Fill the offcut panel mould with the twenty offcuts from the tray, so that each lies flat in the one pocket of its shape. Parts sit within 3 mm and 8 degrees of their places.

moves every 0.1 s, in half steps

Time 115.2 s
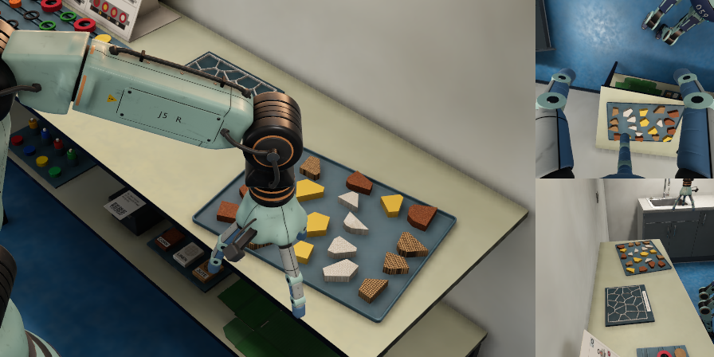C543 R497711430500600500456500590142t500418647i571541647m429541647e413625430

hold
B501501501
B503504502
B507508504
B510512507
B513516509
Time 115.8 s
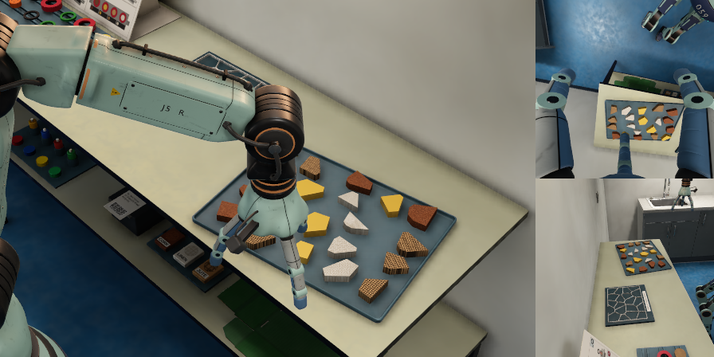C543 R498711435500600500455500589142t500418647i571541647m429541647e414625434

B517520511
B520524513
B522527515
B523529517
B526532519
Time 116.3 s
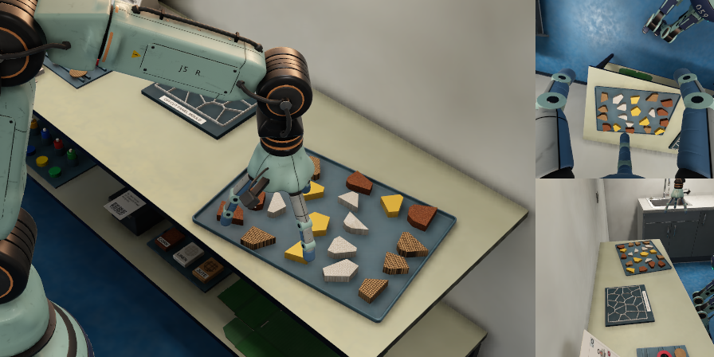C543 R501711458500600500450500587142t500418647i571541647m429541647e417625452

B528534519
B529536520
B530537521
B531538522
B531538521
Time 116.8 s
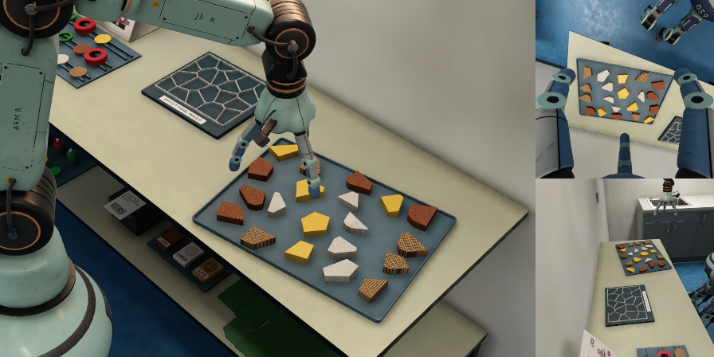C543 R503711491500600500444500583142t500418647i571541647m429541647e420625479

B531538521
B530538521
B530538522
B529536521
B528534519
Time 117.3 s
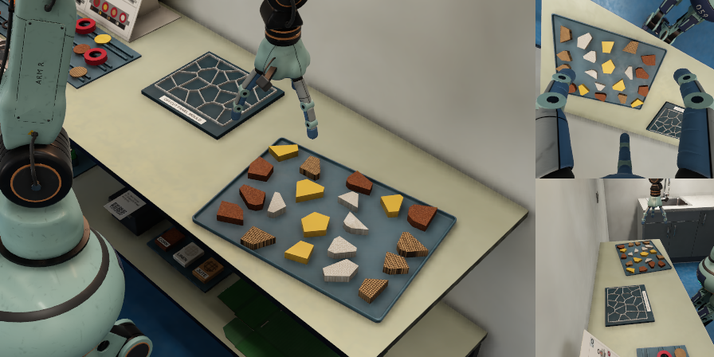C543 R503711526500600500437500578142t500418647i571541647m429541647e421625507

B526532518
B524530517
B522527515
B520524513
B517520512
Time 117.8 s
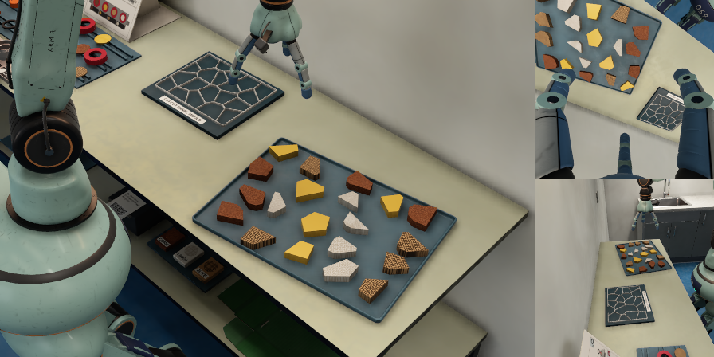C543 R500711553500600500432500574142t500418647i571541647m429541647e420625529

B514517510
B511513507
B508509505
B505505503
hold
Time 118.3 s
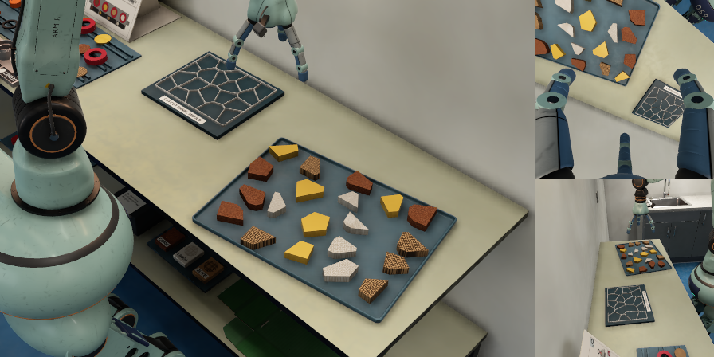C543 R499711564500600500431500572142t500418647i571541647m429541647e420625538

hold
hold
hold
hold
hold
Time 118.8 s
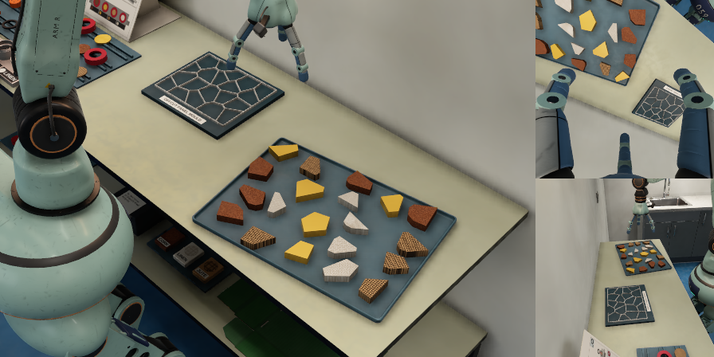C543 R499711564500600500431500572142t500418647i571541647m429541647e420625538

hold
hold
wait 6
R495510493500502500500t500503500i497498500m503498500
R492522485500504500500t500512500i490494500m510494500
R485538474500506500500i490494500m510494500
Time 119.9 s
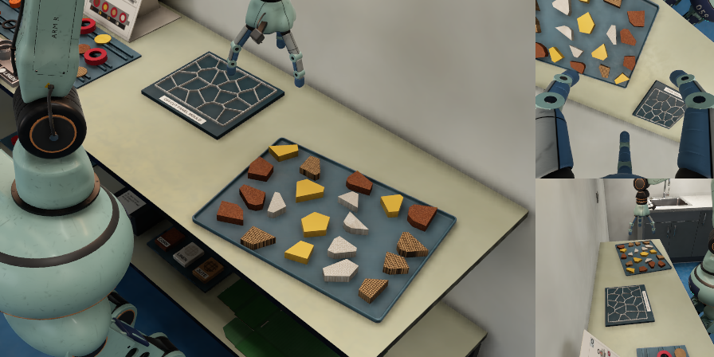C543 R498714562500600500432500573132t500426647i564537647m436537647e419625537

R478550467500506500500t500510499i491495499m509495499
R473564457500508500500t500507499i491495499m509495499
R471574453500510500500t500506500i490495500m510495500
R470578449500512500500t500505500i489494500m511494500
R470578449498512499500t500506500i489494500m511494500
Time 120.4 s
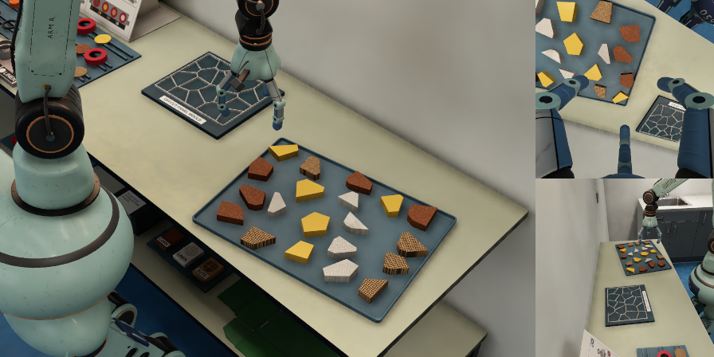C543 R490734549500600500439499579102t500437646i549529647m451529647e418625536

R470578452498510499500t500507500i490494500m510494500
R472578456499510502500t500508500i490494500m510494500
R473580454499510502500t500509500i490494500m510494500
R475578456498510499500t500509500i490494500m510494500
R473578457498510499500t500509500i496497500m504497500
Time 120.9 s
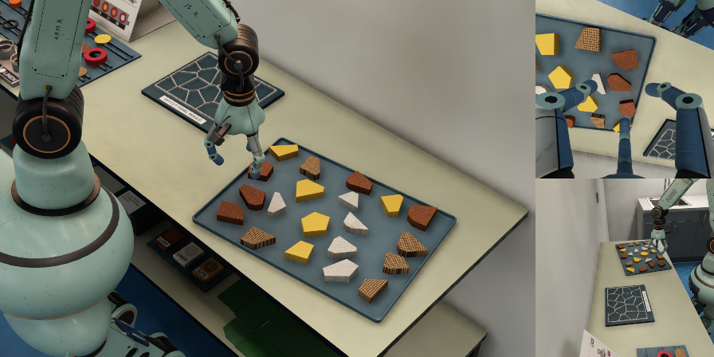C543 R483755537500600500447500585071t500450646i535520647m465520647e425626536

R475576461500510500500t500512500i496498500m504498500
R478570467500506500500t500512500i498499500m502499500
R485560472498506499500t500507499i488493497m512493497
R487548479t500503500i499499500m501499500
R490534487500502500500t500501500
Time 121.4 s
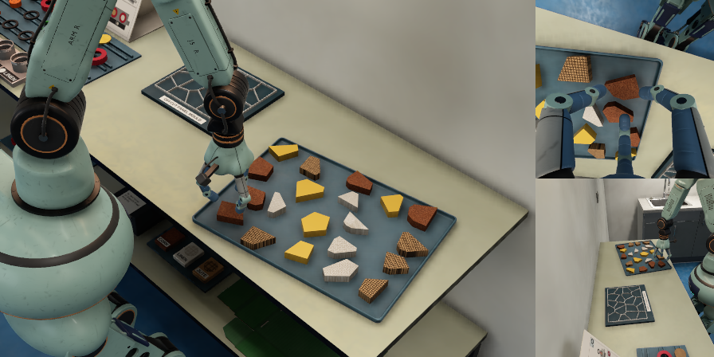C543 R478772529500600500452500588053t500462646i528516646m472516646e438631534

R495522493500502500500i505503501m495503501
R498514496
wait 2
R500500500
hold
R500502500
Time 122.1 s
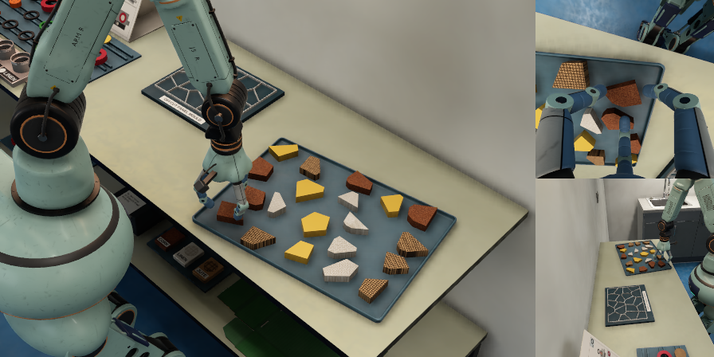C543 R477775528500600500452500588058t500463646i532519646m468519646e441633534

R502512501
R502522501
R502526501
R502522501
R499516502
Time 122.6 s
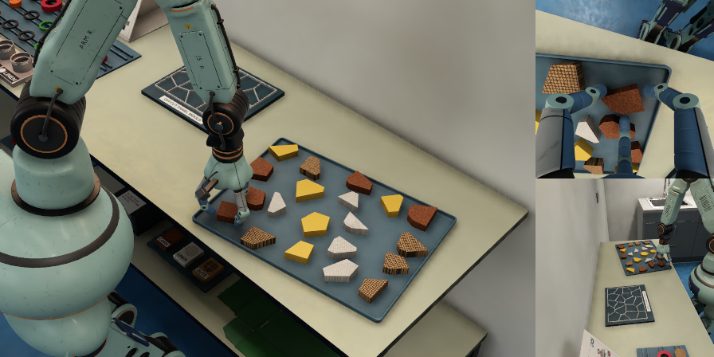C543 R477780529499600500452500588058t500463646i532519646m468519646e447636534

R500510500
R500506500
hold
hold
Rt500504500i496498500m504498500
hold
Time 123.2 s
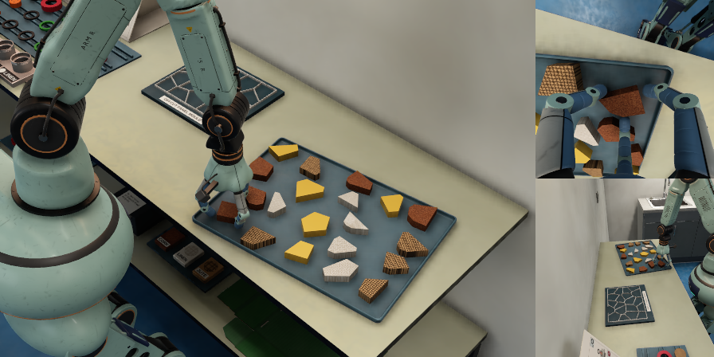C543 R477781529500600500453500588057t500463646i532518646m468518646e448637534

Rt500504500i496498500m504498500
Rt500504500i496498500m504498500
Rt500504500i496498500m504498500
Rt500504500i496498500m501499500
Rt500501500i498498499m503498499
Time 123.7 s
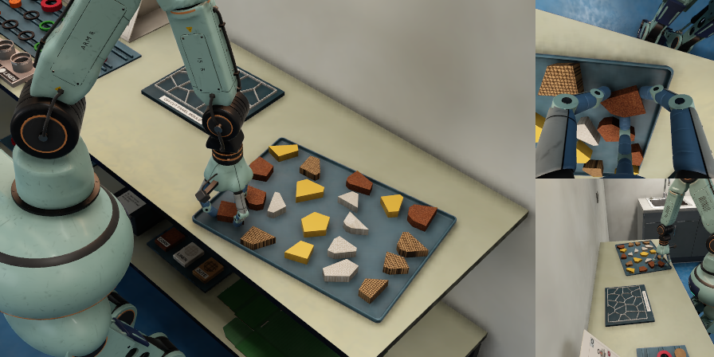C543 R477781529500600500452500588047t500469647i527516647m472516647e448637534

Rt500504499i494496498m507495498
Rt500505498i492496497m510494497
Rt500507498i491497498m510494497
Ri493498498
hold
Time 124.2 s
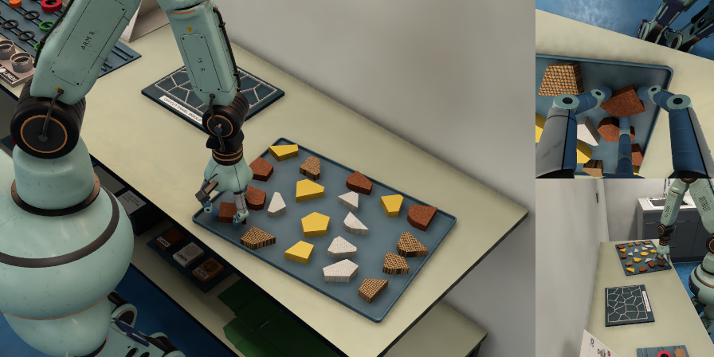C543 R477781529500600500452500588043t500470646i524514646m474515646e448637534

hold
R500494500t500503499i497499499m504497499
R500488500t500499500i499500500m500499500
R500482500t500498500i502501500m498501500
R500480500t500496500i504502500m497502500
R500480500t500494500i507504500m495503500
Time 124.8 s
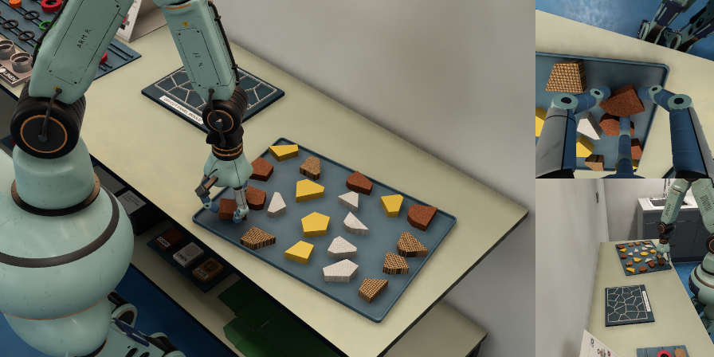C543 R477778529500600500452500588047t500468646i526515646m472517647e445635534

R500484500
R500490500
hold
hold
hold
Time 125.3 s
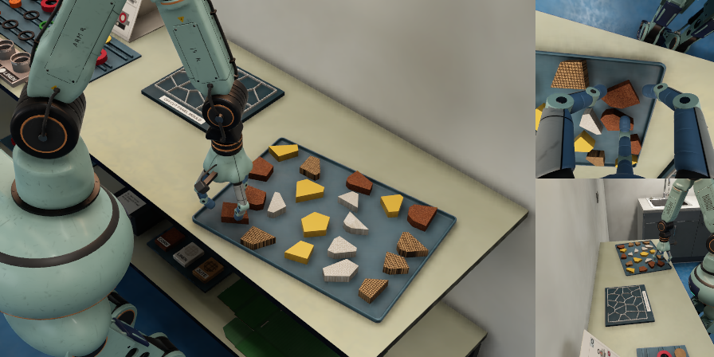C543 R477775529500600500452500588058t500463646i532518646m468519647e442633534

R499504502500490500500
R497510500501480498500
R494514501501480498500
R496516499500484500500
R497516500500490500500
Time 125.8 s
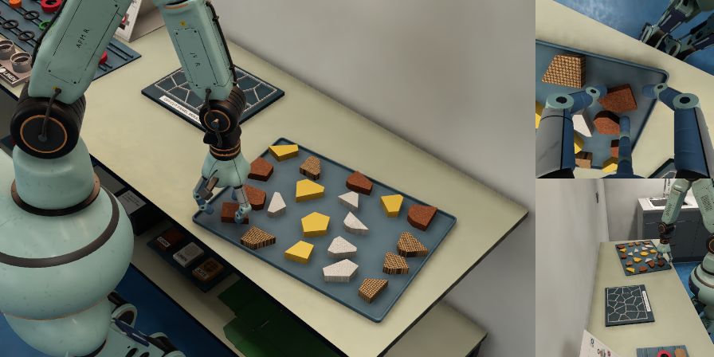C543 R476778529500600500440500580058t500463646i532518646m468519647e445634534

R499516502
R500512500500498500500
R500508500
hold
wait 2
Rt500504501i496498501m505497500
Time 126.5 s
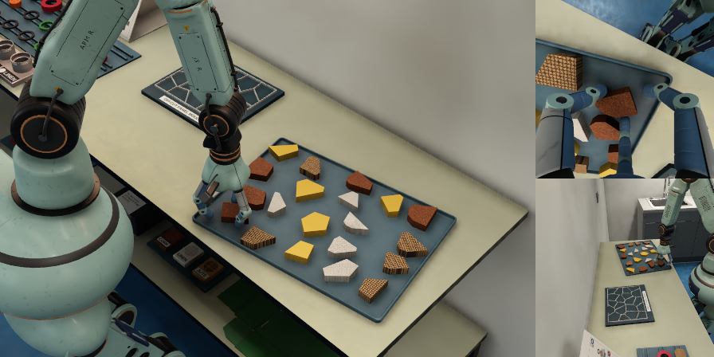C543 R476781529500600500439500579058t500463646i532518646m468519647e447636534

hold
Rt500505500i496498500
Rt500506500i495497500m505497500
Rt500504499i496498499m503498499
Rt500506498i493496498m507495497
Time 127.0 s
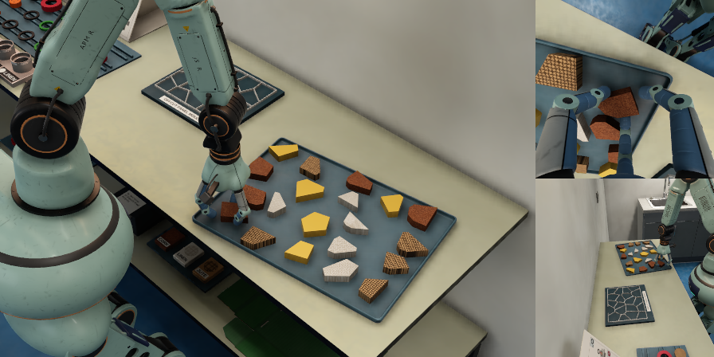C543 R476781529500600500439500579046t500468647i526515647m473517647e447636534

Rt500506497i493496497m508493496
Rt500508498i493496498m509492497
Rm507492498
Rm506492498
hold
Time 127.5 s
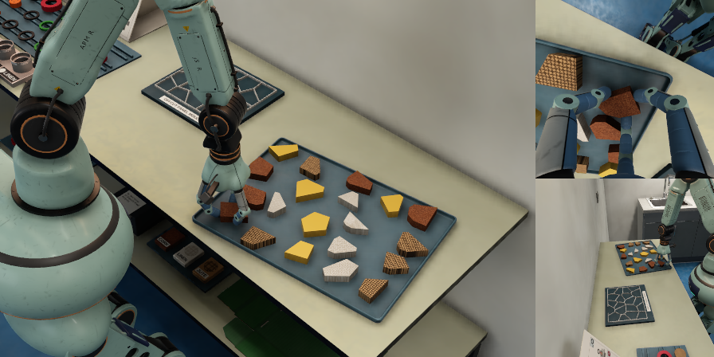C543 R476781529500600500439500579039t500469647i520511645m476517646e447636534

hold
R500496500t500504499i499500500m503496499
R500490500t500500499i500500499m501500500
R500482500t500498500i502501500m498501500
R500478500t500496500i504502500m496502500
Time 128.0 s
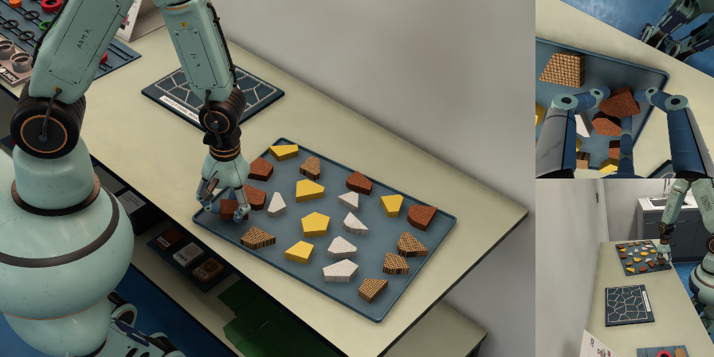C543 R476778529500600500439500579042t500467647i521512644m474518647e445635534

R500480500t500493500i509505501m493502500
R500484500t500495500i509506502m494501500
R500490500t500498500i508505502m496500500
hold
hold
hold
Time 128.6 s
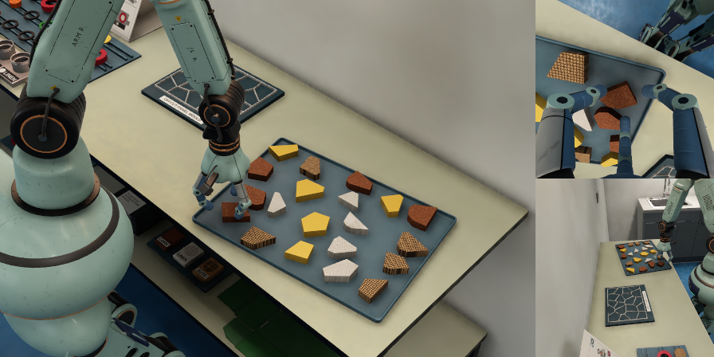C543 R476775529500600500439500579058t500463647i531518647m468519647e441633534

R504498501t500501500m501499500
R509496502
R512496502500498500500t500501500
R512498502500496500500
R510500503
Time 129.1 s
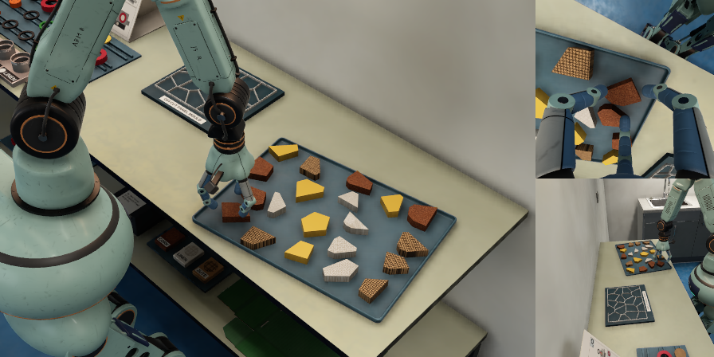C543 R479774529500600500438500578056t500464647i531518647m469518647e442633534

R506500502
R503500500
hold
hold
hold
R499512502
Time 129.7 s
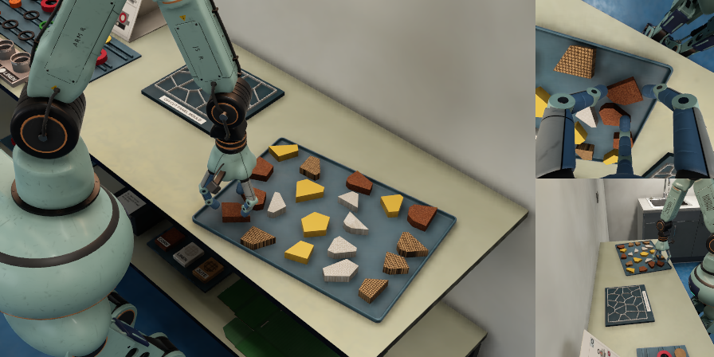C543 R479774529500600500438500578056t500464647i531518647m469518647e442633534

R497522500497498500500
R498526499
R500522500500500500500
R500516500
R500510500
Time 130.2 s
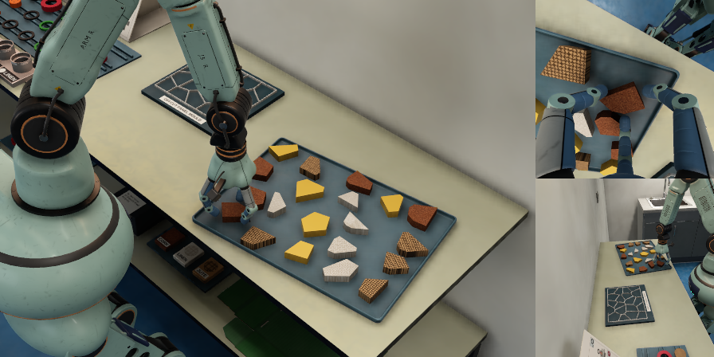C543 R479780529500600499437500578056t500464647i531518647m469518647e448636535

hold
hold
Rt500505500i495497500m504497500
hold
Rt500505500i495497500m504497500
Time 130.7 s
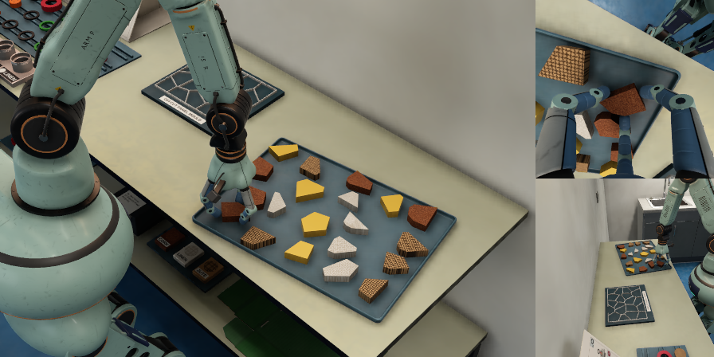C543 R479781529500600500437500578048t500468647i528516647m472516647e448637535

Rt500505500i495497500m504497500
Rt500501499i498499499m502499499
Rt500504499i494497498m506497498
Rt500506498i492495497m509495497
Ri492496497
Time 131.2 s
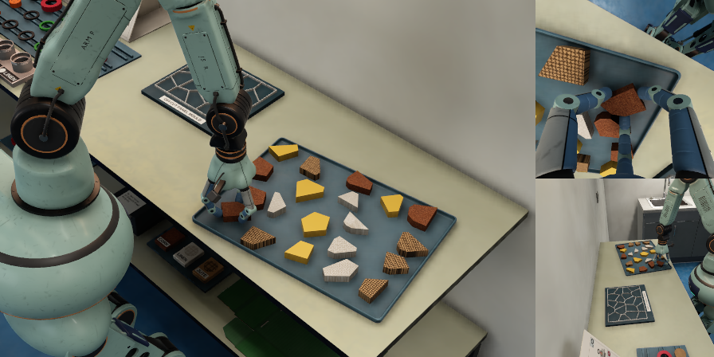C543 R479781529500600500437500578042t500471646i525513646m474515646e448637535

hold
Ri493499498
hold
Rm509495497
Ri493500499
hold
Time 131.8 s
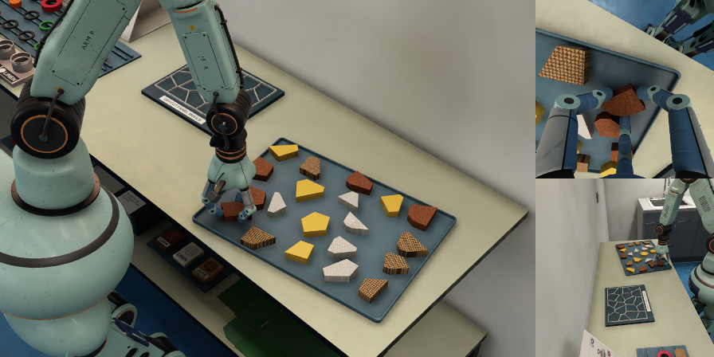C543 R479781529500600500437500578042t500472646i525513646m473515646e448637535

R500492500
R500484500
R500474500
R499464502
R498452512500508500500
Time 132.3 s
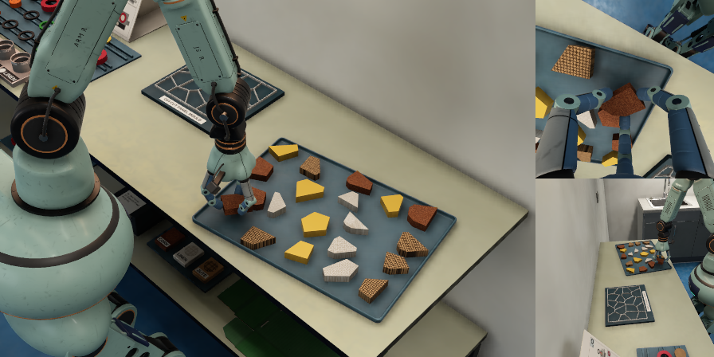C543 R479774530500600500438500579041t500472646i524514646m474515646e443633535

R495444525500516500500i494499498m508494497
R490448544500526500500
R484460560502538501500
R481474576502548501500
R481484586502556501500
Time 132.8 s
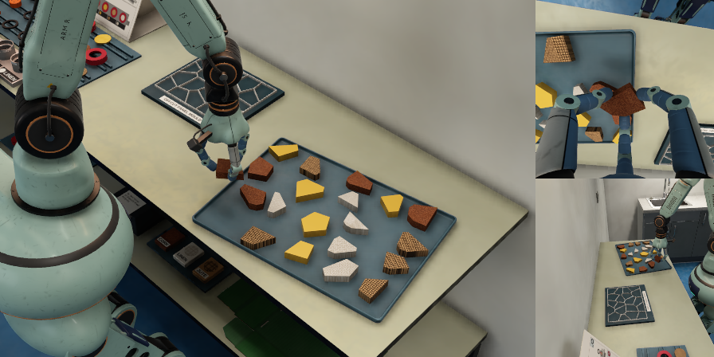C543 R475763545500600499468501595041t500472646i523514646m474515646e428628538

R479492591502558501500
R480498593502558501500
R480500593503560500500
R477500593503560500500
R477500593502560501500
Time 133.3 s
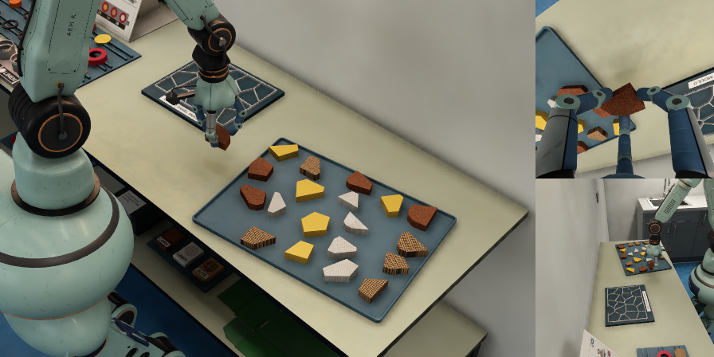C543 R470762570500600499523501597041t500472646i523514646m474515646e426628545

R479502591502560501500
R479502594503560500500
R477502593503558500500
R479502591502560501500
R479502594503560503500
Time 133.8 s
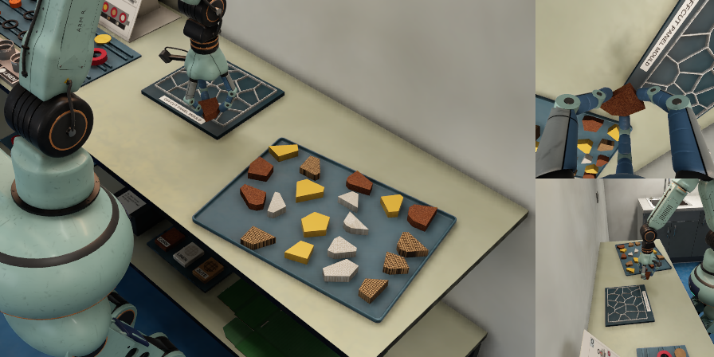C543 R464762596500600499572501570041t500472646i523514646m474515646e427631555

R479500594504560501500
R479500591502560501500
R479506591502560501500
R479510591502558501500
R479514591503558500500
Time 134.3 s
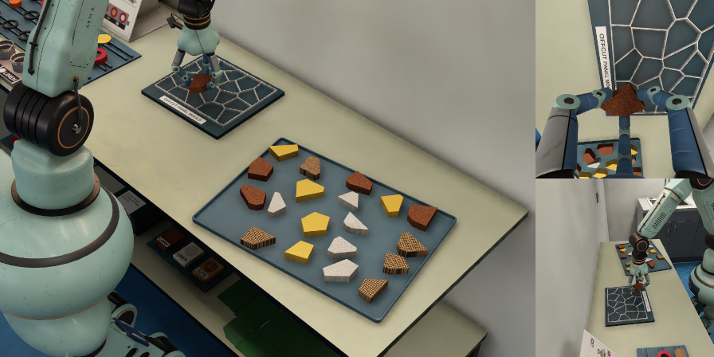C543 R459763621499600500598501521041t500472646i523514646m474515646e428637568

R478518589503558500500i495500499m508494497
R482522581502552501500
R484524570502546501500
R487524557501538498500
R490520541501528498500
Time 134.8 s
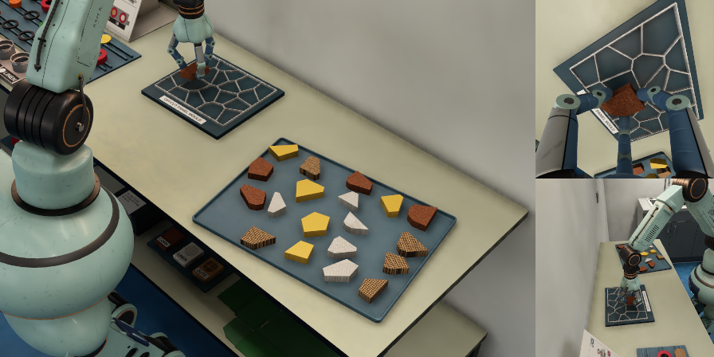C543 R454769640500600500598500478041t500472646i523514646m473515646e429647581

R493512528502518501500
R497506516502510501500
R499504507
hold
hold
hold
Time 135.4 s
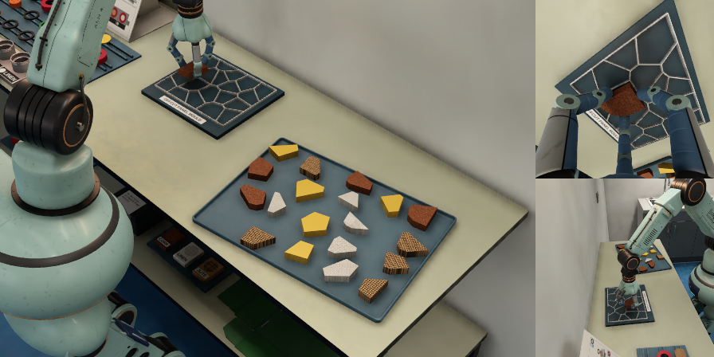C543 R454771644500600500596500472041t500472646i523514646m473515646e429649584

R499502494500504500500
R500506490498506499500
R503510490500504497500
R501516493501504498500
R501520496500502500500
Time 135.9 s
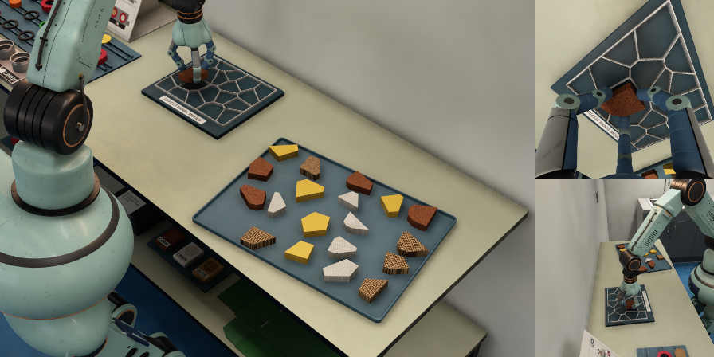C543 R454773641501600500595500468041t500472646i523514646m473515646e429649584

R500522497
R500520500
R500516500
R500510500
R500508500t500503499i497500499m507496498
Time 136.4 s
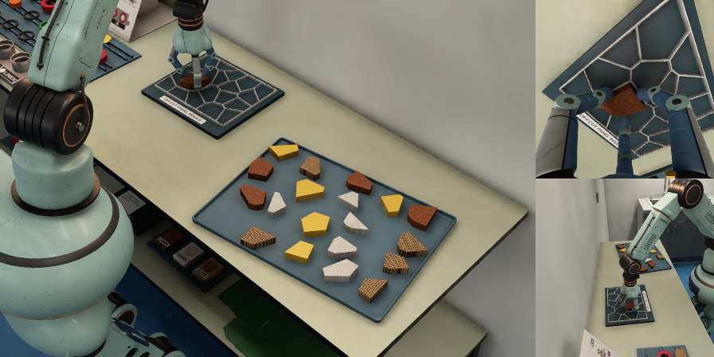C543 R454778641501600500595499468041t500472646i523514646m473515646e430652586

Rt500501500i499500500m502498500
Rt500498500i501500500m499500500
Rt500496500i503501500m497501500
Rt500495500i504502500m497502499
hold
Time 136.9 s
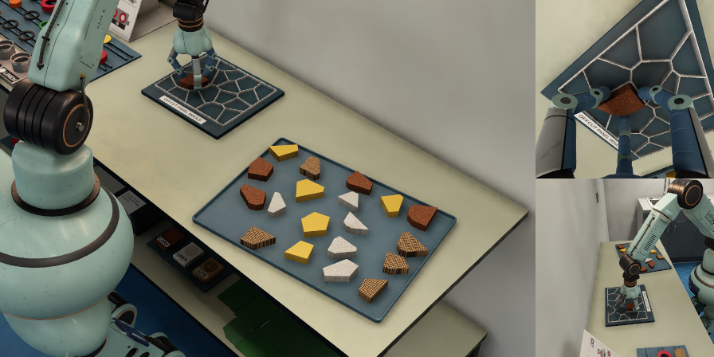C543 R454778641501600500595499468049t500468646i527516646m470517646e430652587

Ri504502500m499501500
hold
Rt500499500
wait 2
R500494500
R500486500
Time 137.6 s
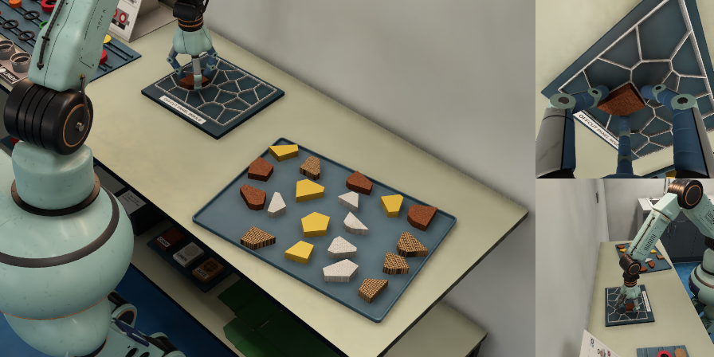C543 R454778641501600500595499468053t500466646i530517646m470517647e430652586

R500478500
R503474497t500503500i497498500m503498500
R506468487500498500500t500502500i496497499m505498499
R512462473500494500500t500503500i498498500m503499500
R520464457500488500500t500502500i497498499m504498499
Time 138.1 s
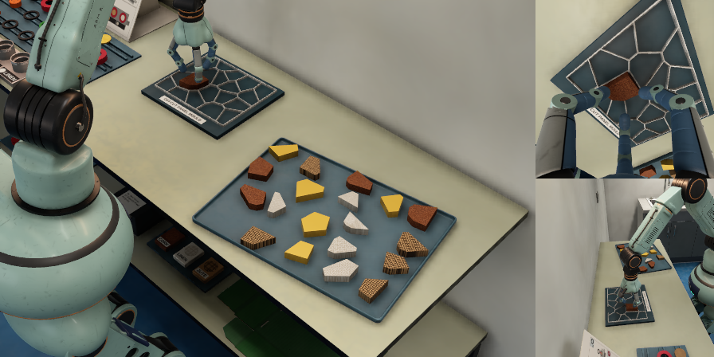C543 R455770639501600500595499470047t500468646i527515646m473516646e429647581

R527474439498482499500t500499500i501501500m499500500
R534482422497478500500t500502500i496498499m504497499
R538488410499476502500t500500501i501501501m499500501
R542494405500474500500
R542498405498474499500
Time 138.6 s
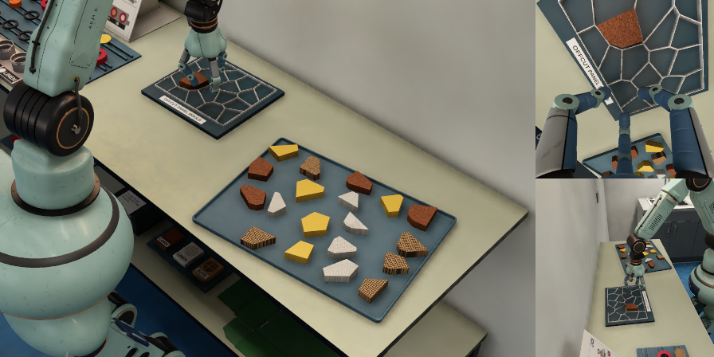C543 R464765617500600501600500491045t500469647i526515646m474515647e431638568

R542500405498474499500m499501500
R542500405498474499500
R541500407497474500500
R542502405497474500500
R542500405498474499500
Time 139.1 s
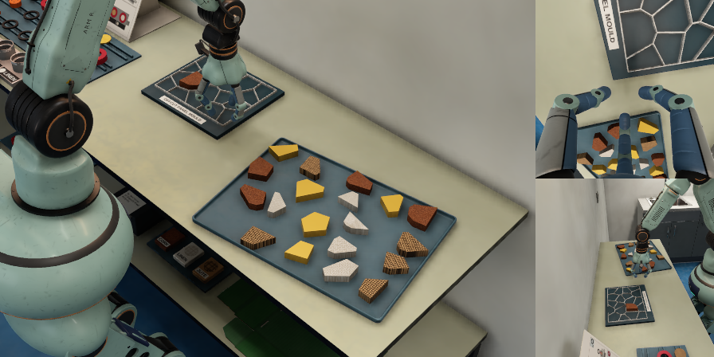C543 R476765591500600500599500515046t500469647i527516647m473515647e433634556

R542500405498474499500
R542500405498474499500
R542500405498474499500
R542500405497474500500
R542500405497474500500
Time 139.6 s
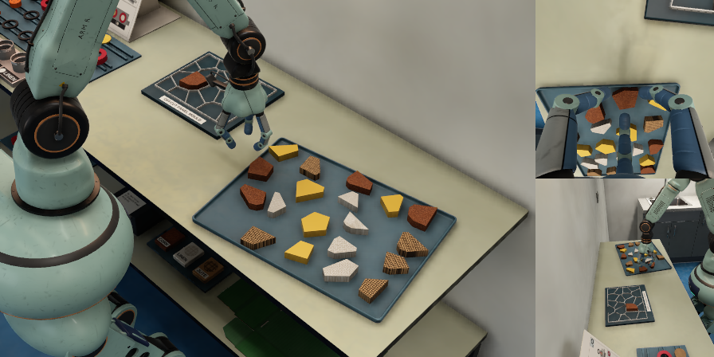C543 R487765564500600501592499539046t500469647i527516647m473516647e437633546

R542500405498474499500
R542500405497474497500
R544500404496474499500
R544502406497474500500
R544506406498474499500
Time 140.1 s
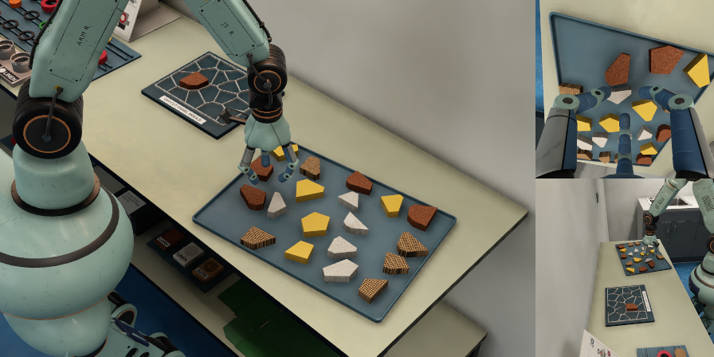C543 R498765538501600500580499560046t500469647i527516647m473516647e444634537

R542510405498474499500
R542514405497474500500
R542520405497474500500
R539524415498476499500
R533524426498478499500
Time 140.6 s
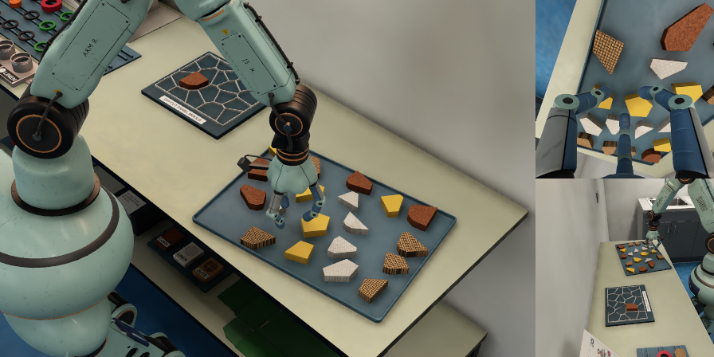C543 R509770513500600501563499577046t500469647i527516647m473516647e454640526

R527522442498484499500
R520518457498488499500
R512514473498492499500
R507508482498496499500
R504504493
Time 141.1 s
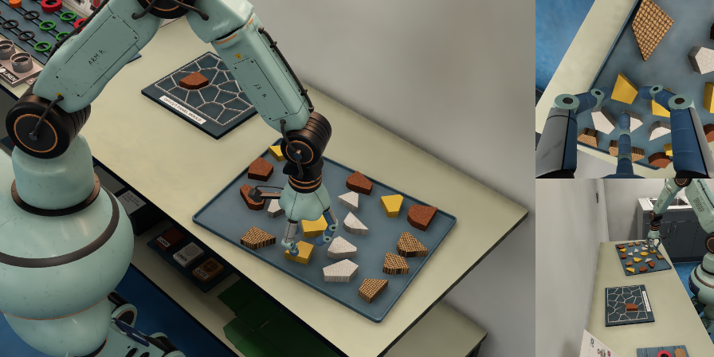C543 R514774502501600500555499584046t500469647i527516647m473516647e460645520

hold
hold
hold
R499510502500500503500
R496520505
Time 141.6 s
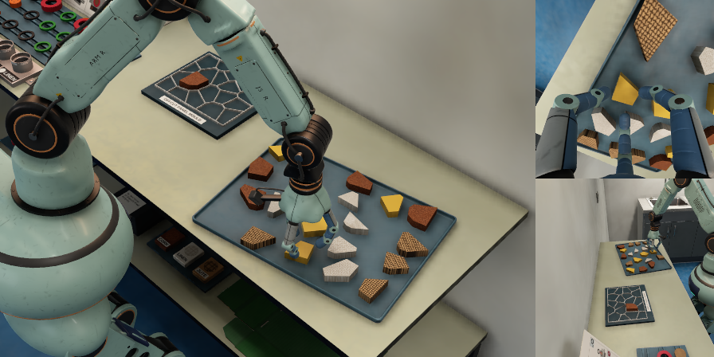C543 R513776502500600500555500584046t500469647i527516647m473516647e461646520

R497524503
R499522502
R500516500
R500510500
hold
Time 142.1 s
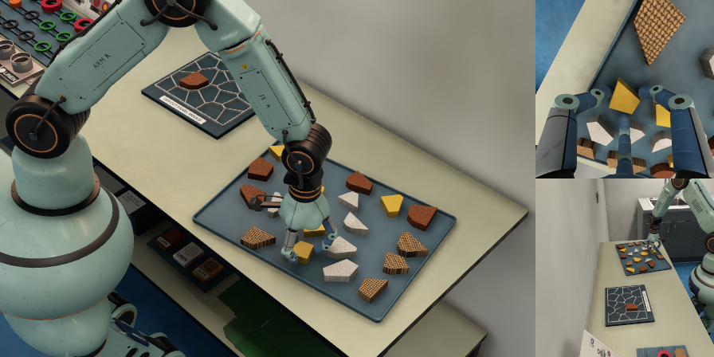C543 R513780502500600500555500584046t500469647i527516647m473516647e463648520

R500502500500498500500
Rt500506500i496497500m504497500
R500500500
Rt500506500i495497500m504498500
Rt500505500i495498500m504498500
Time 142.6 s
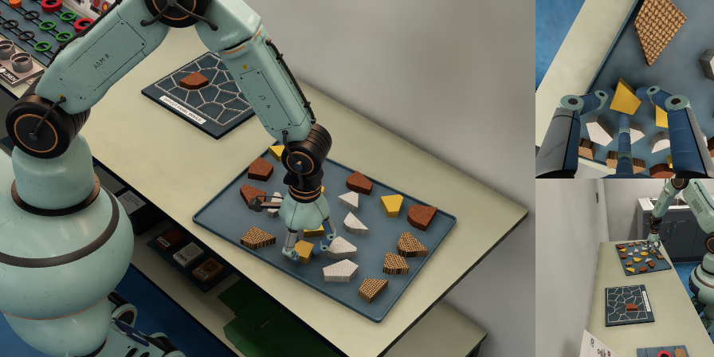C543 R513780502500600500554500584036t500475647i523513647m477513647e463648520

Rt500502499i498499499m502499499
Rt500505498i495497498m506497498
Rt500507497i491495496m509495496
hold
hold
hold
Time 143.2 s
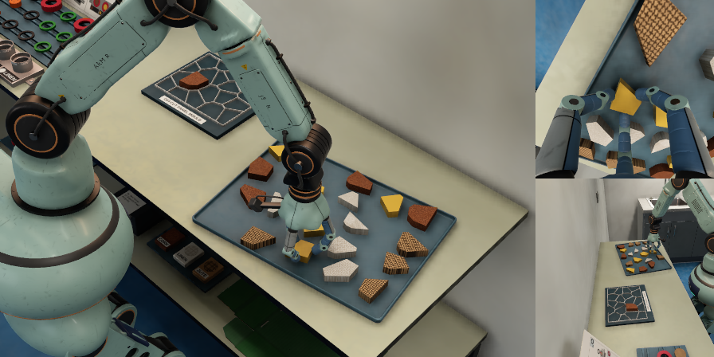C543 R513780502500600500554500584034t500476646i522513646m478513646e463648520

R500492500
R500482500
R500472500
R499464502500502500500
R494450511500506500500
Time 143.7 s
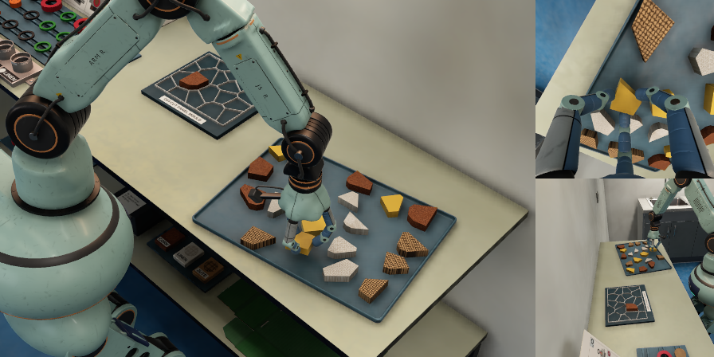C543 R513773502500600500555500583034t500476646i522513646m478513646e460645520

R485444524500510500500
R476450542500516500500
R468460557500522503500
R458472572500528503500
R452482583502532501500
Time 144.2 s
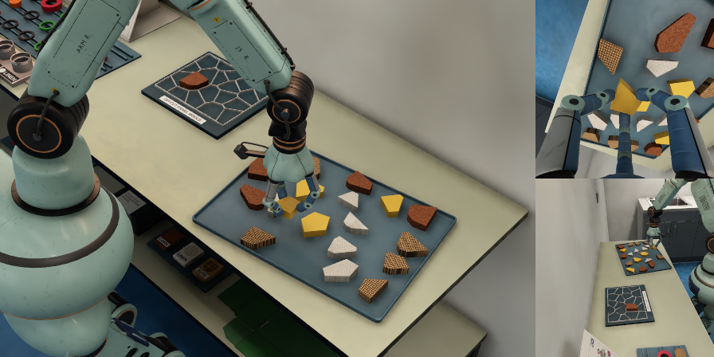C543 R505762517499600500571501571034t500476646i522513646m478513646e448636528

R450492588501534498500
R449498590500536500500
R449500590502536501500
R450500588502536501500
R450500588502536501500
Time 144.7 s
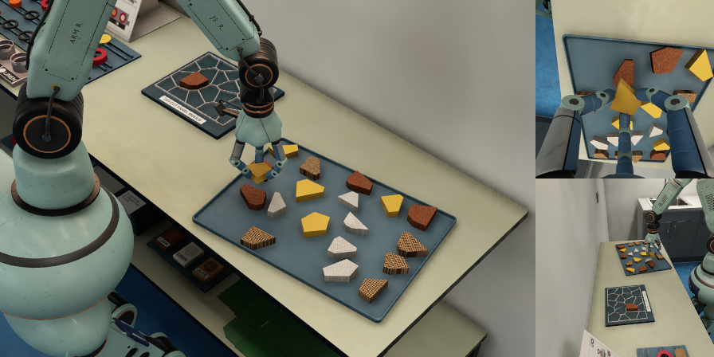C543 R491761542500600499590501543034t500476646i522513646m478513646e437631537

R450500588503536500500
R450500588503534500500
R450500588502534501500
R450500588502536501500
R452500590502536501500
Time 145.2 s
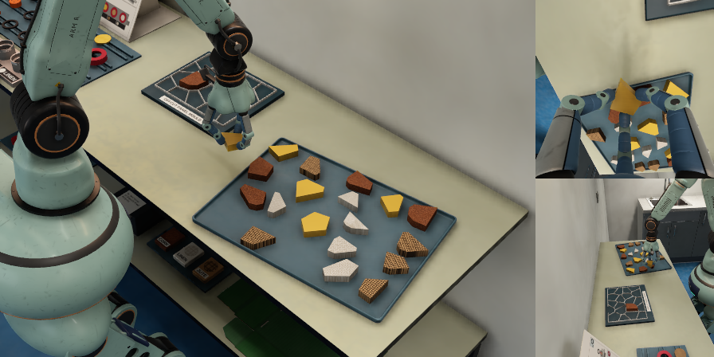C543 R477761566500600499599500511034t500476646i522513646m478513646e430629544

R452500590503536500500
R450500588503534500500
R450500588503534503500
R449500590503536503500
R452500590502536501500
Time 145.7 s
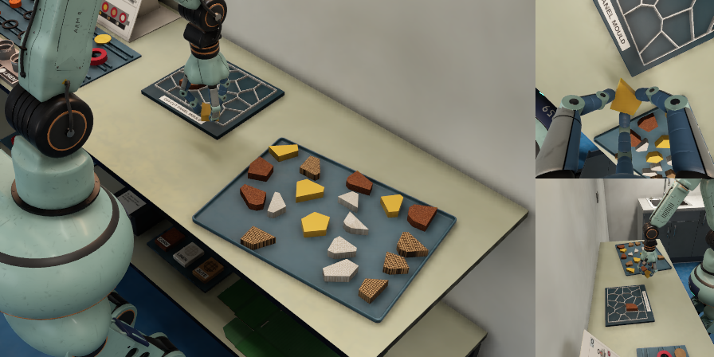C543 R464761590500600500598500478034t500476646i522513646m478513646e426630552

R450500588502534501500
R450500588502534501500i492495497m508497497
R449502590502536501500
R450506588502536501500
R452510590503536500500
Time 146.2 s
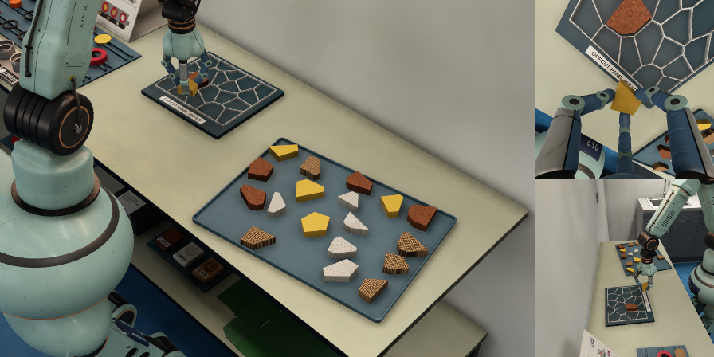C543 R450762615500600499585500447034t500476646i522513646m478513646e424633563

R450518588503534500500
R450524586502534501500
R455528579502532501500
R461528569502528501500
R470526555502522501500
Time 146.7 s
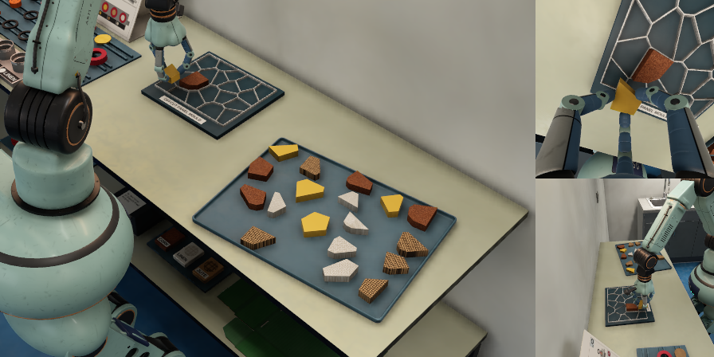C543 R438769636500600500566500425034t500476646i523513646m478513646e422642578

R478522539502516501500
R485516524502510501500
R491510514503506500500
R496504507
hold
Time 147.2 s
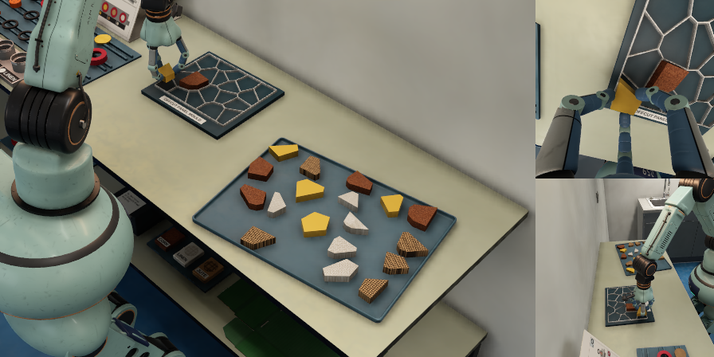C543 R436772641500600501561501420034t500476646i523513646m478513646e421645583

hold
hold
R501504498499500502500
R501512496496500502500
R503518497
R501520498
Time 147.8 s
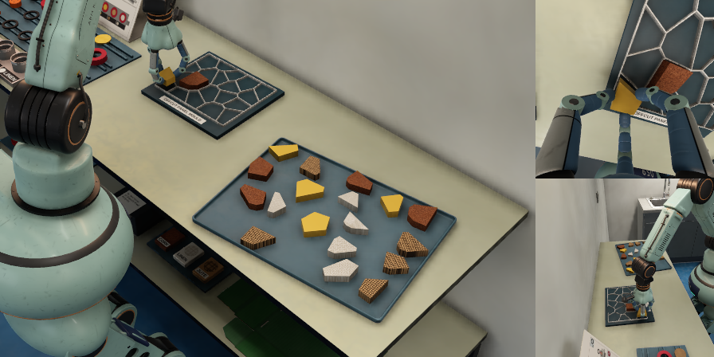C543 R436775641499600499561500421034t500476646i523513646m478513646e421647585

R500516500
R500514500i491496496m507496497
R500510500
R500506500t500504498i493497497m506497498
Rt500501499i498499499m502499499
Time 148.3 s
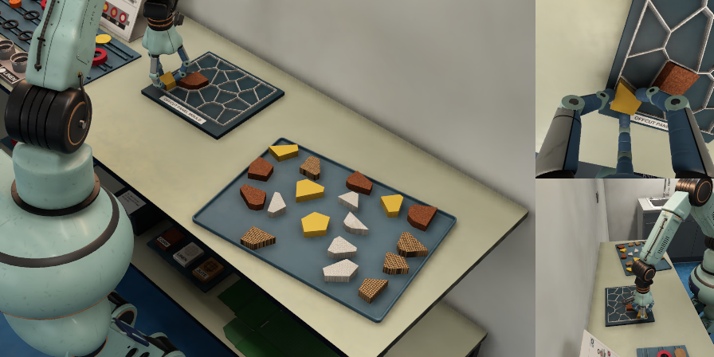C543 R436778641499600499561500421034t500476646i522513646m478513646e422649587

Rt500499500i501500500m499501500
R500500500t500497500i503501500m498502500
Rt500496500i503502500m497502500
hold
Rt500497500i501501500m499500500
hold
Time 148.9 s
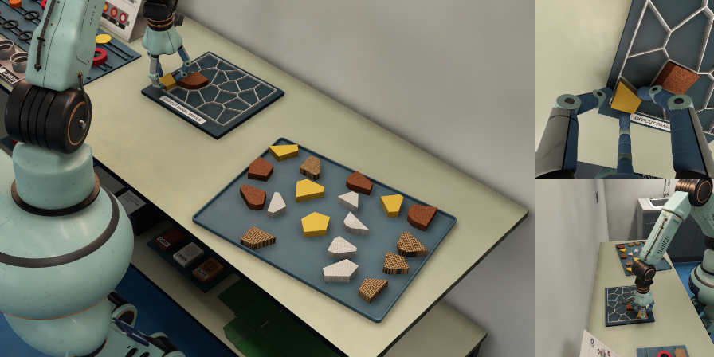C543 R436778641499600499561500421043t500471646i526515646m474515646e422649587

hold
hold
R500494500
R500486500
R500478500
R503474497
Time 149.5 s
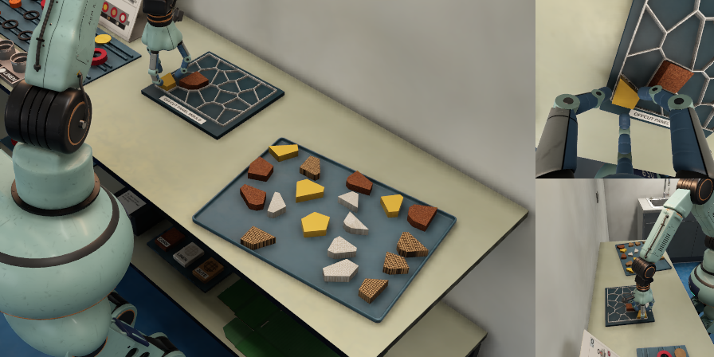C543 R436774641499600499561500421043t500470646i526515646m475514646e422647585

R509468489t500503499i496498499m504498499
R519464477t500502500i498499500m502499500
R535468461500498500500t500503499i497498499m503498499
R547476446500496500500t500499501i501501501m499501501
R559484432500494500500t500502499i497498499m503498499
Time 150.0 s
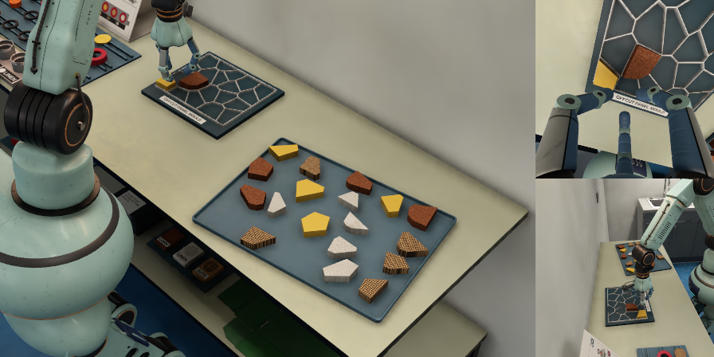C543 R444766631499600500562500422038t500472646i524514646m477513646e423641576

R568490421500492500500t500498501i501501501m499501501
R572494419498492499500t500500501i500500501
R572498419498492499500t500499501
R572500419498494499500
R572500419498494499500
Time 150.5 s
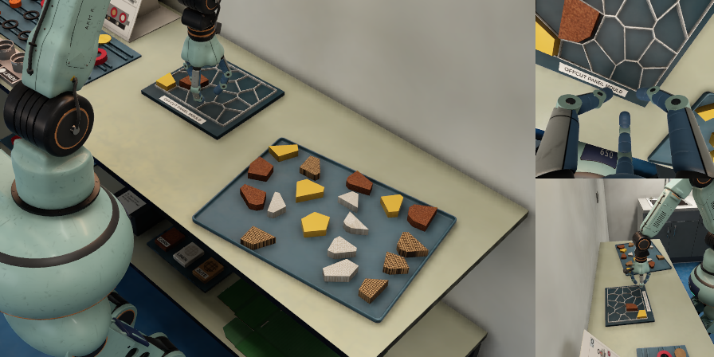C543 R464765608499600500568501426039t500472647i524514647m476514647e429636565

R572500417498492499500
R572502417498492499500
R573500418498494499500
R572500419498494499500
R572500419498492499500
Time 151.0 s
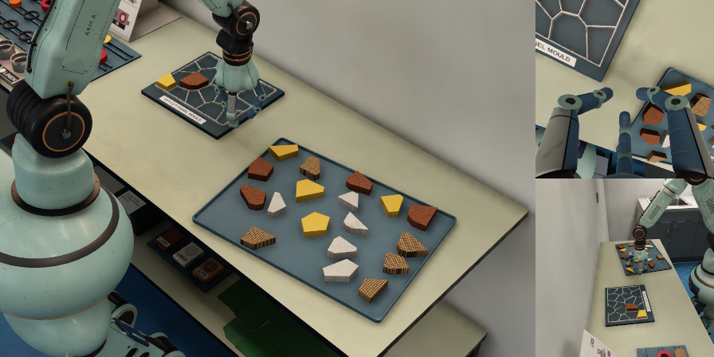C543 R483765586499600500572501431039t500472647i524514647m476514647e436635556

R572500417498492499500
R572500417498494499500
R573500418498494499500
R572500419498492499500
R572500419498492499500
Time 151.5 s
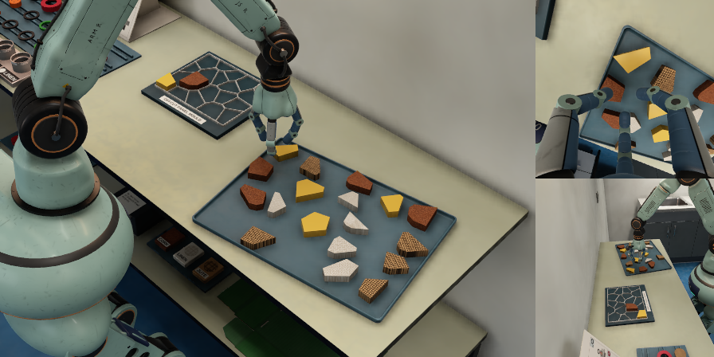C543 R503765563499600500577501436039t500472647i524514647m476514647e445638548

R570502418498494499500
R570502418498494499500
R572504419498494499500
R572508419498492499500
R570514418498492499500
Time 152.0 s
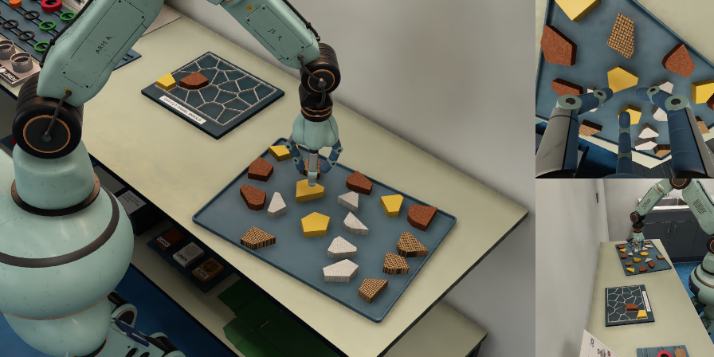C543 R522766540499600500581500442039t500472647i524514647m476514647e457644539

R570520418498494499500
R564524429498494499500
R555526437498494499500
R544522450
R533518463498498499500
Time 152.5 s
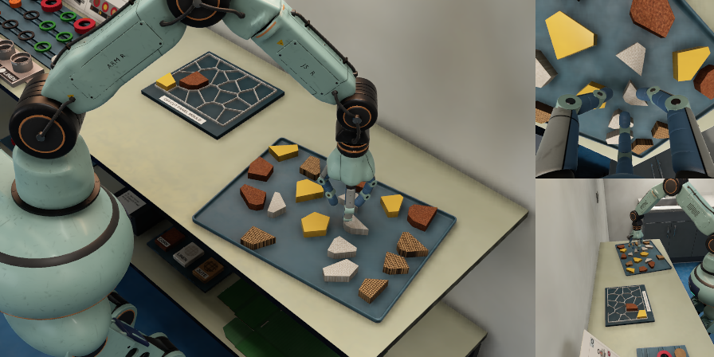C543 R537772522499600499584500445039t500472647i524514647m476514647e469654530

R522512477
R511508486500498500500
R505504494
hold
hold
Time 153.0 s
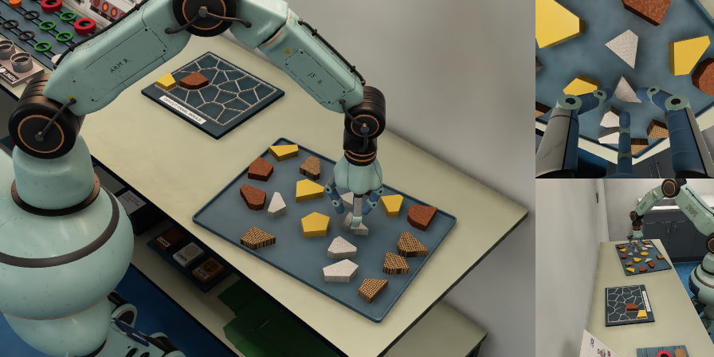C543 R539774520499600499584500446039t500472647i524514647m476514647e472658528

R499510502501500498500
R499520502
R500524500
R502522501
R502516501
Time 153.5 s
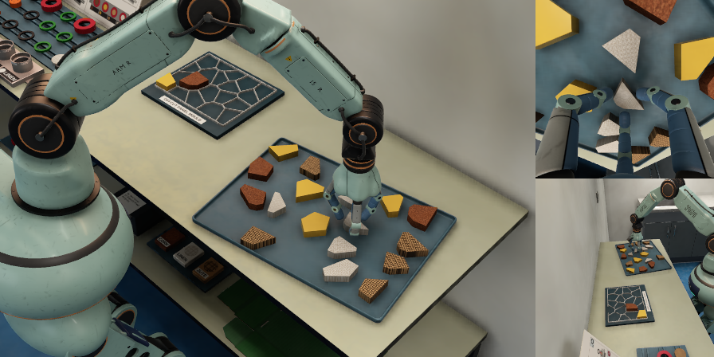C543 R539779520500600500584500446039t500472647i524514647m476514647e474660528

R500510500
hold
hold
Rt500506500i495497500m504497500
hold
Rt500506500i495497500m505497500
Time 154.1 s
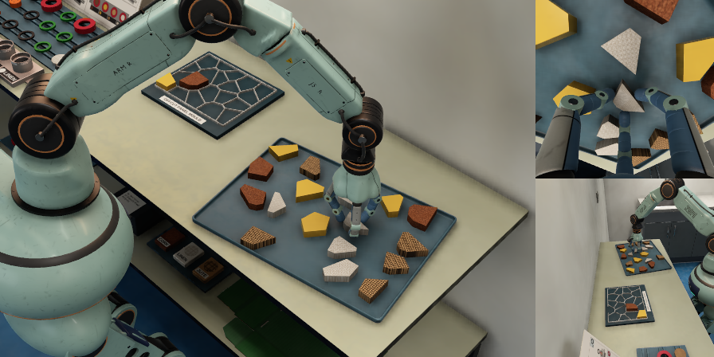C543 R539780520500600500584500446032t500476647i520512647m479512647e474660528

Rt500505500i496497500m505497500
Rt500503499i496498498m503499499
Rt500505497i492495496m507496496
Rt500507496i490494495m509495495
Ri491495496
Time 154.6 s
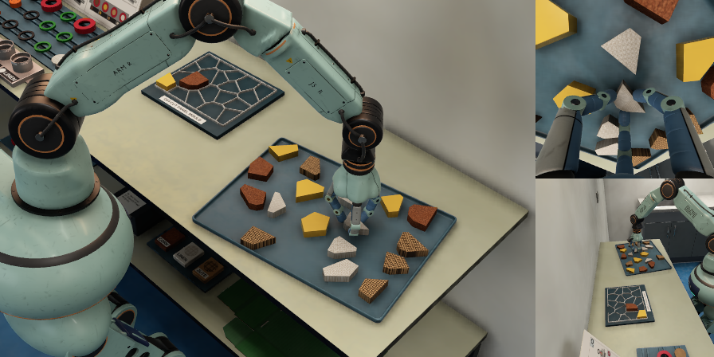C543 R539780520500600500584500446028t500478646i519511647m481511646e474660528

Rm508496497
Rt500506498
hold
hold
R500492500
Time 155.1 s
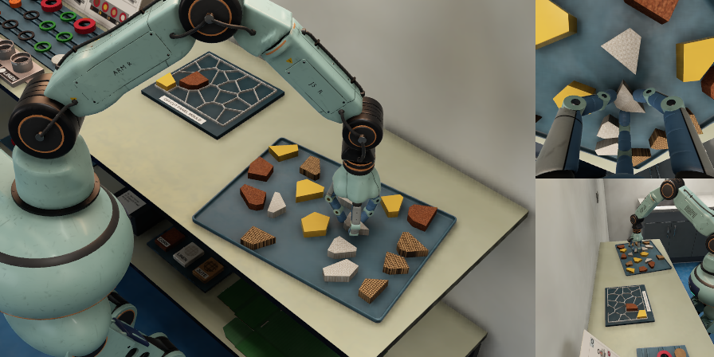C543 R539780520500600500584500446028t500478646i519511647m480511646e474660528

R500484500
R499474502
R497464503
R495450512500498500500
R487444525
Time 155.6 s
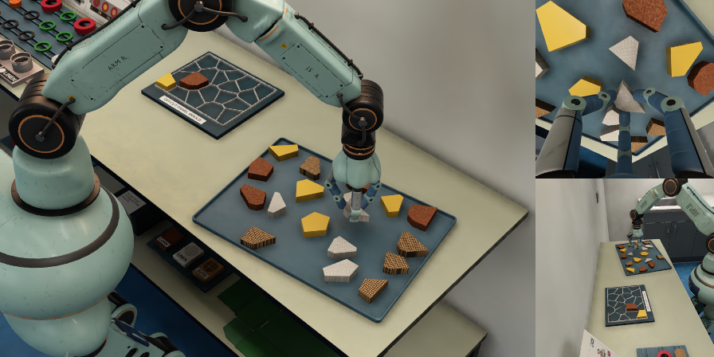C543 R539770522500600500585500447028t500478646i519511647m480511646e470655529

R477450543500498500500
R467460561500496500500
R460472579500496500500
R456482591500496500500
R453490594502496501500
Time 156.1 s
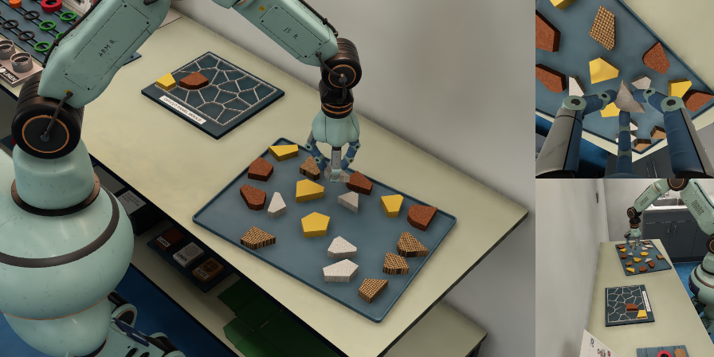C543 R529761542501600500587499450028t500478646i519511647m480511646e460646537

R452496595502496501500
R452500595500494500500
R452500595500494500500
R451500594502496501500
R452500593502496501500
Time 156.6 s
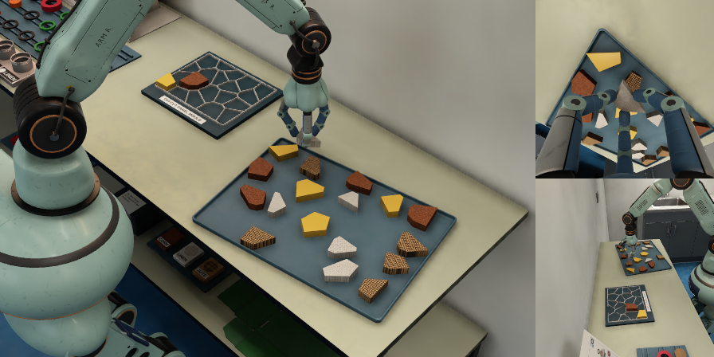C543 R516761568501600499589499454028t500478646i519511647m480511646e452642548

R452500593502494501500
R452500595502494501500
R452500595502496501500
R452500595502496501500
R451500594502496501500
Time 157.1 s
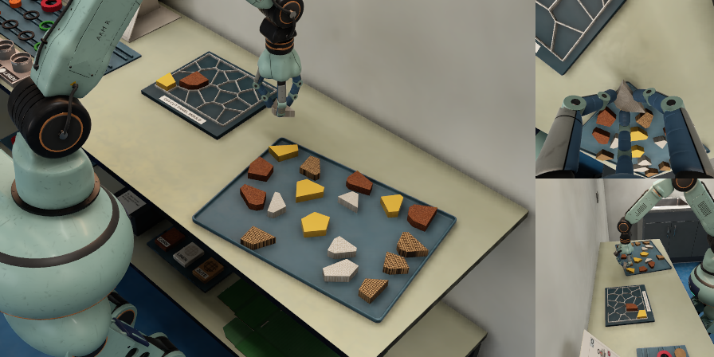C543 R503761594500600500591500458028t500478646i519511647m480511646e447642558

R452500595502496501500
R453500594500494500500
R453500594500494500500
R451500594503496500500
R451500594503496500500
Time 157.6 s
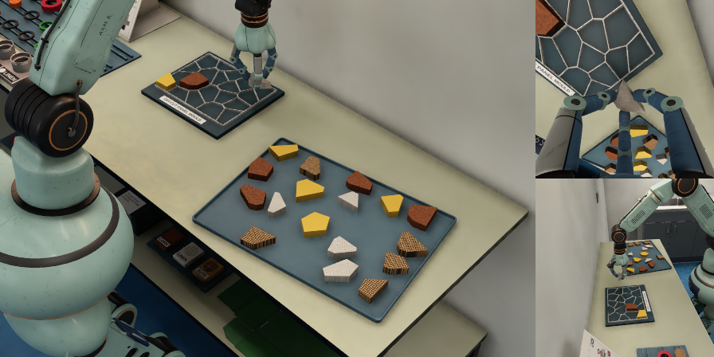C543 R490761620501600500592499462028t500478646i519511647m480511646e442645569

R452504595502494501500
R453510594502494501500
R453518594502496501500
R452524593500496500500
R457528584500496500500
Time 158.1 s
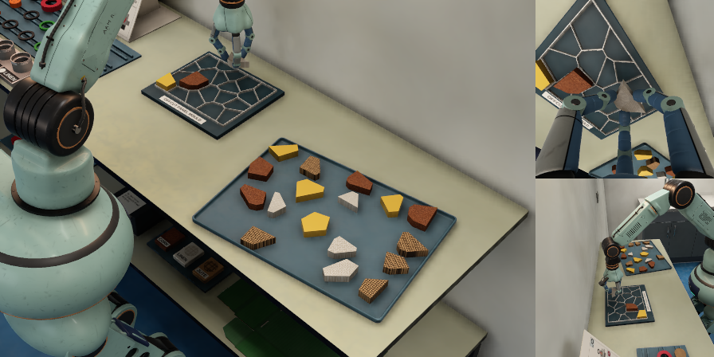C543 R477765646500600499594499466028t500478646i519511647m480511646e438654583

R463528573503496500500
R470526558503496500500
R478522542
R485516527
R492510516
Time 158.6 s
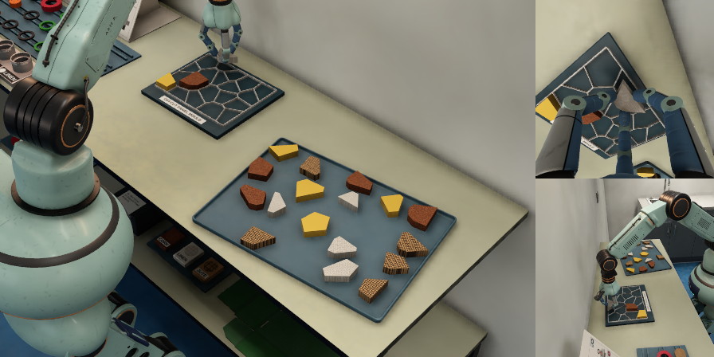C543 R471771659500600500595499468028t500478646i519511647m480511646e436663593

R496504507
hold
hold
hold
R500506500500498500500
R500512500498498499500
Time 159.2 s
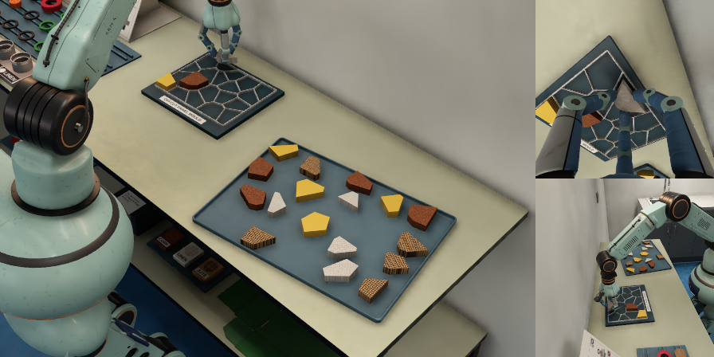C543 R470773659500600500595500469028t500478646i519511647m480511646e436664593

R500518500
R500522500
R500520500
R500516500
R500510500
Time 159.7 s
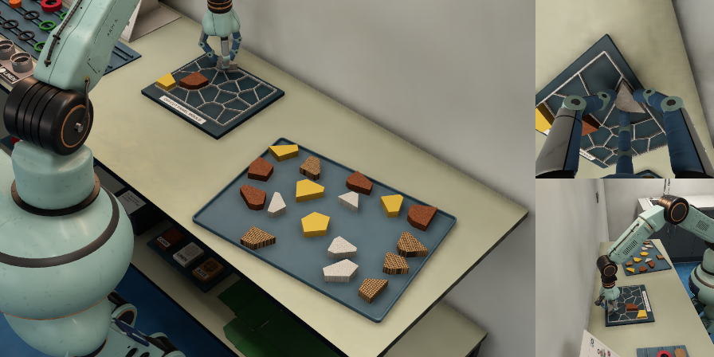C543 R470777659501600499595499469028t500478646i519511647m480511646e437666595

R500506500t500504499i493496497m506497498
R500504500t500501499i498499499m502499499
Rt500499500i501501500m499501500
Rt500497500i503502500m497502500
Rt500497500i503502500m497502500
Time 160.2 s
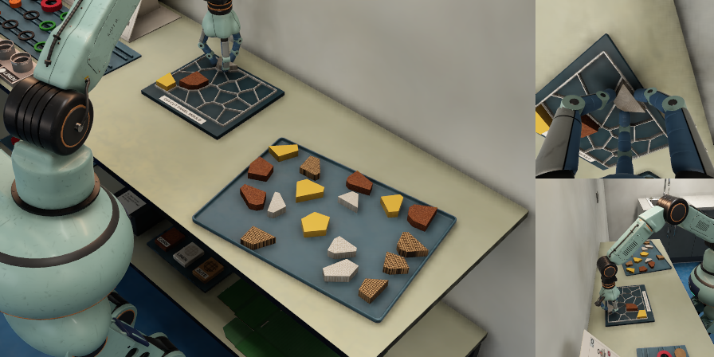C543 R470778659501600499595499469032t500476647i521512647m478512647e437667595

hold
Rt500498500i502501500m499500500
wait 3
R500492500
R500486500
R500478500
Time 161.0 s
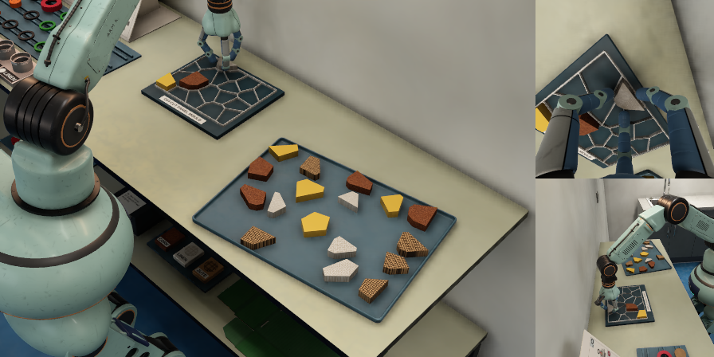C543 R470777659501600499595499469037t500474647i523514647m477513647e437666595

R500474497499498502500t500494500i505503500m495503500
R505466488499496502500t500493500i506503500m495504500
R512464473500492500500
R518468453500486500500
R525474435500480500500
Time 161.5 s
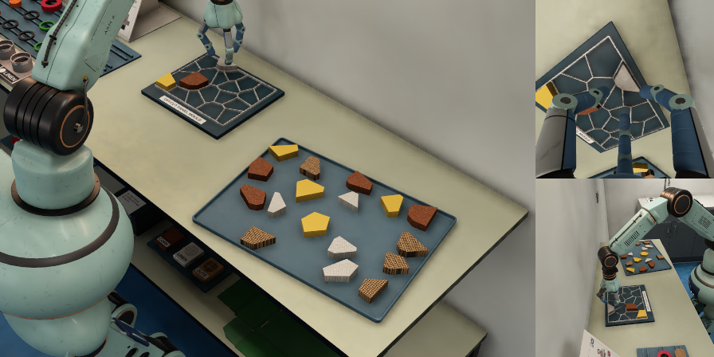C543 R473768653501600499597499476050t500467647i529516647m472516647e437659589

R532482417498474499500
R538488404498470499500
R539494400499470502500
R539498400499470502500
R539500400498470499500
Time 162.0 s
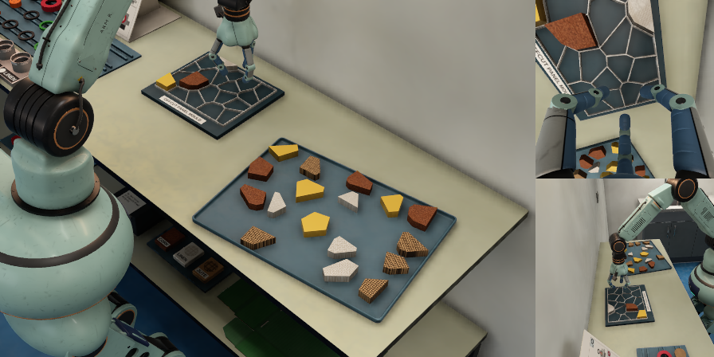C543 R482765628501600500600500502050t500467647i529517647m472517647e440648575

R539500400498470499500
R539500400497468500500
R539500400497468500500
R539500400498470499500
R539500403498470499500
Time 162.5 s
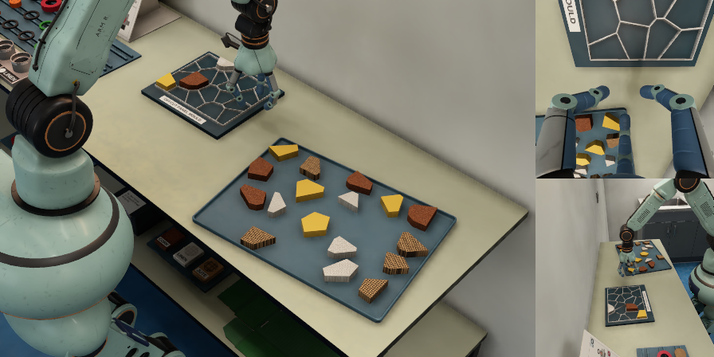C543 R492765600501600500595499531050t500467647i529517647m472517647e443642562

R538500401498470499500
R538500401497470500500
R539500400497468500500
R539500400498468499500
R540500401498470499500
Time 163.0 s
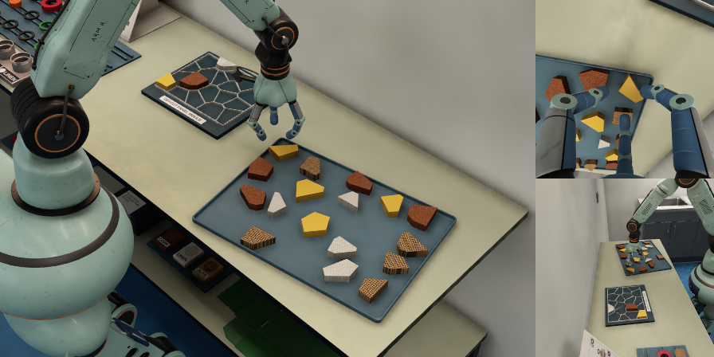C543 R503765572501600500582499557050t500467647i529517647m472517647e446639551

R538500401497470500500
R539500400497468500500
R538500401498468499500
R539500400498470499500
R540500401497470500500
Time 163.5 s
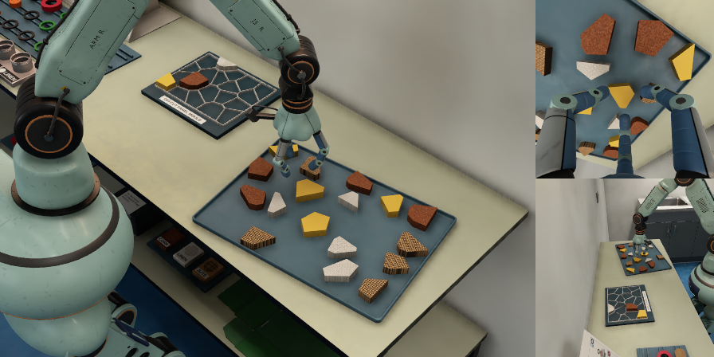C543 R513765545501600500562499578050t500467647i529517647m472517647e452640540

R539500403497470500500
R539502400498468499500
R538504401498468499500
R538508401497470500500
R539514400497470500500
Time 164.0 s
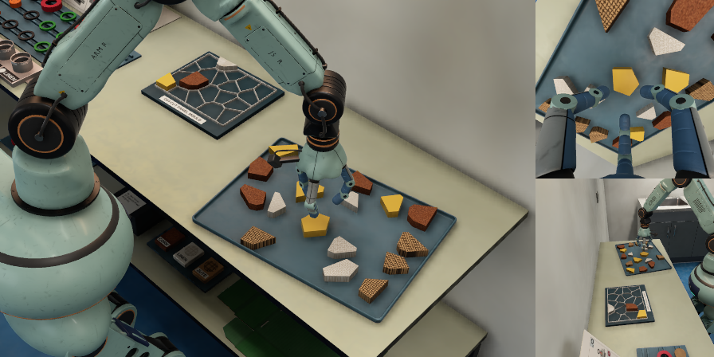C543 R523766518501600500537500593050t500467647i529517647m472517647e459644528

R539520400498470499500
R534522412500472500500
R528524425500476500500
R523522441498482499500
R518518453498486499500
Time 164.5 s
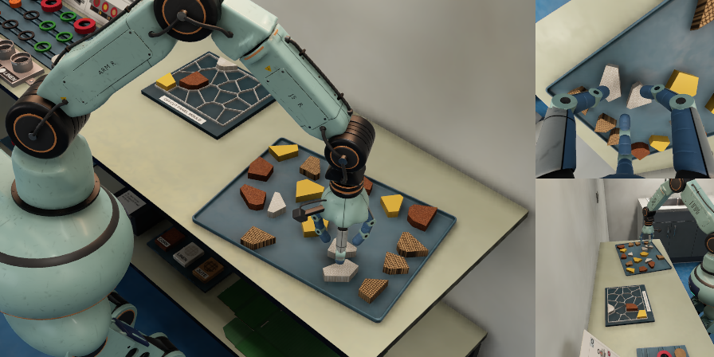C543 R532772495501600501513499599050t500467647i529517647m472517647e468653516

R513512469498490499500
R507508482498494499500
hold
hold
hold
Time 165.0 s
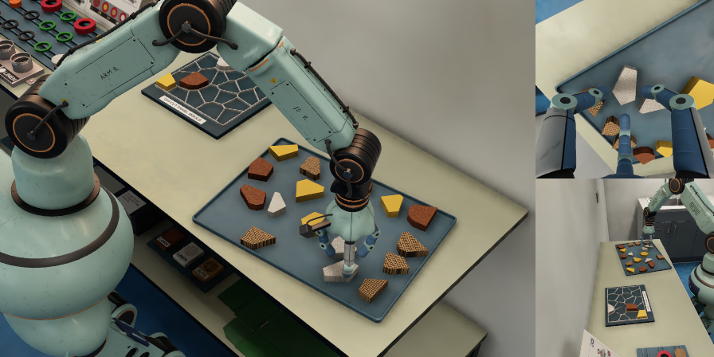C543 R533774490501600500508500600050t500467647i529517647m472517647e470656513

R500512500499500502500
R500522500500500503500
R502526501500502503500
R500522500
R500516500
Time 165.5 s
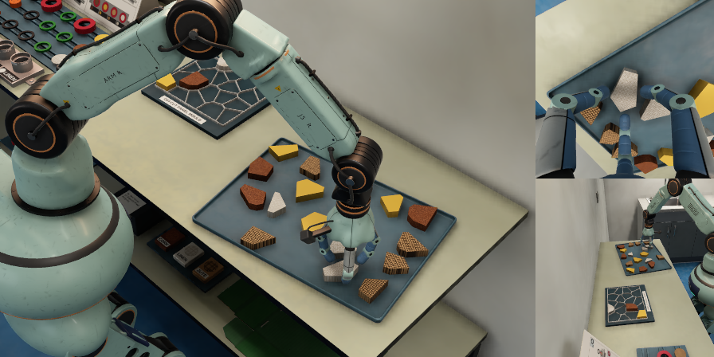C543 R533779490500600500509500600050t500467647i529517647m472517647e472659513

R500510500
hold
hold
R500500500t500505500i495497500m504497500
hold
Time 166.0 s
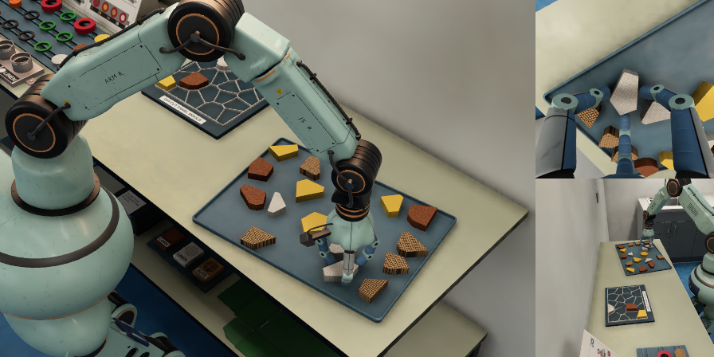C543 R533780490500600500509500600046t500469647i527515647m473516647e473660513

Rt500505500i495497500m504497500
Rt500505500i495497500m505497500
Rt500502499i497498499m503499499
Rt500505498i493496497m507496497
Rt500507497i491494495m509495496
Ri491495496m508495497
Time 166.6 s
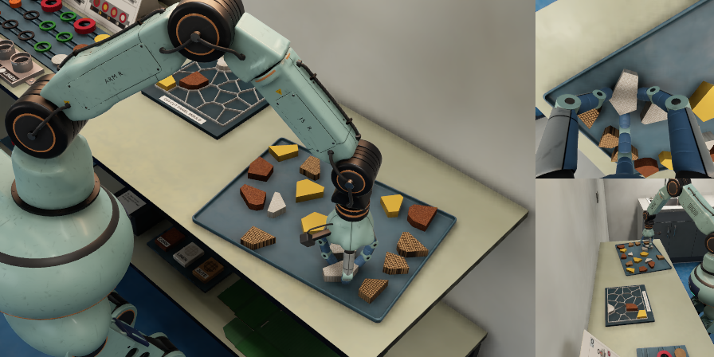C543 R533780490500600500509500600039t500472646i523513646m476514646e473660513

hold
hold
R500492500i493495497
R500482500
R500472500
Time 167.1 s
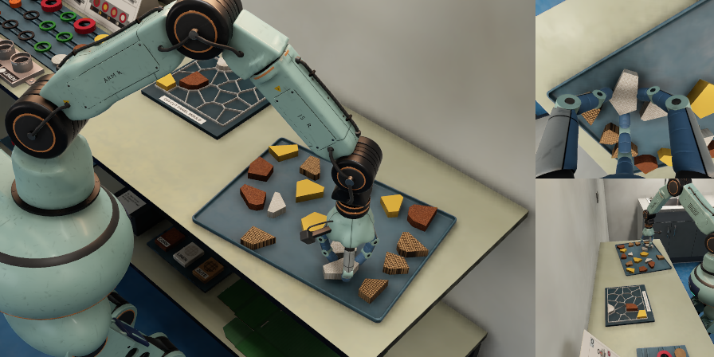C543 R534777490500600500509500600039t500472646i523514646m476514646e472659513

R499464502
R493452512500504500500
R485444524500508500500
R473450542500514500500
R464460559500522500500
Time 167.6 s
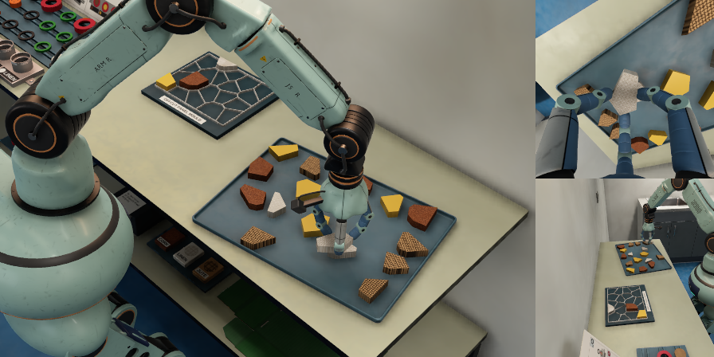C543 R529765497500600500517500599039t500472646i523514646m476514646e465650517

R457472574502528501500
R450482586502530501500
R444492589502532501500
R444498589502532501500
R445500592502532501500
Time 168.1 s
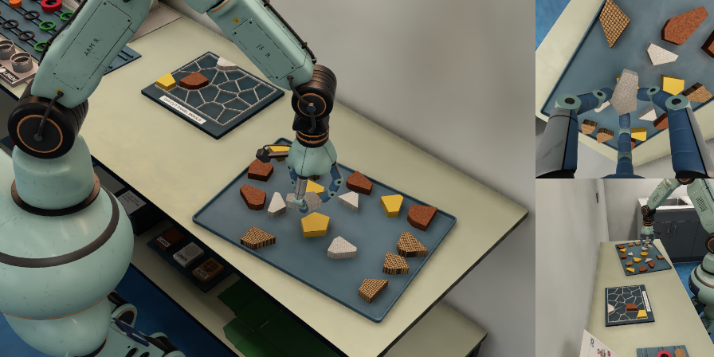C543 R515761521500600500545500589039t500472646i523514646m476514646e454640529

R445500592502534501500
R446500590500534500500
R444500589502532501500m507494497
R444500589502532501500
R446500590502534501500
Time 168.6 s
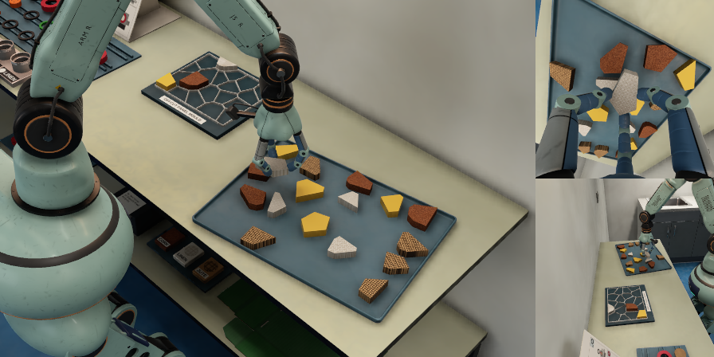C543 R500762546500600499571500571039t500472646i523514646m476513646e443634539

R446500590502534501500
R446500590502532501500
R446500590502532501500i494494498m507495497
R446498590502534501500
R446500590502534501500
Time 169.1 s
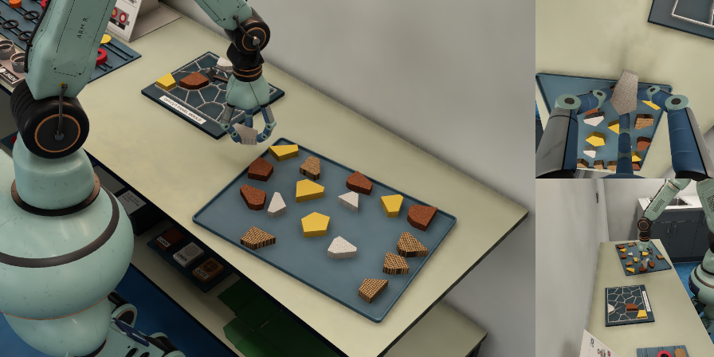C543 R486761571500600499589500545039t500472646i524513647m476513646e435632547

R446500590503532500500
R447500589503532500500
R446500590502534501500
R445504592502534501500
R445510592503532503500
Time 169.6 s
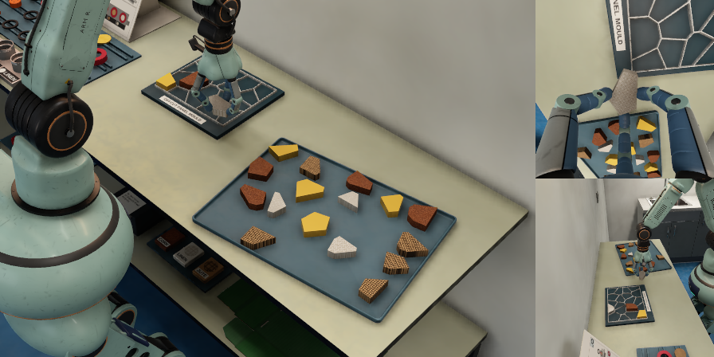C543 R471762595500600499599500516039t500472646i524513647m477513646e430633556

R446518590503532503500
R446524590502534501500
R451528584502530501500
R457528571502526501500
R467526556502520501500
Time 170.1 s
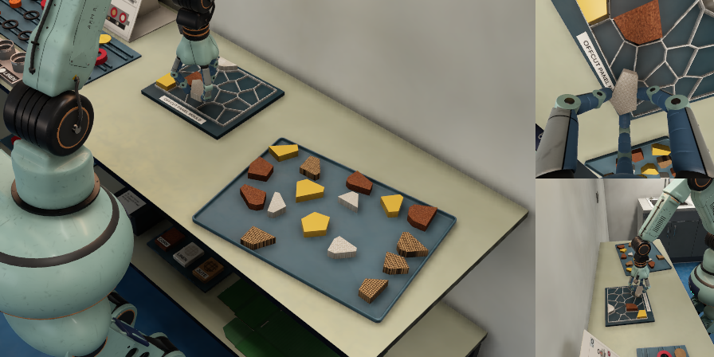C543 R458769617500600499599500489039t500472646i524513647m477513646e429639569

R476522542503516500500
R484516528503510500500
R492510516500506500500
R496504507
hold
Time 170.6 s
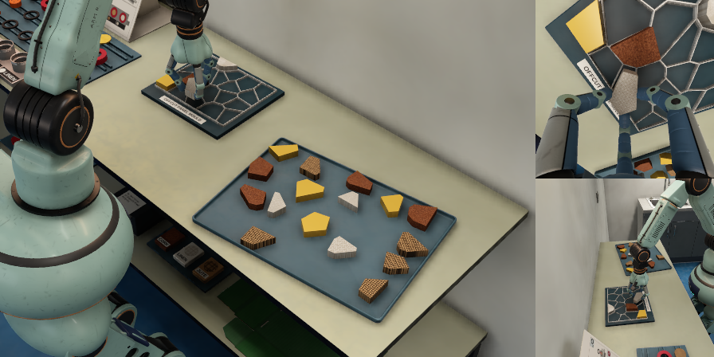C543 R455772623500600500598500482039t500472646i524513647m477513646e429642574

R500500500
Ri493495497m506494498
R500502500503500500500
R501506498506498499500
R501510496507498498500
R500516497
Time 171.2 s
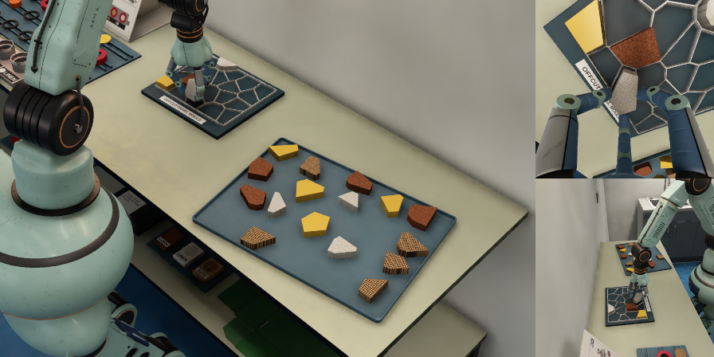C543 R455773623501600503598500483039t500472646i523513646m476513646e429642574

R500520500
R500520500
R500516500
R500510500
R500506500t500505498i496496498m505496498
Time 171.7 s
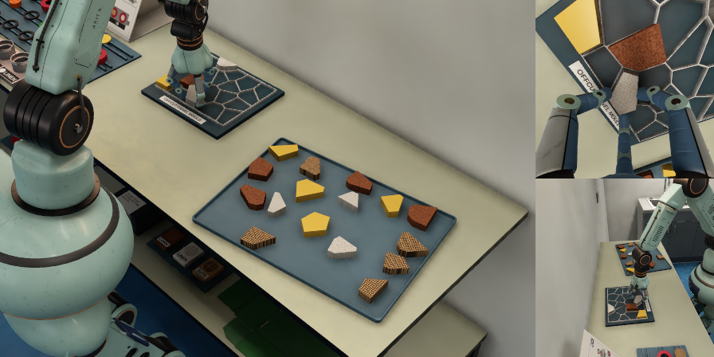C543 R455778623501600504598500483039t500472646i523513646m476513646e431644576

R500504500t500502499i498499499m502499499
Rt500499500i501501500m499501500
Rt500497500i503502500m497502500
hold
hold
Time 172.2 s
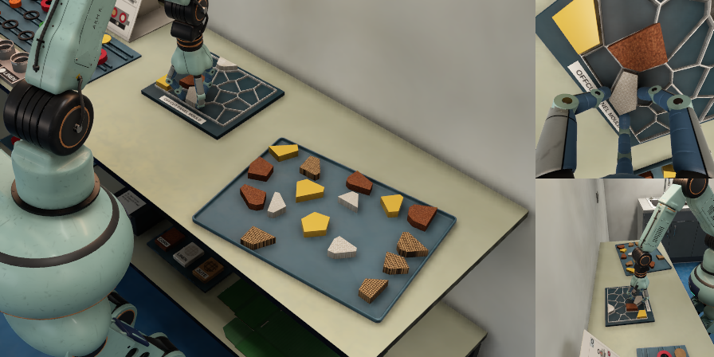C543 R455778623501600504598500483044t500469646i526515646m474515647e431644577

Ri502501500
Rm499501500
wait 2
R500492500
R500486500
R500480500
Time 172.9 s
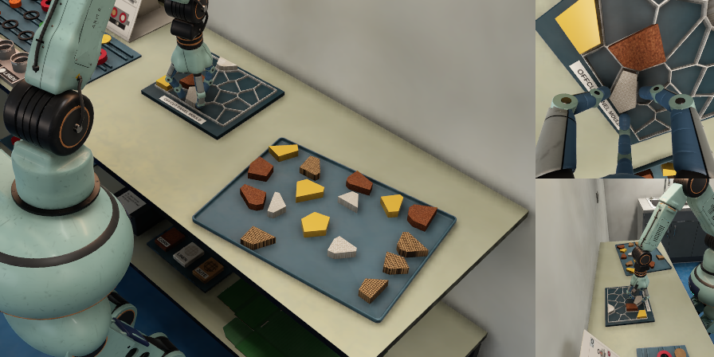C543 R455777623501600504598500483047t500468646i527516646m472516647e430643576

R501474498t500504500i496498500m504498500
R510466491500496500500
R522462479500492500500t500504500m504498500
R537466465500488500500i496498499m504498499
R548474451498482499500t500499500i500499500m501500500
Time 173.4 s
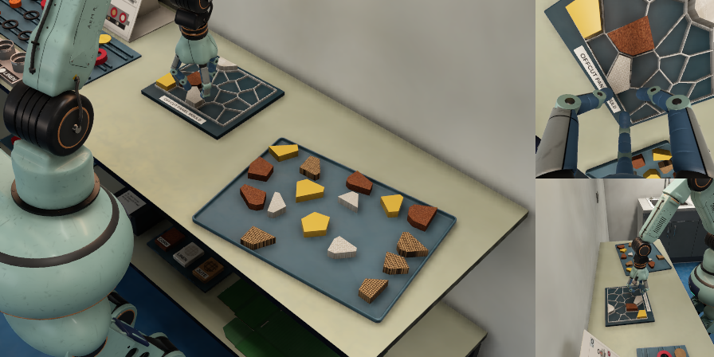C543 R459768618501600504599500488038t500473646i523514646m477513646e429638569

R564482439498478499500t500503500i496497499m504498499
R573488431498474499500t500499500i501500500m499500500
R577494426498472499500t500503499i496498499m504498499
R577498426498472499500t500500501i501501501m498501501
R578500425497474497500t500500501i501501501
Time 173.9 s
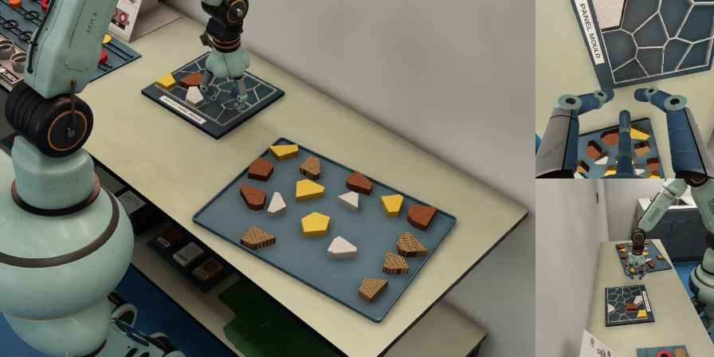C543 R478765599500600504599499512033t500474646i521512646m479512646e435636559

R578500425497474497500m498501501
R577500426498472499500
R577502426498472499500
R577502426497472497500
R577500426497472497500
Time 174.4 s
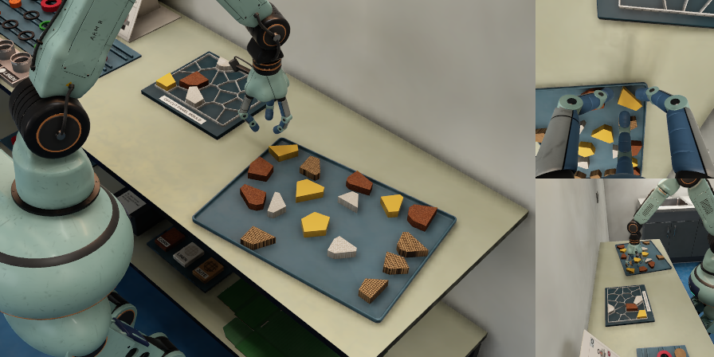C543 R499765579500600503593499537037t500473647i523513647m477513647e445639552

R576500428497472497500
R577500426498472499500
R577504426497472500500
R577510426496474499500
R576516428497474497500
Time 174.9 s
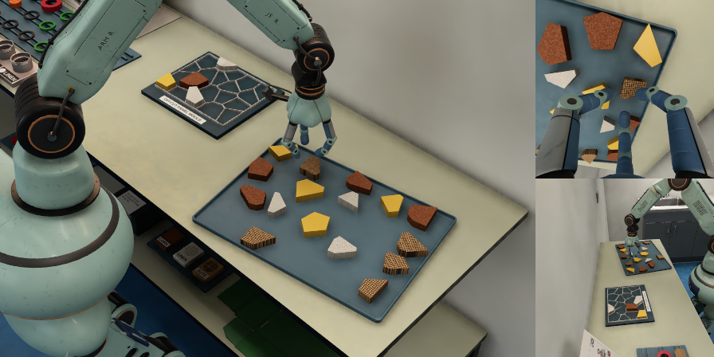C543 R520766558500600502580499560037t500473647i523513647m477513647e457645545

R574518429498474499500
R568522434498476499500
R560524443498478499500
R546522457498484499500
R535518467497488497500
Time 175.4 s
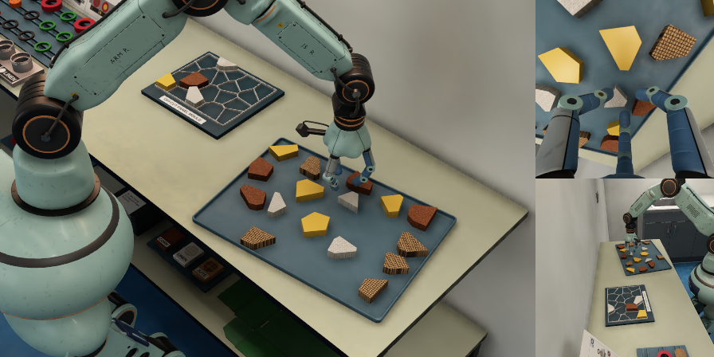C543 R537772541499600501566500576037t500473647i523513647m477513647e469655538

R524512478498492499500
R513508487498496499500
R505504494
hold
hold
hold
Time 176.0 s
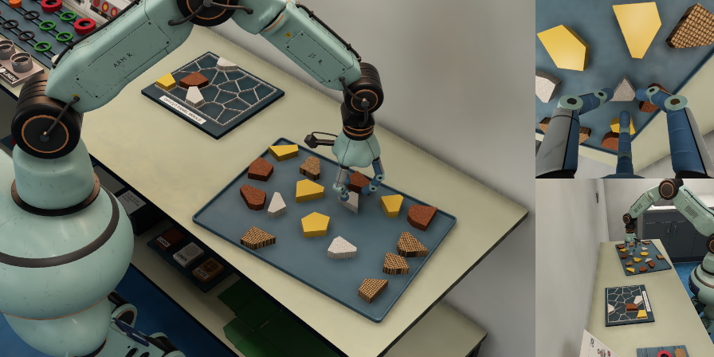C543 R541774538500600500562500578037t500473647i523513647m477513647e472658537

R499510502502500501500
R499520502
R500524500
R500522500
R500518500
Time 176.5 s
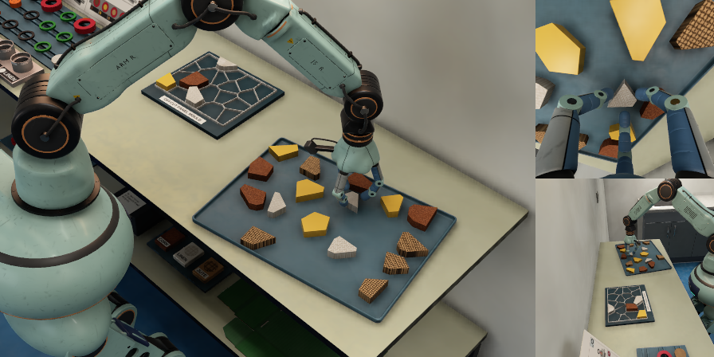C543 R540778538500600500562500578037t500473647i523513647m477513647e473660537

R500512500
hold
hold
Rt500506500i495497500m505497500
hold
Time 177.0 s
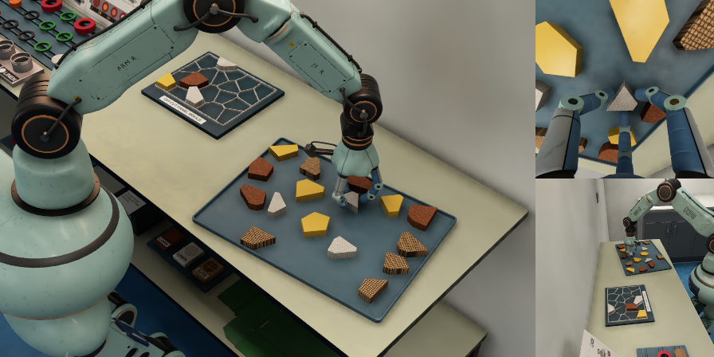C543 R540780538500600500562500578032t500476647i521512647m479512647e474661537

Rt500506500m505497500
Rt500502499i499499499m501499499
Rt500504498i495497498m505497498
Rt500507497i491495496m509495496
Rt500507497m509495496
hold
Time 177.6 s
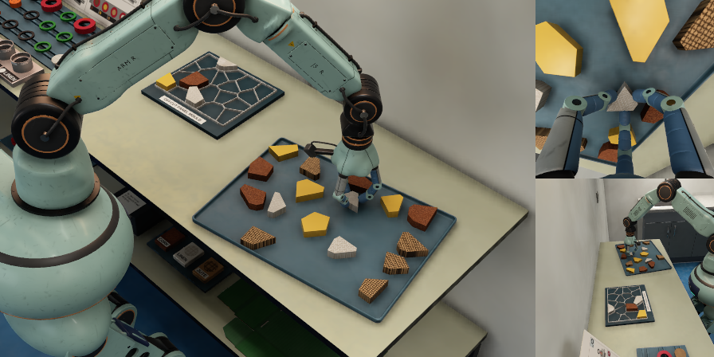C543 R540780538500600500562500578026t500479647i518510646m481511647e474661537

hold
hold
R500492500
R500482500
R500472500
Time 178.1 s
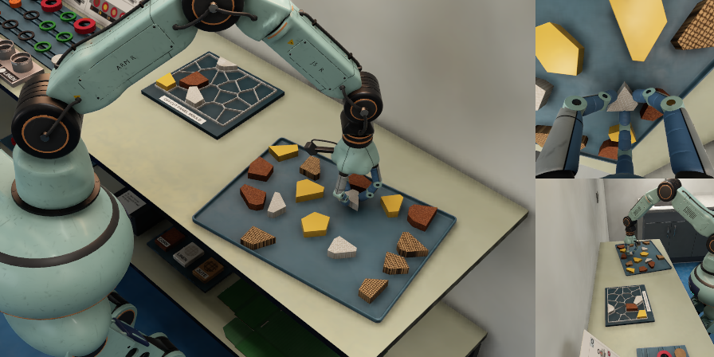C543 R540778538500600500562500578026t500479646i518510646m482511646e473660537

R499464502500502500500
R491452511500504500500
R482444522500508500500
R471448538499514502500
R461460553499520502500
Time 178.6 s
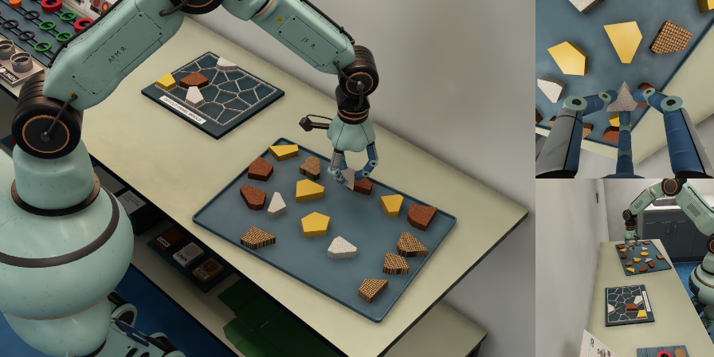C543 R537765543500600500567500574026t500479646i518510646m482511646e466652539

R448474569502526501500
R441482578502530501500
R438490581500530500500
R438498581500530500500
R438500581502530501500
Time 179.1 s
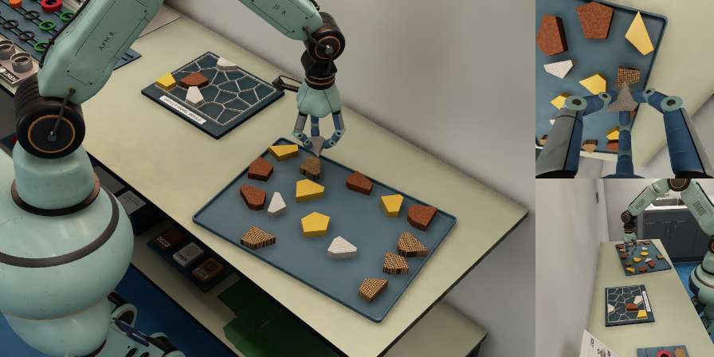C543 R521761563500600500585500553026t500479646i518510646m482511646e455644547

R438500581502532501500
R438500581502532501500
R437500583502532501500
R437500583502530501500
R438500581502530501500
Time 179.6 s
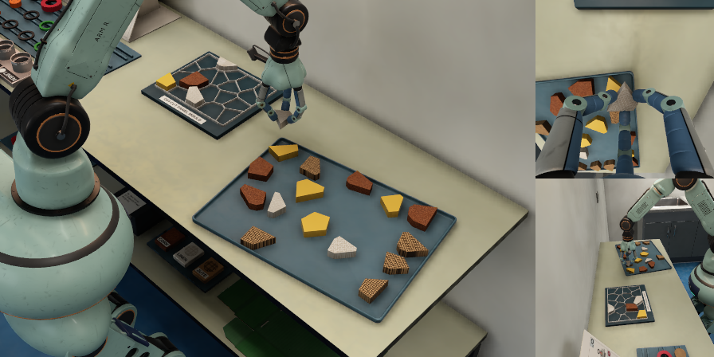C543 R504761586500600500597500526026t500479646i518510646m482511646e446641556

R441500581502532501500
R438500581502532501500
R438500581502530501500
R439500580502530501500
R438500581502532501500
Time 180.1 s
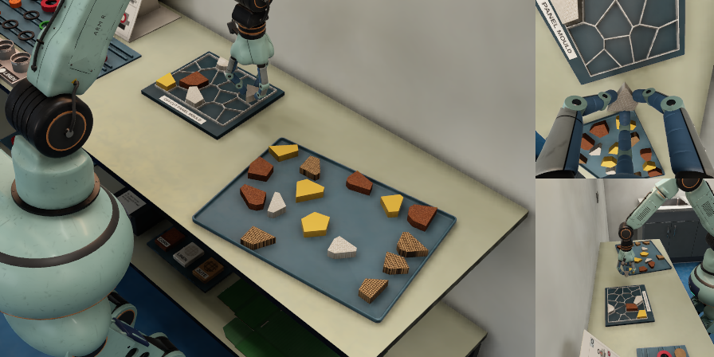C543 R488761609500600500600500497026t500479646i518510646m482511646e440641564

R438500581500532500500
R438500581500532500500
R438500581502530501500
R440504582502530501500
R437510583502532501500
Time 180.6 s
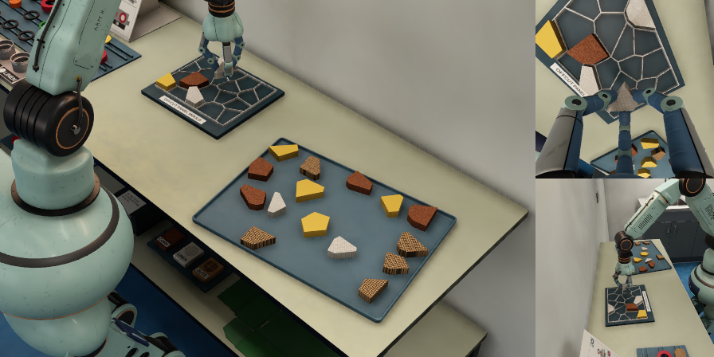C543 R471761631500600500595500468026t500480646i518510646m482511646e434644575

R438518581502532501500
R439524580503530500500
R446528572503528500500
R450528563502524501500
R462526549500518500500
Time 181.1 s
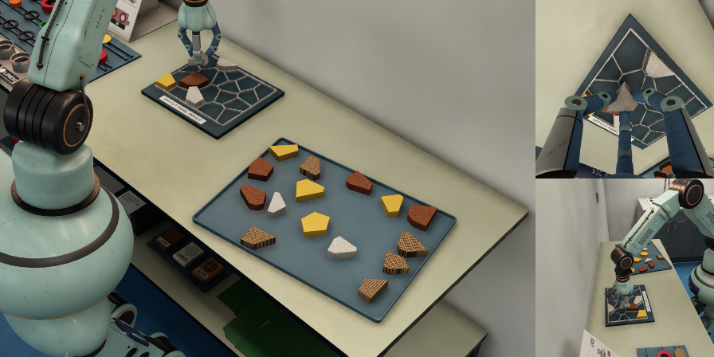C543 R456768652500600500583500444026t500480646i518510646m482511646e429653588

R471522538500514500500
R482516524502510501500
R489510514502506501500
hold
R499500502
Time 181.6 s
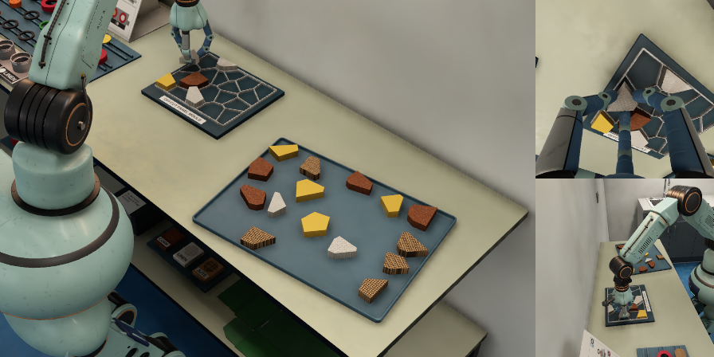C543 R451772658500600500578500437026t500480646i518510646m482511646e427657592

hold
hold
R501506498501502498500
R501512498500506497500
R500518500
R500522500
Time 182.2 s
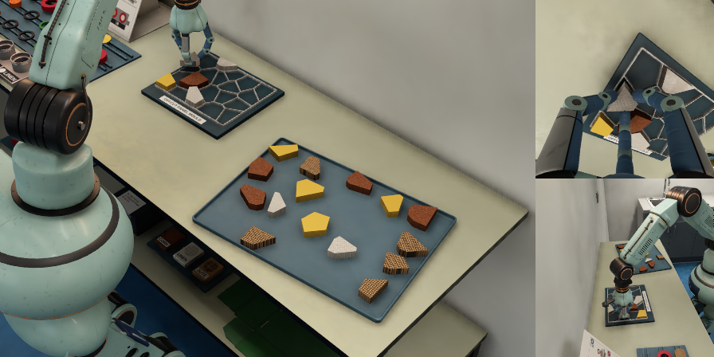C543 R451774658501600500576499435026t500480646i518510646m482511646e428658593

R500520500
R500514500
R500510500
R500506500t500504498i493497497m506496497
R500504500t500501499i498499499m502499499
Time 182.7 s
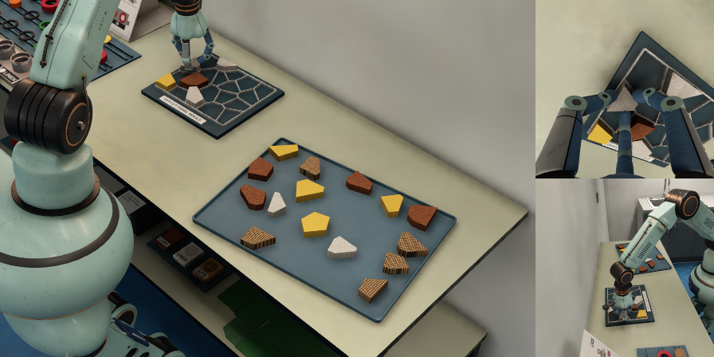C543 R451778658501600500576499435026t500479646i518511646m482511646e428660595

Rt500499500i501501500m499501500
Rt500497500i503502500m497502500
hold
hold
Rt500499500
Rt500499500i501500500
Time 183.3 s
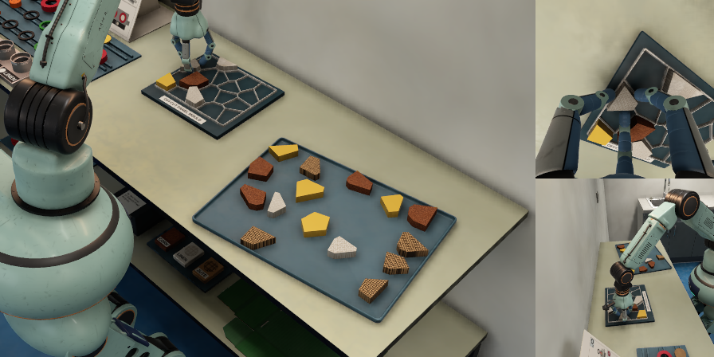C543 R451778658501600500576499435034t500475646i522512646m478513647e428660595

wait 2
R500492500
R500486500
R500480500
R500474497t500494500i505503500m495503500
R505466488499494502500t500487500i511507500m489506500
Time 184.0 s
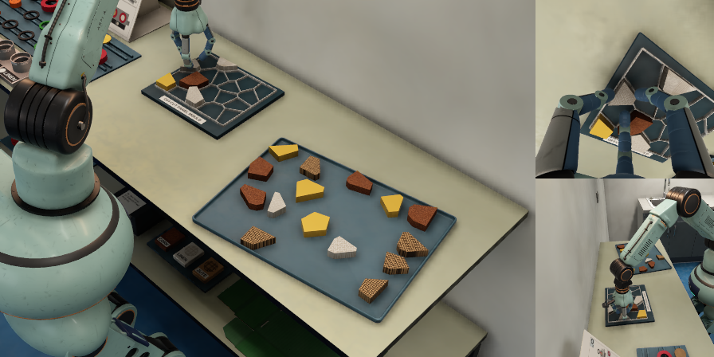C543 R451774658501600500576499435036t500474646i523513647m477513647e428658593

R513464475500486500500
R524468455498476499500i507504500
R533474439498466499500
R540482424500456500500
R547488412500450500500
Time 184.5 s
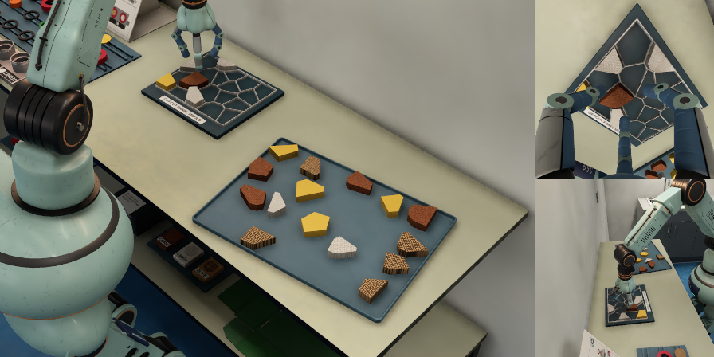C543 R458766644501600500590499457059t500462646i533519647m468519647e429648583

R549494406498448499500
R548500407498448499500
R548500407497446500500
R548500407497446500500
R549500406498446499500
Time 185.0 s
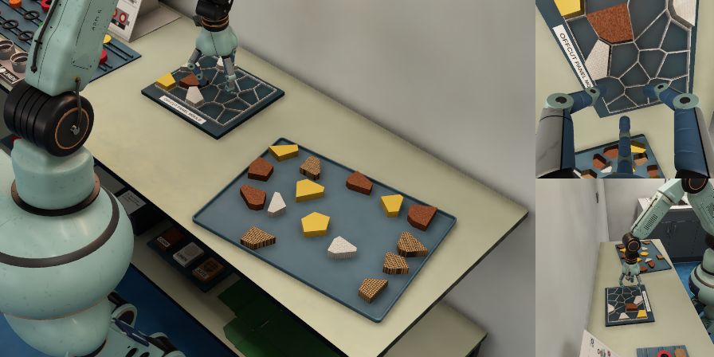C543 R471765618501600501600499506059t500462646i533519647m467519647e434641569

R549500406498446499500
R549500406498446499500
R548500407498448499500
R548500407498446499500
R548500407498446499500
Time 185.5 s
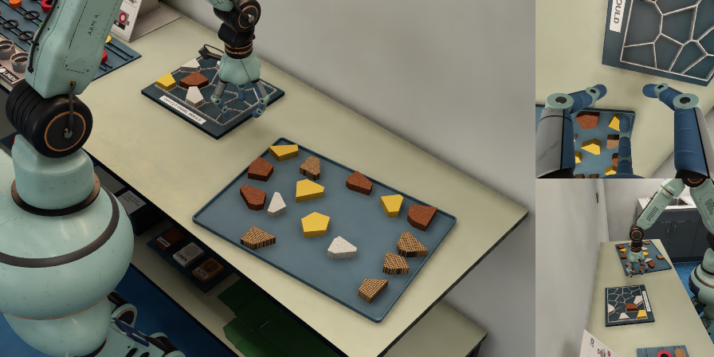C543 R484765593501600502584498554059t500462646i533519647m467519647e438637557

R549500406498446499500
R548500407496448499500
R548500407496448499500
R548500407498446499500
R548500407498446499500
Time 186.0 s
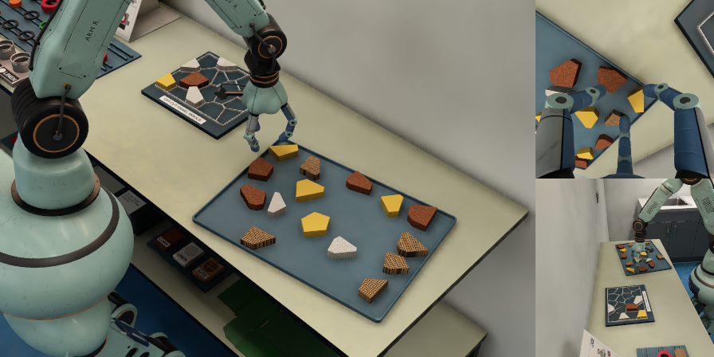C543 R497765567500600502548498588059t500462646i533519647m467519647e443636548

R549502406497446497500
R548504407498446499500
R548508407497446500500
R548514407496446499500
R550520409497448497500
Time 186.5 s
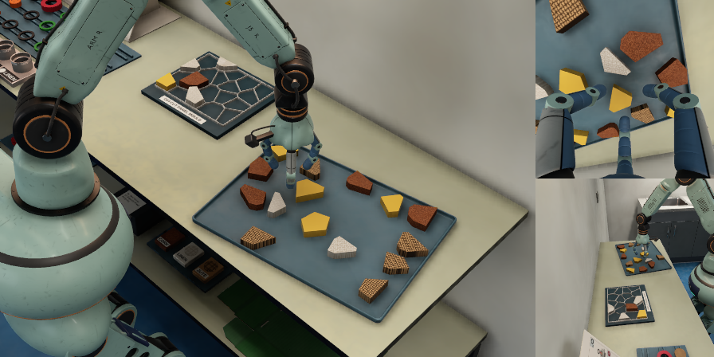C543 R510767541500600501499499600059t500462646i533519647m467519647e452640538

R545522418498452499500
R537524427498458499500
R529522443498466499500
R522518458498474499500
R515514473498484499500
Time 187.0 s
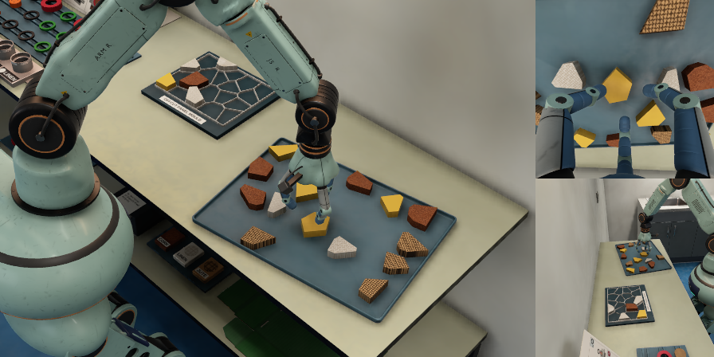C543 R519773523500600501464499593059t500462646i533519647m467519647e461646530

R508508484498492499500
R504504493498496499500
hold
hold
hold
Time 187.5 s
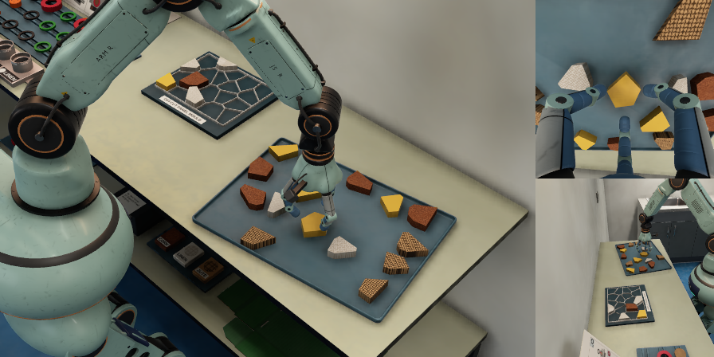C543 R520774520501600501460500592059t500462646i533519647m467519647e462647529

R500510500499500502500
R499520502
R500524503499500502500
R502524501
R500518500
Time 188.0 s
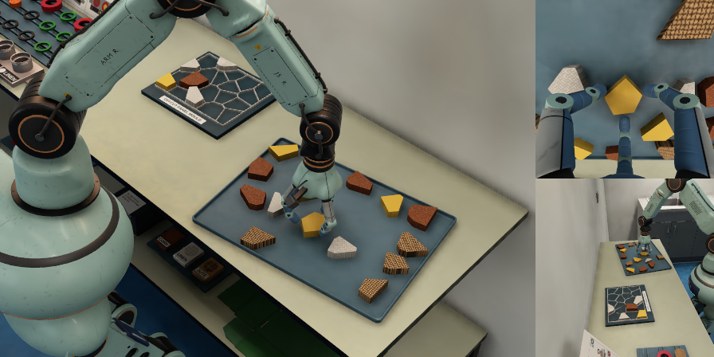C543 R520779521499600500460500592059t500462646i533519647m467519647e465650529

R500508500
R500504500
R500502500
hold
Rt500504500i496498500m504498500
hold
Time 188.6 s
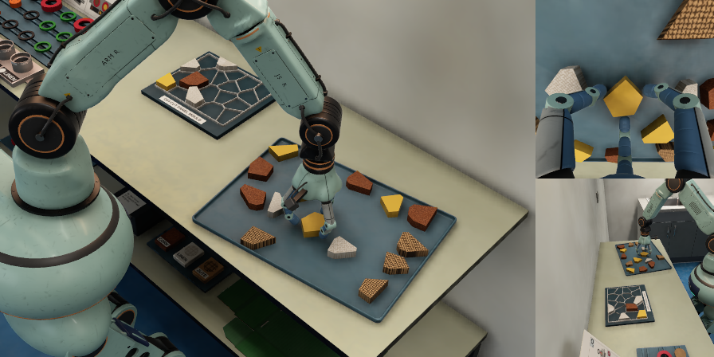C543 R520780521500600500460500592058t500463646i532519647m468519647e466650529

Rt500504500i496498500m504497500
Rt500504500i496498500m504497500
Rt500504500i496497500m504497500
Rt500502500i497498499m503498499
Rt500505498i493496497m507496497
Rt500506498i491495497m509495497
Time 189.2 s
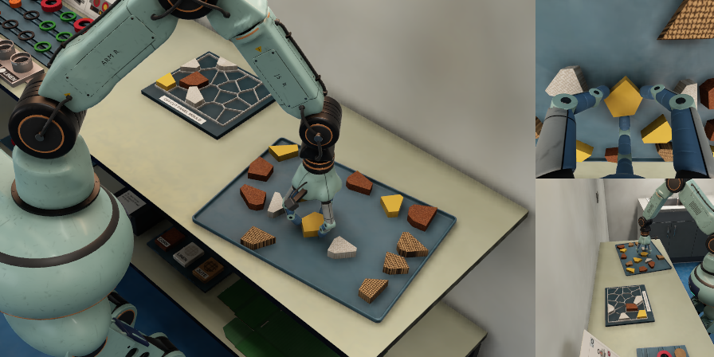C543 R520780521500600500460500592049t500467647i528516647m472516647e466650529

Ri492496497
hold
hold
Ri493496498
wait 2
R500492500
R500482500
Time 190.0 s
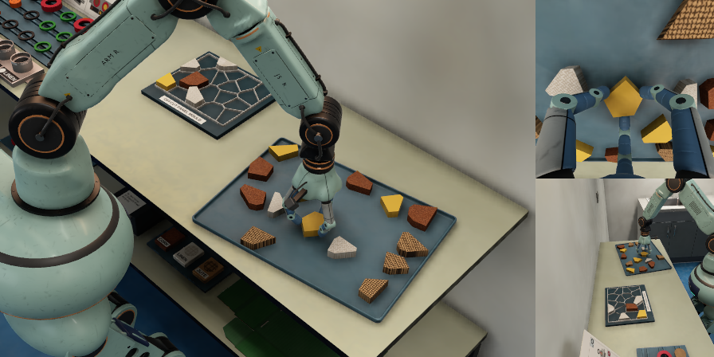C543 R520779521500600500460500592048t500467646i528516646m472516646e465650529

R500472500
R499464502
R495452512500506500500
R488444527500514500500
R480450546500522500500
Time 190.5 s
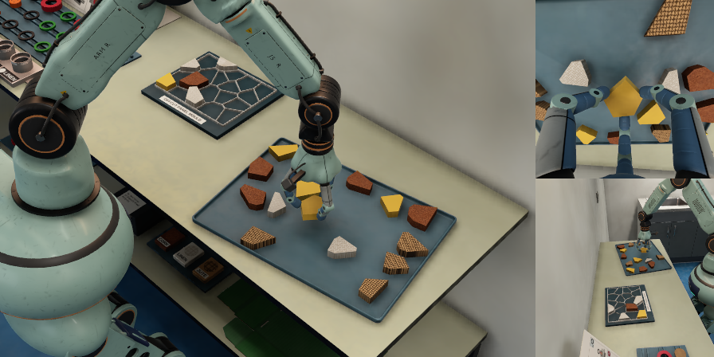C543 R519768523500600500465500594048t500467646i528516646m472516646e458644531

R472460565502530501500
R465472580502538501500
R462482593502546501500
R460492599502548501500
R457498599502548501500
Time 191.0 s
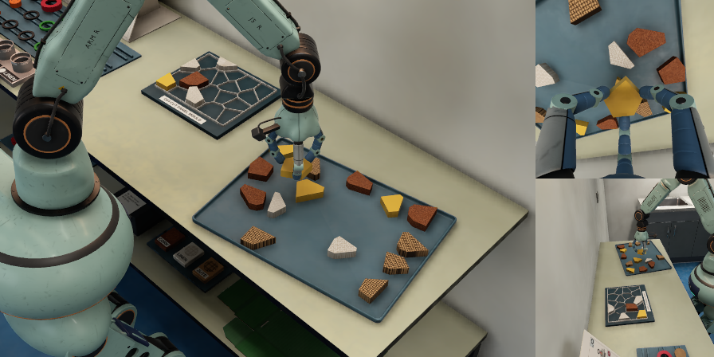C543 R510761546500600500501500600048t500467646i528516646m472516646e448638540

R458500598502548501500
R458500598502548501500
R460500599502548501500
R460500599502550501500
R458500598502548501500
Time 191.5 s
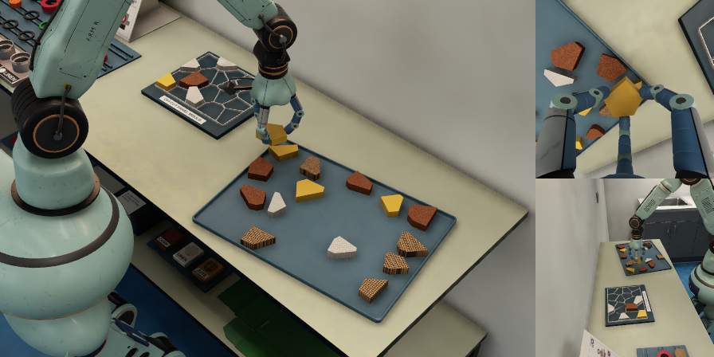C543 R499761573499600500545501589048t500467646i528516646m472516646e443637550

R458500598503548500500
R460500599503548500500
R460500599502548501500
R458500598502548501500
R458500598502550501500
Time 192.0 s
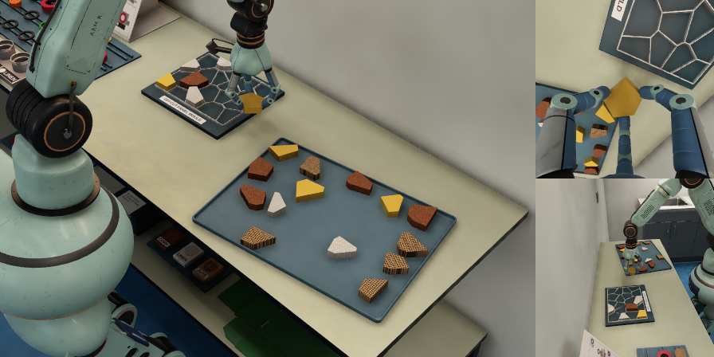C543 R487761600500600500580500560048t500467646i528516646m472516646e439639560

R458500598502548501500
R458502598502548501500
R460500599503550500500
R460500599503550500500
R458504598502548501500
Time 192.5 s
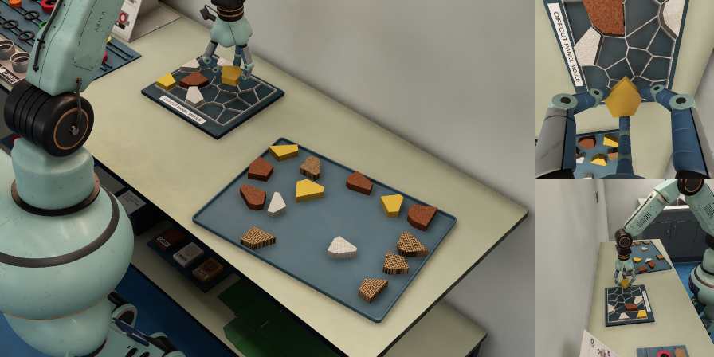C543 R476761627500600500598500518048t500467646i528516646m472516646e436644573

R458510598502548501500
R459518596500548500500
R459524596500548500500
R463528589503542500500
R467528577503536500500
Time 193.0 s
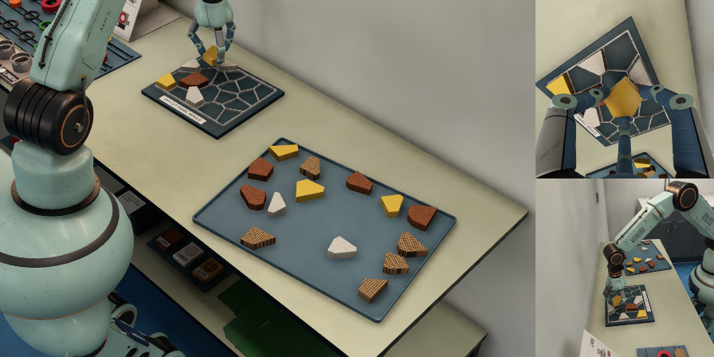C543 R466766654500600500597500475048t500467646i528516646m472516646e433656588

R474526559503530500500
R481522544503524500500
R488514527502514501500
R492510516500508500500
R496504507
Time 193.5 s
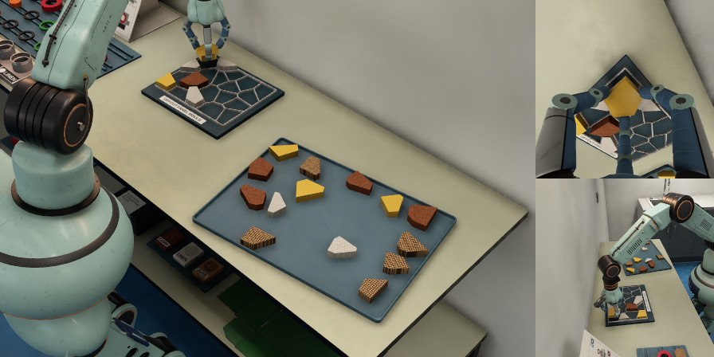C543 R461772665500600500590500457048t500467646i528516646m472516646e432664596

hold
R500500500502500501500t500506498i493497498m507495497
hold
hold
R503506500497500503500
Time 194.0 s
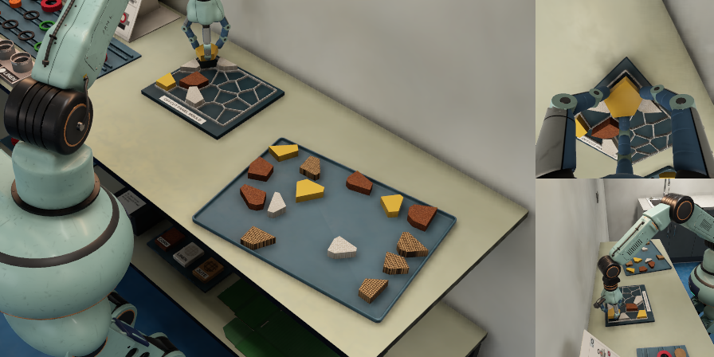C543 R461772665500600501590500456048t500468646i528516646m472516646e432664596

R504512498495500506500
R504518498
R500520500
R500518500
R500514500
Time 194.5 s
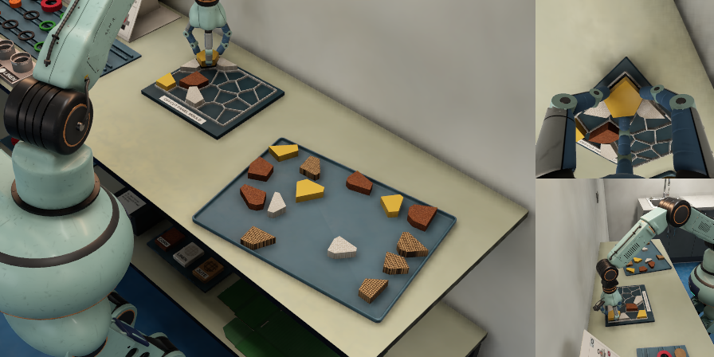C543 R461776665497600498590502456048t500468646i528516646m472516646e434668598

R500510500
R500506500t500504499i495497499m506496499
R500504500t500502500i498499500m502499500
Rt500499500i501501500m499501500
Rt500497500i503502500m497502500
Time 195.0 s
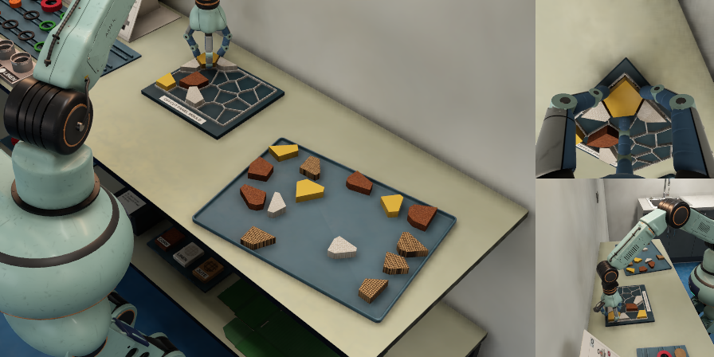C543 R461778665497600499590502456050t500467646i528516647m471516647e434668598

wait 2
Rt500499500i502501500
Rt500499500
hold
Rm499501500
hold
R500498500
R500492500
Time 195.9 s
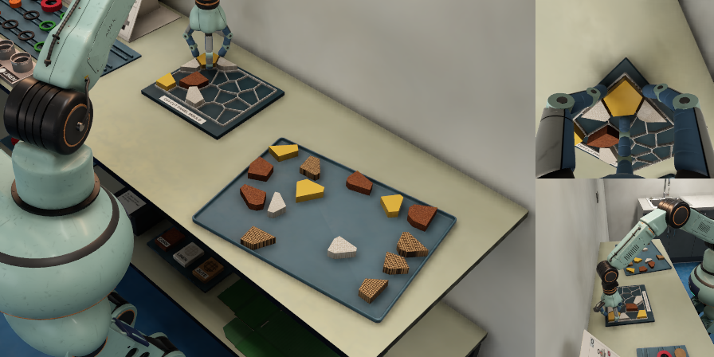C543 R461778665497600499590502456058t500463646i532519646m468518647e434668598

R500486500
R500480500
R501474498499502502500t500504500i496497500m504498500
R508468491
R516466477500502500500t500504500m504498500
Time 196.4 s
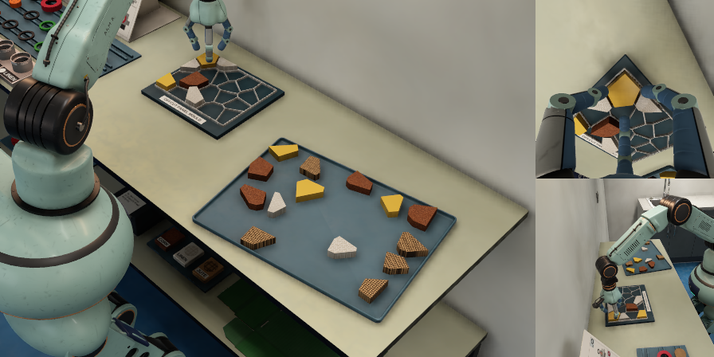C543 R462772664497600498589502455052t500466646i529517646m470517647e433665596

R530468460i497499499m503498499
R542474446500502500500t500505499i493496498m507496498
R552482431500504500500t500501500i498499500m502499500
R559490422500506500500t500504499i495497499m505497499
R563494417498506499500t500498501i503502501m498501501
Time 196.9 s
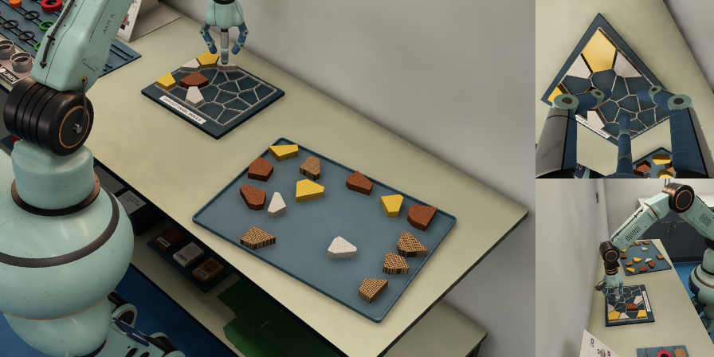C543 R474765648497600499588502452042t500470646i524514646m475514646e438656586

R563498417498506499500
R563500417t500498501m497502501
R563500417500504500500
R563500417498506499500
R563500417498506499500
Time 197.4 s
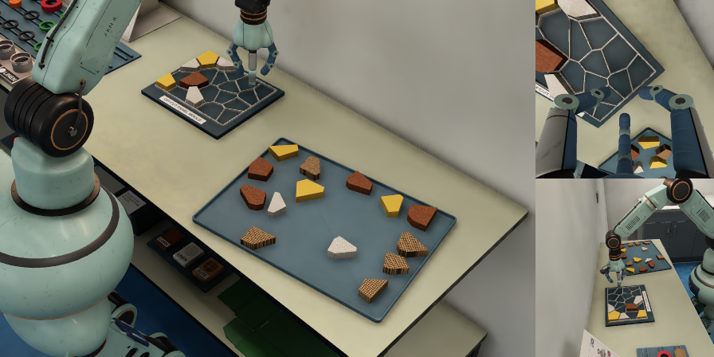C543 R491765625497600499585502448046t500469647i527516646m473515646e445651575

R563500417498506499500
R563500417498506499500
R563500417498504499500
R563500417500504500500
R562500419500506500500
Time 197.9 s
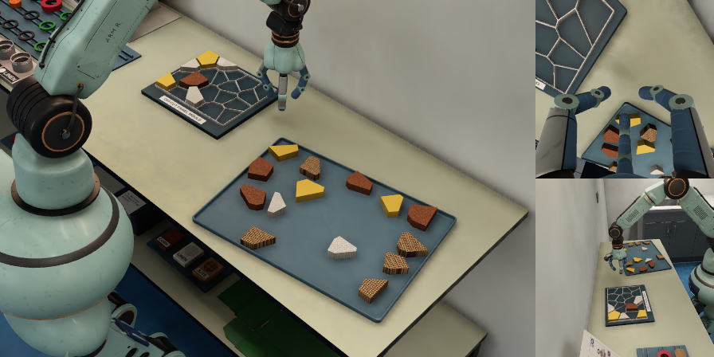C543 R508765602497600499583502444046t500469647i527516646m473516646e452649564

R562500419498506499500
R563500417498506499500
R563502417498504499500
R562504419498504499500
R562508419498506499500
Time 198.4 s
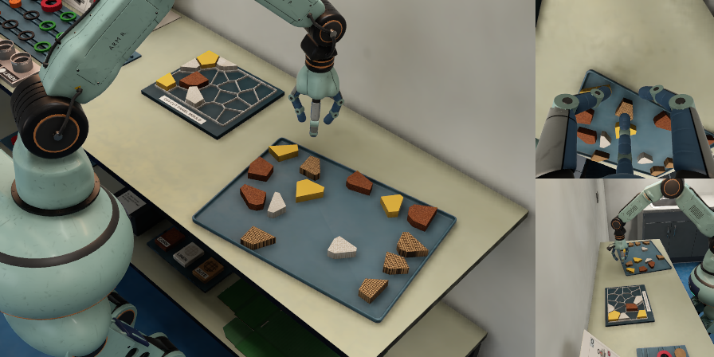C543 R525766579497600499580502440046t500469647i527516646m473516646e460652555

R563514417500506497500
R562520419500504497500
R557522425500504500500
R548524436500504500500
R538522451498504499500
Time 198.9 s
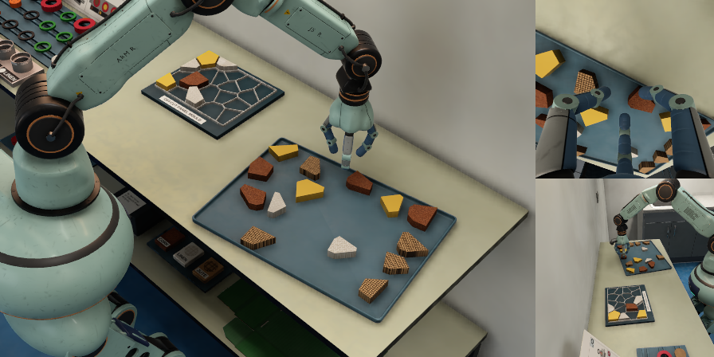C543 R541771558498600500577502436046t500469647i527516646m473516646e471659546

R528518463
R518512476
R511508486
R505504494
R501502498500502500500
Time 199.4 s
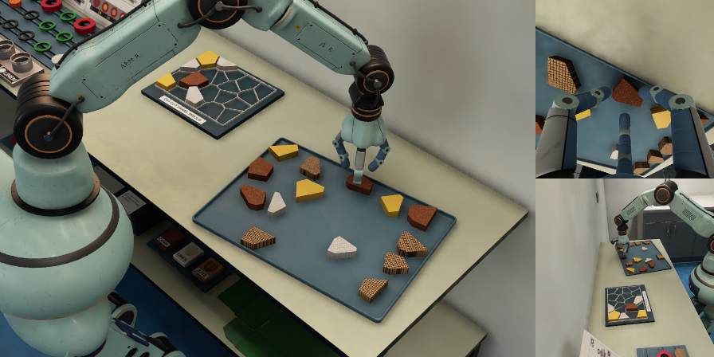C543 R545774552498600499576501435046t500469647i527516646m473516646e474663543

hold
hold
R500510500500498497500
R498520499501496496500
R498526499
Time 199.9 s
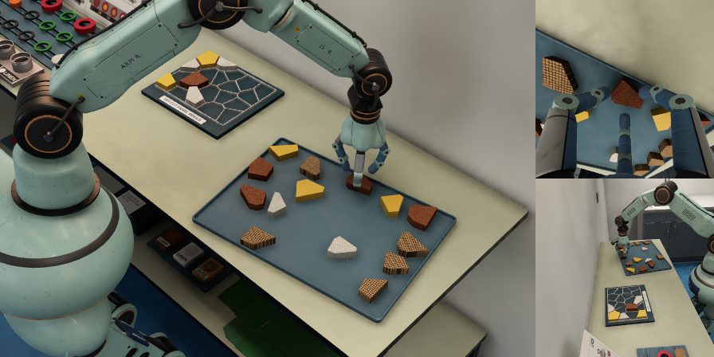C543 R545776552500600500577500436046t500469647i527516646m473516646e474664543

R501524498
R502516501
R502508501
R500504500
hold
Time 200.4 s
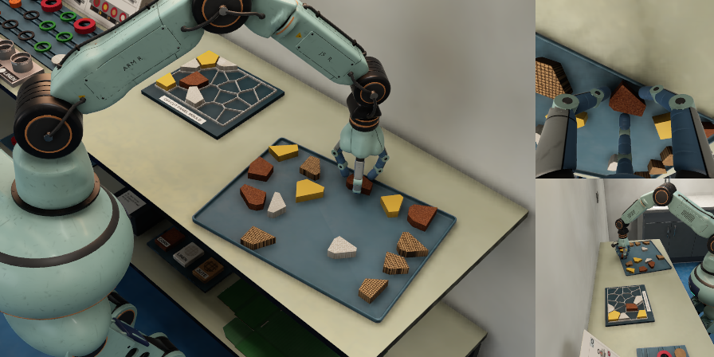C543 R545780552500600500577500436046t500469647i527516646m473516646e476666543

Rt500505500i497498500m504498500
hold
Rt500505500i497498500m504498500
Rt500505500i496498500m504498500
Rm504497500
Rt500502499i499499499m501499499
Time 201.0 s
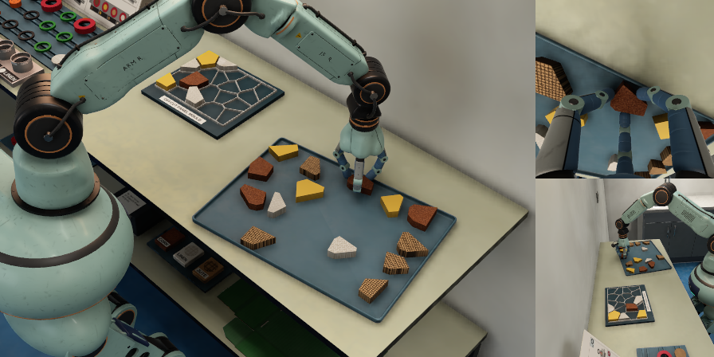C543 R545780552500600500577500436037t500475647i524514647m477514647e476666543

Rt500505498i495497498m506496498
Rt500507497i492495497m509495496
hold
Rm508495497
hold
hold
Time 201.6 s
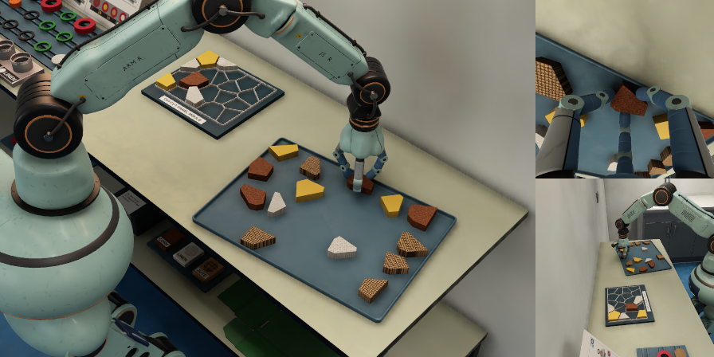C543 R545780552500600500577500436035t500476646i523513646m478513646e476666543

R500492500i492496497
R500484500
R500474500
R499464502
R491450511
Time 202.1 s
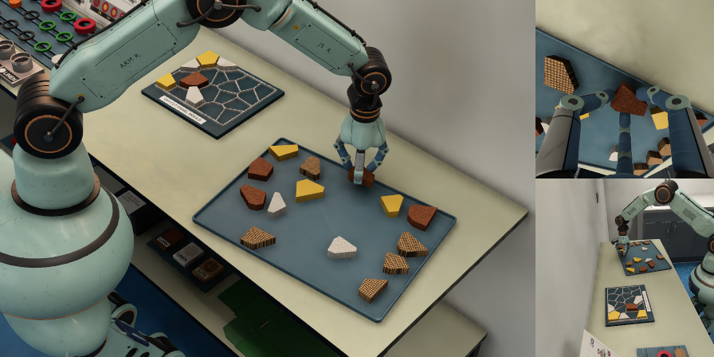C543 R545773552500600500577500436035t500476646i523513646m478513646e474663543

R481444523500502500500
R468448538500506500500
R458460554500510500500
R445474569502512501500
R438484578502512501500
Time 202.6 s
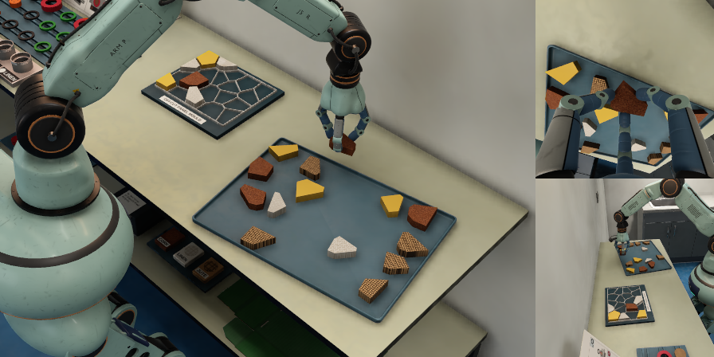C543 R534762566500600500572500430035t500476646i523513646m478513646e464653548

R435492584500512500500
R434496586499512502500
R433500584500512503500
R434500583502514501500
R434500583502514501500
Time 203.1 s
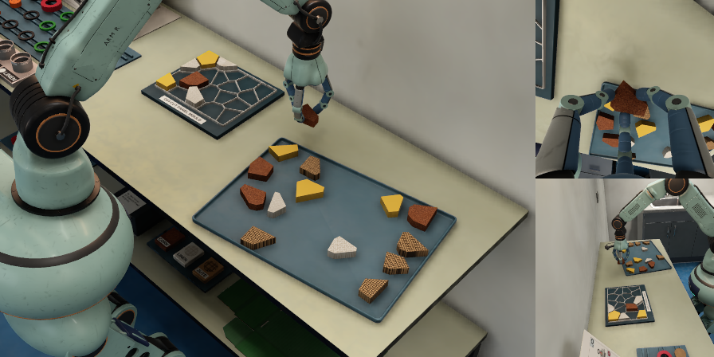C543 R516761589500600500562500422035t500476646i523513646m478513646e454647557

R435500581500512500500
R434504583500512500500
R435510584502512501500
R434518586502514501500
R435524581502514501500
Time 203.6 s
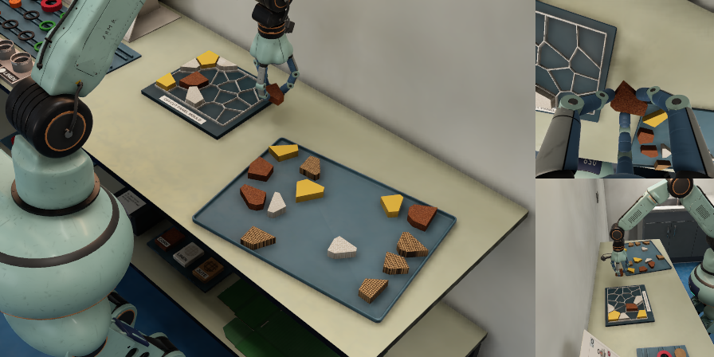C543 R498764613500600499552499415035t500476646i523513646m478513646e447647567

R440526575502512501500
R449528564502508501500
R461526551502506501500
R471522538501506498500
R480516525501504498500
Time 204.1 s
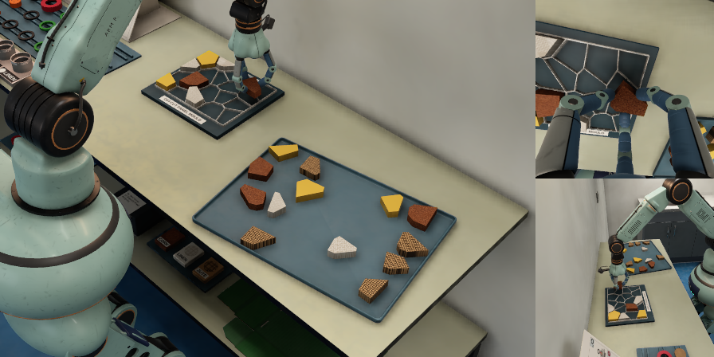C543 R487771627501600500546499411035t500476646i523513646m478513646e444652577

R487510515502502501500
hold
hold
hold
hold
R500506500497500500500
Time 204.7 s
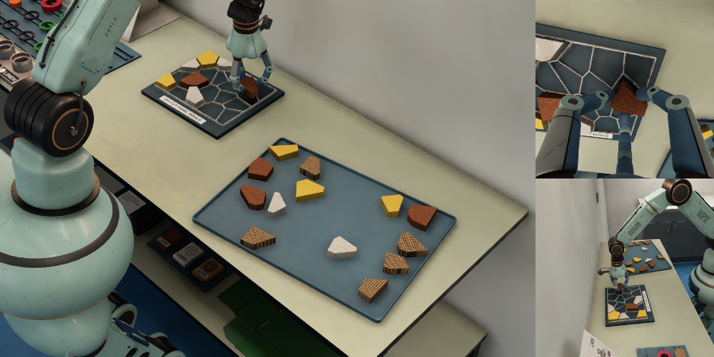C543 R486772629500600500545500411035t500476646i523513646m478513646e444653578

R500512500496498502500
R500518500497498500500
R500522500
R500520500
R500514500
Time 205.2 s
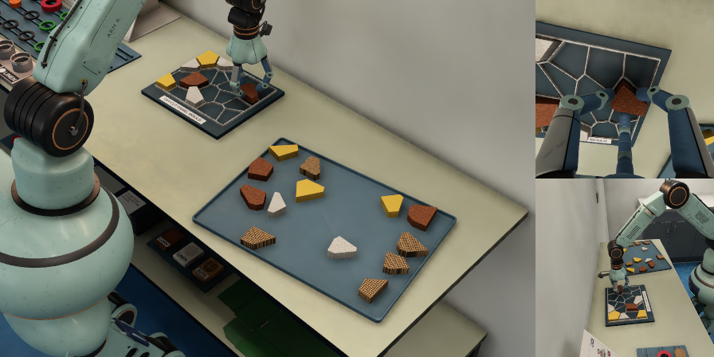C543 R486776629500600498546499411035t500476646i523513646m478513646e445655580

R500510500
R500506500t500504498i494498498m506497497
R500504500t500501499i498499499m502499499
Rt500499500i501500500m499501500
Rt500497500i503501500m497501500
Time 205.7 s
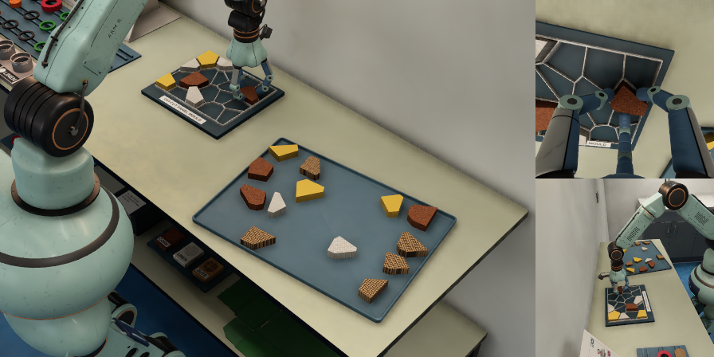C543 R486778629500600498546499411037t500475646i524514646m477514646e445656581

Rt500497500m497501500
Ri502501500m498501500
Rt500498500i499500500
Rt500498500i499500500
Ri500500501
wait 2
R500492500
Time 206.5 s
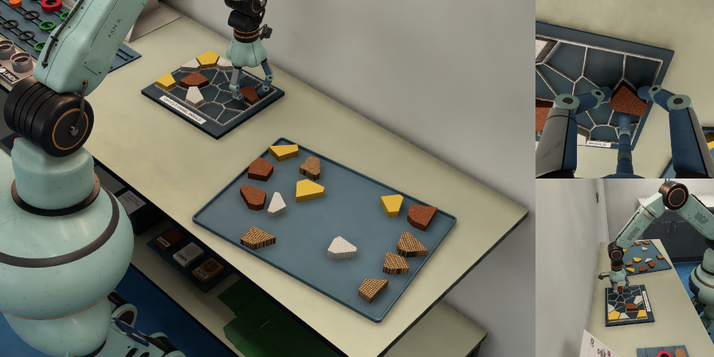C543 R486778629500600498546499411044t500470646i526515647m474515646e445656581

R500486500
R500480500
R500474497i498499499m501500500
R505466488499504502500t500501500i499500499
R509462476500510500500
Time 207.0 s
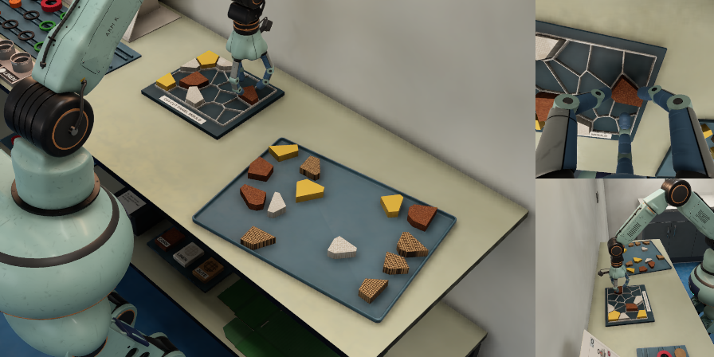C543 R486772628499600498545499411043t500470646i525514646m475515646e444653578

R516468459500516500500
R523474441500522500500
R528482425500528500500m499500500
R532490415500530500500
R536500410500534500500
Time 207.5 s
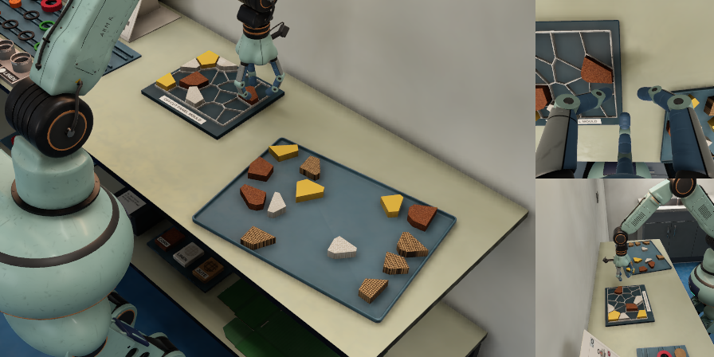C543 R492766611499600499525499403042t500471646i525515646m475515646e444646568

R536506410500534500500
R534514412499534502500
R533518413497532500500
R531522422498530499500
R526524431500526500500
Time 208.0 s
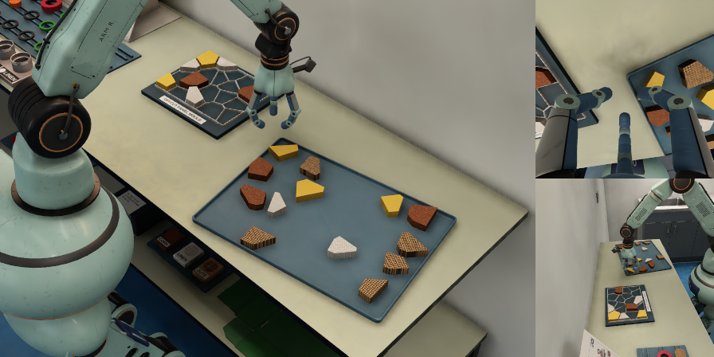C543 R501769587499600499493499400042t500471646i525515646m474515646e449644558

R522522445500520500500
R516518459498514499500
R509512474498510499500
R506506484500506500500
hold
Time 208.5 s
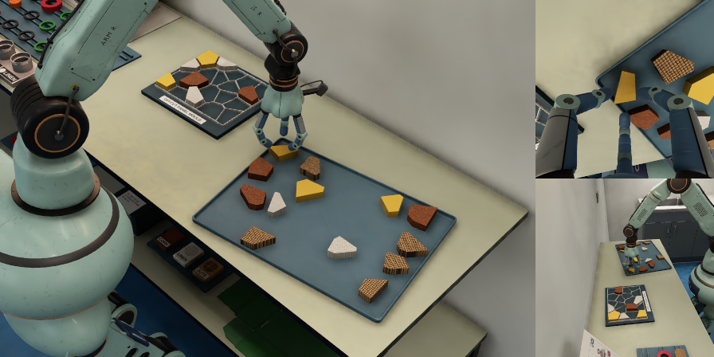C543 R505774576498600500480500402042t500471646i525515646m474515646e453645555

R501502498
hold
hold
R500510500500502497500
R500520497
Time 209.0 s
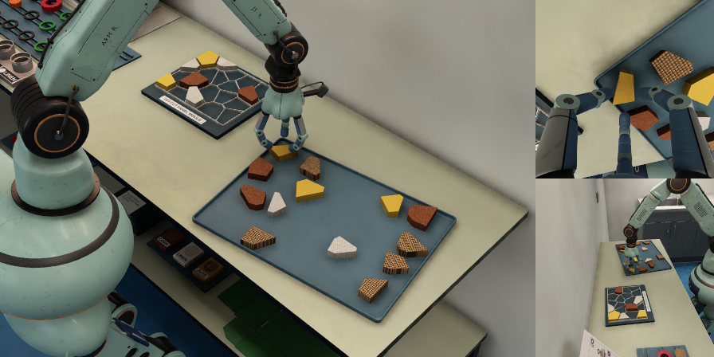C543 R505775576499600500480500402042t500471646i525515646m474515646e454646555

R500524497
R500524500
R500518500
R500510500
hold
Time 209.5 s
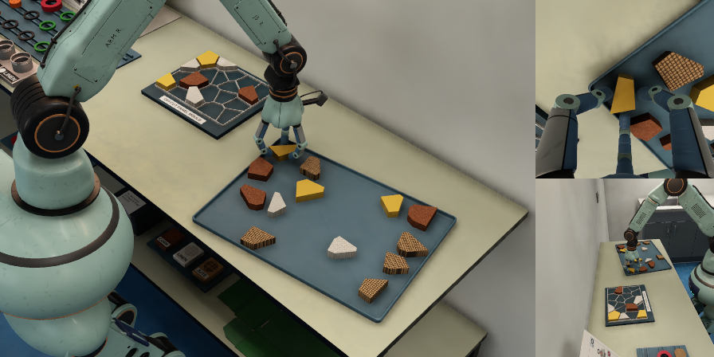C543 R505780576500600500479500402042t500471646i525515646m474515646e456648556

hold
Rt500504500i497498500m504498500
hold
Rt500504500i497498500m504498500
Rt500504500i497498500m504498500
Rt500504500i497498500m504498500
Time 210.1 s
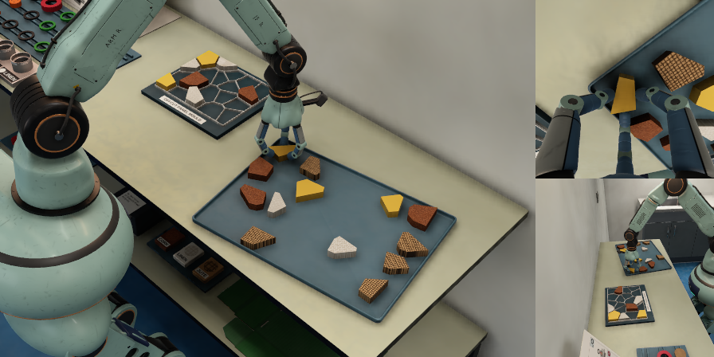C543 R505780576500600500479500402033t500476647i522513646m479513647e456648556

Rt500499500i501500500m500499500
Rt500503499i496498499m504497498
Rt500506497i492495496m508495496
hold
Rt500507498i492495497
hold
Ri493496498
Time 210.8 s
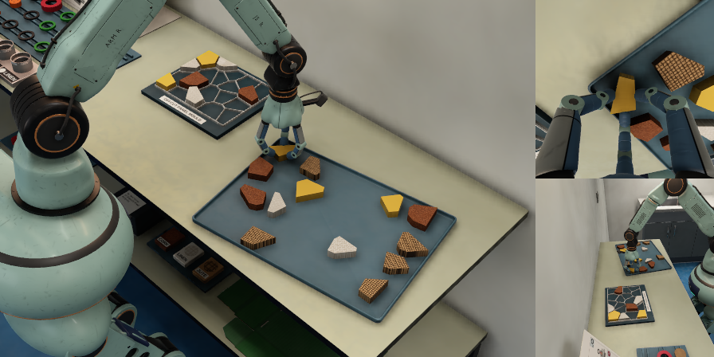C543 R505780576500600500479500402031t500477646i521512646m480512646e456648556

hold
hold
R500494500
R500484500
R500472500
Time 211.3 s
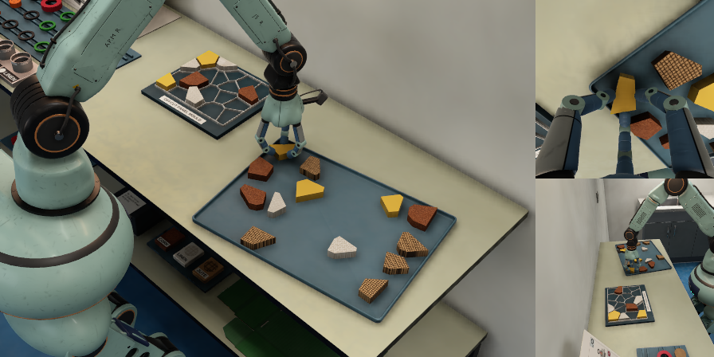C543 R505778576500600500479500402031t500477647i521513646m480512646e455648556

R500462500i493494497
R497452503501492498500
R495444506500484500500
R492450509500474500500
R491462511500462500500
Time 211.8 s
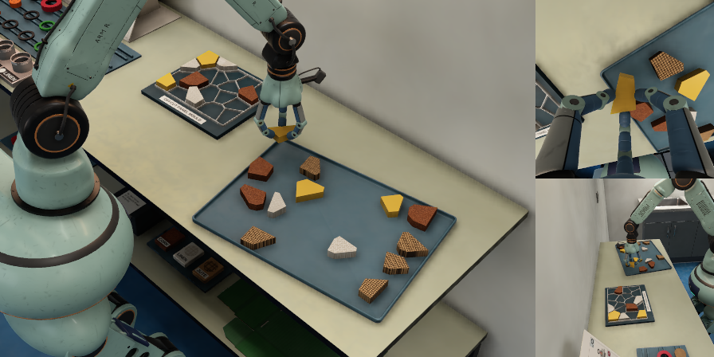C543 R504766577500600500491500400031t500477647i521512646m480512646e448641553

R487472515500452500500
R485482518500444500500
R483492517500440500500
R483498517500442500500
R485500518500442500500
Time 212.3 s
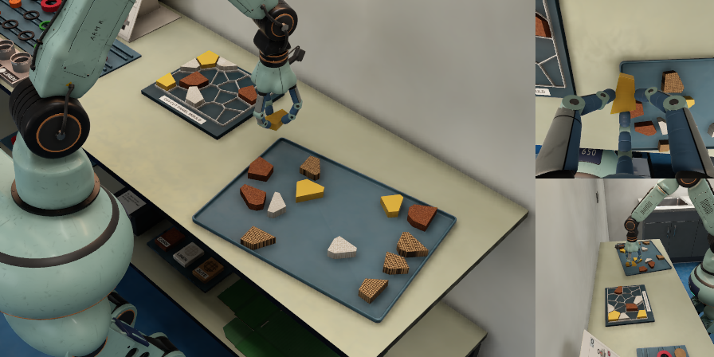C543 R500761582500600500541500409031t500477647i521512646m480512646e444639553

R485500518500442500500
R485500518500442500500
R483500517500440500500
R484500516500440500500
R486500517500442500500
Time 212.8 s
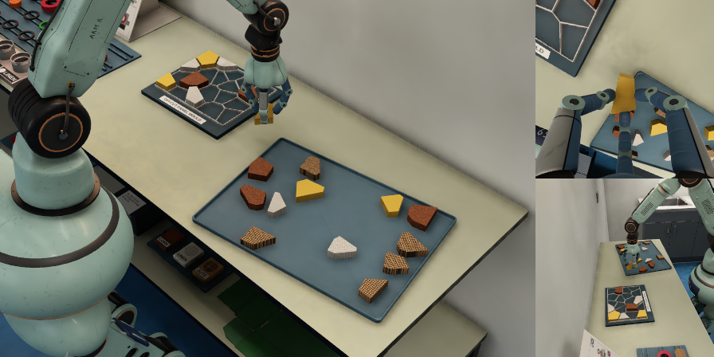C543 R496761586500600500583500445031t500477647i521512646m480512646e442638555

R485500518500442500500
R485500518500440500500
R483500517500440500500
R483500517500442500500
R485500518500442500500t500507497m506495498
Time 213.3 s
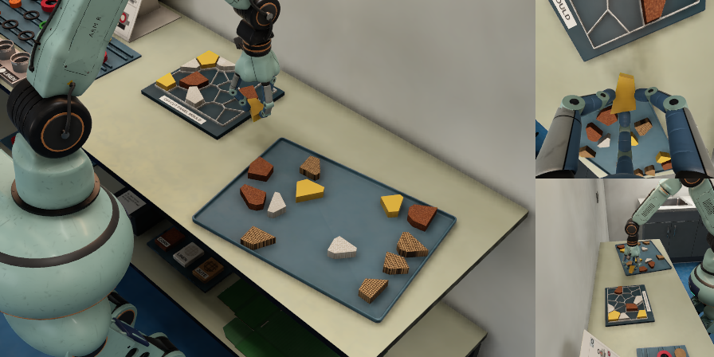C543 R492761591500600501600500498031t500477647i521512646m480512646e440638557

R485500518500442500500
R485500518500442500500
R485500518500442500500
R483500517500442500500
R483500517500440500500
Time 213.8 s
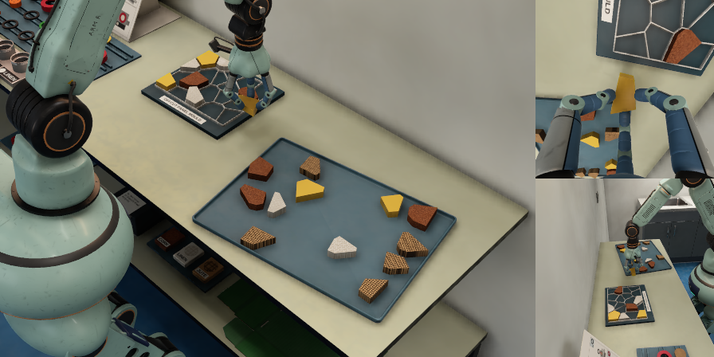C543 R487761596500600501586500552031t500477646i521512646m480512646e438637558

R485500518500442500500
R485500518500442500500
R485500518500440500500
R483500517500440500500
R483500517500442500500
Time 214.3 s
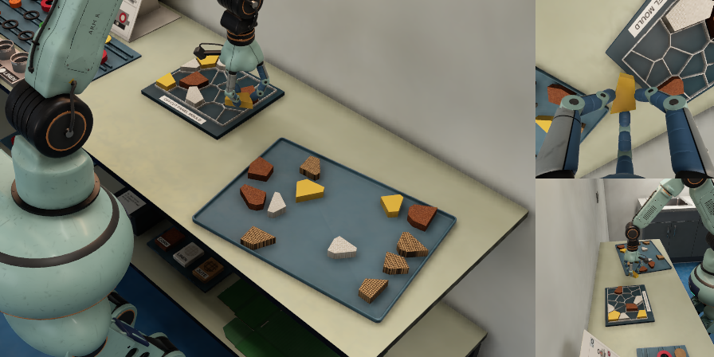C543 R483761601500600501545499590031t500477646i521512646m480512646e437638560

R485500518500442500500
R485504518500442500500
R486510517500442500500
R483516517500440500500
R483522517500442500500
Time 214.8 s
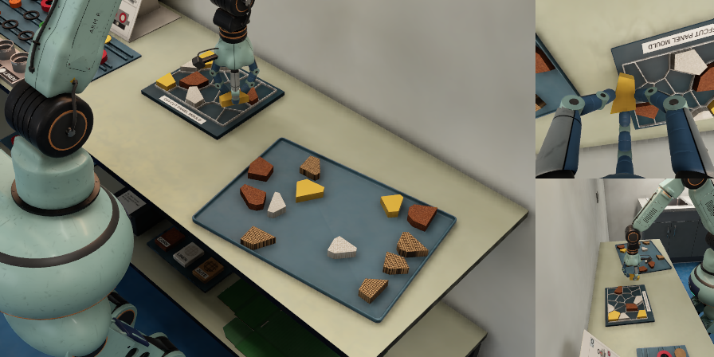C543 R479764606500600500490500600031t500477646i521512646m480512646e436639563

R486526517500448500500
R489530514500454500500
R491526511500464500500
R491522508500474500500
R495514506500482500500
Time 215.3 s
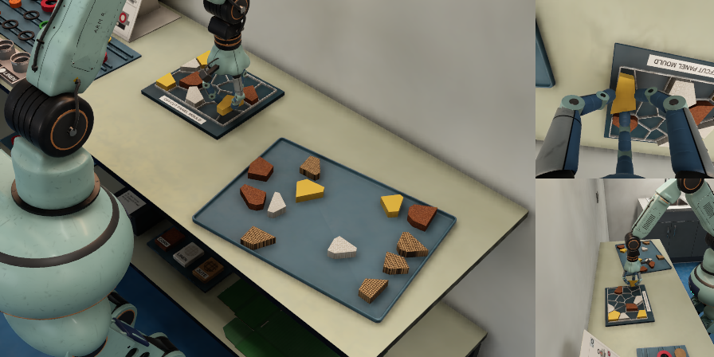C543 R476771610499600500453500588031t500477646i521512646m480512646e438642568

R497508503500490500500
R499504502500496500500
R500502500500498500500
hold
hold
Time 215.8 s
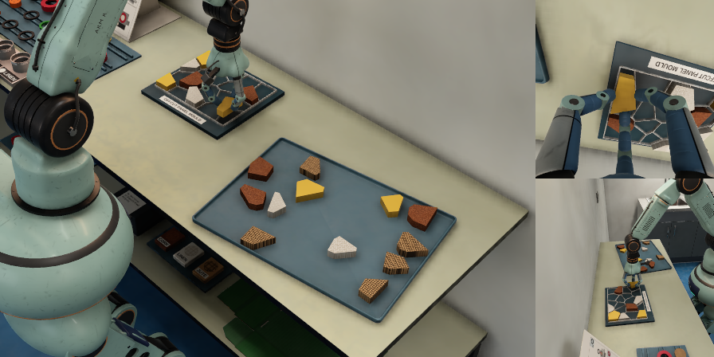C543 R475772610499600500448500585031t500477646i521512646m480512646e438643569

R498506499
R497512500
R499518502
R500520500
R500518500
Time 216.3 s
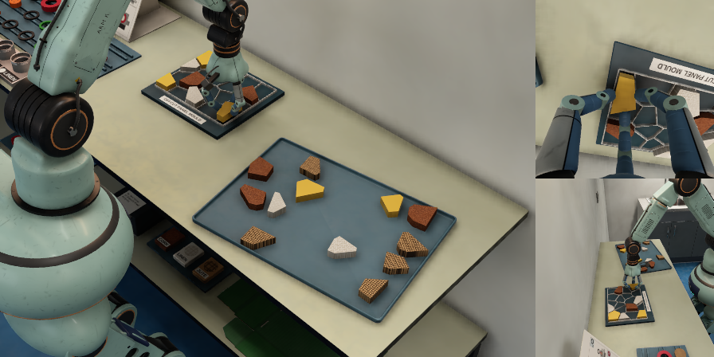C543 R475776610499600500448500585031t500477646i521512646m480512646e439644570

R500514500
R500510500
R500506500t500505498i494495497m505497498
R500504500t500502499i498498499m502499499
Rt500499500i501501500m499501500
Rt500497500i503502500m497502500
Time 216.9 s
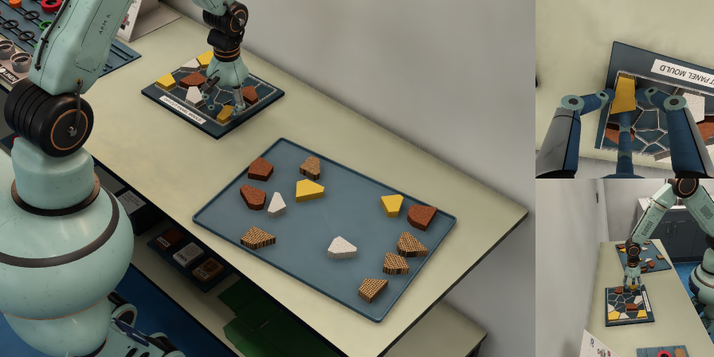C543 R475778610499600500448500585033t500476646i521512646m479512646e441646572

Rt500497500
hold
hold
Rt500499500m499500500
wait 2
R500492500
R500486500
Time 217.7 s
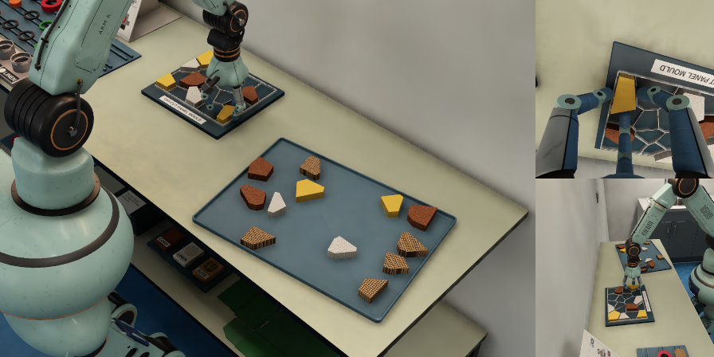C543 R475778610499600500448500585039t500472646i524514646m476514646e440645571

R500478500
R500474500t500494500i506503500m494503500
R502468494500506500500t500491500i508504500m492505500
R505464488500516500500
R505468481500528500500
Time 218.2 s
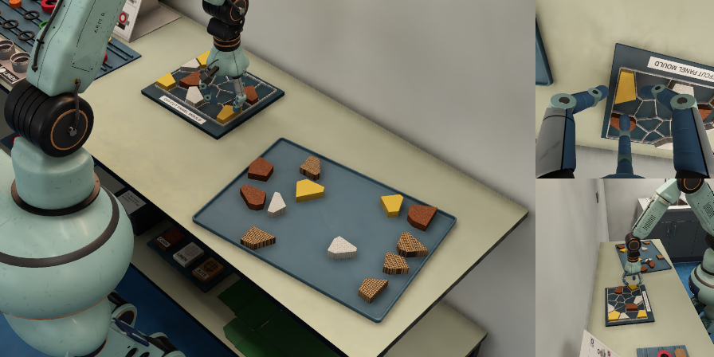C543 R476770609500600500453500588054t500464647i530517646m470518646e437641567

R509474476500538500500t500499500m499501500
R513482469499548502500
R515488463499554502500
R515494460500558500500
R516498459500558500500
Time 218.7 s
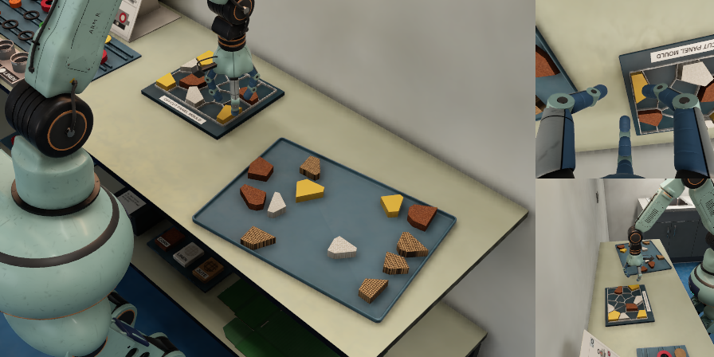C543 R479765600499600500497500600057t500463647i532518646m468518646e436638561

R516500462500558500500
R516500462500558500500
R515500460500558500500
R515500460500558500500
R515500460500558500500
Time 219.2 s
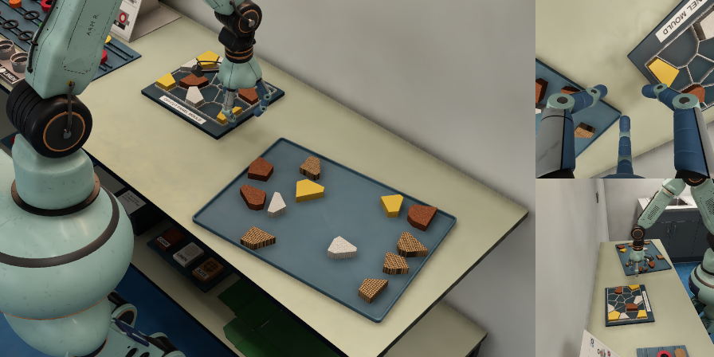C543 R483765589500600501550499587057t500463647i532518646m468518646e437636556

R516500462500558500500
R516500462499558502500
R513500462499558502500
R515500460498558499500
R515502460498556499500
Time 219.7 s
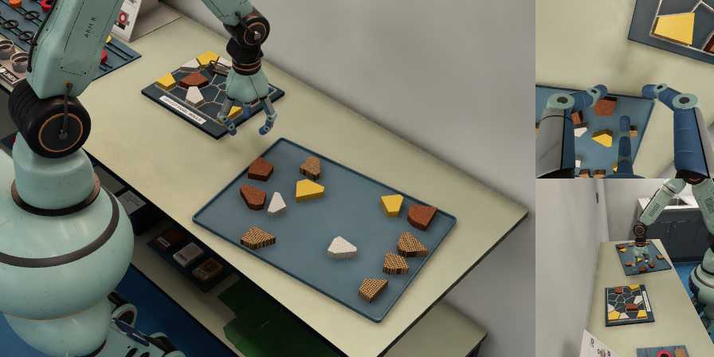C543 R487765579500600501588500547057t500463647i532518646m468518646e438635552

R516504462500558500500
R516508462500558500500
R515514460500558500500
R513518462500556500500
R512522466500550500500
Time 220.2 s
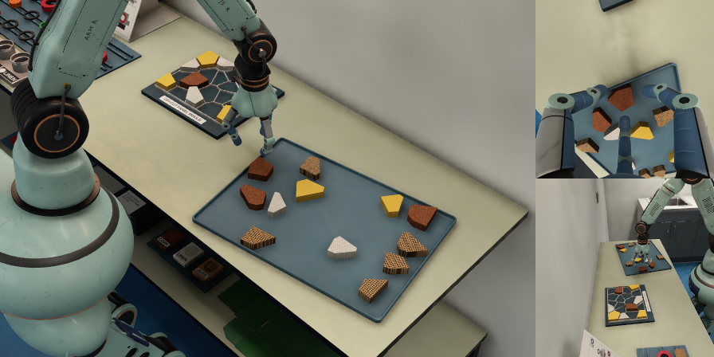C543 R491768568500600501600500494057t500463647i532518646m468518646e442636549

R511524471498544499500
R509522476498536499500
R507518482500528500500
R505512488500518500500
R504506493500510500500
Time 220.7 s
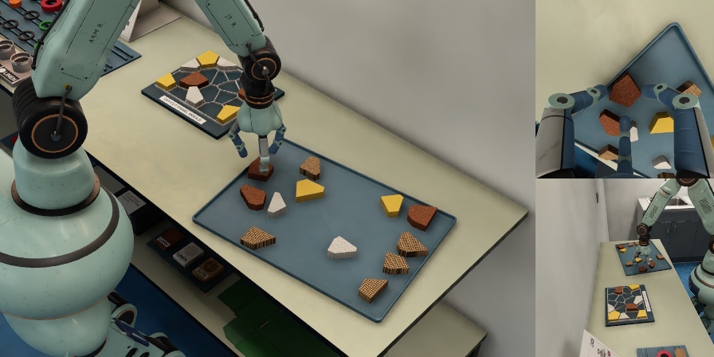C543 R493773562500600501593500463057t500463647i532518646m469519646e446638548

R501504496
hold
hold
hold
R500510503500502500500
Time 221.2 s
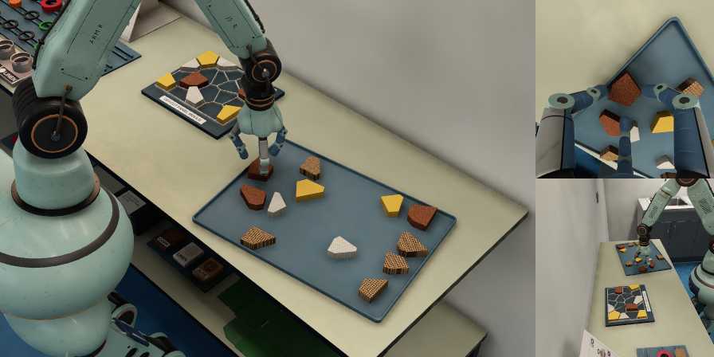C543 R493774561500600501592500462057t500463647i532518646m469519646e447639548

R500522503
R500526500497502500500
R500522500
R500516500500500500500
R500510500
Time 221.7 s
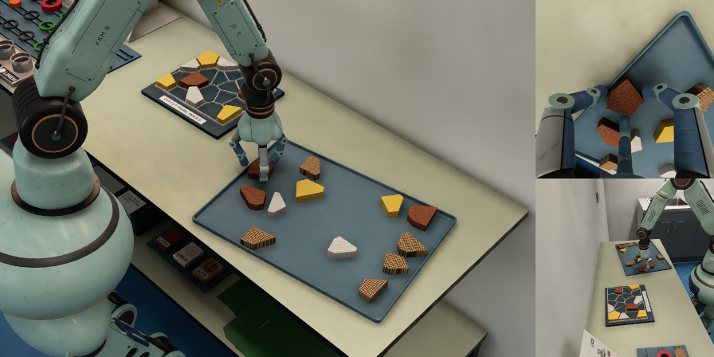C543 R493780562500600500592500460057t500463647i532518646m469519646e451642550

hold
hold
Rt500505500i496498500m504497500
hold
Rt500505500i496498500m504497500
Rt500505500i496498500m504498500
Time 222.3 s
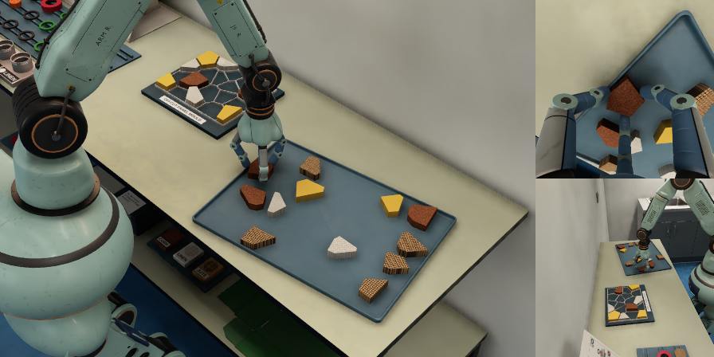C543 R493780562500600500592500461048t500468647i528516646m472516647e451642550

Ri496498500m504498500
Rt500502499i498499499m503499499
Rt500506498i493496498m507496498
Rt500507498i492495497m508495497
hold
Rt500507498
Rm507497498
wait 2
R500494500
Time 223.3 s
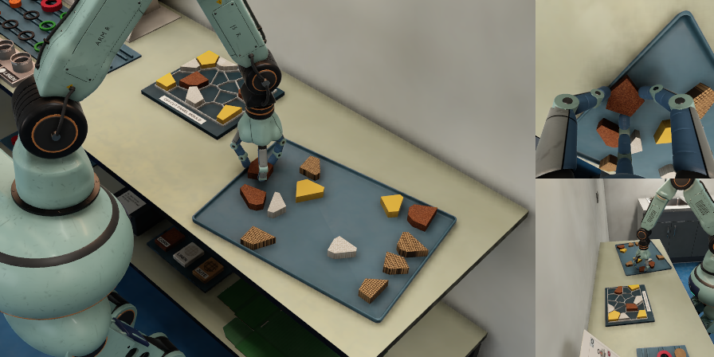C543 R493780562500600500592500461046t500469647i527515646m473515646e451642550

R500484500
R500472500
R500464500
R499452507500494500500
R499444517500484500500
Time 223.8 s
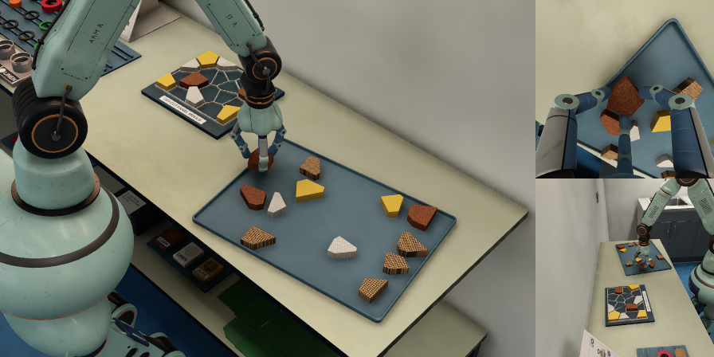C543 R493772562500600500593500462045t500469647i527515646m474515646e445638548

R497448529500474500500
R497462539500464500500
R496474549499454502500
R495482556499446502500
R494492560500444500500
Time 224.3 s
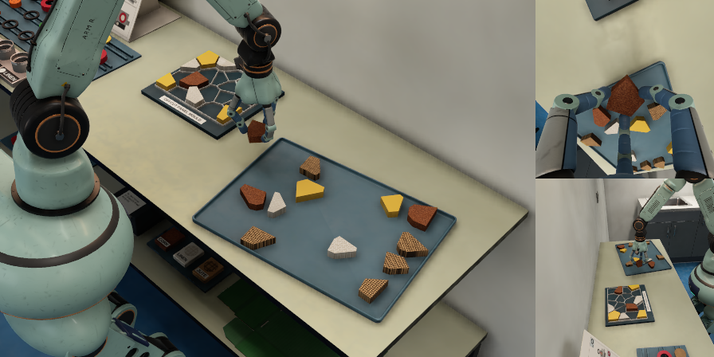C543 R492762574500600499600500499045t500469647i527515646m474515646e439635550

R494498560500444500500
R494500560502444501500
R493500559502444501500
R493502559500444500500
R496500559500444500500
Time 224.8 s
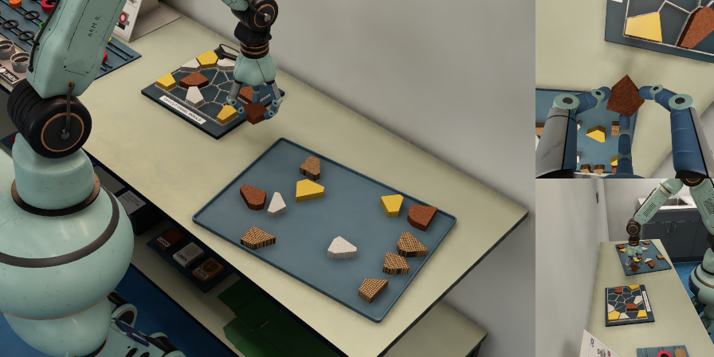C543 R491761590500600499586500550045t500469647i527515646m474515646e439637556

R496500559502444501500
R494500560503444500500
R494500560501444498500
R493500559500444500500
R493500559500444500500
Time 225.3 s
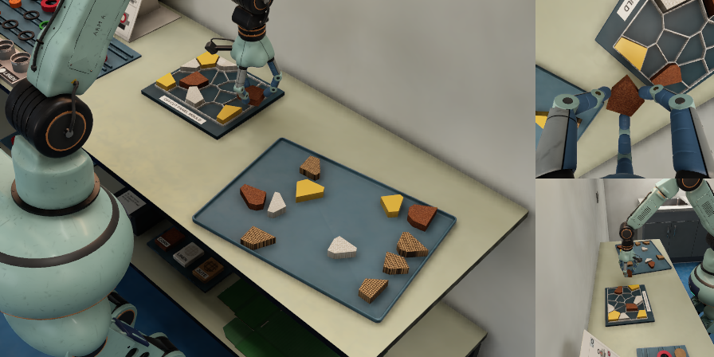C543 R489761606500600500549500587045t500469647i527515646m474515646e440641564

R494500560500444500500
R496500559500444500500
R496502559502444501500
R494506557502444501500
R493510559501444498500
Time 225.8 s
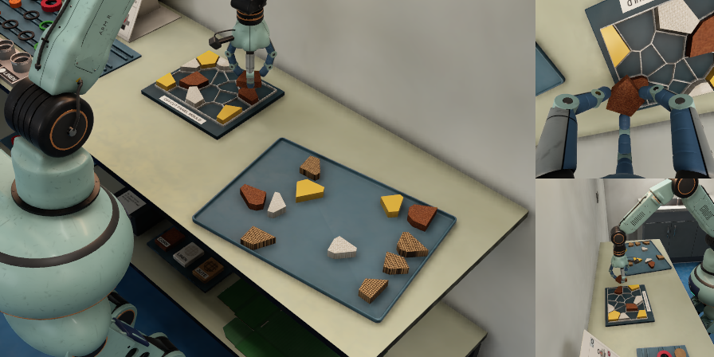C543 R488762623500600500497500600045t500469647i527515646m474515646e441647572

R494516560501444498500
R496522559500446500500
R495528553500450500500
R496530546501456498500
R496526536503466500500
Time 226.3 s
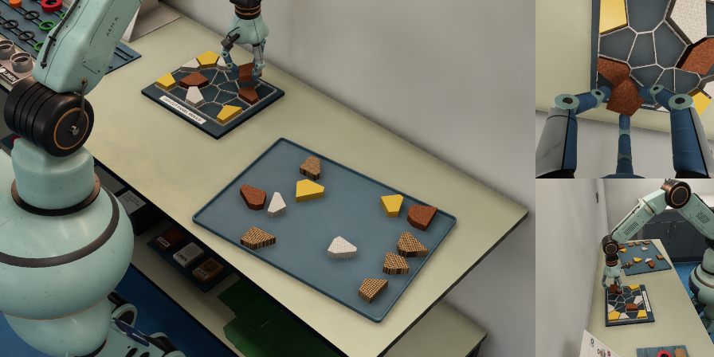C543 R487768638500600500450500587045t500469647i527515646m474515646e443655581

R497522526502474501500
R499516517500482500500
R498510512501490498500
R498504506501496498500
R500500500
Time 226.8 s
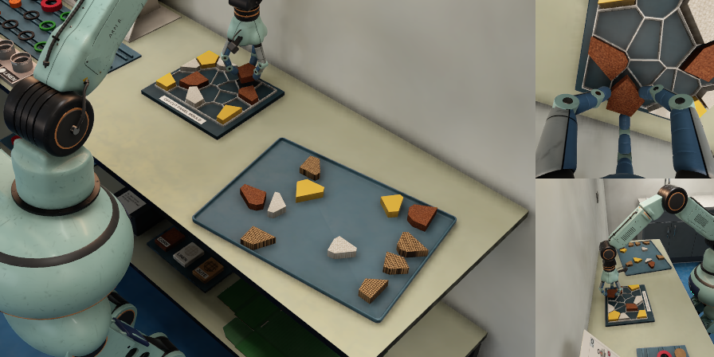C543 R486772642500600500437500578045t500469647i527515646m474515646e444659585

hold
hold
R500506500
R498512499500498500500
R498518499
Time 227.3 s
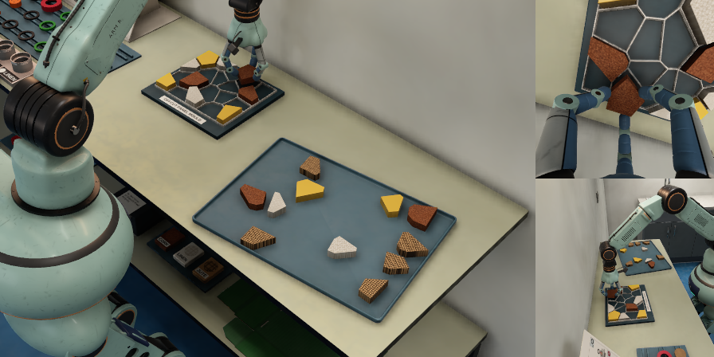C543 R486773642500600500437500578045t500469647i527515646m474515646e444660585

R500520500
R500518500
R500514500
R500510500
R500506500t500505498i494497498m505497498
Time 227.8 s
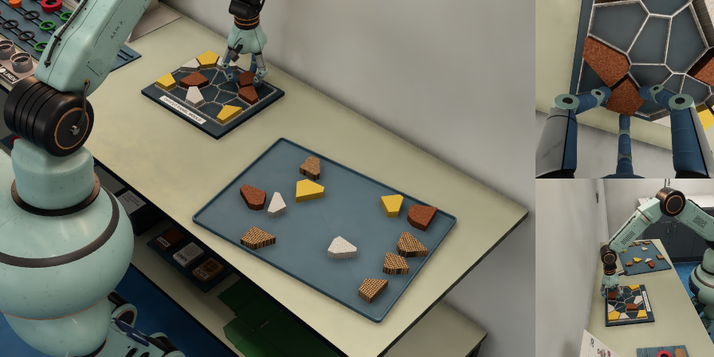C543 R486778642500600500437500578045t500469647i527515646m474515646e445662586

Rt500502500i498499500m502499500
Rt500499500i501500500m499501500
Rt500496500i503501500m497502500
hold
hold
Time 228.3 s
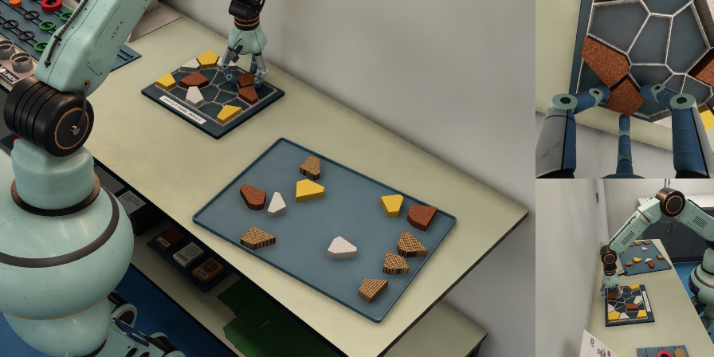C543 R486778642500600500437500578051t500466647i530516646m471516647e445662586

hold
Ri500501500
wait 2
R500494500
R500486500
R500478500
R503474497t500503500i497498500m503499500
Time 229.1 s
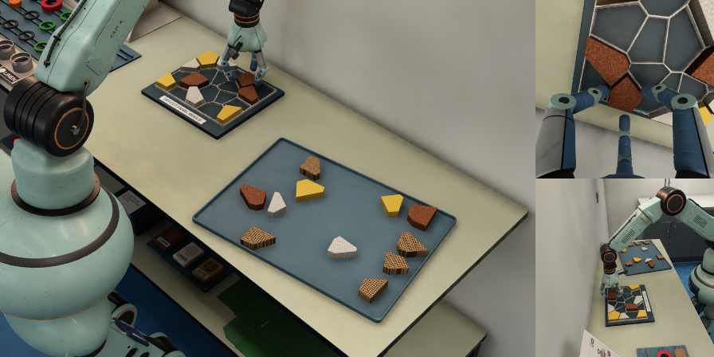C543 R486775642500600501437500578053t500465647i530517646m470517647e445661586

R509468489t500503499i496498499m504498499
R518466476500498500500t500503500i498498500m502499500
R530468460500496500500t500503499i497498499m504498499
R543476445499496502500t500499500i501500500m499500500
R556482429499496502500t500502499i496498499m504498499
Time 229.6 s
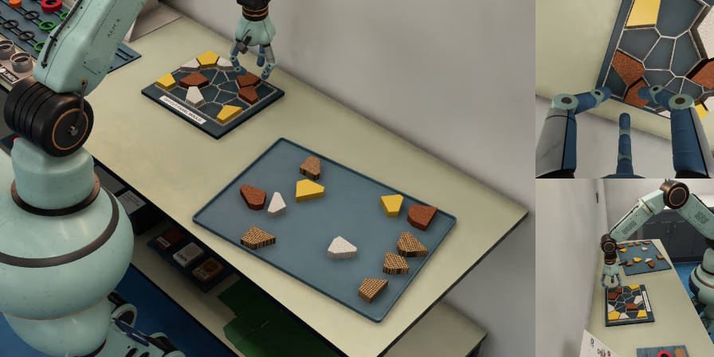C543 R493767634500600501435500576045t500469646i526515646m474515646e446655579

R565490419500494500500t500500501i501501501m499501501
R567494416500494500500t500500501
R566498414500494500500m498501501
R565500416498494499500
R565500416498494499500
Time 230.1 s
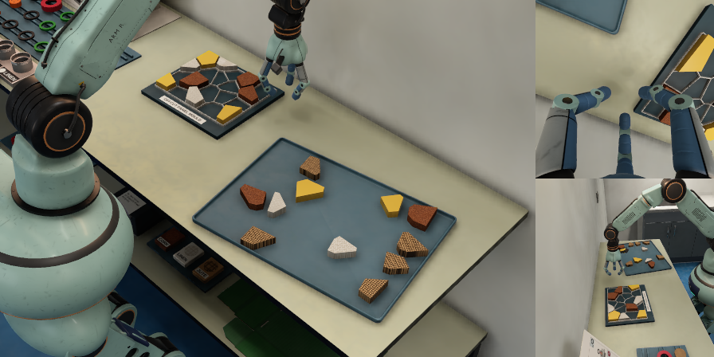C543 R510765611500600501431499572046t500469647i527516647m473516647e453653568

R566500414497494500500
R567502416497494500500
R567502416500494500500
R566500414500494500500
R566500414498494499500
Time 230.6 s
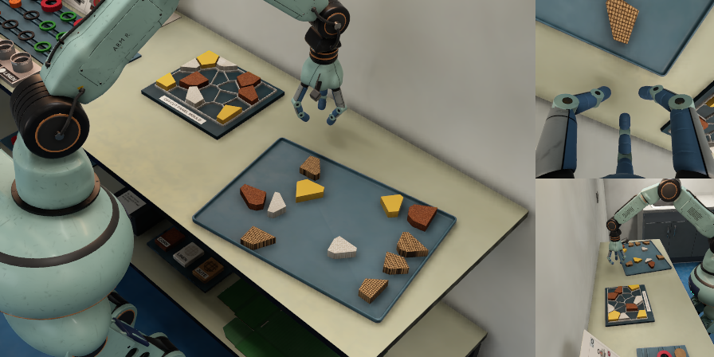C543 R528765587499600501427499568046t500469647i527516647m473516647e462655558

R567500416498496499500
R566500417498496499500
R565500416498494499500
R566500414498494499500
R566502414500494500500
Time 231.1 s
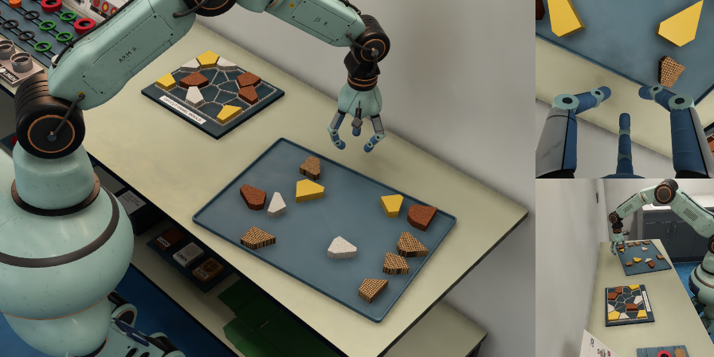C543 R546765563499600500423499564046t500469647i527516647m473516647e472662548

R565504416500494500500
R567508416498494499500
R567514416498494499500
R563520417498494499500
R558524424
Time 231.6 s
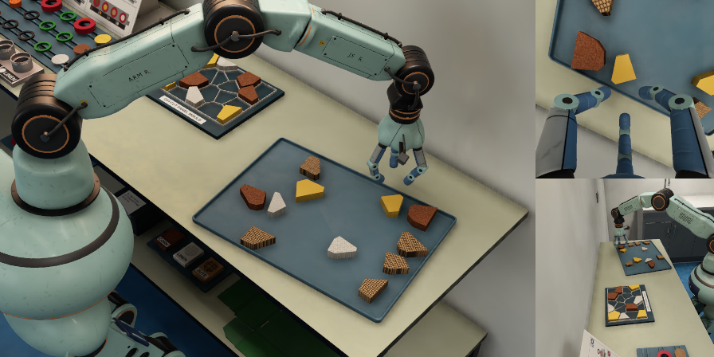C543 R564768540499600500420499560046t500469647i527516647m473516647e483676536

R551524436500496500500
R541522448500496500500
R530518460
R520512475500498497500
R511508486
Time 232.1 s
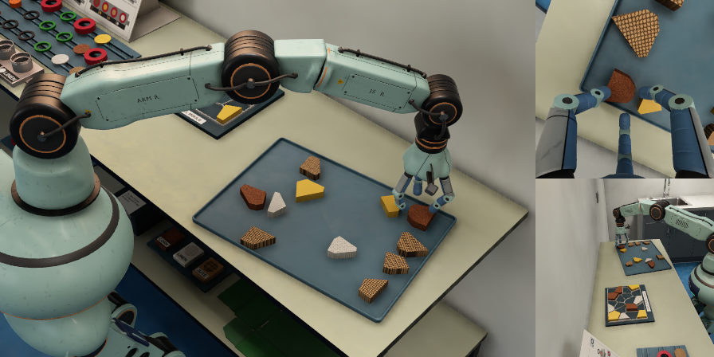C543 R574774527499600500418499557046t500469647i527516647m473516647e489693528

R505504494
hold
hold
hold
R502506501
R503514500
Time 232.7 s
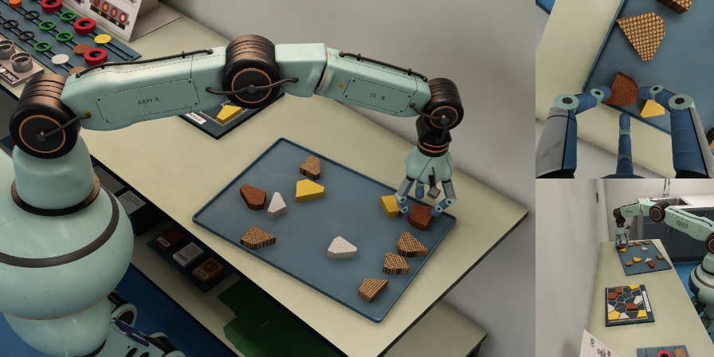C543 R575775526499600500418500557046t500469647i527516647m473516647e490694528

R501518498
R500516500
R500512500
R500508500
hold
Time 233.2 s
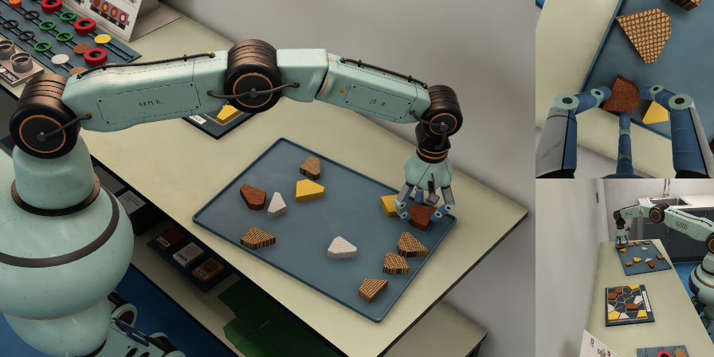C543 R575778526499600500418500557046t500469647i527516647m473516647e490696528

hold
Rt500505500i496497500m504497500
hold
Rt500505500i495497500m505497500
Rt500502499i498499499m503499499
Rt500505498i494497497m507496497
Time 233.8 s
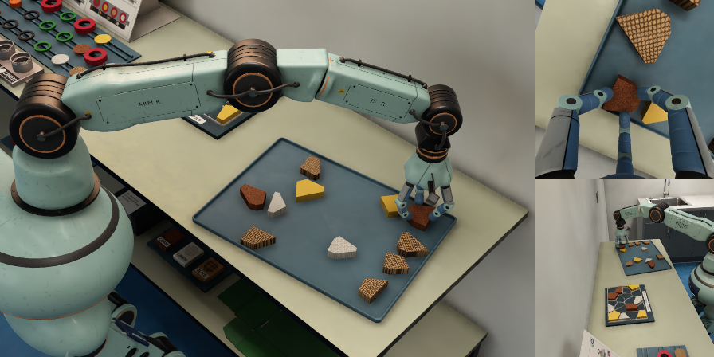C543 R575778526500600500418500557039t500473647i524514647m476514647e490696528

Rt500505498i493496497m507496497
Rt500507498i492495497m509495497
R500500500i492496498
R500498500
hold
hold
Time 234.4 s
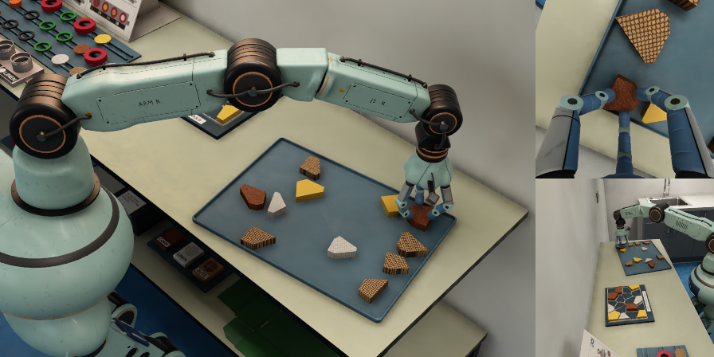C543 R575778526499600500418500557034t500476646i523512646m478512646e490696528

R502490501t500507498i490495496m511495496
R502482501t500510496i485492493m515492493
R500472500t500511496m515492493
R497464500t500512495i483491492m516491492
R489456507500504500500t500513494i482490491m517491491
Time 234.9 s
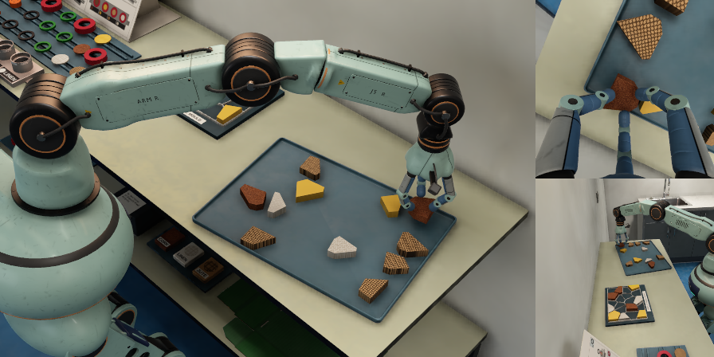C543 R574771526500600500418500558034t500476646i523513646m478512646e489693528

R480454515500510500500t500514494i481490491m518490491
R466458529500516500500i480489490m519490490
R451468540500522500500t500515493i479488489m521489489
R437478551500528500500
R427484557500532500500t500517493i477487488m523488488
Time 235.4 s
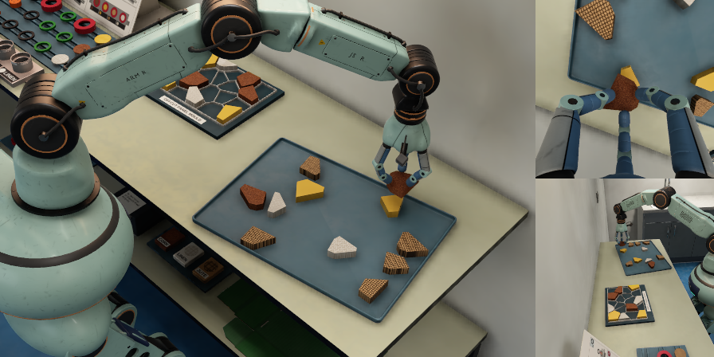C543 R562762537500600500432500573034t500476646i523513646m478512646e481672534

R425492560502534501500t500518492i476487487m523487487
R425498560500534503500
R425500560500536503500
R426500561500534500500
R425500560500534500500
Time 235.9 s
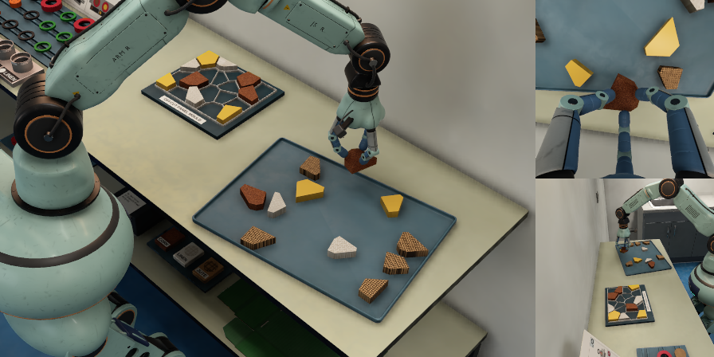C543 R541762554501600500459500591034t500476646i522513646m478512646e468655542

R423498561502536501500
R425498560500536503500
R425500560500534503500
R426500561502534501500
R425500560502536501500
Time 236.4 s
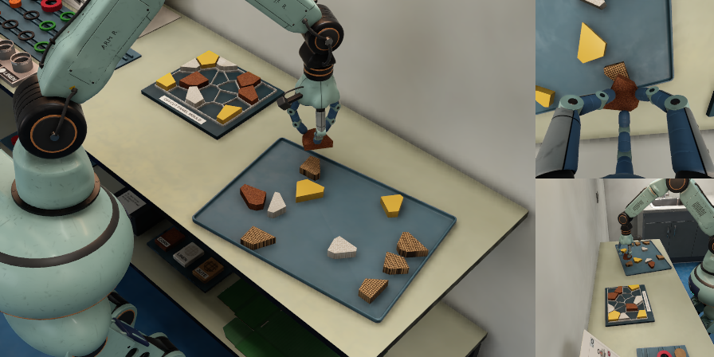C543 R521761570500600500492500600034t500476646i522513646m478512646e456646549

R425500560502534501500
R426500561502534501500
R426500561500536500500
R425500560500536503500
R425500560502534501500
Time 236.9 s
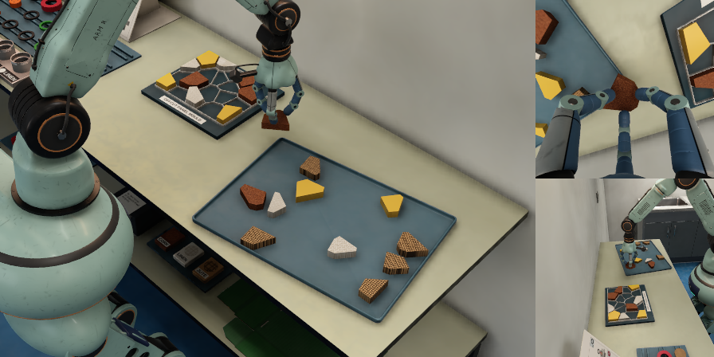C543 R500761587500600500525500597034t500476646i522513646m478512646e445640555

R425500560502534501500
R425502560502536501500
R427508559502536501500
R426514561502534501500
R427518559502534501500
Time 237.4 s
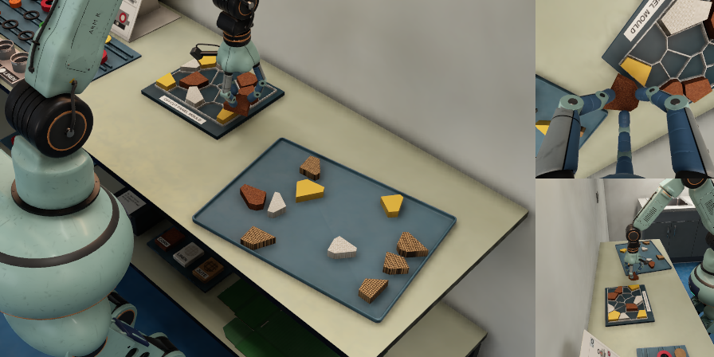C543 R480764604501600500555500584034t500476646i522513646m478512646e437638561

R433522553500532503500
R440522547502528501500
R454520537502520501500
R465518526500516500500
R478512518500512500500
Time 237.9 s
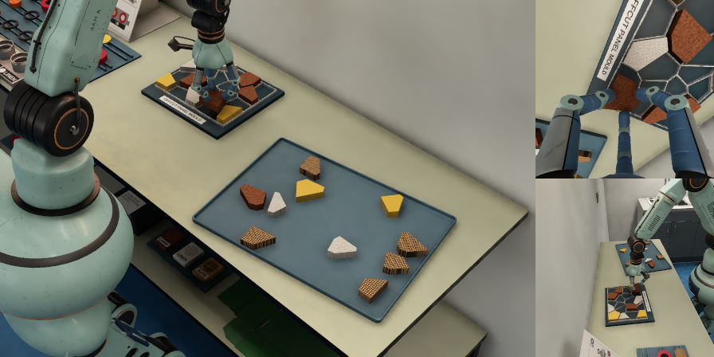C543 R467769614501600500571500570034t500476646i522513646m478512646e433640569

R485506511502506501500
R493502505502502501500
hold
hold
R501506498
R501512498499498502500
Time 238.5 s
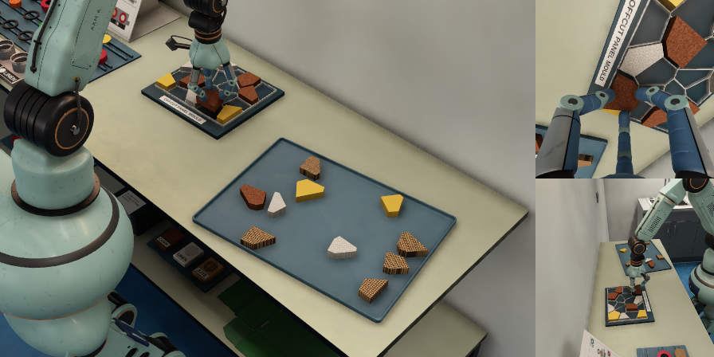C543 R465770615500600500573500569034t500476646i522513646m478512646e433641570

R500518500
R500520500
R500516500
R500512500
R500510500
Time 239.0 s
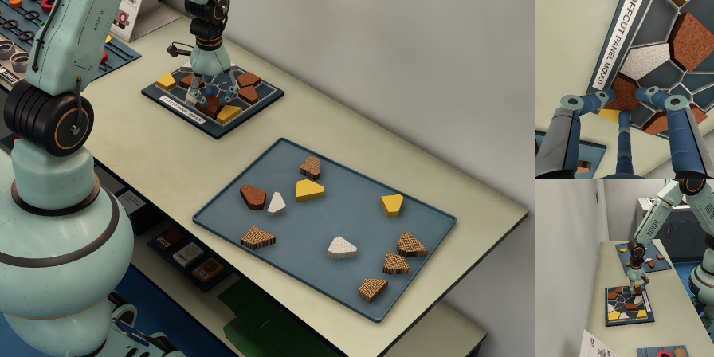C543 R465774615499600500572501569034t500476646i522513646m478512646e435643572

R500508500
Rt500512494i482490491m518491491
Rt500502498i494497497m506497497
Rt500495500i502502500m497502500
Rt500494501i503502500m496503500
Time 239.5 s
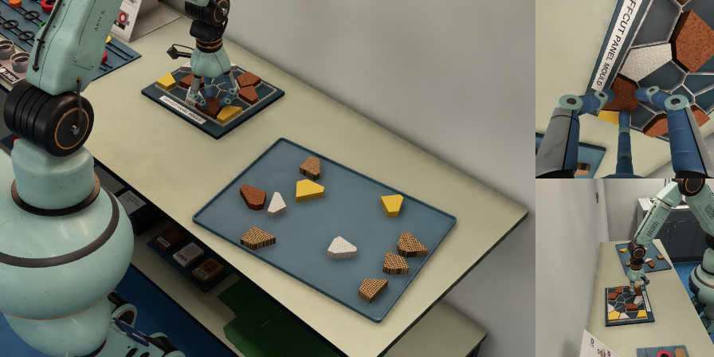C543 R465775615499600500572501569035t500475645i523513646m478512646e435643573

Rt500494502i504503501m495504501
Rt500498501i503502501m497502501
Ri501501500m499501500
hold
hold
R500490500
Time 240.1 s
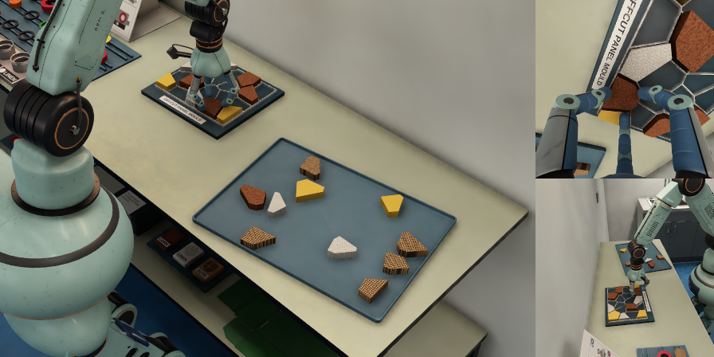C543 R465775615499600500572501569044t500470647i526515646m474515646e435643573

R499484502t500496500i504502500m497502500
R494486513500494500500
R488492527500486500500
R480496546500476500500
R470498561500470500500
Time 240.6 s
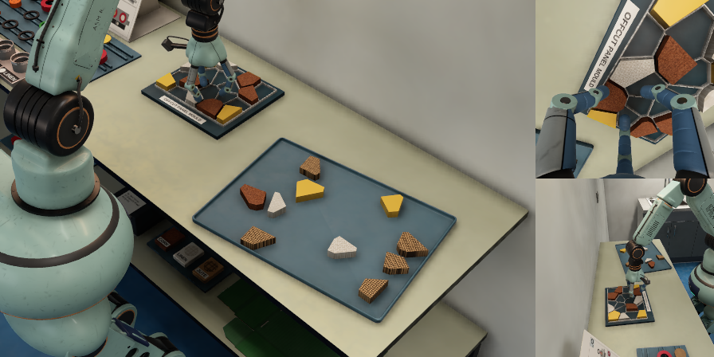C543 R462772623499600500562501578051t500466647i529517647m471517646e433643574

R465498570500466500500
R468498570501464498500
R473500558503470500500
R479500545502478501500
R486500530500484500500
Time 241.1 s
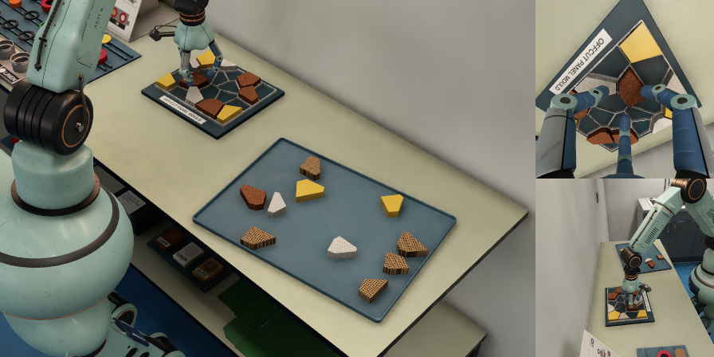C543 R455772638500600500539500592051t500466647i530517647m471517646e430648582

R493500518500490500500
R496500507
hold
hold
R501506498
R501512498
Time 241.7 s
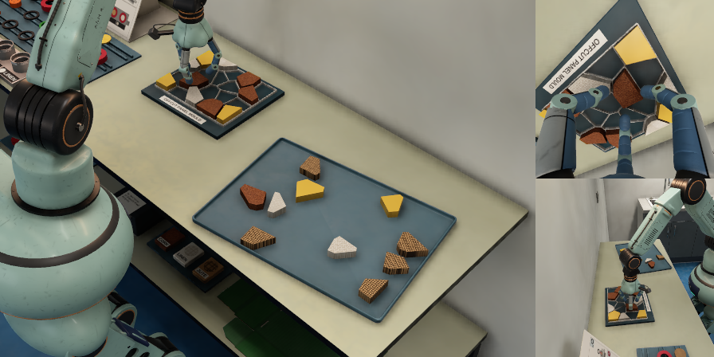C543 R454772640500600500536500593051t500466647i530517647m471517646e429649583

R501514498
R503510497
R505506494
R506502492
R506500492
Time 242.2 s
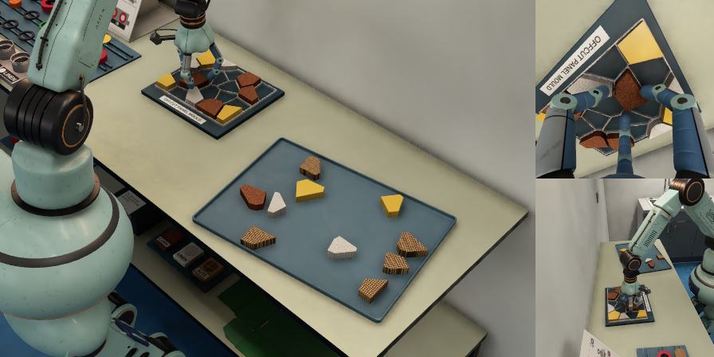C543 R455775639500600500536500593051t500466647i530517647m471517646e430650584

R504500493
R504500493
R504500495
R504500498
hold
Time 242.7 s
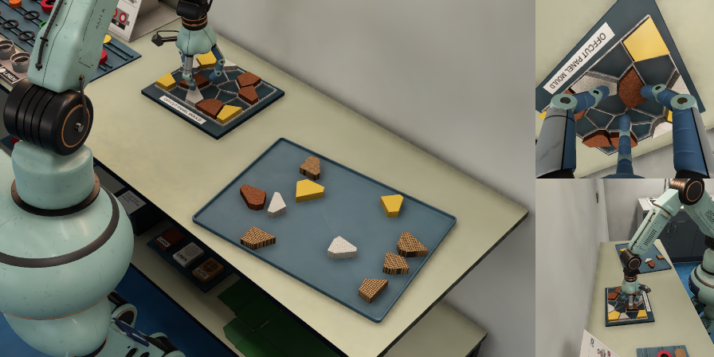C543 R456775637500600500536500593052t500466647i530517647m471517646e431649583

hold
hold
R498492499
R500482497t500506500i496497500m504498500
R507472488500502500500
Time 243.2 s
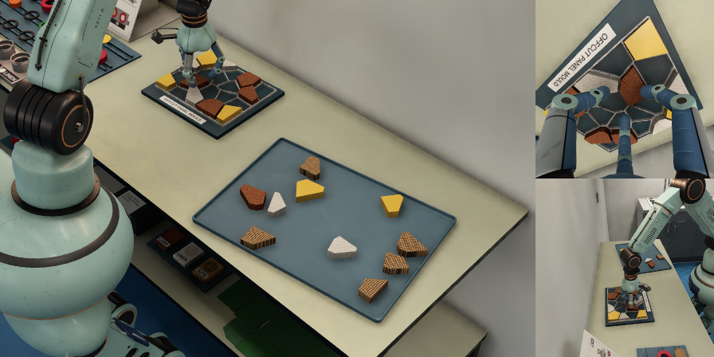C543 R456772637500600500536500593047t500469647i528516647m473516646e430648582

R516468474500504500500t500506500i496498500m504498500
R526470456500508500500i496498500m504498500
R533476439500510500500t500505498i494497498m505497498
R543484424500512500500t500501500i497499500m502499500
R550490412500514500500t500507498i493496498m507496498
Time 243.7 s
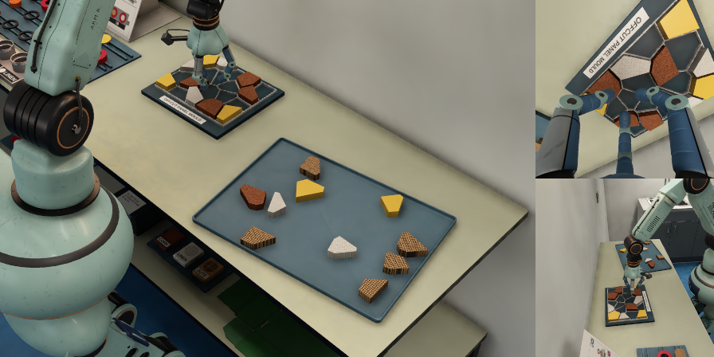C543 R465766621500600501545499590035t500475646i522513646m478513646e431641572

R554496407500514500500t500499501i501501501m498501501
R554498404498514499500i501501501m499500501
R552500406497514500500t500496501
R554500407497514500500
R554500407498514499500i501500500
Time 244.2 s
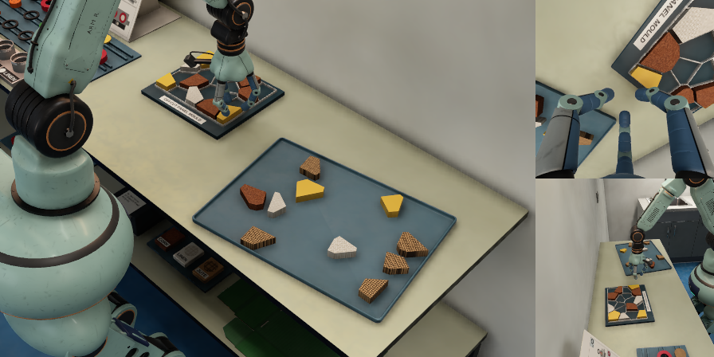C543 R480765595499600501556500583036t500474647i522513647m478513646e436637560

R554500407498514499500
R551500407498514499500
R552500406498514499500
R552500406498514499500
R552502406497514500500
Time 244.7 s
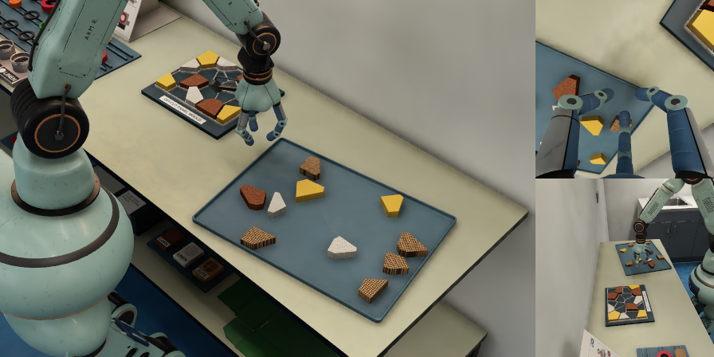C543 R494765569500600501567500575036t500474647i523513647m478513647e441636550

R554502407497514500500
R554500407498514499500
R554498404498514499500
R554500404498514499500
R554502407498514499500
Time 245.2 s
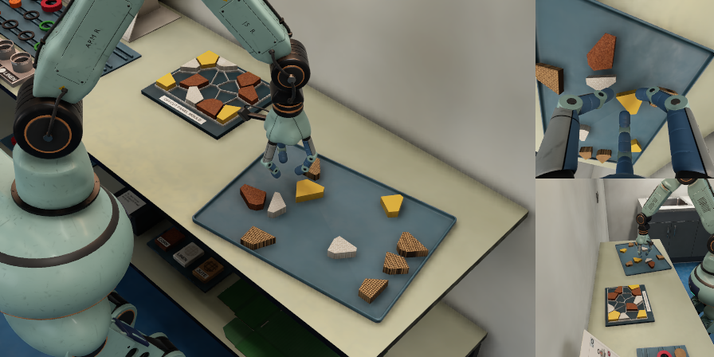C543 R508765543500600501576500565036t500474647i523513647m478513647e449638540

R553500408498514499500
R552500406498516499500
R552500406498516499500
R553500408498514499500
R554502407500514500500
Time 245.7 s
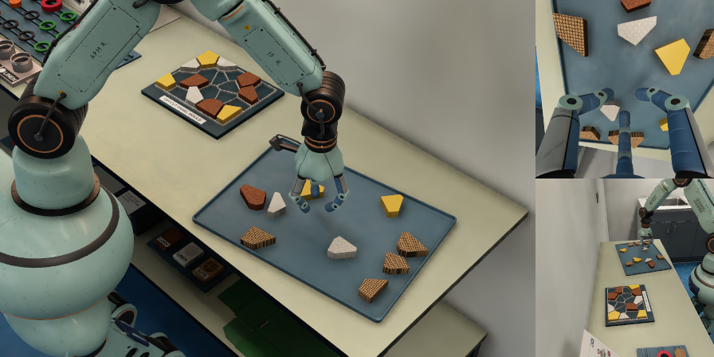C543 R522765517500600501584500554036t500474647i523513647m478513647e458643529

R552504406500514500500
R552508406498514499500
R552514406497514500500
R551520410497514500500
R548522417498512499500
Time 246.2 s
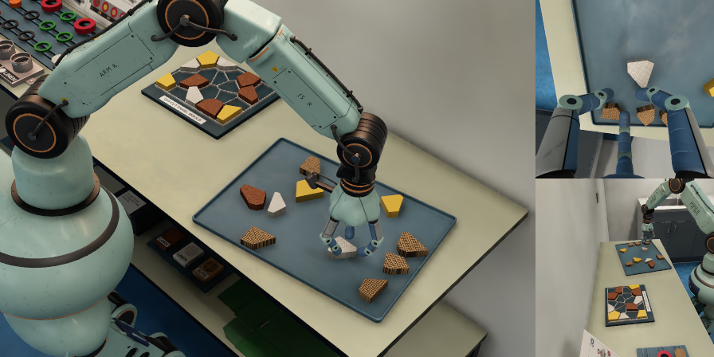C543 R536769491499600500591501542036t500474647i523513647m478513647e469654515

R540524427500510497500
R532522443498510499500
R524518458498508499500
R516512474
R508508484498502499500
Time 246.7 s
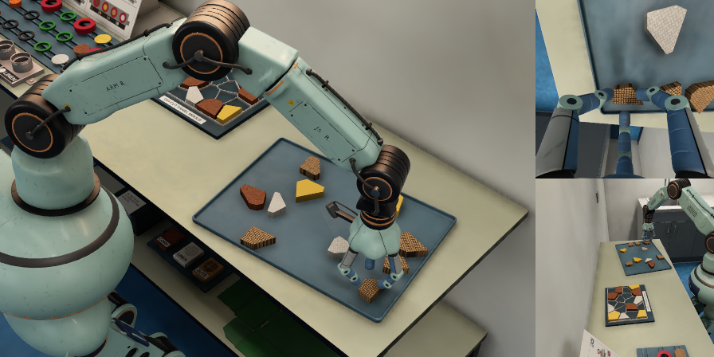C543 R543774479500600500593500536036t500474647i523513647m478513647e475664507

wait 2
R500500500
hold
R500502500
R502508501
R500514503
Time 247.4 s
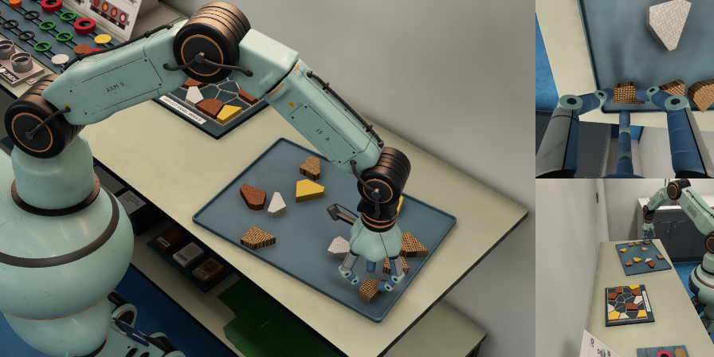C543 R543775478500600500593500536036t500474647i523513647m478513647e475665506

R500518503
R500516500
R500512500
R500508500
hold
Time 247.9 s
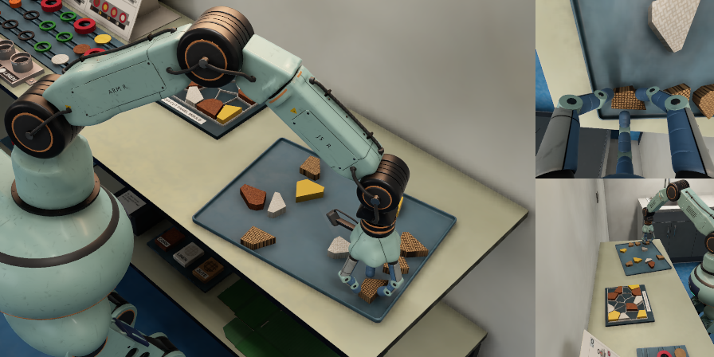C543 R543778479500600500593500536036t500474647i523513647m478513647e476667506

hold
Ri496498500m504498500
hold
Ri496498500m504498500
Rt500501500i499499500m501499500
Rt500505499i495497498m505497498
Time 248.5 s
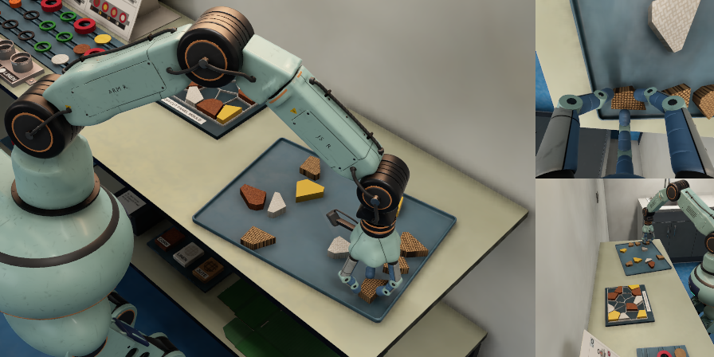C543 R543778479500600500593500536032t500474647i520512647m480511647e477667506

Rt500506498i493496497m507496497
Rt500506498i492496497m508496497
R500500500t500505498i493496497m507496497
R500498500
hold
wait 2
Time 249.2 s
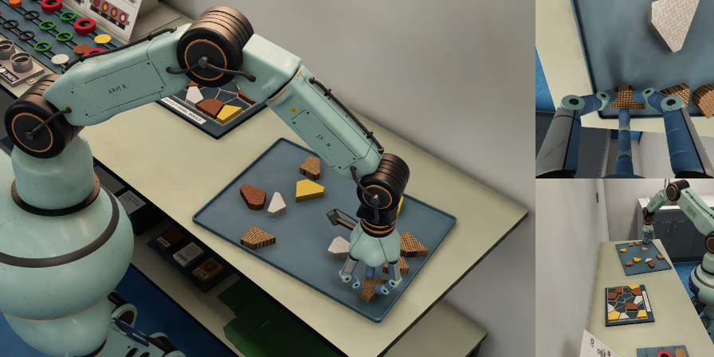C543 R543778479500600500593500536025t500478645i518510646m482510646e476667506

R500492500t500508497i488494494m512494494
R500482500t500509497i487493494m513493494
R500472500t500510496i486492493m514493493
R499464502t500511495i485492492m515492492
R493456512500504500500t500512495i484491491m516491491
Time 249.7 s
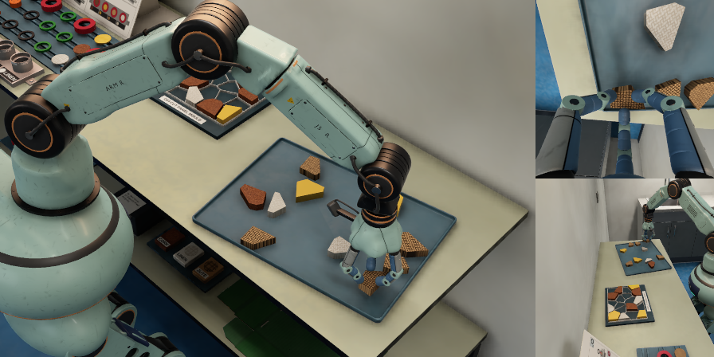C543 R543771479500600500594500535025t500478646i518510646m483509646e475664507

R482454524500508500500i483491491m517491491
R473458542500512500500t500513494i482490490m518490490
R461466559502518501500t500514493i481490489m519490489
R450478576502522501500t500515493i480489488m520489488
R444486586500526500500
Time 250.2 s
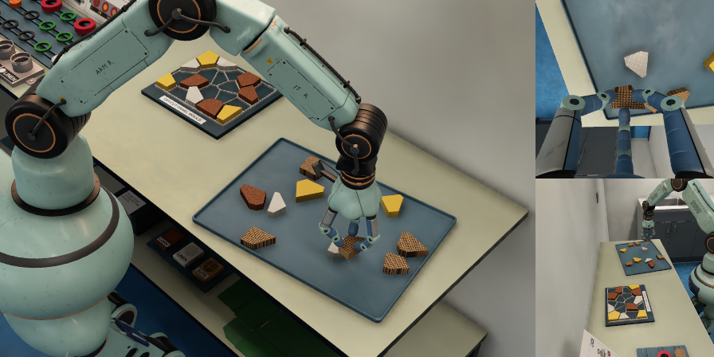C543 R533762494500600500598500520025t500478646i518510646m483509646e466651515

R440492591500528500500t500517492i478488487m522488487
R439496592502528501500
R440500591502526501500
R440500591502526501500
R440500591502528501500
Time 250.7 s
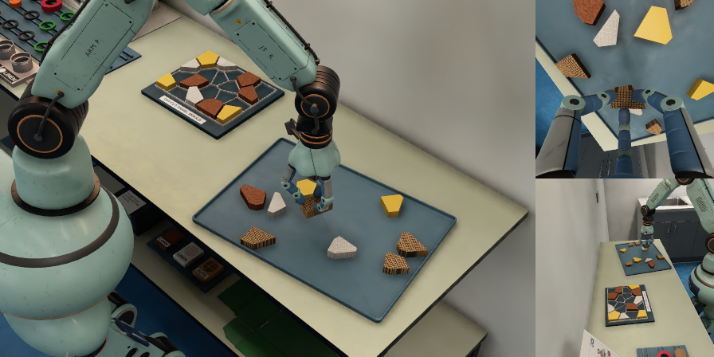C543 R517761520501600499600499494025t500478646i518510646m483509646e454640528

R442500589502528501500
R442500589502526501500
R442500589502526501500
R440500591502528501500
R442500592502528501500
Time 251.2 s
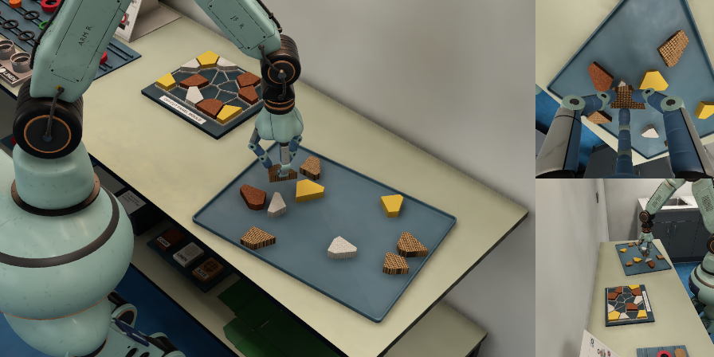C543 R501761545500600499595500468025t500478646i518510646m483509646e444635538

R440500591502528501500
R440500591503528500500
R439498592503528500500
R440498591502526501500
R442500592502526501500
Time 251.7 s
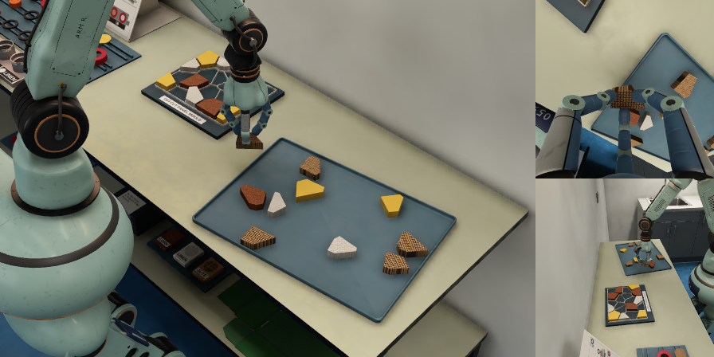C543 R485761570501600499584499445025t500478646i518510646m483509646e434632546

R442500592502528501500
R442500589502528501500
R440500591502528501500
R441500594502528501500
R442502592502528501500
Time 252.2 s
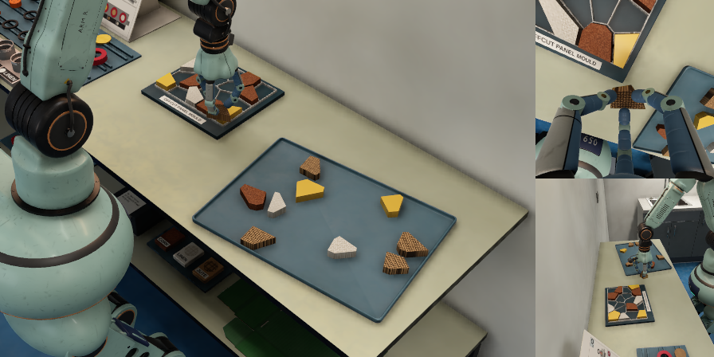C543 R469761595501600499566499425025t500478646i518510646m483509646e429632555

R440504591502528501500
R440508591502528501500
R442514592502528501500
R443518591503528500500
R448522582503524500500
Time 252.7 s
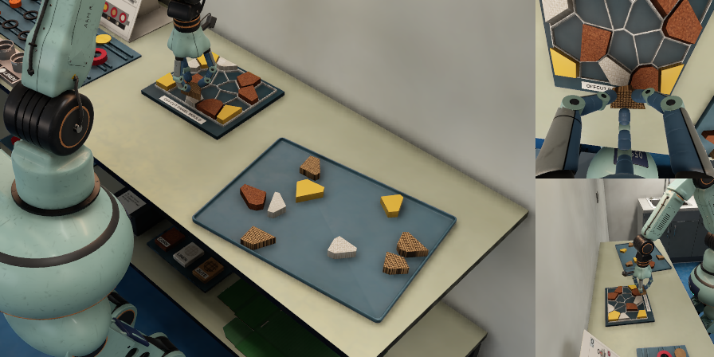C543 R453765620501600499545499411025t500478646i518510646m483509646e426637567

R455522570502520501500
R464520556502518501500
R473518542502514501500
R481512529502508501500
R489508517502504501500
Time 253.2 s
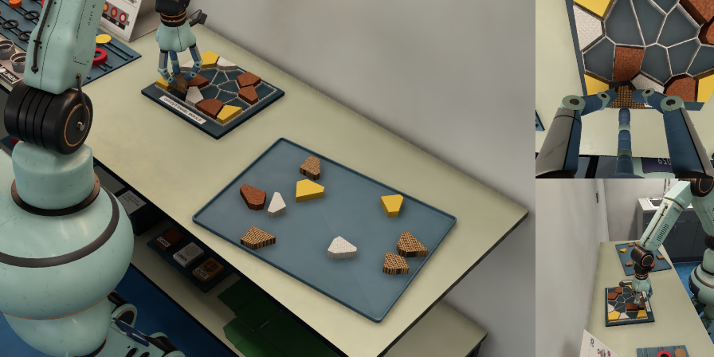C543 R445769632500600499533499406025t500478646i518510646m483509646e424642577

R495504506
hold
hold
R501504498
R501510498
R501518498500502500500
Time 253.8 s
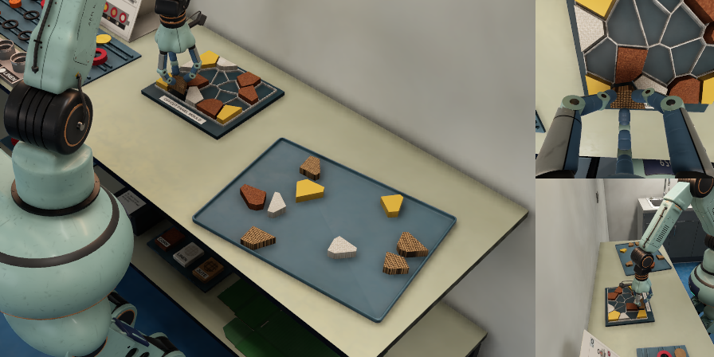C543 R445771632500600500533500406025t500478646i518510646m483509646e425643578

R500520500
R500516500
R500512500
R500510500
R500506500m522488486
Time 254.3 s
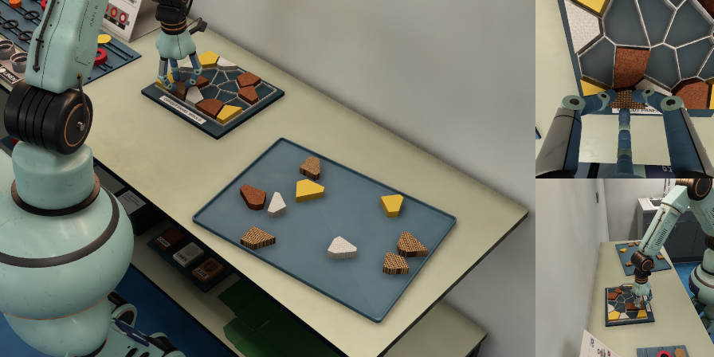C543 R445775632500600500532500405025t500478646i518510646m483509646e425645581

Rt500512495i483491491m517491491
Rt500504498i495498497m505497497
R500500500t500498500i503502500m497502500
Rt500497501i504503501m495503501
Rt500496501i505503501m495504501
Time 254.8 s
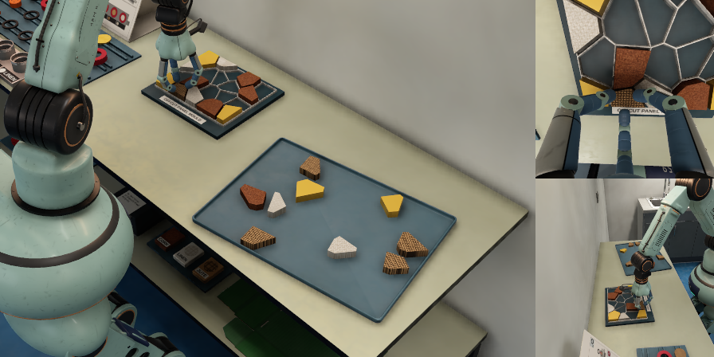C543 R445775632500600500532500405030t500476646i520511646m480511646e426645581

Rt500498501i503502501m497502501
Ri501501500
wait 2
R500492500
R501482498t500497500i502501500m498501500
R505472488500496500500
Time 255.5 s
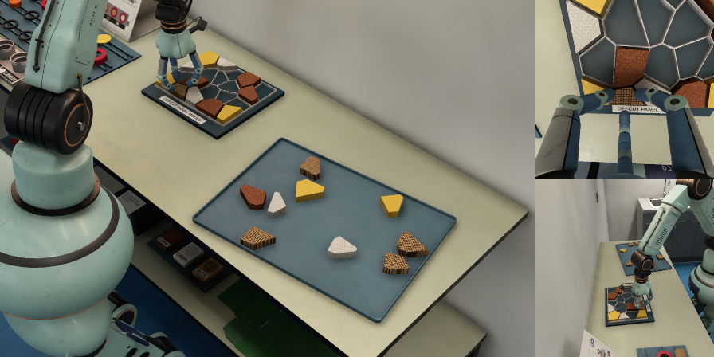C543 R445773632500600500532500405035t500474647i522513646m478513647e425644580

R510468472498492499500
R518470453498488499500
R524476437500486500500
R531482422500480500500
R537488408500476500500
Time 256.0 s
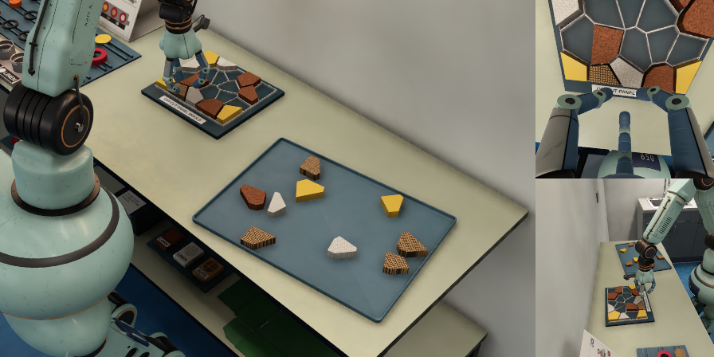C543 R450766618500600500544500410039t500472647i524514646m476514647e425637568

R538496401500476500500
R538500401498476499500
R538500404498476499500
R537500406498476499500
R539500403498476499500
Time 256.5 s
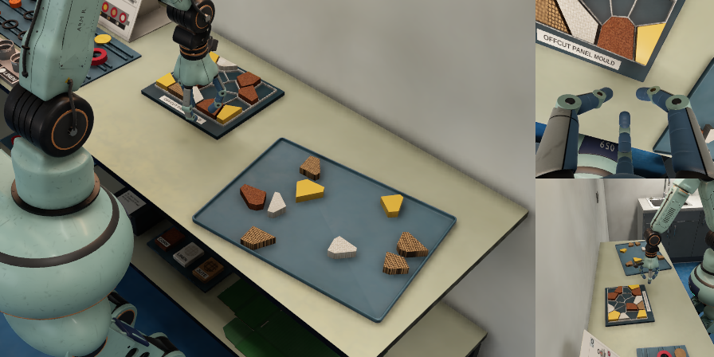C543 R460765591500600501563500422039t500472647i524514646m476514647e426631555

R539500403498476499500
R538500401497474500500
R538500404498474499500
R539500403498476499500
R538500404496476499500
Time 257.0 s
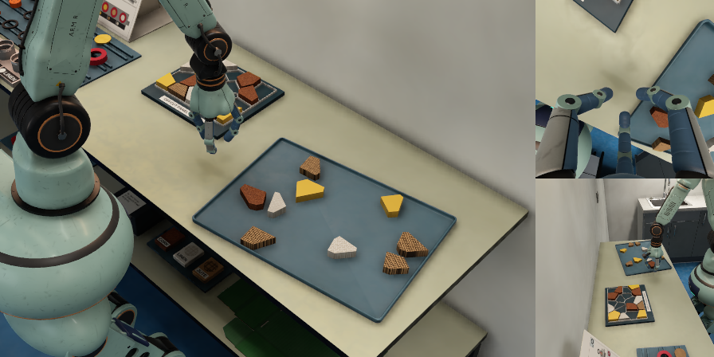C543 R470765565500600501579501439039t500472647i524514646m476514647e428629545

R539500403497474497500
R539502403498476499500
R538506401497476500500
R539510403497474500500
R539514403498474499500
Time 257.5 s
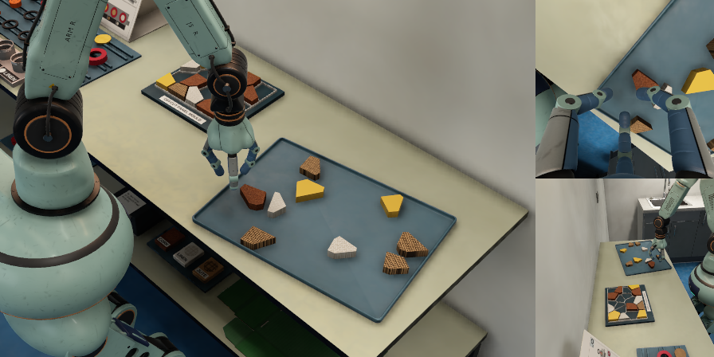C543 R480766538501600501591500459039t500472647i524514646m476514647e434630537

R538518404498476499500
R536522413497478500500
R531524425497482500500
R524522440498486499500
R519520456498488499500
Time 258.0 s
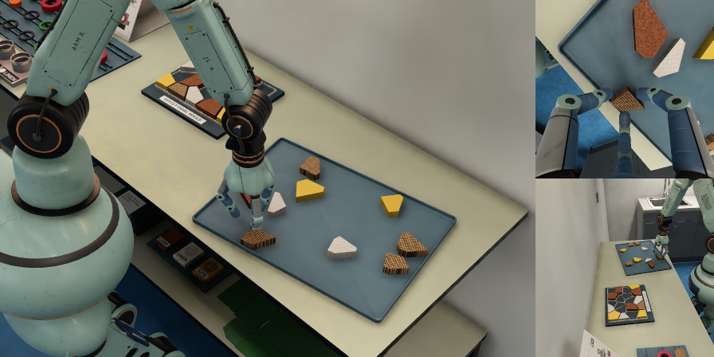C543 R488772516501600502597500477039t500472647i524514646m476514647e445634528

R513514472498492499500
R508508484498496499500
hold
R500500497
R500500500
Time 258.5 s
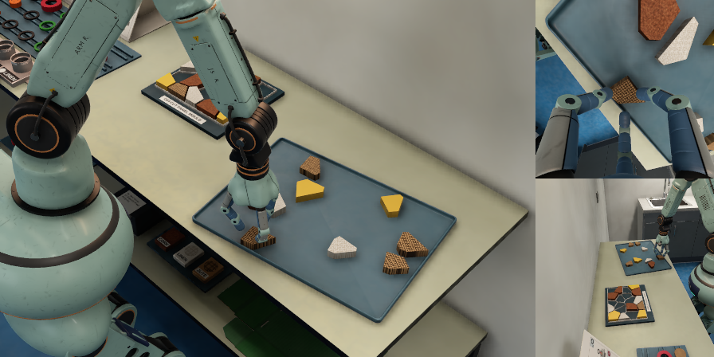C543 R490774511501600501598499481039t500472647i524514646m476514647e448636525

hold
R500502500
R500508500499500502500
R499514502497500503500
R500516503
R499516502
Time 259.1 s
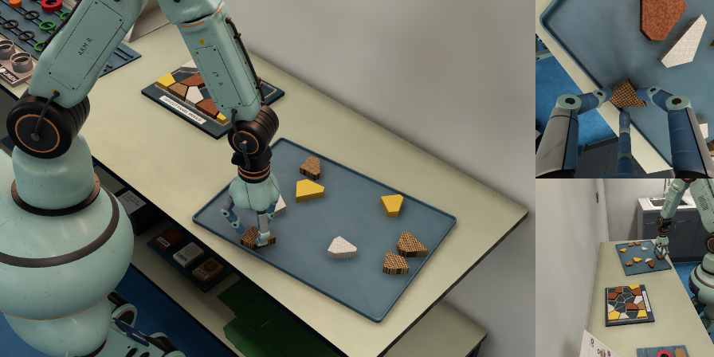C543 R490777511500600500598500481039t500472647i524514646m476514647e451638526

R500512500
R500508500
hold
hold
Rt500505500i496498500m505497500
hold
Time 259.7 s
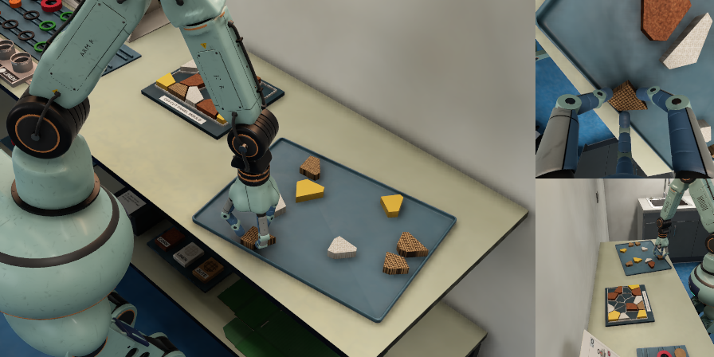C543 R490778511500600500598500481038t500473647i523513646m477513647e452639525

Rt500505500i496498500m505497500
Rt500502499i498499499m503498498
Rt500505497i494497497m507496496
Ri493496497m508496496
Rt500505498i493496497m507496497
R500500500t500505499i493496498m507496498
R500498500
R500498500
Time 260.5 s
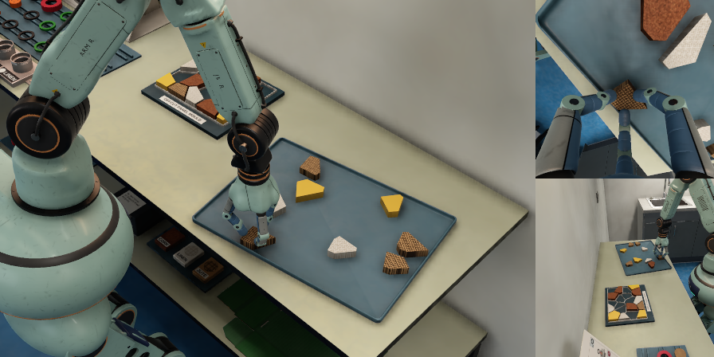C543 R490778511500600500598500481028t500478646i519511646m481511646e452638525

Rt500504499i495497498m506497498
Rt500503499i496498498m505498498
hold
R500498500t500504498i494497497m507497497
R500492500t500506498i492495497m509495496
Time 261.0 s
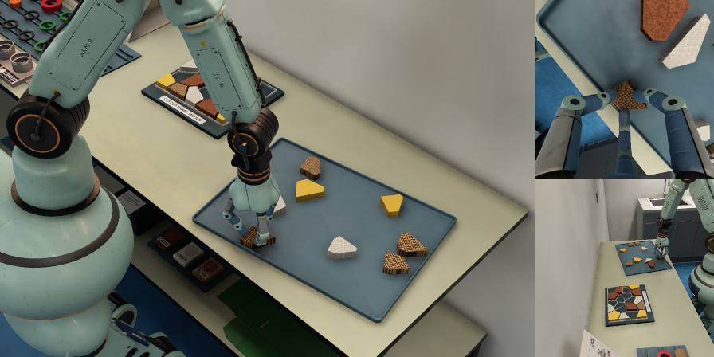C543 R490777511500600500598500481028t500478646i519511646m481511646e451638525

R500484500i491495496
R500472500
R500464503500502500500t500506497
R501456514500506500500m510495495
R501454530500512500500
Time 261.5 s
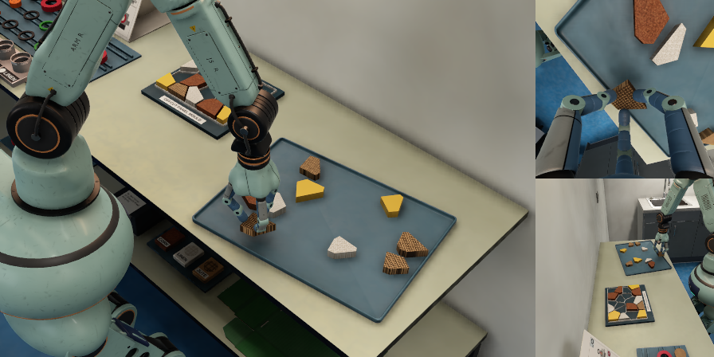C543 R490768513500600500598500478028t500478646i519511646m481510646e445634527

R502460551500520500500
R502468569502528501500
R504478589502536501500
R504486602500540500500t500508497i490494495m511494495
R504492608500542500500t500509497i489494495m513493494
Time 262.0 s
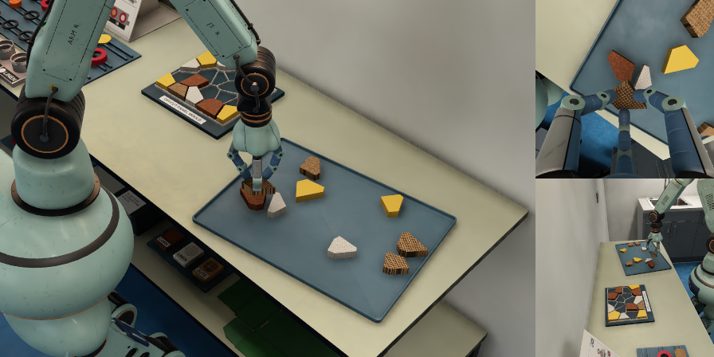C543 R491761536500600499586499449028t500478646i519511646m481510646e437631535

R505498610503544500500t500510496i487493493m514493493
R505502610503544500500
R504502608503544500500
R503500609503544500500
R503500609502542501500
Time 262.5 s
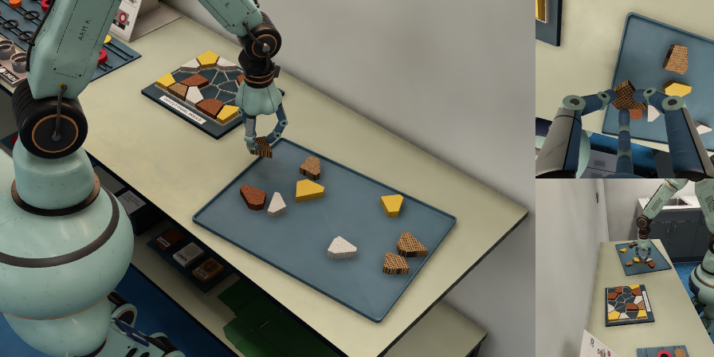C543 R493761566500600499559499419028t500478646i519511646m481510646e438633545

R505500610502544501500
R506502609503544500500
R504500608503544500500
R503502609503544500500
R504504608501544498500
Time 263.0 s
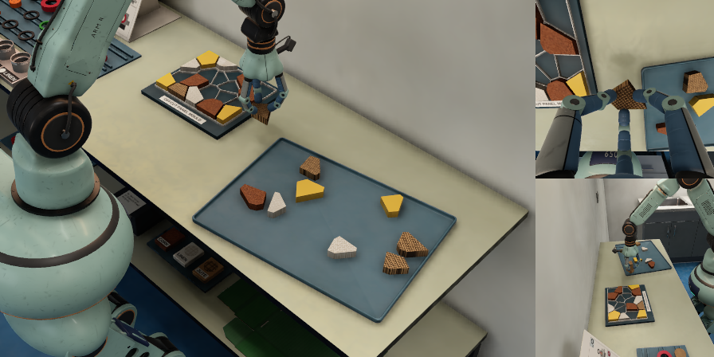C543 R494762596500600500521500402028t500478646i519511646m481510646e442639558

R506508609501544498500
R504514608503542500500
R504518605502542501500
R503522596502540501500
R502524585503534500500
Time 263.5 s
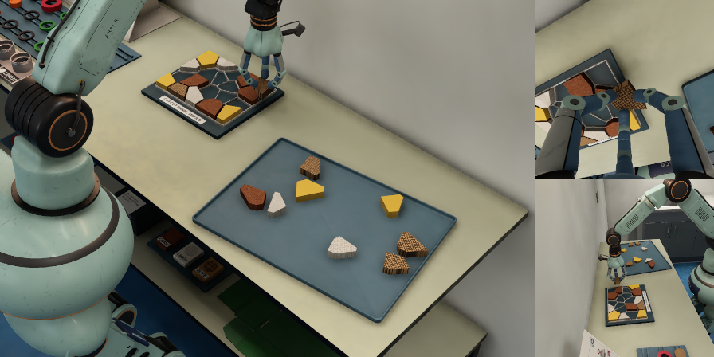C543 R496766624499600499483499402028t500478646i519511646m481510646e446651573

R502520567501526498500
R503516549501520498500
R503512531503514500500t500508497i490494495m512494494
R500508518503508500500t500506497i492495496m510495495
R499504507
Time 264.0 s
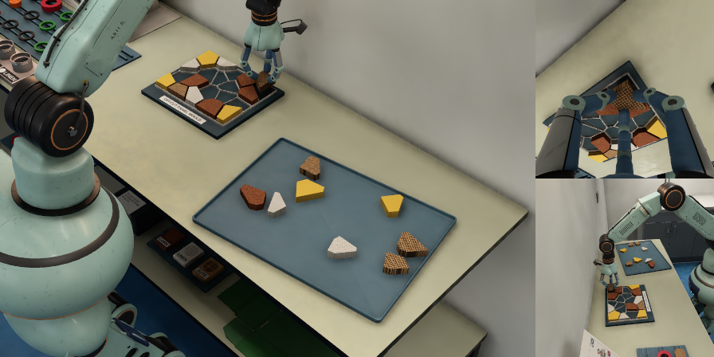C543 R496770634500600500469500405028t500478646i519511646m481510646e448658580

R500500503
hold
hold
R501506498499500502500
R501510498
R501516498500500503500
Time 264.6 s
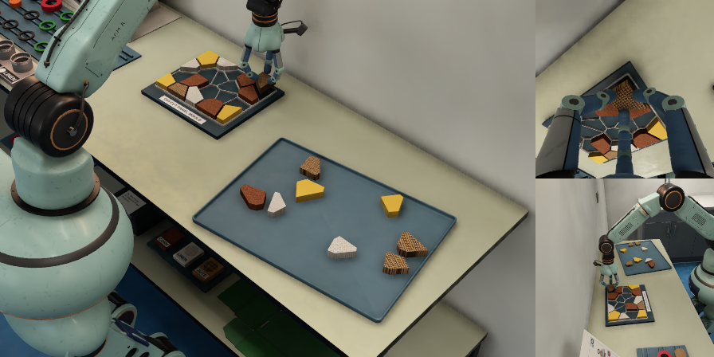C543 R496771634499600500469500405028t500478646i519510646m481510646e449659581

R500518500
R500518500
R500514500
R500508500
R500506500m510496496
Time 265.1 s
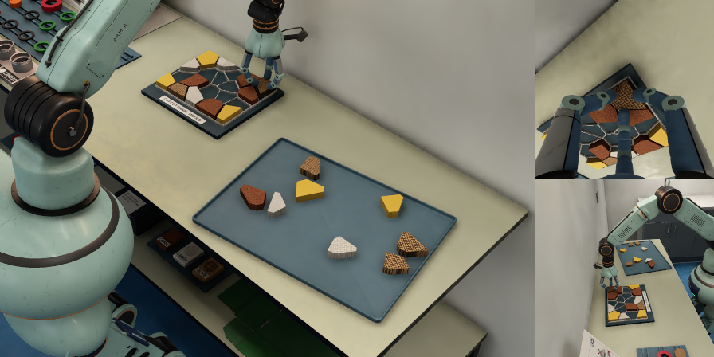C543 R496775634498600500469500405028t500478646i519510646m481510646e450661582

Rt500504498i494497497m506497497
Rt500499500i500500499m501501499
Rt500496501i503502501m497503500
Rt500496501i504503501m496503501
hold
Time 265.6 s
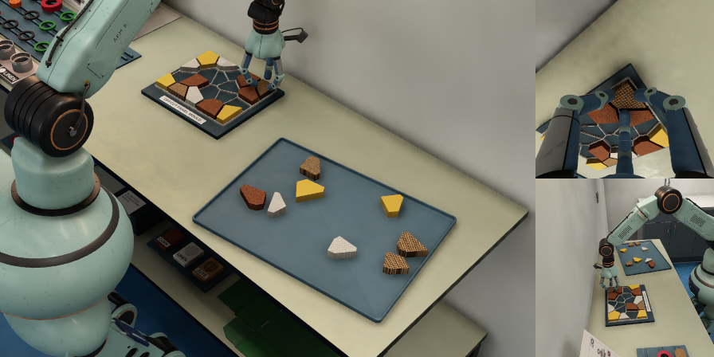C543 R496775634498600500469500405033t500475646i521512646m479512646e450661582

hold
Ri501500500
hold
hold
R500492500
R500482497t500496500i504502500m497502500
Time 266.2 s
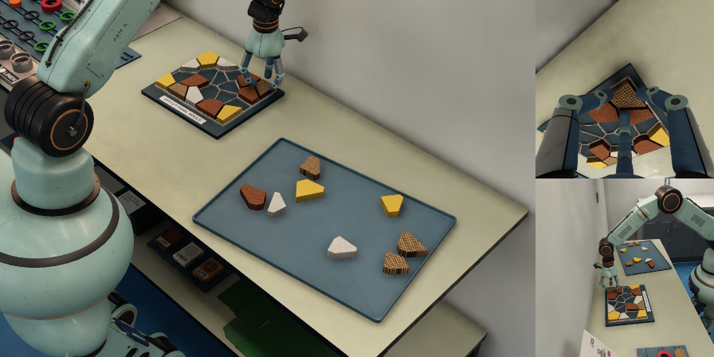C543 R496774634498600500469500405037t500474646i523513646m477513647e450661582

R505470488500494500500
R512466476500486500500i503502500m497502500
R523470459500474500500
R533476444500464500500t500499500
R540484429499456502500
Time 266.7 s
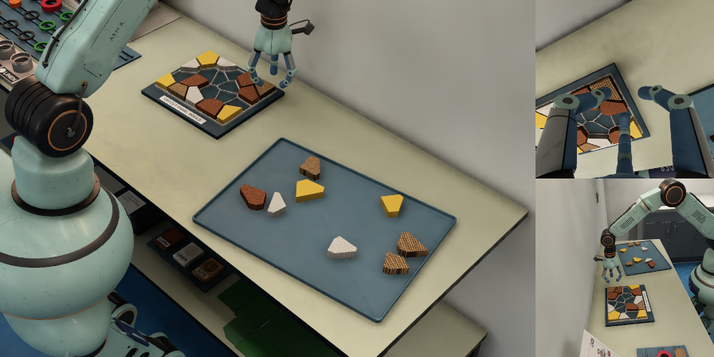C543 R502766623498600500491500400045t500470646i526515647m474515647e450655575

R548488420500450500500
R549494419498446499500
R551498420498444499500
R552502421500444500500
R555500421500444500500
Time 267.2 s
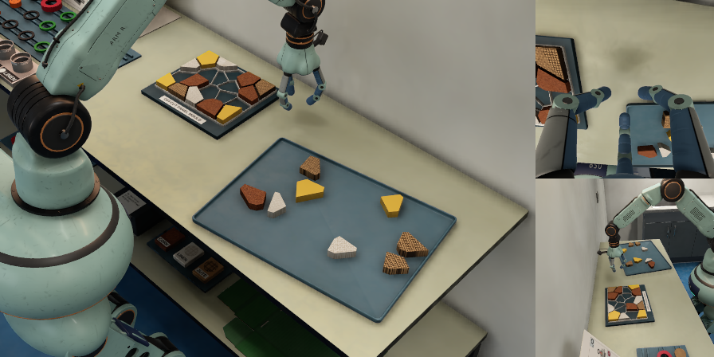C543 R516765601498600500541501409045t500469646i526515647m474515647e455653565

R555500421498446499500
R554500423498446499500
R554500420498444499500
R554500420500444500500
R554500423500444500500
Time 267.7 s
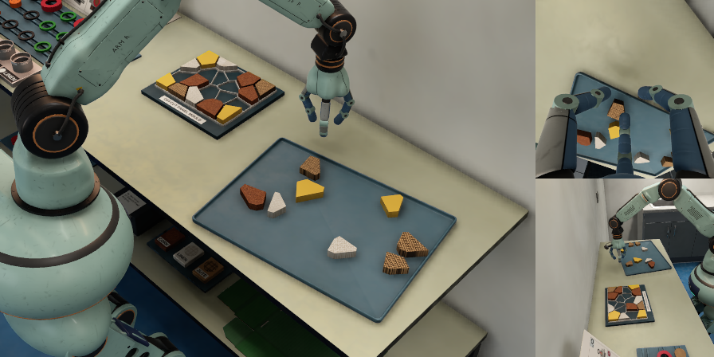C543 R530765579499600499581501442045t500469646i526515647m474515647e462654556

R555500424498446499500
R555502424498446499500
R555502424500444500500
R557504422500444500500
R557508422500444497500
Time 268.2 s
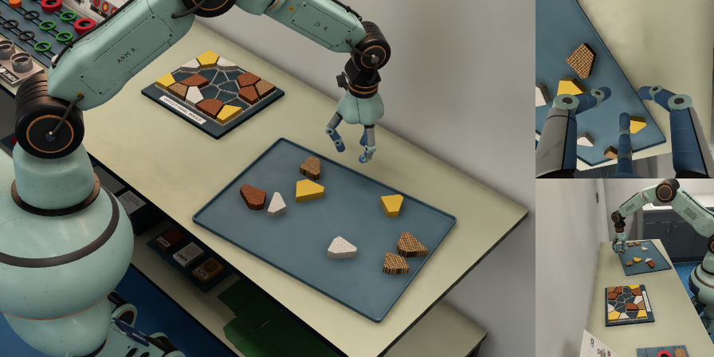C543 R546766558499600499600501490045t500469646i526515647m474515647e471660546

R554514423500446497500
R553518424498446499500
R549522432498450499500
R543524442500458500500
R533522454500466500500
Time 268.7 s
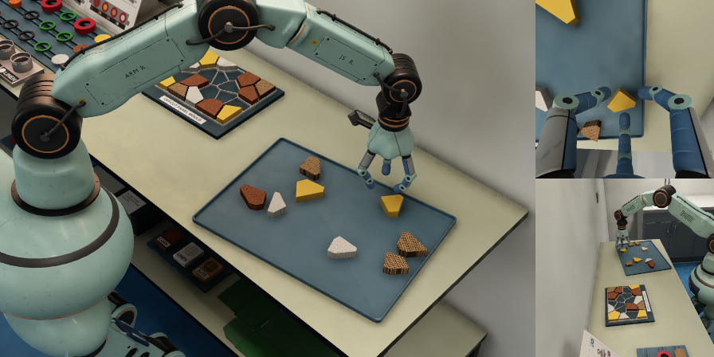C543 R558771539500600500594500535045t500469646i526515647m474515647e479670537

R527518465500474497500
R518512478500484497500
R509508486500490500500
hold
R501500498
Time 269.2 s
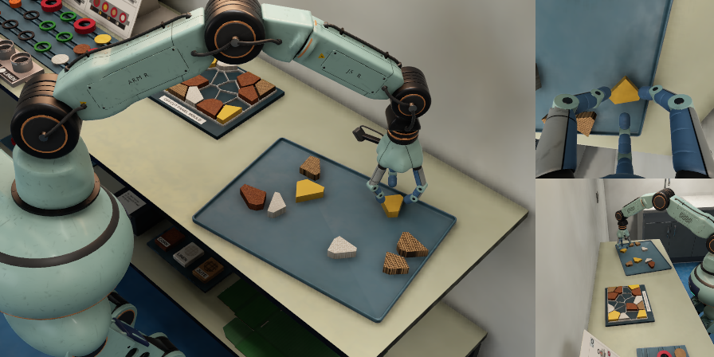C543 R562774534501600500589500546045t500469646i526515647m474515647e482675534

hold
hold
R500512503
R500522503
R500526503
R500524500
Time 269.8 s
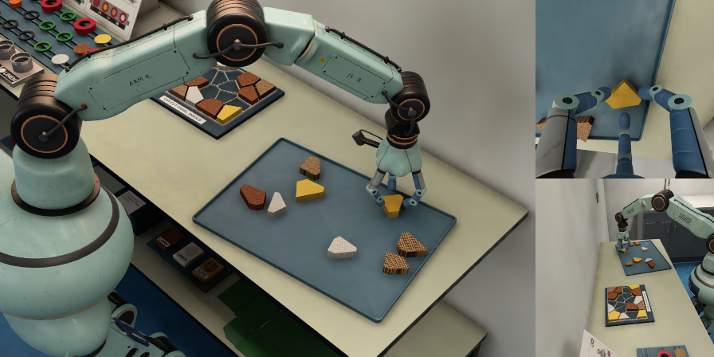C543 R562778535501600500589500546045t500469646i526515647m474515647e483677534

R500516500
R500508500
R500504500
hold
Rt500505500i496498500m505497500
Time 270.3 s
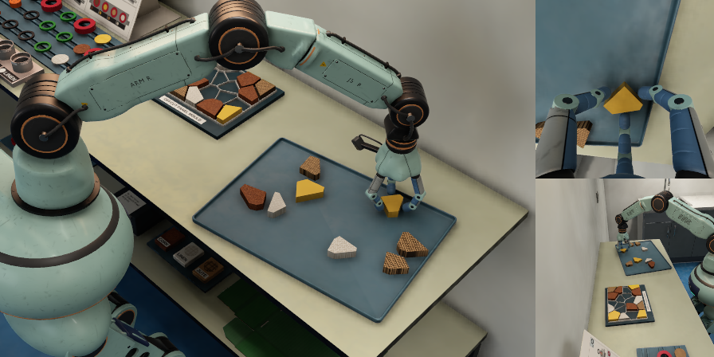C543 R562780535501600500589500546045t500469646i526515647m474515647e484678534

hold
Rt500505500i496498500m505497500
Rt500505500i496498500m505497499
Rt500499500i496498500m501499499
Rt500502499i497498499m504497498
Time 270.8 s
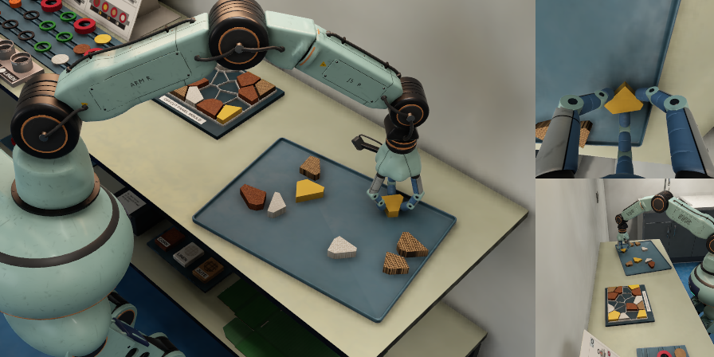C543 R562780535501600500589500546036t500474647i522513647m478513647e484678534

Rt500506498i493496497m508495497
Rt500507498
Rt500505498i496498498m507497498
hold
Rm507496497
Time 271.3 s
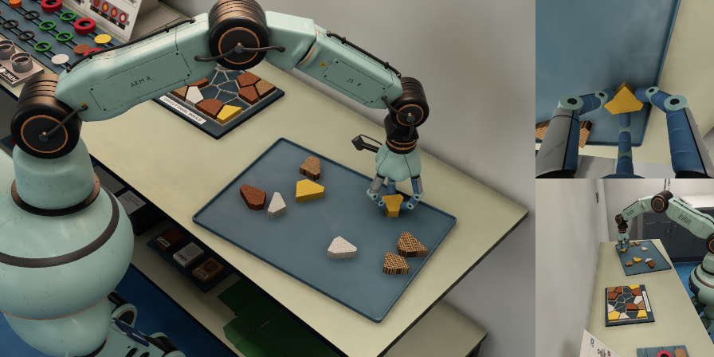C543 R562780535501600500589500546034t500475646i522513646m479513647e484678534

Ri495497498
hold
hold
R500492500
R500484500
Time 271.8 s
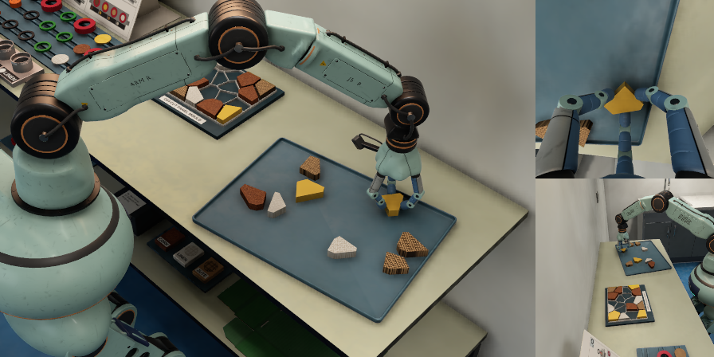C543 R562779535501600500589500546034t500475646i522512646m479513647e484678534

R500472500i494497498m506495498
R499462502
R490450509499502502500t500505498
R479444519499504502500m507495497
R466450534500506500500
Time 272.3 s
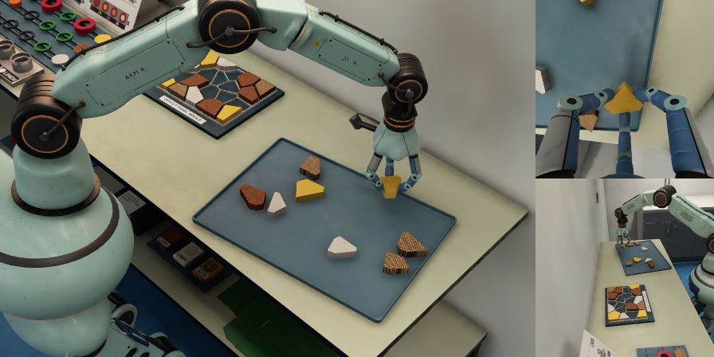C543 R559767538500600499590500544034t500475646i522512646m479512647e480670535

R452460549502508501500
R440474562502510501500
R433482569500512500500i493497498
R427490575500512500500m507494497
R427496575500512503500t500506498i493497497m508494496
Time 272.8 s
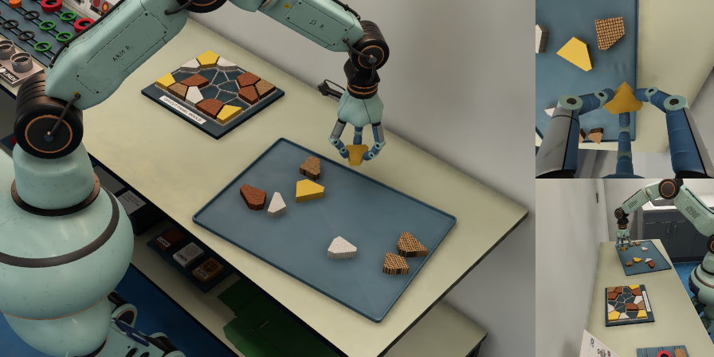C543 R541761556501600500594499534034t500475646i521512646m478512647e468656543

R426500574500512503500
R427500575500512500500i493496497
R427500575500512500500
R427500575502512501500
R427500572502512501500
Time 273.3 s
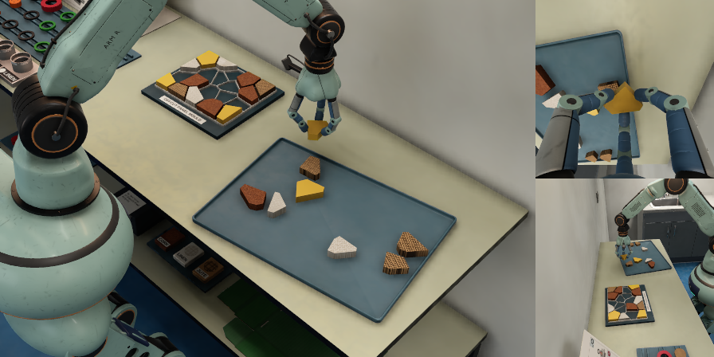C543 R522762577501600499597500523033t500475646i521512646m478512647e457648552

R427500575502512501500
R427498575502512501500
R429498573502512501500
R426500574502512501500
R427502572502512501500
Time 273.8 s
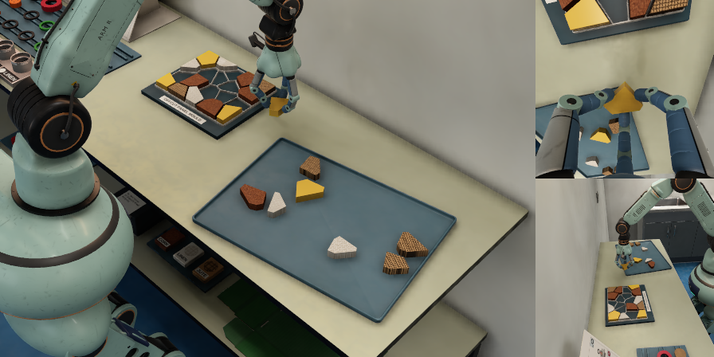C543 R502761597500600500599500512033t500475646i521512646m478512647e447643560

R427504575500512500500
R429510573499512502500
R429516573502512501500
R429524573502512501500
R434528567502512501500
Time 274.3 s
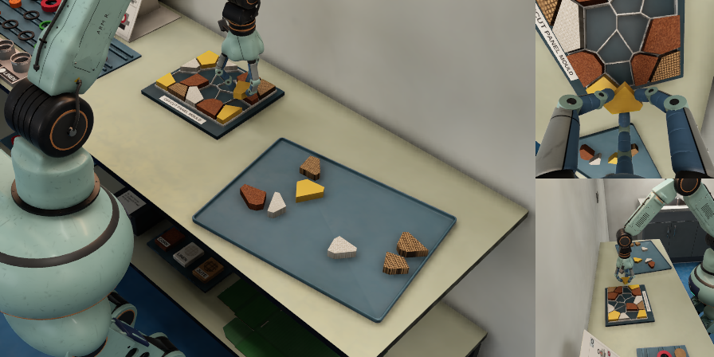C543 R482766618500600499600500500033t500475646i521512646m478512647e440644569

R446528556502510501500
R456526544502508501500
R466522534502506501500
R479514522
R487508513500502500500
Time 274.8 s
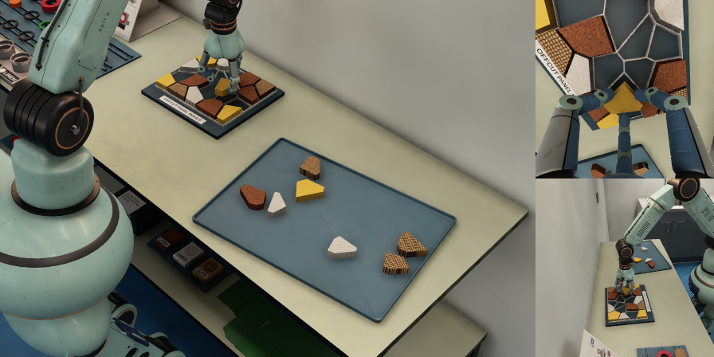C543 R473772627500600499600500494033t500475646i521512646m478512647e437648577

hold
R499502502
hold
hold
R500506500500496500500
R501512498
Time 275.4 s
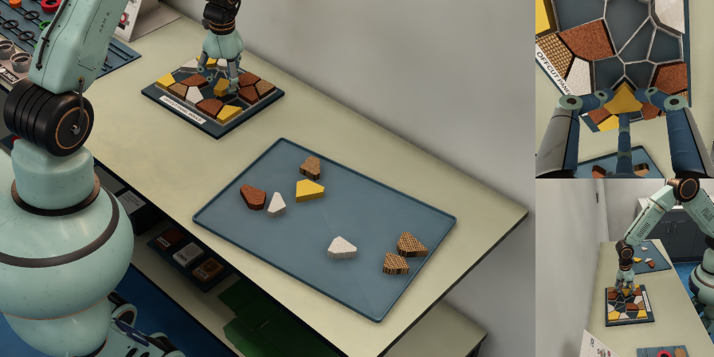C543 R472772628500600499600500495033t500475646i521512646m478512647e437648578

R501518498498496499500
R500520500
R500518503
R500514500
R500510500
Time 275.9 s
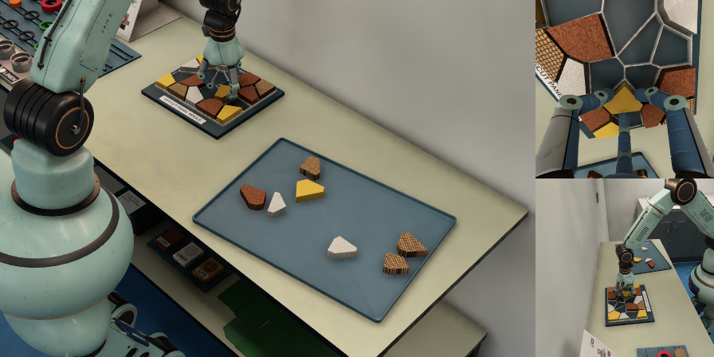C543 R473777628501600499600499497033t500475646i521512646m478512647e439651580

R500508500t500505499i495497498m506496498
Rt500502499i498499499m502499499
Rt500499500i501501500m499501500
Rt500497500i503502500m497501500
Rm498501500
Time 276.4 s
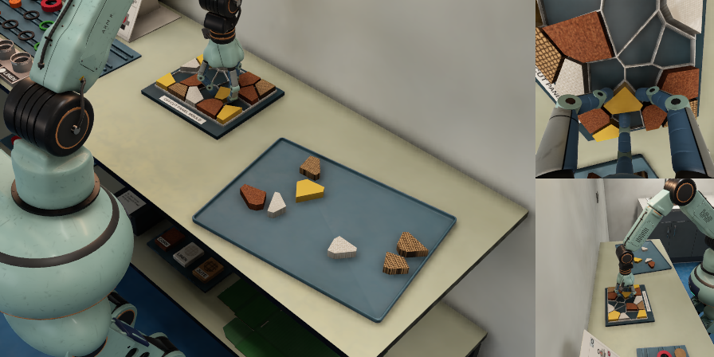C543 R473778628501600499600499496038t500472646i523513646m476513647e439651580

hold
Rm498501500
Ri501501500m499501500
Rt500499500m499501500
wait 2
R500494500
R500486500
R500478500
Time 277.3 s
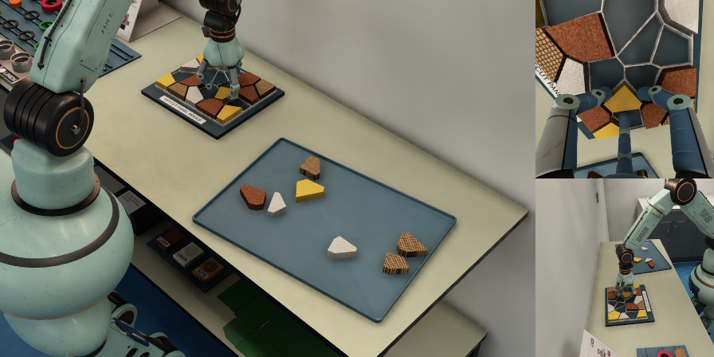C543 R473777628501600499600499496042t500470646i525515646m474514647e438651580

R500474497499502502500
R503468487499506502500
R506464474500514500500
R510466454500524500500
R515474437500534500500
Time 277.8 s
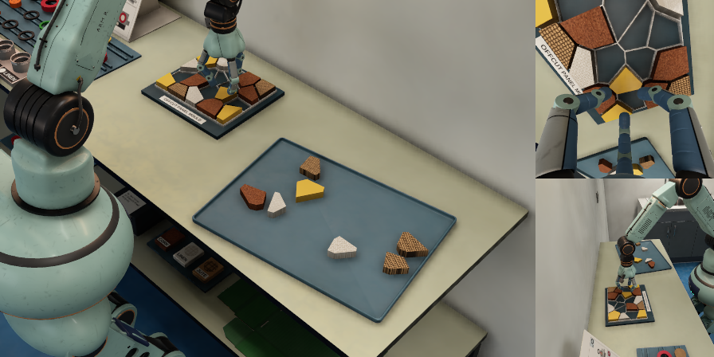C543 R474768622500600499599500486042t500470646i525515646m474514647e436645573

R518482422500542500500
R520488410500550500500
R521494403500552500500
R521498403498552499500
R522500404498552499500
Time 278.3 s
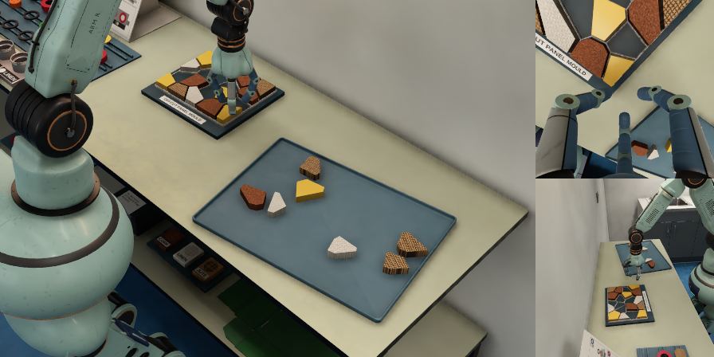C543 R479765598500600499582500443043t500470646i525515646m474514647e436637560

R522500404500552500500
R521500403500552500500
R521502403499550502500
R521504406497550500500
R521508406498552499500
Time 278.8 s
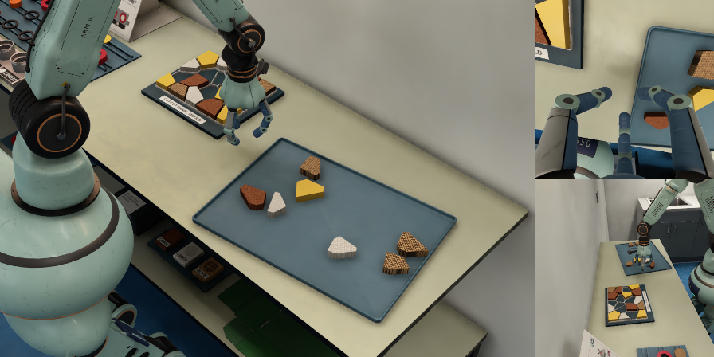C543 R484766571499600500546500411043t500470646i525515646m474514647e437634549

R522514404498552499500
R521518406500550500500
R520522413500546500500
R516524425497540500500
R512522442497532500500
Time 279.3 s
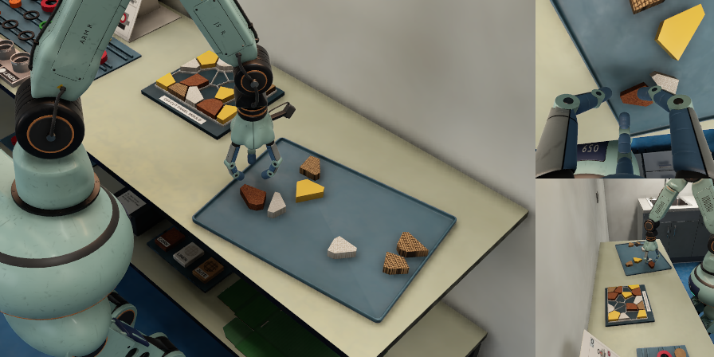C543 R489771547499600501502501400043t500470646i525515646m474514647e443635541

R510518456498524499500
R506512471498514499500
R504508483500508500500
R501504493500504500500
hold
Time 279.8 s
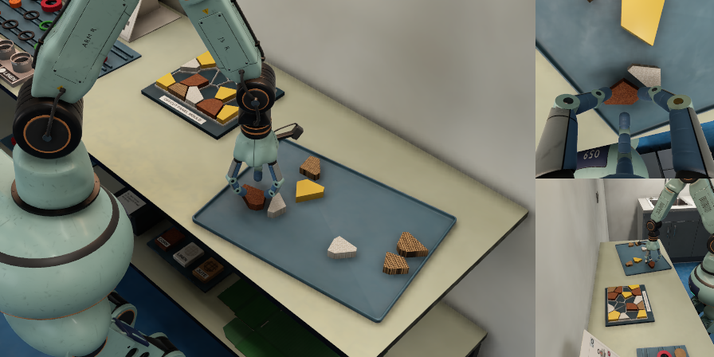C543 R491774539499600501488501401043t500470646i525515646m474514647e447636538

hold
R500508500498502499500
R500516500
R500518500
R500516500
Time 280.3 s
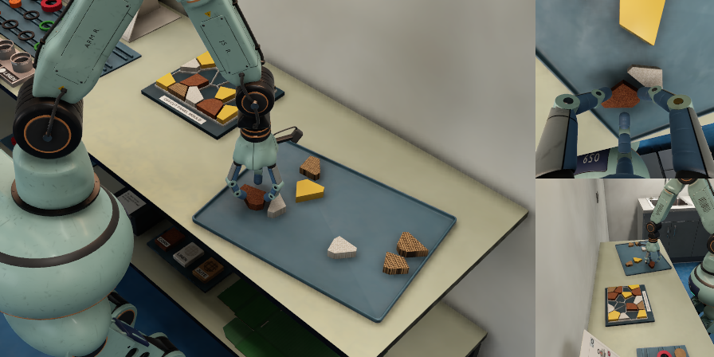C543 R491777540500600500487500401043t500470646i525515646m474514647e449638539

R500512500
R500506500
R500502500
hold
Rt500505500i497498500m505498499
Rm505498499
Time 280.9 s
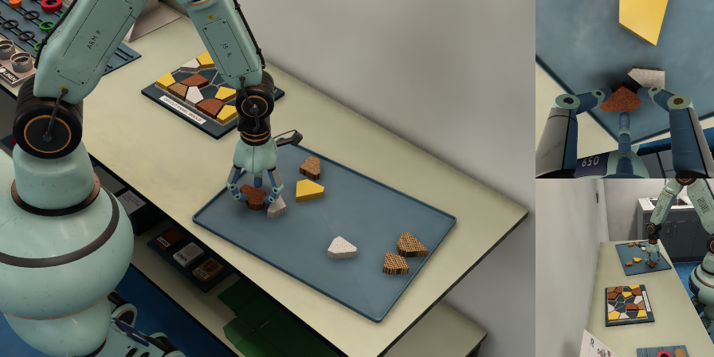C543 R491778540500600500487500401041t500471646i525514646m475514647e450639539

Ri497498500m505498500
Rt500499500i497498500m499500500
Rt500499500i497498500m499500500
Ri496498500
Ri499499500
Rt500504499i497498499m505497499
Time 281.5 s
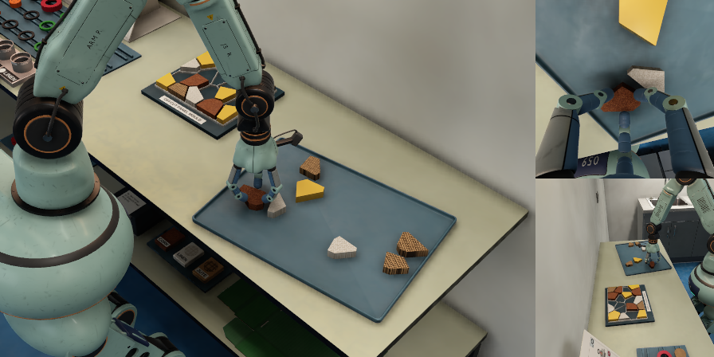C543 R491778539500600500487500401035t500473647i520512646m477513646e450639539

Ri497498498
Ri496498498m505497498
Rt500503499i495498498m505498498
R500498500
Ri494498498m506498498
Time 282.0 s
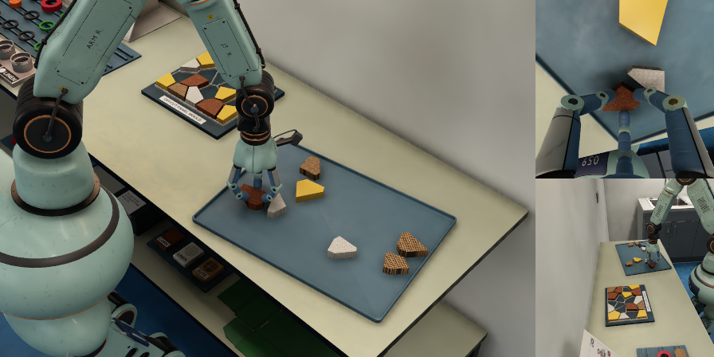C543 R491778540500600500487500401031t500477646i520510646m479511646e450638539

Ri495498498m505498498
hold
hold
R500492500t500505498i492496497m508496497
R500482500i491496496m509495496
R500472500t500506498
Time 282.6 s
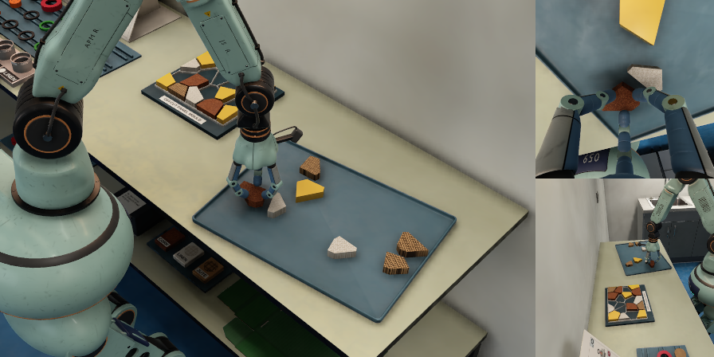C543 R491775540500600500487500401030t500477646i520509646m479511646e448637539

R500464500m510495496
R498458509500494500500
R493454521500484500500
R488458537500474500500
R485468550500464500500
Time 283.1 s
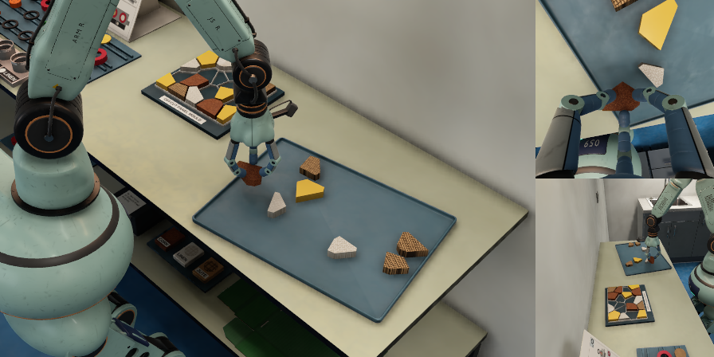C543 R489764545500600500502500400030t500477646i520509646m479512646e438632539

R482478563500454500500
R477486572500446500500
R476494576500444500500i490496496
R477498575502444501500t500507497i489496495m512494495
R477500575502442501500t500508496i487495494m514493494
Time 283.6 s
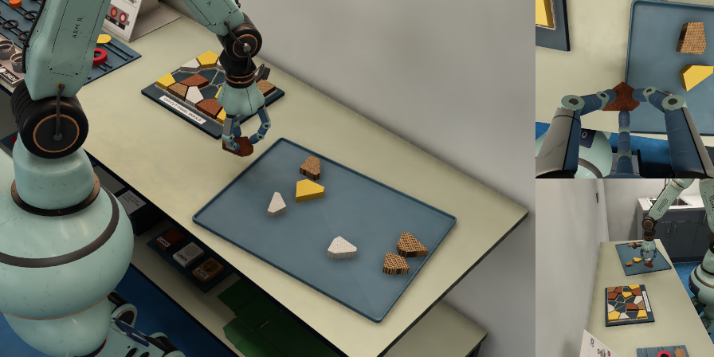C543 R483761565501600500551499414030t500477646i520510646m478512646e433631545

R477500575502444501500t500509496i487494494
R475500578500444500500
R474500575500444500500m515492493
R477500575502444501500t500506498i489497496m513493494
R477500575502444501500t500504499i492499497m511494495
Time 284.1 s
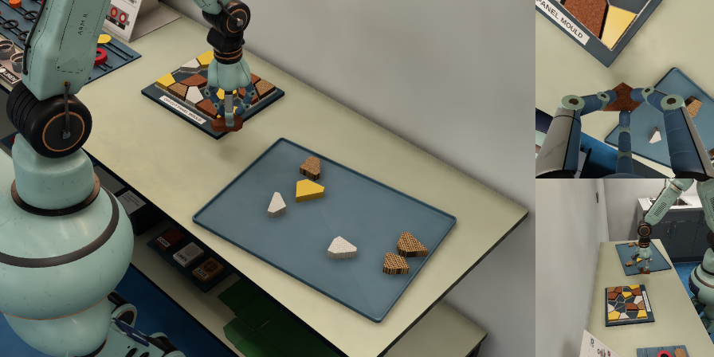C543 R477761586501600499588499452029t500478645i519507645m478512647e431632552

R477500575502444501500t500505498i490498496m512493494
R474500575502444501500t500504498i492499497m511494495
R474500575502444501500
R477500575502446501500
R477504575500444500500
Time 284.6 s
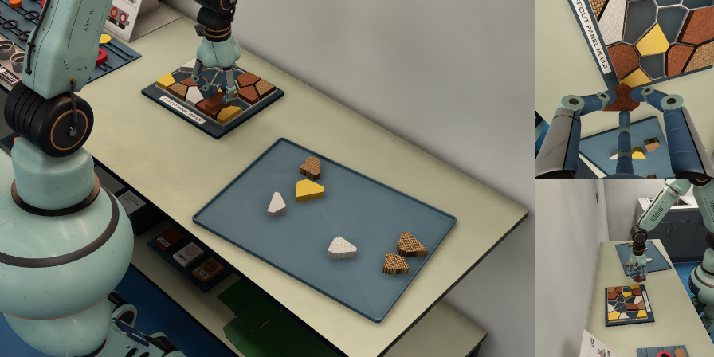C543 R470761606500600500600500504029t500478645i519507645m478512647e431635561

R477508575501444498500i491499497
R476514576503444500500i492499497
R476518573502446501500
R478522567500450500500i491499497
R481522560500456500500i492499497
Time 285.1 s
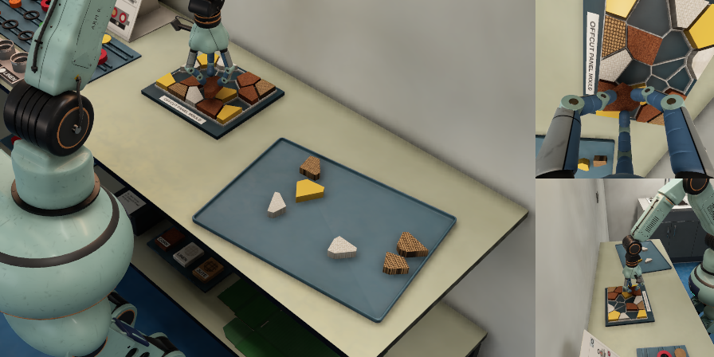C543 R464766626500600500585500552029t500478645i519507645m478512647e432642572

R486520545502466501500
R489518532502476501500
R493512521503484500500
R497508513501490498500
R498502506500496500500
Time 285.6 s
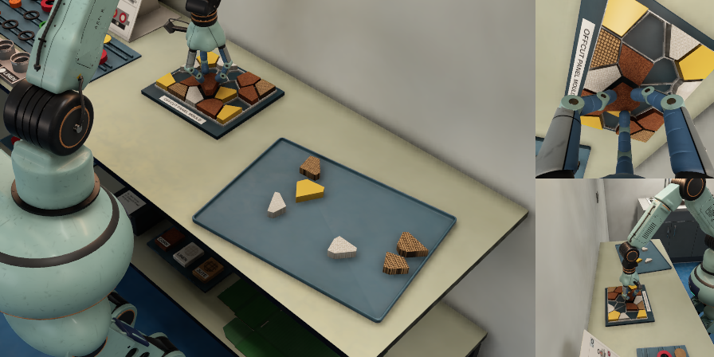C543 R462770633500600500575500567029t500478645i519507645m478512647e432646578

hold
hold
hold
R500506500500498500500
R499512502497494500500
R499516502
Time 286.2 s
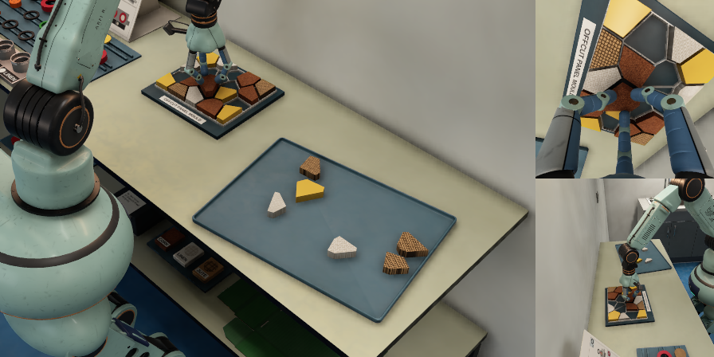C543 R462771633500600499573501569029t500478645i519507645m478512647e432647579

R499518502
R499516502
R500514500
R500510500
R500506500
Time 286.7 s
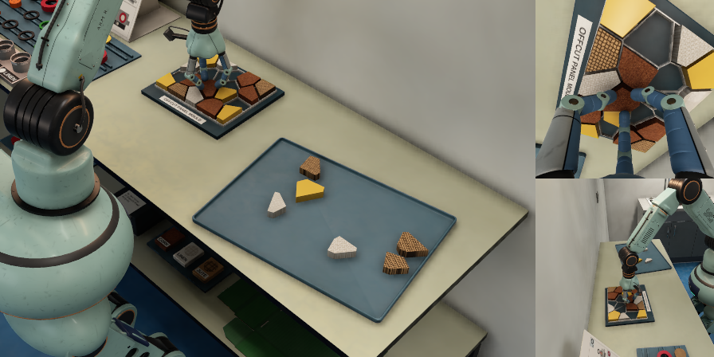C543 R462775633500600499573501569029t500478645i519507645m478512647e433649581

Rt500502499i495501498m508496496
Rt500497501i501504500m502499499
Rt500494502i504506502m499501500
Ri505506501m498502500
Ri504504501
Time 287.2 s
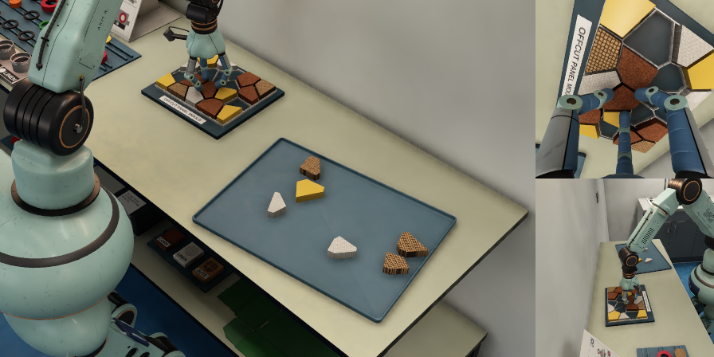C543 R462775633500600499573501569037t500473647i523513646m477513646e433649582

hold
hold
R500492500
R500482497
R505472488500496500500
R512466473500492500500
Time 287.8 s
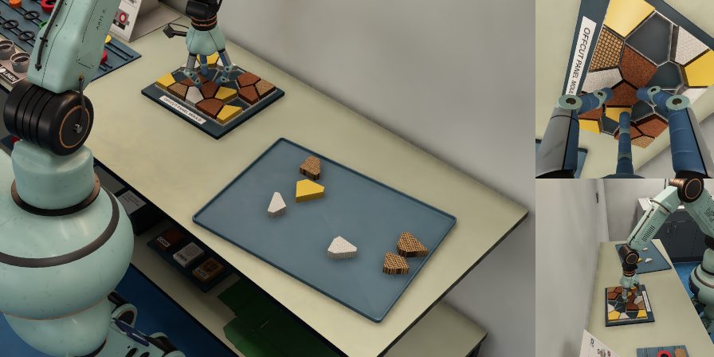C543 R462772632500600499572501569039t500473647i524514646m476514646e433647579

R520468454500488500500
R525476435500482500500
R534484419500478500500
R538488407498474499500
R540494401497474500500
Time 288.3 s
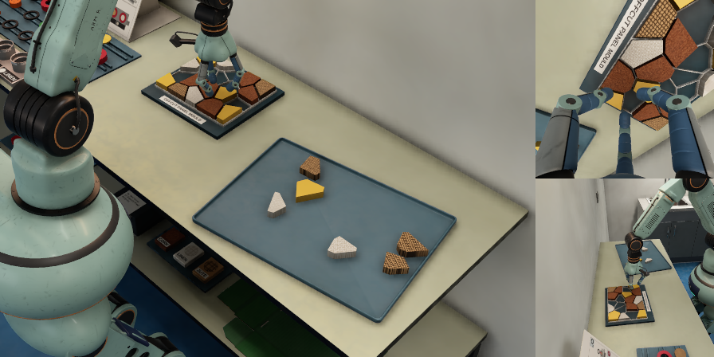C543 R470765614500600500558500581039t500473647i524514646m476514646e433639567

R542498402497474500500
R541500404498474499500
R540500401498472499500
R540500401500472500500
R541502404499474502500
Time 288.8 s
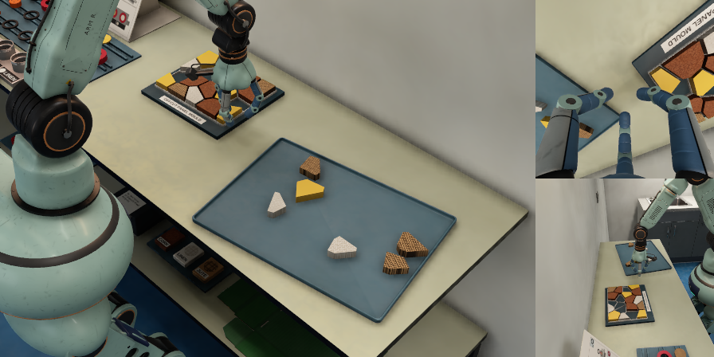C543 R481765586500600500536500593039t500473647i524514646m476514646e436635555

R541500404498474499500
R539500403498472499500
R539504403498472499500
R542510402497474500500
R542514402497474500500
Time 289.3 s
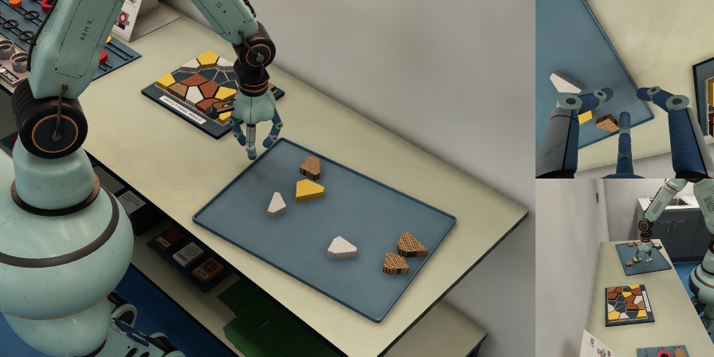C543 R491766560500600500512500599039t500473647i524514646m476514646e441634545

R541518404498472499500
R536522413498476499500
R531524425498480499500
R526522441498484499500
R520518454498486499500
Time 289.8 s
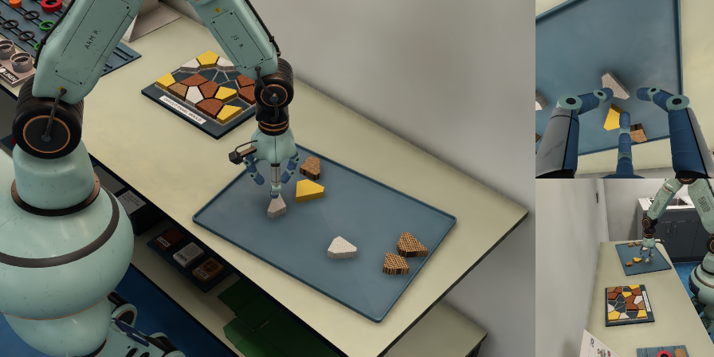C543 R500772538500600500491500600039t500473647i524514646m476514646e450638537

R511512471
R506508484498496499500
R504504493
hold
hold
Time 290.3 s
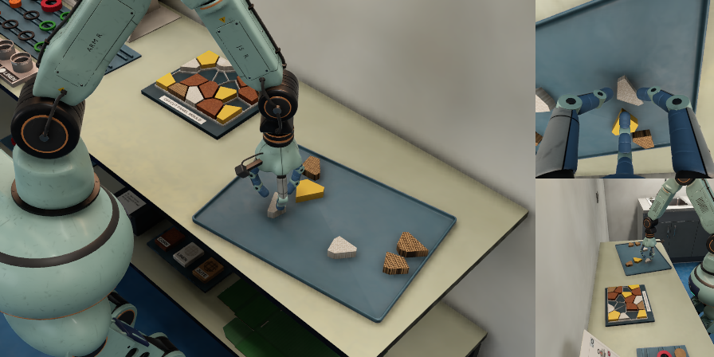C543 R502774533500600500486500599039t500473647i524514646m476514646e452640536

hold
R499512502
R500522503
R500526503502500501500
R500522500
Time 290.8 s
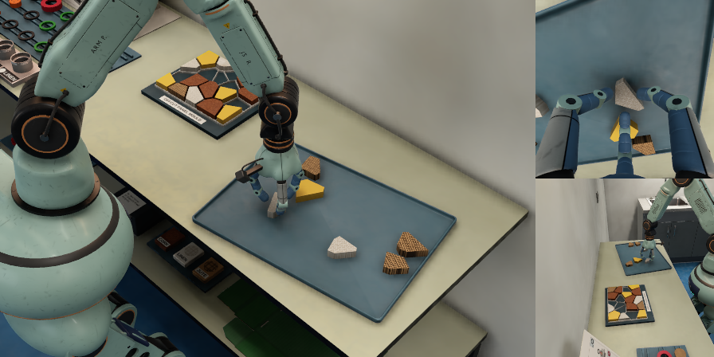C543 R502778533500600500486500599039t500473647i524514646m476514646e455642536

R500516500
R500510500
hold
R500502500
Rt500506500i496497500m504497500
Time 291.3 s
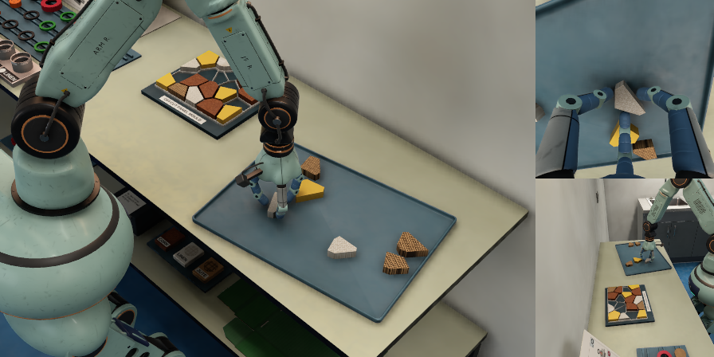C543 R502780533500600500486500599039t500473647i524514646m476514646e457643536

hold
Rt500506500
Rt500505500i496498500m504498500
Rt500501500i499500500m504498500
Rt500503499i497498499m503498499
Rt500506497i493495497m507496497
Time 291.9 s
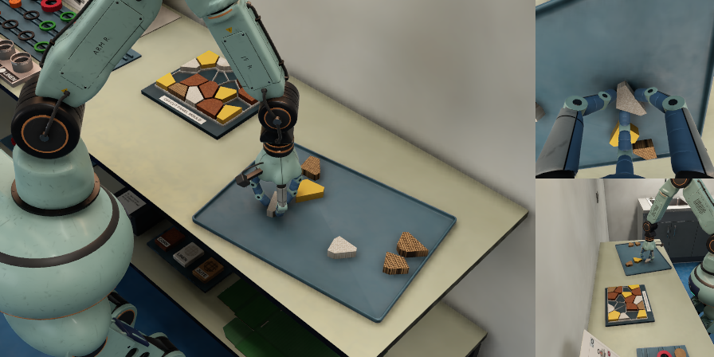C543 R502780533500600500486500599029t500479647i521512647m480511647e457643536

Rt500508497i491494496m508496496
Rt500507497i491495496
hold
hold
hold
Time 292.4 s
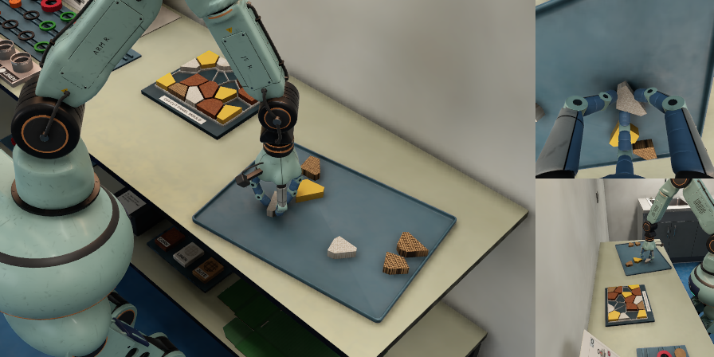C543 R502780533500600500486500599027t500480646i520512647m481511646e457643536

R500492500
R500482500
R500472500
R499464502
R495452512
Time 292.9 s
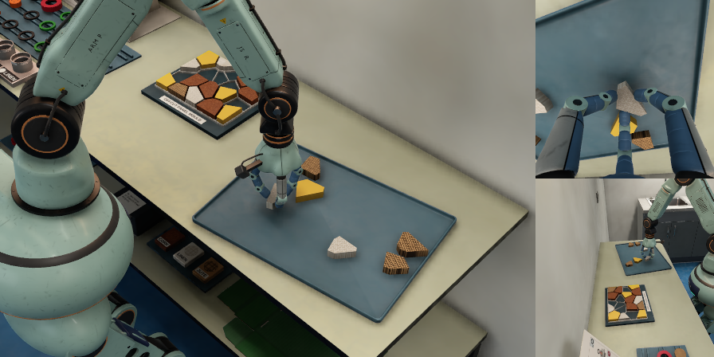C543 R502773534500600500486500599027t500480646i520512647m481511646e453640536

R493444528
R487450547
R480460564
R475472580
R472482594
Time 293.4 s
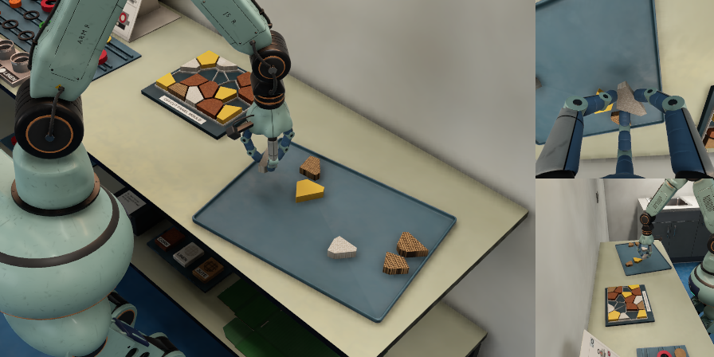C543 R497762550500600500486500599027t500480646i520512647m481511646e441634540

R470492599
R470498599502498501500
R471500598
R471500598
R471500598
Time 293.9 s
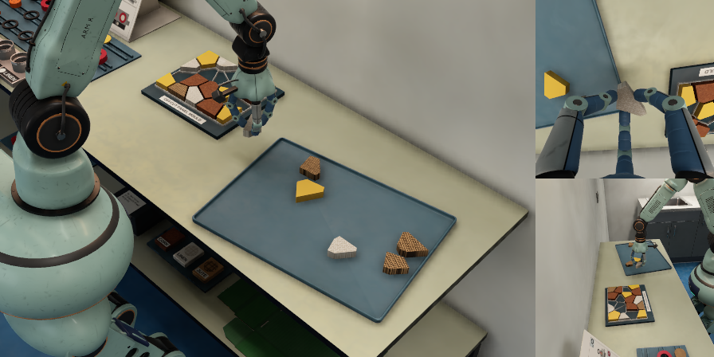C543 R489761578500600500485500599027t500480646i520512647m481511646e437634550

R469502597
R471502598
R470500599
R471500598t500505498i491494496m508498497
R471500598502498501500
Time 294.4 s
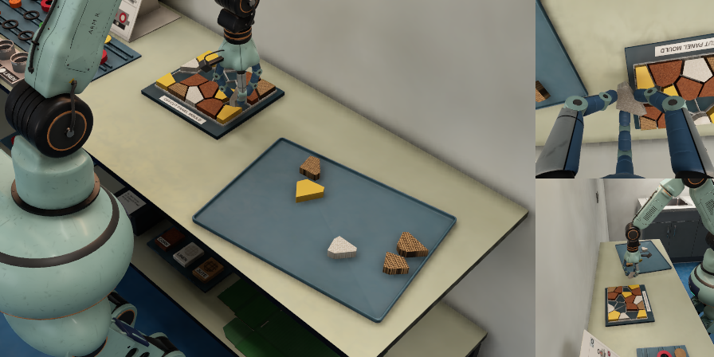C543 R481762605500600499485501599027t500480646i520512647m481511646e436638561

R469504597
R472510596
R471518598
R471524595
R473528586
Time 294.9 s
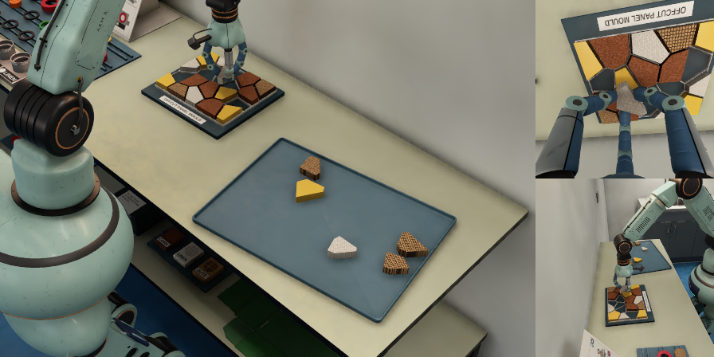C543 R473766631499600499485501599027t500480647i520511647m481511646e436646575

R476528576
R481526560
R487522544
R491514529
R496508517
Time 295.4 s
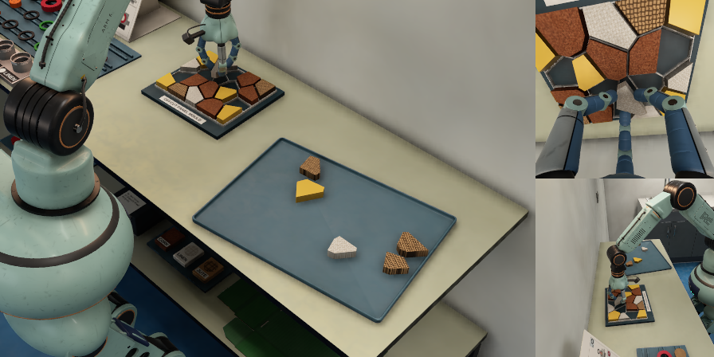C543 R469772644499600500485500599027t500480647i520511647m481511646e436654585

R499504507
hold
hold
hold
R500506497501500498500
R500512497503500497500
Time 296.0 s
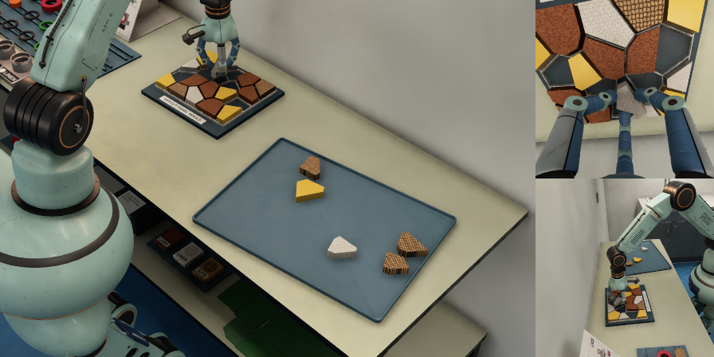C543 R469773645500600500485500599027t500480647i520511647m481511646e436655586

R500516500
R500520500
R500518500
R500514500
R500510500i491495496m507496497
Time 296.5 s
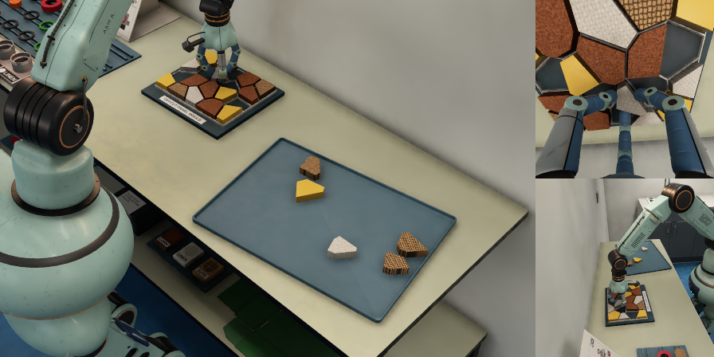C543 R469777645501600501485499599027t500480647i520511647m481511646e437657587

R500506500t500504499i493497497m505497498
R500504500t500501499i498499499m502499499
Rt500499500i501500500m499501500
Rt500497500i503501500m498502500
Rt500496500i503502500m497502500
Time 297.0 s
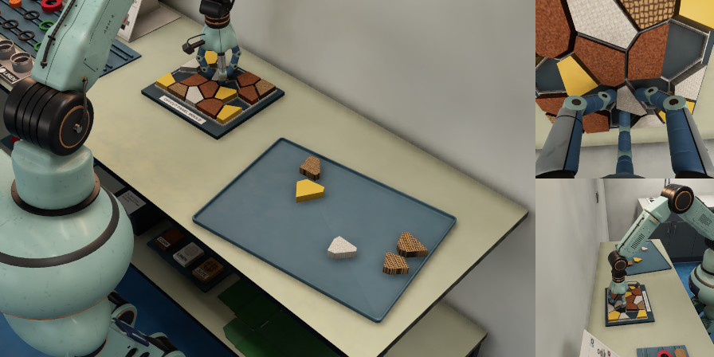C543 R469778645501600501485499599031t500478647i522512647m479512646e437657588

hold
Rt500497500i500501500m499501500
Ri499500500
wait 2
R500492500
R500486500
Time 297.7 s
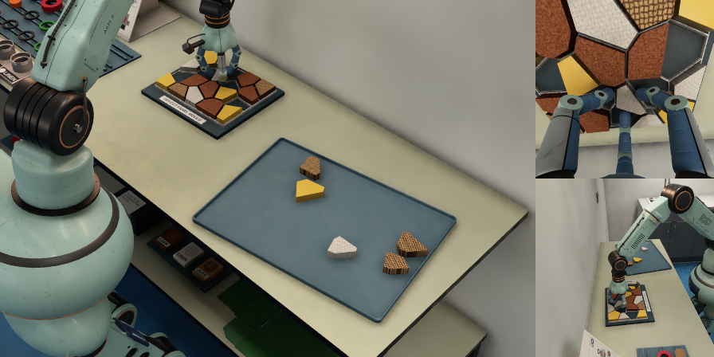C543 R469777645501600501485499599036t500474647i523513647m478513646e437657587

R498478499
R500474497
R507466488500504500500
R516464474500510500500
R526468459500516500500
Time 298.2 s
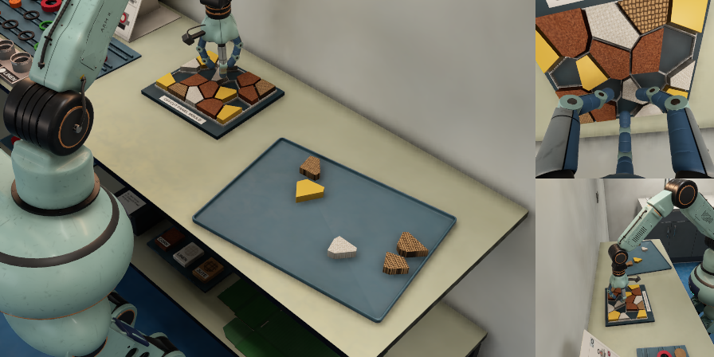C543 R471770642501600501488499599036t500474647i523513647m478513646e436652583

R534476443500522500500
R544482428500528500500
R552488416500532500500
R553494411500534500500
R554498410500534500500
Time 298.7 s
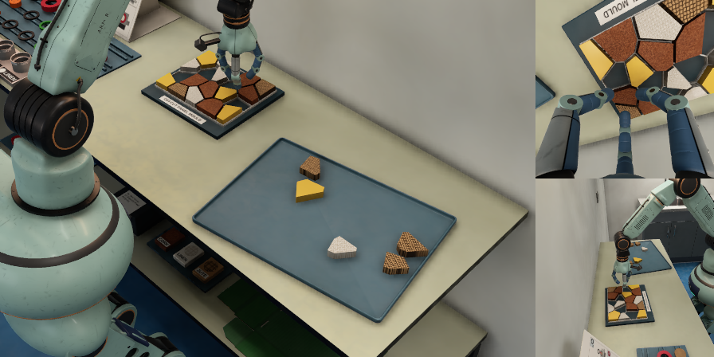C543 R483765622501600502515498599036t500474647i523513647m478513646e439645571

R554500410499534502500
R554502413499534502500
R554500413498534499500
R553500411498534499500
R553500411500534500500
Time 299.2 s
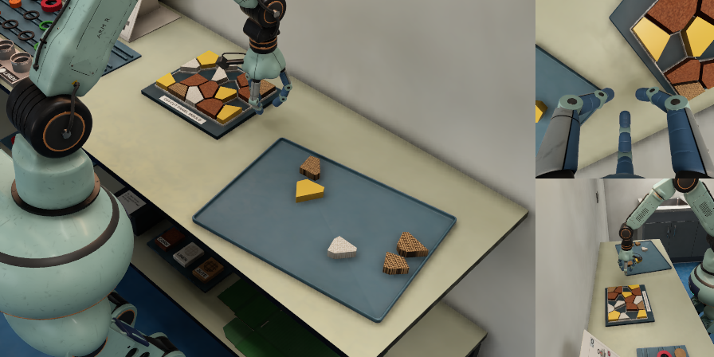C543 R497765597501600501546498589036t500474647i523513647m478513646e445642561

R554500413500534500500
R554500410498534499500
R553500411497534500500
R554500410499534502500
R553500411500534500500
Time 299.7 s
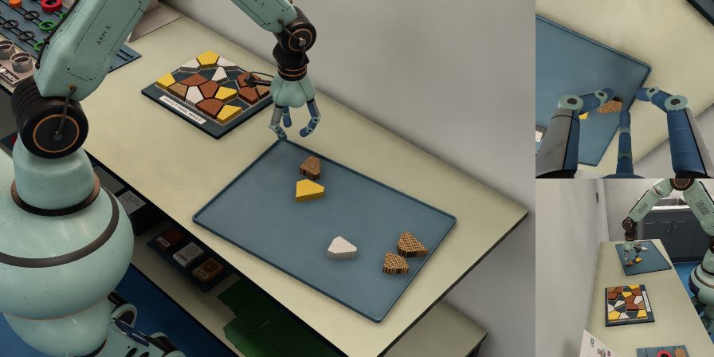C543 R512765572501600501572499570036t500474647i523513647m478513646e452643551

R554500410498534499500
R554500413498534499500
R554500410500534500500
R553500411500532500500
R554500410497534500500
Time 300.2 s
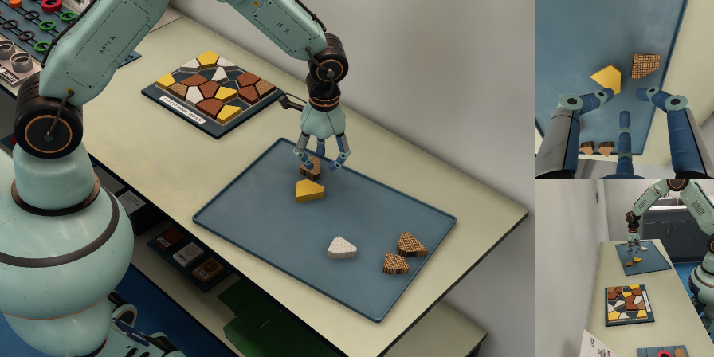C543 R526765548501600501590499543036t500474647i523513647m478513646e460646541

R553502411497534500500
R554502413500534500500
R554500413500534500500
R553504411498534499500
R553508411498534499500
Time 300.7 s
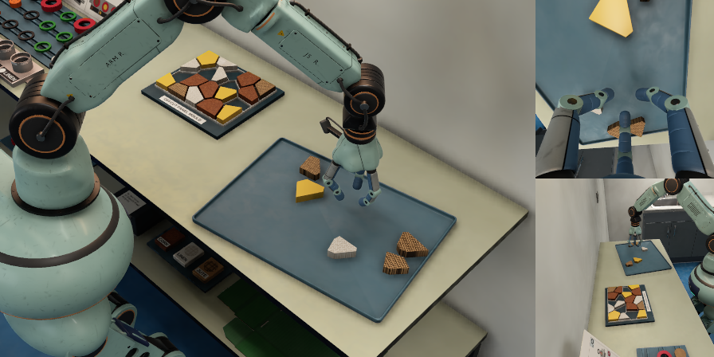C543 R541766523500600501599500512036t500474647i523513647m478513646e469654529

R553514411500534500500
R553520411500534500500
R547522422498530499500
R541524432498526499500
R533522447498520499500
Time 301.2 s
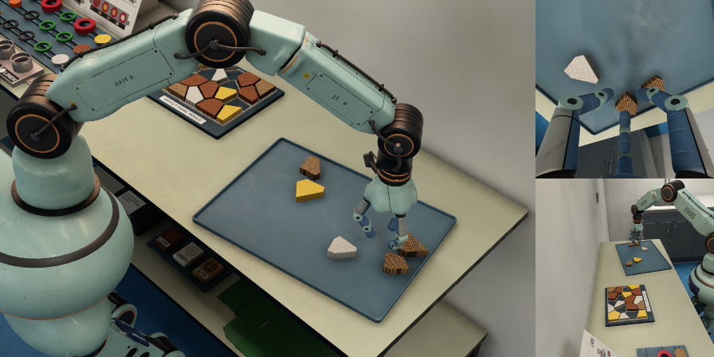C543 R554771501500600501598500482036t500474647i522513647m478513646e479668517

R526518459500516500500
R517512473500510500500
R508508484498506499500
R504504493
hold
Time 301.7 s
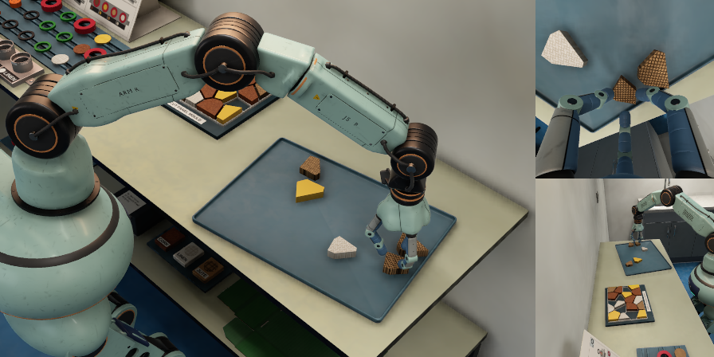C543 R558774493500600500596500473036t500474647i522513647m478513646e482674513

R500500500500500500500
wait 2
R502506501
R502514504
R502518504
R502516501
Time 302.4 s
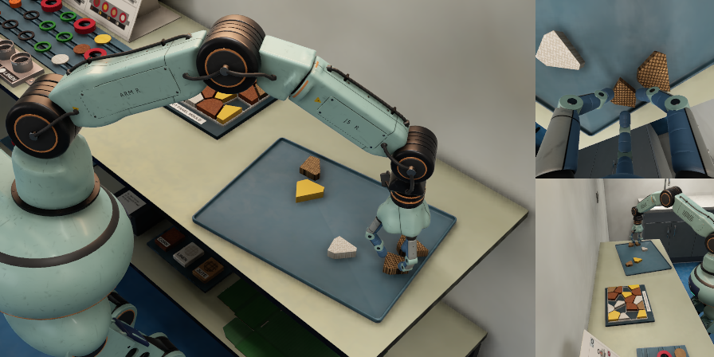C543 R558776494500600500596500473036t500474647i523513647m478513646e482675513

R500512500
R498508499
hold
R500502500
Rt500505500i496497500m504497500
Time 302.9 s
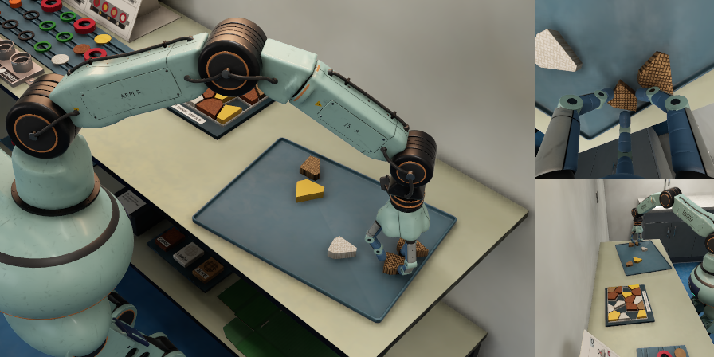C543 R558778494500600500596500473036t500474647i522513647m478513646e483676513

hold
Rt500505500i496497500
Rt500499500i495497500m499500500
Rt500502499i498499499m502499499
Rt500506497i494497497m507496497
Ri495497497
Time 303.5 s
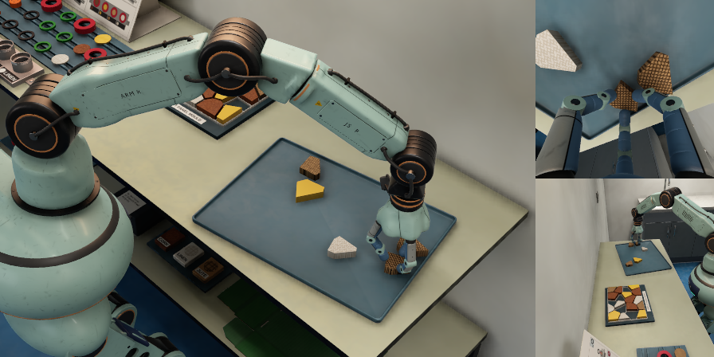C543 R558778494500600500596500473026t500479646i518510646m481511646e483676513

R500498500i495497498
R500496500t500502500i495498498
hold
hold
hold
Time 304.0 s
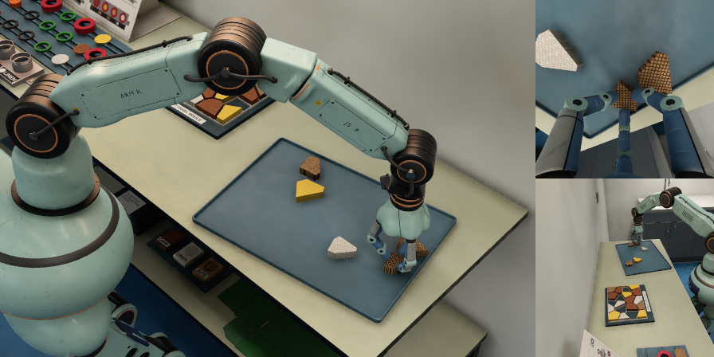C543 R558778494500600500596500473024t500481646i518509646m481510646e483676513

R500492500t500504498i493497497m507497497
R500484500t500505498i491496496m509496496
R500472500m509495496
R499464502
R494456511
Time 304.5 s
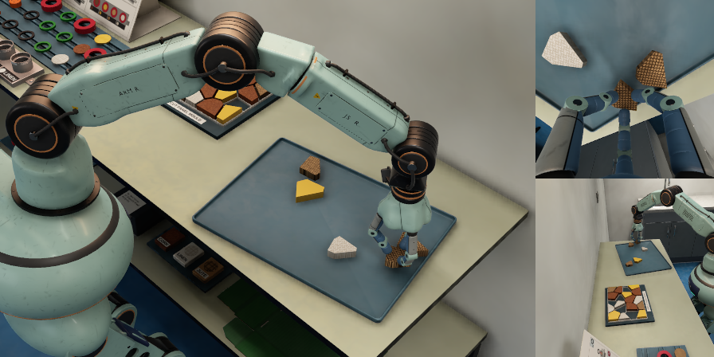C543 R558772494500600500596500473024t500481646i518509646m481510646e481673514

R487454525500498500500
R479458545500496500500
R469468560500494500500
R459478578499492502500
R454484587500490503500
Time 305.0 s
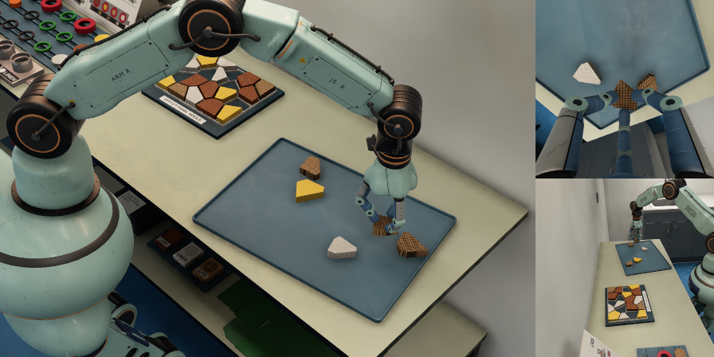C543 R551762508500600500597500478024t500481646i518509646m481510646e474661522

R452492593502490501500
R452498593500490500500t500507497i489495495m511495495
R451500594500490500500t500505498i491496496m509495496
R452500593502490501500
R453500591502490501500t500506498i490496496m510495496
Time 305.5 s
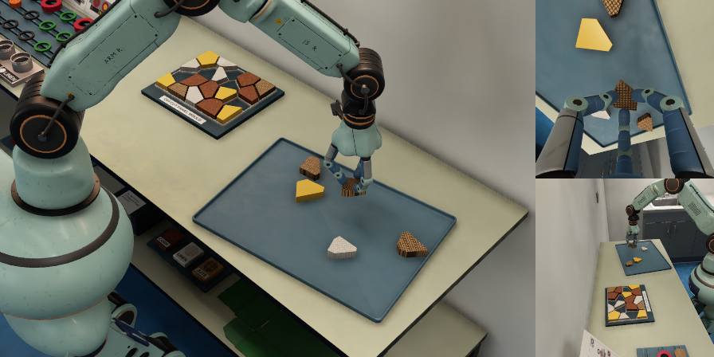C543 R538761533500600500599500487024t500481646i518509646m481510646e465651534

R452500593502490501500i491496496m509495496
R452500593502490501500
R452500593502492501500
R452500593500490500500
R452498593500490500500
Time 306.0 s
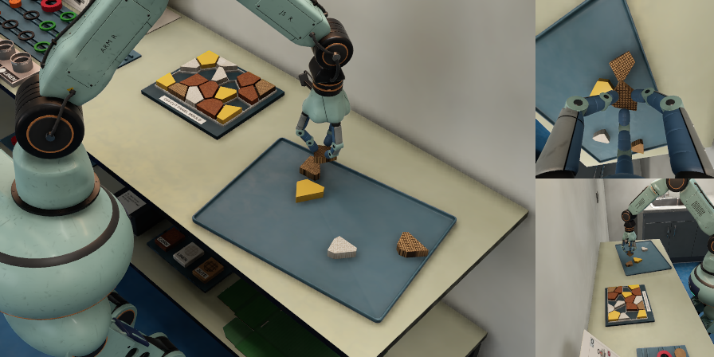C543 R525761559500600500600500496024t500481646i518509646m481510646e457646545

R452500593502490501500
R452500593502490501500
R450500591502490501500
R450500591502490501500
R452500593502490501500t500507497i490495495m511495495
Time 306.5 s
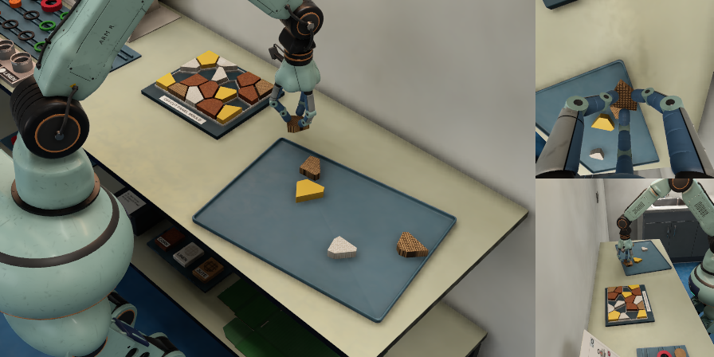C543 R512761584500600500600500506024t500481646i518509646m481510646e451644556

R452500593500490500500t500505497i491496496m509495496
R452500593500490500500
R452500593502490501500
R452500593502490501500
R452500593502492501500
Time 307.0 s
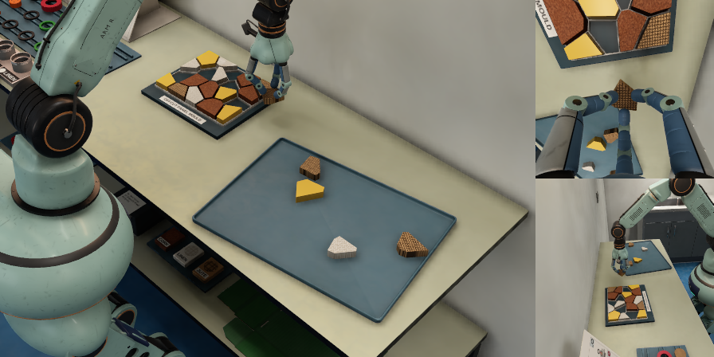C543 R499761610500600499599500515024t500481646i518509646m481510646e446646566

R452502593503492500500
R452508593503490500500
R452514593500490500500
R452518590500490500500
R457522584502490501500
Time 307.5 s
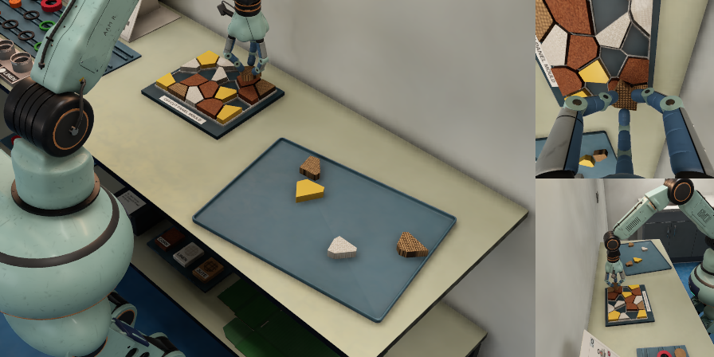C543 R486764635500600499597500524024t500481646i518509646m481510646e442652579

R463522570502492501500
R470520555
R477516543503496500500
R487512528
R493508515500498500500
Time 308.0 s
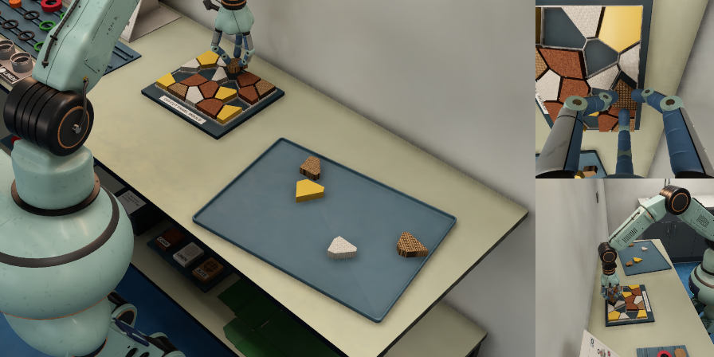C543 R478769650500600500596500529024t500481646i518509646m481510646e440659588

R498504506500498500500
hold
hold
R500500500
hold
R500504500
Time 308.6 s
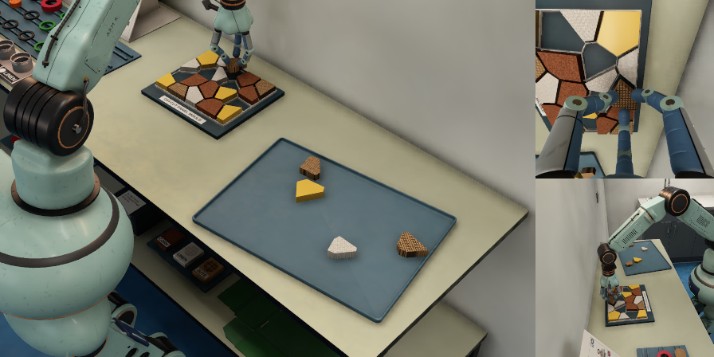C543 R478770651500600500596500530024t500481646i518509646m481510646e440660588

R498508499
R498514499
R500518500
R500518500
R500514500
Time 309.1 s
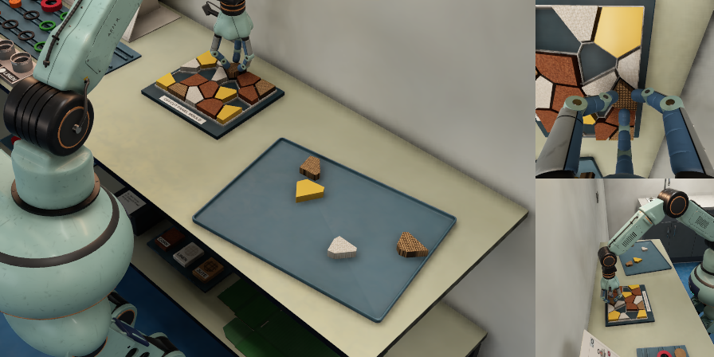C543 R478774651500600500596500529024t500481646i518509646m481510646e440662589

R500512500
R500508500
R500504500t500505498i492497496m508496496
Rt500500499i496500498m504499498
Rt500496501i502502500m499501500
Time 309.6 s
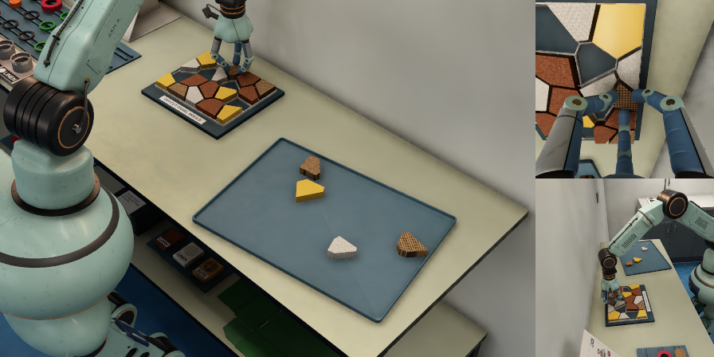C543 R478775651500600500596500529024t500481645i518509646m481510646e441663590

Rt500494501i503503501m497502501
Ri504504501m497503501
Ri503502501m498502501
Ri501501500
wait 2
R500492500
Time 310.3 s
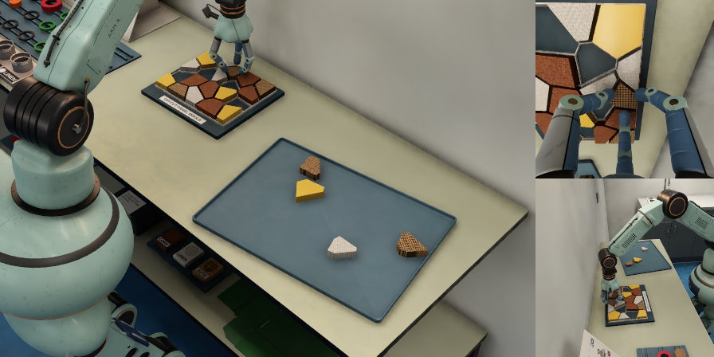C543 R478775651500600500596500529033t500475646i521512647m479512647e441663590

R501482498t500498500i502501500m498501500
R507472488500496500500
R516466474500494500500i502501500
R527468458500490500500
R537476440500484500500
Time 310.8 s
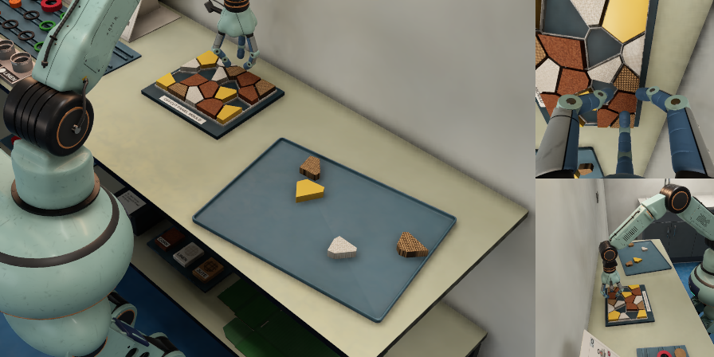C543 R481768645500600500594500534037t500473647i523513647m477513647e441657585

R547484425500480500500
R554488413500476500500
R558494408498476499500
R558498408498476499500
R557500409498476499500
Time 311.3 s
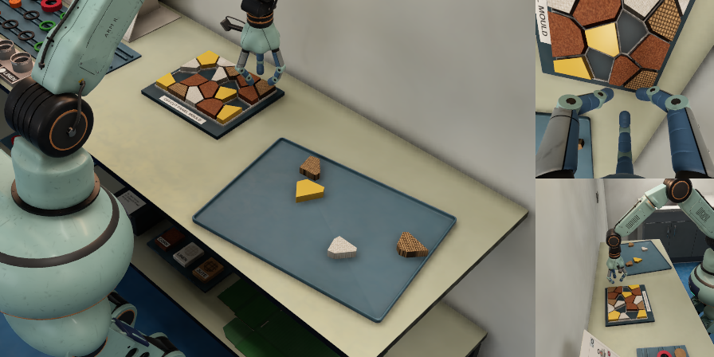C543 R495765622500600501585500553038t500473647i523513647m477513647e446650573

R557500409498476499500
R558500408500474500500
R557500407499474502500
R557502407497476500500
R557500409498476499500
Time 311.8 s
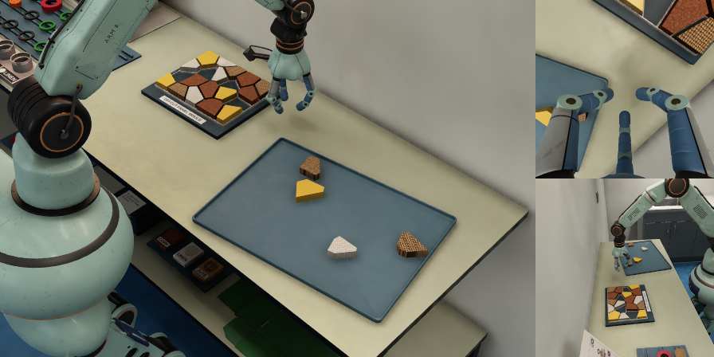C543 R511765596499600501570500572038t500473647i523513647m477513647e453648562

R557500409498476499500
R558500408498476499500
R557500409498476499500
R557500409498476499500
R557500409498474499500
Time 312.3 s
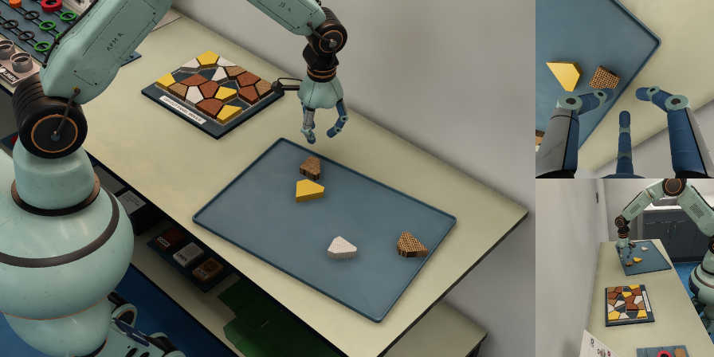C543 R526765571500600501551500586038t500473647i523513647m477513647e460650551

R557500409498476499500
R557500409498476499500
R557500409498476499500
R555502408500476500500
R557502407500476500500
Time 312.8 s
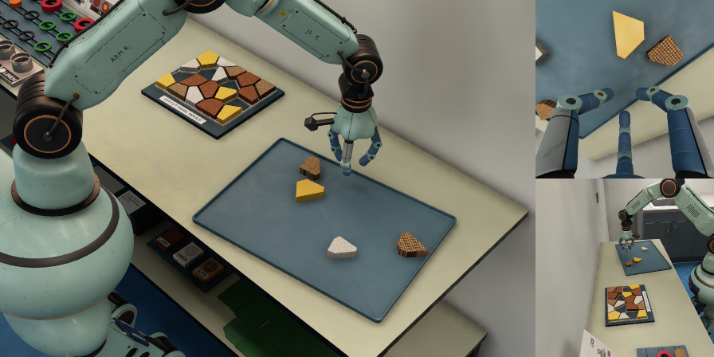C543 R541765546500600501530499595038t500473647i523513647m477513647e469655540

R558504408498474499500
R557508409498474499500
R558514408498476499500
R557520409498478499500
R551522417498478499500
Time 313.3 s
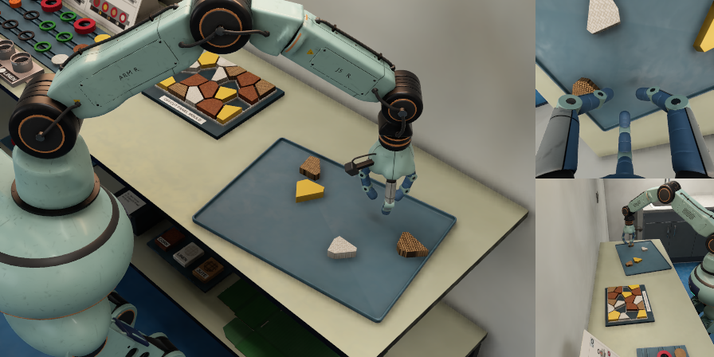C543 R557768521500600500507500600038t500473647i523513647m477513647e479668527

R544524428498480499500
R535522446498486499500
R526518459498490499500
R517512473498492499500
R510508485
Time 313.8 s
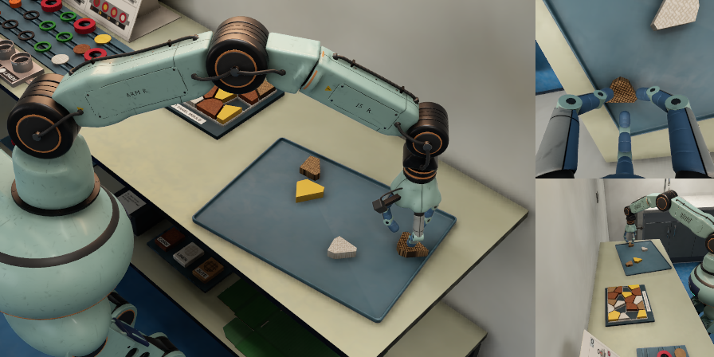C543 R565773506500600500494500600038t500473647i523513647m477513647e485680519

R504504493
hold
hold
hold
R500508503500498500500
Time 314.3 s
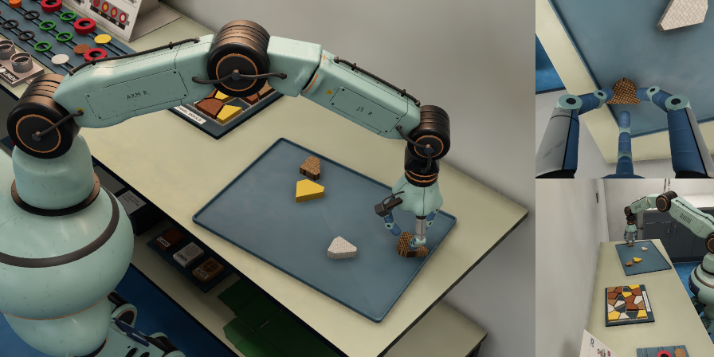C543 R566774505500600500493500600038t500473647i523513647m477513647e485681519

R500514503503498500500
R500518500
R498518499500500500500
R500512500
R502506501
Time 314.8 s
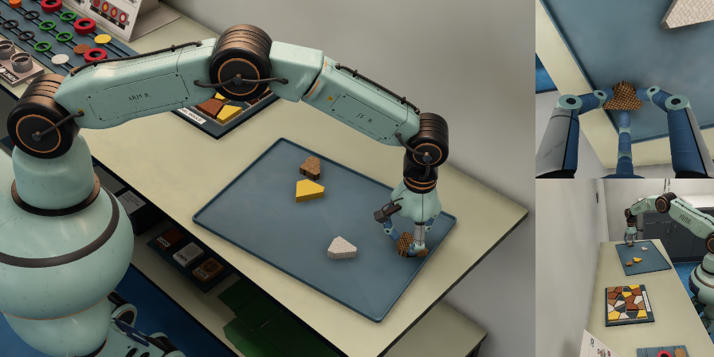C543 R566778506500600500493500600038t500473647i523513647m477513647e486683519

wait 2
Ri496498500m505497500
hold
Ri496498500m505497500
Ri499500500m502499499
Rt500504499i496497498m505497497
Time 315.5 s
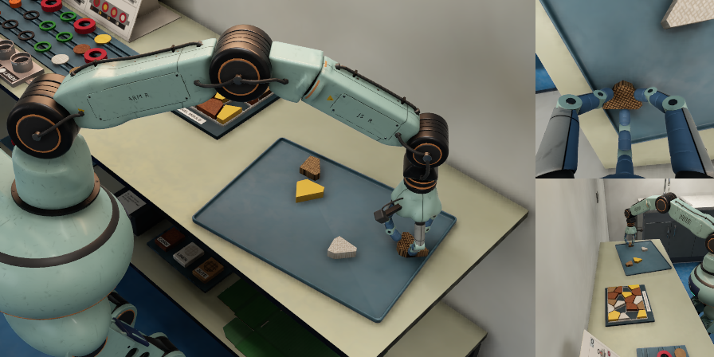C543 R566778506500600500493500600033t500473647i521512647m480511647e486683519

Rt500506498i493496497m508495496
Rm507496497
R500500500t500504498i493497497m507496497
R500498500t500504499i493497497
hold
hold
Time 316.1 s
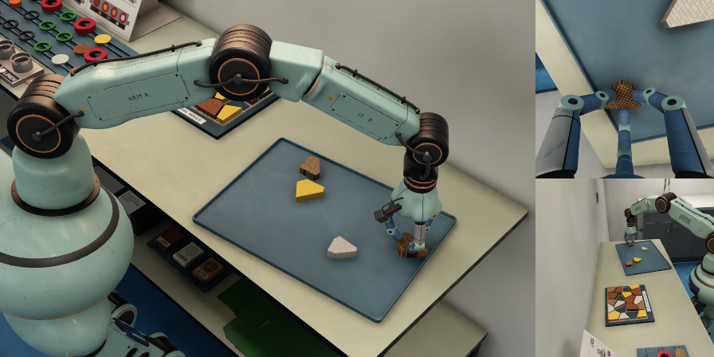C543 R566778506500600500493500600027t500477646i518510646m483509646e486683519

hold
R500492500t500506498i491495496m509495496
R500482500t500509496i487493493m513493493
R498472499t500510496i486492493m514492493
R497464500t500511495i485492492m515492492
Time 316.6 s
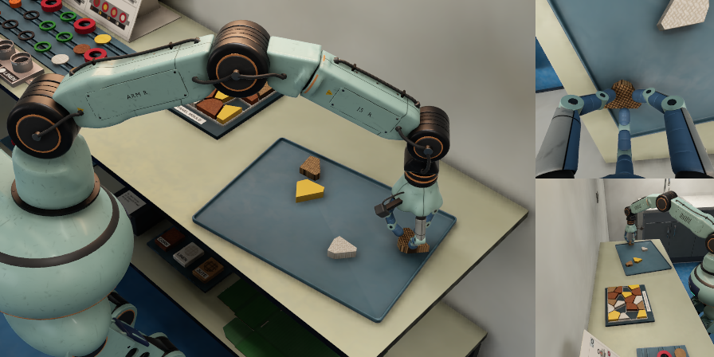C543 R566773506500600500493500600027t500476646i518510646m483509646e485681519

R491456511500502500500t500512495i484491492m517491491
R484452523500504500500t500513495i483491491
R471458541500508500500t500514494i482490490m519490490
R460468558500510500500i481490489m520490489
R448478572500512500500t500515493i480489489m521489488
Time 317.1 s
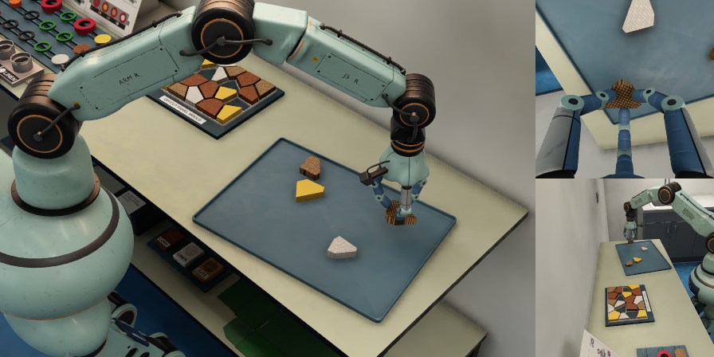C543 R558763516501600500499500600026t500477646i518510646m483509646e479668524

R440486582502514501500t500516493i479488488m521488487
R437492585500514503500t500517492i478488487m522488486
R436496587500516503500
R437500585502516501500
R437500585500514500500
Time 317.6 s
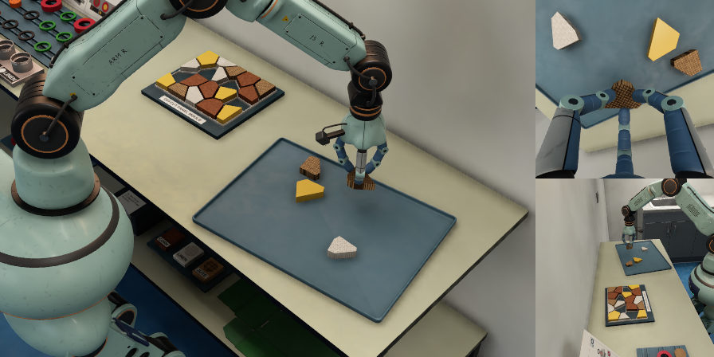C543 R541761540501600500514500599026t500477646i518510646m483509646e468654536

R437500585500514500500
R438500587502516501500
R438500587502516501500
R437500585502514501500
R436498587502514501500
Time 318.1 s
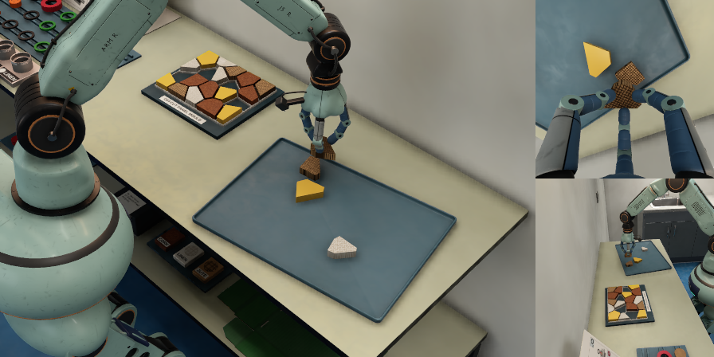C543 R524761564501600500528500596026t500477646i518510646m483509646e458646546

R437498585502514501500
R437500585502516501500
R438500587502516501500
R438500587500514500500
R437500585500514500500
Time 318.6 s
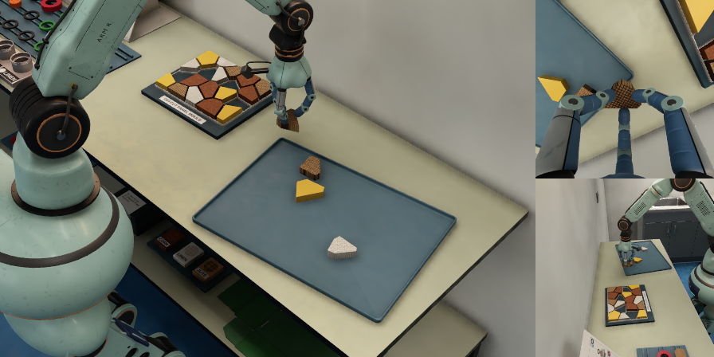C543 R507761588501600500541500591026t500477646i518510646m483509646e449643556

R436500587502516501500
R436500587502516501500
R438500584502514501500
R438500584502514501500
R436500587502516501500
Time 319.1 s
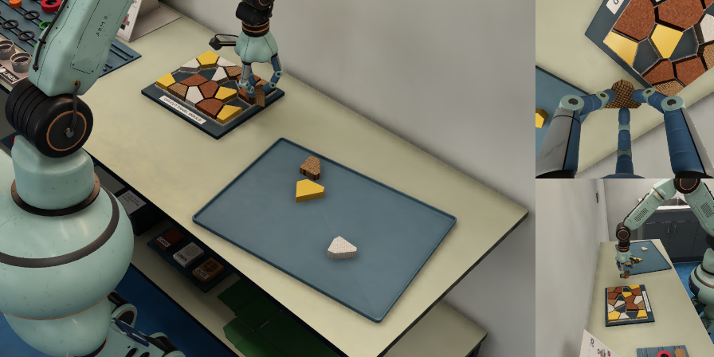C543 R490761611501600500554500584026t500477646i518510646m483509646e442643565

R436500587502516501500
R437504588502514501500
R438508587502514501500
R437514585502516501500
R438518584502516501500
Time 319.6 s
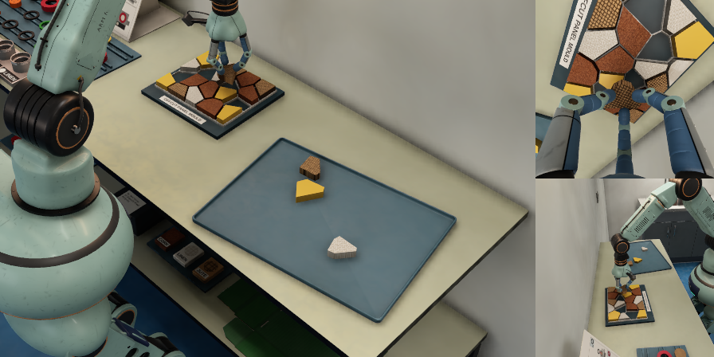C543 R473764636500600500566500575026t500477646i518510646m483509646e436647577

R445520576502512501500
R452522564500510500500
R461520553500510500500
R471518541503508500500
R481512526
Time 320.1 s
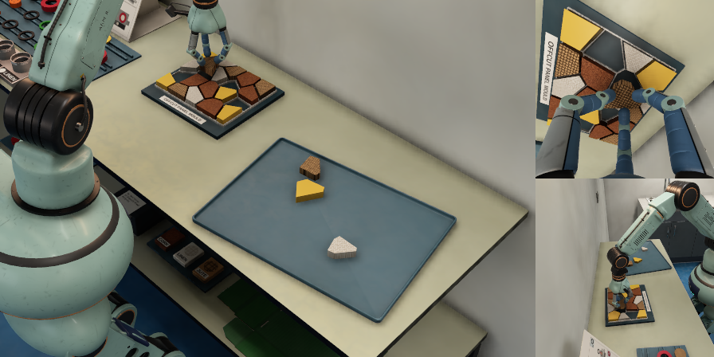C543 R462769651501600500572500569026t500477646i518510646m483509646e432654587

R489506514502502501500
R495502506
R499502502
hold
hold
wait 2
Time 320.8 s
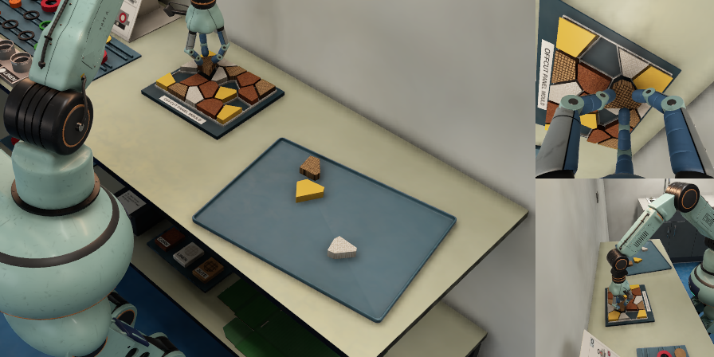C543 R461770652500600500573500569026t500477646i518510646m483509646e432655589

R501506498
R501512498
R501516498
R500518500
R500516500
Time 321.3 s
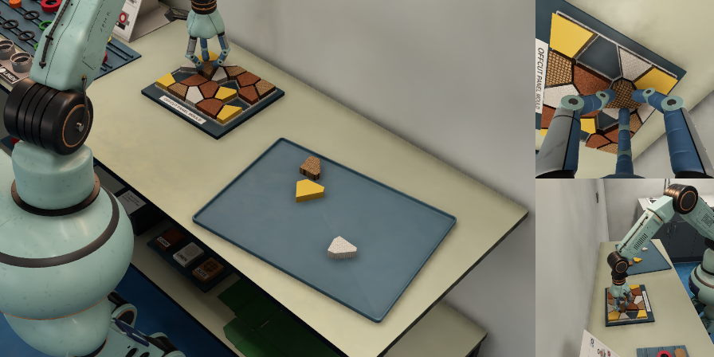C543 R461773652500600500573500569026t500477646i518510646m483509646e432657590

R500512500
R500508500
R500506500
R500504500t500513495i484491491m516491491
Rt500504498i495498497m505498497
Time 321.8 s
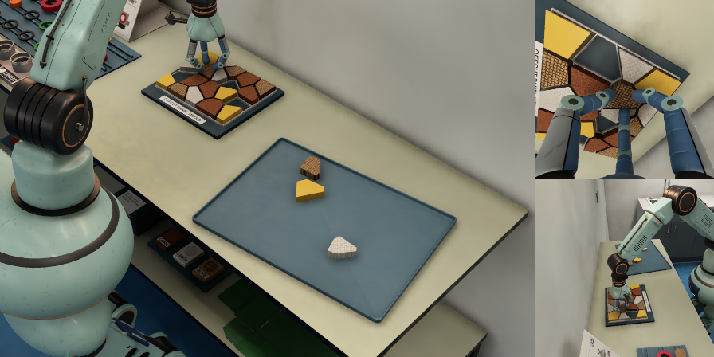C543 R461775652500600500573500569026t500477646i518510646m483509646e433658590

Rt500498500i503502500m496503500
Rt500497501i504503501m494504501
Ri505503501m494504501
Ri503502501m497502501
hold
hold
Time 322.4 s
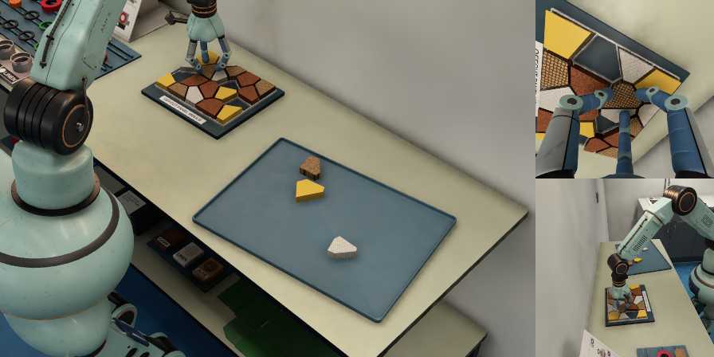C543 R461775652500600500573500569036t500474647i523513646m477513647e433658590

R500490500
R501480498t500502500i499499500m502499500
R505472488497498500500t500501500m501500500
R512468473497496500500
R522468458500492500500
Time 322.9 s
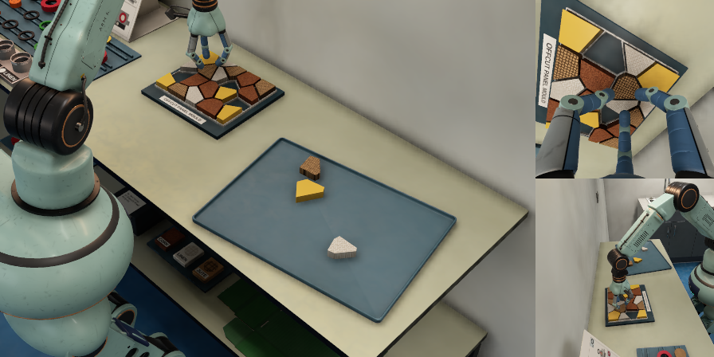C543 R462770649500600499572500570034t500475647i522512646m478513647e432654587

R530474439500490500500
R538484423500486500500
R544490412500484500500
R548494407498484499500
R547498406498482499500
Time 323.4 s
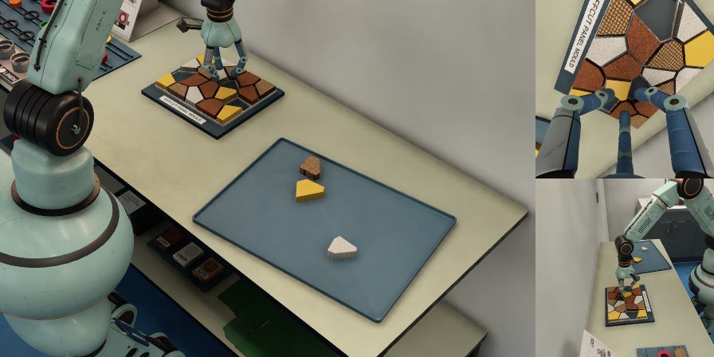C543 R473765628500600500562500578034t500475647i522512646m478513647e435645574

R545500408497482500500
R545500408497484500500
R547502406498484499500
R547500406498482499500
R545500408498482499500
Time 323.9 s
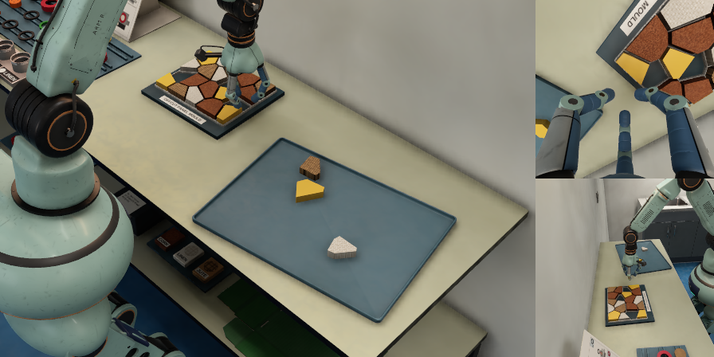C543 R485765602500600500548500588034t500475647i522512646m478513647e439640563

R545500408500482500500
R547500409497484500500
R547500409497484500500
R547500409498482499500
R547500406498482499500
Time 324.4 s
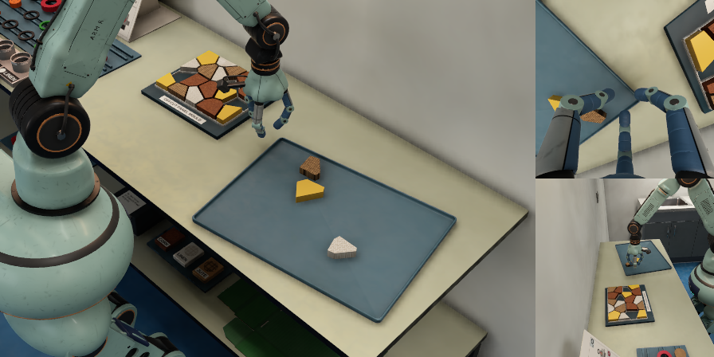C543 R498765577500600500533500594034t500475647i522512646m478513647e444638552

R545500405498482499500
R545500408498484499500
R545500408498484499500
R547500406497482500500
R545500408497482500500
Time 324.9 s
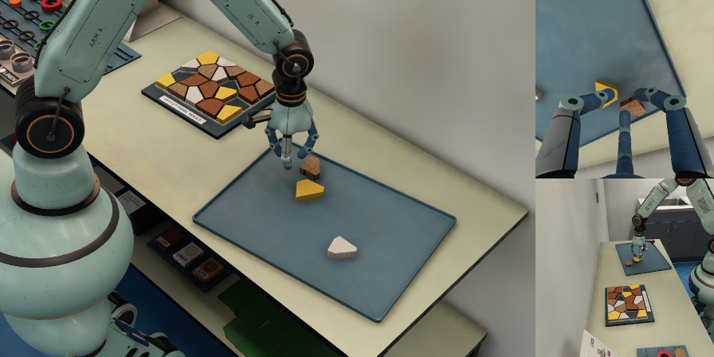C543 R510765551500600500517500599034t500475647i522512646m478513647e450639542

R547502409498482499500
R545504408498484499500
R545508408498484499500
R547514406498482499500
R546518411498482499500
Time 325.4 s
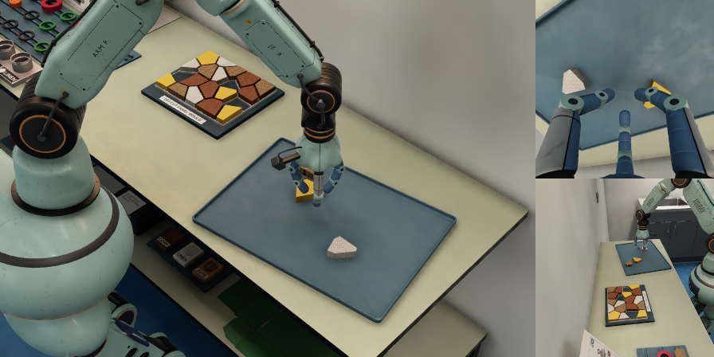C543 R522767525501600500500500600034t500475647i522512646m478513647e459644531

R542522418498486499500
R536524428498488499500
R529522443498490499500
R520516457498492499500
R513512472498494499500
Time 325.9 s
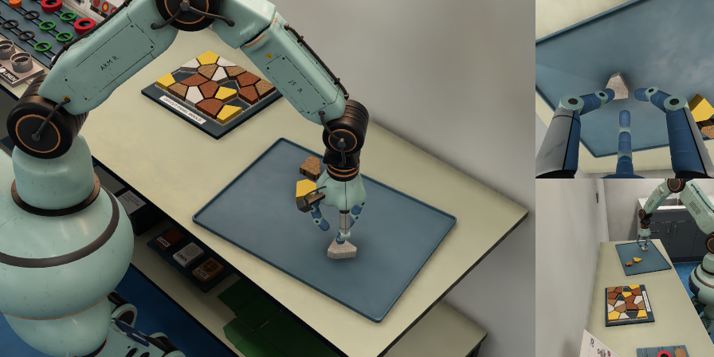C543 R531773507501600500489500599034t500475647i522512646m478513647e467652522

R507508485
hold
R501500498500500500500
hold
hold
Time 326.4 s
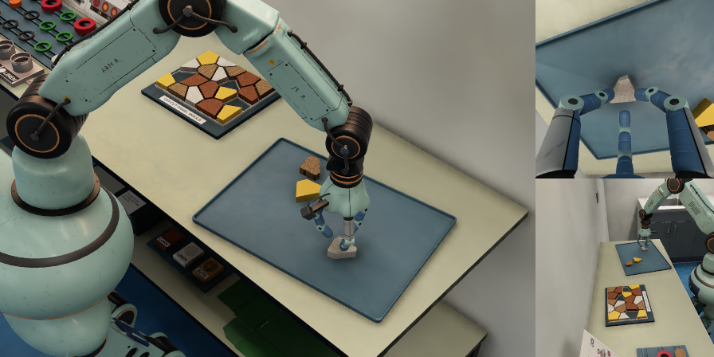C543 R532774505501600500487501599034t500475647i522512646m478513647e468653521

R500508500
R500516500500500503500
R500518500
R500518500502500501500
R500512500
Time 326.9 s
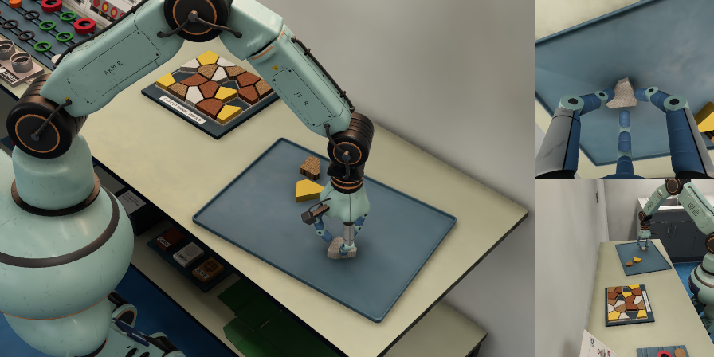C543 R532777505500600500487500599034t500475647i522512646m478513647e470656521

R500506500
R500502500
R500502500t500505500i496498500m504497500
hold
Rt500506500i496498500m505497500
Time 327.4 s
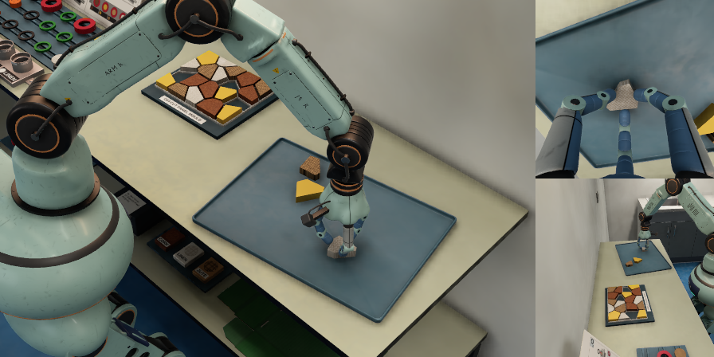C543 R532778505500600500488500599029t500478647i520511647m480511647e471656520

Rt500502499i498499499m502499499
Rt500505498i494497498m506496497
Rt500506497i493496497m507496496
Rt500507497i492495496m509495496
R500500500i492496497
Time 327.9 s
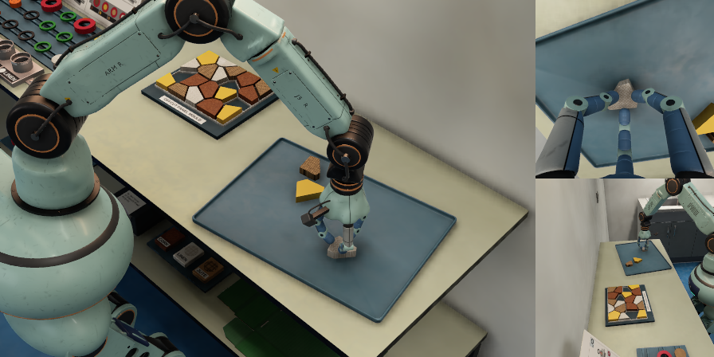C543 R532778505500600500488500599023t500482646i517510646m482510646e471656520

R500498500
hold
hold
hold
R500492500t500510496i486493493m514492493
R500482500t500511495i485492492m516491492
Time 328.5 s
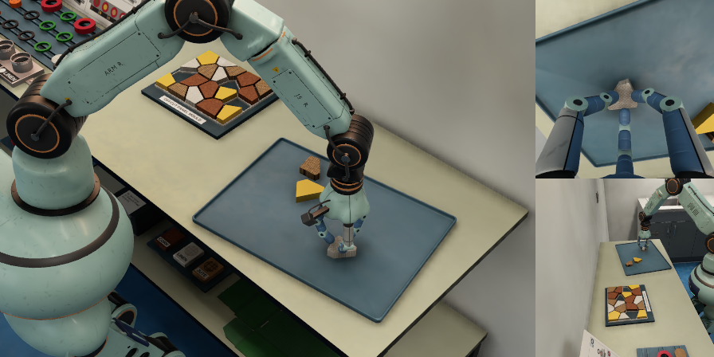C543 R532777505500600500488500599022t500482646i517509646m483510646e470656521

R500472500t500512495i484491491m517491491
R499464502i483491490m518490490
R495456512t500513494i482490490m519489490
R488452527500502500500t500514493i481490489m520489489
R479458547500506500500t500515493i480489488m521488488
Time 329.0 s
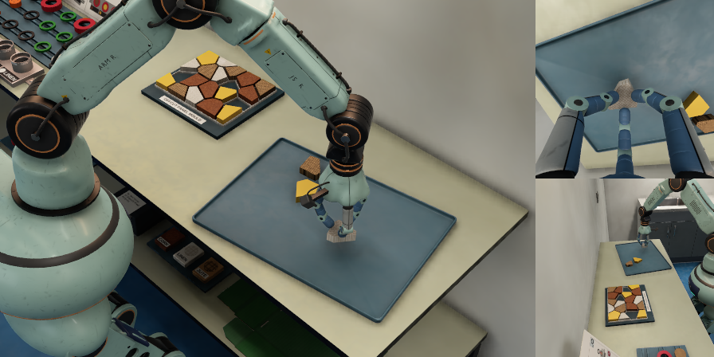C543 R531767507500600500488500599022t500482646i517509646m483510647e465649523

R470468564500508500500t500516492i479488487m521488487
R465478580500508500500t500517491i478488486m522487486
R460486592502510501500i477487485m523487485
R458494598502510501500
R457498599502510501500
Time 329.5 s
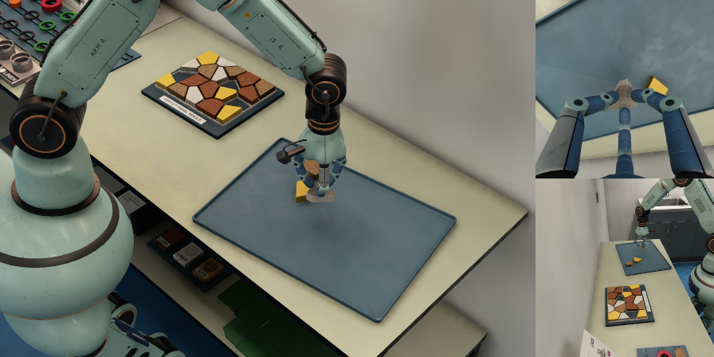C543 R521761530500600500497500600022t500482646i517509646m483510646e456642533

R455500598502510501500
R456500596502512501500
R457500599502512501500
R458500598500510500500
R457500599500510500500
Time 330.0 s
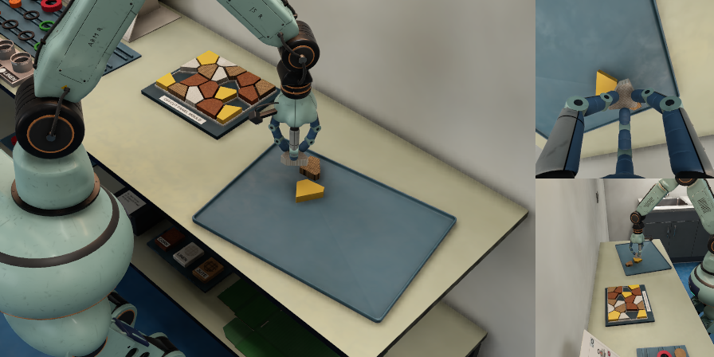C543 R510761557500600500507500600022t500482646i517509646m483510646e448638544

R455500598502510501500
R456500596502510501500
R457500599502510501500
R457500599502510501500
R457500599502510501500
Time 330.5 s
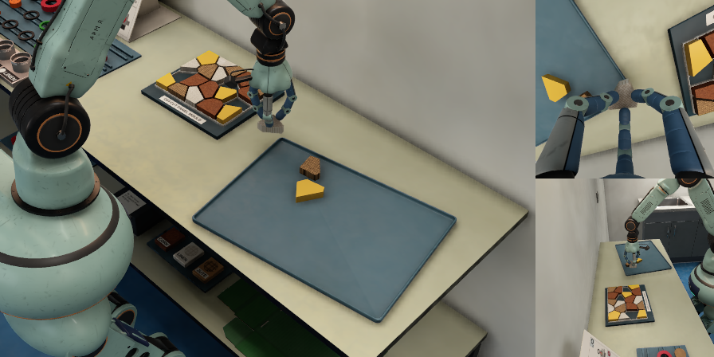C543 R498761584500600499517501599022t500482646i517509646m483510646e443638554

R458500598503512500500
R458500598503512500500
R455504598502510501500
R455508598502510501500
R458514598502510501500
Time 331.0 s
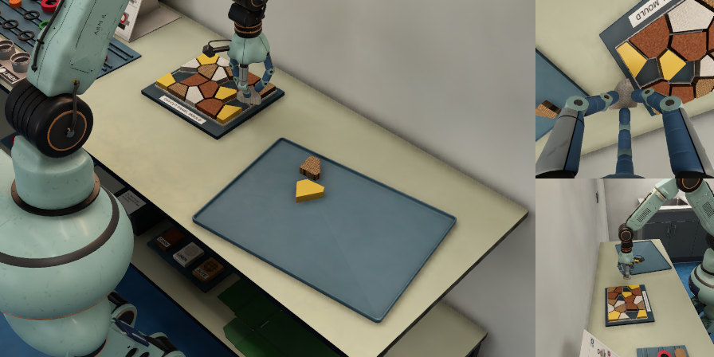C543 R486762611500600500527500596022t500482646i517509646m483510646e440642566

R458518598502510501500
R461522587502510501500
R466522576503508500500
R474520559503506500500
R480516546
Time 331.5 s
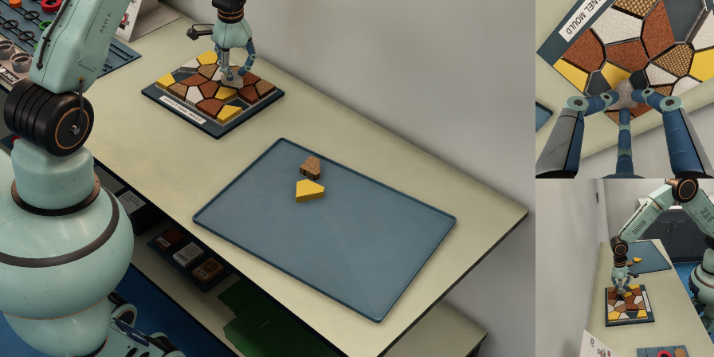C543 R477768634500600500535500594022t500482646i517509646m483510646e438650579

R487512531500504500500
R492508516
R496504507
hold
hold
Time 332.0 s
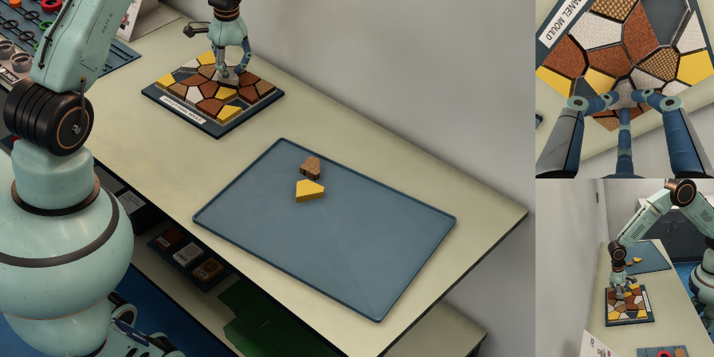C543 R475770638500600500537500593022t500482646i517509646m483510646e438652582

R501504498501502498500
R501510498
R501516498
R500520500
R500518500
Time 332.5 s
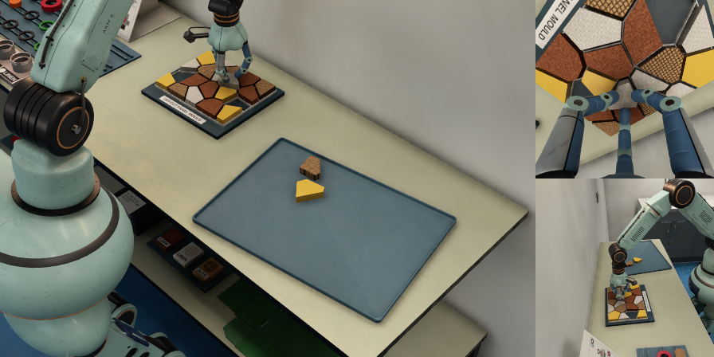C543 R475773638500600500538500593022t500482646i517509646m483510646e439653583

R500514500
R502508501
R500506500
Rt500512494i482491490m518490490
Rt500502498i494497496m506497496
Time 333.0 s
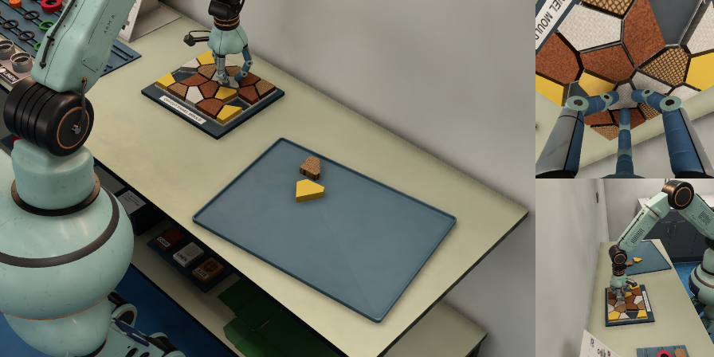C543 R475775638501600500538499593022t500482646i517509646m483510646e439655584

Rt500495501i502502500m498501500
Rt500494501i503503500m496502500
Rt500494501i504503501m496503501
Rt500498501i503502501m497502501
Rm499501500
Rt500501500
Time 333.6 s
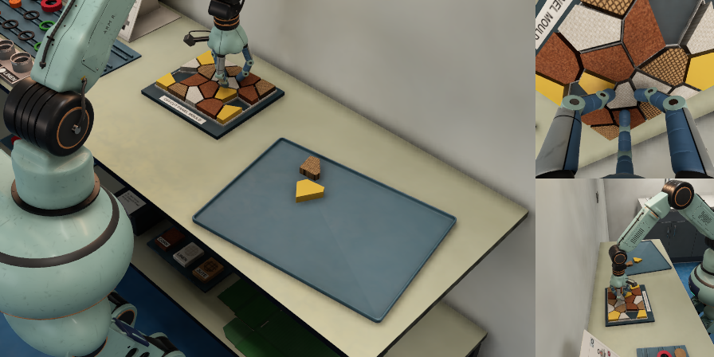C543 R475775638501600500538499593032t500476647i521512647m479512646e439654584

hold
hold
R500490500
R501480498t500496500i503502500m497502500
R509472489500502500500
R518468476
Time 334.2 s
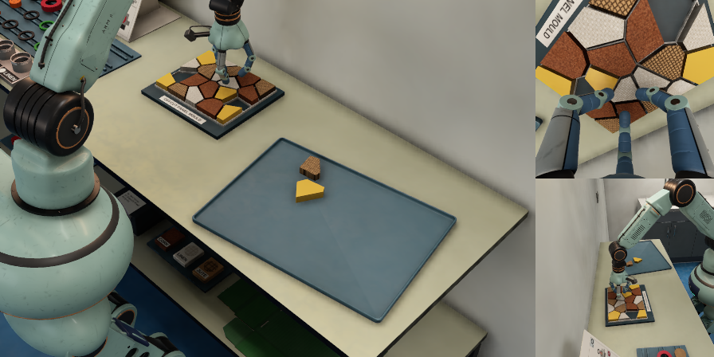C543 R476771636501600500538499592037t500473647i523513647m477513646e439652582

R529468456500502500500
R537474440
R547484425500502500500
R554490413500504500500
R558494408
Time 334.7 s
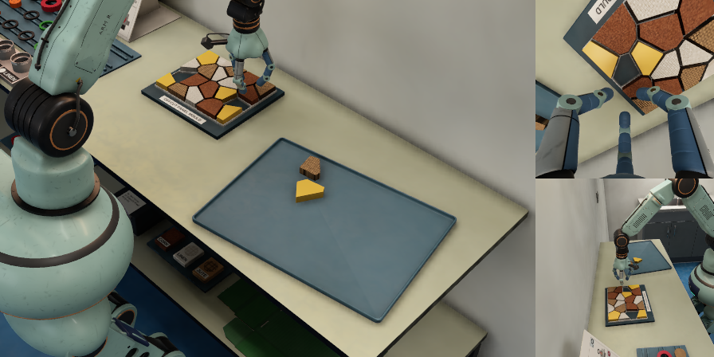C543 R488765617500600501540499591039t500473647i524514647m476514646e441646571

R558498408497504500500
R560500409497504500500
R558502408498504499500
R558504408498504499500
R557508409
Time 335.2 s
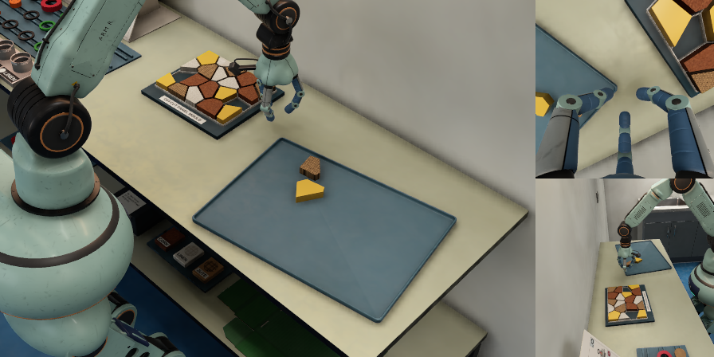C543 R504766592500600501543499590039t500473647i524514647m476514646e448644560

R558514411499504502500
R558520411
R552522418498504499500
R546522429
R534522443498502499500
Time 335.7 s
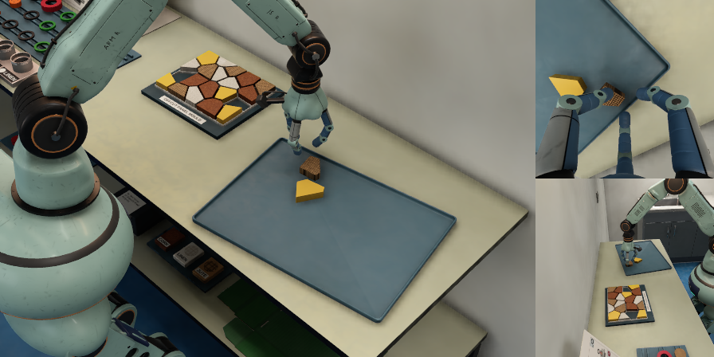C543 R518771569500600501546500589039t500473647i524514647m476514646e457647552

R526518459
R517512473
R511506483
hold
R501502498
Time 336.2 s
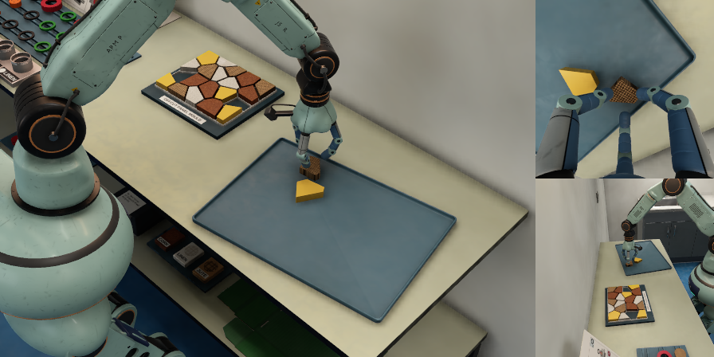C543 R521774564500600500546500589039t500473647i524514647m476514646e461650549

hold
hold
R497508500500502500500
R497516500
R498520499
R500518500
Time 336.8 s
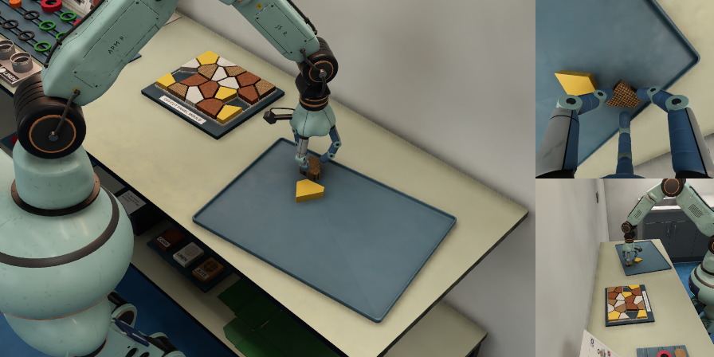C543 R521777564500600500547500588039t500473647i524514647m476514646e462651549

R500512500
R500508500
hold
hold
Rt500506500i495497500m504498500
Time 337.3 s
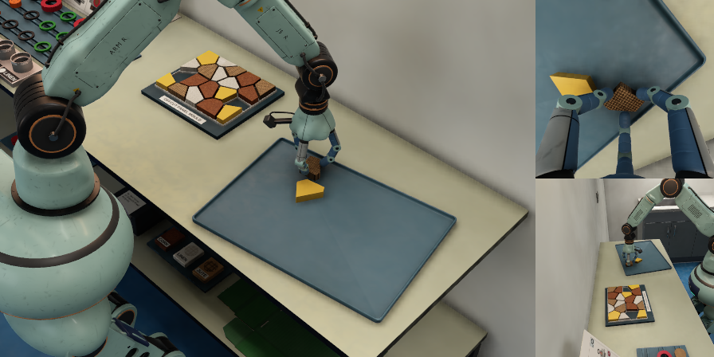C543 R521779564500600500547500588039t500473647i524514647m476514646e463652550

hold
Rt500503500m504497500
Rt500502499i498499499m501498499
Rt500506497i495497497m506496497
Rt500508497i493496497m507495497
hold
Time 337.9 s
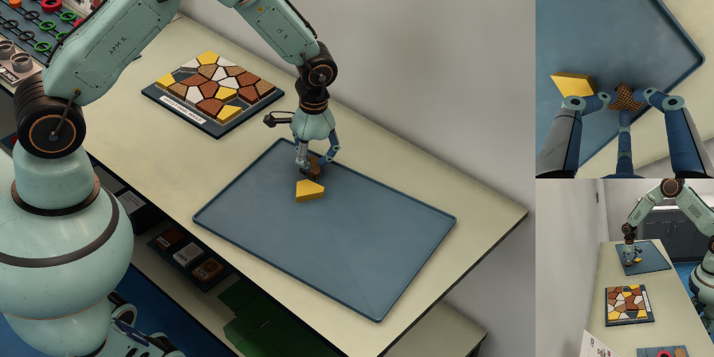C543 R521778564500600500547500588027t500480645i519510646m480511646e463652550

R500500500i493497498m506497498
R500498500i493496497m507496497
hold
Ri493497497
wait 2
R500492500t500507497i489495495m510495496
R500482500t500508497i488494494m511494495
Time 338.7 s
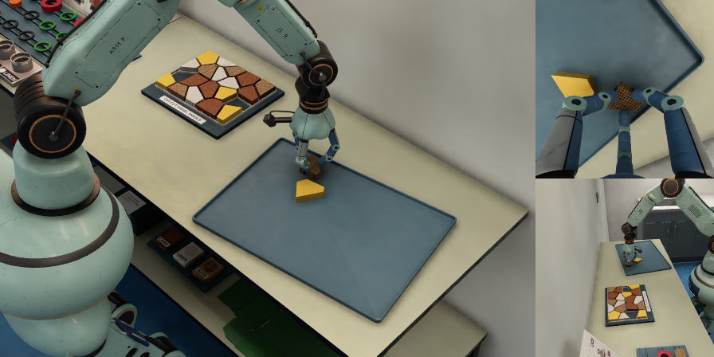C543 R521777564500600500547500588027t500480646i519510646m480511646e462652549

R500472500m512494495
R499464502
R494458508500506500500
R489454517500516500500
R479458529499528502500
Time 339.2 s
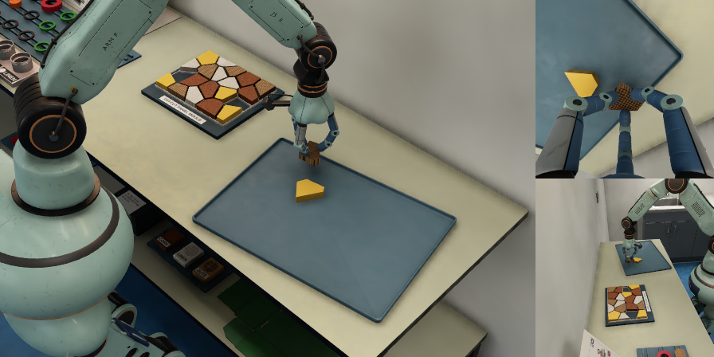C543 R519767566500600500552500585025t500482645i519507645m480512646e457646549

R471468538499536502500
R464478550500546500500
R457486558502554501500
R453492563502558501500
R453498563500558500500
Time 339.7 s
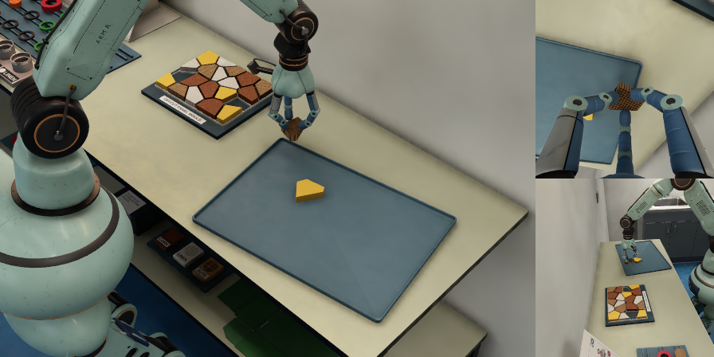C543 R509762580500600500584500554025t500482645i519507645m480512646e449642553

R456500560500558500500
R455500561502560501500
R455500561502558501500
R455502561502558501500
R455504561502558501500
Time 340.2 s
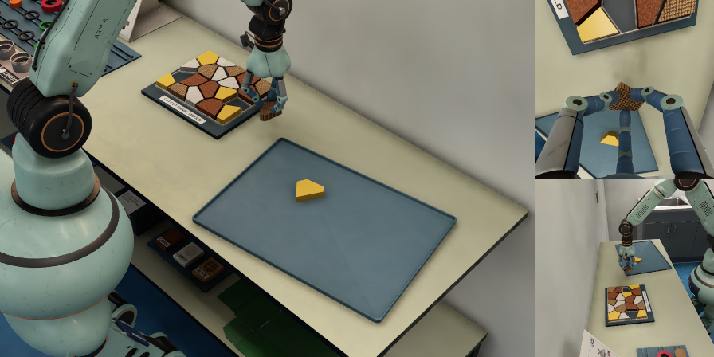C543 R497762596500600500600500502025t500482645i519507645m480512646e443641560

R456508560500558500500
R456514562501558498500
R457518561503556500500
R460520555502552501500
R465522546502546501500
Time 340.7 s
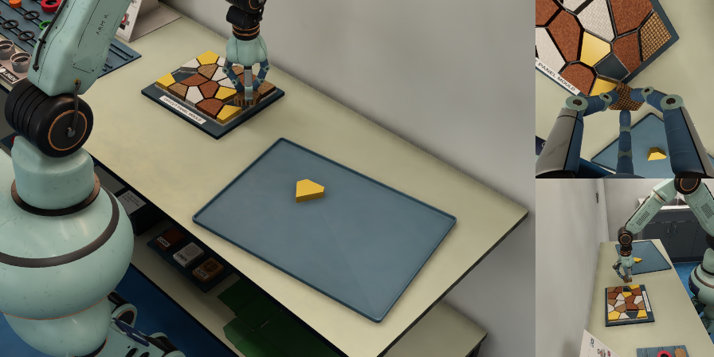C543 R485766613500600500587500451025t500482645i519507645m480512646e440643568

R472520537500536500500
R480516527500528500500
R487512518502518501500
R491508511502510501500
R496504505
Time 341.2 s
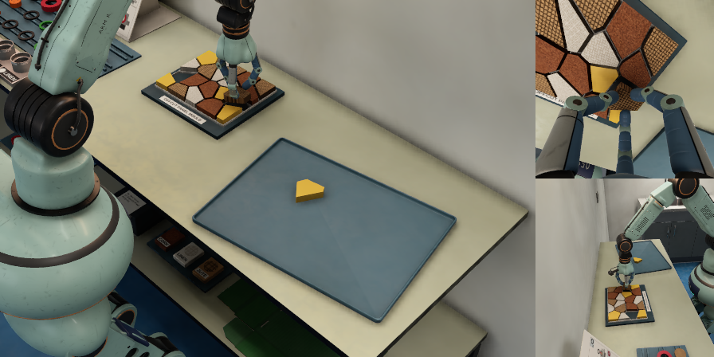C543 R480770620500600500574500432025t500482645i519507645m480512646e440646573

hold
R500500500
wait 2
R500504500500502500500
R502510501
R502516501500502500500
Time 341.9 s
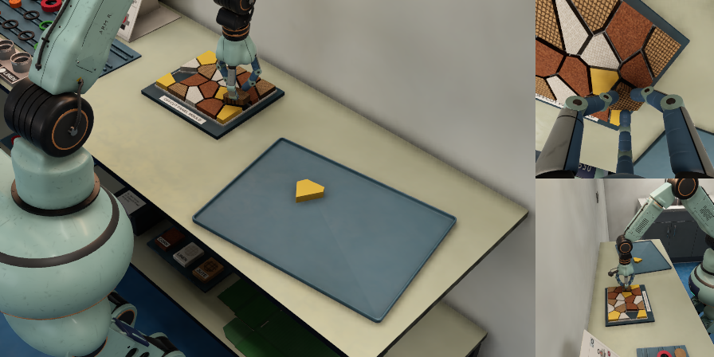C543 R480771620500600500573500432025t500482645i519507645m480512646e440647573

R502518501
R500516500
R500512500
R500508500
R500506500t500506497
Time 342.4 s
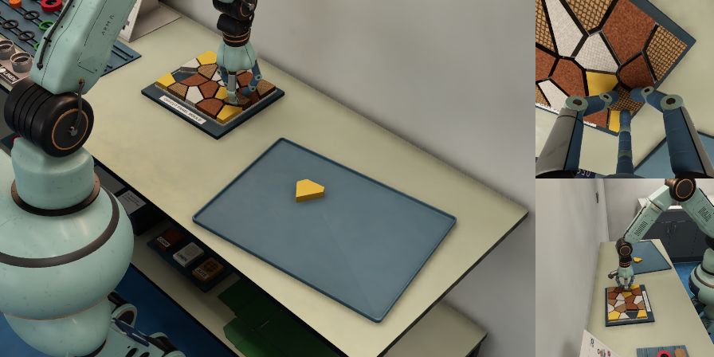C543 R480775620500600500573500431025t500482645i519507645m480512646e442649575

Rt500503498i492499497m509494496
Rt500497500i499503500m502498499
Rt500493501i503506501m498500500
Rt500492501i504507501m498501500
Rt500495501i504505501m497502500
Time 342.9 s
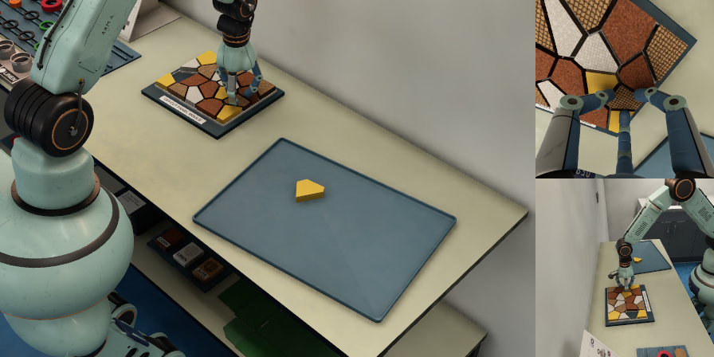C543 R480775620500600500573500431034t500475646i521512646m478512646e442649575

Ri502502501
hold
hold
R500492500
R501482498t500497500i502501500m498501500
R506472487498498499500
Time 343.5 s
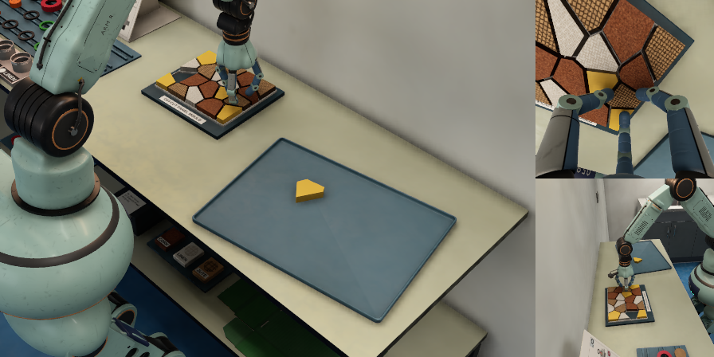C543 R480773620500600500573500431037t500473646i523514647m477513646e441648574

R513466475498494499500
R523468457500488500500
R531476440500484500500
R540484424500482500500
R546490413499478502500
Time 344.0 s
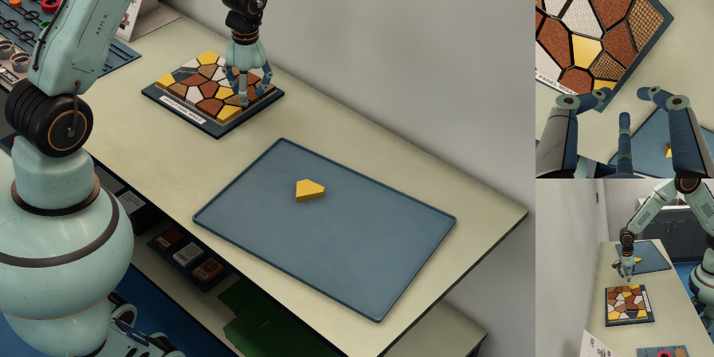C543 R487766607500600500580500440041t500471646i525515647m475514646e441642565

R548494407497476500500
R550498409498478499500
R548500407498478499500
R548502407498476499500
R550504409498476499500
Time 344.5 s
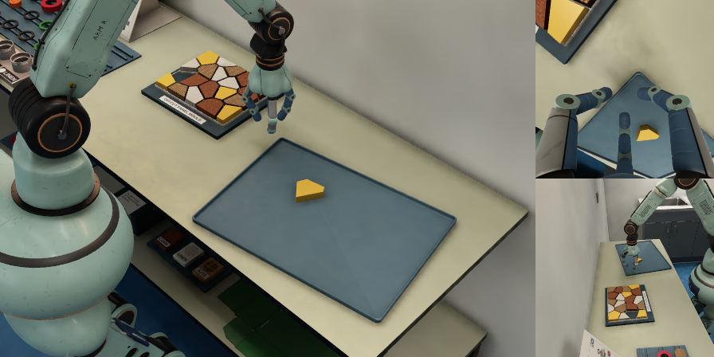C543 R500765581500600500591500459041t500471646i525515647m475514646e446640554

R548508407498476499500
R548514407498476499500
R547520409497476500500
R545522418497480500500
R539522428498482499500
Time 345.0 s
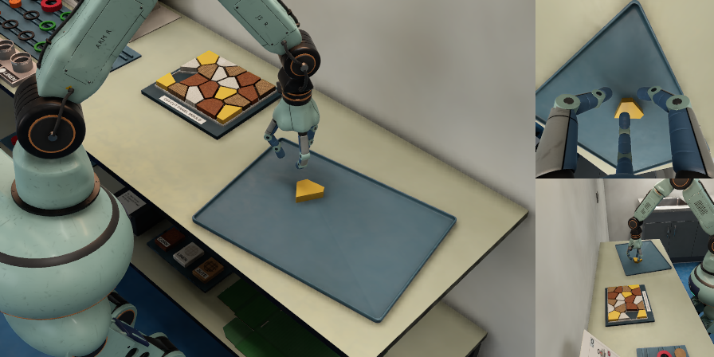C543 R513769556500600500598500480041t500471646i525515647m475514646e454643545

R529520443498486499500
R522518458500490500500
R515512473500492500500
R508508484
R505504494498498499500
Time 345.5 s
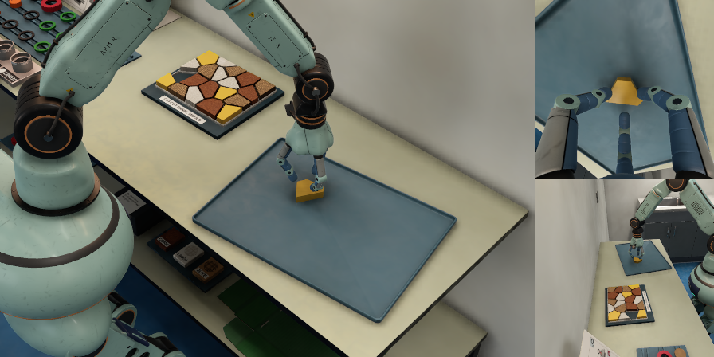C543 R518774546500600500599500489041t500471646i525515647m475514646e460647541

hold
hold
hold
R497508500
R497514500502498501500
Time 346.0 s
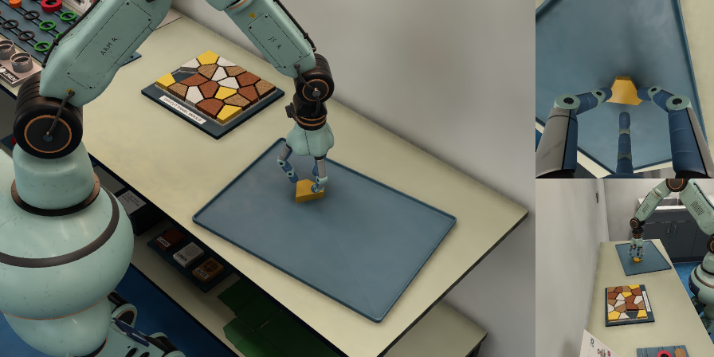C543 R518774546500600499599500490041t500471646i525515647m475514646e460647541

R500518500
R500518500
R500512500
R500506500
hold
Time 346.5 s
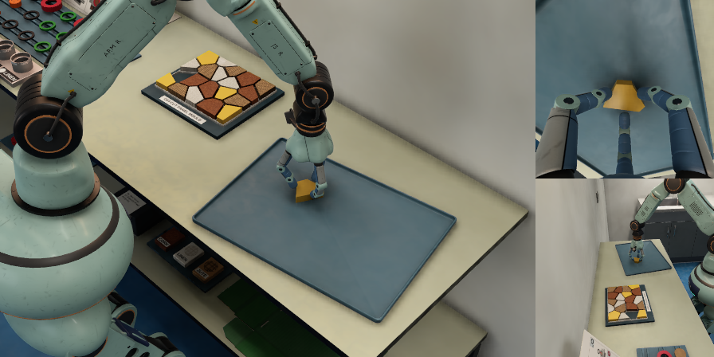C543 R518778546500600500600500490041t500471646i525515647m475514646e462649541

hold
Rt500504500i495497499m504498500
hold
Rt500504500i496497500
Rt500499500i501500500m504498500
Rt500499500i501500500m504498500
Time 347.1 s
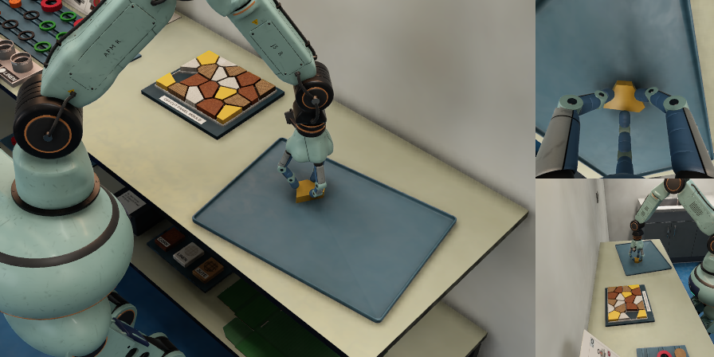C543 R518778546500600500600500490034t500474646i521513647m478512646e462649541

Rm504498500
Rt500502499i497499499m502499499
Rt500506498i492496497m505497497
Rt500507498i490495497m507496497
R500500500
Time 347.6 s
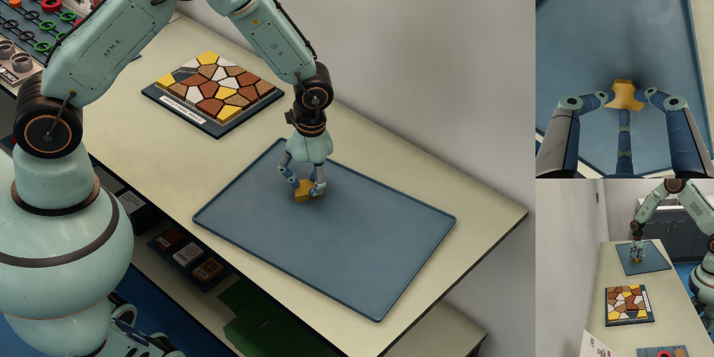C543 R518778546500600500600500490030t500476645i520511646m481510646e462649541

R500498500
Rt500504499i494497498m505498498
Rt500502499i495498498m504498498
hold
hold
R500492500t500506498i491495496m508496496
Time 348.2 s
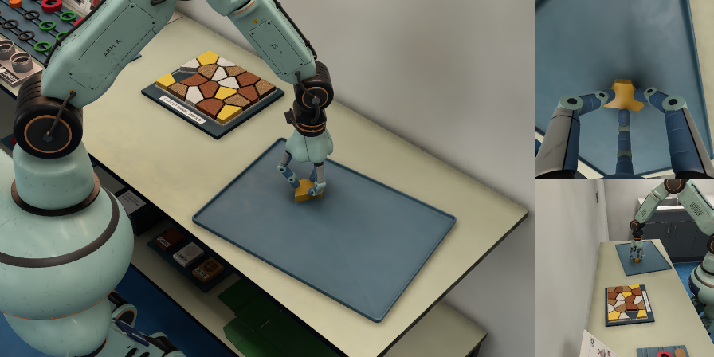C543 R518778546500600500600500490030t500476646i520511646m481510646e462649541

R500482500t500511496i485492493m514493493
R500472500t500512495i484491492m516492492
R499464502
R493456512500498500500
R484454523
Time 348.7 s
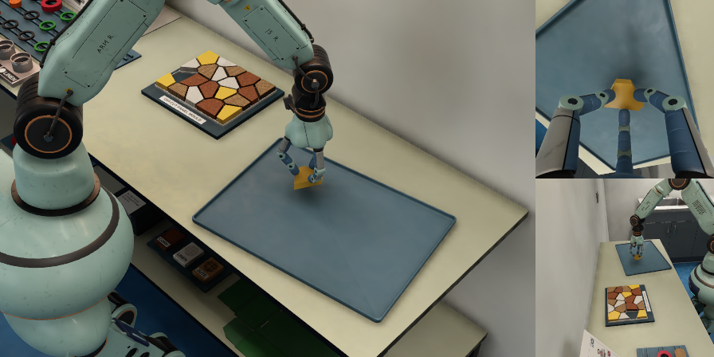C543 R517768547500600500600500491030t500476646i520511646m481510646e457644541

R471460538500496500500
R462468552500492500500
R452478567500490500500
R443486578500490500500
R441492584502490501500
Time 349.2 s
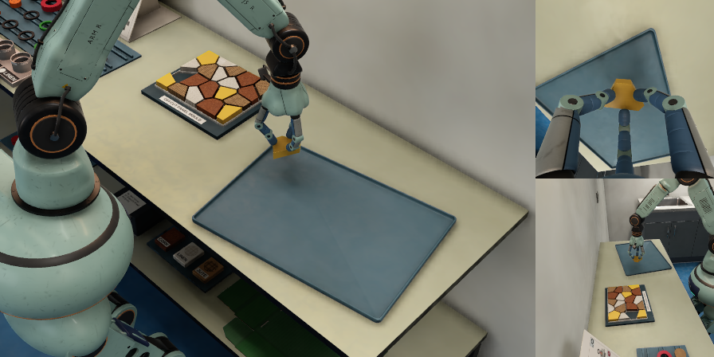C543 R505761565501600500600499499030t500476646i520511646m481510646e446638546

R442498582502490501500
R441502581502490501500t500514494i481490490m518490490
R441500581502490501500t500512495i483491491m516491492
R440500582500490500500t500514494i481490490m518490490
R442500582500490500500t500516493i479488488m520489488
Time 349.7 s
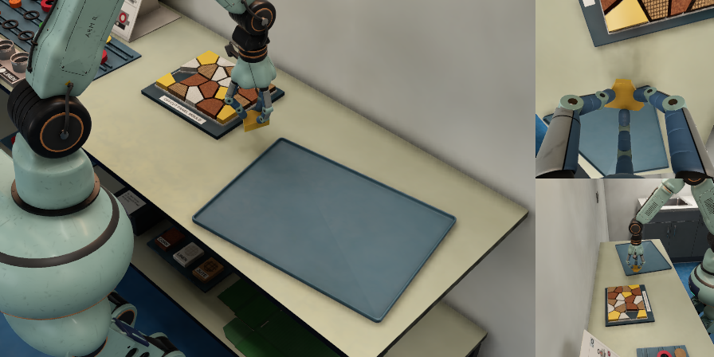C543 R489761587501600499600499509029t500476646i520511646m481510646e438636554

R442500582502490501500t500512495i484491492m516492492
R440500582502488501500t500514494i481490490m518490490
R441500581502490501500t500516493i479488488m520489488
R441500581502490501500t500514494i481489490m518490490
R441500581502488501500t500516493i479488488m520489488
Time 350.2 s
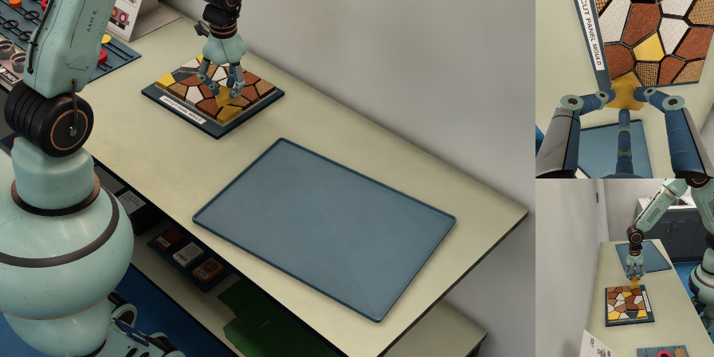C543 R473761610501600499598499519029t500476646i520511646m481510646e433637563

R442500582502490501500t500518492i477487486m522488487
R441504581502490501500t500516493i479488488m520489489
R441508581502490501500t500518492i477487486m522488487
R442512582502490501500t500516493i479488488m520489488
R442518579502490501500t500518492i477487486m522488487
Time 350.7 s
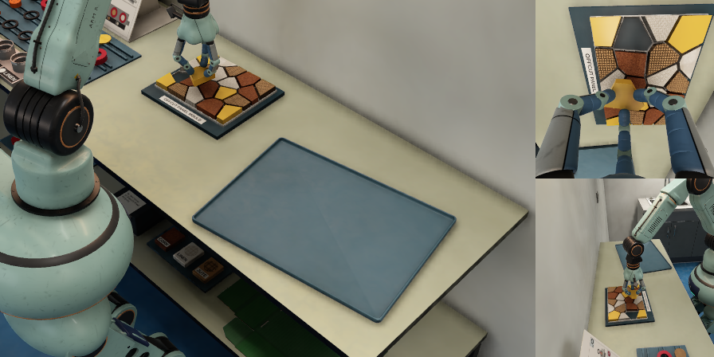C543 R457764632500600500596500528029t500476646i520511646m481510646e428641574

R444522573502490501500t500516493i479488488m520489488
R455522564500492500500t500518492i477487486m522488487
R465520552500494500500t500515493i480489488m519490489
R474518538502494501500t500512495i484491491m516492492
R482512524
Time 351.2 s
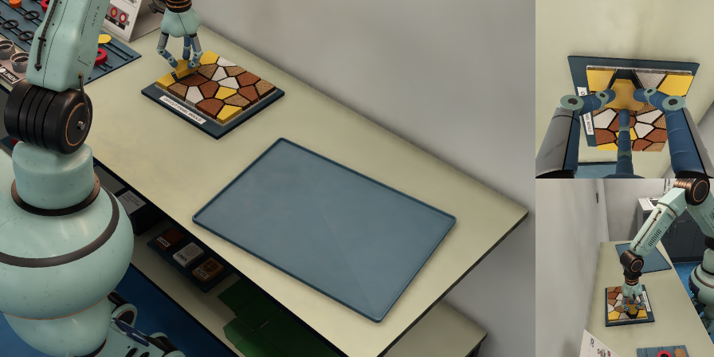C543 R447769647500600499594500534030t500476646i520511646m481510646e425648585

R490508512
R495502506
R499500502
hold
hold
hold
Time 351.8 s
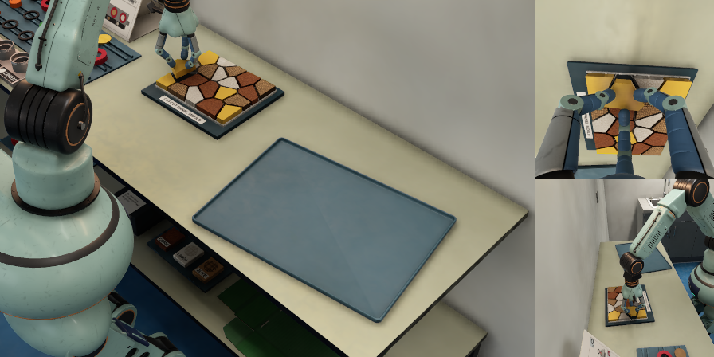C543 R446770648500600500594500534030t500476646i520511646m481510646e425649586

R500506500500498500500
R501512498
R501516498
R500518500502500501500
R500518500
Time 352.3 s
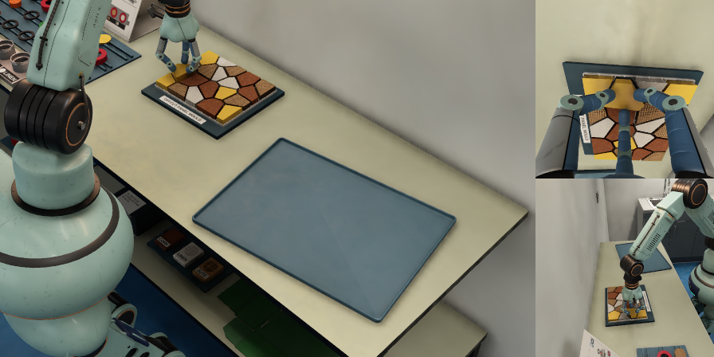C543 R446773648499600500594500535030t500476646i520511646m481510646e426651587

R500514500
R500508500
R500506500i484491492m515492492
Rt500508497i488494495m511494495
Rt500502499i497499498m502499498
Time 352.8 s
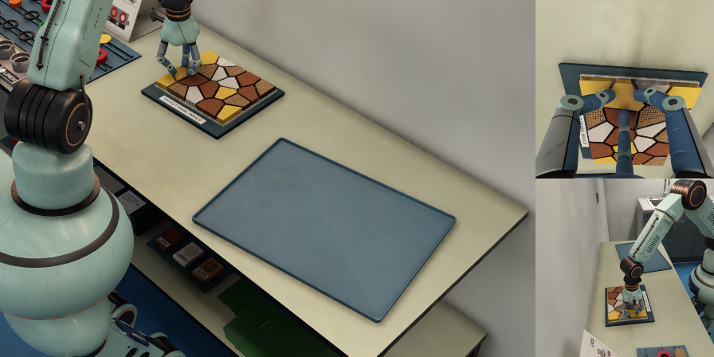C543 R446775648499600501594500535030t500476646i520511646m481510646e426652588

Rt500497500i503502500m496503500
Rt500496501i504503500m495504501
Ri505503501m495504501
Ri502501501m497502501
Rm499500500
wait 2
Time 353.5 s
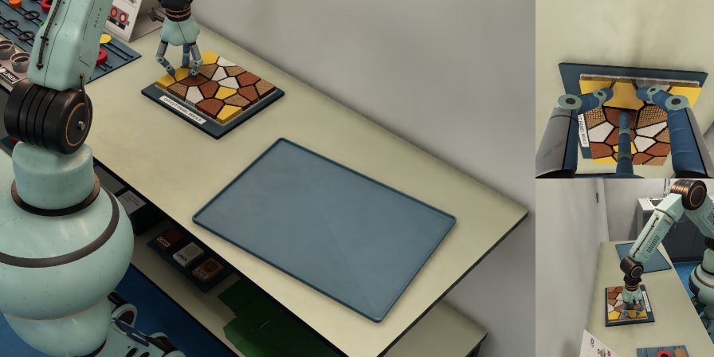C543 R446775648499600501594500535039t500472647i524514647m476514646e426652588

R500492500498500499500
R498480499498500496500t500494500i505503500m495503500
R496464492t500482500i516509500m485509500
R494450482t500480500i518510500m483510500
R488440464
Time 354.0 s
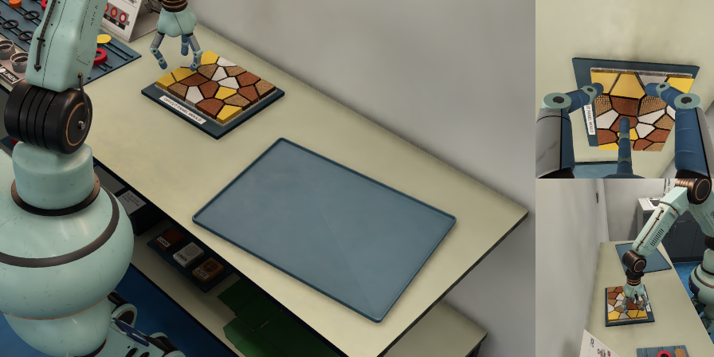C543 R445766645501600500594499535072t500455647i538522647m462522647e424647584

R480434449
R476434438m497502500
R476438436499500502500
R481450445
R486462457
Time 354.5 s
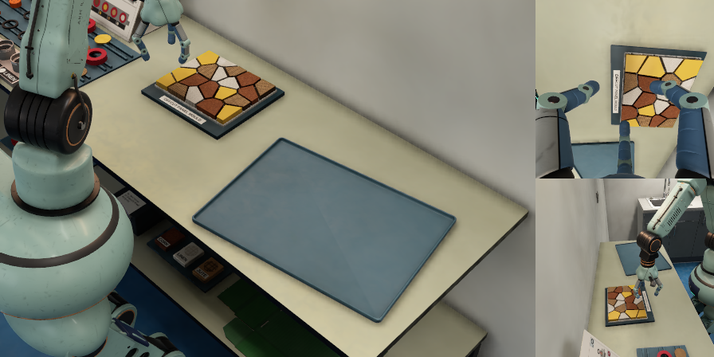C543 R439750630501600500594499535081t500451647i542524647m458524647e418634566

R490478474
R495488488
R498494496
hold
hold
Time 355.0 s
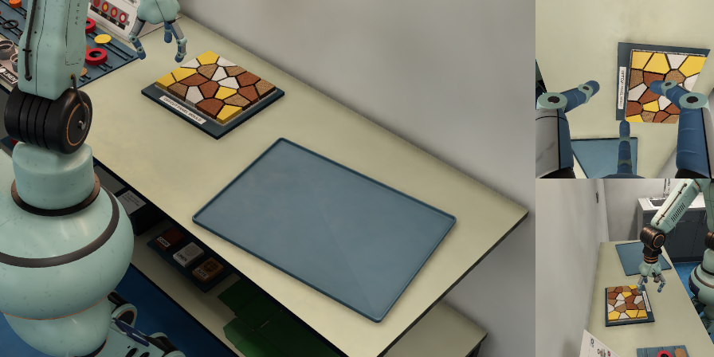C543 R438748627501600500594499535081t500451647i542524647m458524647e416631562

hold
hold
hold
hold
hold
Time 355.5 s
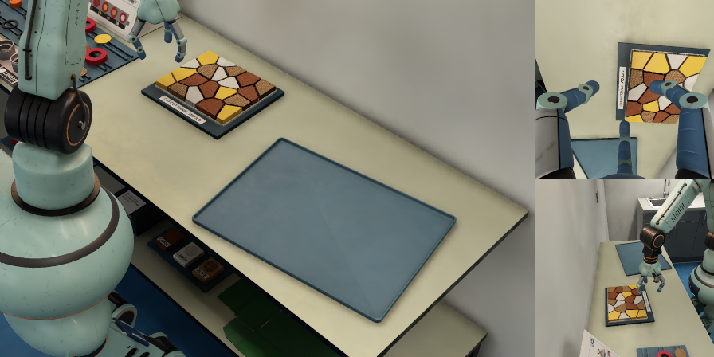C543 R438748627501600500594500535081t500451647i542524647m458524647e416631562

done
